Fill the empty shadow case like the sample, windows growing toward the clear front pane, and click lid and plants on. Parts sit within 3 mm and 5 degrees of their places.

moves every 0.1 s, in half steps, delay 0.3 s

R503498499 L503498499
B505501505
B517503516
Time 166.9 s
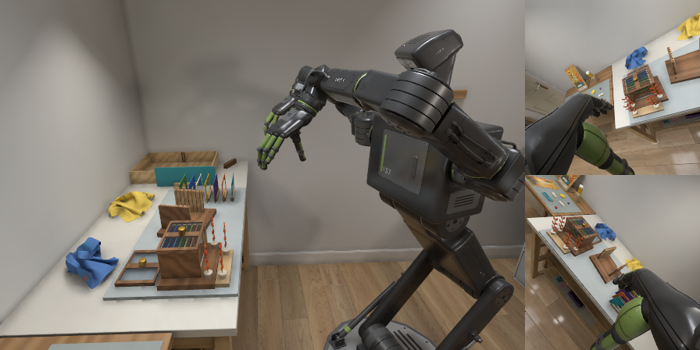C522 R518574533500600500405500468096t515488623i521606624m504606625r487607622l472604602e592558586 L511570445500600499595500532096t515512623i521394624m504394625r487393622l472396602e562523380

B531506529
R487500489 B540509537
B540509537
B532507529
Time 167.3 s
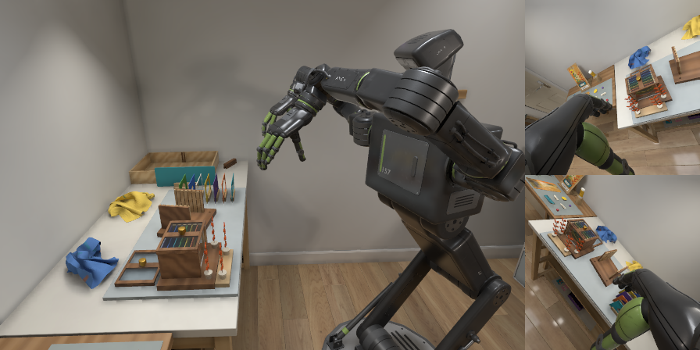C522 R514574529499600499406499465096t515488623i521606624m504606625r487607622l472604602e588558584 L509569440500600499594501535096t515512623i521394624m504394625r487393622l472396602e561523378

L511494504 B516503515
hold
hold
hold
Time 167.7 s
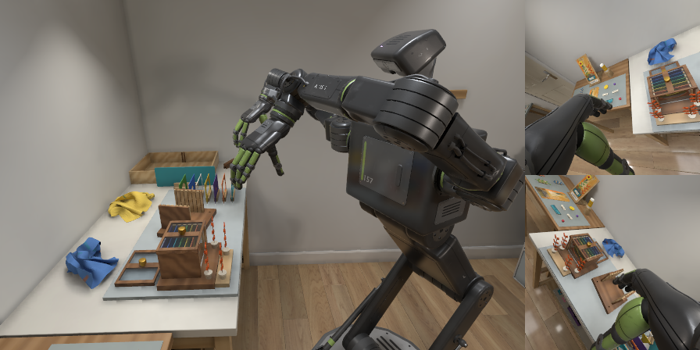C522 R490575507501600500410501456096t515488623i521606624m504606625r487607622l472604602e560558572 L494571418501600500590499544096t515512623i521394624m504394625r487393622l472396602e556523363

hold
hold
hold
hold
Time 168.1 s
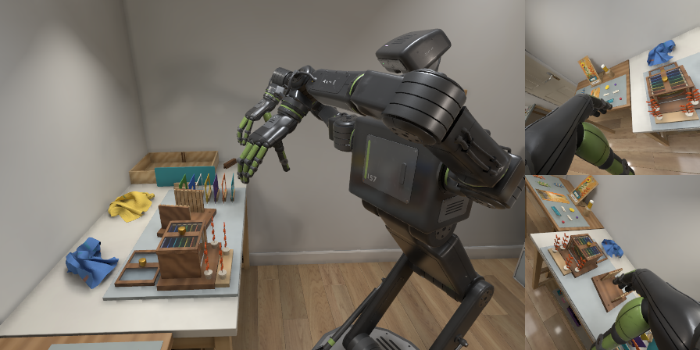C522 R494574511500600499410499456096t515488623i521606624m504606625r487607622l472604602e561559572 L499569422500600499590501544096t515512623i521394624m504394625r487393622l472396602e556523364

hold
hold
hold
hold
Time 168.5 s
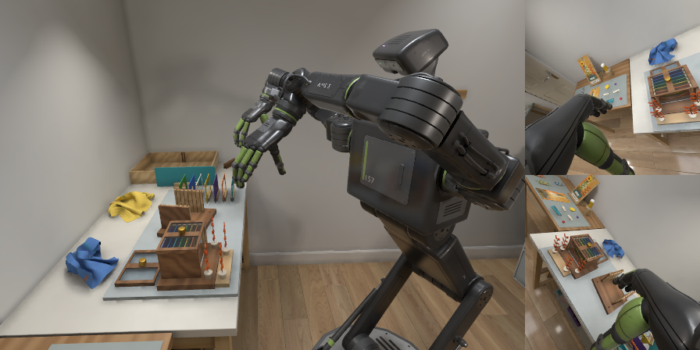C522 R492574508501600500410501456096t515488623i521606624m504606625r487607622l472604602e559558571 L496570420501600500590500544096t515512623i521394624m504394625r487393622l472396602e555523363

Ri501500500m501500500r500484501l500495502 L499500496
Ri502500500r500456492l502471507
Ri502500500m502500500r502439465l506443491
Rr503454448l507443463
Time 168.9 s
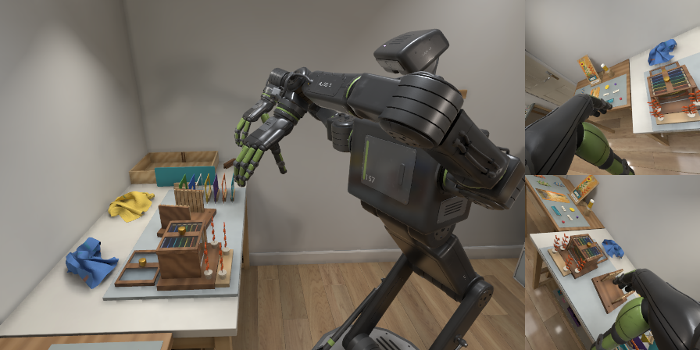C522 R493574509500600500410500456096t515488623i521606624m504606625r487606622l472604602e560558571 L497570421500600499590500544096t515512623i521394624m504394625r487393622l472396602e555523363

Rl504469455
Rr501497482l500494469
Rl500500490
R501498498t500503501i500496501m500496500r500501496l501501495 L503498497
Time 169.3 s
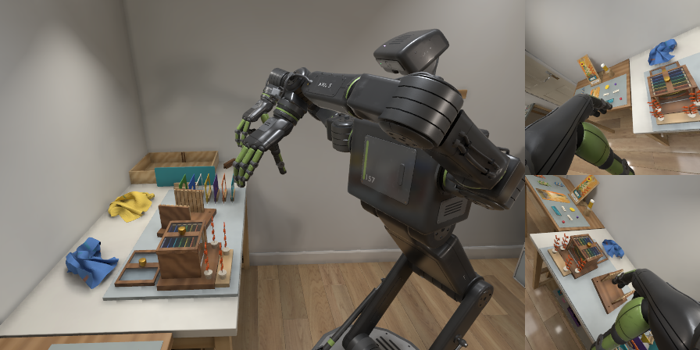C522 R493574509500600500410500456096t515488623i523606624m506606625r490540579l479539581e560558571 L497570420500600499590500544096t515512623i521394624m504394625r487393622l472396602e555523363

R491504508500502500500t500512501i500485501m500488500r500501496 L511498485
R477512520499504502500m500488500 L523498467
R465520531499508502500t500512500i501489500m500488500 L538498445
R459524537499510504500t500511500i501489500m500488500 L550498428
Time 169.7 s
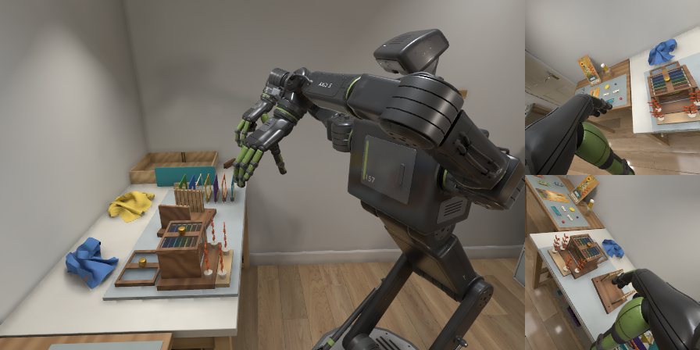C522 R492574509500600500410500456096t515490624i523602625m506604625r490540568l479539560e560558571 L497570420501600499590500544096t515512623i521394624m504394625r487393622l472396602e555523363

R453526542501510504500t500513500i500488500m500488500 L556498415
R451526543501510504500t500513500i500489500m500488500 L559500414e566508424
R451526543499510504500t500511500i500488500m500488500 L559500414e571510428
R453526544499510504500t500510500i500488500m500488500 L558498416e574516431
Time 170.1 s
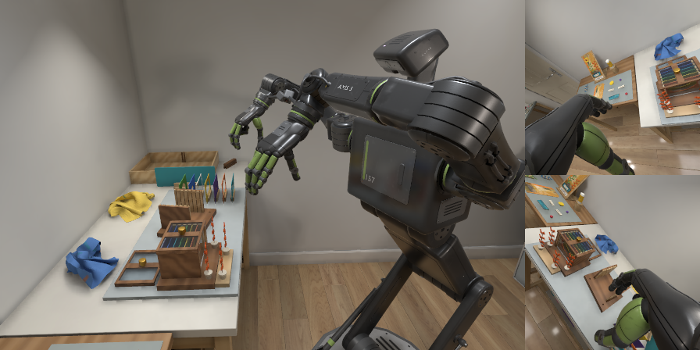C522 R485579515499600499408499461069t515504624i524587626m506589625r490540566l479540559e562558572 L504570410500600500590500544096t515512623i521394624m504394625r487393622l472396602e562524352

R453526544501510504500t500509500i500487500m500488500 L558498416e578522434
R451528543501510504500t500510500i500489500m500488500 L559498414e585528439
R451526543501510504500t500510500i500494500m500495500 L559498414e589532444
R451526543499510504500t500510500i500496500m500494500 L559498414
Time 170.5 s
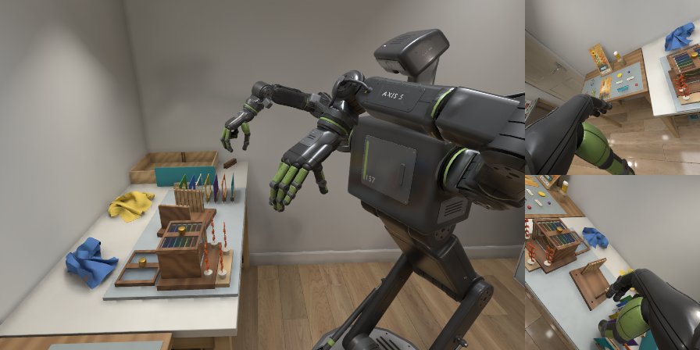C522 R474585525497600499405497468038t515519624i524571626m506573625r490540566l479540559e562558572 L516570392500600500590500544096t515512623i521394624m504394625r487393622l472396602e577527336

R453526544499510504500t500502499i499497499m500497499 L559498414
R453528542501510504500t500502500i500499500m500497500 L557500413
R451526543500510506500t500503499i500498499m500498499 L557500413498500499500
R451526543500510506500t501509498i500496499m500497499r500500498l500500499 L559500414
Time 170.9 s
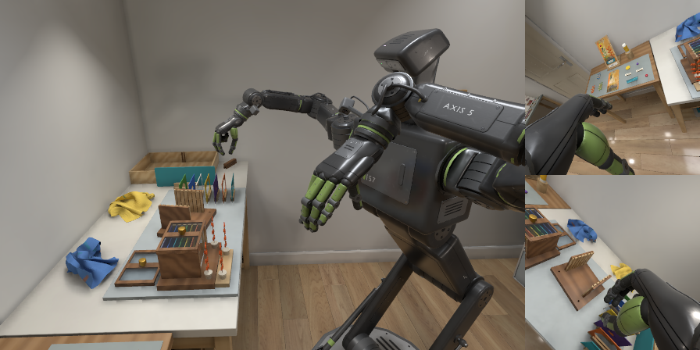C522 R463592535495600499403494475016t515531625i524560626m506563626r490540566l479540559e558558571 L529570374500600500590500544096t515512623i521394624m504394625r487393622l472396602e597534323

R451526543499510504500t500501500i500499500m500499500r499500500l500499500 L559498414
R451526543499510504500t500503499i499499499m500498499r500500499 L557498413
R451526543501510504500t499497502i500503501m500501501r500500501l500500501 L553500418
R451526543501510504500t500498501 L548500427
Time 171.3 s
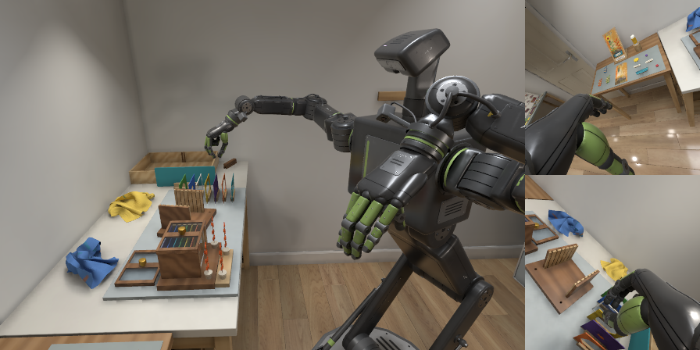C522 R451599546491600499402491483005t516537623i524556625m506558624r490540565l479540559e553559571 L543570353500600500590500544096t515512623i521394624m504394625r487393622l472396602e618546317

R451528543501512504500 L535500448
R451528543501512504500t500499500 L520498469
R451534541499510504500 L507498485
R457540537499508504500
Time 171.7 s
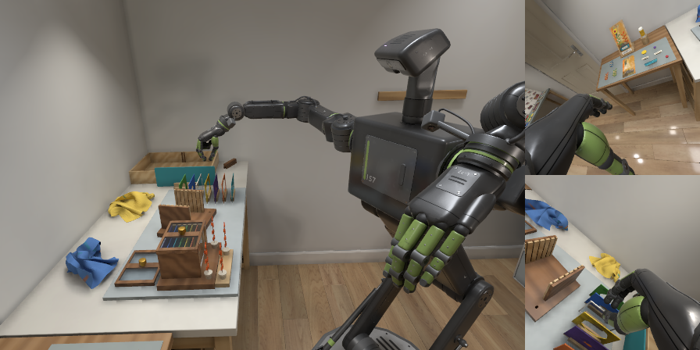C522 R442604554489599499401489489009t515535624i523559625m506559625r490540566l479539559e546560569 L553570338500600500590500544096t515512623i521394624m504394625r487393622l472396602e636556318

R468540528501506503500 L501500498
R480538517501504503500
R489536507
R496538505500502500500
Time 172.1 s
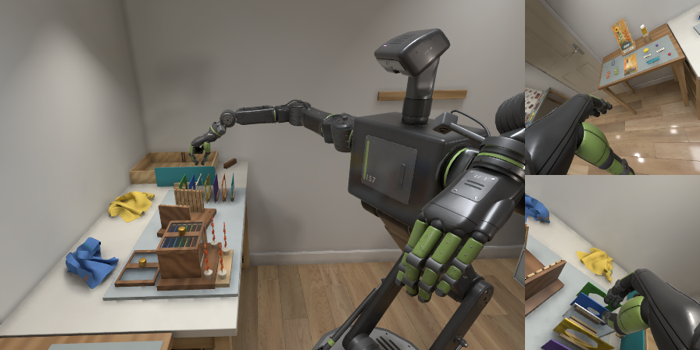C522 R430613564487599499401487497010t515534624i524559626m506559625r490540566l479539560e537563566 L555570334501600500590499544096t515512623i521394624m504394625r487393622l472396602e639558319

R499526502
hold
hold
hold
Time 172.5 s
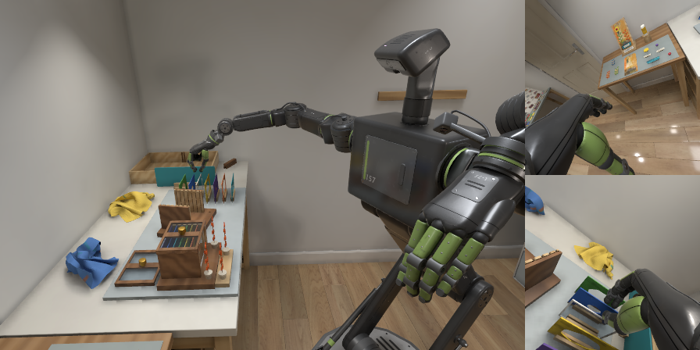C522 R428622566486599499401486498010t515534624i524559626m506559625r490540566l479539560e534564565 L556570334501600500590499544096t515512623i521394624m504394625r487393622l472396602e639558319

hold
hold
R501494496 L501498496
hold
R501494496
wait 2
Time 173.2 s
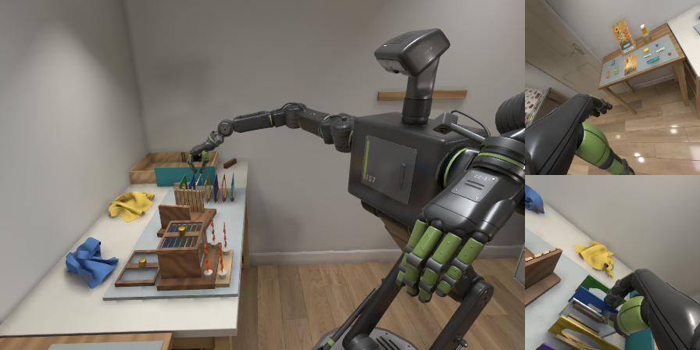C522 R428622566486599500401486499010t515534624i524559626m506559625r490540566l479539560e533565565 L555570334501600500590499544096t515512623i521394624m504394625r487393622l472396602e639558319

R500500500
R499516502
R499532504502500501500
R499538504503500499500
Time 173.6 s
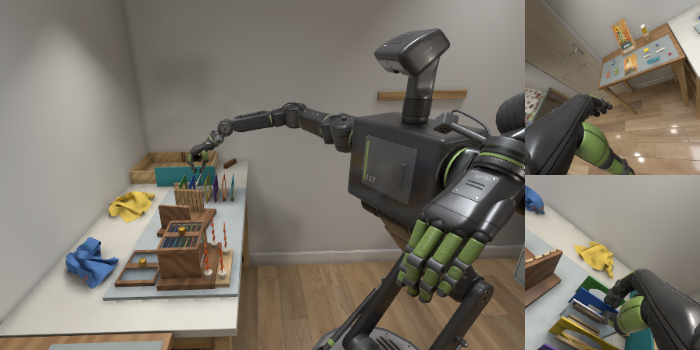C522 R428622565486599499401486499010t515534624i524559626m506559625r490540566l479539560e534565565 L555570334501600500590499544096t515512623i521394624m504394625r487393622l472396602e639558319

R501538503
R502530501
R502522501t500505500i500494500m500495500
hold
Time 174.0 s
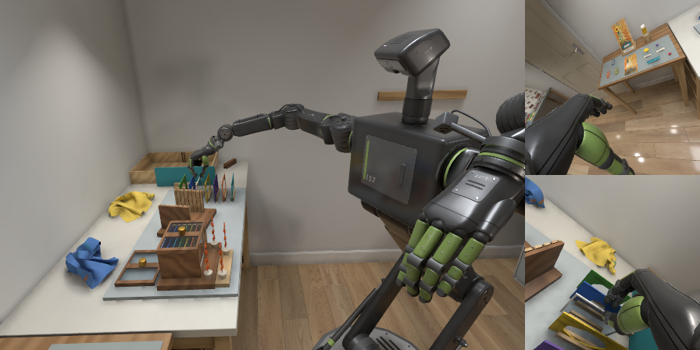C522 R428629566487599500401487498010t515534624i524559626m506559625r490540566l479539560e532565564 L555570334501600500590499544096t515512623i521394624m504394625r487393622l472396602e639558319

R501500498t500505500i500493500m500494500
Rt500505500i500495500m500495500
Rt500501500i500497499m500499500
Rt501507497i499496498m500498498r500500499l500500499
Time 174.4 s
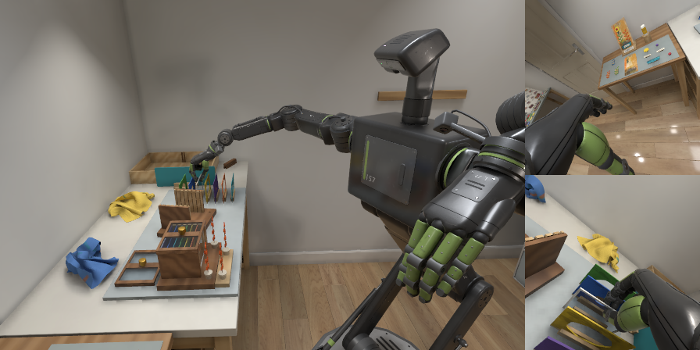C522 R428633567487599500401487498002t515538625i524554626m506555626r490540566l479539560e531566563 L555570334501600500590499544096t515512623i521394624m504394625r487393622l472396602e639558319

Rt501513495i498494497m500496497r500500497l501500497
Rt501515494i498493497m500494496
Rr500500497l501501497
R501490498i498492497m499494497r500500497
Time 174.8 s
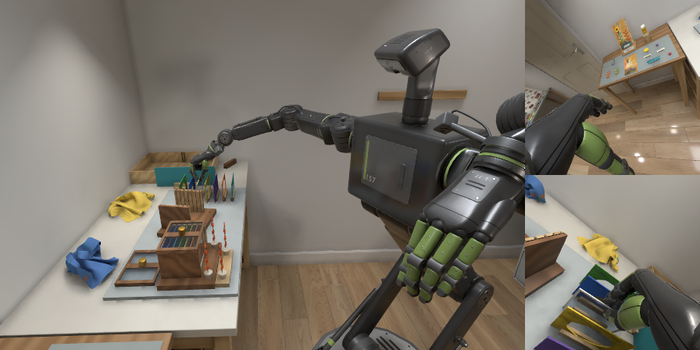C522 R428633567487599501401487498000t515539624i524552626m506553625r490540566l479539559e531566563 L555570334501600500590499544096t515512623i521394624m504394625r487393622l472396602e639558319

R501480498r500500497l500500498
R503456499r500500497l500500498
R502434501
R502412501t502513495r500501497l500501498
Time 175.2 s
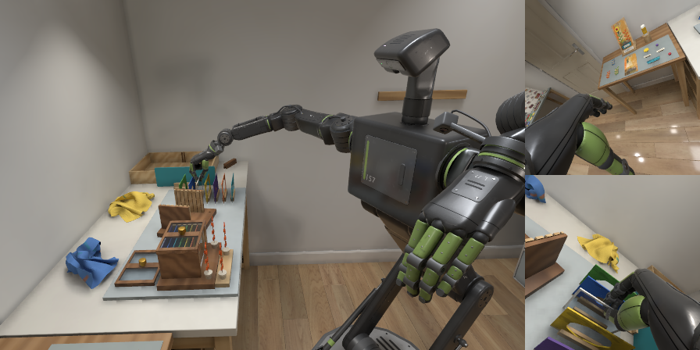C522 R428632567487599501401487498000t515540624i524552626m506553625r490540562l479540555e531566563 L555570334501600500590499544096t515512623i521394624m504394625r487393622l472396602e639558319

R503402499
R503412499
R503434499r500501498l500501498
R501462498
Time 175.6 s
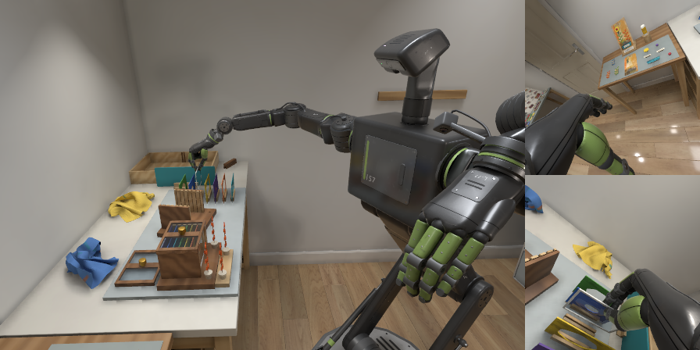C522 R428617567487599500401487498000t515540624i524552626m506553625r490540558l479541553e533565564 L555570334501600500590499544096t515512623i521394624m504394625r487393622l472396602e639558319

hold
R501498498r499502499
hold
hold
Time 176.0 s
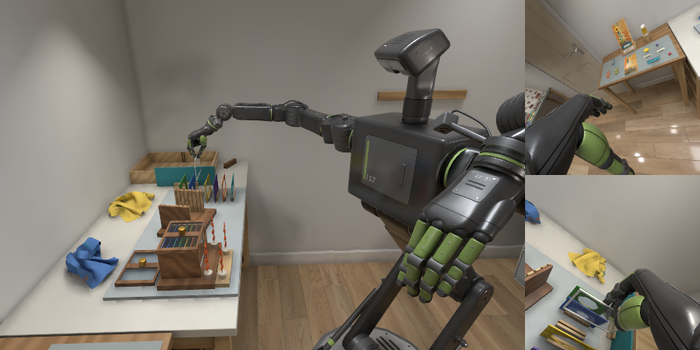C522 R428606567487599500401487499000t515540624i524552626m506553625r490541556l478542551e534564565 L556570334501600500590499544096t515512623i521394624m504394625r487393622l472396602e639558319

hold
R504476480502502501500
R506458456502504501500
R509464425500506500500
R513482401500510500500
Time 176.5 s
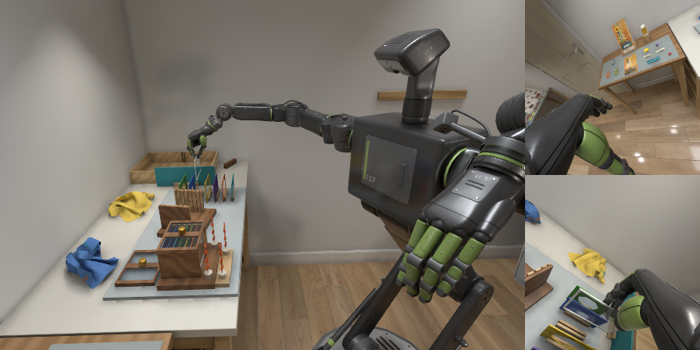C522 R428606566487599500401487499000t515540624i524552626m506553625r490543556l478542551e534564565 L555570334501600500590499544096t515512623i521394624m504394625r487393622l472396602e639558319

R512492390500512500500
R512494389500512500500
R512496389498512499500
R512494390498512499500
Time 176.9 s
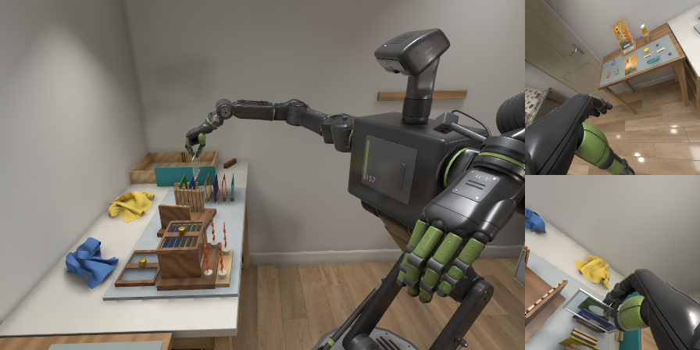C522 R430600550487599502401487504000t515540624i524552626m506553625r490543556l478542551e535563565 L556570334501600500590499544096t515512623i521394624m504394625r487393622l472396602e639558319

R512494390498510499500
R511494394499510502500
R510496415499508502500e458508474
R507502437500506500500e465504478
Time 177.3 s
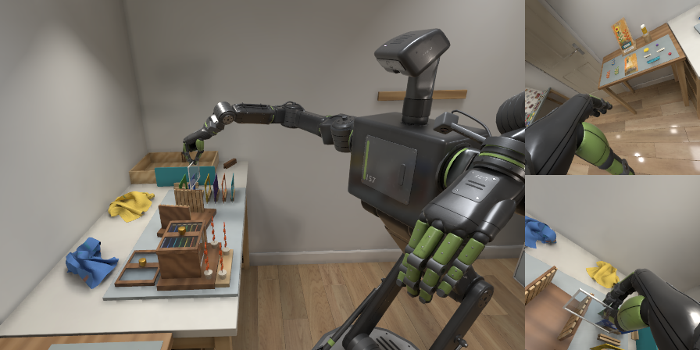C522 R432599526487599502402487513000t515540624i524552626m506553625r490543556l478542551e529565563 L555570334501600500590499544096t515512623i521394624m504394625r487393622l472396602e639558319

R505510466e481504488
R504516487499502497500e492504498
R503514497
R502512501
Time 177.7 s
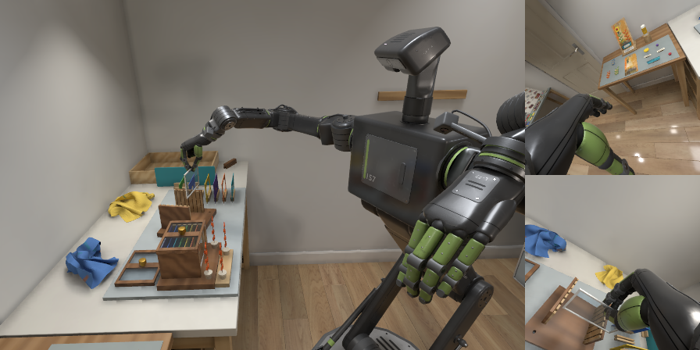C522 R434599509486599503403486518000t515540624i524552626m506553625r490543556l478542551e521567557 L555570334501600500590499544096t515512623i521394624m504394625r487393622l472396602e639558319

hold
hold
hold
hold
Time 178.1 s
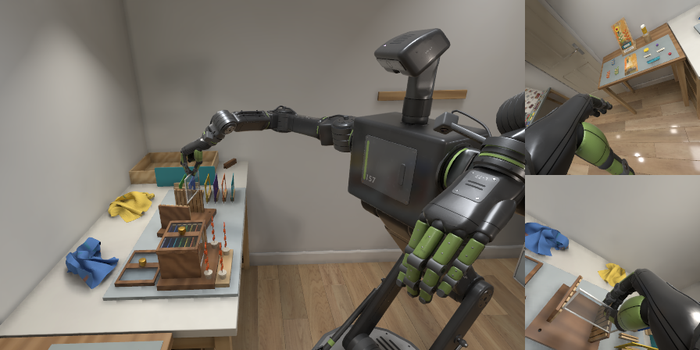C522 R434603508487599503403487519000t515540624i524552626m506553625r490543556l478542551e520567556 L555570334501600500590499544096t515512623i521394624m504394625r487393622l472396602e639558319

hold
R501500503
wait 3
R499498497
R495498494
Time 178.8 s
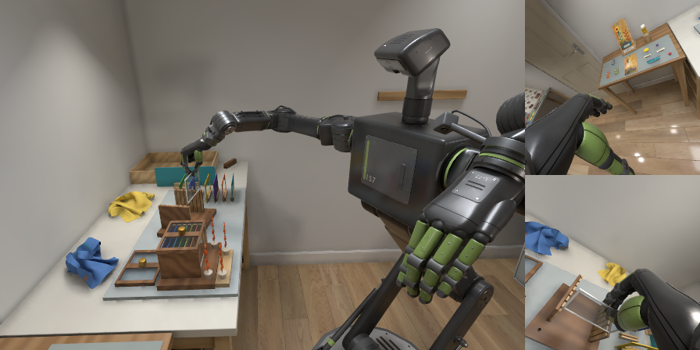C522 R434603509487599503403487519000t515540624i524552626m506553625r490543556l478542551e520567557 L555570334501600500590499544096t515512623i521394624m504394625r487393622l472396602e639558319

R497500495
R500502500
R502506501
R502508501
R502512501
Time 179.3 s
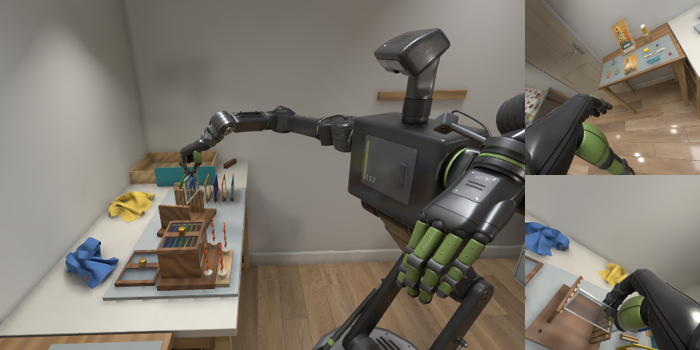C522 R433603508487599503403487519000t515540624i524552626m506553625r490543556l478542551e519568556 L555570334501600500590499544096t515512623i521394624m504394625r487393622l472396602e639558319

R502512501
R502506501
hold
hold
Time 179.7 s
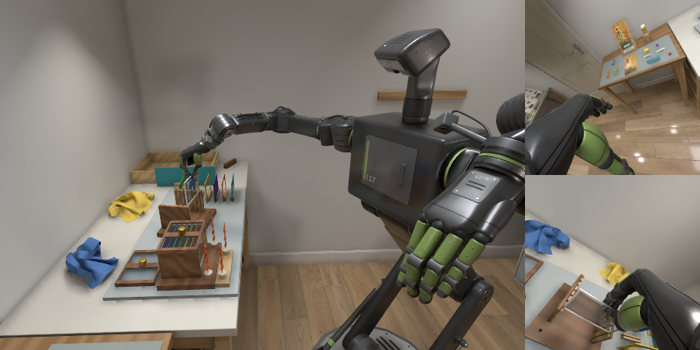C522 R433606508487599503403487519000t515540624i524552626m506553625r490543556l478542551e519568556 L555570334501600500590499544096t515512623i521394624m504394625r487393622l472396602e639558319

R503524499
R503552499
R502570501
R500572500499500502500
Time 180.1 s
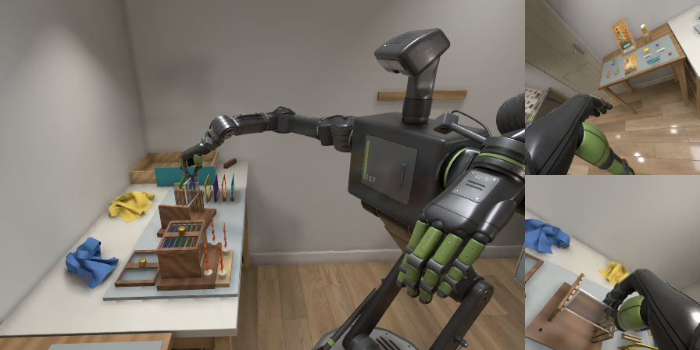C522 R433607508487599503403487519000t515540624i524552626m506553625r490543556l478542551e520568556 L555570334501600500590499544096t515512623i521394624m504394625r487393622l472396602e639558319

R500562500
R502546501
R502528501
R502518501t502510496i498493497m500496498
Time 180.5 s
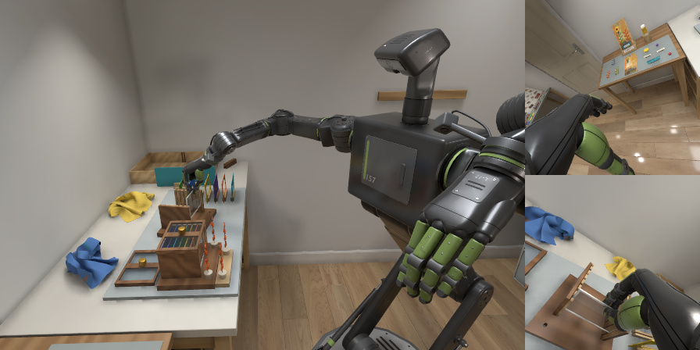C522 R434620508487599503403486519000t515540624i524552626m506553625r490543556l478542551e520570556 L555570334501600500590499544096t515512623i521394624m504394625r487393622l472396602e639558319

R500508500t501503499i499498499m500498499
Rt500499500i500501500m500501500
Rt500497500i500504500m500503500
R500496500m500503500
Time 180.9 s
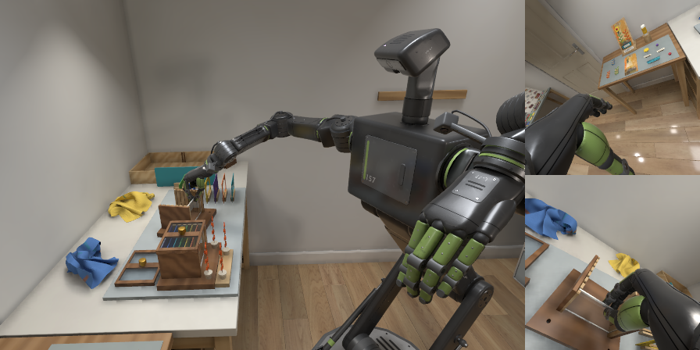C522 R434628508486599503403486519000t515540624i524552626m506553625r490543556l478542551e520571556 L555570334501600500590499544096t515512623i521394624m504394625r487393622l472396602e639558319

hold
Ri500503500r500499501l500499501
R503494499t500501500m500501500r500498502l500499502
R502476501t500500501r500499504l500499503
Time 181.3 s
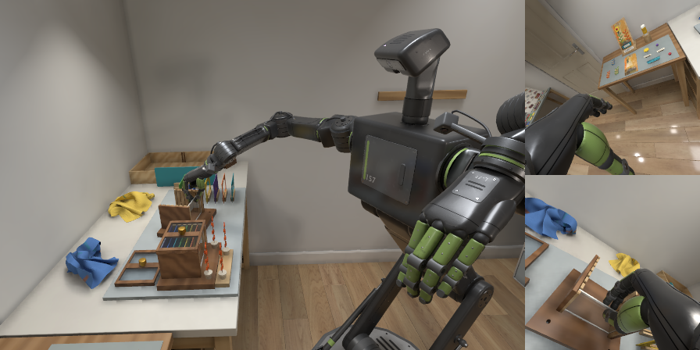C522 R433628508486599503403486519004t515537624i524555625m506556625r490543556l478542551e519572556 L555570334501600500590499544096t515512623i521394624m504394625r487393622l472396602e639558319

R504458508t500498500i500502500m500503500r500499503l501498504
R517458539500496500500r500499506l501499505
R529470574500492500500t500498500
R539486596500490500500r500500504l501500504
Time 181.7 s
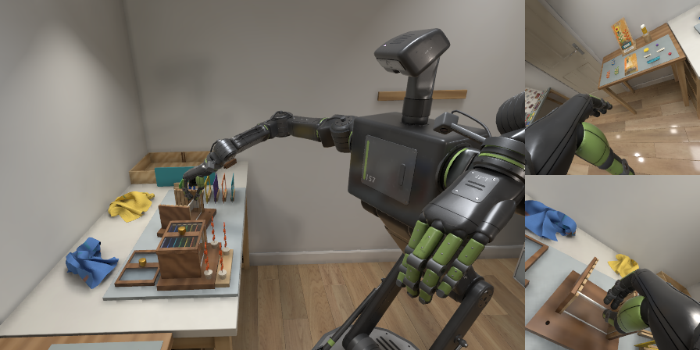C522 R433625508486599503403486519006t515536624i524558625m506557625r490541559l478541553e520571556 L555570334501600500590499544096t515512623i521394624m504394625r487393622l472396602e639558319

R541498601500490500500r500500502l500500502e581466543
R539504603501490498500r500500502e580472534
R537504600500488500500
R537504602500488500500
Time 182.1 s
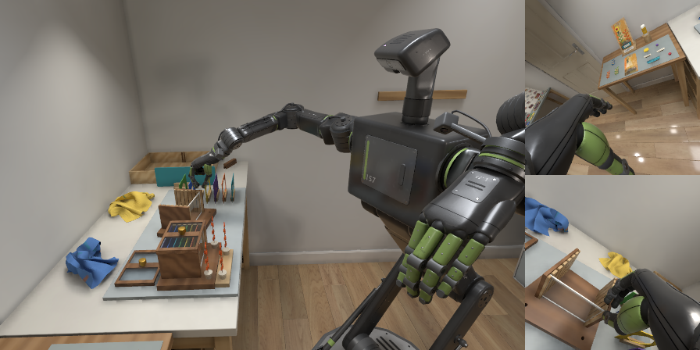C522 R439620525486599502402486513010t515534624i524559625m506559625r490540564l479539559e531565563 L555570334501600500590499544096t515512623i521394624m504394625r487393622l472396602e639558319

R539504603500490500500
R539504603501490498500
R537506596502490501500
R529514574502492501500
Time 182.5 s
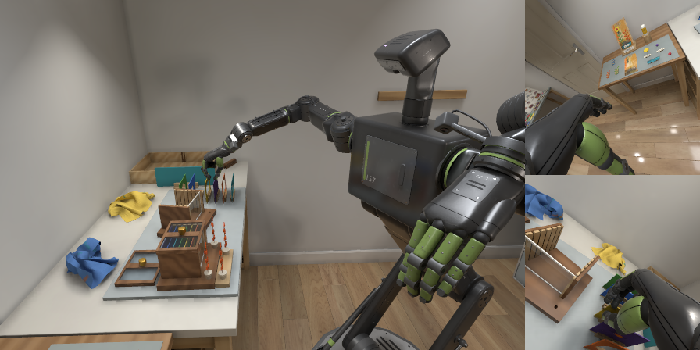C522 R446622544486599501401486506010t515534624i524559625m506559625r490540566l478539559e547559569 L556570334501600500590499544096t515512623i521394624m504394625r487393622l472396602e639558319

R518520550
R507516523500498500500
R503506505500498500500
hold
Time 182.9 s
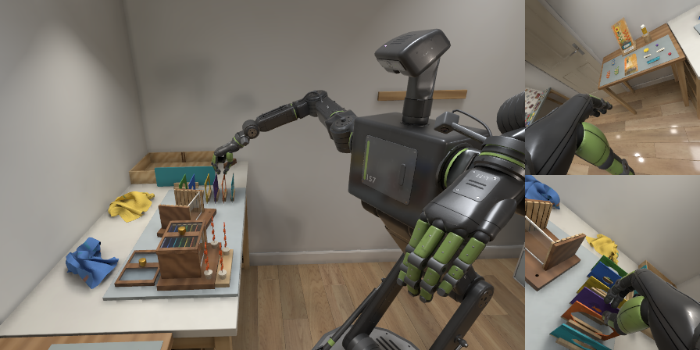C522 R454624565486599501401486499010t515534624i524559625m506559625r490540566l478539559e556554570 L556570334501600500590500544096t515512623i521394624m504394625r487393622l472396602e639558319

hold
hold
hold
R499498497
R497500495
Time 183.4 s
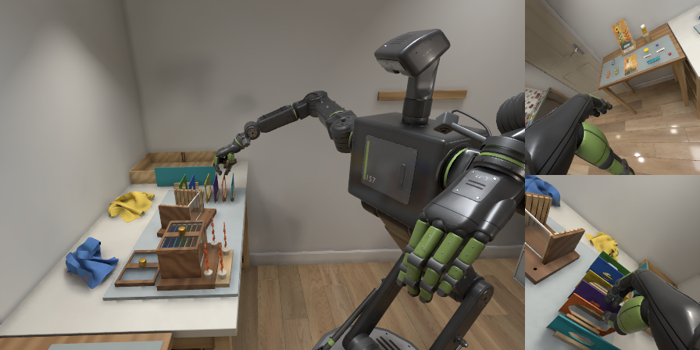C522 R455626567486599501401486498010t515534624i524559625m506559625r490540566l478539559e557554571 L556570334501600500590499544096t515512623i521394624m504394625r487393622l472396602e639558319

hold
hold
hold
R501508498
R501518498501500498500
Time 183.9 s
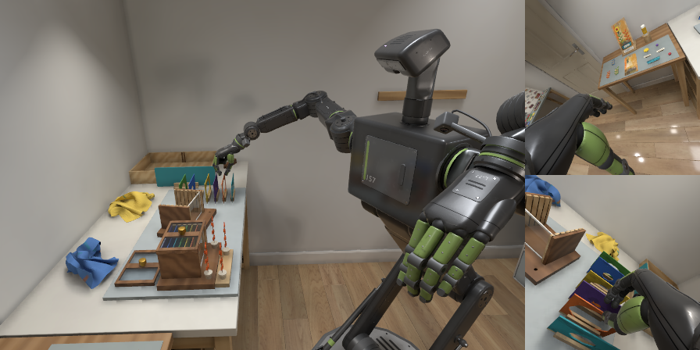C522 R455626567486599501401486498010t515534624i524559625m506559625r490540566l478539559e556554571 L556570334501600500590499544096t515512623i521394624m504394625r487393622l472396602e639558319

R500524500
R498524499
R498520499
R501514498t500505500i500495500m500495500
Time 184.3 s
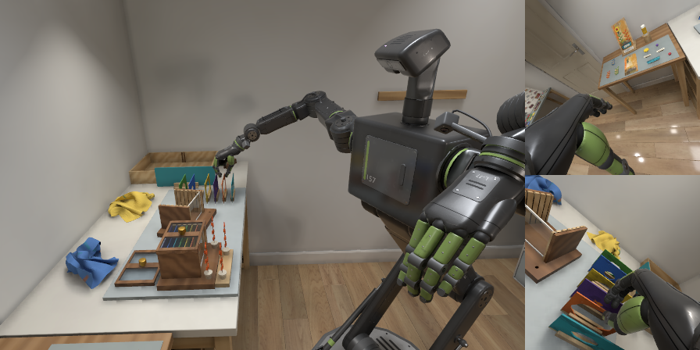C522 R455629567487599501401487498010t515534624i524559625m506559625r490540566l478539559e555555570 L556570334501600500590500544096t515512623i521394624m504394625r487393622l472396602e639558319

R501506498
Rt500505500i500495500m500495500
Rt500505500i500495500m500495500
Rt500502499i500499499m500499499
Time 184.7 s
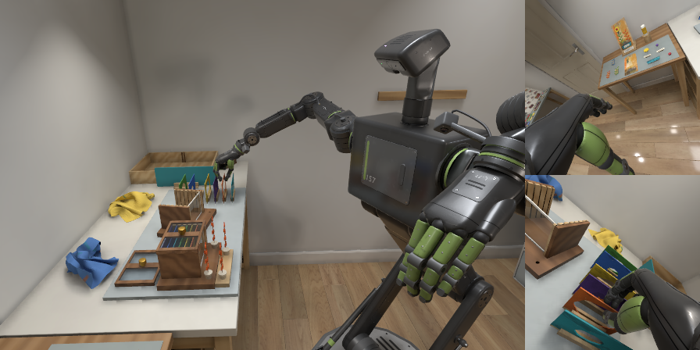C522 R455633567487599501401487498006t515536625i524557626m506557625r490540566l478539559e554556570 L556570334501600500590499544096t515512623i521394624m504394625r487393622l472396602e639558319

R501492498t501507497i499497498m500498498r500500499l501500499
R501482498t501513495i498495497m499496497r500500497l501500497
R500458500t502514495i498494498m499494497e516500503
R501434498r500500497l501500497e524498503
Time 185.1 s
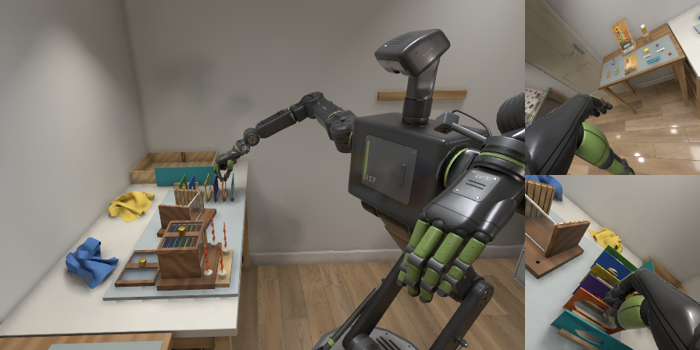C522 R455633567487599501401487498000t515539625i524553625m506554625r490540566l478539559e553556570 L556570334501600500590499544096t515512623i521394624m504394625r487393622l472396602e639558319

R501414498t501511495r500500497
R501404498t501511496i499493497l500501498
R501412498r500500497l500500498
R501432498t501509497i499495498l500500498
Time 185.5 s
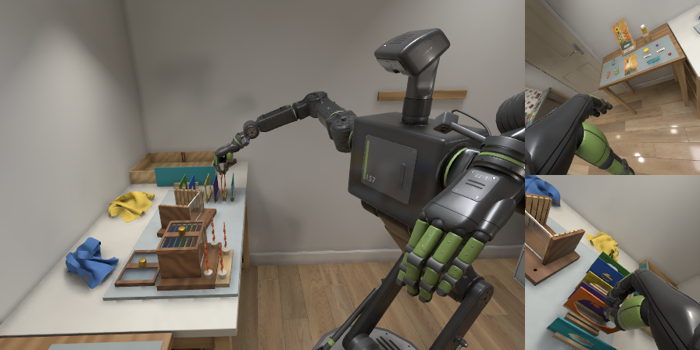C522 R455625567487599501401487498000t515541624i523554625m506554625r490540563l479539556e557555571 L556570334501600500590499544096t515512623i521394624m504394625r487393622l472396602e639558319

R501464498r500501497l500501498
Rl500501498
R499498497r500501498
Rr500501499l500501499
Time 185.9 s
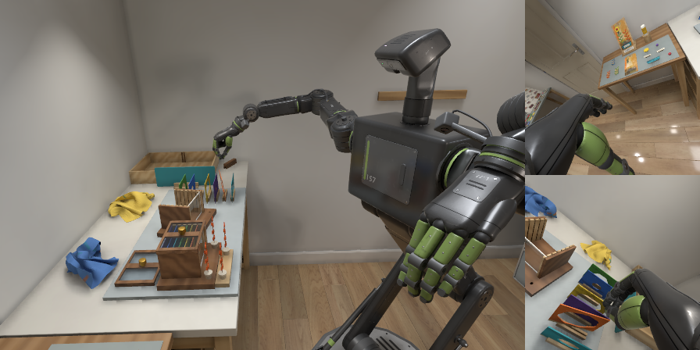C522 R455606567487599501401487498000t515545623i524552625m506551624r490540559l479540553e560553571 L556570334501600500590499544096t515512623i521394624m504394625r487393622l472396602e639558319

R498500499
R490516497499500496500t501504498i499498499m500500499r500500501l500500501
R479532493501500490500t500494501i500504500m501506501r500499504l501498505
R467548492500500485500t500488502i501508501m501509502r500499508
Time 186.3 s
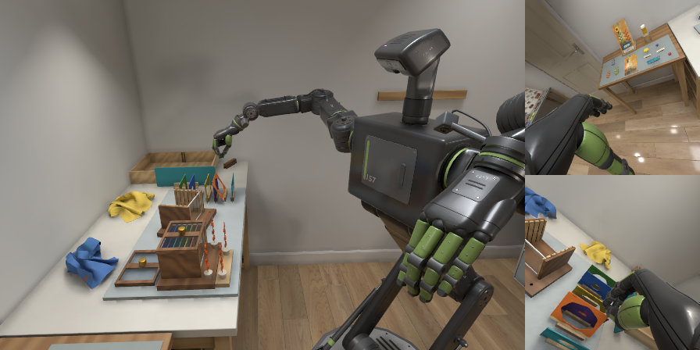C522 R455606567487599501401487498000t515545623i523553625m506551624r490542557l478541551e560553571 L556570334501600500590499544096t515512623i521394624m504394625r487393622l472396602e639558319

R461554492500500485500i500507501m500508502r500499507l500498506
R461556492500500485500
R465552491500500485500i500502500m500502500r500500502l500500502
R475538492501500490500l501500501
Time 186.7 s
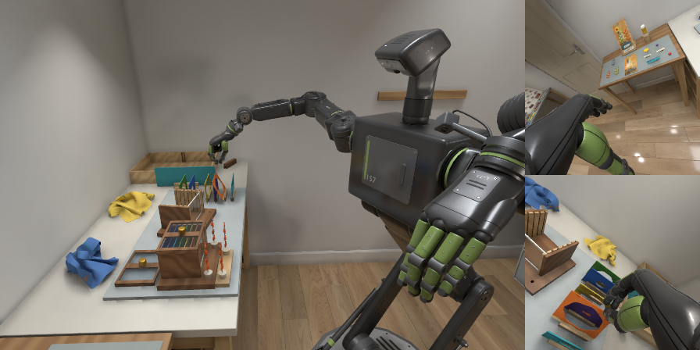C522 R450614566495600500400495498007t515537624i524558625m506558625r490540563l479540556e553555570 L556570334501600500590500544096t515512623i521394624m504394625r487393622l472396602e639558319

R487522496502500494500
R494508498
hold
hold
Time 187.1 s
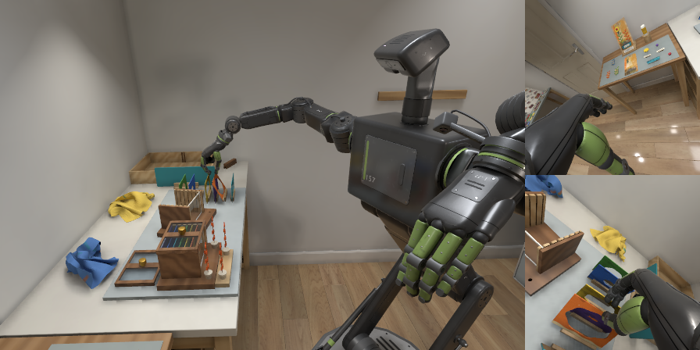C522 R444624564504600501400504498014t515533625i524561626m506562625r490540566l479539559e541560568 L555570334501600500590499544096t515512623i521394624m504394625r487393622l472396602e639558319

R503498499
R503500499
R504510499
R509522499
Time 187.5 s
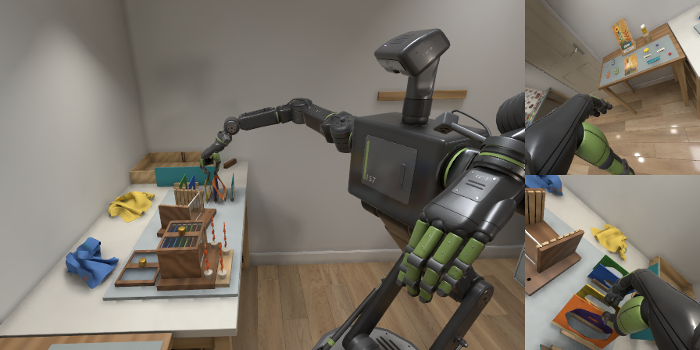C522 R443625564505600501400505498014t515533625i524561626m506562625r490540566l479539559e540561567 L556570334501600500590499544096t515512623i521394624m504394625r487393622l472396602e639558319

R511524499
R509518499
R511508499
R513498498
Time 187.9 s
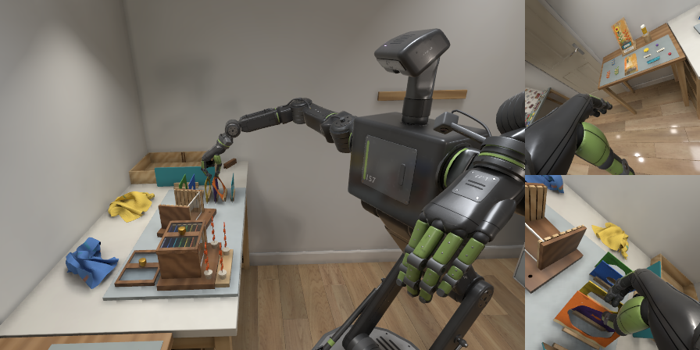C522 R444629564505600501400505498014t515533625i524561626m506562625r490540566l479539559e540560567 L556570334501600500590499544096t515512623i521394624m504394625r487393622l472396602e639558319

R515492499
R515490499
R513492498
R513496498
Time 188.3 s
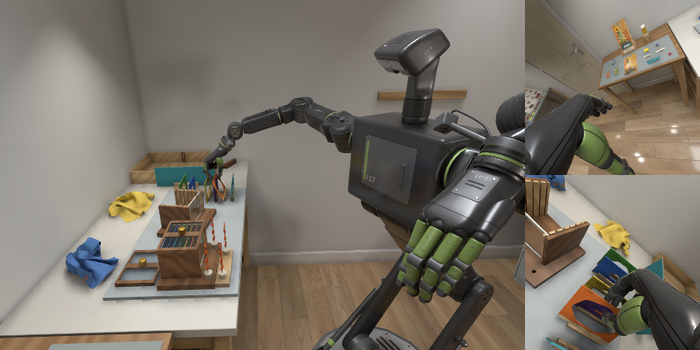C522 R447630564504600501400504498014t515533625i524561626m506562625r490540566l479539559e541560568 L556570334501600500590499544096t515512623i521394624m504394625r487393622l472396602e639558319

R513502500
R515504499
R515504499
R513504500
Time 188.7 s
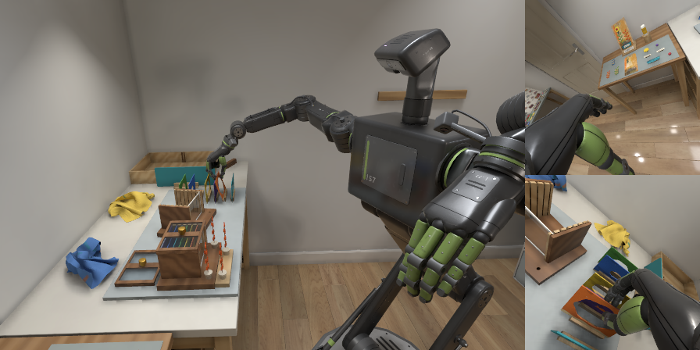C522 R450629565504600501400504498014t515533625i524561626m506562625r490540566l479539559e544558568 L556570334501600500590499544096t515512623i521394624m504394625r487393622l472396602e639558319

R507504498
hold
hold
hold
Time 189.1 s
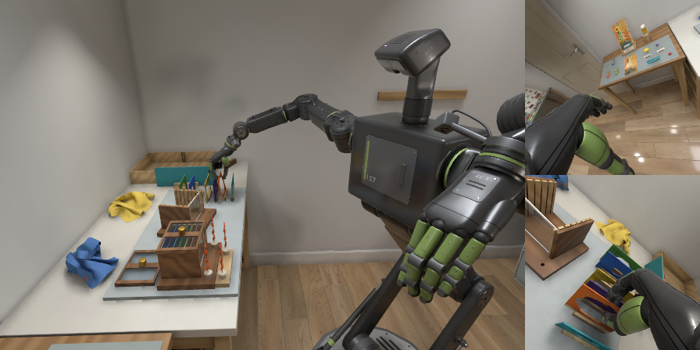C522 R452630565504600501400504498014t515533625i524562626m506562625r490540566l479539559e546557569 L556570334501600500590499544096t515512623i521394624m504394625r487393622l472396602e639558319

hold
R500498500
hold
R500496500
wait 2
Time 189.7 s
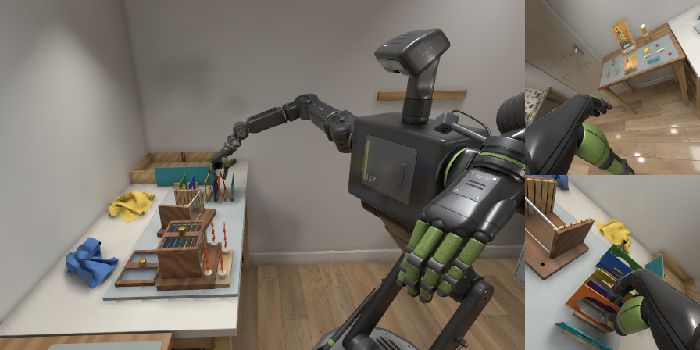C522 R452630565504600501400504498014t515533625i524562626m506562625r490540566l479539559e546557569 L556570334501600500590499544096t515512623i521394624m504394625r487393622l472396602e639558319

hold
Rt500506500i500494500m500495500
hold
Rt500506500i500494500m500495500
Ri500494500m500495500
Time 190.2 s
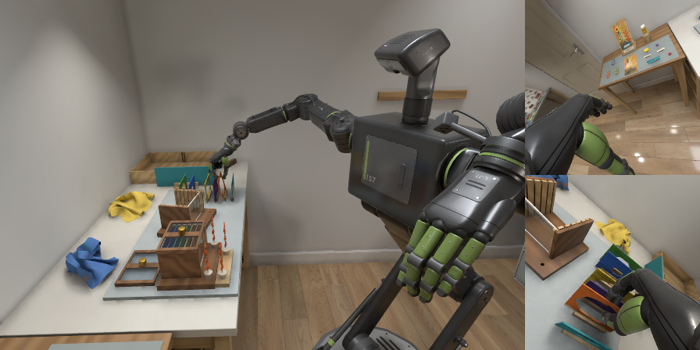C522 R452630565504600501400504498014t515533625i524561626m506561625r490540566l479539559e546557569 L556570334501600500590499544096t515512623i521394624m504394625r487393622l472396602e639558319

Rt499500500i500494500m500495500
Rt500503499i500498499m500499499
R499496497t500508497i499497498m500499498
R499490497t501514495i498496497m500497497r500500497l500500498
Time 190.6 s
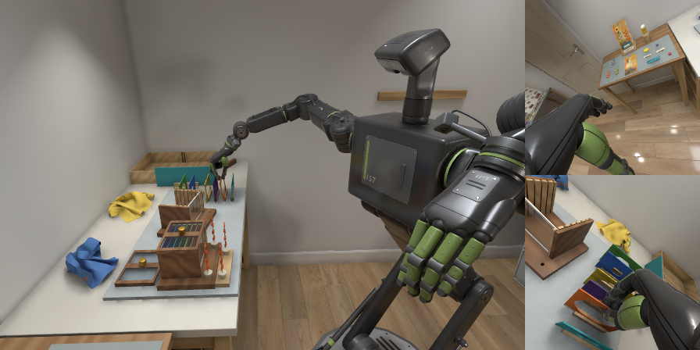C522 R452630565504600501400504498002t516538625i524554626m506555626r490540566l479539559e546557569 L556570334501600500590499544096t515512623i521394624m504394625r487393622l472396602e639558319

R498472499499500502500t502518494i498495497m499495498
R498450499501500504500t502516494r500500497l501500497
R499432497501498511500t501514495i498492497r500500497e525498506
R503416499498500518500m500494497l501501497e544492508
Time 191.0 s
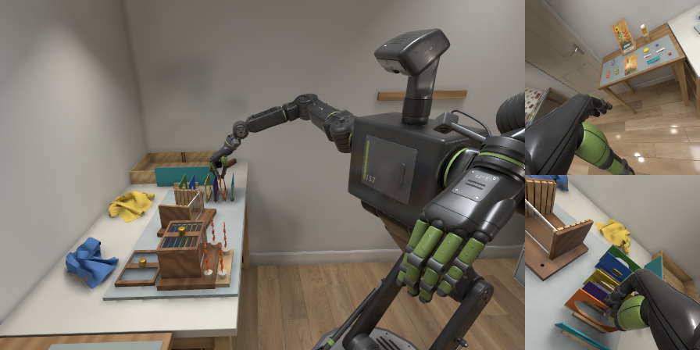C522 R452629565504600501400504498000t515540624i524552626m506553624r490540564l479539558e546557569 L556570334501600500590499544096t515512623i521394624m504394625r487393622l472396602e639558319

R504416499500500521500r500500497
R504430499500500519500
R501454496498500512500r499500497l500500498
R501480498
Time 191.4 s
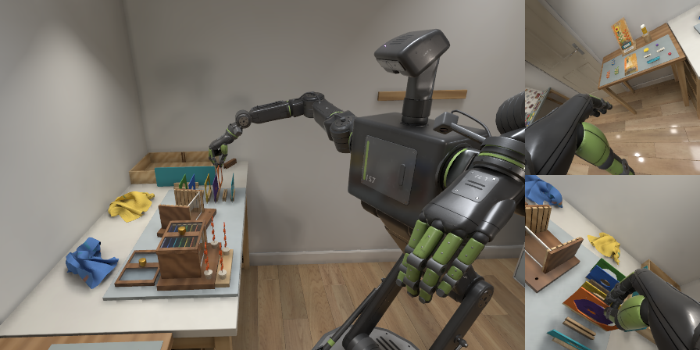C522 R451614565494600501400494498000t515541624i523553626m506553624r491540561l480539555e552555570 L556570334501600500590499544096t515512623i521394624m504394625r487393622l472396602e639558319

hold
Rr500501499l500501499
hold
hold
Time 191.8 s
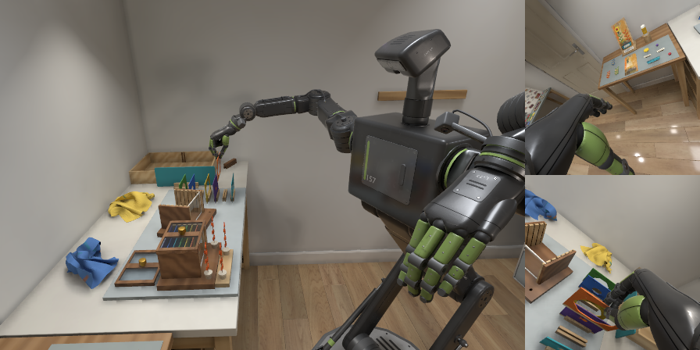C522 R452606565487599500401487498000t515541624i523553626m506553624r490540558l479540553e557553571 L556570334501600500590500544096t515512623i521394624m504394625r487393622l472396602e639558319

R496476486502500501500t502513496m499494497r500501499l500501499
R489456469502502501500
R479464441503506499500
R468482416503508499500t502513495r500501499
R463490406503508499500
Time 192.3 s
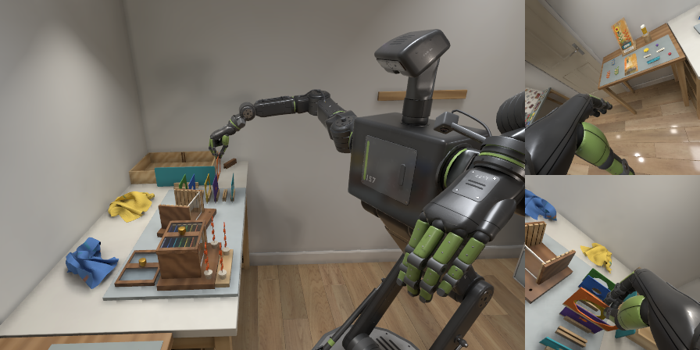C522 R451604564487599500401487498000t515541624i523553626m506553624r490541557l479541552e557553570 L556570334501600500590499544096t515512623i521394624m504394625r487393622l472396602e639558319

R463492406503510499500
R463494406503510497500
R463494406503510499500
R465492407503510499500
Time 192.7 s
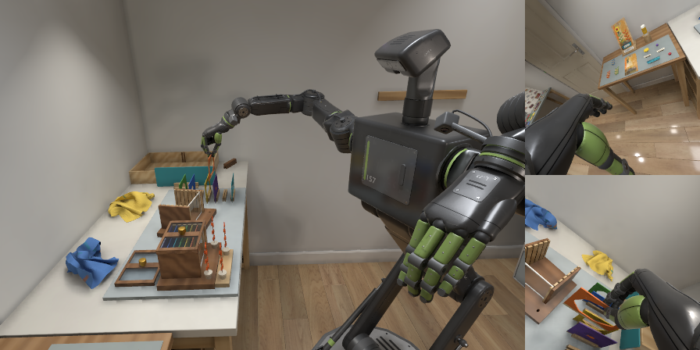C522 R445599548488599502401488503000t515541624i523553626m505553624r490542556l478541551e549554569 L556570334501600500590499544096t515512623i521394624m504394625r487393622l472396602e639558319

R465492407503510499500
R466492409503508499500
R468494414503508499500e421534445
R476498438503506499500e443522455
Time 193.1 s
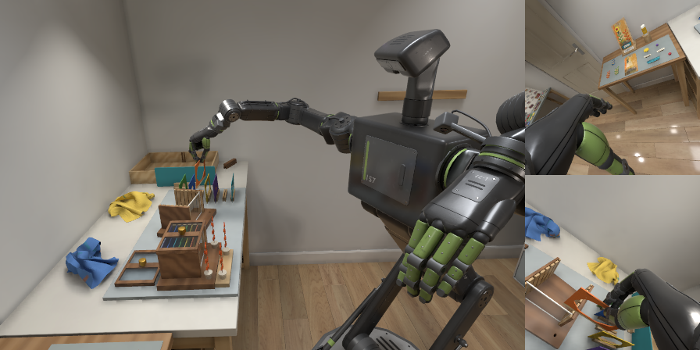C522 R437598529490599505401489510000t515541624i523553626m505553624r490542556l478541551e532563564 L556570334501600500590499544096t515512623i521394624m504394625r487393622l472396602e639558319

R486504460500504500500
R493512481500502500500m500493496r499501500
R500514494
R503514499
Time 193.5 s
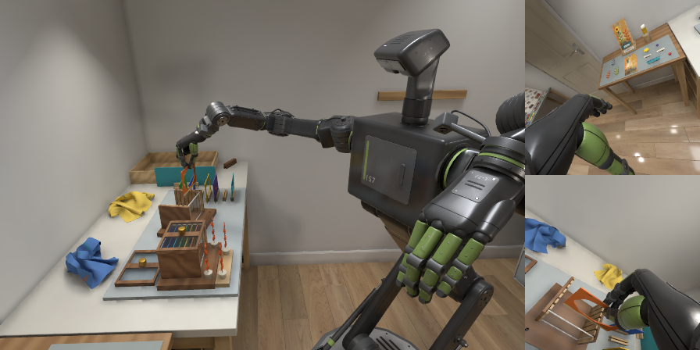C522 R430597511491599508402490516000t515541624i523553626m505553624r490542556l478541551e516571553 L555570334501600500590499544096t515512623i521394624m504394625r487393622l472396602e639558319

R502512501
hold
hold
hold
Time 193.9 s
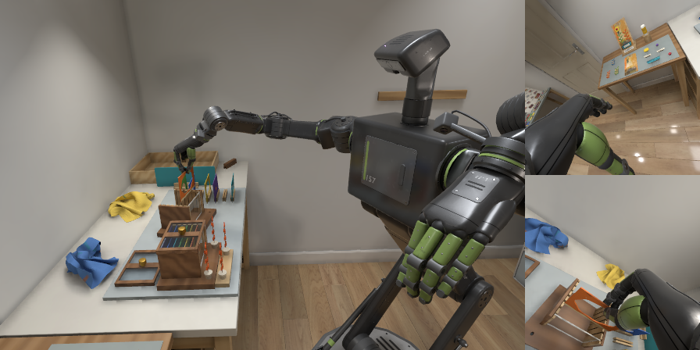C522 R429601508492599508402490517000t515541624i523553626m506553624r490543556l478541551e514573551 L555570334501600500590499544096t515512623i521394624m504394625r487393622l472396602e639558319

hold
hold
R504498501
hold
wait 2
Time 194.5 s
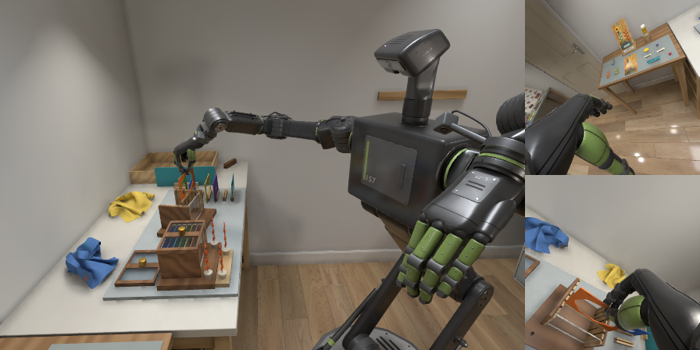C522 R429602508491599508402490517000t515541624i523553626m506553624r490543556l478541551e514573551 L555570334501600500590499544096t515512623i521394624m504394625r487393622l472396602e639558319

R501502503499500497500
R501504503495498496500
R501504503495498496500
R501502503497498497500
R502502501
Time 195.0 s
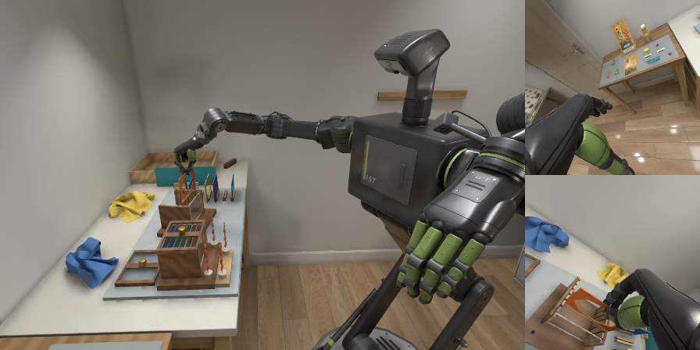C522 R430602509493599507402491516000t515541624i523553626m506553624r490543556l478541551e514573551 L555570334501600500590499544096t515512623i521394624m504394625r487393622l472396602e639558319

R502502501
R502506501
R502508501
R503512499
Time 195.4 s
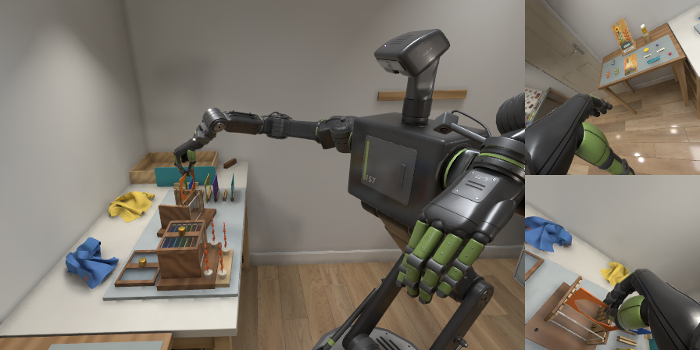C522 R430603509494600505401494515000t515541624i523553626m506553624r490543556l478541551e515573552 L555570334501600500590499544096t515512623i521394624m504394625r487393622l472396602e639558319

R503512499
R502508501
hold
Rt501512496i499493497
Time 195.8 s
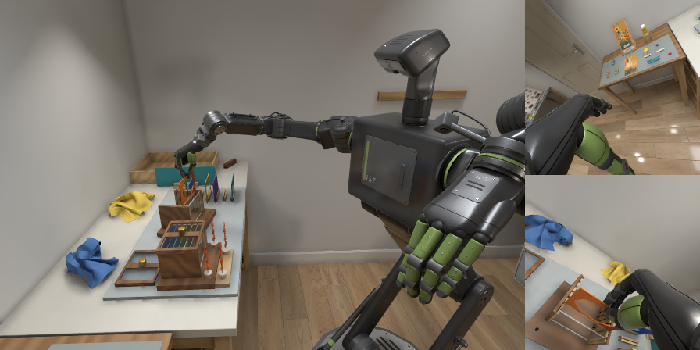C522 R430606509494600505401494515000t515541624i523553626m506553624r490543556l478541551e515573552 L555570334501600500590499544096t515512623i521394624m504394625r487393622l472396602e639558319

hold
R503500499
R503522499
R502546501
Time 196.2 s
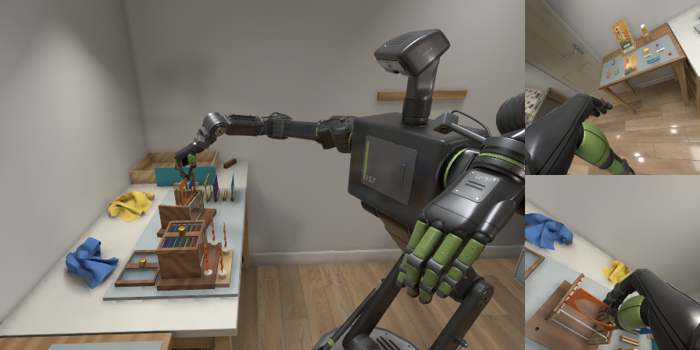C522 R430607509494600505401494515000t515540624i524553626m506553624r490543556l478541551e515573552 L555570334501600500590499544096t515512623i521394624m504394625r487393622l472396602e639558319

R500564500
R501566498
R503554499
R502536501
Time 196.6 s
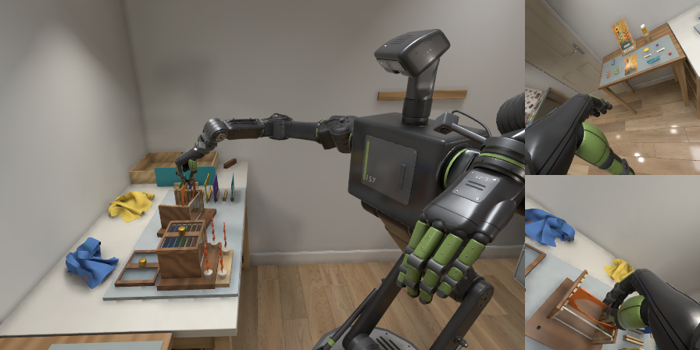C522 R430613509494600505401494515000t515540624i524553626m506553624r490543556l478541551e516574553 L555570334501600500590499544096t515512623i521394624m504394625r487393622l472396602e639558319

R502524501
R503514499t501510497i499495498m500495497
R500506500t500503499i500498499m500498499
Rt500499500i500501500m500501500
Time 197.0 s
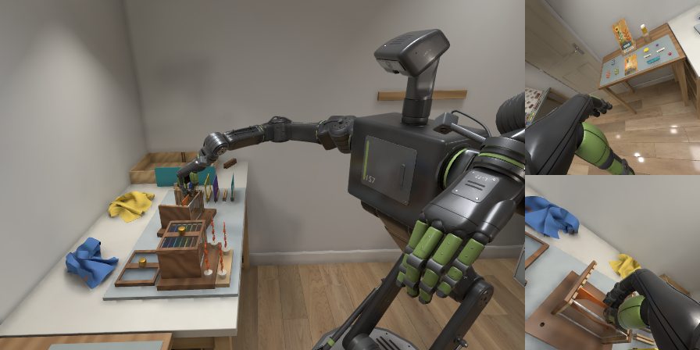C522 R430624509494600505401494515000t515540624i524553626m506553624r490543556l478541551e516576553 L555570334501600500590499544096t515512623i521394624m504394625r487393622l472396602e639558319

Rt500497500i500503500m500503500
R500496500t500497500i500503500m500503500
Ri500502500
Ri499502500m500500501r500499502l500499502
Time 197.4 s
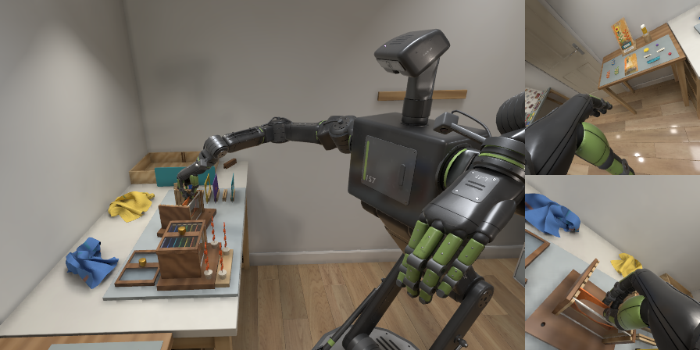C522 R430626509494600505401494515000t515539625i525554626m506554624r490543556l478541551e516577553 L555570334501600500590499544096t515512623i521394624m504394625r487393622l472396602e639558319

R502494501m500500501r500500504l501498505
R502478501m500501501r501497505l500499504
R504460508t500498500i500502500m500503501r500498506
R507460538499496502500l500500502
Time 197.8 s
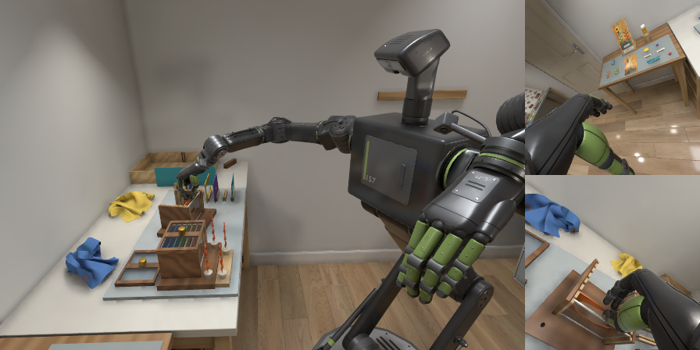C522 R430626509494600505401494515005t515536625i524557626m506556624r490543557l478541551e516577553 L555570334501600500590499544096t515512623i521394624m504394625r487393622l472396602e639558319

R511470571499494502500m500502500r500501503
R515488593499492504500r500500502
R517502600499490504500r500500502l500500502
R516508602499490504500
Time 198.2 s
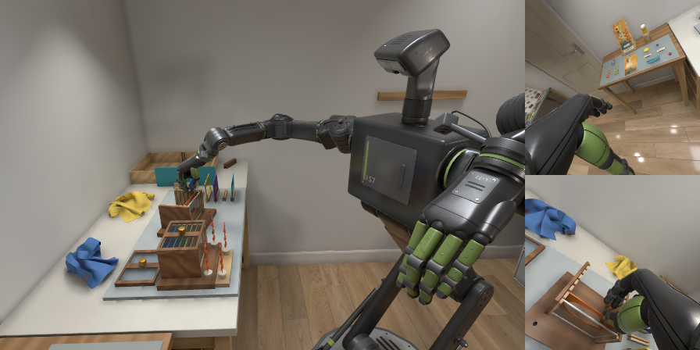C522 R430619514493600504401493514009t515535625i524559625m506559626r490540564l478540556e518574555 L555570334501600500590499544096t515512623i521394624m504394625r487393622l472396602e639558319

R514508601499492504500
R514510601499492504500l501500501
R516510602497490503500
R516510602497490503500
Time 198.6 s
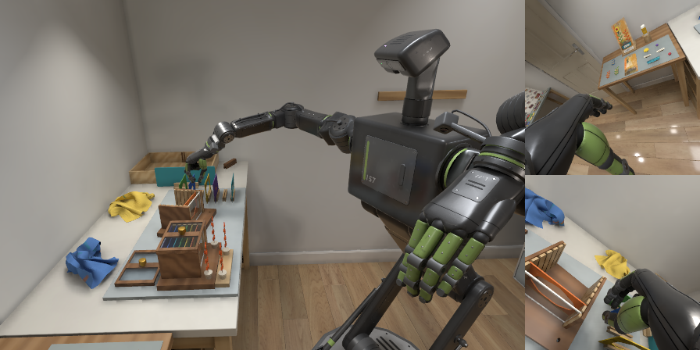C522 R433620533491600503401491508010t515535625i524559626m506559625r490540566l478540558e530565563 L556570334501600500590499544096t515512623i521394624m504394625r487393622l472396602e639558319

R513510598499492504500l500499501
R509516576
R506522548501496503500
R504516520
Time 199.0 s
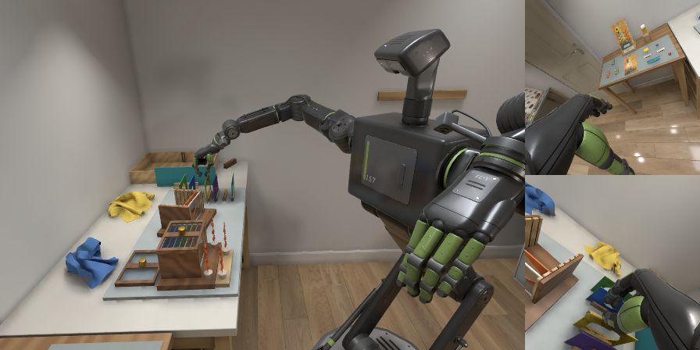C522 R436622558488599501401488501010t515534625i524559626m506559625r490540566l479540559e538557566 L556570334501600500590499544096t515512623i521394624m504394625r487393622l472396602e639558319

hold
R501498498
hold
R501500498
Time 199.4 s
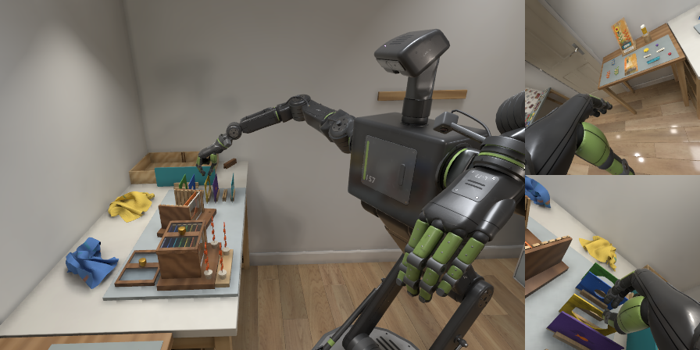C522 R437626567487599501401487498010t515534625i524559626m506559625r490540566l478539560e539557567 L555570334501600500590499544096t515512623i521394624m504394625r487393622l472396602e639558319

R501508498
R501518498
R501524498
R501524498
R501520498
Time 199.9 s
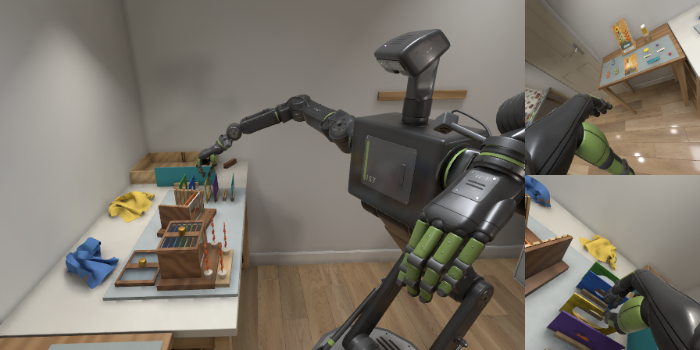C522 R437627567487599501401487498010t515534625i524559626m506559625r490540566l478539560e539557566 L556570334501600500590499544096t515512623i521394624m504394625r487393622l472396602e639558319

R502512501t500506500i500495500m500495500
R502504501
R501500498t500506500i500494500m500495500
Rt500505500i500495500m500495500
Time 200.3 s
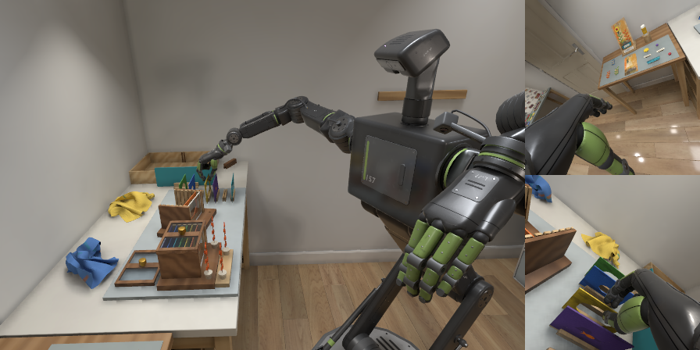C522 R437633567487599501401487498010t515535625i524559626m506559625r490540566l478539560e537559566 L555570334501600500590499544096t515512623i521394624m504394625r487393622l472396602e639558319

Rt501506498i499497499m500498499r500500499l501500499
R501498498499500497500t502512495i498496497m500497497r500500497l501501498
Rt502516493i498494496m499495496l501500497
R501492498500500500500t502514494r500500497l501500497
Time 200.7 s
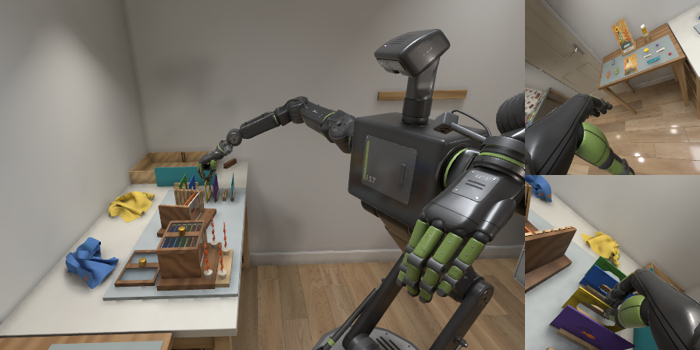C522 R437633567486599501401486498000t515539625i524554626m506554626r490540566l478539560e537559566 L556570334501600500590499544096t515512623i521394624m504394625r487393622l472396602e639558319

R501480498t502513495i499492497m499493497r500500497
R502456501r500500497l501500497
R503434499r500500497
R503414499e521486507
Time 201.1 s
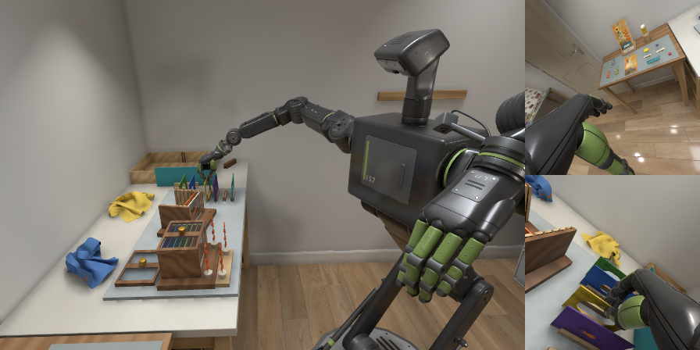C522 R437633567488599500401488498000t515542624i523554625m506554625r490540563l479539557e537559566 L555570334501600500590499544096t515512623i521394624m504394625r487393622l472396602e639558319

R503404499r500501497l500500498e521492507
R503412499e513492504
R501432498
R501462498r500501498l500501499
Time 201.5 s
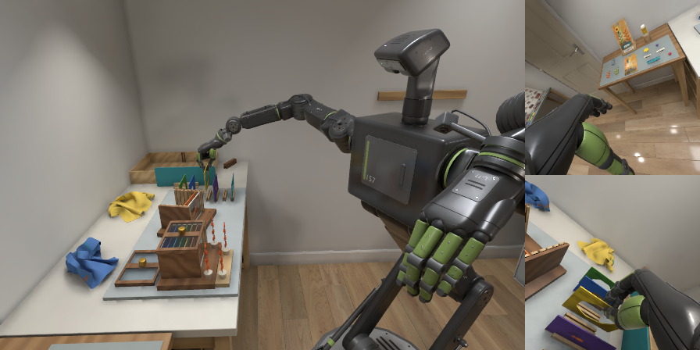C522 R437618567487599500401487498000t515542624i524554625m506554625r490540560l480539554e540556567 L556570334501600500590499544096t515512623i521394624m504394625r487393622l472396602e639558319

R501486498
hold
Rr499501499l500501499
hold
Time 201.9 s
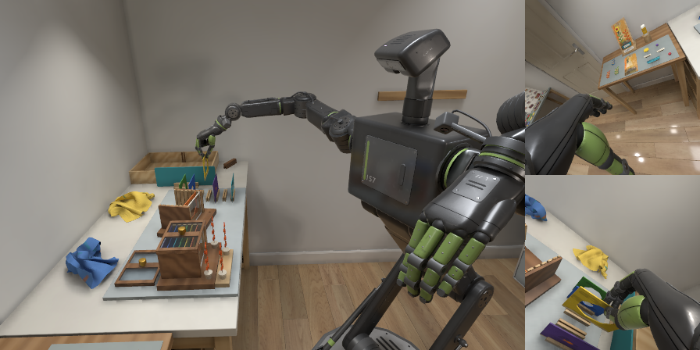C522 R437606567487599500401487498000t515542624i524554625m506554625r490541557l479540552e543555567 L556570334501600500590499544096t515512623i521394624m504394625r487393622l472396602e639558319

hold
R499498497
hold
hold
R501498498
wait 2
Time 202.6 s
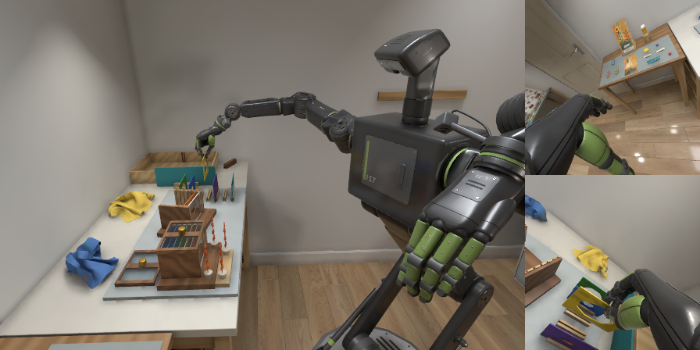C522 R437606567487599500401487498000t515542624i524554625m506554625r490542556l478541551e542555567 L556570334501600500590499544096t515512623i521394624m504394625r487393622l472396602e639558319

R498474480502502501500
R494454460502504501500
R489460429502506501500
R483480402500508500500
R480490391502510501500
R478494390502512501500
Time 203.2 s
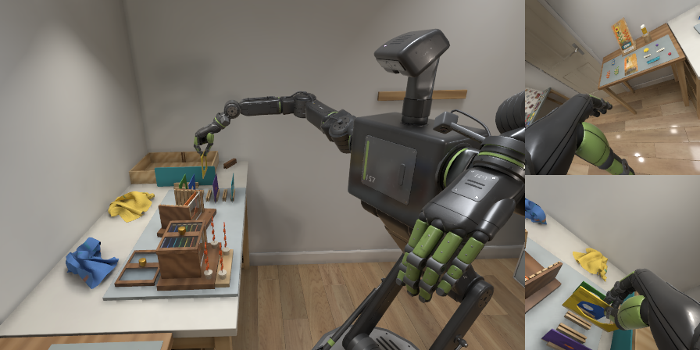C522 R436603564487599501401487499000t515542624i524554625m506554625r490542556l478541551e542555567 L556570334501600500590499544096t515512623i521394624m504394625r487393622l472396602e639558319

R478494390502512501500
R480494391500512500500
R480492393500510500500
R480494397502510501500
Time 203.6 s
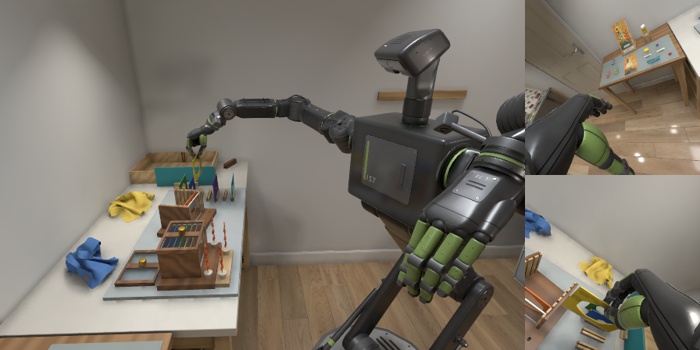C522 R432599542487599503401487507000t515542624i524554625m506554625r490542556l478541551e535560565 L556570334501600500590499544096t515512623i521394624m504394625r487393622l472396602e639558319

R486498414502508501500e437540448
R491502436502506501500e458524461
R494508465500504500500e478512478
R500514487
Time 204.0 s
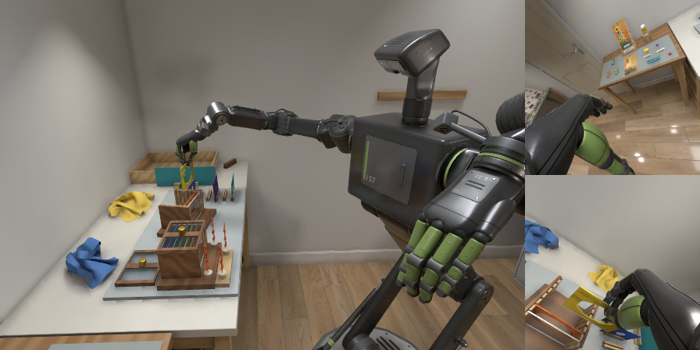C522 R428598519488599504402487515000t515542624i524554625m506554625r490542556l478541551e519573556 L555570334501600500590499544096t515512623i521394624m504394625r487393622l472396602e639558319

R503514499
R502514501
R502508501
hold
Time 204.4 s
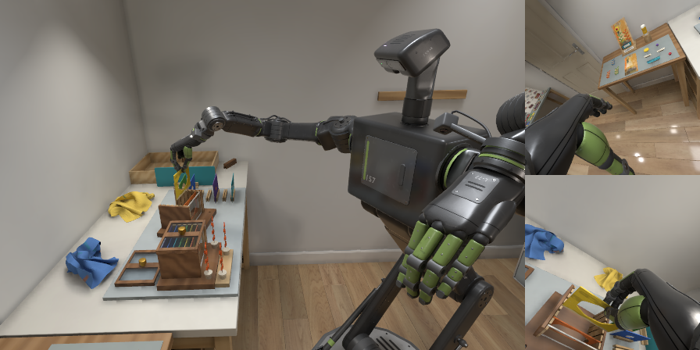C522 R426600509488599506402487518000t515542624i524554625m506554625r490542556l478541551e513576550 L555570334501600500590499544096t515512623i521394624m504394625r487393622l472396602e639558319

hold
hold
hold
hold
R503496503
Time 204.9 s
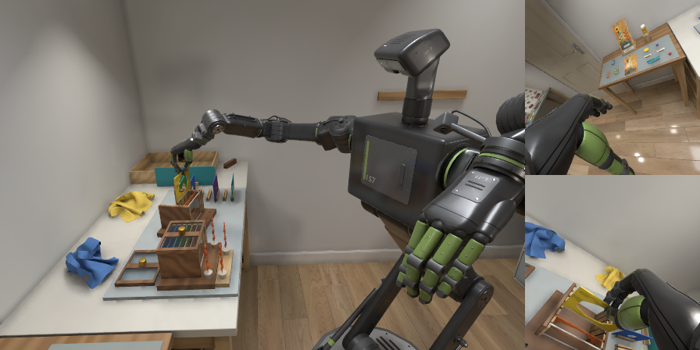C522 R426602509488599505402487518000t515542624i524554625m506554625r490542556l478541551e514576550 L555570334501600500590499544096t515512623i521394624m504394625r487393622l472396602e639558319

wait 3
R503504499
R503510499
R502508501501500498500
R501504503
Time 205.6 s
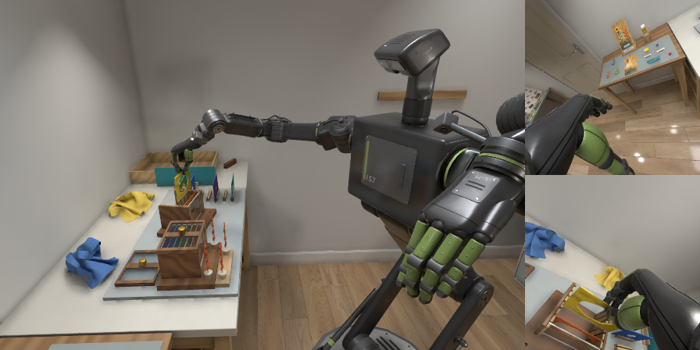C522 R426602510488599505402487518000t515542624i524554625m506554625r490542556l478541551e514576551 L555570334501600500590499544096t515512623i521394624m504394625r487393622l472396602e639558319

R502506501
R503510499
R503510499
R502510501t501513496i497492497r500501500l500501500
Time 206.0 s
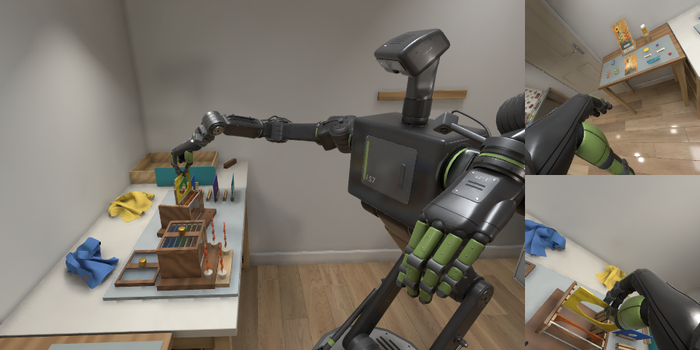C522 R426604510489599506402488518000t515542624i524554625m506554625r490542556l478541551e514577551 L555570334501600500590499544096t515512623i521394624m504394625r487393622l472396602e639558319

R502506501
hold
R502498501
hold
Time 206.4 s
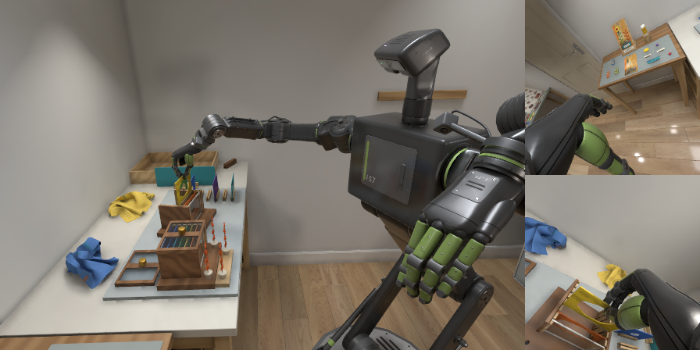C522 R426607510489599506402488518000t515541624i524553625m506554625r490542556l478541551e515577551 L555570334501600500590499544096t515512623i521394624m504394625r487393622l472396602e639558319

R502502501
R502522501
R500544500498500499500
R500558500
R500562500499500497500
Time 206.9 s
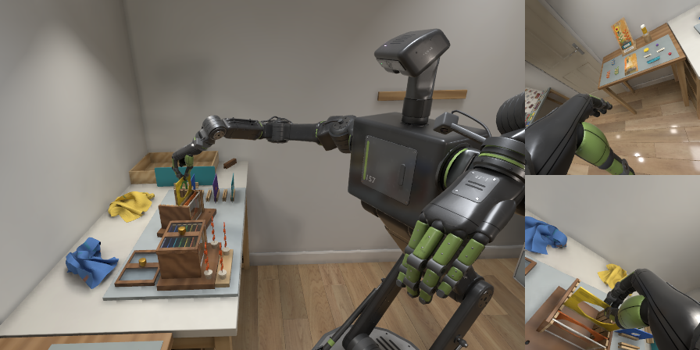C522 R426608510489599506402488518000t514541624i523553625m506554625r490543556l478542551e515577551 L555570334501600500590499544096t515512623i521394624m504394625r487393622l472396602e639558319

R502552501
R502538501
R502522501
R501514498t502510496i499494498m500495497
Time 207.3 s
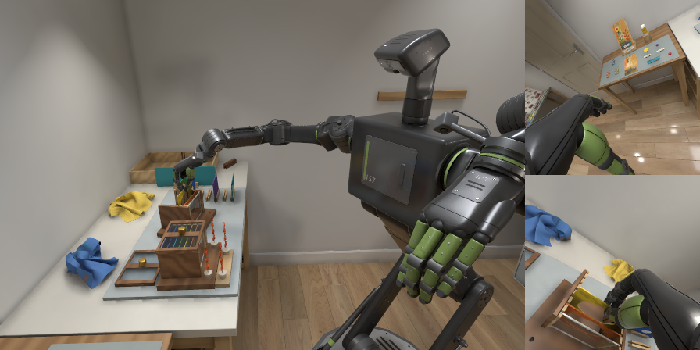C522 R426619510490599505402489518000t514541624i523553625m506554625r490543556l478542551e516579552 L555570334501600500590499544096t515512623i521394624m504394625r487393622l472396602e639558319

R500506500t500503499i500498499m500498499
R500502500t500499500i500501500m500501500
R500498500t500497500i500503500m500503500
Rt500497500i500503500m500503500
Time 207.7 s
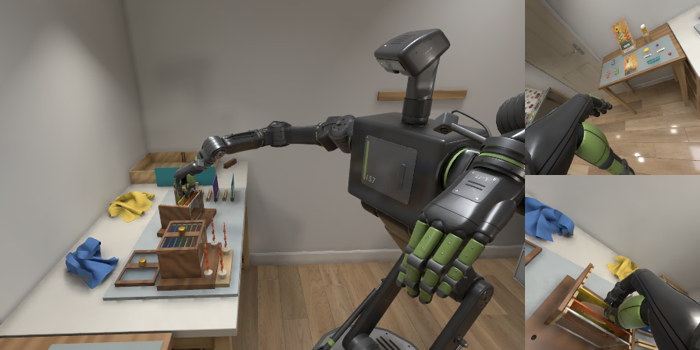C522 R426626510490599505402489518000t514541624i523554625m506554625r490543556l478542551e516581552 L555570334501600500590499544096t515512623i521394624m504394625r487393622l472396602e639558319

hold
Rt500498500i500501500m500501500r500499501l500499501
Rr500497503l500500503
R502492501t501499500r500498506l501498505
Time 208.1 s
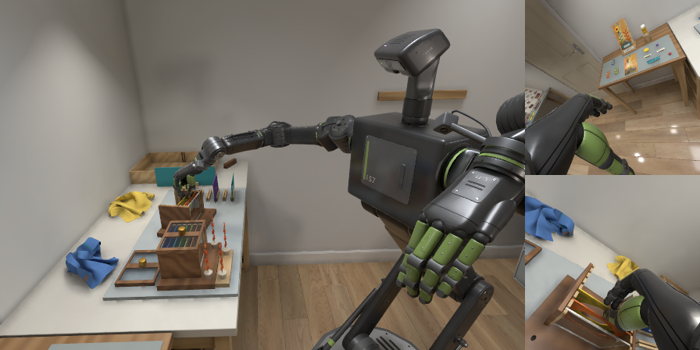C522 R426626510490599505402489518004t514538625i523557625m506557625r490543556l478542551e516581551 L555570334501600500590499544096t515512623i521394624m504394625r487393622l472396602e639558319

R502474501
R499460510t501498500i501502500m500502500
R492460539499496502500r500500502l501499502
R483472572499492502500r500500502l501499502
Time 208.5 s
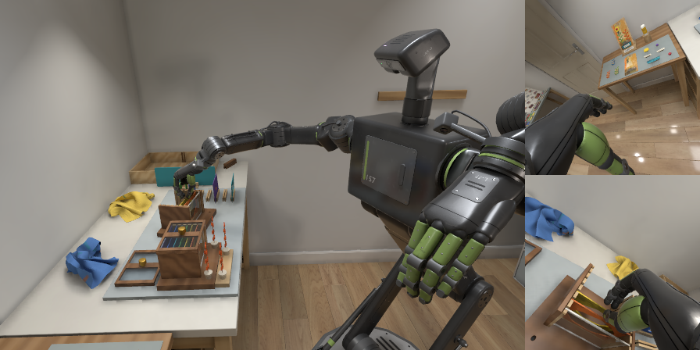C522 R426626510490599505402489518006t514537625i523557625m506557625r490540559l478541554e516581551 L555570334501600500590499544096t515512623i521394624m504394625r487393622l472396602e639558319

R477490593498490499500r500500502l500500502
R473504598497490501500r500500502l500500502
R472508600499490502500r500500502
R474508601499490502500
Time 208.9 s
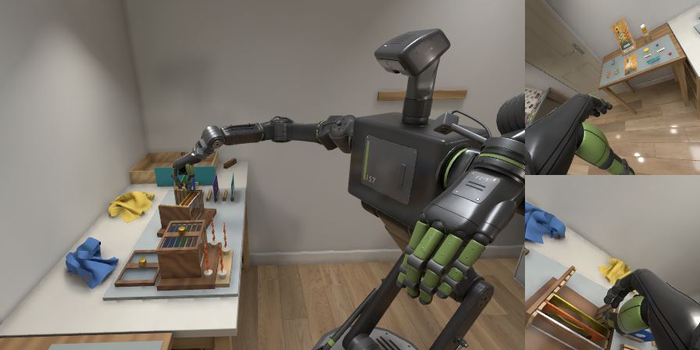C522 R423619520489599504402489514010t515535625i524559625m506559625r490540564l479539558e518577554 L555570334501600500590499544096t515512623i521394624m504394625r487393622l472396602e639558319

R472508600499490502500
R472508600499490502500
R473506598501490503500
R473508597501492503500
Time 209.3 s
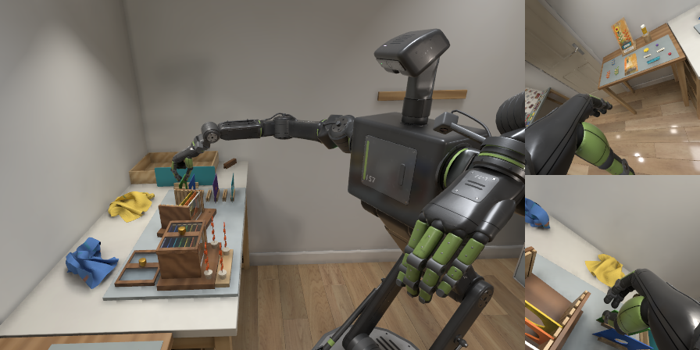C522 R417621542489599502401489507010t515535624i524559625m506559625r490540566l479539559e521574557 L555570334501600500590499544096t515512623i521394624m504394625r487393622l472396602e639558319

R481518572501494503500
R490524545501494503500
R495516522
hold
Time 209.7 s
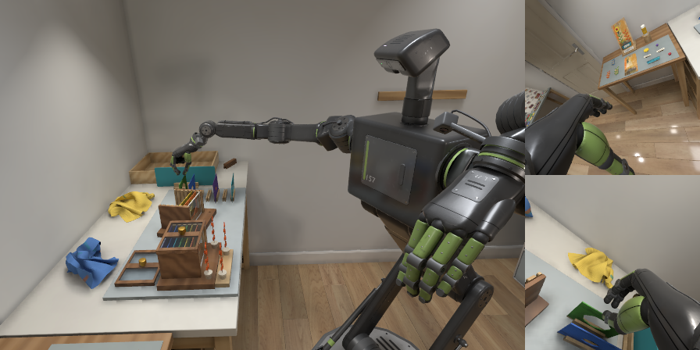C522 R411624563488599500401488500010t515535624i524559625m506559625r490540566l479539559e516578552 L555570334501600500590499544096t515512623i521394624m504394625r487393622l472396602e639558319

hold
hold
hold
R503498499
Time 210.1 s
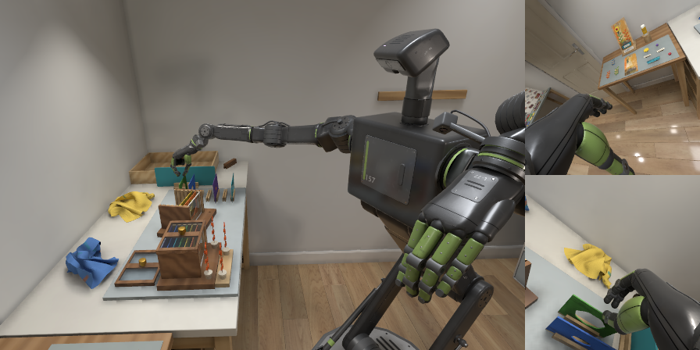C522 R410627567487599500401487498010t515535624i524559625m506559625r490540566l479539559e512580548 L555570334501600500590499544096t515512623i521394624m504394625r487393622l472396602e639558319

R503506499
R504516499
R503524497501500498500
R503524497
R503518497
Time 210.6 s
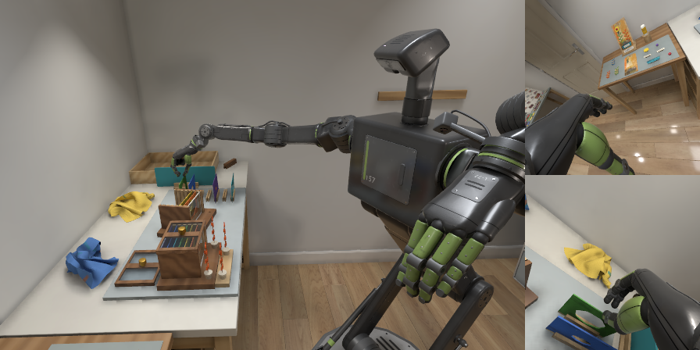C522 R410627567487599501401487498010t515535624i524559625m506559625r490540566l479539559e512581548 L555570334501600500590499544096t515512623i521394624m504394625r487393622l472396602e639558319

R503512499t500505500i500496500m500496500
hold
Rt500505500i500495500m500496500
R502496501t500505500i500495500m500496500
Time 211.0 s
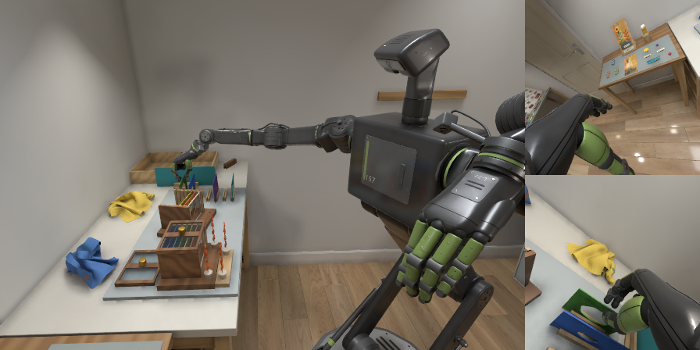C522 R410633566488599501401488498010t515535624i524559625m506559625r490540566l479539559e512583547 L555570334501600500590499544096t515512623i521394624m504394625r487393622l472396602e639558319

Rt500503500i500495500m500496500
R503490499i499499499m500498500
R503480499t500508497i499497498m500499499
R502458501t501514495i498495498m500497498r500500497l500500498
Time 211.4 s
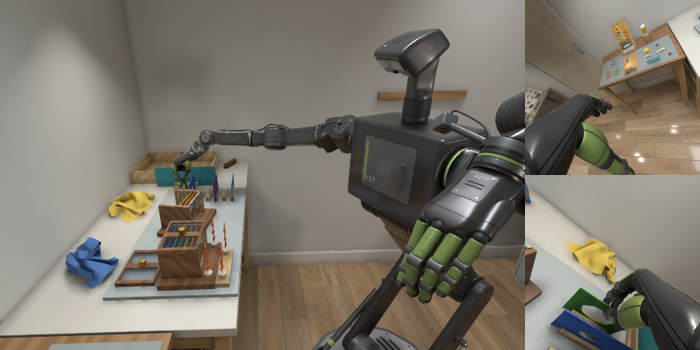C522 R410634566488599501401488498000t515539625i524554626m506555625r490540566l479539559e512583547 L555570334501600500590499544096t515512623i521394624m504394625r487393622l472396602e639558319

R503434499t501516493i498492497m499494496l501500497
R504412499t501515494r500500497e506466513
R504402499m499493497r500500497l501501497e499462508
R504412499e495468503
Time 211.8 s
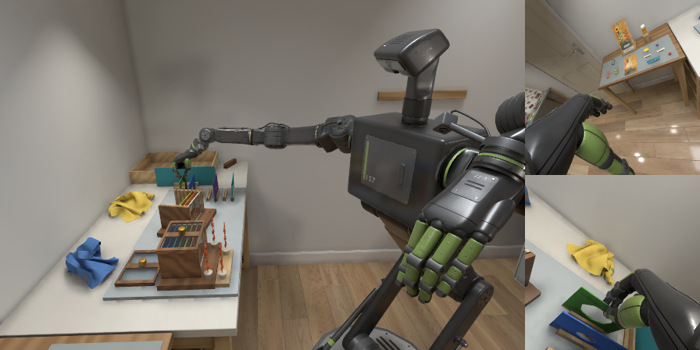C522 R410630566488599501401488498000t515541625i524554626m506554625r490540565l479539559e512581548 L555570334501600500590499544096t515512623i521394624m504394625r487393622l472396602e639558319

R503432499r500500497l500500498
R503462499r500501497l500500498
hold
Rr500501498l500501498
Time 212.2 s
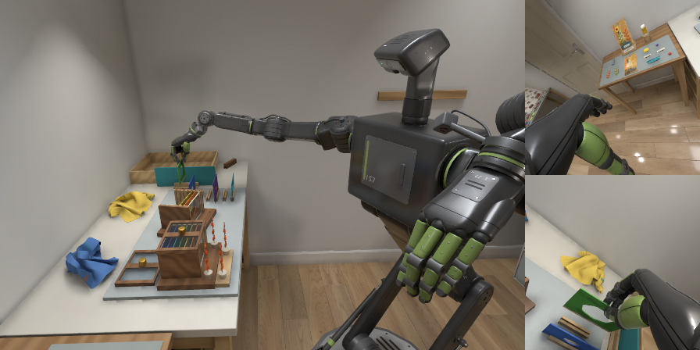C522 R410611566488599501401488498000t515541624i524553625m505554625r490540561l479540555e513574550 L555570334501600500590499544096t515512623i521394624m504394625r487393622l472396602e639558319

hold
hold
Rr500501499l500501499
hold
R501496496
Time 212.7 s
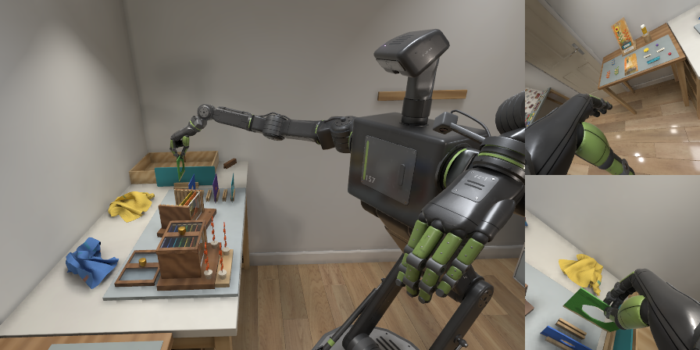C522 R410607566488599501401488498000t515541624i524553625m505554625r490541558l479540552e512573549 L555570334501600500590499544096t515512623i521394624m504394625r487393622l472396602e639558319

Rr499501499
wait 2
R507472485500502500500
R511452466500504500500
R517458434500508500500
R521480406501510498500
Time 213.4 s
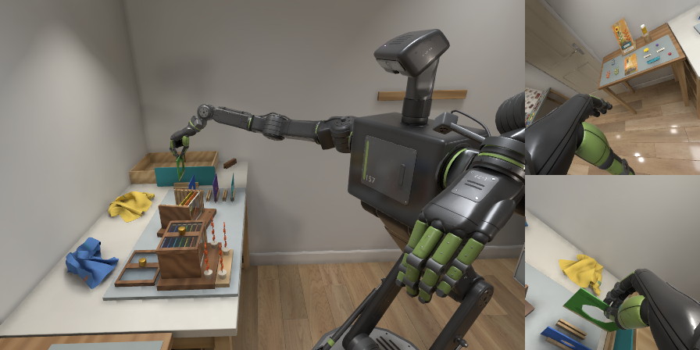C522 R410607566488599501401488498000t515541624i524553625m505554625r490543556l478541551e512573549 L555570334501600500590499544096t515512623i521394624m504394625r487393622l472396602e639558319

R524492390501510498500
R525494388500512500500
R524494390500512500500
R522492392500512500500
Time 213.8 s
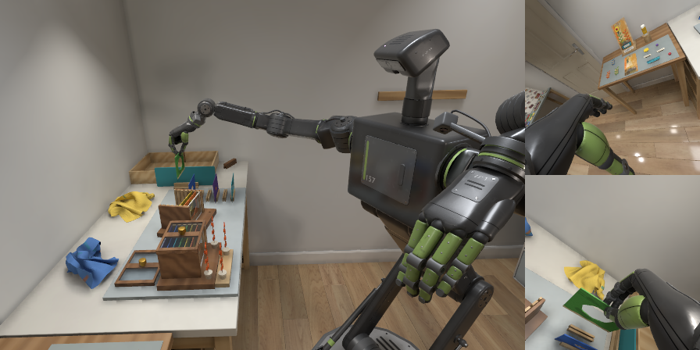C522 R413600553488599502401488503000t515541624i524553625m505554625r490543556l478541551e517572554 L555570334501600500590499544096t515512623i521394624m504394625r487393622l472396602e639558319

R522492392500510500500
R521492395500510500500
R519498414501510498500e471510472
R514502437e479506479
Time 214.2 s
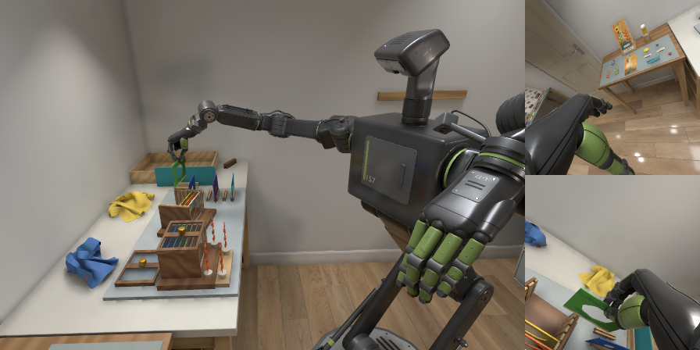C522 R418599530488599504401488512000t515541624i524553625m505554625r490543556l478541551e517573554 L555570334501600500590499544096t515512623i521394624m504394625r487393622l472396602e639558319

R509508465500504500500
R504514487t502514495m500493496
R503516497
R502512501
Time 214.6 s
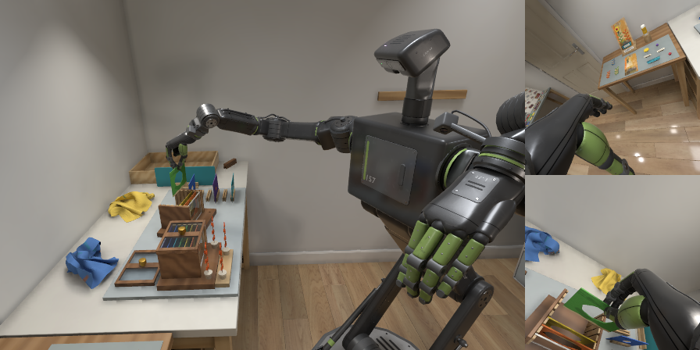C522 R421598511489599505402488518000t515541624i524553625m505554625r490543556l478541551e511575548 L555570334501600500590499544096t515512623i521394624m504394625r487393622l472396602e639558319

R502506501
hold
hold
hold
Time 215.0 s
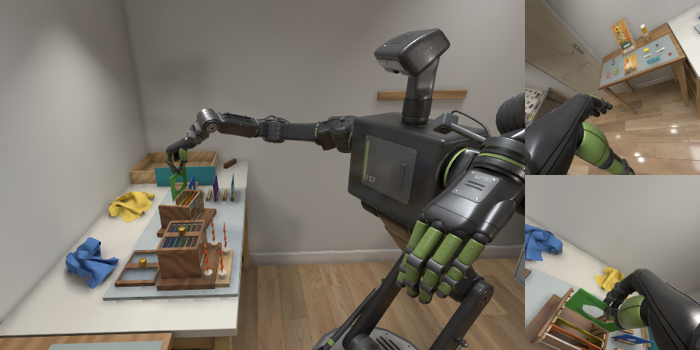C522 R422602510489599505403488519000t515541624i524553625m506553625r490543556l478541551e511576548 L555570334501600500590499544096t515512623i521394624m504394625r487393622l472396602e639558319

hold
hold
R503498503
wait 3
R502500501498498499500
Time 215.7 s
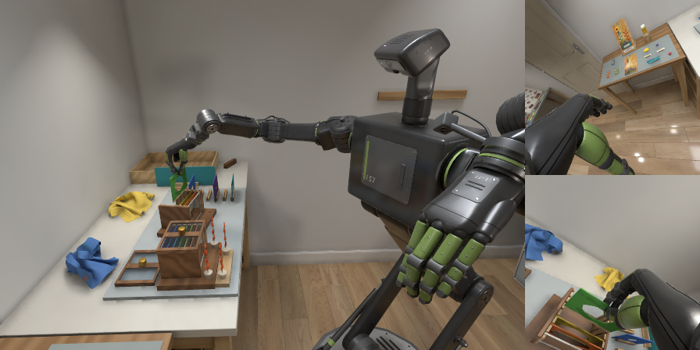C522 R422602510489599505403488519000t515541624i524553625m506553625r490543556l478541551e511576548 L555570334501600500590499544096t515512623i521394624m504394625r487393622l472396602e639558319

R502502501
R501502503498498499500
R502502501498498499500
R502502501
R502502501
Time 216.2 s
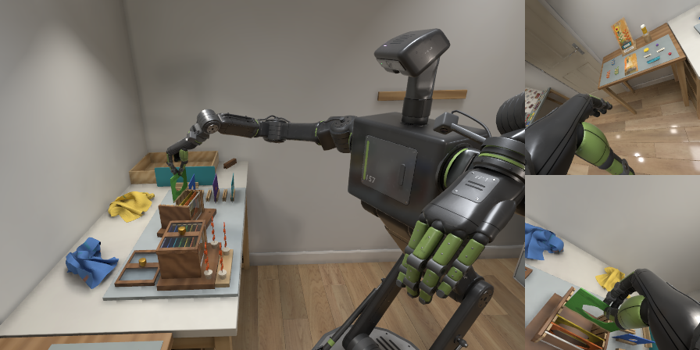C522 R422603510489599504402489518000t515541624i524553625m506553625r490543556l478541551e512576549 L555570334501600500590499544096t515512623i521394624m504394625r487393622l472396602e639558319

R502504501
R502508501
R502512501
R502512501
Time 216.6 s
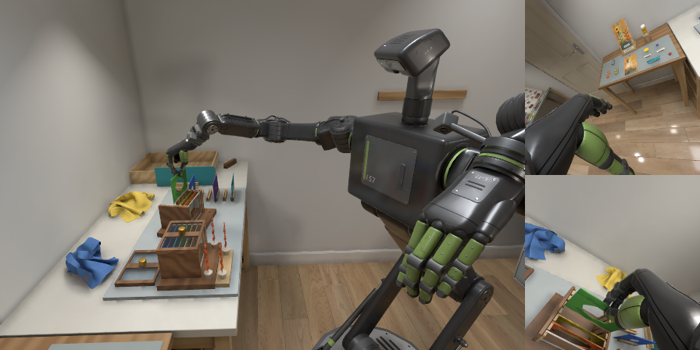C522 R422604510490599503402489517000t515541624i524553625m506553625r490543556l478541551e512576549 L555570334501600500590499544096t515512623i521394624m504394625r487393622l472396602e639558319

hold
hold
hold
R503522499
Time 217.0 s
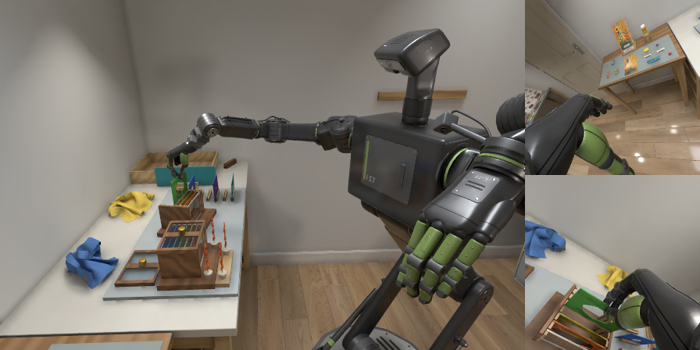C522 R422607510490599503402489517000t515541624i524553625m506553625r490543556l478541551e512576549 L555570334501600500590499544096t515512623i521394624m504394625r487393622l472396602e639558319

R503546499
R500562500
R500564500
R502554501
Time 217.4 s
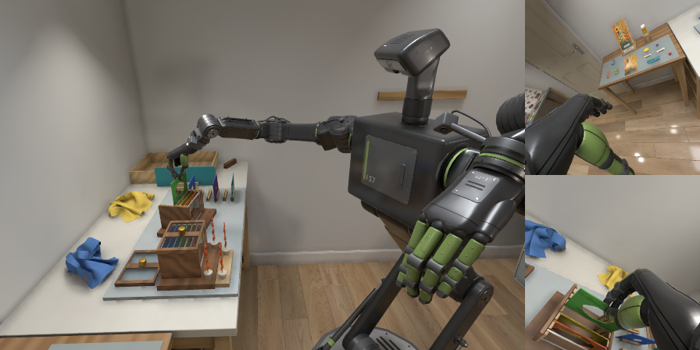C522 R422609510490599503402489518000t515541624i524553625m506553625r490543556l478541551e513577549 L555570334501600500590499544096t515512623i521394624m504394625r487393622l472396602e639558319

R502538501
R502524501
R503514499t501511496i499494498m500495497
R502506501t500504499i500498499m500498499
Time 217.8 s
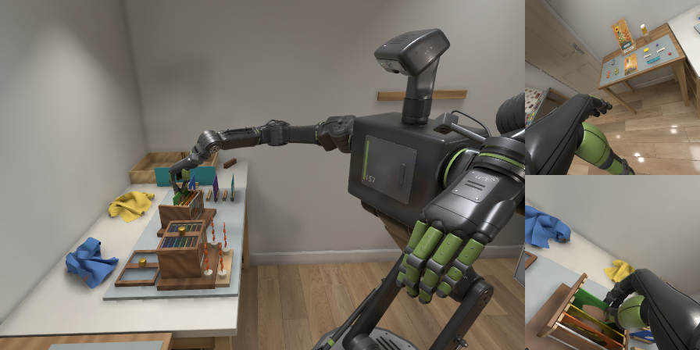C522 R422622510490599503402489517000t515541624i524553625m506553625r490543556l478541551e514580550 L555570334501600500590499544096t515512623i521394624m504394625r487393622l472396602e639558319

R500500500t500499500i500501500m500501500
Rt500497500i500503500m500503500
Rt500497500i500503500m500503500
hold
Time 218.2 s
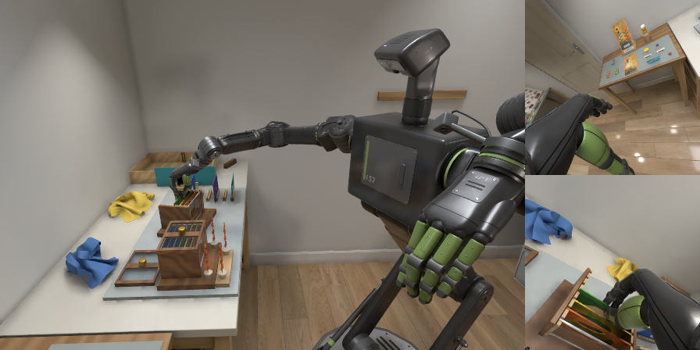C522 R422626510490599503402489518000t515541624i524553625m506554625r490543556l478541551e514581550 L555570334501600500590499544096t515512623i521394624m504394625r487393622l472396602e639558319

Rt500498500m499500500r500499501l500499501
R500494500m500500501r501497503l500499504
R502476501r500498506l500499503
R506460506t500498500i499502500m501502500
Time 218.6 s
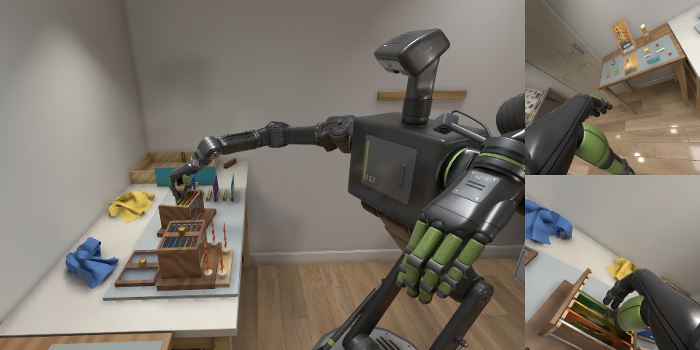C522 R422626510490599503402489518005t515537625i524557625m506557625r490543556l478541551e514581550 L555570334501600500590499544096t515512623i521394624m504394625r487393622l472396602e639558319

R528460532500496500500r500500503l501498503
R549470558500494500500i500502500r500500502l501499503
R562486576499492502500m500501500r500500502l501499503
R566498582499492502500r500500502
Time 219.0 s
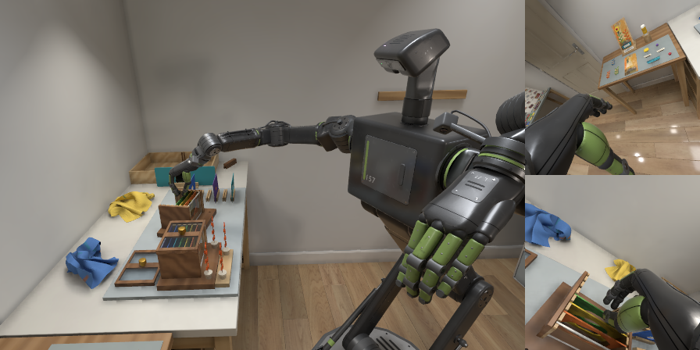C522 R422622511490599503402489517007t514536625i524557625m506557625r490540561l478540554e514580550 L555570334501600500590499544096t515512623i521394624m504394625r487393622l472396602e639558319

R568506584500492500500r500500502l500500502
R566506582499492497500r500500502e580420532
R564506581499492497500e576426520
R564506581500492500500e574432513
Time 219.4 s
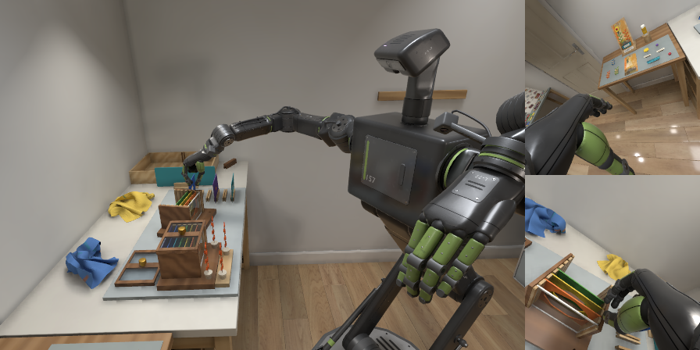C522 R434619526488599503402488512010t514535625i524559625m506559625r490540564l479539558e529566562 L556570334501600500590499544096t515512623i521394624m504394625r487393622l472396602e639558319

R566508582500492500500e566434504
R566506582498492499500e558440497
R566508582498490499500e549446492
R561506580500492500500e551474499
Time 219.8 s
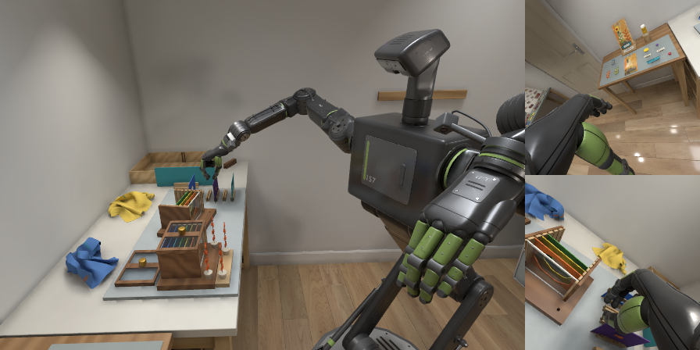C522 R448621544489599502401488506010t514535625i524559625m506559625r490540566l478539559e545549567 L556570334501600500590499544096t515512623i521394624m504394625r487393622l472396602e639558319

R545514563
R530524539500496500500
R514518517
R503506503
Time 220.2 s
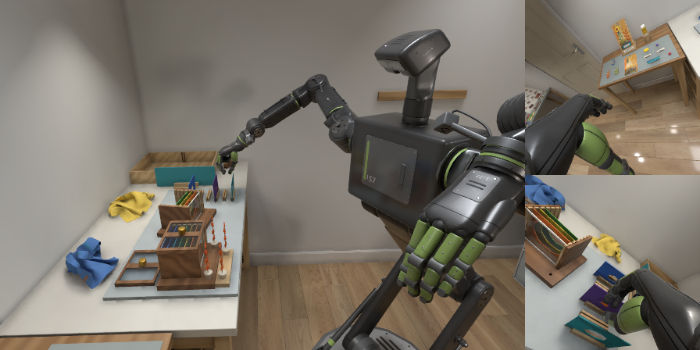C522 R462622562488599501401488500010t514535625i524559625m506559625r490540566l478539559e557539567 L556570334501600500590499544096t515512623i521394624m504394625r487393622l472396602e639558319

hold
hold
hold
R501498498
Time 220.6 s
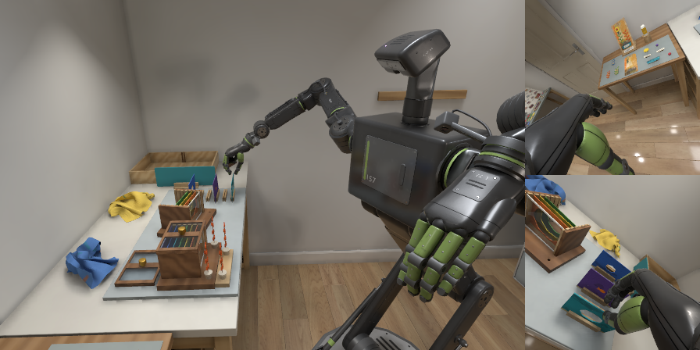C522 R466626567488599500401488499010t514535625i524559625m506559625r490540566l478539559e561542568 L556570334501600500590500544096t515512623i521394624m504394625r487393622l472396602e639558319

hold
R499498496
hold
R499500497
hold
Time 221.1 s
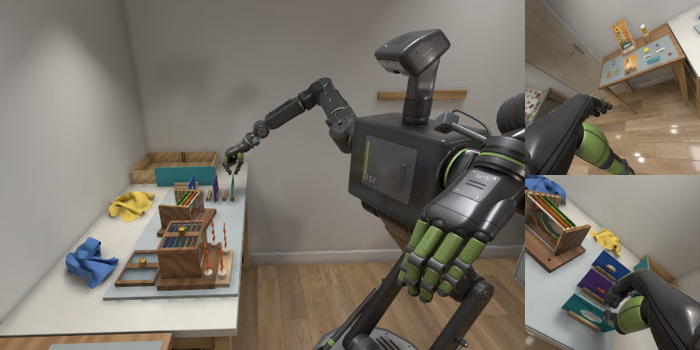C522 R466626567488599501401488499010t514535625i524559625m506559625r490540566l478539559e561542568 L556570334501600500590500544096t515512623i521394624m504394625r487393622l472396602e639558319

hold
R498508499
R498520499
R498526499499498502500
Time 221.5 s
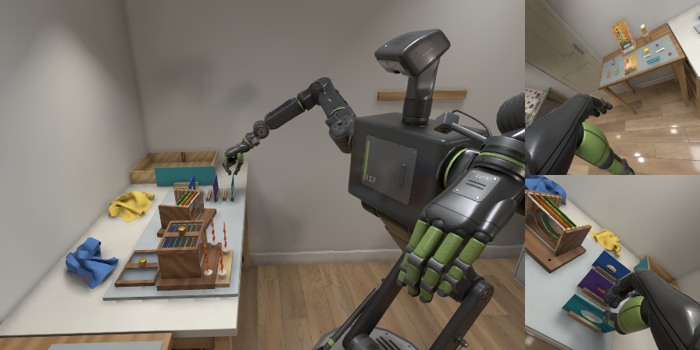C522 R465626567488599501401488499010t514535625i524559625m506559625r490540566l478539559e560542568 L556570334501600500590499544096t515512623i521394624m504394625r487393622l472396602e639558319

R497524501
R498520499
R498516499t501506500i500495500m500495500
hold
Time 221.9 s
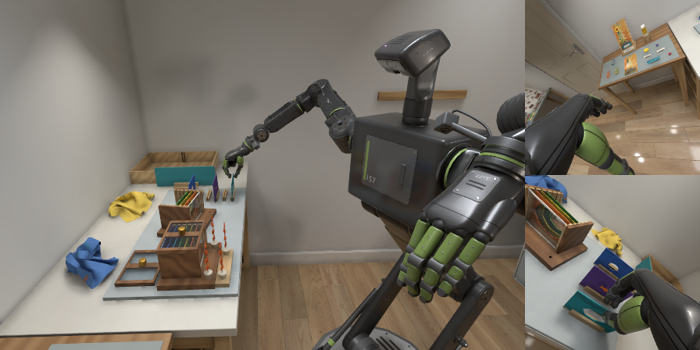C522 R465630567487599500401487498010t514535625i524559625m506559625r490540566l478539559e559544568 L556570334501600500590499544096t515512623i521394624m504394625r487393622l472396602e639558319

Rt500506500i500494500m500495500
Rt500505500i500495500m500495500
R501498498t500505498i499498499m500499499
Rt501510496i498496498m500497498r500501498l501501498
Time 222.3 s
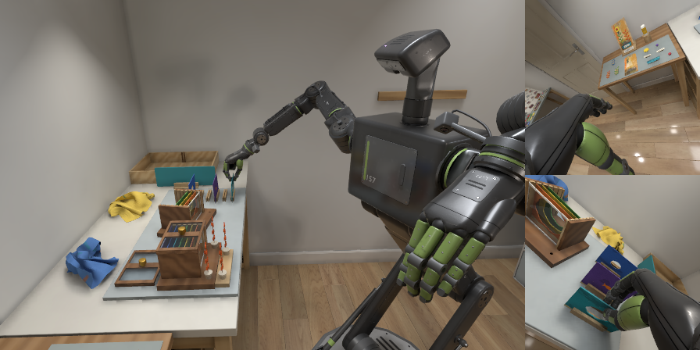C522 R465633567487599500401487498001t515539625i524555626m506555625r490540566l478539559e557545569 L556570334501600500590499544096t515512623i521394624m504394625r487393622l472396602e639558319

Rt502515494i498494497m499495497r500500497
Rm499494497r500500497l501501497
Rt502514495i498493497m499493497r500500497
R501492498r500500497l500500498
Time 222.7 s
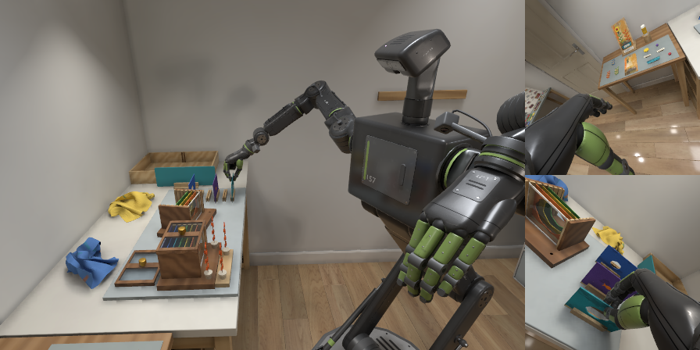C522 R465633567487599500401487498000t515541624i524554626m507554625r490540566l479539559e557545569 L556570334501600500590500544096t515512623i521394624m504394625r487393622l472396602e639558319

R501480498r500500497l500500498
R501458498
R501436498r500501497l500501498
R501414498
R501404498
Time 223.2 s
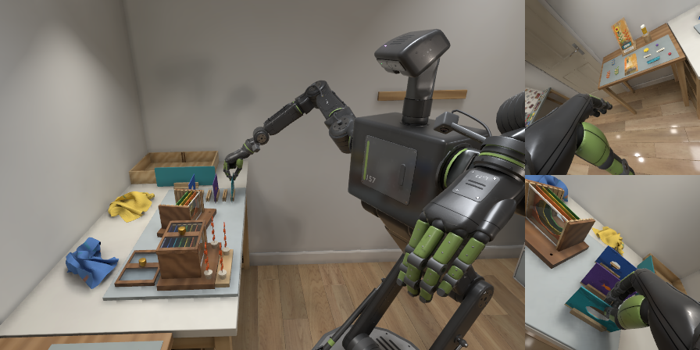C522 R465632567487599500401487498000t515541624i523554625m506554625r490540561l479540555e558545569 L556570334501600500590499544096t515512623i521394624m504394625r487393622l472396602e639558319

R501414498r500501498l500501498
R501434498
R501462498
Rt501514495r499501499
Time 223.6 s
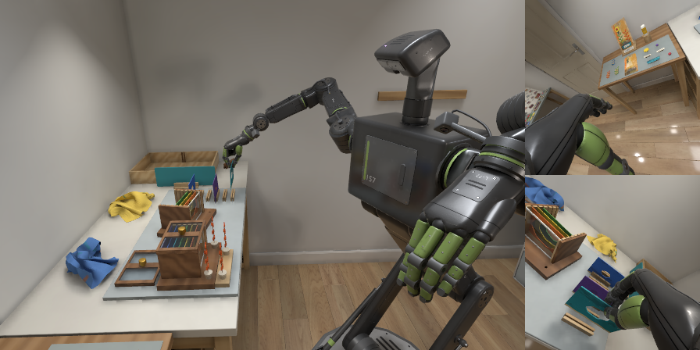C522 R465617567487599500401487498000t515541624i523554625m506554625r490541558l478541553e565541568 L556570334501600500590499544096t515512623i521394624m504394625r487393622l472396602e639558319

hold
hold
hold
hold
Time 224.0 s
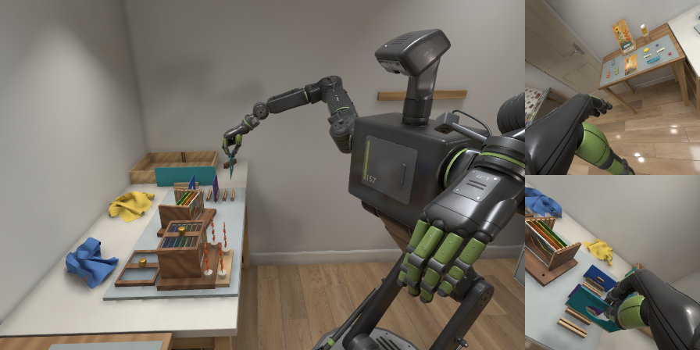C522 R465606567487599500401487498000t515541624i523554625m506554625r490542557l478542551e568540568 L556570334501600500590500544096t515512623i521394624m504394625r487393622l472396602e639558319

R498500499
hold
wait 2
R490476486
R477458472500502500500
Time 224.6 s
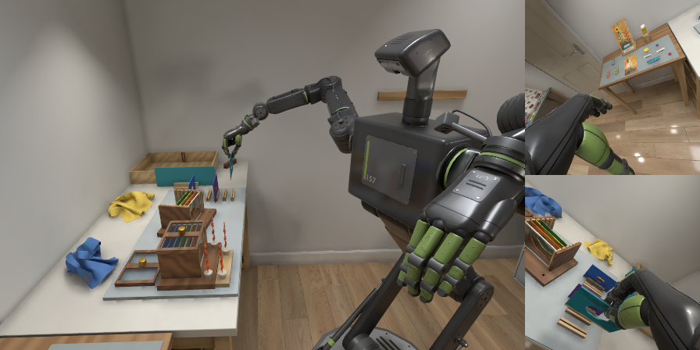C522 R465606567487599500401487498000t515541624i523554625m506554625r489542556l478542551e568540568 L556570334501600500590500544096t515512623i521394624m504394625r487393622l472396602e639558319

R458464449503504499500
R443484429503506499500
R434494418500506500500
R433494420500506500500
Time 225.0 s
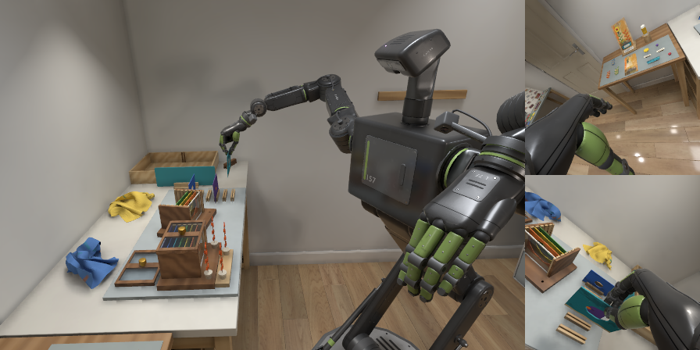C522 R462601564487599500401487499000t515541624i523554625m506554625r489542556l478542551e566539567 L556570334501600500590500544096t515512623i521394624m504394625r487393622l472396602e639558319

R433494420500508500500
R435494421500508500500
R438494424500506500500
R443492429500504500500
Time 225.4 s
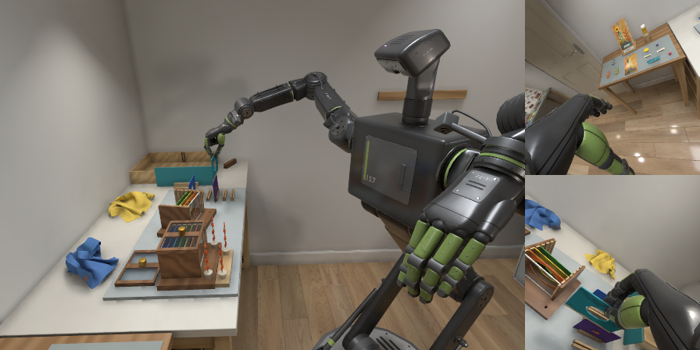C522 R448600547488599502401488503000t515541624i523554625m506554625r489542556l478542551e552536565 L556570334501600500590499544096t515512623i521394624m504394625r487393622l472396602e639558319

R450492440500504500500e428630494
R460492456499504502500e429670479
R465492466499506502500e434660458
R468496462e433616441
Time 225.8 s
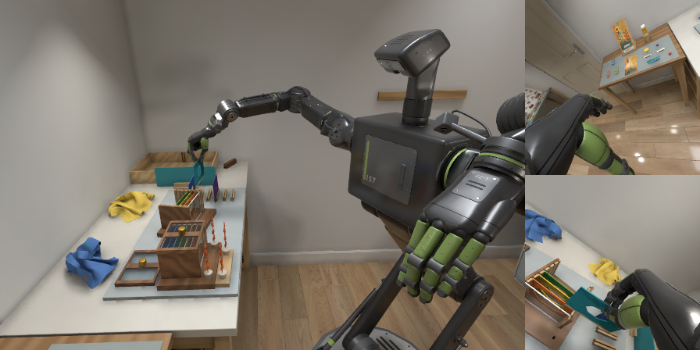C522 R435599531490599502401490508000t515542624i523554625m506554625r489542556l478542551e535549563 L556570334501600500590499544096t515512623i521394624m504394625r487393622l472396602e639558319

R459494449500504500500e430576429
R450494434500506500500
R453496437
R466502456502504501500
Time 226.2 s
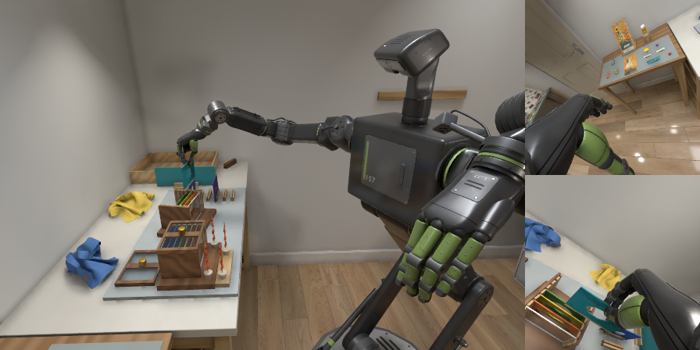C522 R428599524490599502401490511000t514542624i523554625m506554625r489542556l478542551e520580555 L555570334501600500590499544096t515512623i521394624m504394625r487393622l472396602e639558319

R482508477
R494512492
R501514498
R502512501
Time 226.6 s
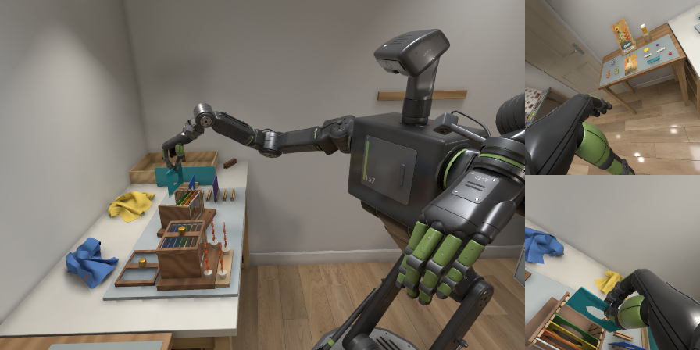C522 R419599512491600502401490514000t514542624i523554625m506554625r489542556l478542551e508587541 L555570334501600500590499544096t515512623i521394624m504394625r487393622l472396602e639558319

R502508501
hold
hold
hold
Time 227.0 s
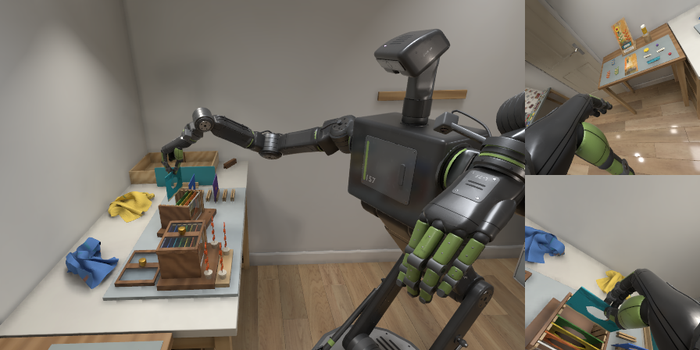C522 R418602510490599503402490515000t514542624i523554625m506554625r489542556l478542551e507589540 L555570334501600500590499544096t515512623i521394624m504394625r487393622l472396602e639558319

hold
hold
R504496501
R506496502t501513495i500494498m500493496
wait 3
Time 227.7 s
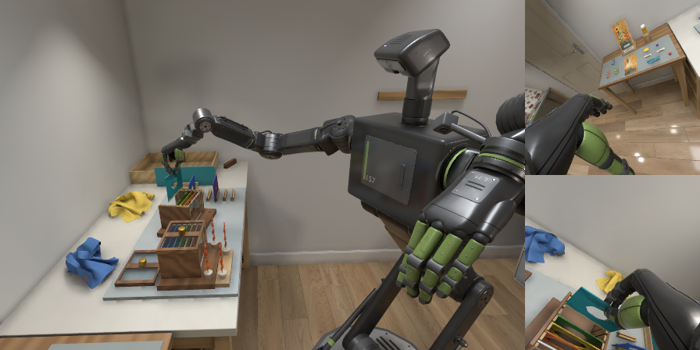C522 R418603511490599503402490514000t515542624i523554625m506554625r489542556l478542551e508589540 L555570334501600500590499544096t515512623i521394624m504394625r487393622l472396602e639558319

R502502501498500499500
R504506501496502499500
R504506501
R502504501498500499500
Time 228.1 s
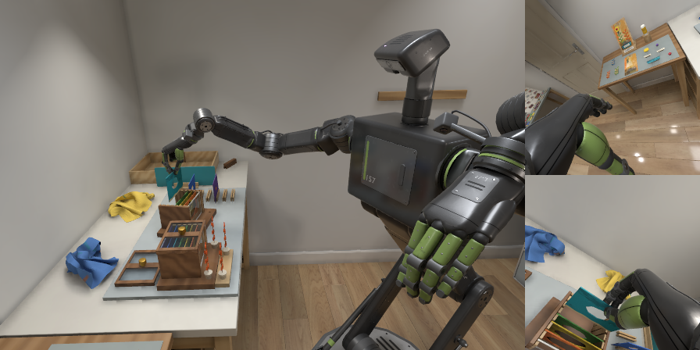C522 R418603511490599502402490514000t515541624i524554625m506554625r489542556l478542551e508589540 L555570334501600500590499544096t515512623i521394624m504394625r487393622l472396602e639558319

R502506501
R502508501
R502510501
R502510501
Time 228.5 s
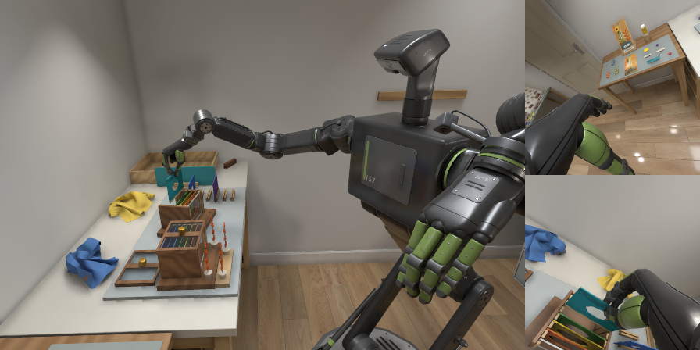C522 R418604511491600501402491515000t515541624i524554625m506554625r489542556l478542551e508589541 L555570334501600500590499544096t515512623i521394624m504394625r487393622l472396602e639558319

R503506499
hold
hold
R502498501
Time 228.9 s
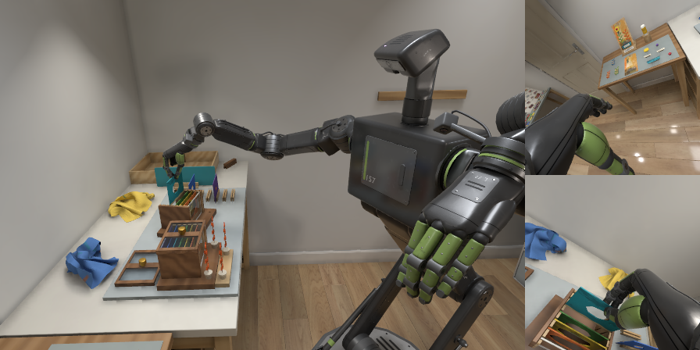C522 R418607511491600501402491515000t515541624i524554625m506554625r489542556l478542551e509590541 L555570334501600500590499544096t515512623i521394624m504394625r487393622l472396602e639558319

R502502501
R502522501
R502546501
R502562501
R502564501500502500500
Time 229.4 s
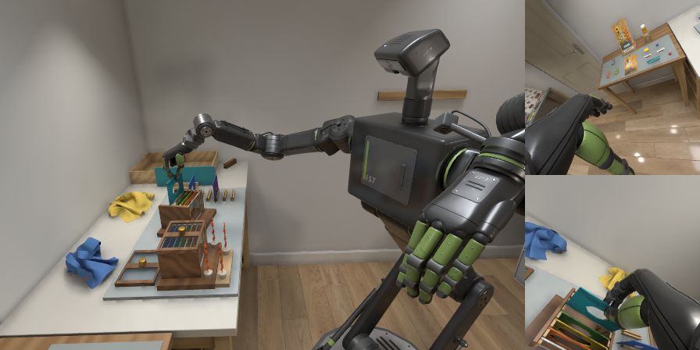C522 R418608511491600501402491515000t515541624i524554625m506554625r489542556l478542551e509590541 L555570334501600500590499544096t515512623i521394624m504394625r487393622l472396602e639558319

R502552501
R502536501
R502522501
R502512501t501510496i498495498m499495497
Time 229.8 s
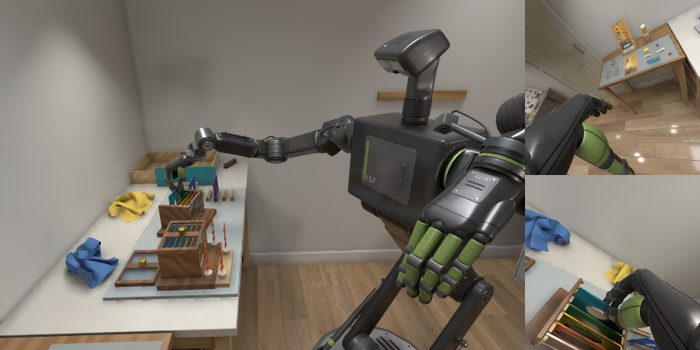C522 R419622511492600501402492516000t515541624i524554625m506554625r489542556l478542551e512594542 L555570334501600500590499544096t515512623i521394624m504394625r487393622l472396602e639558319

R502504501t500503499i499498499m500498499
R500500500t500499500i500501500m500501500
Rt500497500i501503500m500503500
Rt500497500i501504500m500503500
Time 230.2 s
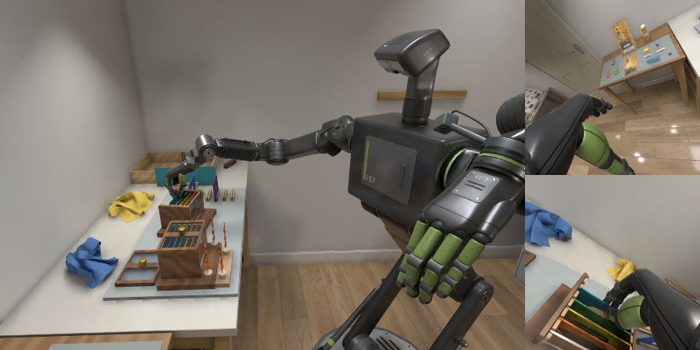C522 R419626511492600501402492516000t515541624i524554625m506554625r489542556l478542551e513597542 L555570334501600500590499544096t515512623i521394624m504394625r487393622l472396602e639558319

Ri500503500
Rt500498500i500501500r500498502l500499501
R501494503r500498503l500500502
R501478503l500500501
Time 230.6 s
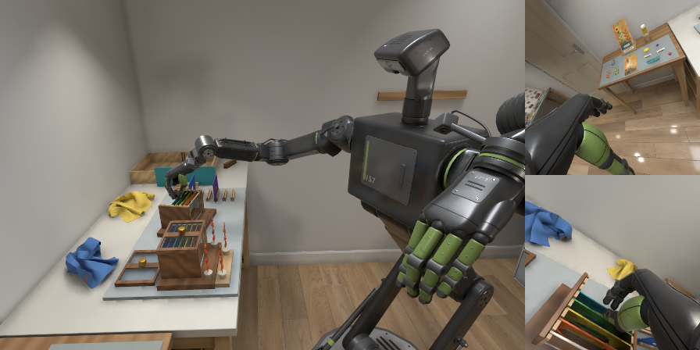C522 R418627511492600501402492516004t515538624i525557625m506557625r489542556l478542551e513597542 L555570334501600500590499544096t515512623i521394624m504394625r487393622l472396602e639558319

R502462507t500497500i500502500m500502500r500500502l500500502
R504458533499496502500i499502500r500500502l501497503
R505468563499494502500l501498504
R506486588499492502500r500500502l500500503
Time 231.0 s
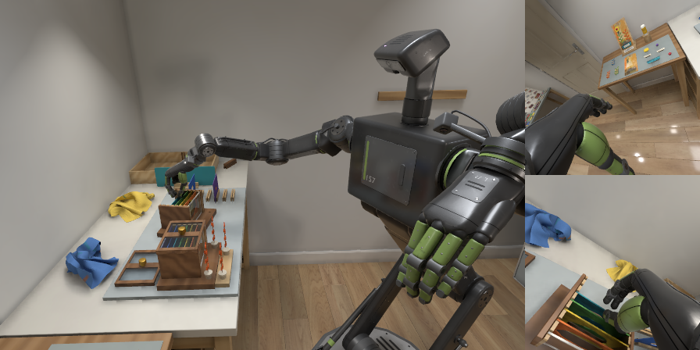C522 R418624511491600501402491516006t514536624i525558625m506557625r490540559l478542553e513596542 L555570334501600500590499544096t515512623i521394624m504394625r487393622l472396602e639558319

R505500596501490503500r500500502l500501503
R506506599501490503500l501500502
R505508598501490503500r500500502l501500501
R505508598501490503500r500500502l501500501e530466531
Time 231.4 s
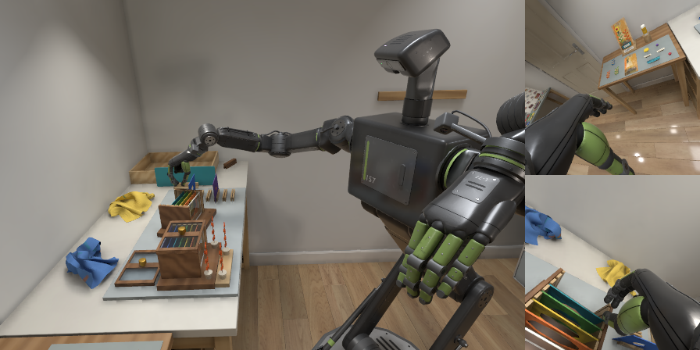C522 R419619526490600500401490511010t514534624i524560625m506559625r490540561l478540557e516591548 L555570334501600500590499544096t515512623i521394624m504394625r487393622l472396602e639558319

R505506598501490503500r500500502l500499501e522468524
R505506598501492503500r500500502
R504510594501492503500
R503516570501494503500
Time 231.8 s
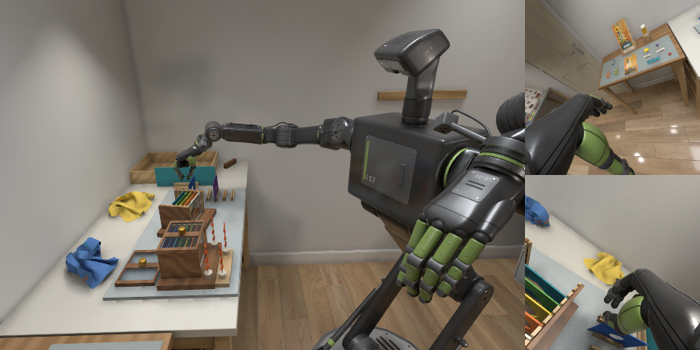C522 R420622547489599500401489504010t515534624i524560625m506559625r490540564l479540559e523584556 L555570334501600500590499544096t515512623i521394624m504394625r487393622l472396602e639558319

R503522543502496501500
R502516520502498501500
hold
hold
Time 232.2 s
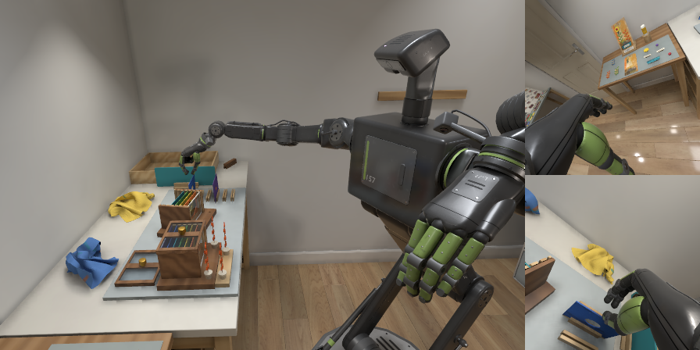C522 R420625565487599500401487499010t515534624i524560625m506559625r490540565l478539559e525582558 L555570334501600500590499544096t515512623i521394624m504394625r487393622l472396602e639558319

hold
hold
hold
R501498498
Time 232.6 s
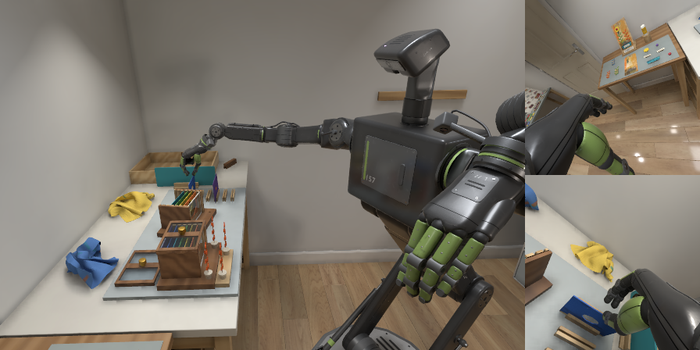C522 R420627567487599500401487498010t515534624i524560625m506559625r490540565l478539559e525584557 L555570334501600500590499544096t515512623i521394624m504394625r487393622l472396602e639558319

hold
R501496498
R501496498
hold
R503500499
R504510499
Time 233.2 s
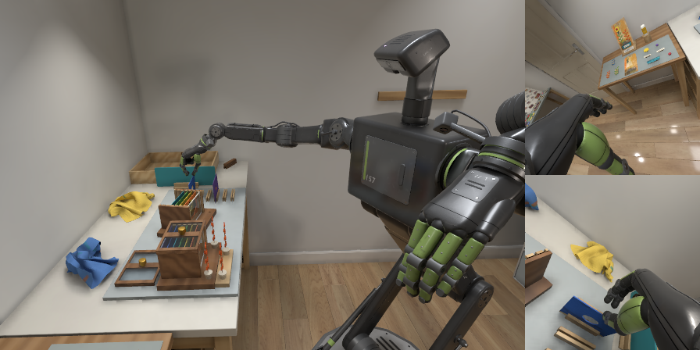C522 R420626566487599500401487498010t515534624i524560625m506559625r490540565l478539559e525584557 L555570334501600500590499544096t515512623i521394624m504394625r487393622l472396602e639558319

R504520499499500497500
R502524501
R502524501
R502520501
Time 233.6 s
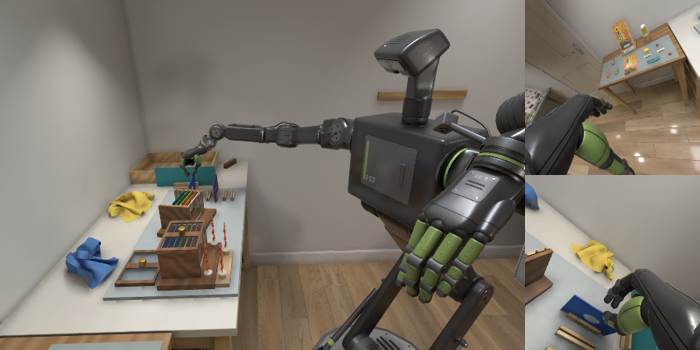C522 R420628566487599500401487498010t515534624i524560625m506559625r490540565l478539559e525584557 L555570334501600500590499544096t515512623i521394624m504394625r487393622l472396602e639558319

R503514499t500505500i500495500m500496500
R501506498
Ri500495500m500495500
Rt500504500i500495500m500495500
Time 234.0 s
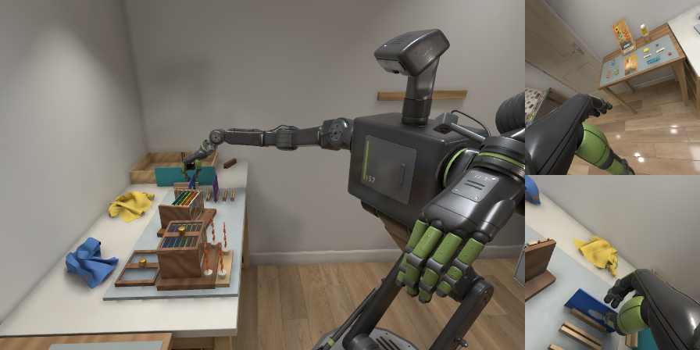C522 R421633567488599500401488498010t515534624i524559625m506559625r490540565l478539559e524587556 L555570334501600500590499544096t515512623i521394624m504394625r487393622l472396602e639558319

R503496499t500504500i500495500m500495500
R503490499t501503499i500498499m500499499
R503480499t501508497i499497498m499498498r500500499l501500499
R503456499t502514494i498495497m499496497r500500497l501501497
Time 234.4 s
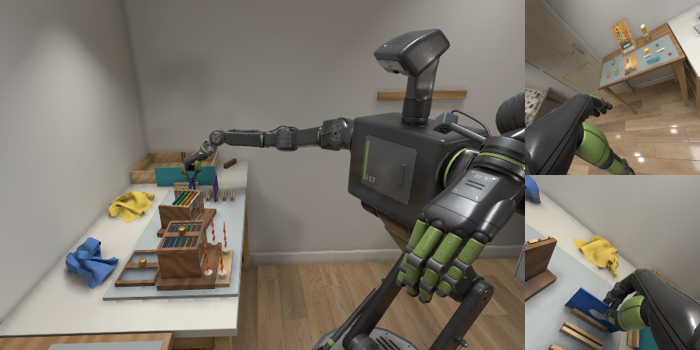C522 R420634567488599500401488498000t515539625i524554626m506553626r490540565l478539559e524587556 L555570334501600500590499544096t515512623i521394624m504394625r487393622l472396602e639558319

R503434499i498494497m499495497
R503412499t502513495i498493497m500493497r500500497l501500497
R503402499r500500497l501500498
R504412501l500500498
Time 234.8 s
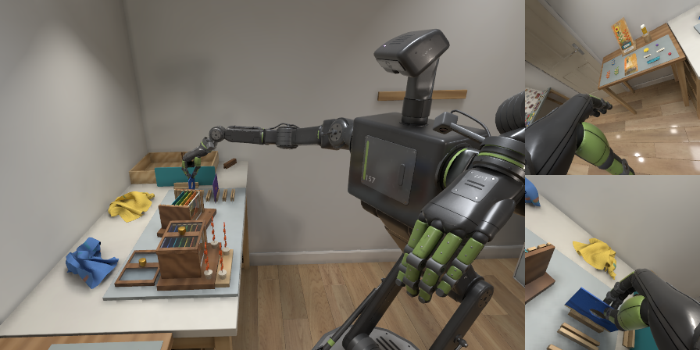C522 R421628567488599500401488498000t515541624i524553625m506553625r490540563l479540557e525585557 L555570334501600500590499544096t515512623i521394624m504394625r487393622l472396602e639558319

R504434501r500501497l500500498
R503462499
Rt501513496m499494497r500501497l500501498
hold
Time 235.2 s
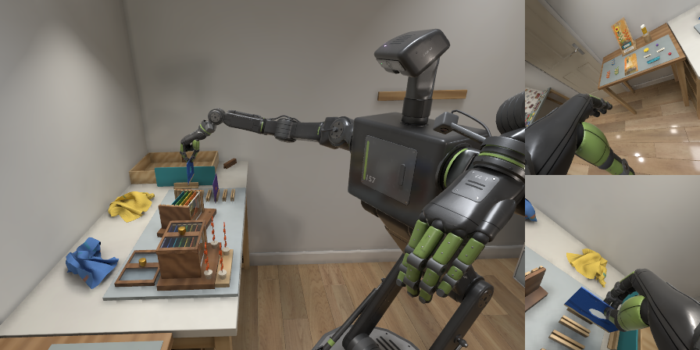C522 R421612567488599500401488498000t515541624i523553625m507553625r490540561l479540555e524578558 L555570334501600500590499544096t515512623i521394624m504394625r487393622l472396602e639558319

hold
Rr500501499l500501499
hold
R502484494
R501462484500502500500r500501499l500501499
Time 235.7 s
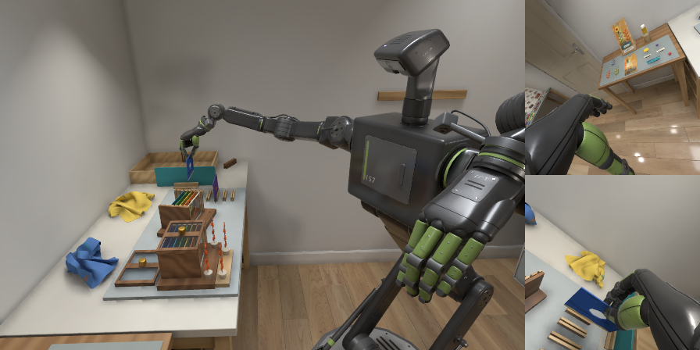C522 R421607567488599500401488498000t515541624i523553625m506553625r490541557l478541552e523577558 L555570334501600500590499544096t515512623i521394624m504394625r487393622l472396602e639558319

R497456457500504500500
R493470422503508499500
R490484398503510499500
R488490391501510498500
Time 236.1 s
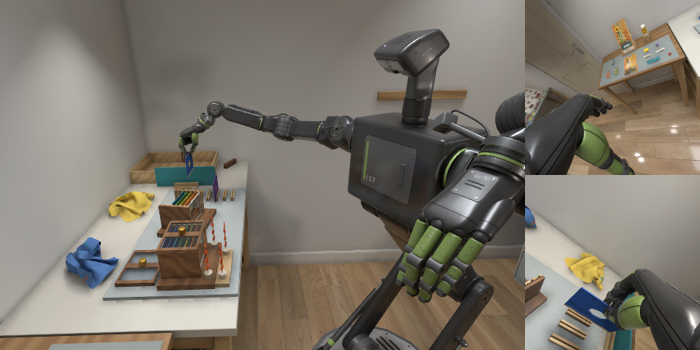C522 R420603564488599500401488499000t515541624i523553625m506553625r490543556l478542551e523576558 L555570334501600500590499544096t515512623i521394624m504394625r487393622l472396602e639558319

R486494391501510498500
R487494389501510498500
R488494391501510498500
R488494391501510498500
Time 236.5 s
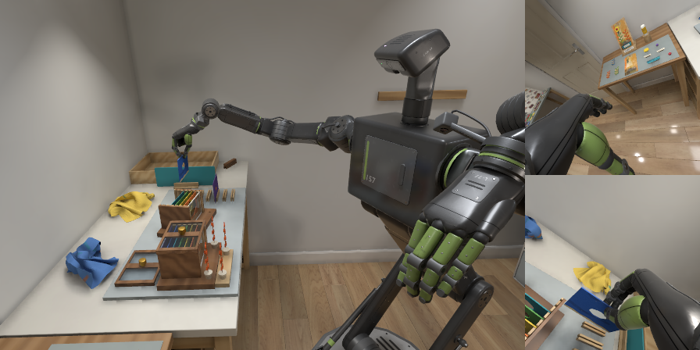C522 R418600543490599502401489506000t515541624i523553625m506553625r490543556l478542551e519579554 L555570334501600500590499544096t515512623i521394624m504394625r487393622l472396602e639558319

R490496405500508500500
R494500427500506500500
R497506455
R498510479500502500500
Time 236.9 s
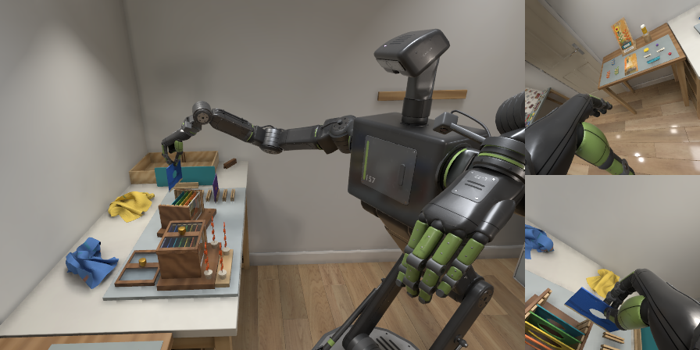C522 R415599520491600503401491513000t515541624i523553625m506553625r490543556l478542551e509584543 L555570334501600500590499544096t515512623i521394624m504394625r487393622l472396602e639558319

R502514494
R503516499
R502510501
hold
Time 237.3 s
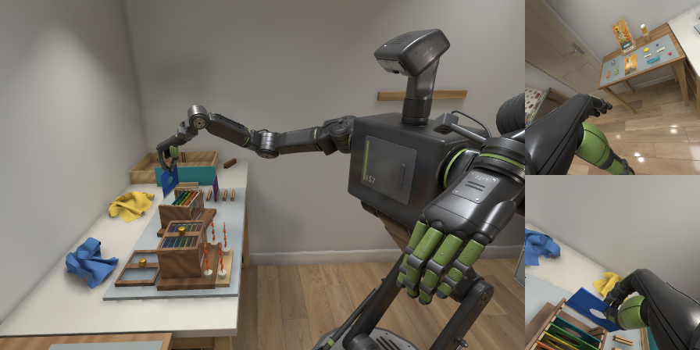C522 R414601511491600504402490516000t515541624i523553625m506553625r490543556l478542551e505587537 L555570334501600500590499544096t515512623i521394624m504394625r487393622l472396602e639558319

hold
hold
hold
hold
R503498503
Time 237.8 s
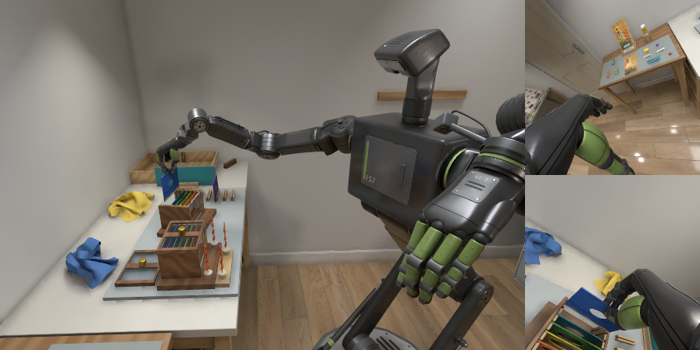C522 R414603511491600504402491516000t515541624i523553625m506553625r490543556l478542551e505588537 L555570334501600500590499544096t515512623i521394624m504394625r487393622l472396602e639558319

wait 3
R503502499501500498500
R503506499
R502506501
R504504501
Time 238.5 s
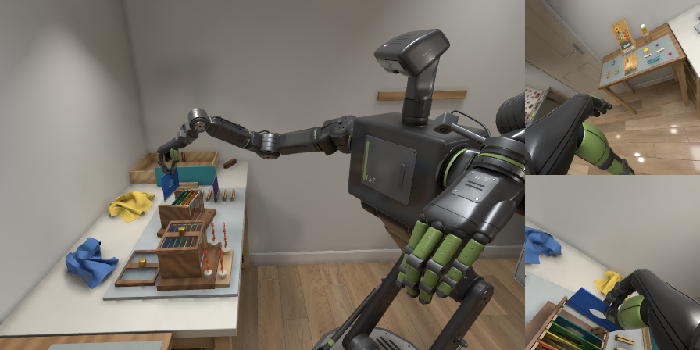C522 R414603511491600504402491516000t515541624i523553625m506553625r490543556l478542551e505588537 L555570334501600500590499544096t515512623i521394624m504394625r487393622l472396602e639558319

R504504501
R502506501
R502510501t501513495i499494498m500493496
R503512499
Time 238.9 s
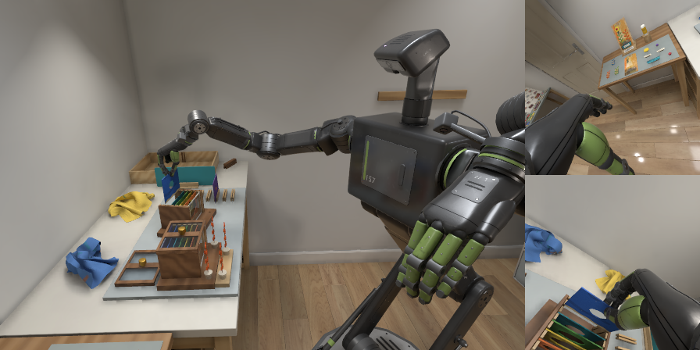C522 R414605511492600504402491516000t515541624i523553625m506553625r490543556l478542551e505588537 L555570334501600500590499544096t515512623i521394624m504394625r487393622l472396602e639558319

R502506501
hold
R504498501
hold
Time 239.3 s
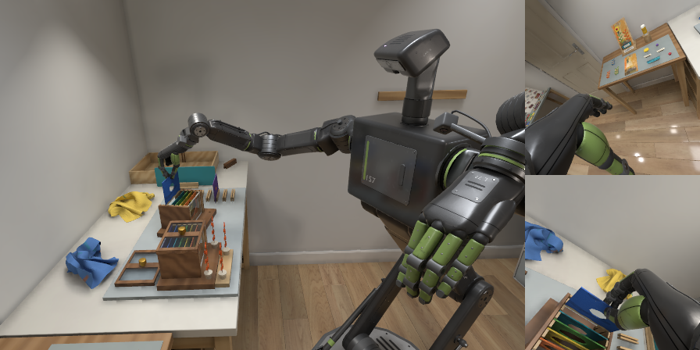C522 R414607511492600504402491516000t515541624i524553625m507553625r490543556l478542551e506589538 L555570334501600500590499544096t515512623i521394624m504394625r487393622l472396602e639558319

R502502501
R502520501
R502544501
R502560501497500501500
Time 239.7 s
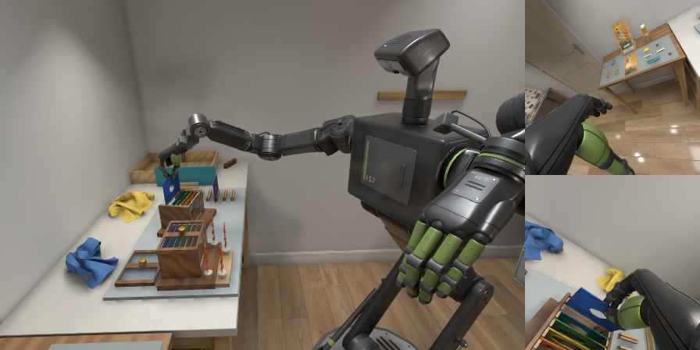C522 R414608511492600504402491516000t515541624i524553625m507553625r490543556l478542551e506589538 L555570334501600500590499544096t515512623i521394624m504394625r487393622l472396602e639558319

R502564501e517516512
R504552501
R504536501
R502522501
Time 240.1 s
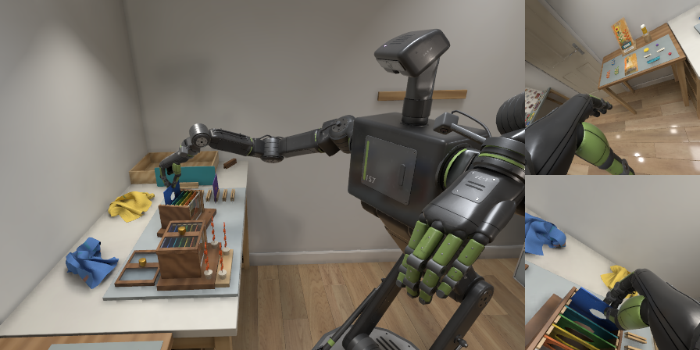C522 R414618511492600503402491516000t515541624i524553625m507553625r490543556l478542551e508592539 L555570334501600500590499544096t515512623i521394624m504394625r487393622l472396602e639558319

R503514499t500510496i499495498m499495497
R502504501t500503499i500498499m500498499
R500500500t500499500i500501500m500501500
Rt500497500i500503500m500503500
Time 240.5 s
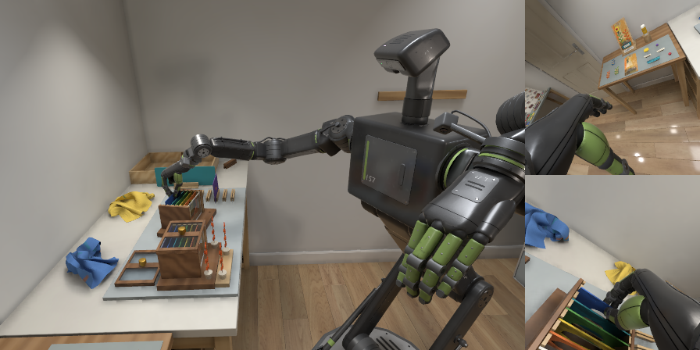C522 R415626512491600503402491516000t515541624i524553625m507553625r490543556l478542551e510595540 L555570334501600500590499544096t515512623i521394624m504394625r487393622l472396602e639558319

Ri500503500m500503500
hold
Rt500499500r500499502l501498502
R502494501t500499500i499501500r500499504l500499502
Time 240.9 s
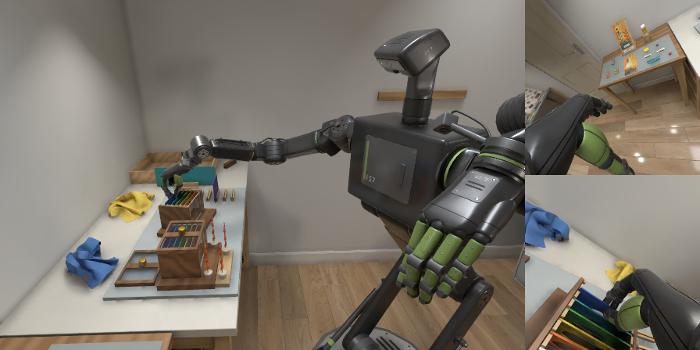C522 R414627512491600503402491516002t515538624i524555625m507555625r490543556l478542551e510595540 L555570334501600500590499544096t515512623i521394624m504394625r487393622l472396602e639558319

R502478501m499501500r500497505l501498505
R505462506t500497500i500502500m499502500r500499506l500499503
R518458529500498500500i500502500l501497504
R533468555500496500500m500502500r500501503l501498503
R544484573499494502500r500500502
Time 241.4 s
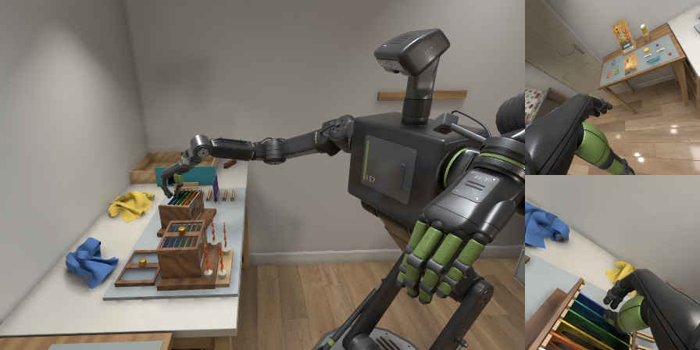C522 R414625512491600503402491516006t514537624i524557625m507557625r490541560l478541554e510595540 L555570334501600500590499544096t515512623i521394624m504394625r487393622l472396602e639558319

R550500581499492502500r500500502
R549506578500490500500l500501501e568410576
R545506571500490500500r500500501e561358566
R545508569498492499500l500501501e549328537
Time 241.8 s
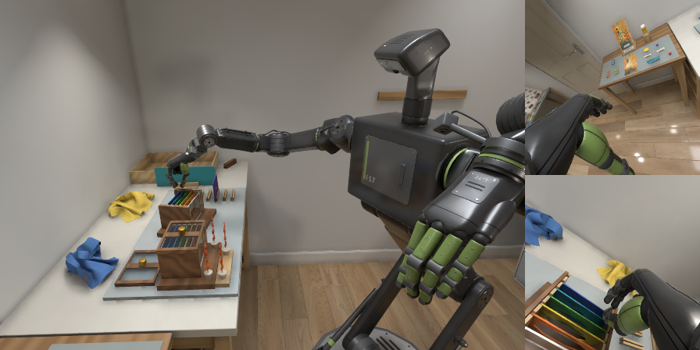C522 R420619522491600503401490513010t514534624i524559625m506559625r490541565l479538558e517589550 L555570334501600500590499544096t515512623i521394624m504394625r487393622l472396602e639558319

R548508574498492499500
R549506583497494501500
R550504587499494502500
R549504589499494502500
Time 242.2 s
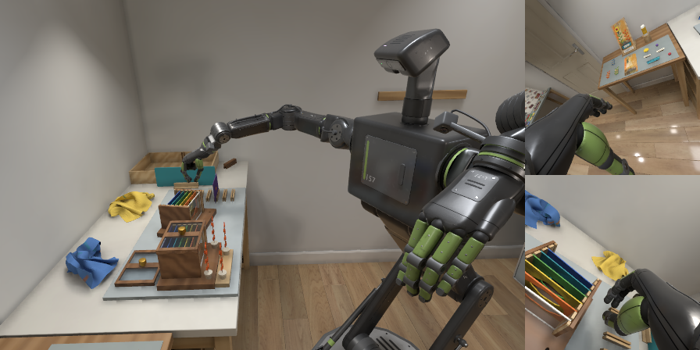C522 R430621538490599502401490507010t514534624i524559625m506560625r490541566l479539559e529562562 L555570334501600500590499544096t515512623i521394624m504394625r487393622l472396602e639558319

R548506587499492502500
R540514567497494501500
R527524542498496499500
R515522519
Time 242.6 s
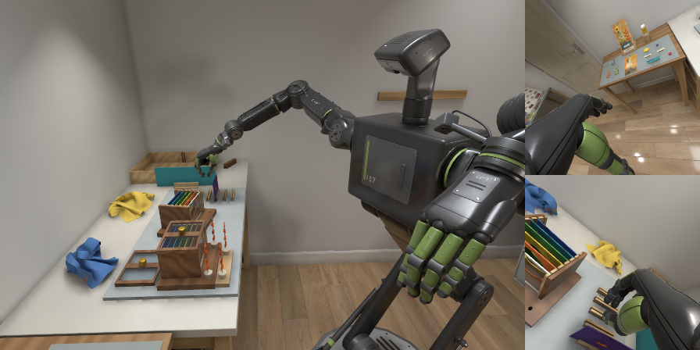C522 R440623557489599501401489502010t514534624i524559625m506560625r490541566l479539559e537543563 L556570334501600500590499544096t515512623i521394624m504394625r487393622l472396602e639558319

R505510506
hold
hold
hold
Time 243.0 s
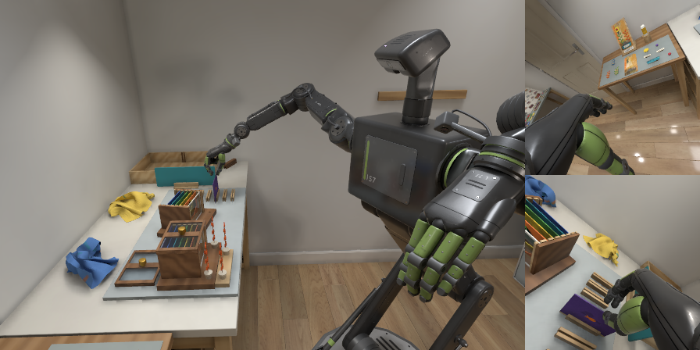C522 R446626567488599499401488499010t514534624i524559625m506560625r490541566l479539559e543547566 L556570334501600500590500544096t515512623i521394624m504394625r487393622l472396602e639558319

hold
hold
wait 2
R499508497501500503500
R499518497
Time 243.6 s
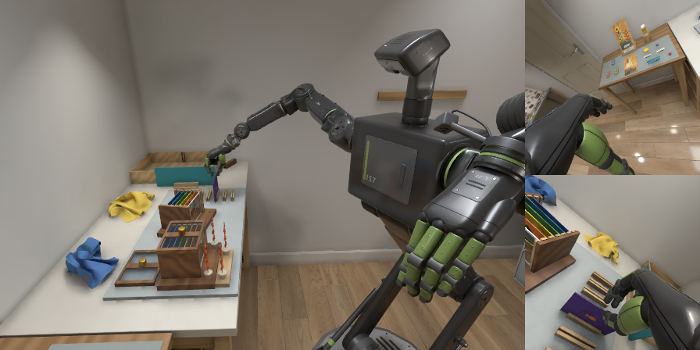C522 R446627567488599500401488499010t514534624i524559625m506560625r490541566l479539559e543547566 L556570334501600500590499544096t515512623i521394624m504394625r487393622l472396602e639558319

R499524497
R499522497502500501500
R497518497
R499512497t501504500i500495500m500496500
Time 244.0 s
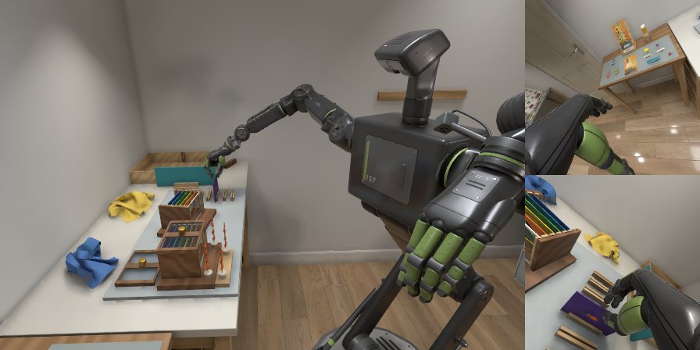C522 R446629567487599500401487498010t514534624i524559625m506560625r490541566l479539559e542548566 L556570334501600500590499544096t515512623i521394624m504394625r487393622l472396602e639558319

hold
Rt500504500i500495500m500495500
Rt500503500i500495500m500495500
Rt500503500m500495500
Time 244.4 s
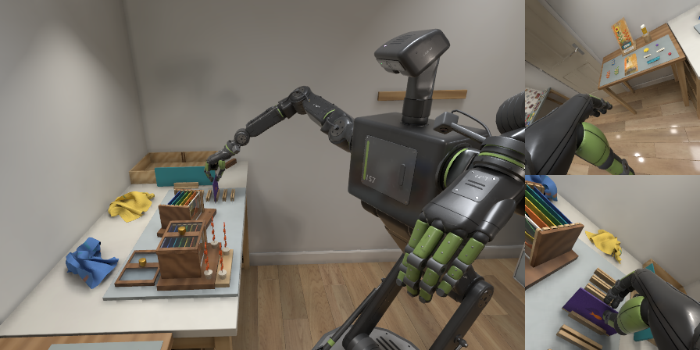C522 R445633567487599501401487498009t515535624i524558625m506559625r490541566l479539559e541550566 L556570334501600500590499544096t515512623i521394624m504394625r487393622l472396602e639558319

Rt500501499i500498499m500500499
Rt501507497i499497498m500499498r500500499l500500499
Rt501513495i498495497m500496497r500500497l500500497
Rt502513496i498494498m499495498l501500497
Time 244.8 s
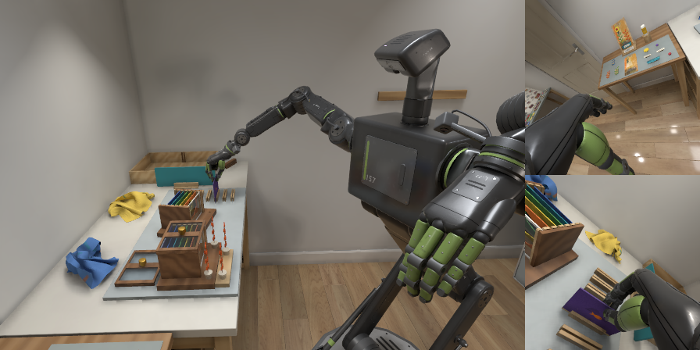C522 R445633567487599501401487498000t515538625i524553626m506553626r490541566l479539559e541550566 L556570334501600500590499544096t515512623i521394624m504394625r487393622l472396602e639558319

R501490498r500500497
R501480498i498493497r500500497l501501498
R501458498m500494497l500500498
R501436498r500500497l500500498
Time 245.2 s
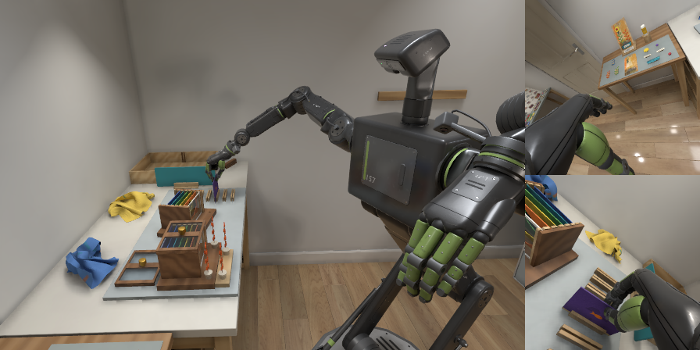C522 R445633567487599501401487498000t515540623i524553625m506553625r490541563l479539557e540550566 L556570334501600500590499544096t515512623i521394624m504394625r487393622l472396602e639558319

R501414498t501512496l500500498
R503402499r499500497l500501498
R503412499
R503432499
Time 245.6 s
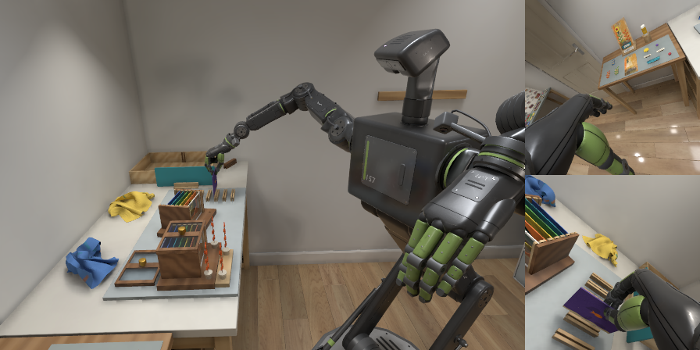C522 R445623567487599501401487498000t515540624i523553625m506553625r491540560l479539554e543546566 L556570334501600500590499544096t515512623i521394624m504394625r487393622l472396602e639558319

R501462498i499493498r500501498l500501499e508484496
hold
hold
Rr500502499l500501499
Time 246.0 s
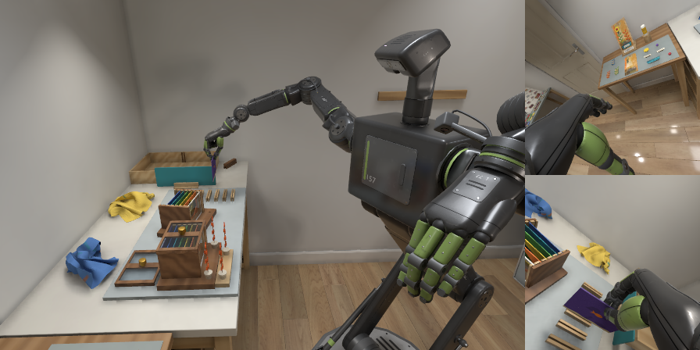C522 R446607567487599501401487498000t515540624i523553625m506553625r490540558l479540552e548540565 L556570334501600500590499544096t515512623i521394624m504394625r487393622l472396602e639558319

hold
hold
R492476485
R481456469500502500500
R464464442500506500500
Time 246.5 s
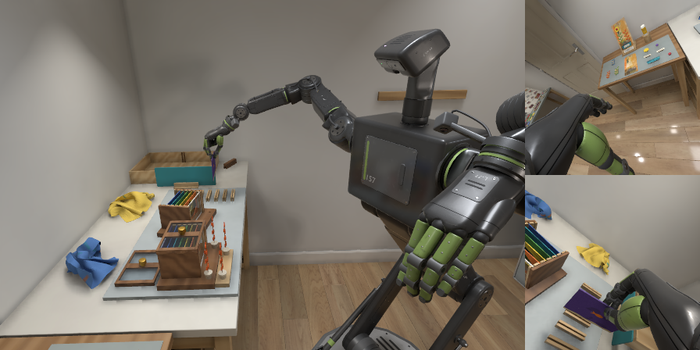C522 R445606567487599501401487498000t515540624i524552625m506553625r490543556l478542551e548539565 L556570334501600500590499544096t515512623i521394624m504394625r487393622l472396602e639558319

R450482419500508500500
R444494407500510500500e434474462
R441494408500510500500e432476457
R443494408498510499500e429480452
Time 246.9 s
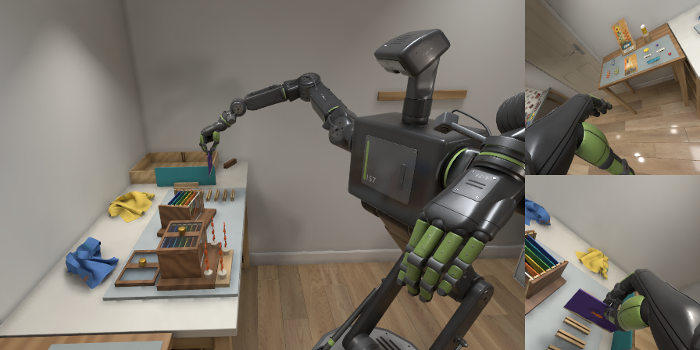C522 R441600561487599501401487501000t515540624i524552625m506553625r490543556l478542551e545536563 L556570334501600500590500544096t515512623i521394624m504394625r487393622l472396602e639558319

R443494408498510499500e430478444
R445496409498510499500e429476433
R445496409498508499500e429478425
R445496409498508499500
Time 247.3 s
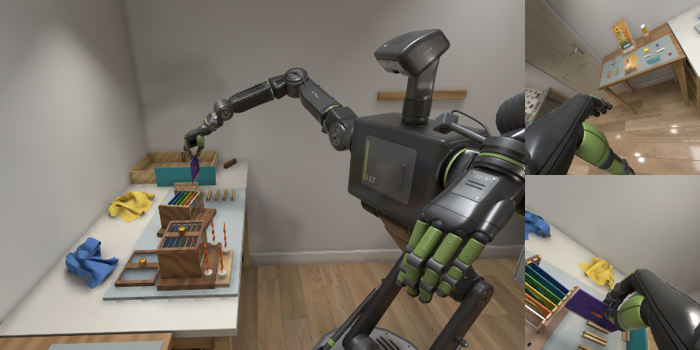C522 R430600544488599502401488507000t515540624i524552625m506553625r490543556l478542551e530531554 L555570334501600500590499544096t515512623i521394624m504394625r487393622l472396602e639558319

R448496414498510499500
R460500433
R475504454499504502500
R488510477
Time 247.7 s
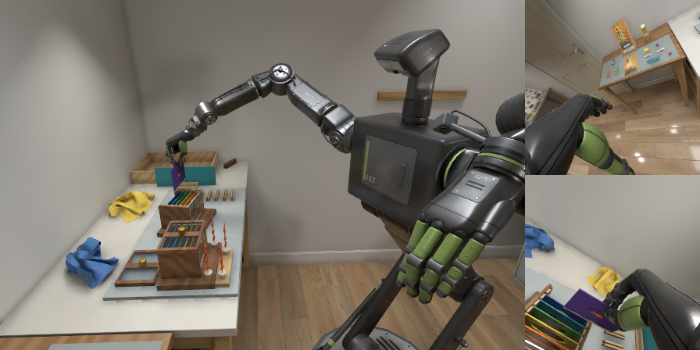C522 R417599523489599502402489515000t515540624i524552625m506553625r490543556l478542551e515527538 L555570334501600500590499544096t515512623i521394624m504394625r487393622l472396602e639558319

R498512493
R502514501
R502512501t502513495m499495498
R502506501
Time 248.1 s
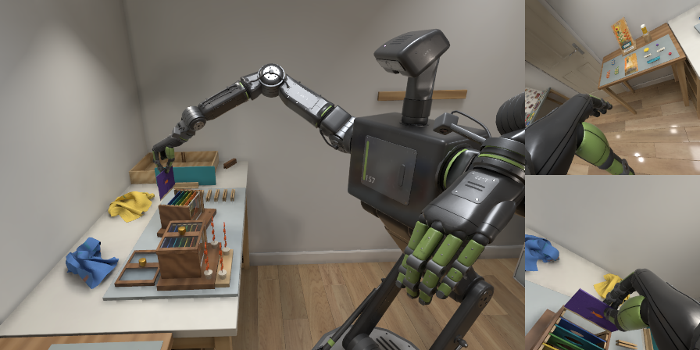C522 R410600512489599502402489519000t515540624i524552625m506553625r490543556l478542551e508526528 L555570334501600500590499544096t515512623i521394624m504394625r487393622l472396602e639558319

hold
hold
hold
hold
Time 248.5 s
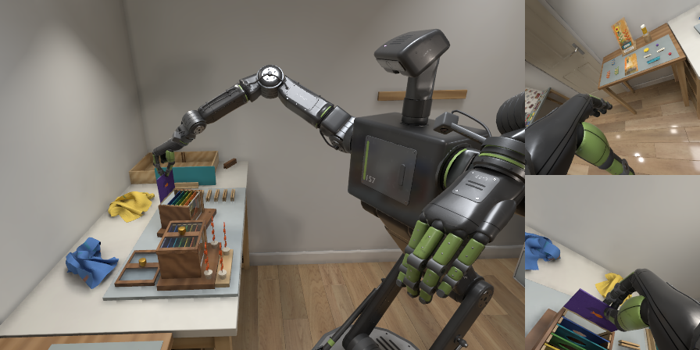C522 R410603512489599502402489519000t515540624i524552626m506553625r490543556l478542551e507527527 L555570334501600500590499544096t515512623i521394624m504394625r487393622l472396602e639558319

hold
R503498503
hold
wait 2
R502500507500504500500
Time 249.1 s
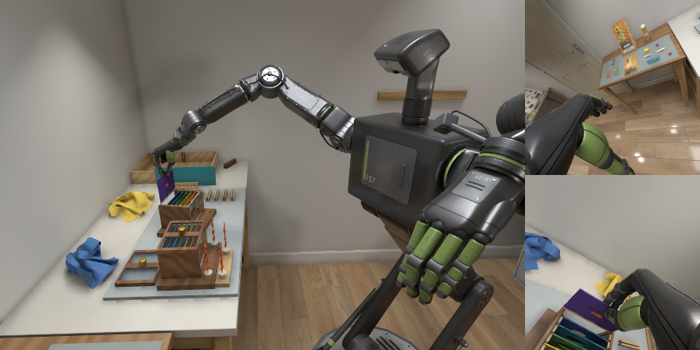C522 R410603512489599502402489519000t515540624i524552626m506553625r490543556l478542551e507527527 L555570334501600500590499544096t515512623i521394624m504394625r487393622l472396602e639558319

R500504513
R500504513500504500500
R501504511
hold
hold
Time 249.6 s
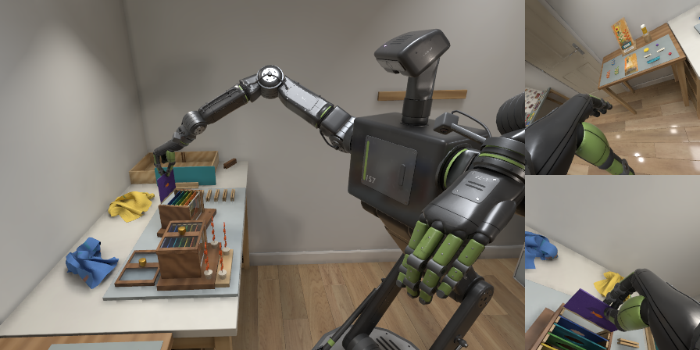C522 R410604514489599502403489521000t515540624i524552626m506553625r490543556l478542551e507528527 L555570334501600500590499544096t515512623i521394624m504394625r487393622l472396602e639558319

hold
R504500499501500503500
R506506500503498505500
R504506499e502504507
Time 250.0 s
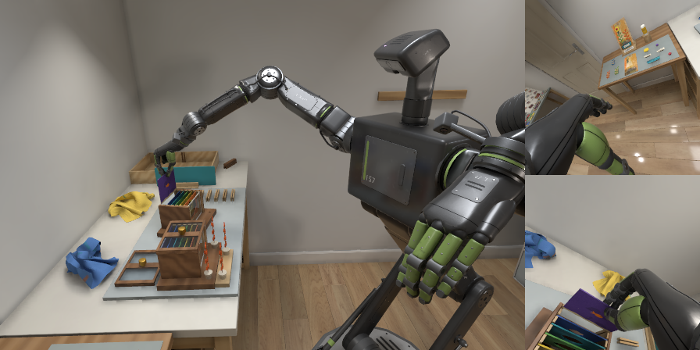C522 R410604515489599502403489521000t515540624i524552626m506553625r490543556l478542551e507528528 L555570334501600500590499544096t515512623i521394624m504394625r487393622l472396602e639558319

R503502499e500510513
R502504501
R502508501
R502512501
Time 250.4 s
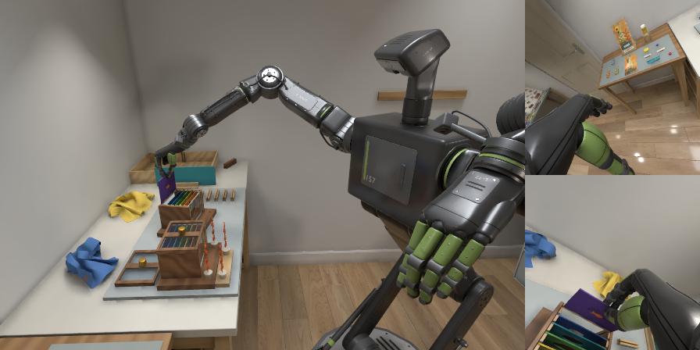C522 R410606514487599503403486520000t515540624i524552626m506553625r490543556l478542551e507528528 L555570334501600500590499544096t515512623i521394624m504394625r487393622l472396602e639558319

R502512501
R502506501
hold
hold
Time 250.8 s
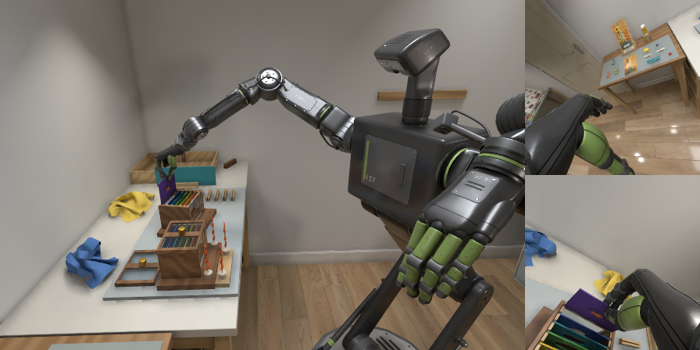C522 R410608515487599503403486521000t515540624i524552626m506553625r490543556l478542551e506529528 L555570334501600500590499544096t515512623i521394624m504394625r487393622l472396602e639558319

R504522499
R503548499
R502564501
R500564500
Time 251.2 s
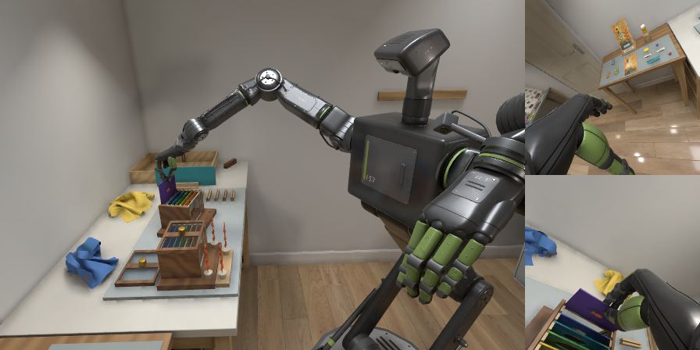C522 R410609515487599503403486520000t515540624i524552626m506553625r490543556l478542551e506530528 L555570334501600500590499544096t515512623i521394624m504394625r487393622l472396602e639558319

R502552501497502501500
R502534501
R502518501
R502512501t501509497i499495498m500496498
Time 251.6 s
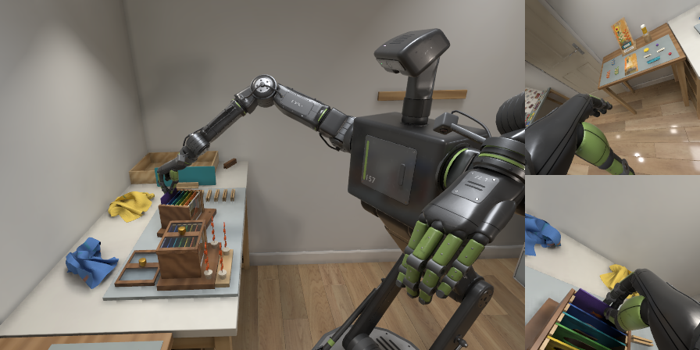C522 R410623514487599503403487521000t515540624i524552626m506553625r490543556l478542551e502535526 L555570334501600500590499544096t515512623i521394624m504394625r487393622l472396602e639558319

R500506500t500503499i500498499m500499499
Rt500499500i500501500m500501500
Rt500496500i500503500m500503500
hold
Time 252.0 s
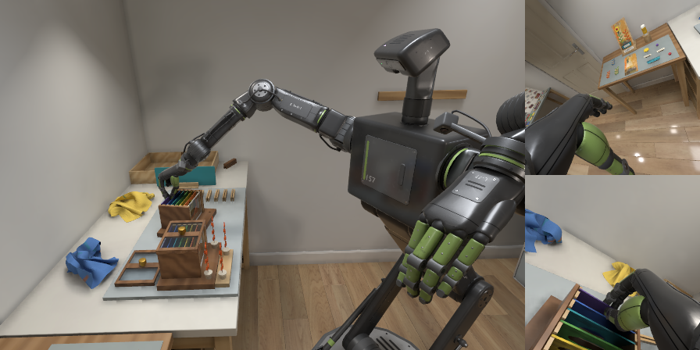C522 R410627514486599502403486521000t515541624i524552626m506553625r490543556l478542551e500538525 L555570334501600500590499544096t515512623i521394624m504394625r487393622l472396602e639558319

hold
hold
R504494501
R506482502t501490501i500508500m500506500r500499501l500499501
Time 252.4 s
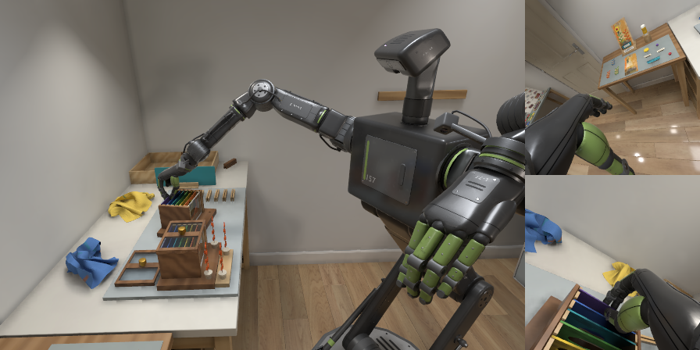C522 R410627514486599502403486521001t514540623i524555625m506556625r490543556l478542551e500538525 L555570334501600500590499544096t515512623i521394624m504394625r487393622l472396602e639558319

R506458500t501479501i500515500m500514500r500499502
R513438500t501477501r500498506l501498505e522460505
R539432496502500501500t500487500r500499504l501499503
R566438492t499500500r500498504l501499505
R570456491t499505500r500498503l500499504
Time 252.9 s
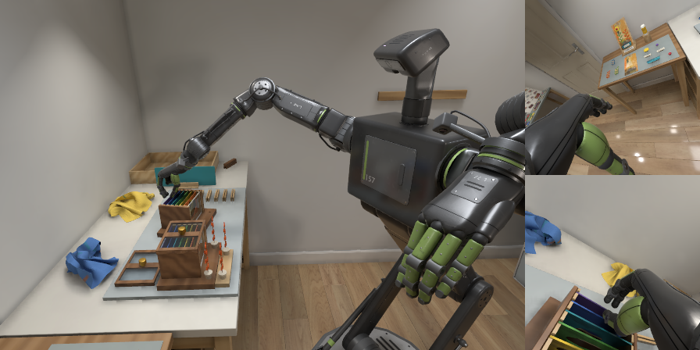C522 R410623514486599502403486521017t515531624i524563625m506563625r490542557l478541551e502536526 L555570334501600500590499544096t515512623i521394624m504394625r487393622l472396602e639558319

R557472493r500499503l500499504
R532488498r500500502
R511496499
Rr500501501
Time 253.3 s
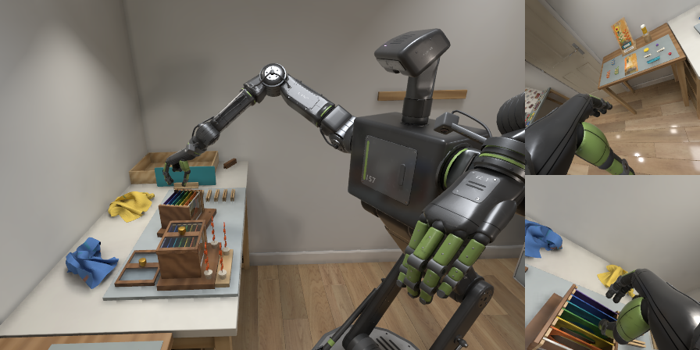C522 R421611513486599503403485521035t515521624i524570625m506570625r490539563l479539557e511526532 L556570334501600500590499544096t515512623i521394624m504394625r487393622l472396602e639558319

Rr500501501
Rr500501501
hold
R503496503
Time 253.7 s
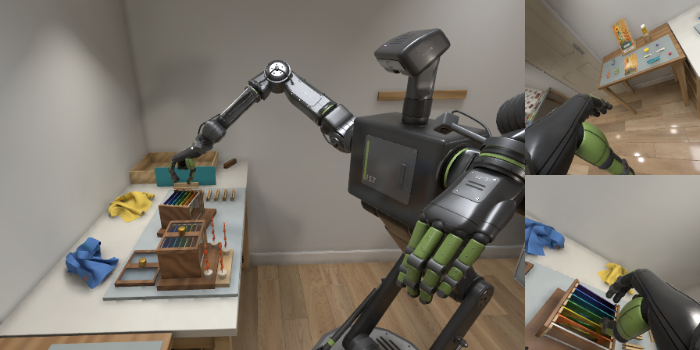C522 R425610512486599503403486521033t515523624i524570625m506570625r490540565l478539559e514524534 L555570334501600500590499544096t515512623i521394624m504394625r487393622l472396602e639558319

R503494509
R506490521502500501500e512506521
R510484535502502501500e523514539
R515482547502502501500e531524554
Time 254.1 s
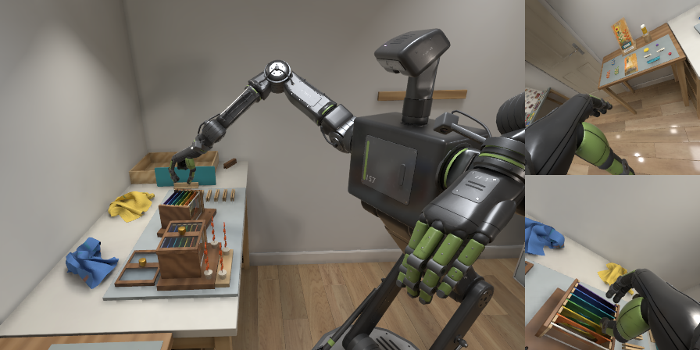C522 R425610512486599503403486521033t515523624i524570625m506570625r490540566l478539559e514524534 L555570334501600500590499544096t515512623i521394624m504394625r487393622l472396602e639558319

R519484552502500501500e537534562
R524490550503500499500e540546567
R527496542503498497500e540560567
R528504530502492494500e537572562
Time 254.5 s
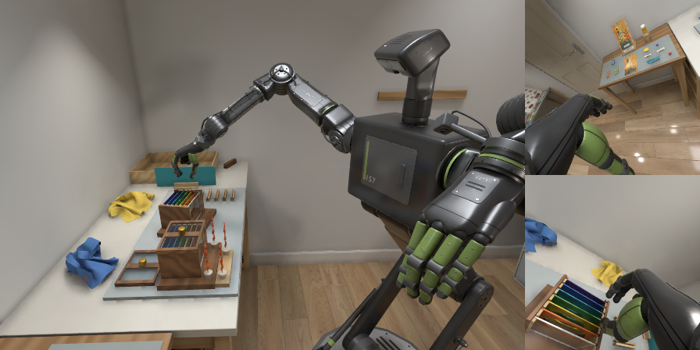C522 R427607520486599504403486522033t515523624i524570625m506570625r490540566l478539559e518527541 L555570334501600500590499544096t515512623i521394624m504394625r487393622l472396602e639558319

R527512513500488494500e529584553
R525514493498484493500e520592542
R521514475498480493500e510594528
R517512459497476495500e500594515
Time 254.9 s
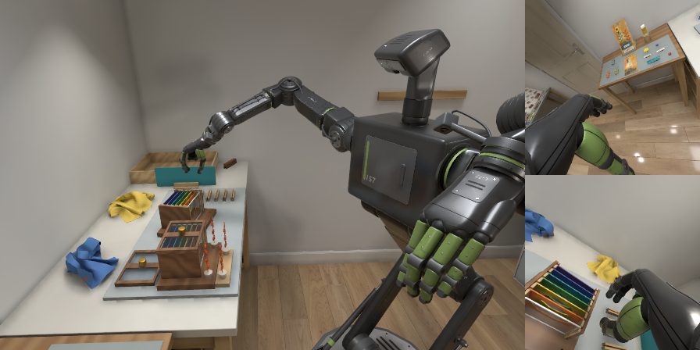C522 R433608528489599505402488518033t515523624i524570625m506570625r490540566l478539559e526539555 L556570334501600500590499544096t515512623i521394624m504394625r487393622l472396602e639558319

R512506449497474495500e494592505
R509502446499474497500e487582496
R506498449500478500500e483566488
R504496453500480500500e481546486
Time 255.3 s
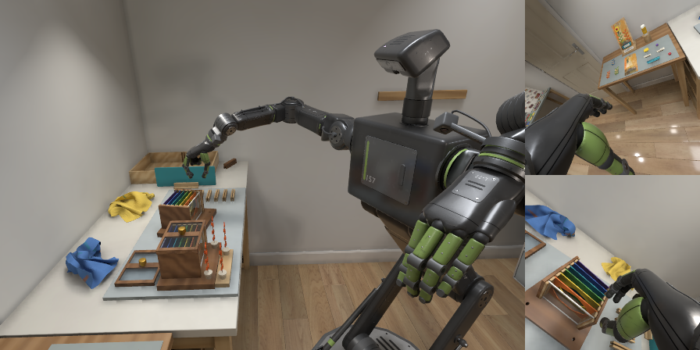C522 R436611523493600502400493505033t515523624i524570625m506570625r490540566l478539559e529559562 L556570334501600500590499544096t515512623i521394624m504394625r487393622l472396602e639559319

R505492466500484500500e488530490
R504496480
R502498492498498499500
hold
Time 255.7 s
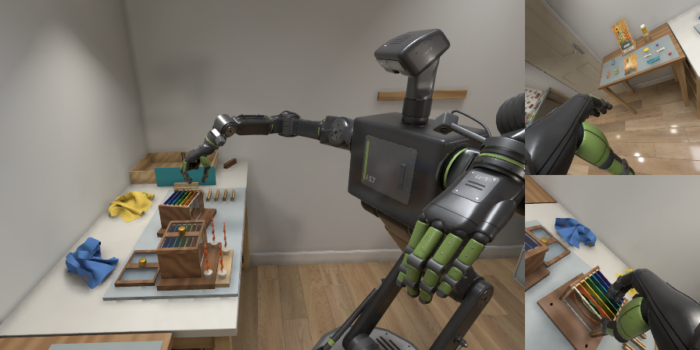C522 R438611511494600500401494486033t515523624i524570625m506570625r490540566l478539559e526573560 L555570334501600500590499544096t515512623i521394624m504394625r487393622l472396602e639558319

hold
hold
R492504485500498500500
R483512467500494500500
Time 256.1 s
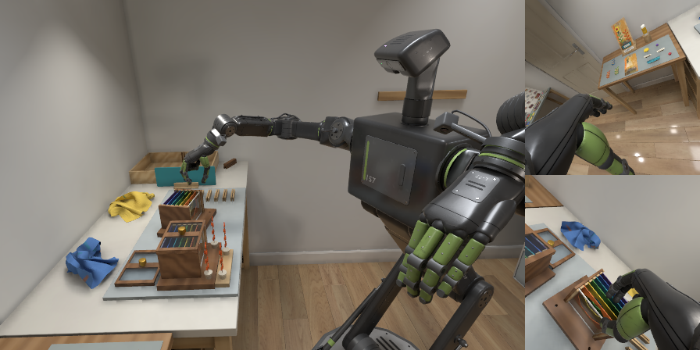C522 R438611509494600499401494484033t515523624i524570625m506570625r490540566l478539559e525576559 L555570334501600500590499544096t515512623i521394624m504394625r487393622l472396602e639558319

R471522445501490498500
R462528429503488499500
R457532417503486499500
R458532415501486498500
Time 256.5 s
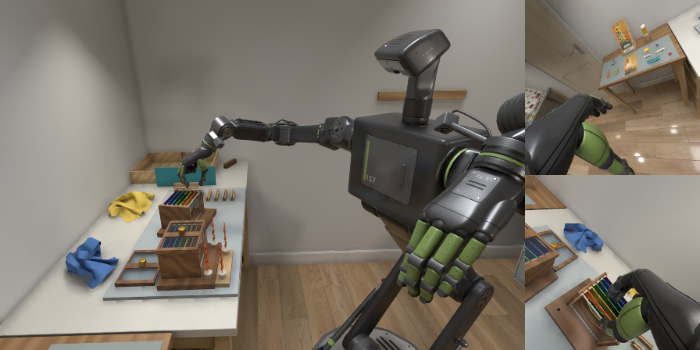C522 R436613504495600499402494481033t515523624i524570625m506570625r490540566l478539559e522582556 L556570334501600500590499544096t515512623i521394624m504394625r487393622l472396602e639558319

R459532418501486498500
R459532418501486498500
R459532418501486498500
R459532418500486500500
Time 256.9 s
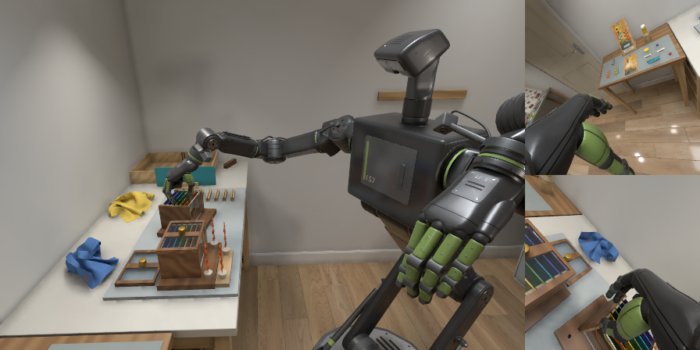C522 R427620486497600499404497471033t515523624i524570625m506570625r490540566l478539559e510594541 L555570334501600500590499544096t515512623i521394624m504394625r487393622l472396602e639558319

R458532420500486500500
R458532420501486498500
R458532420501486498500
R460534420500486500500
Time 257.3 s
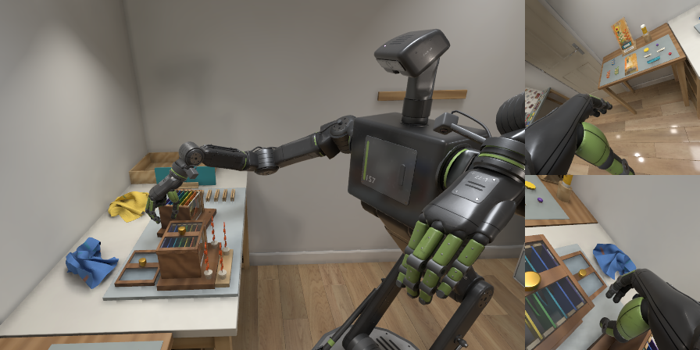C522 R418628468499600500408499460033t515523624i524570625m506570625r490540566l478539559e501598523 L555570334501600500590499544096t515512623i521394624m504394625r487393622l472396602e639558319

R466538435500490500500
R475542454500492500500
R486536479
R497524495
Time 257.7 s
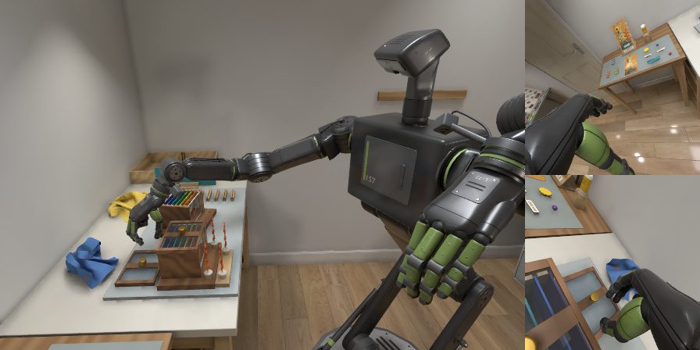C522 R409635451501600501413501451033t515523624i524570625m506570625r490540566l478539559e495597503 L555570334501600500590499544096t515512623i521394624m504394625r487393622l472396602e639558319

R501512503
hold
hold
R501498503
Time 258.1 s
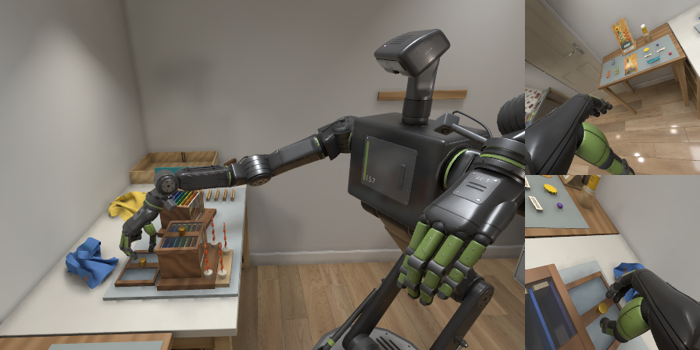C522 R407642446501600501414502448033t515523624i524570625m506570625r490540566l478539559e493595493 L555570334501600500590499544096t515512623i521394624m504394625r487393622l472396602e639558319

hold
hold
hold
R501498504
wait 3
R501508498
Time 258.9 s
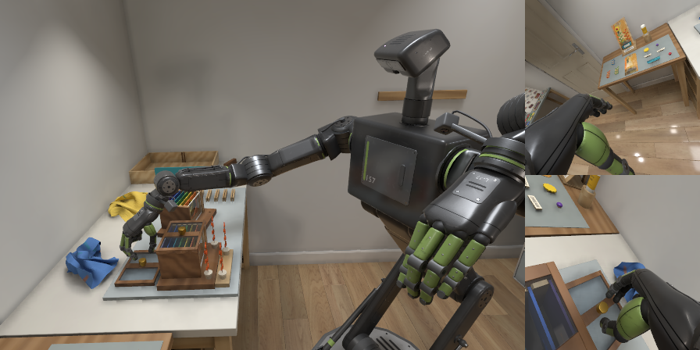C522 R406643446501600501414501448033t515523624i524570625m506570625r490540566l478539559e493595493 L555570334501600500590499544096t515512623i521394624m504394625r487393622l472396602e639558319

R500518494
R500524494
R501522498
R502518501
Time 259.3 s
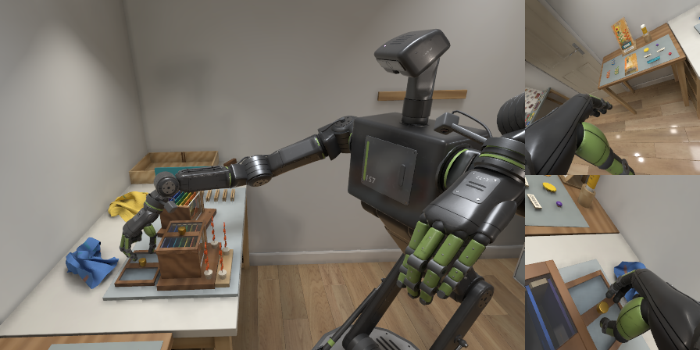C522 R406644446501600501414501448033t515523624i524570625m506570625r490540566l478539559e493595493 L555570334501600500590499544096t515512623i521394624m504394625r487393622l472396602e639558319

R501514503t500505500i500495500m501495500
Rt500510500m501491500
Rt500504500i500494500m500496500
Rt500503500i500494500m500495500
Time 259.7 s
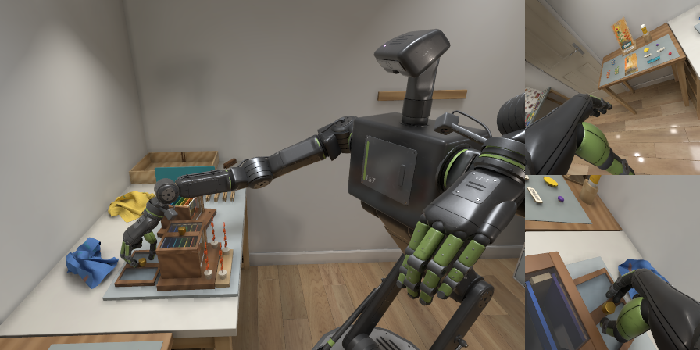C522 R406649445501600501414501448032t515523624i524570625m506570625r490540566l478539559e494596491 L555570334501600500590499544096t515512623i521394624m504394625r487393622l472396602e639558319

Rt501502499i500498499m500498499
Rt502514496i499494498m500493497r500500498l501500499
Rt503525491i498489496m499488495r500500497l501500497
Rt503529488i497485495m499486494
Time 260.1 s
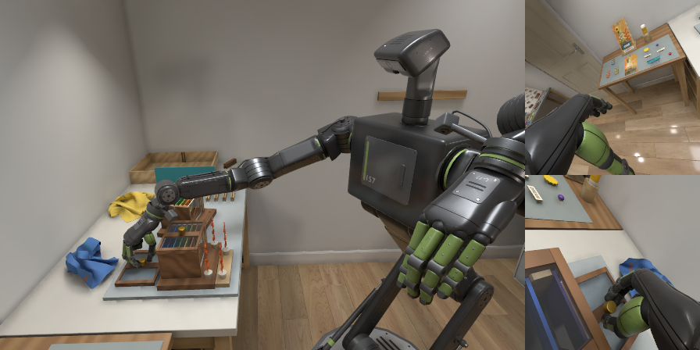C522 R406649445501600501414501448019t515530624i524563626m506563625r490540566l478539559e494597490 L555570334501600500590499544096t515512623i521394624m504394625r487393622l472396602e639558319

Rr500500497l501500497
R502490501m499486494r500500497
R502482501t502524490i498486495m499488495l501501498
R501472503t502521492i499488495m500489495r500500497l500500498
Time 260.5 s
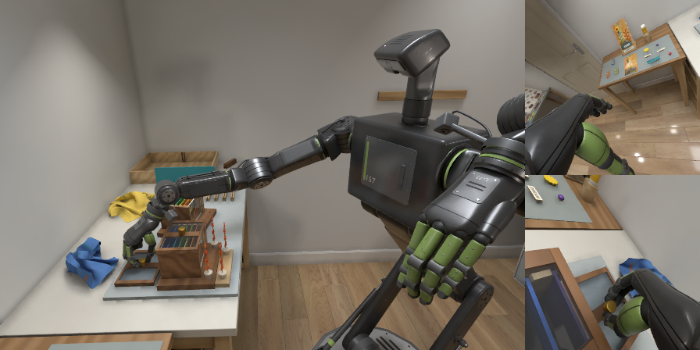C522 R406649445501600501414501448013t515533623i523562625m506561624r490540563l479539557e494597490 L555570334501600500590499544096t515512623i521394624m504394625r487393622l472396602e639558319

R501466503t501518494i499490497m500491496l500500498
R501464503t501515495i498491497m500492497r500501497l500500498
R504468501t501514495i498492497m500493497l500501498
R502480501t501513496i499493498m500494498r499501498
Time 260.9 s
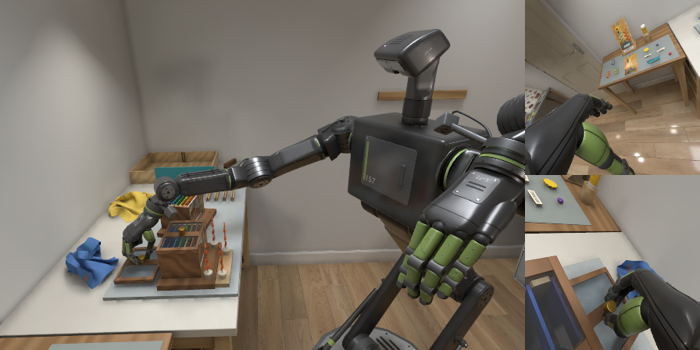C522 R406646445501600501414501448013t515533623i524562625m506561625r491540559l479539554e494596491 L555570334501600500590499544096t515512623i521394624m504394625r487393622l472396602e639558319

Rt500512497r499501499l500501499
Rt501514496m500493497l500501499
Rr500502499
Rt501513496l500501500
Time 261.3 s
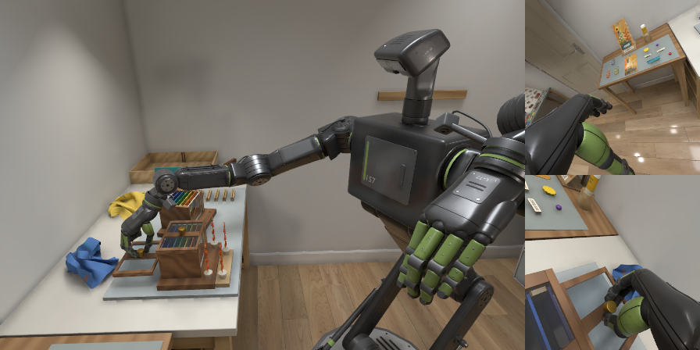C522 R406641445501600501414501449014t515533624i524562625m506561625r490541557l479540552e493594492 L555570334501600500590499544096t515512623i521394624m504394625r487393622l472396602e639558319

Rt501512496i498494498m500494497l500501500
R503484503t501511497m500495498
R503464503t501510497
R501438503t501511497i499494498
R502414501
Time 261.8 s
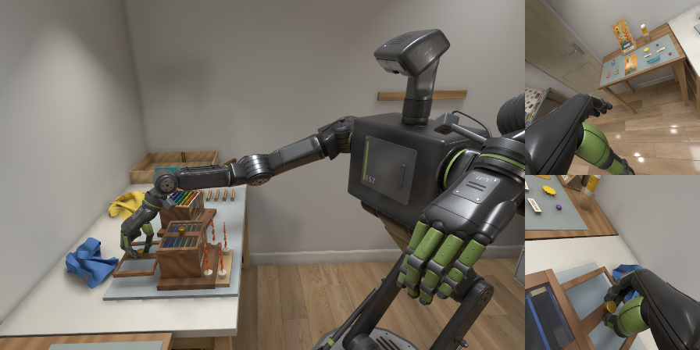C522 R406641445501600501414501448014t514532624i524562625m506561625r490543556l478542551e493594492 L555570334501600500590499544096t515512623i521394624m504394625r487393622l472396602e639558319

R507406517
R513418544500504500500e494476544
R519444573500506500500
R523470593500508500500
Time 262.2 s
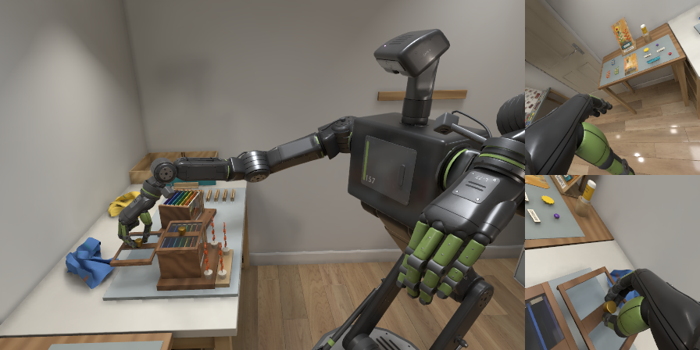C522 R406629445501600501414501449015t514532624i524562625m506561625r490543556l478542551e492591493 L555570334501600500590499544096t515512623i521394624m504394625r487393622l472396602e639558319

R526488603500510500500
R527494605500510500500
R528492603500510500500
R528490603500510500500
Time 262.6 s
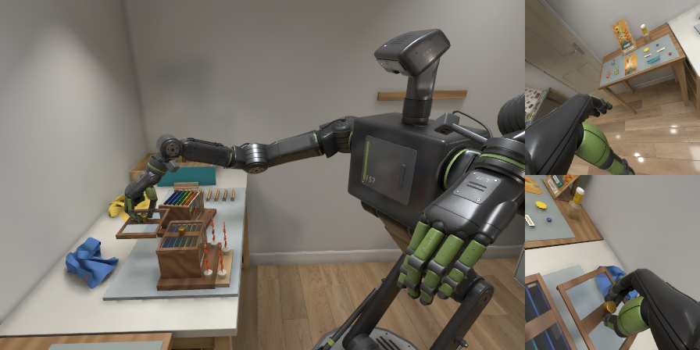C522 R408617456500600501413501451015t514532624i524562625m506561625r490543556l478542551e493589507 L556570334501600500590499544096t515512623i521394624m504394625r487393622l472396602e639558319

R526490603500508500500
R526490603500508500500
R526492603500510500500
R527492601500510500500
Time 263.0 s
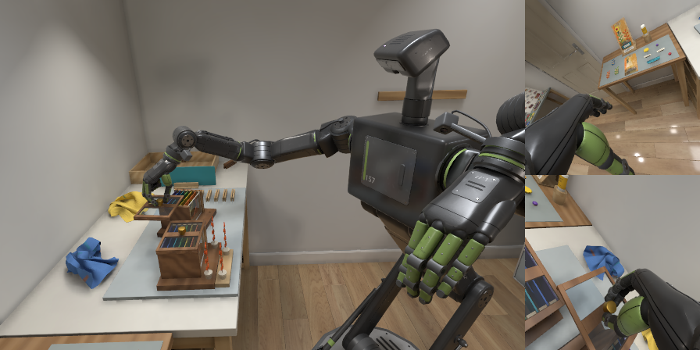C522 R414616478500600501409500458015t514532624i524562625m506561625r490543556l478542551e499592525 L555570334501600500590499544096t515512623i521394624m504394625r487393622l472396602e639558319

R523496585500508500500
R517504560
R509514532500502500500
R504518514
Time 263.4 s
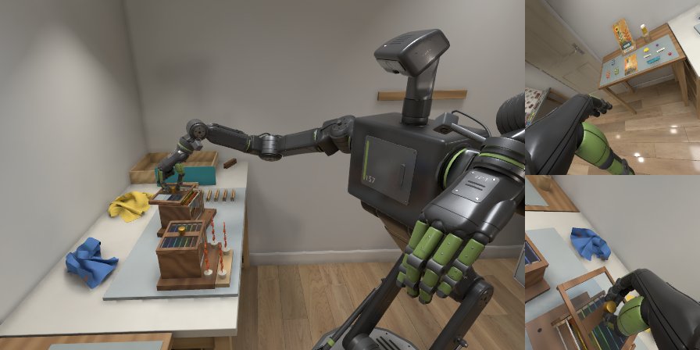C522 R419614503500600501406500466015t514532624i524562625m506561625r490543556l478542551e508590540 L555570334501600500590499544096t515512623i521394624m504394625r487393622l472396602e639558319

R504514501
hold
R502498501t500512496
hold
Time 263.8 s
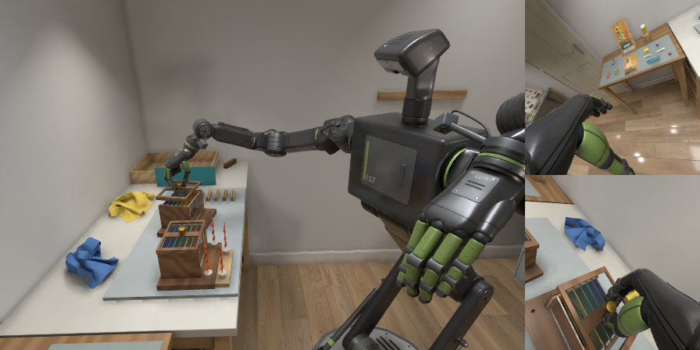C522 R421617512499600500405500468015t514532624i524562625m506561625r490543556l478542551e512589545 L555570334501600500590499544096t515512623i521394624m504394625r487393622l472396602e639558319

hold
hold
R503496499t501513496m500493497
R501496496
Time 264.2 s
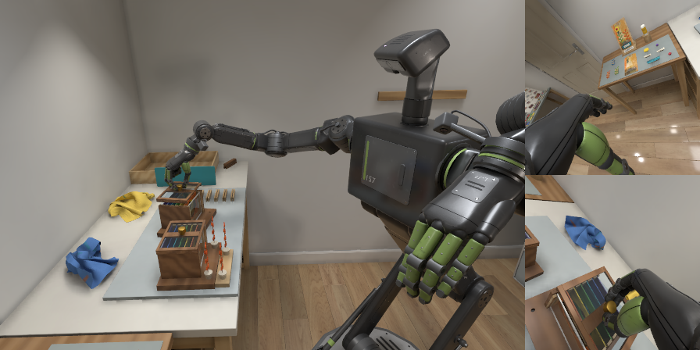C522 R421618512500600501405500468014t514532624i524562625m506561625r490543556l478542551e513589546 L555570334501600500590499544096t515512623i521394624m504394625r487393622l472396602e639558319

R501496496
hold
hold
R505498497498502499500
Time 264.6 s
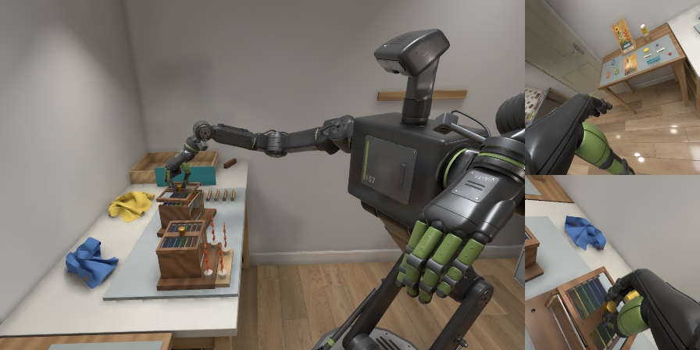C522 R421618512500600501405500468014t514532624i524562625m506561625r490543556l478542551e513589545 L555570334501600500590499544096t515512623i521394624m504394625r487393622l472396602e639558319

R507500498494504500500
R507502498494504500500
R506502500496502501500
R504500499496502501500e508494509
R504500499496502501500
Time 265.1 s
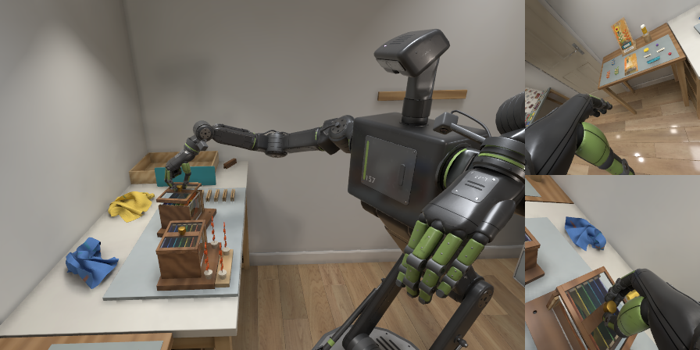C522 R422618511500600499405499469014t514532624i524562625m506561625r490543556l478542551e513590546 L555570334501600500590499544096t515512623i521394624m504394625r487393622l472396602e639558319

R504504499
R503508499
R501506496
R502502494
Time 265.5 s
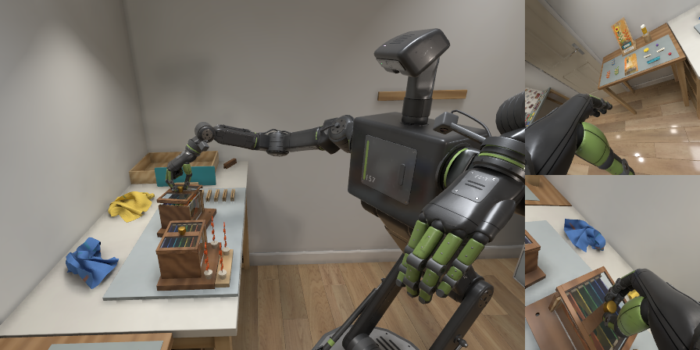C522 R422619511500600496404498471014t514532624i524562625m506561625r490543556l478542551e514589547 L555570334501600500590499544096t515512623i521394624m504394625r487393622l472396602e639558319

R502500494504500499500
R501502496509500499500
R501504496509500499500
R501504498506500500500
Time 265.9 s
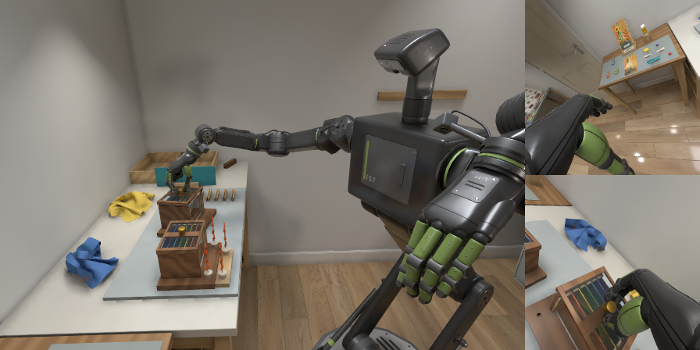C522 R423621511499600495404498471014t514532624i524562625m506561625r490543556l478542551e515590547 L555570334501600500590499544096t515512623i521394624m504394625r487393622l472396602e639558319

hold
hold
hold
R504506499
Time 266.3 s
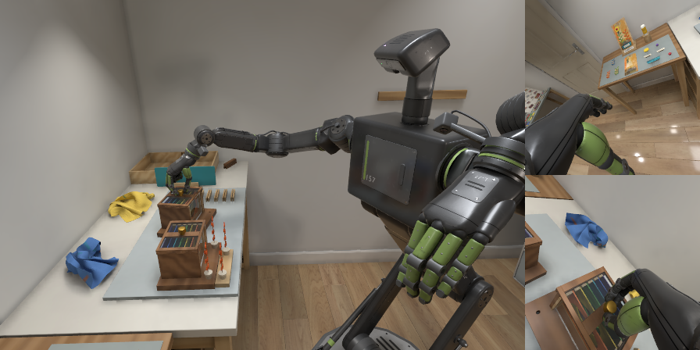C522 R422622510500600501404501471014t514532624i524562625m506561625r490543556l478542551e514590546 L555570334501600500590499544096t515512623i521394624m504394625r487393622l472396602e639558319

R504514501
R502518501
R502524501t502514495i499494498
R502524501501498498500t503516495i499493498
Rt503517494i499492498m500492497
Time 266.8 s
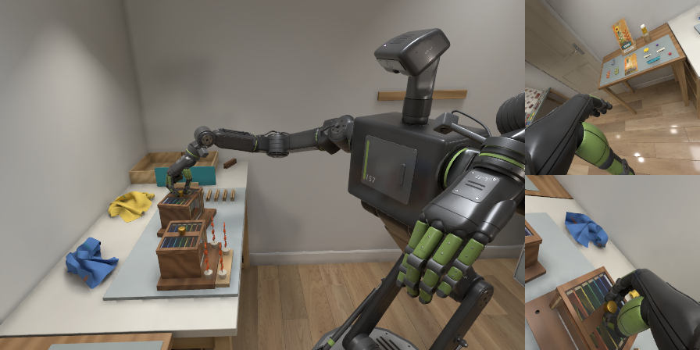C522 R422623510499600501404500471014t514533624i524562625m506561624r490543556l478542551e514590546 L556570334501600500590499544096t515512623i521394624m504394625r487393622l472396602e639558319

Rt503520493i498491497m500490496
Ri498490497
R503518499
R503508499
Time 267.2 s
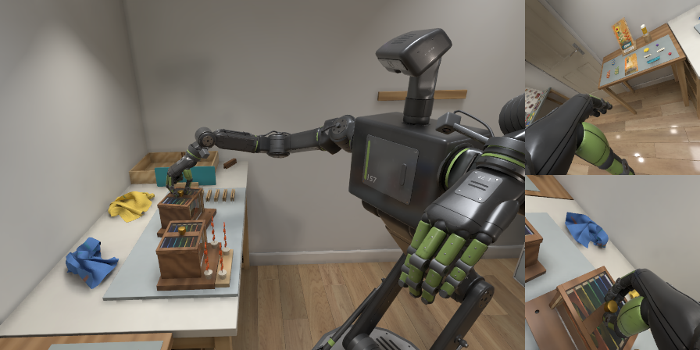C522 R423624510499600500404499470014t514533623i524562625m506561624r490543556l478542551e514591546 L556570334501600500590500544096t515512623i521394624m504394625r487393622l472396602e639558319

R503498499
R503492499t503518494i498491497m500491497
R503486499
R503486499t503516495m499492497
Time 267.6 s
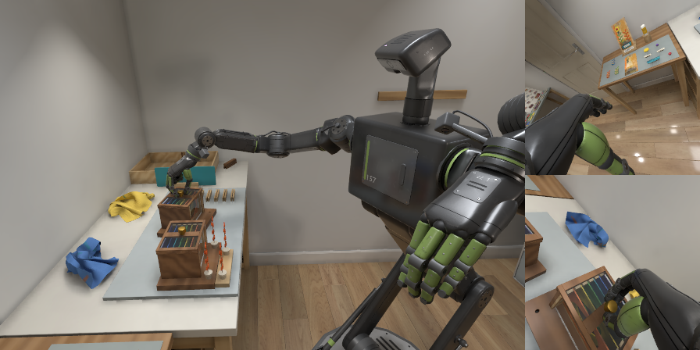C522 R423624510499600501404500470014t514533623i524561625m506561624r490543556l478542551e514591546 L556570334501600500590499544096t515512623i521394624m504394625r487393622l472396602e639558319

Rt502515495i498493498
Rt502514496m500493497
Rt502513496i499494498m500494497
Rt501509497i499495498m500495498
Rt500503499i500498499m500498499
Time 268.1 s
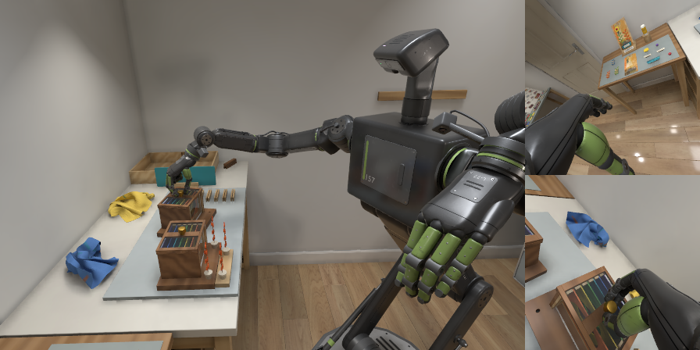C522 R422623510500600501405501470014t514533624i524562625m506561625r490543556l478542551e514590546 L555570334501600500590499544096t515512623i521394624m504394625r487393622l472396602e639558319

Rt500499500i500501500m500501500
Rt500497500i500503500m500503500
Rt500495500i500505500m500505500
Rt500495500i500505500m500506500r500498503l501498502
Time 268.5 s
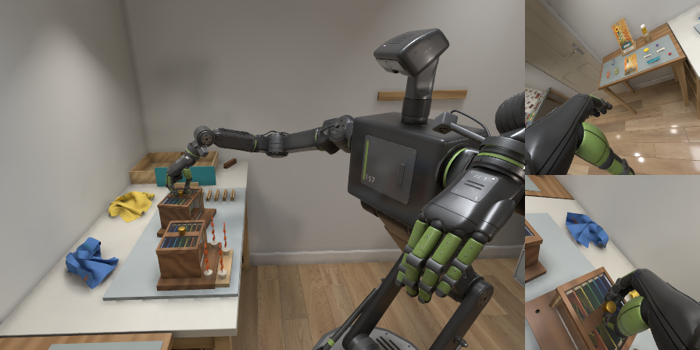C522 R422622510500600501405500470015t514532624i524562625m506562625r490543556l478542551e514590546 L555570334501600500590499544096t515512623i521394624m504394625r487393622l472396602e639558319

Ri500503500m500504500r500497504l500499503
Rt501498500r500499505l501498506
Rr500499503l500499504
Rr500500502
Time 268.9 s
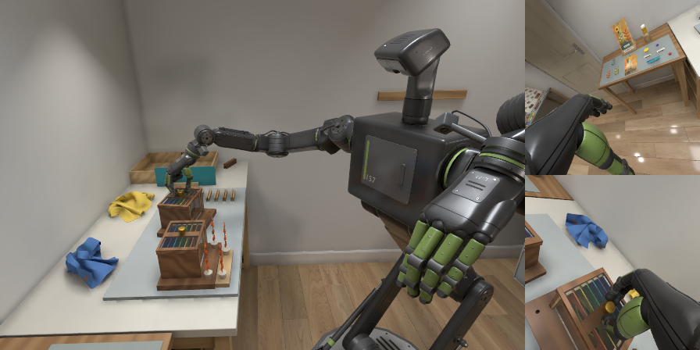C522 R423622510500600501405500470025t514527624i524567625m506567625r490543557l478541551e514590546 L555570334501600500590499544096t515512623i521394624m504394625r487393622l472396602e639558319

Rr500500502l500500502
Rr500500502
Rr500500502
R502494501r500500502l501500501
R503478499r500500502
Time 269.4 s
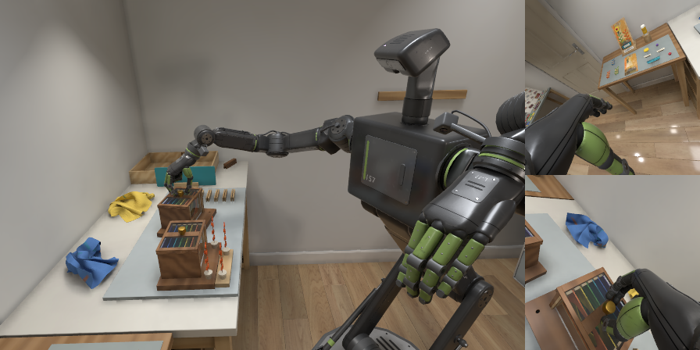C522 R423622510500600501405500470028t515525624i524568625m506569625r490541563l478539557e514590546 L555570334501600500590499544096t515512623i521394624m504394625r487393622l472396602e639558319

R509462492500502500500t500504500i500496500m500495500l500500501
R527462469500506500500t500509500r500500501
R547472444500508500500t500506500i500496500m500495500
R561484427500510500500i500496500m500495500
R562492423500510500500t500502500i500496500m500496500
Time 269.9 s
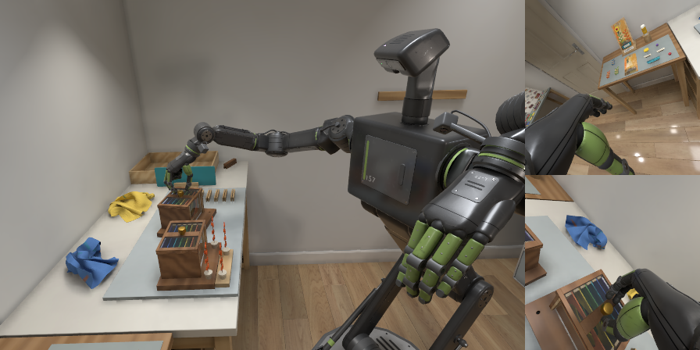C522 R423618510500600501404500471026t515526624i524567625m506568625r490541565l479539559e513589546 L555570334501600500590499544096t515512623i521394624m504394625r487393622l472396602e639558319

R563498421501510498500t500499500i500501500m501500500
R563500421499510497500t501509498i499496499m500496498r500500499l501500499
R562498423498512499500t500501500i500498500m500499500r500500501l501500500
R562498423500512500500t501508498i499495499m500495499r500500499l500500499
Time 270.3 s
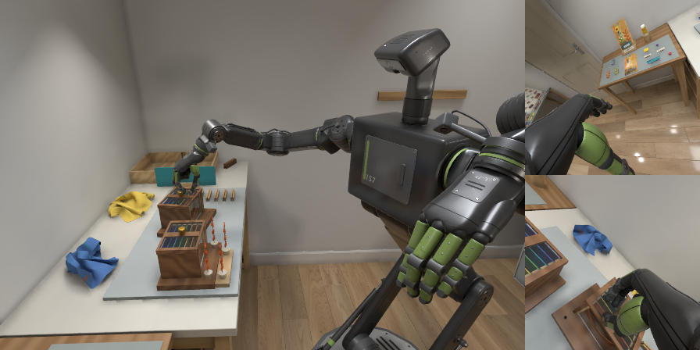C522 R434614496500600501403500478014t515532624i524562625m506561625r490541566l478539559e514589547 L555570334501600500590499544096t515512623i521394624m504394625r487393622l472396602e639558319

R562498423501510498500t502517493i499491497m500491496r500500497l500500498
R562498423501510498500t500502500i500499500m500499500r499500500l500500501
R562498423500510500500t500505498i500497499m500498499r500500499l500500499
R560498425500510500500t499490504i501504502m500506503r500500502l500500502
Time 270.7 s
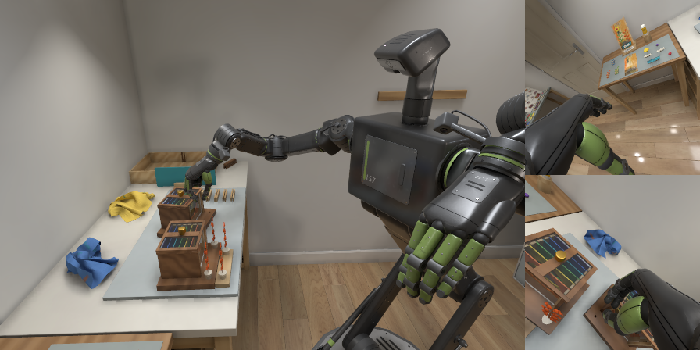C522 R446614481500600501401500485008t516536623i523559625m506559625r490540566l479539559e511594542 L555570334501600500590499544096t515512623i521394624m504394625r487393622l472396602e639558319

R555502432501510498500t499491503e469512438
R548508442501508498500e475500454
R529514467i500501500e486498477
R512518489498502499500e499504496
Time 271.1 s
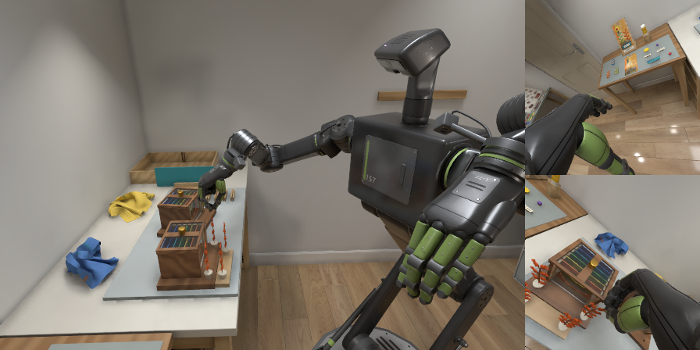C522 R459614464500600501400500492000t516544621i523555624m506555623r490540564l479539558e505600529 L555570334501600500590499544096t515512623i521394624m504394625r487393622l472396602e639558319

R502512501
hold
hold
hold
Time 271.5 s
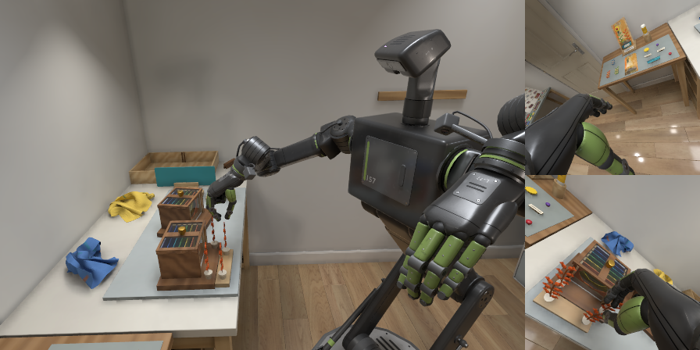C522 R467617453501600501400501498010t515535624i524559625m506560626r490540566l478539560e502600523 L556570334501600500590499544096t515512623i521394624m504394625r487393622l472396602e639559319

hold
hold
R501500503
R501500504
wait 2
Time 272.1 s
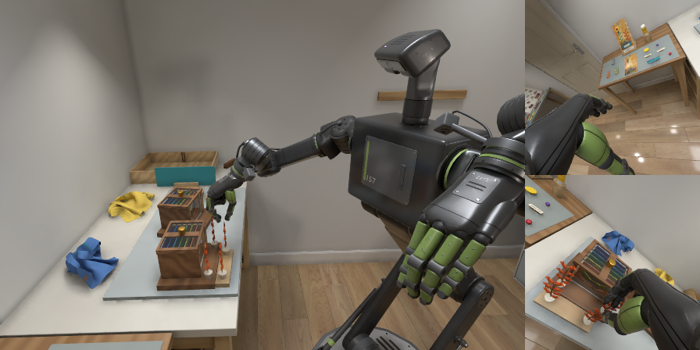C522 R467617454501600501400501498010t515535624i524559625m506560626r490540566l478539560e502601523 L555570334501600500590499544096t515512623i521394624m504394625r487393622l472396602e639558319

hold
R500512500
R501526498501502498500
R501534498
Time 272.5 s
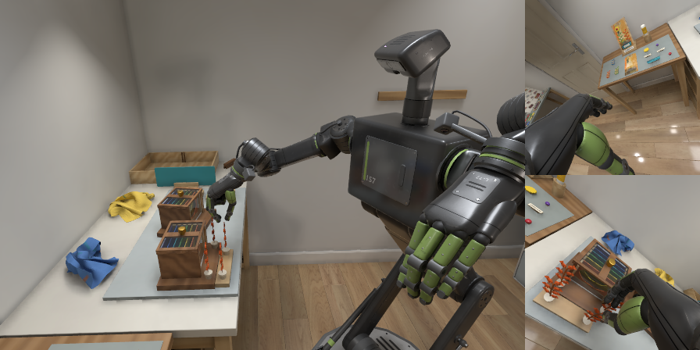C522 R467618454501600501400501498010t515535624i524559625m506560626r490540566l478539560e503601524 L555570334501600500590499544096t515512623i521394624m504394625r487393622l472396602e639558319

R501532498
R502526501
R502518501t500505500i500495500m500494500
R501508503
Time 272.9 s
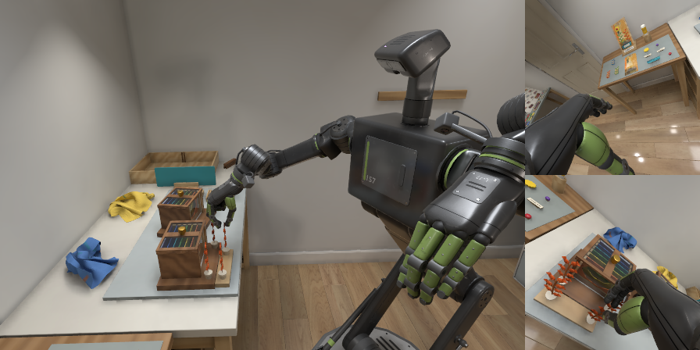C522 R467622453502600501400502498010t515535624i524559625m506560626r490540566l478539560e504603524 L555570334501600500590499544096t515512623i521394624m504394625r487393622l472396602e639558319

Rt500505500i500495500m500494500
R501498503t500504500i500495500m500495500
Rt501507498i499497499m500496498l500500499
Rt501515494i498494497m499494496r500500497l500500497
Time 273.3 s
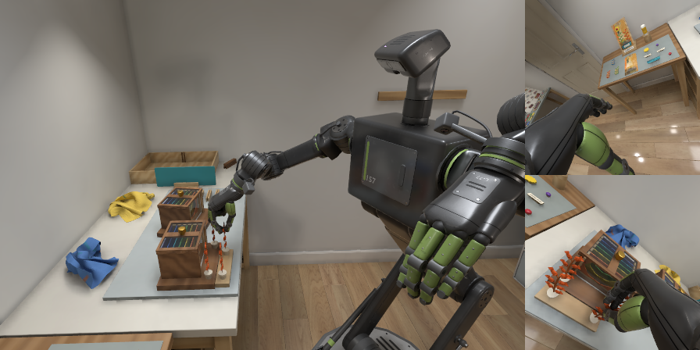C522 R467627453502600501400502499002t515538624i524555626m506555626r490540566l478539560e505604524 L555570334501600500590499544096t515512623i521394624m504394625r487393622l472396602e639558319

Rt502522490i497491495m499491494l501500497
R502492501t502520491r500500497
R502482501i498488496m499490495r500500497l501501498
R499470502l501500498
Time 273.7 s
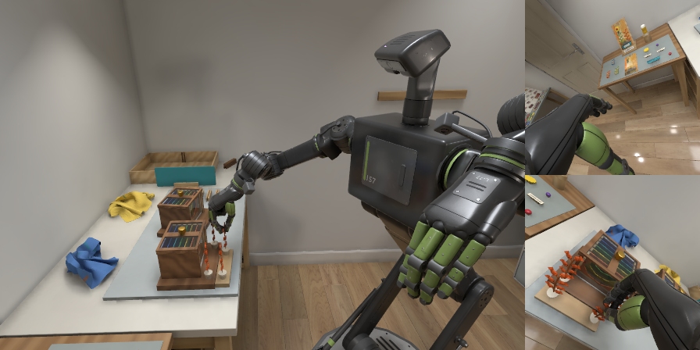C522 R467627453502600501400502499000t515540624i524554626m506553625r490540565l478539559e505604525 L556570334501600500590499544096t515512623i521394624m504394625r487393622l472396602e639558319

R501464503r500500497l500500498
R502464501r500500497l500500498
R502466501e487478500
R501478503t502520492i497490495r500501497l500501498e491478503
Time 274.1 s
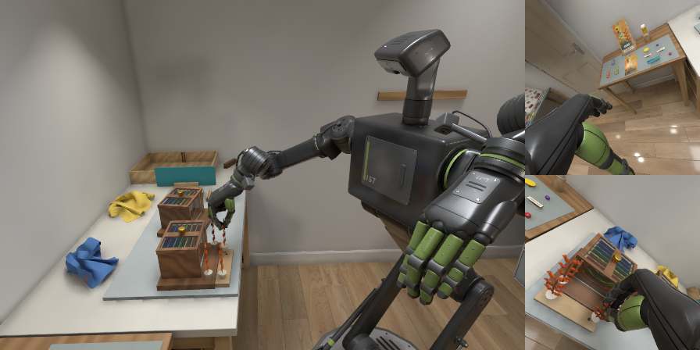C522 R467623453502600501400502499000t515541624i524554626m506552625r490540561l479540555e504603524 L555570334501600500590499544096t515512623i521394624m504394625r487393622l472396602e639558319

hold
hold
Rr499501499l500501499
R502494501
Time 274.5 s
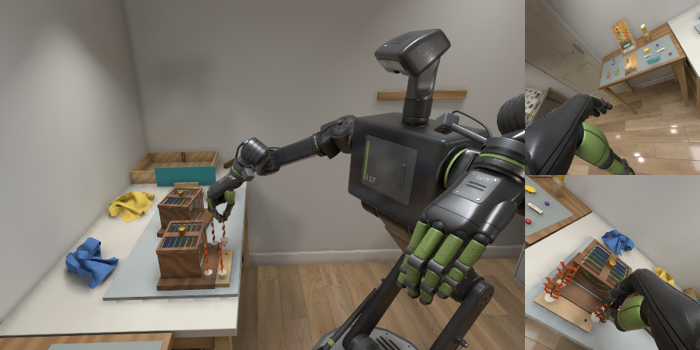C522 R467617453502600501400502498000t515540624i523553625m506552625r490541558l479541553e502599523 L555570334501600500590499544096t515512623i521394624m504394625r487393622l472396602e639558319

R502476501e490480499
R502452501r500502499l500500499e480458502
R501424503e472432502
R499408508e473416504
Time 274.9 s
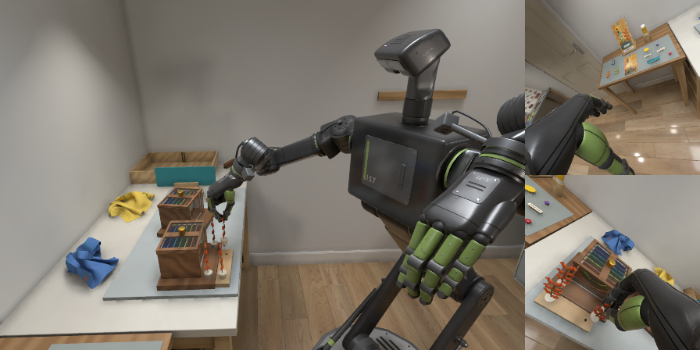C522 R467617453502600501400502499000t515541624i523554625m505552625r490542556l478542552e502599523 L555570334501600500590499544096t515512623i521394624m504394625r487393622l472396602e639558319

R491416535e493412536
R483442566499502497500e517424564
R475470591499504497500e538452584
R470490602499504497500e551474583
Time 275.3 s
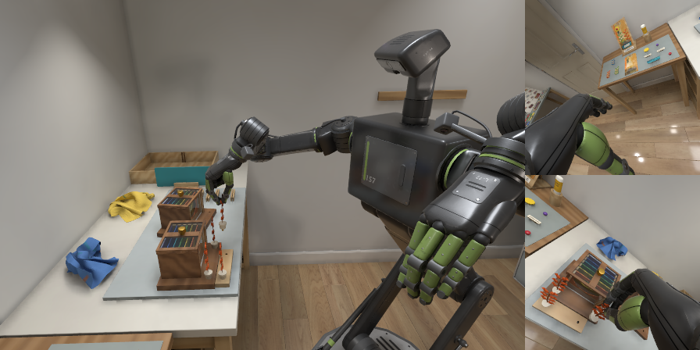C522 R467601454501600501400501498000t515541624i523554625m505552625r490543556l478542551e497586523 L555570334501600500590499544096t515512623i521394624m504394625r487393622l472396602e639558319

R469498605498504499500e560484582
R467498605498504499500e561480572
R469498604501506498500e560476563
R469496604501506498500e558474554
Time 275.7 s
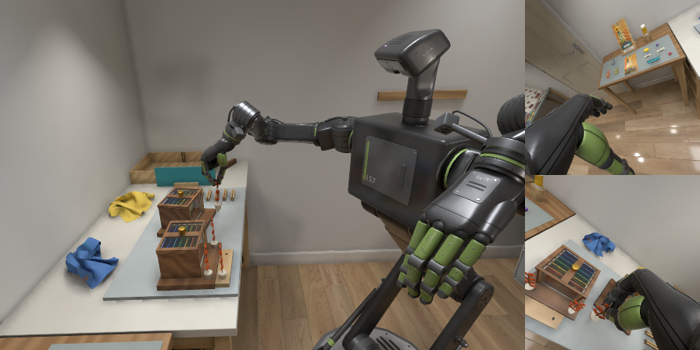C522 R461595473503600501400503501000t515541624i523554625m505552625r490543556l478542551e504575539 L556570334501600500590499544096t515512623i521394624m504394625r487393622l472396602e639558319

R467498603e558478548
R467498603498504499500
R467498603498506499500
R470504600
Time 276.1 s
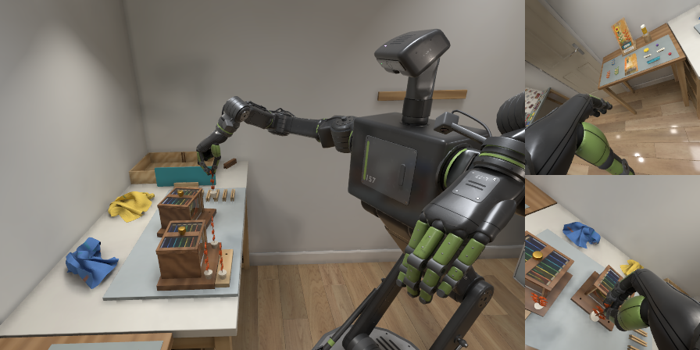C522 R453595496504600500400504505000t515541624i523554625m505552625r490543556l478542551e517570554 L555570334501600500590499544096t515512623i521394624m504394625r487393622l472396602e639558319

R476534576500502500500
R484566551500502500500
R492588525500502500500
R498590506
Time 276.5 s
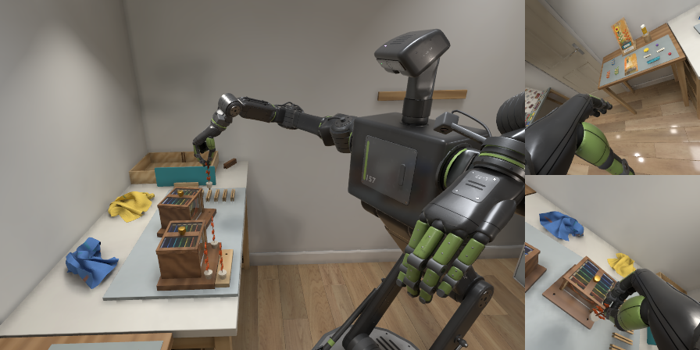C522 R446596517505600499400505508000t515541624i523554625m505552625r490543556l478542551e527565561 L556570334501600500590499544096t515512623i521394624m504394625r487393622l472396602e639558319

R501572498
R501548498
R501530498
R503520499
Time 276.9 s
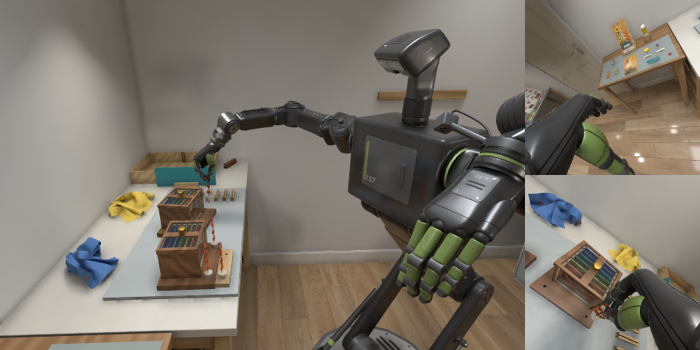C522 R445615522506600499401506509000t515541624i523554625m505552625r490543556l478542551e531564563 L556570334501600500590499544096t515512623i521394624m504394625r487393622l472396602e639558319

R503510499
hold
hold
hold
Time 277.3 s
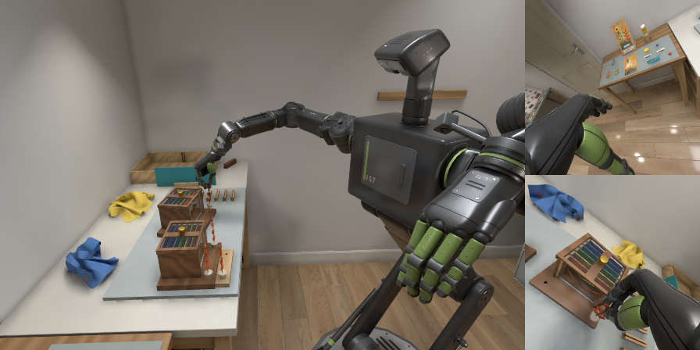C522 R445622522505600499401505509000t515541624i523554625m505552625r490543556l478542551e531564563 L555570334501600500590499544096t515512623i521394624m504394625r487393622l472396602e639558319

hold
hold
R499496497
hold
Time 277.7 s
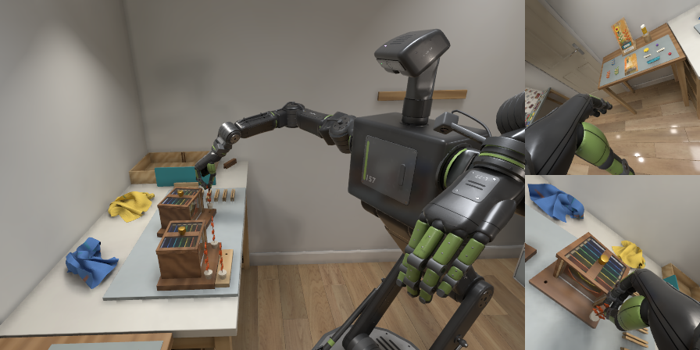C522 R445622522505600499401505509000t515541624i523554625m505552625r490543556l478542551e531564563 L555570334501600500590499544096t515512623i521394624m504394625r487393622l472396602e639558319

R501498498
hold
hold
R498500499501498498500
R496504501501496496500
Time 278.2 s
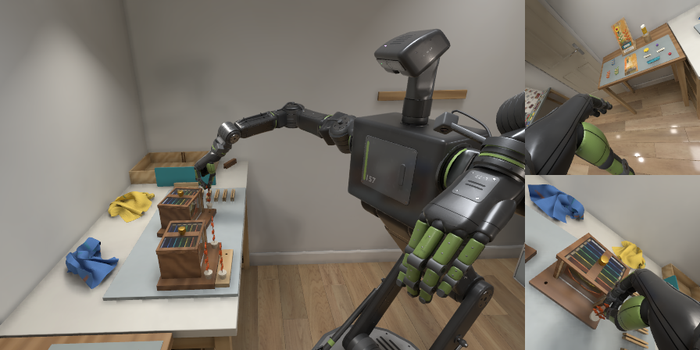C522 R445622522505600499401505509000t515541624i523554625m505552625r490543556l478542551e531564563 L555570334501600500590499544096t515512623i521394624m504394625r487393622l472396602e639558319

R493504502501494496500
R496502501
R498502499501498498500
R500504500
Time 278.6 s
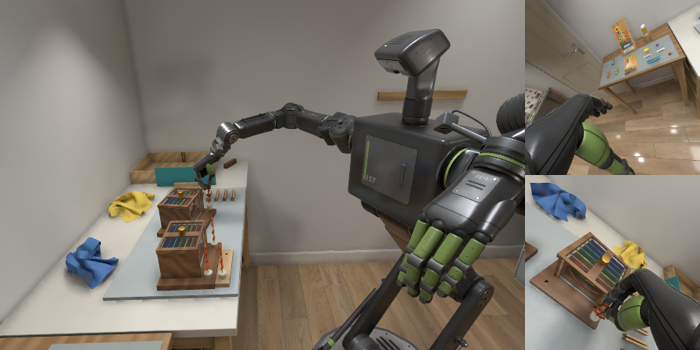C522 R444622522507600499400507507000t515541624i523554625m505552625r490543556l478542551e530565563 L556570334501600500590499544096t515512623i521394624m504394625r487393622l472396602e639558319

R500508500
R502510501
R502506501
hold
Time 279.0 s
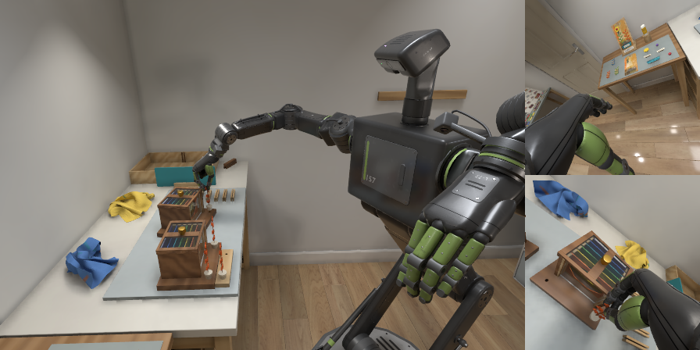C522 R443624522508600500400508505000t515541624i523554625m505552625r490543556l478542551e529566562 L555570334501600500590499544096t515512623i521394624m504394625r487393622l472396602e639558319

R501498498
hold
R503498499501500504500
R509500499504500520500
R515504499506500535500
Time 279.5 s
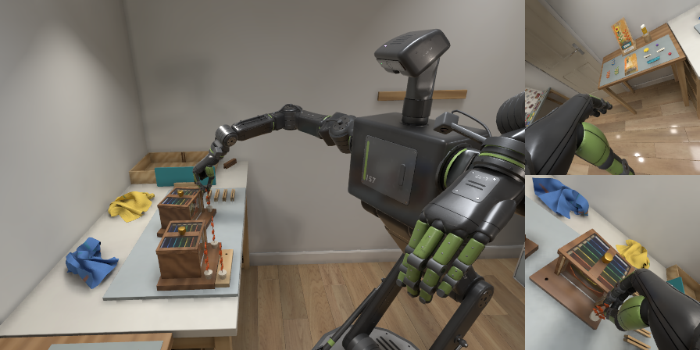C522 R444625522508600500400508505000t515541624i523554625m505552625r490543556l478542551e529566562 L556570334501600500590499544096t515512623i521394624m504394625r487393622l472396602e639558319

R516510497502498526500
R509516497
R503522499
R500524500
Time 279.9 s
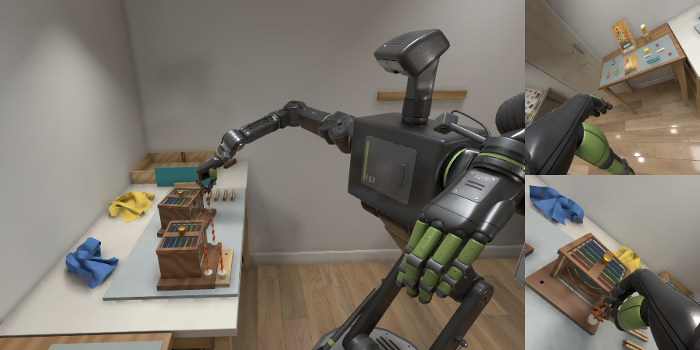C522 R445626522492600503400492505000t515541624i523554625m505552625r490543556l478542551e533562564 L555570334501600500590499544096t515512623i521394624m504394625r487393622l472396602e639558319

R502522501501502498500t501519492i498488495
hold
hold
hold
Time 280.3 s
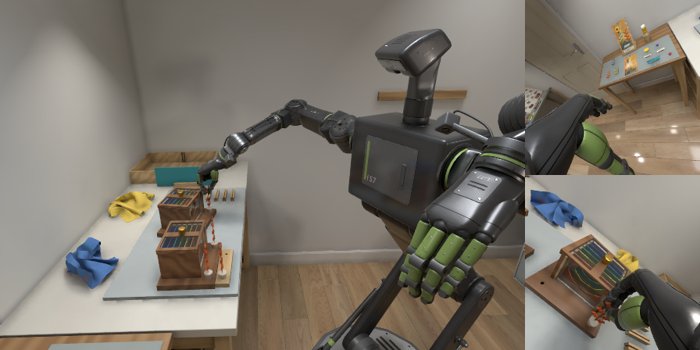C522 R445627522489599502401489504000t514542623i523555625m506553625r490543556l478542551e534562565 L556570334501600500590500544096t515512623i521394624m504394625r487393622l472396602e639558319

R497508503499500491500t503518492
R492498504498500487500
R491492503500500487500
R491488501499500491500m500492496
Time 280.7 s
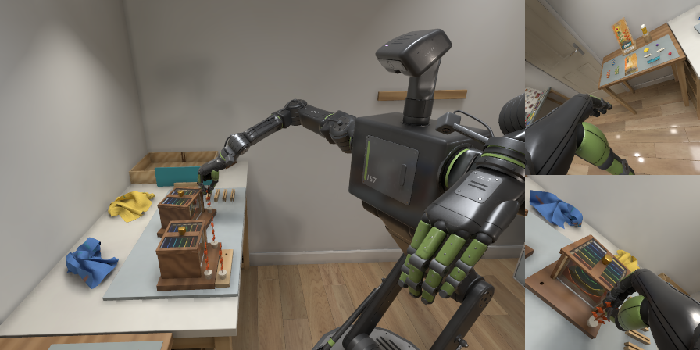C522 R445627522488599503401488505000t513542623i524554625m506553625r490543556l478542551e534562565 L556570334501600500590500544096t515512623i521394624m504394625r487393622l472396602e639558319

hold
R498492499
hold
hold
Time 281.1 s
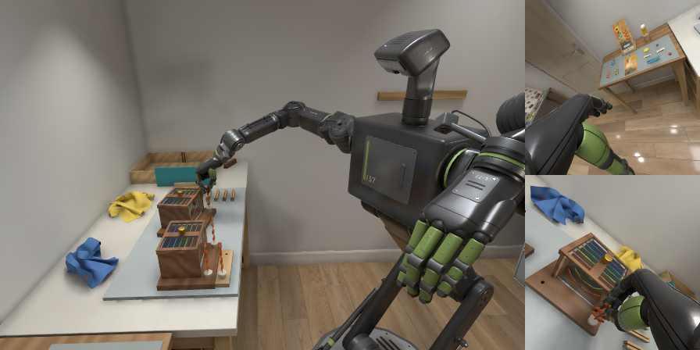C522 R444626522496600502400496505000t514540624i524554625m506552625r490543556l478542551e532563564 L555570334501600500590499544096t515512623i521394624m504394625r487393622l472396602e639558319

hold
R503494499t502514495i498492497m499494497
R504494499t500504499i499498499m500498499
R504494499t500499500i500501500m500501500
Rt500497500i500503500m500503500
Rt500496500i500504500m500504500
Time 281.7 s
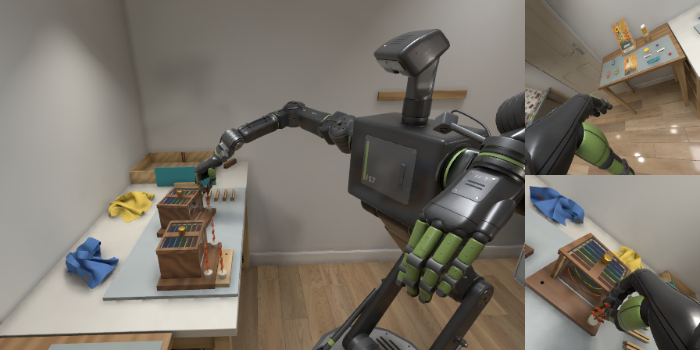C522 R443625522496600501400496505000t514540624i524554625m506552626r490543556l478542551e532563564 L555570334501600500590499544096t515512623i521394624m504394625r487393622l472396602e639558319

Rt500498500
Rt500499500i500501500m500503500r500499501l500499501
Rt501499500r500499502
Rr500498506l500499504
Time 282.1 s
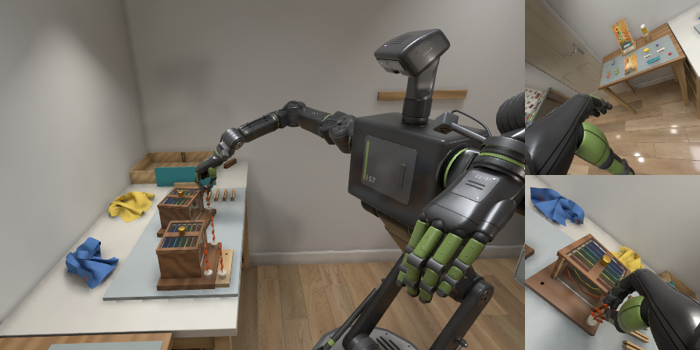C522 R444625522496600501400496505004t514537624i524557625m506555626r490543556l478542551e532563564 L556570334501600500590499544096t515512623i521394624m504394625r487393622l472396602e639558319

Rr500499504l501499503
Rr500499506l501499506
Rr500499505
Rr500498503l501500504
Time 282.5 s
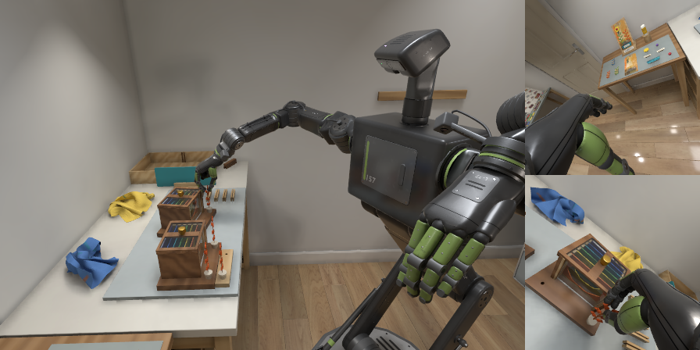C522 R444625522496600501400496505007t515536624i524558625m506558626r490542558l478540552e532563564 L556570334501600500590499544096t515512623i521394624m504394625r487393622l472396602e639558319

Rr500500502
Rr500500501
hold
R502488501
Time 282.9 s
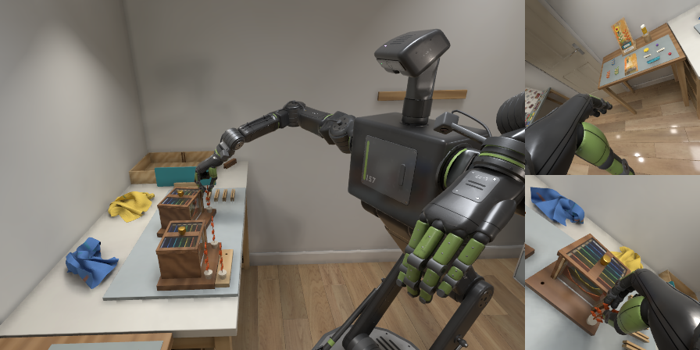C522 R444625522496600501400496505008t515536624i524558625m506558626r490540565l479539559e533563564 L556570334501600500590499544096t515512623i521394624m504394625r487393622l472396602e639558319

R502466501
R505452483t500499500i500501500m500501499
R514452450501498498500
R519464420m500501500
R522482404501498498500
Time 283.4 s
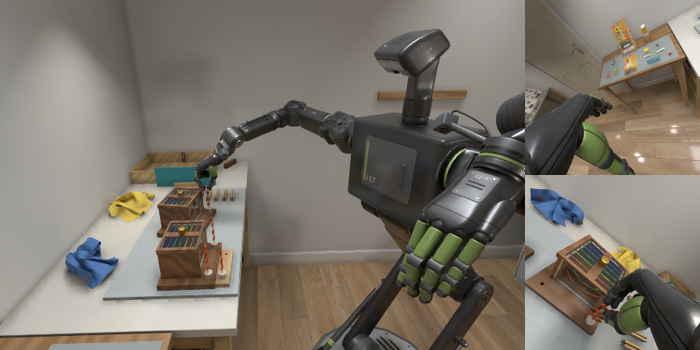C522 R444623522496600501400496505008t515536624i524558625m506558626r490540566l479540559e533562564 L555570334501600500590499544096t515512623i521394624m504394625r487393622l472396602e639558319

R525496397
R526500397501498498500
R526498397
R525498397499498497500e438542445
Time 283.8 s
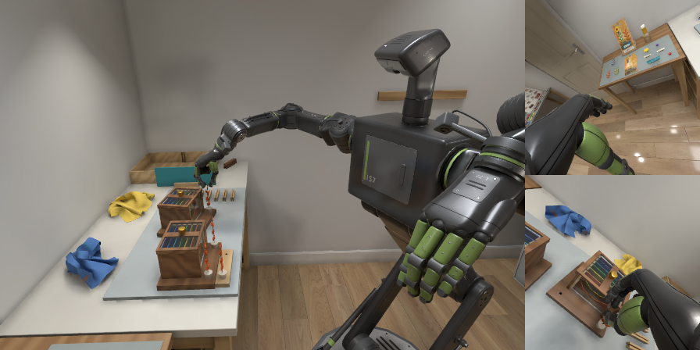C522 R447615508497600501400497504010t515535624i524559625m506559625r490540566l479540559e528566562 L556570334501600500590499544096t515512623i521394624m504394625r487393622l472396602e639558319

R525500397e438536438
R526498397501498498500
R526500397501498498500
R526498397499498497500
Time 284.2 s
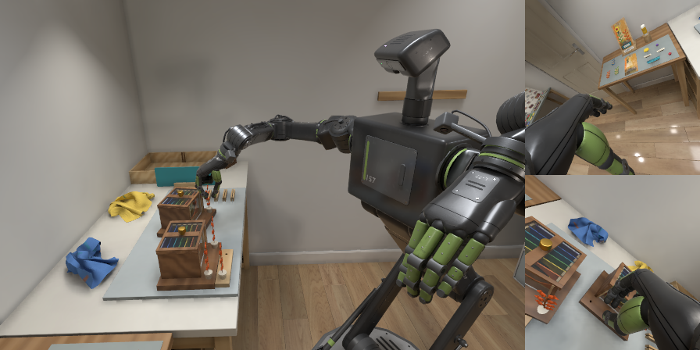C522 R453615485498600501400498503010t515535624i524559625m506560625r490540566l479540559e515576552 L555570334501600500590499544096t515512623i521394624m504394625r487393622l472396602e639558319

R526498399499498497500
R526498397
R524500398501498498500e459512403
R526498399499496497500
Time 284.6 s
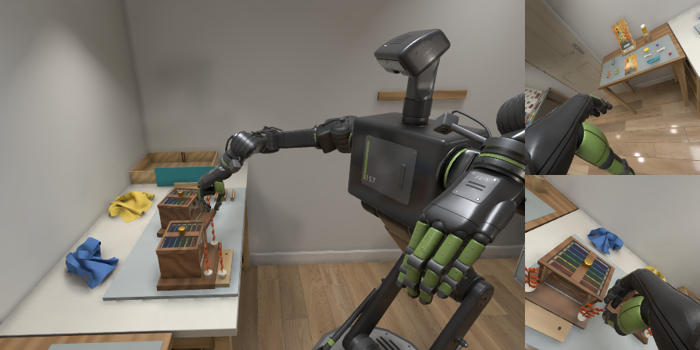C522 R459615463500600501400500501010t515535624i524559625m506560625r490540566l479540559e502584535 L555570334501600500590499544096t515512623i521394624m504394625r487393622l472396602e639558319

R525500403
R525504409
R517510432500498500500
R508518467
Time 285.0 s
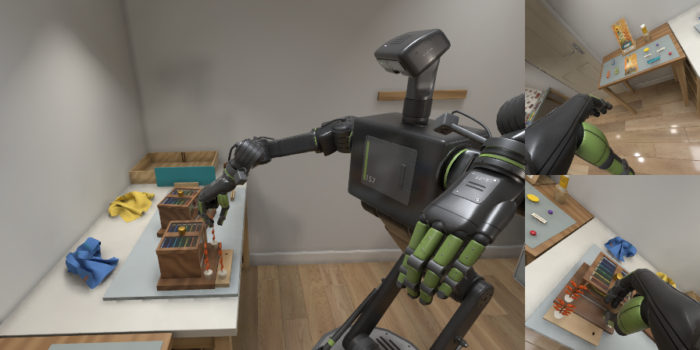C522 R464615440501600501400501499010t515535624i524559625m506560625r490540566l479540559e494587514 L555570334501600500590499544096t515512623i521394624m504394625r487393622l472396602e639558319

R502518494
hold
hold
R501498503
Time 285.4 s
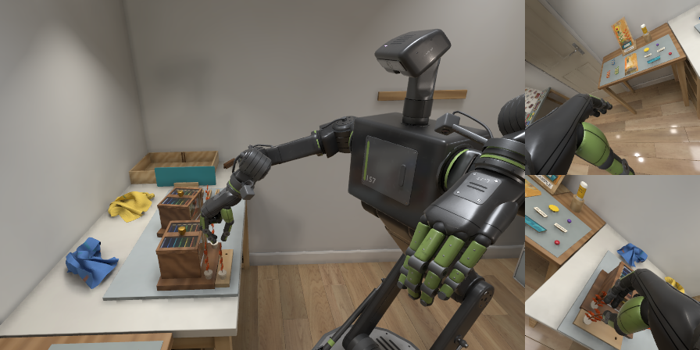C522 R468617425501600502400501498010t515535624i524559625m506560625r490540566l479540559e492590500 L556570333501600500590499544096t515512623i521394624m504394625r487393622l472396602e639558319

hold
R501504503
R501516503
R499526504
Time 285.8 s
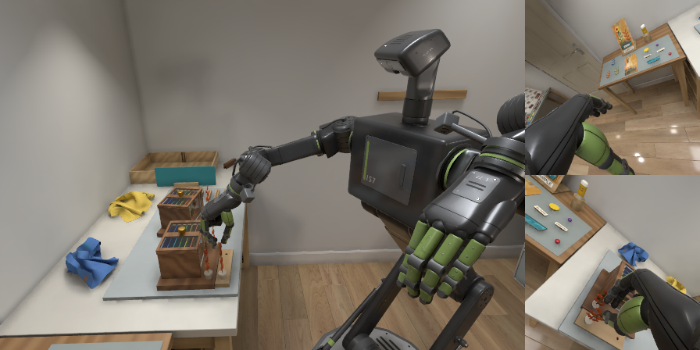C522 R468619425501600501400501498010t515535624i524559625m506560625r490540566l479540559e492590500 L556570334501600500590499544096t515512623i521394624m504394625r487393622l472396602e639558319

R499530504
R499526504
R499520502
R501514503t500504500i500495500m500495500
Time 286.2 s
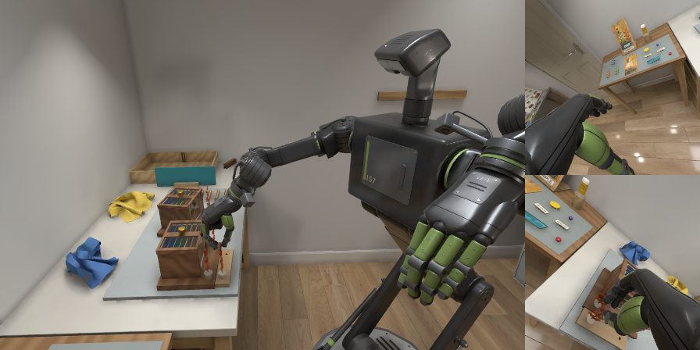C522 R468622425501600501400501498010t515535624i524559625m506560625r490540566l479540559e493592501 L556570334501600500590499544096t515512623i521394624m504394625r487393622l472396602e639558319

hold
Rt500504500i500495500m500495500
Rt500504500i500495500m500495500
R499494502t501503499i499498499m500498499
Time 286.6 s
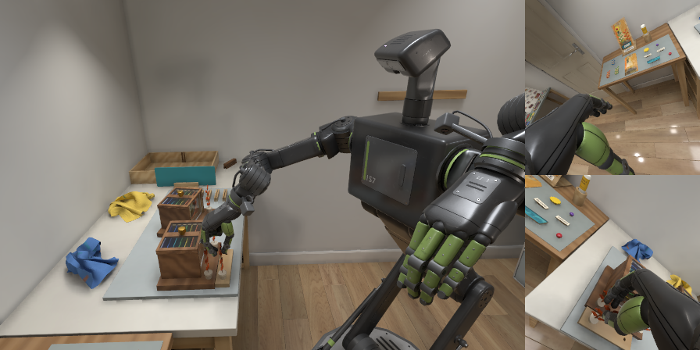C522 R467627425501600501400501498008t515536624i524558625m506558626r490540566l479540559e494594501 L556570334501600500590499544096t515512623i521394624m504394625r487393622l472396602e639558319

R499488502t501511496i498495498m499495497r500500498l500500498
R501478503t502519492i498492496m499492495r500500497e494484498
R501466503t502520492i498491496m499492495r500500497l501500497
R501462503i498489495m500491495r500500497
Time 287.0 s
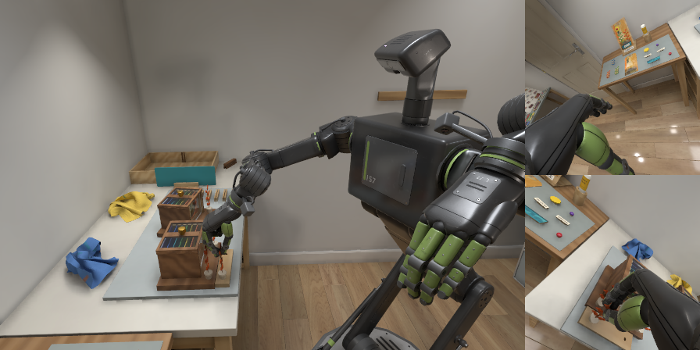C522 R467627426501600501400501498001t515538625i524554626m506553626r490540566l479540559e494594501 L556570334501600500590499544096t515512623i521394624m504394625r487393622l472396602e639558319

R501462503r500500497l501500498
R501472503m499492496r500500497l500500498
R501486503t503519492i497490496r500500497l500500498
hold
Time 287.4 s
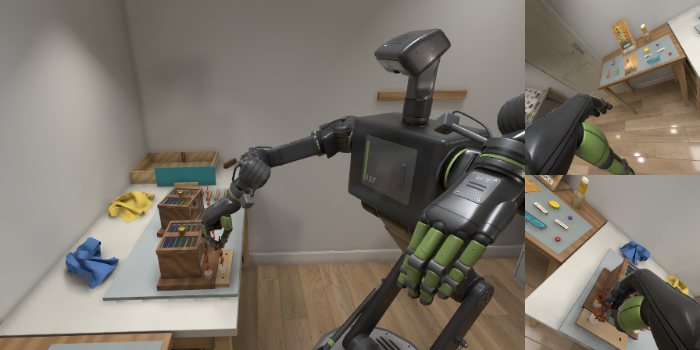C522 R467621425501600501400501498000t515540624i524554625m506552624r490540562l479540556e492591501 L556570334501600500590499544096t515512623i521394624m504394625r487393622l472396602e639558319

Rr500501498l500501498
hold
hold
Ri498488495r500501498l500501498
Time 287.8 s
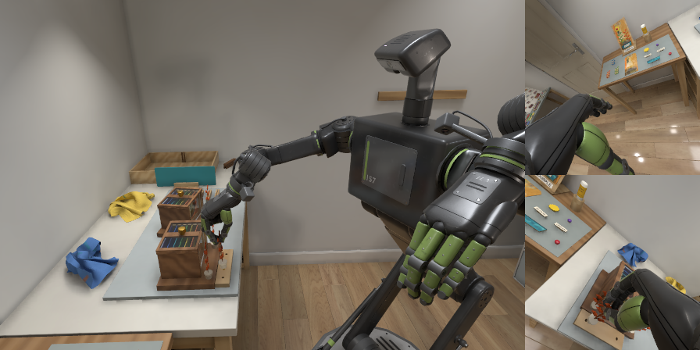C522 R468618425501600501400501498000t515540623i524554625m505553625r490540559l479540554e492590500 L556570334501600500590499544096t515512623i521394624m504394625r487393622l472396602e639558319

R501498504
hold
R501498504r499502499
hold
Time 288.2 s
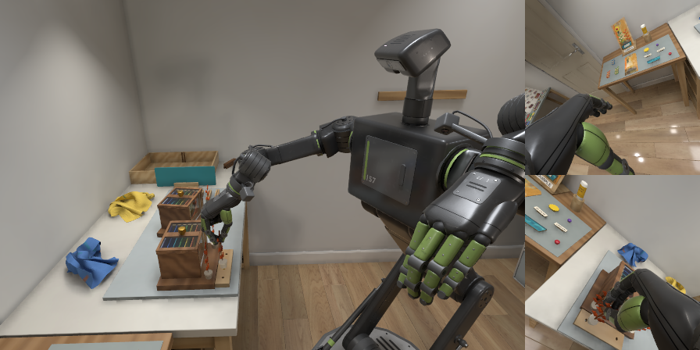C522 R467618426501600501400501498000t515540623i524554625m505553625r490541557l478541552e492590500 L556570334501600500590499544096t515512623i521394624m504394625r487393622l472396602e639558319

hold
R495476517500502500500
R487452536e493462529
R476434555e492440550
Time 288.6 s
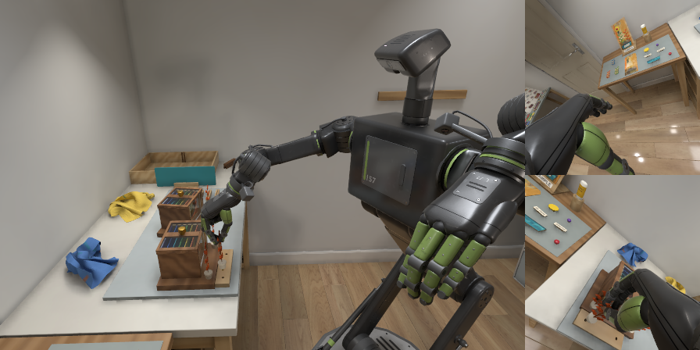C522 R467618426501600501400501498000t515540623i525553625m505553625r490543556l478542551e492590501 L556570334501600500590499544096t515512623i521394624m504394625r487393622l472396602e639558319

R472430569502502501500e497430562
R469428576e504440560
R467430578502504501500e510458556
R464442581e516470562
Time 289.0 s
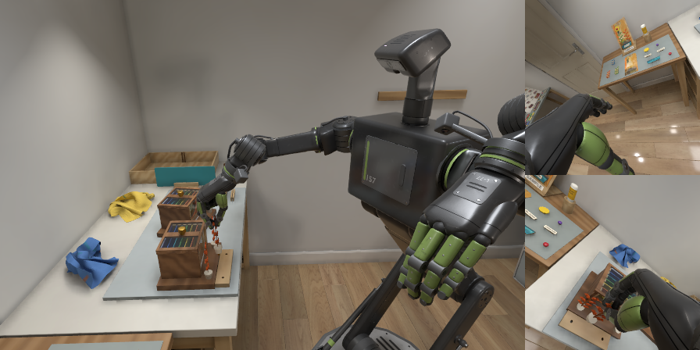C522 R463607434501600502400501499000t515540623i525553625m505553625r490543556l478542551e491583506 L556570334501600500590499544096t515512623i521394624m504394625r487393622l472396602e639558319

R462456587502504501500
R460474594501504503500
R458486598501504503500
R458496600504504501500i496488495
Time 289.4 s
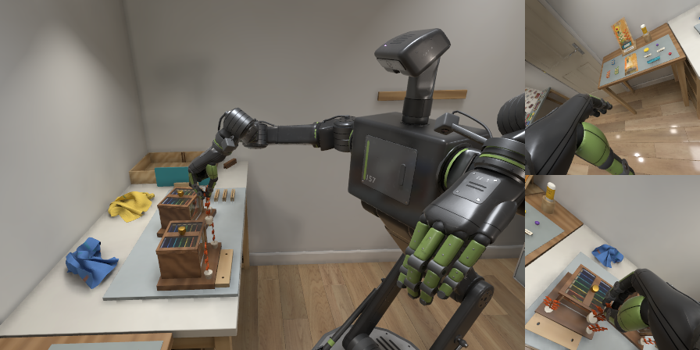C522 R456594451501600503400501502000t515540623i525553625m505553625r490543556l478542551e493572519 L556570334501600500590499544096t515512623i521394624m504394625r487393622l472396602e639558319

R456500597
R458508594501504503500
R463522585501504503500
R478556556
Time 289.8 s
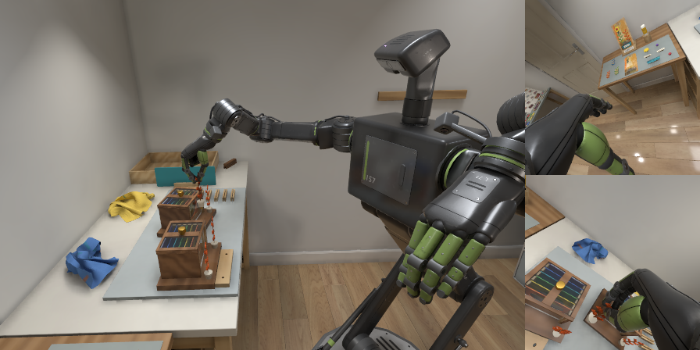C522 R446592472500600505400500504000t515540623i525553625m505553625r490543556l478542551e499571533 L555570334501600500590499544096t515512623i521394624m504394625r487393622l472396602e639558319

R491586522
R499598504
R500590500
R502568501
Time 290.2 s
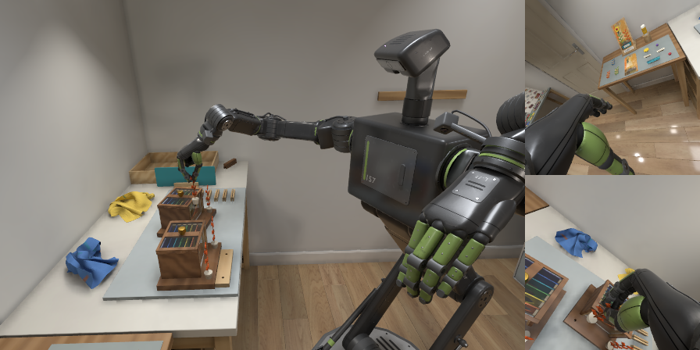C522 R439598486500600505400499506000t515540623i525553625m505553625r490543556l478542551e506572543 L555570334501600500590499544096t515512623i521394624m504394625r487393622l472396602e639558319

R504546499i496487494
R503528499m500493497
R502520501
R502510501
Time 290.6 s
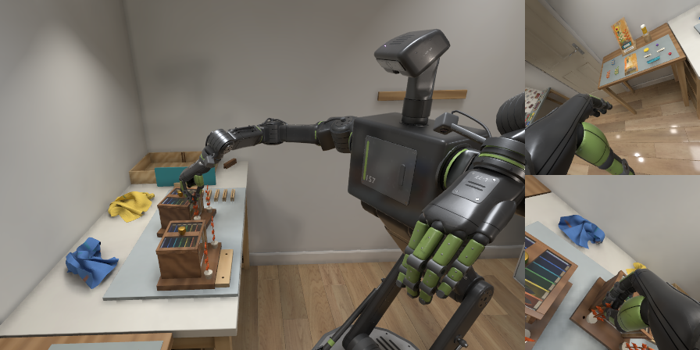C522 R439619487499600505400499506000t515540623i525553625m505553625r490543556l478542551e509577546 L555570334501600500590499544096t515512623i521394624m504394625r487393622l472396602e639558319

hold
hold
hold
hold
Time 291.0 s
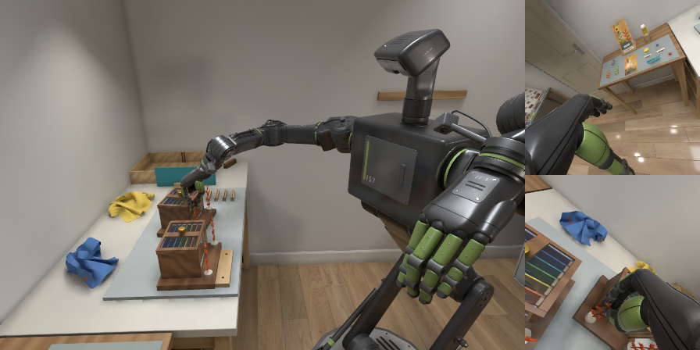C522 R439623487499600505400499506000t514540623i525553625m505553625r490543556l478542551e510578546 L555570334501600500590499544096t515512623i521394624m504394625r487393622l472396602e639558319

R503496499
hold
R501496498
hold
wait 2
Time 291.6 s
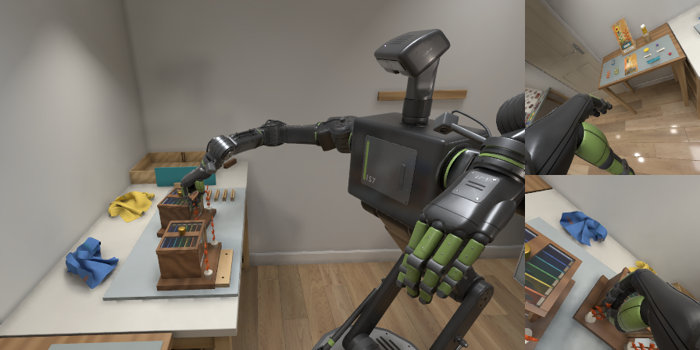C522 R439623487499600505400499506000t514540623i525553625m506553625r490543556l478542551e509578546 L555570334501600500590499544096t515512623i521394624m504394625r487393622l472396602e639558319

R500500500504502501500
R496502499506506502500
R496502499506506502500
R496502501506506502500
R496502499504504501500
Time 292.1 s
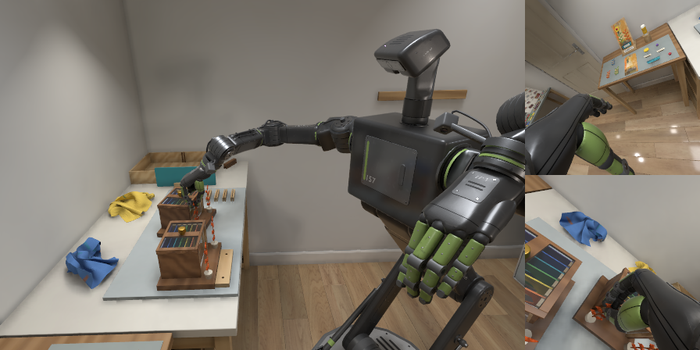C522 R439622487499600506400499507000t514540623i525553625m506553625r490543556l478542551e509578545 L555570334501600500590499544096t515512623i521394624m504394625r487393622l472396602e639558319

R498500499502504501500t505519493i495486494m500492496
R500500500502502501500
R502504501
R502508501t505519492i498487494
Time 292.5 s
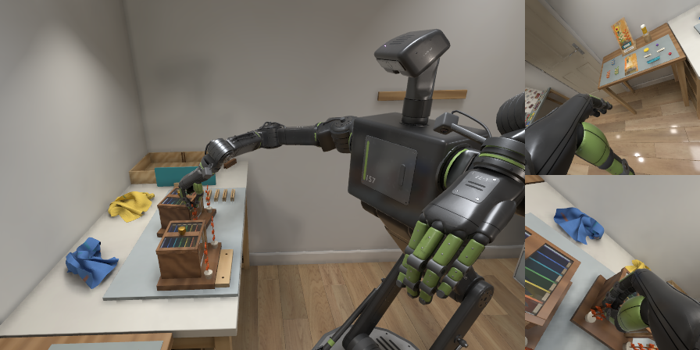C522 R438623486498599510401497511000t514540623i525552625m506553625r490543556l478542551e507580543 L555570334501600500590499544096t515512623i521394624m504394625r487393622l472396602e639558319

R502510501
R502508501
hold
hold
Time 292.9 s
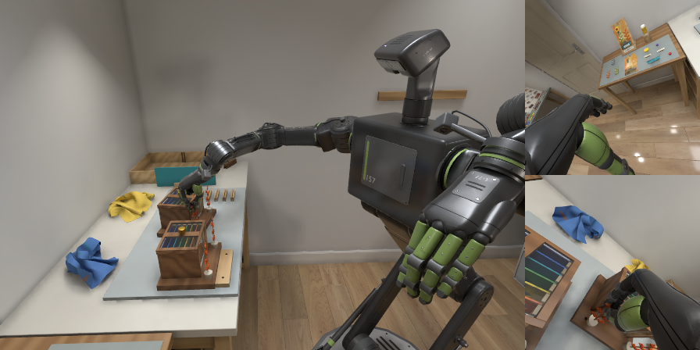C522 R437624486498599511401497512000t515540624i522553625m506552625r490543556l478542551e507580542 L555570334501600500590499544096t515512623i521394624m504394625r487393622l472396602e639558319

R503500503
R503492503
R501490503t503519492m500494497
R499488502
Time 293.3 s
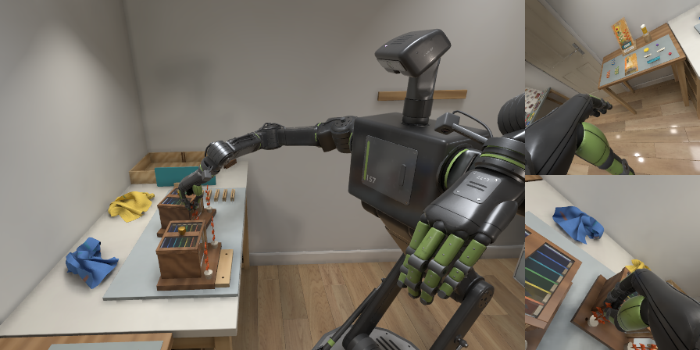C522 R437625486498599511401496512000t515540624i522554625m506552625r490543556l478542551e507580542 L556570334501600500590499544096t515512623i521394624m504394625r487393622l472396602e639558319

hold
hold
hold
R504498501497498501500
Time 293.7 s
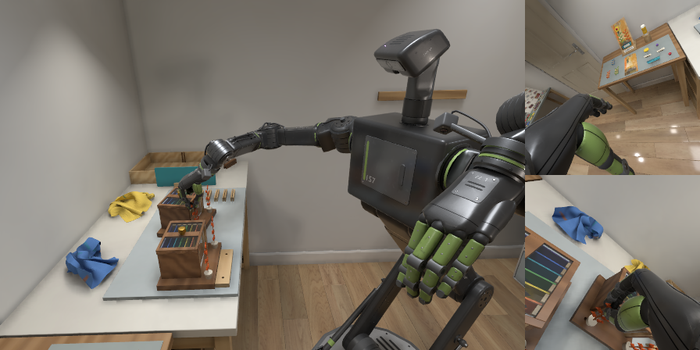C522 R437623486498599511401497512000t515540624i522554625m507553625r490543556l478542551e507580542 L555570334501600500590499544096t515512623i521394624m504394625r487393622l472396602e639558319

R504500501494494505500
R504500501494492506500
R504500501494494506500
R504498501494496505500
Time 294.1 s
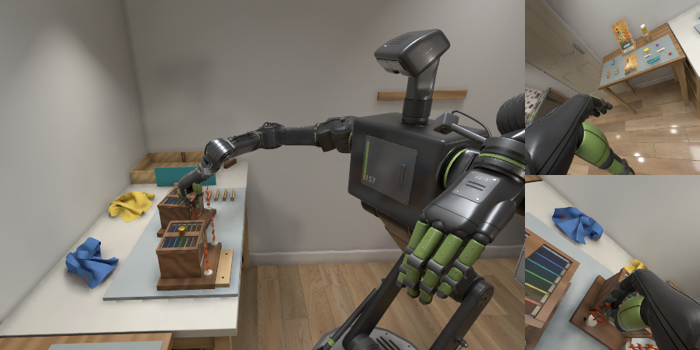C522 R438623486498599511401497511000t515540624i522554625m507553625r490543556l478542551e507580543 L555570334501600500590499544096t515512623i521394624m504394625r487393622l472396602e639558319

R501500503497496503500
hold
R502504501
R502508501
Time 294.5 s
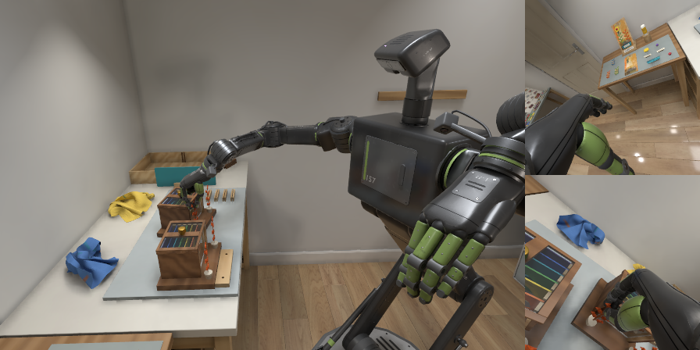C522 R438624486494600506400493507000t515540624i522554625m507553625r490543556l478542551e510579546 L555570334501600500590499544096t515512623i521394624m504394625r487393622l472396602e639558319

R502510501
R502506501
hold
hold
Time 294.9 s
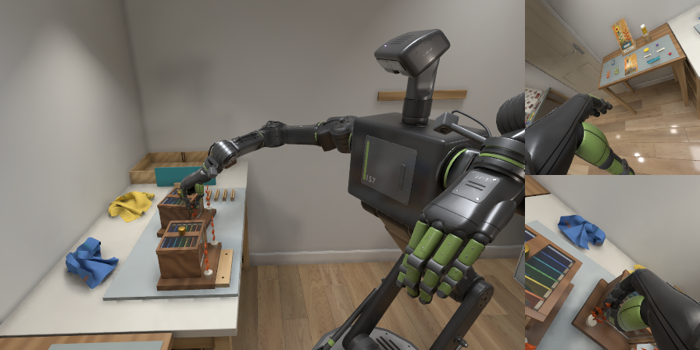C522 R438624486493600505400493506000t515540624i522554625m507553625r490543556l478542551e510579546 L555570334501600500590499544096t515512623i521394624m504394625r487393622l472396602e639558319

hold
R506500500501502504500
R513502498501502509500
R511508499
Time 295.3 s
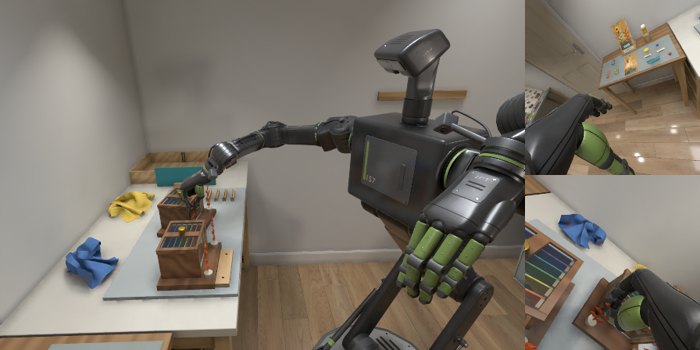C522 R438626486493600505400492506000t515540624i522554625m507553625r490543556l478542551e510580546 L555570334501600500590499544096t515512623i521394624m504394625r487393622l472396602e639558319

R506516502
R502520501
R501524503
hold
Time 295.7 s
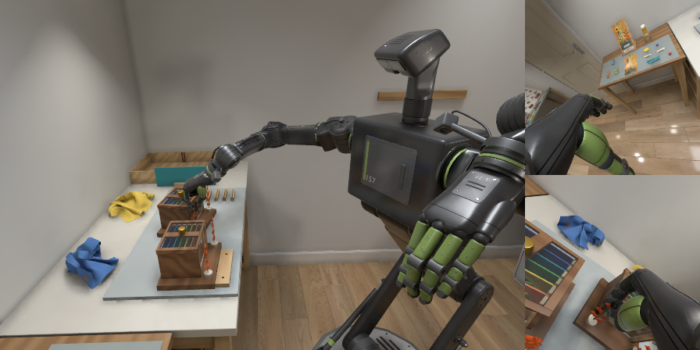C522 R439626486489599506401489506000t514540624i522553625m507553625r490543556l478542551e511580547 L555570334501600500590499544096t515512623i521394624m504394625r487393622l472396602e639558319

R503518503
hold
hold
R498506506501500492500
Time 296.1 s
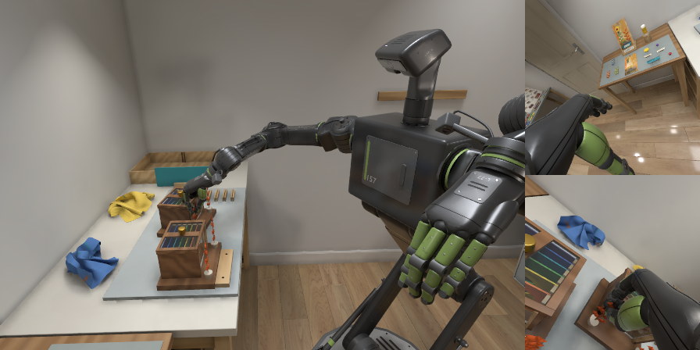C522 R439628486488599506401487506000t514542623i522552625m507553625r490543556l478542551e511580547 L556570334501600500590499544096t515512623i521394624m504394625r487393622l472396602e639558319

R494496505500500487500e493490496
R492488506499500489500
R492484506498500493500
R494488505497500495500
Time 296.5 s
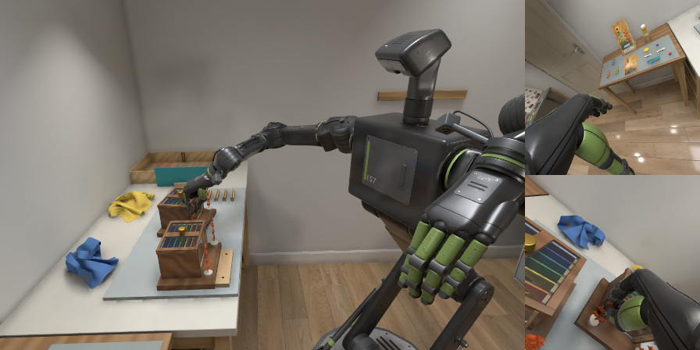C522 R439628486489599506401488506000t514542623i522553625m507553625r490543556l478542551e511580547 L556570334501600500590499544096t515512623i521394624m504394625r487393622l472396602e639558319

hold
hold
hold
R501500503
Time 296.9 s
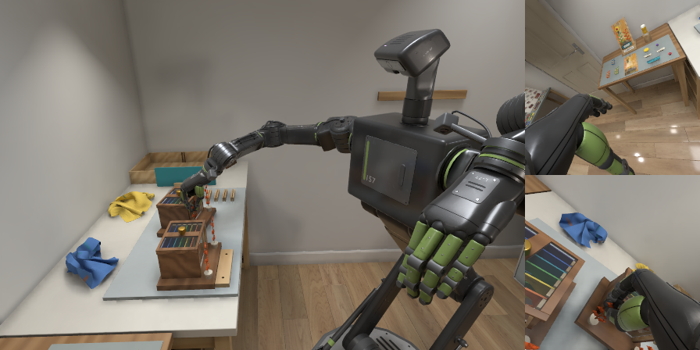C522 R438626486494600505400494506000t514541623i522553625m507553625r490543556l478542551e510579546 L555570334501600500590499544096t515512623i521394624m504394625r487393622l472396602e639558319

R503504503t503513495i499491496m499495497
R503504503t501505498i500497499m500498499
R503500503t500499500i500501500m500501500
Rt500497500i499503500m500504500
R499494504i500503500m500504500
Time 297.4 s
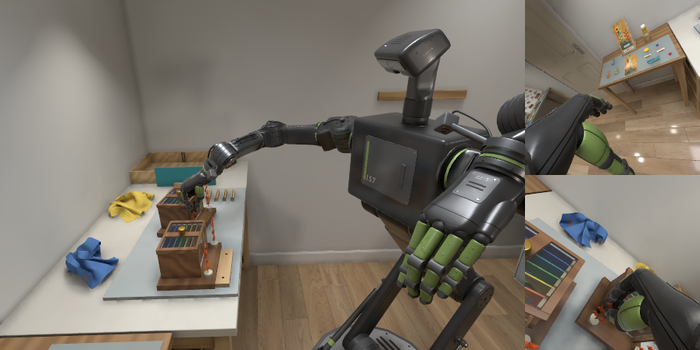C522 R438626486495600505400494506000t514541623i522552625m507552625r490543556l478542551e510579546 L555570334501600500590499544096t515512623i521394624m504394625r487393622l472396602e639558319

R499480504i499502500
R499464504t500496500i500505500m500509500r500499501l500500501
R501450503t501483501i500517500m500520500r500498504l500499504
R504444499t501471501i500530499m500529500l501497504
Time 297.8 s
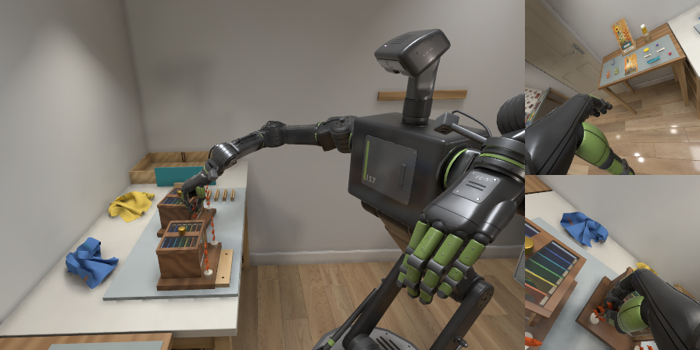C522 R439627486495600505400494506002t514538623i523556625m507554625r490543556l478542551e510579546 L555570334501600500590499544096t515512623i521394624m504394625r487393622l472396602e639558319

R511434497t501468501i501530500m499529500r500499507l500499504
R520430496t500478500i501520500m499519500l500500503
R533442494r500500504l500500503
R545458491r500500502
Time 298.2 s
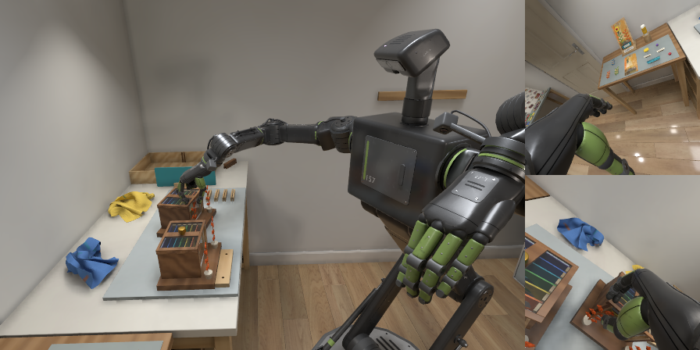C522 R438619486495600505400495506027t515527624i523568626m507570625r490541558l478541553e510577546 L555570334501600500590499544096t515512623i521394624m504394625r487393622l472396602e639558319

R549470490r500500502l501500502
R549476490t500499500
R538484491l501500501
R525488495
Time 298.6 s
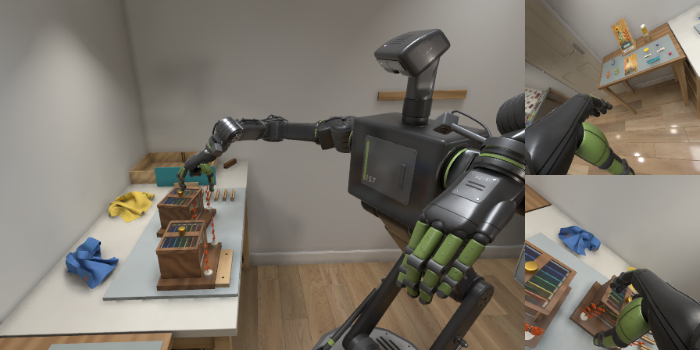C522 R443607485495600505400495506079t515500625i523594626m506594626r490541564l478540557e510574547 L555570334501600500590499544096t515512623i521394624m504394625r487393622l472396602e639558319

R511494497
hold
hold
hold
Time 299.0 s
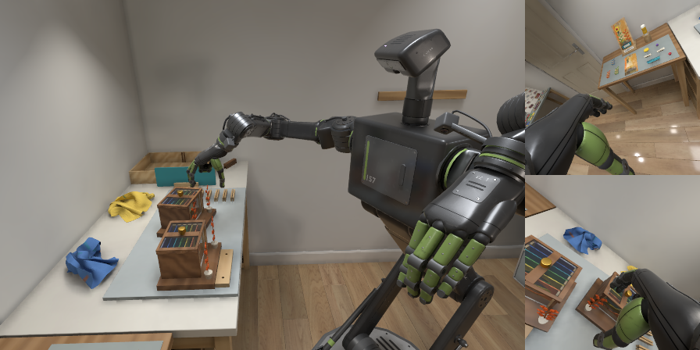C522 R453602483495600505400494506080t515499625i524594626m506594626r490541566l479539559e511573548 L556570334501600500590499544096t515512623i521394624m504394625r487393622l472396602e639558319

R502498501502500501500
hold
R500498500500500500500
R500498500
hold
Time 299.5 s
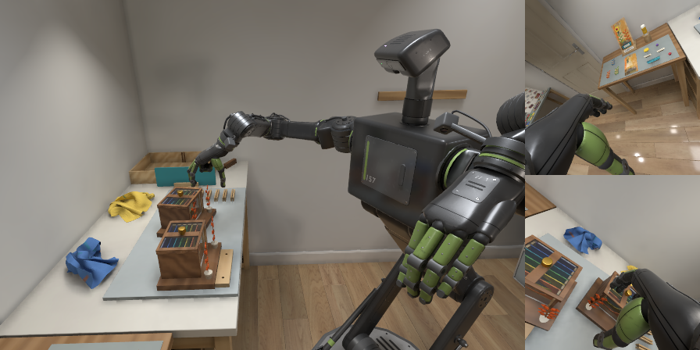C522 R453602483495600505400495506080t515499625i524594626m506594626r490541566l479539559e511573548 L555570334501600500590499544096t515512623i521394624m504394625r487393622l472396602e639558319

hold
hold
hold
hold
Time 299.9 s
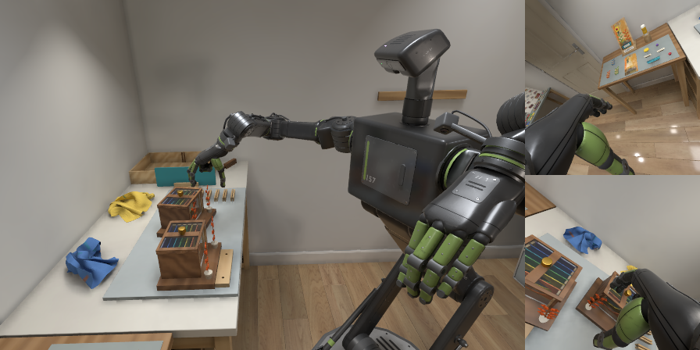C522 R453602483495600505400495506080t515499625i524594626m506594626r490541566l479539559e510573548 L555570334501600500590499544096t515512623i521394624m504394625r487393622l472396602e639558319

hold
hold
hold
hold
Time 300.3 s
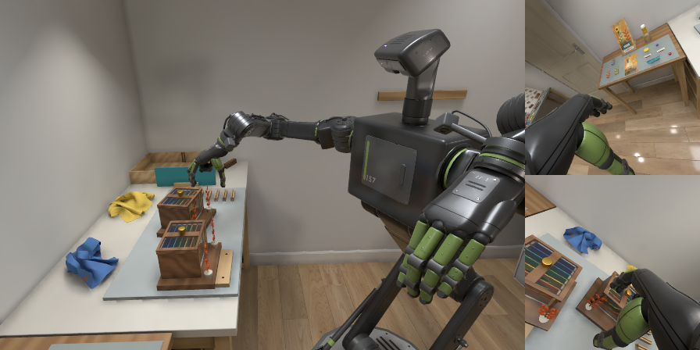C522 R453602483495600505400495506080t515499625i524594626m506594626r490541566l479539559e510573548 L555570334501600500590499544096t515512623i521394624m504394625r487393622l472396602e639558319

hold
hold
hold
hold
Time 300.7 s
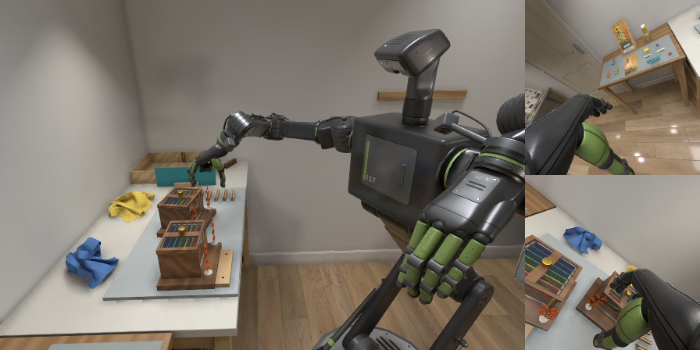C522 R453602483495600505400495506080t515499625i524594626m506594626r490541566l479539559e510573548 L555570334501600500590499544096t515512623i521394624m504394625r487393622l472396602e639558319

done
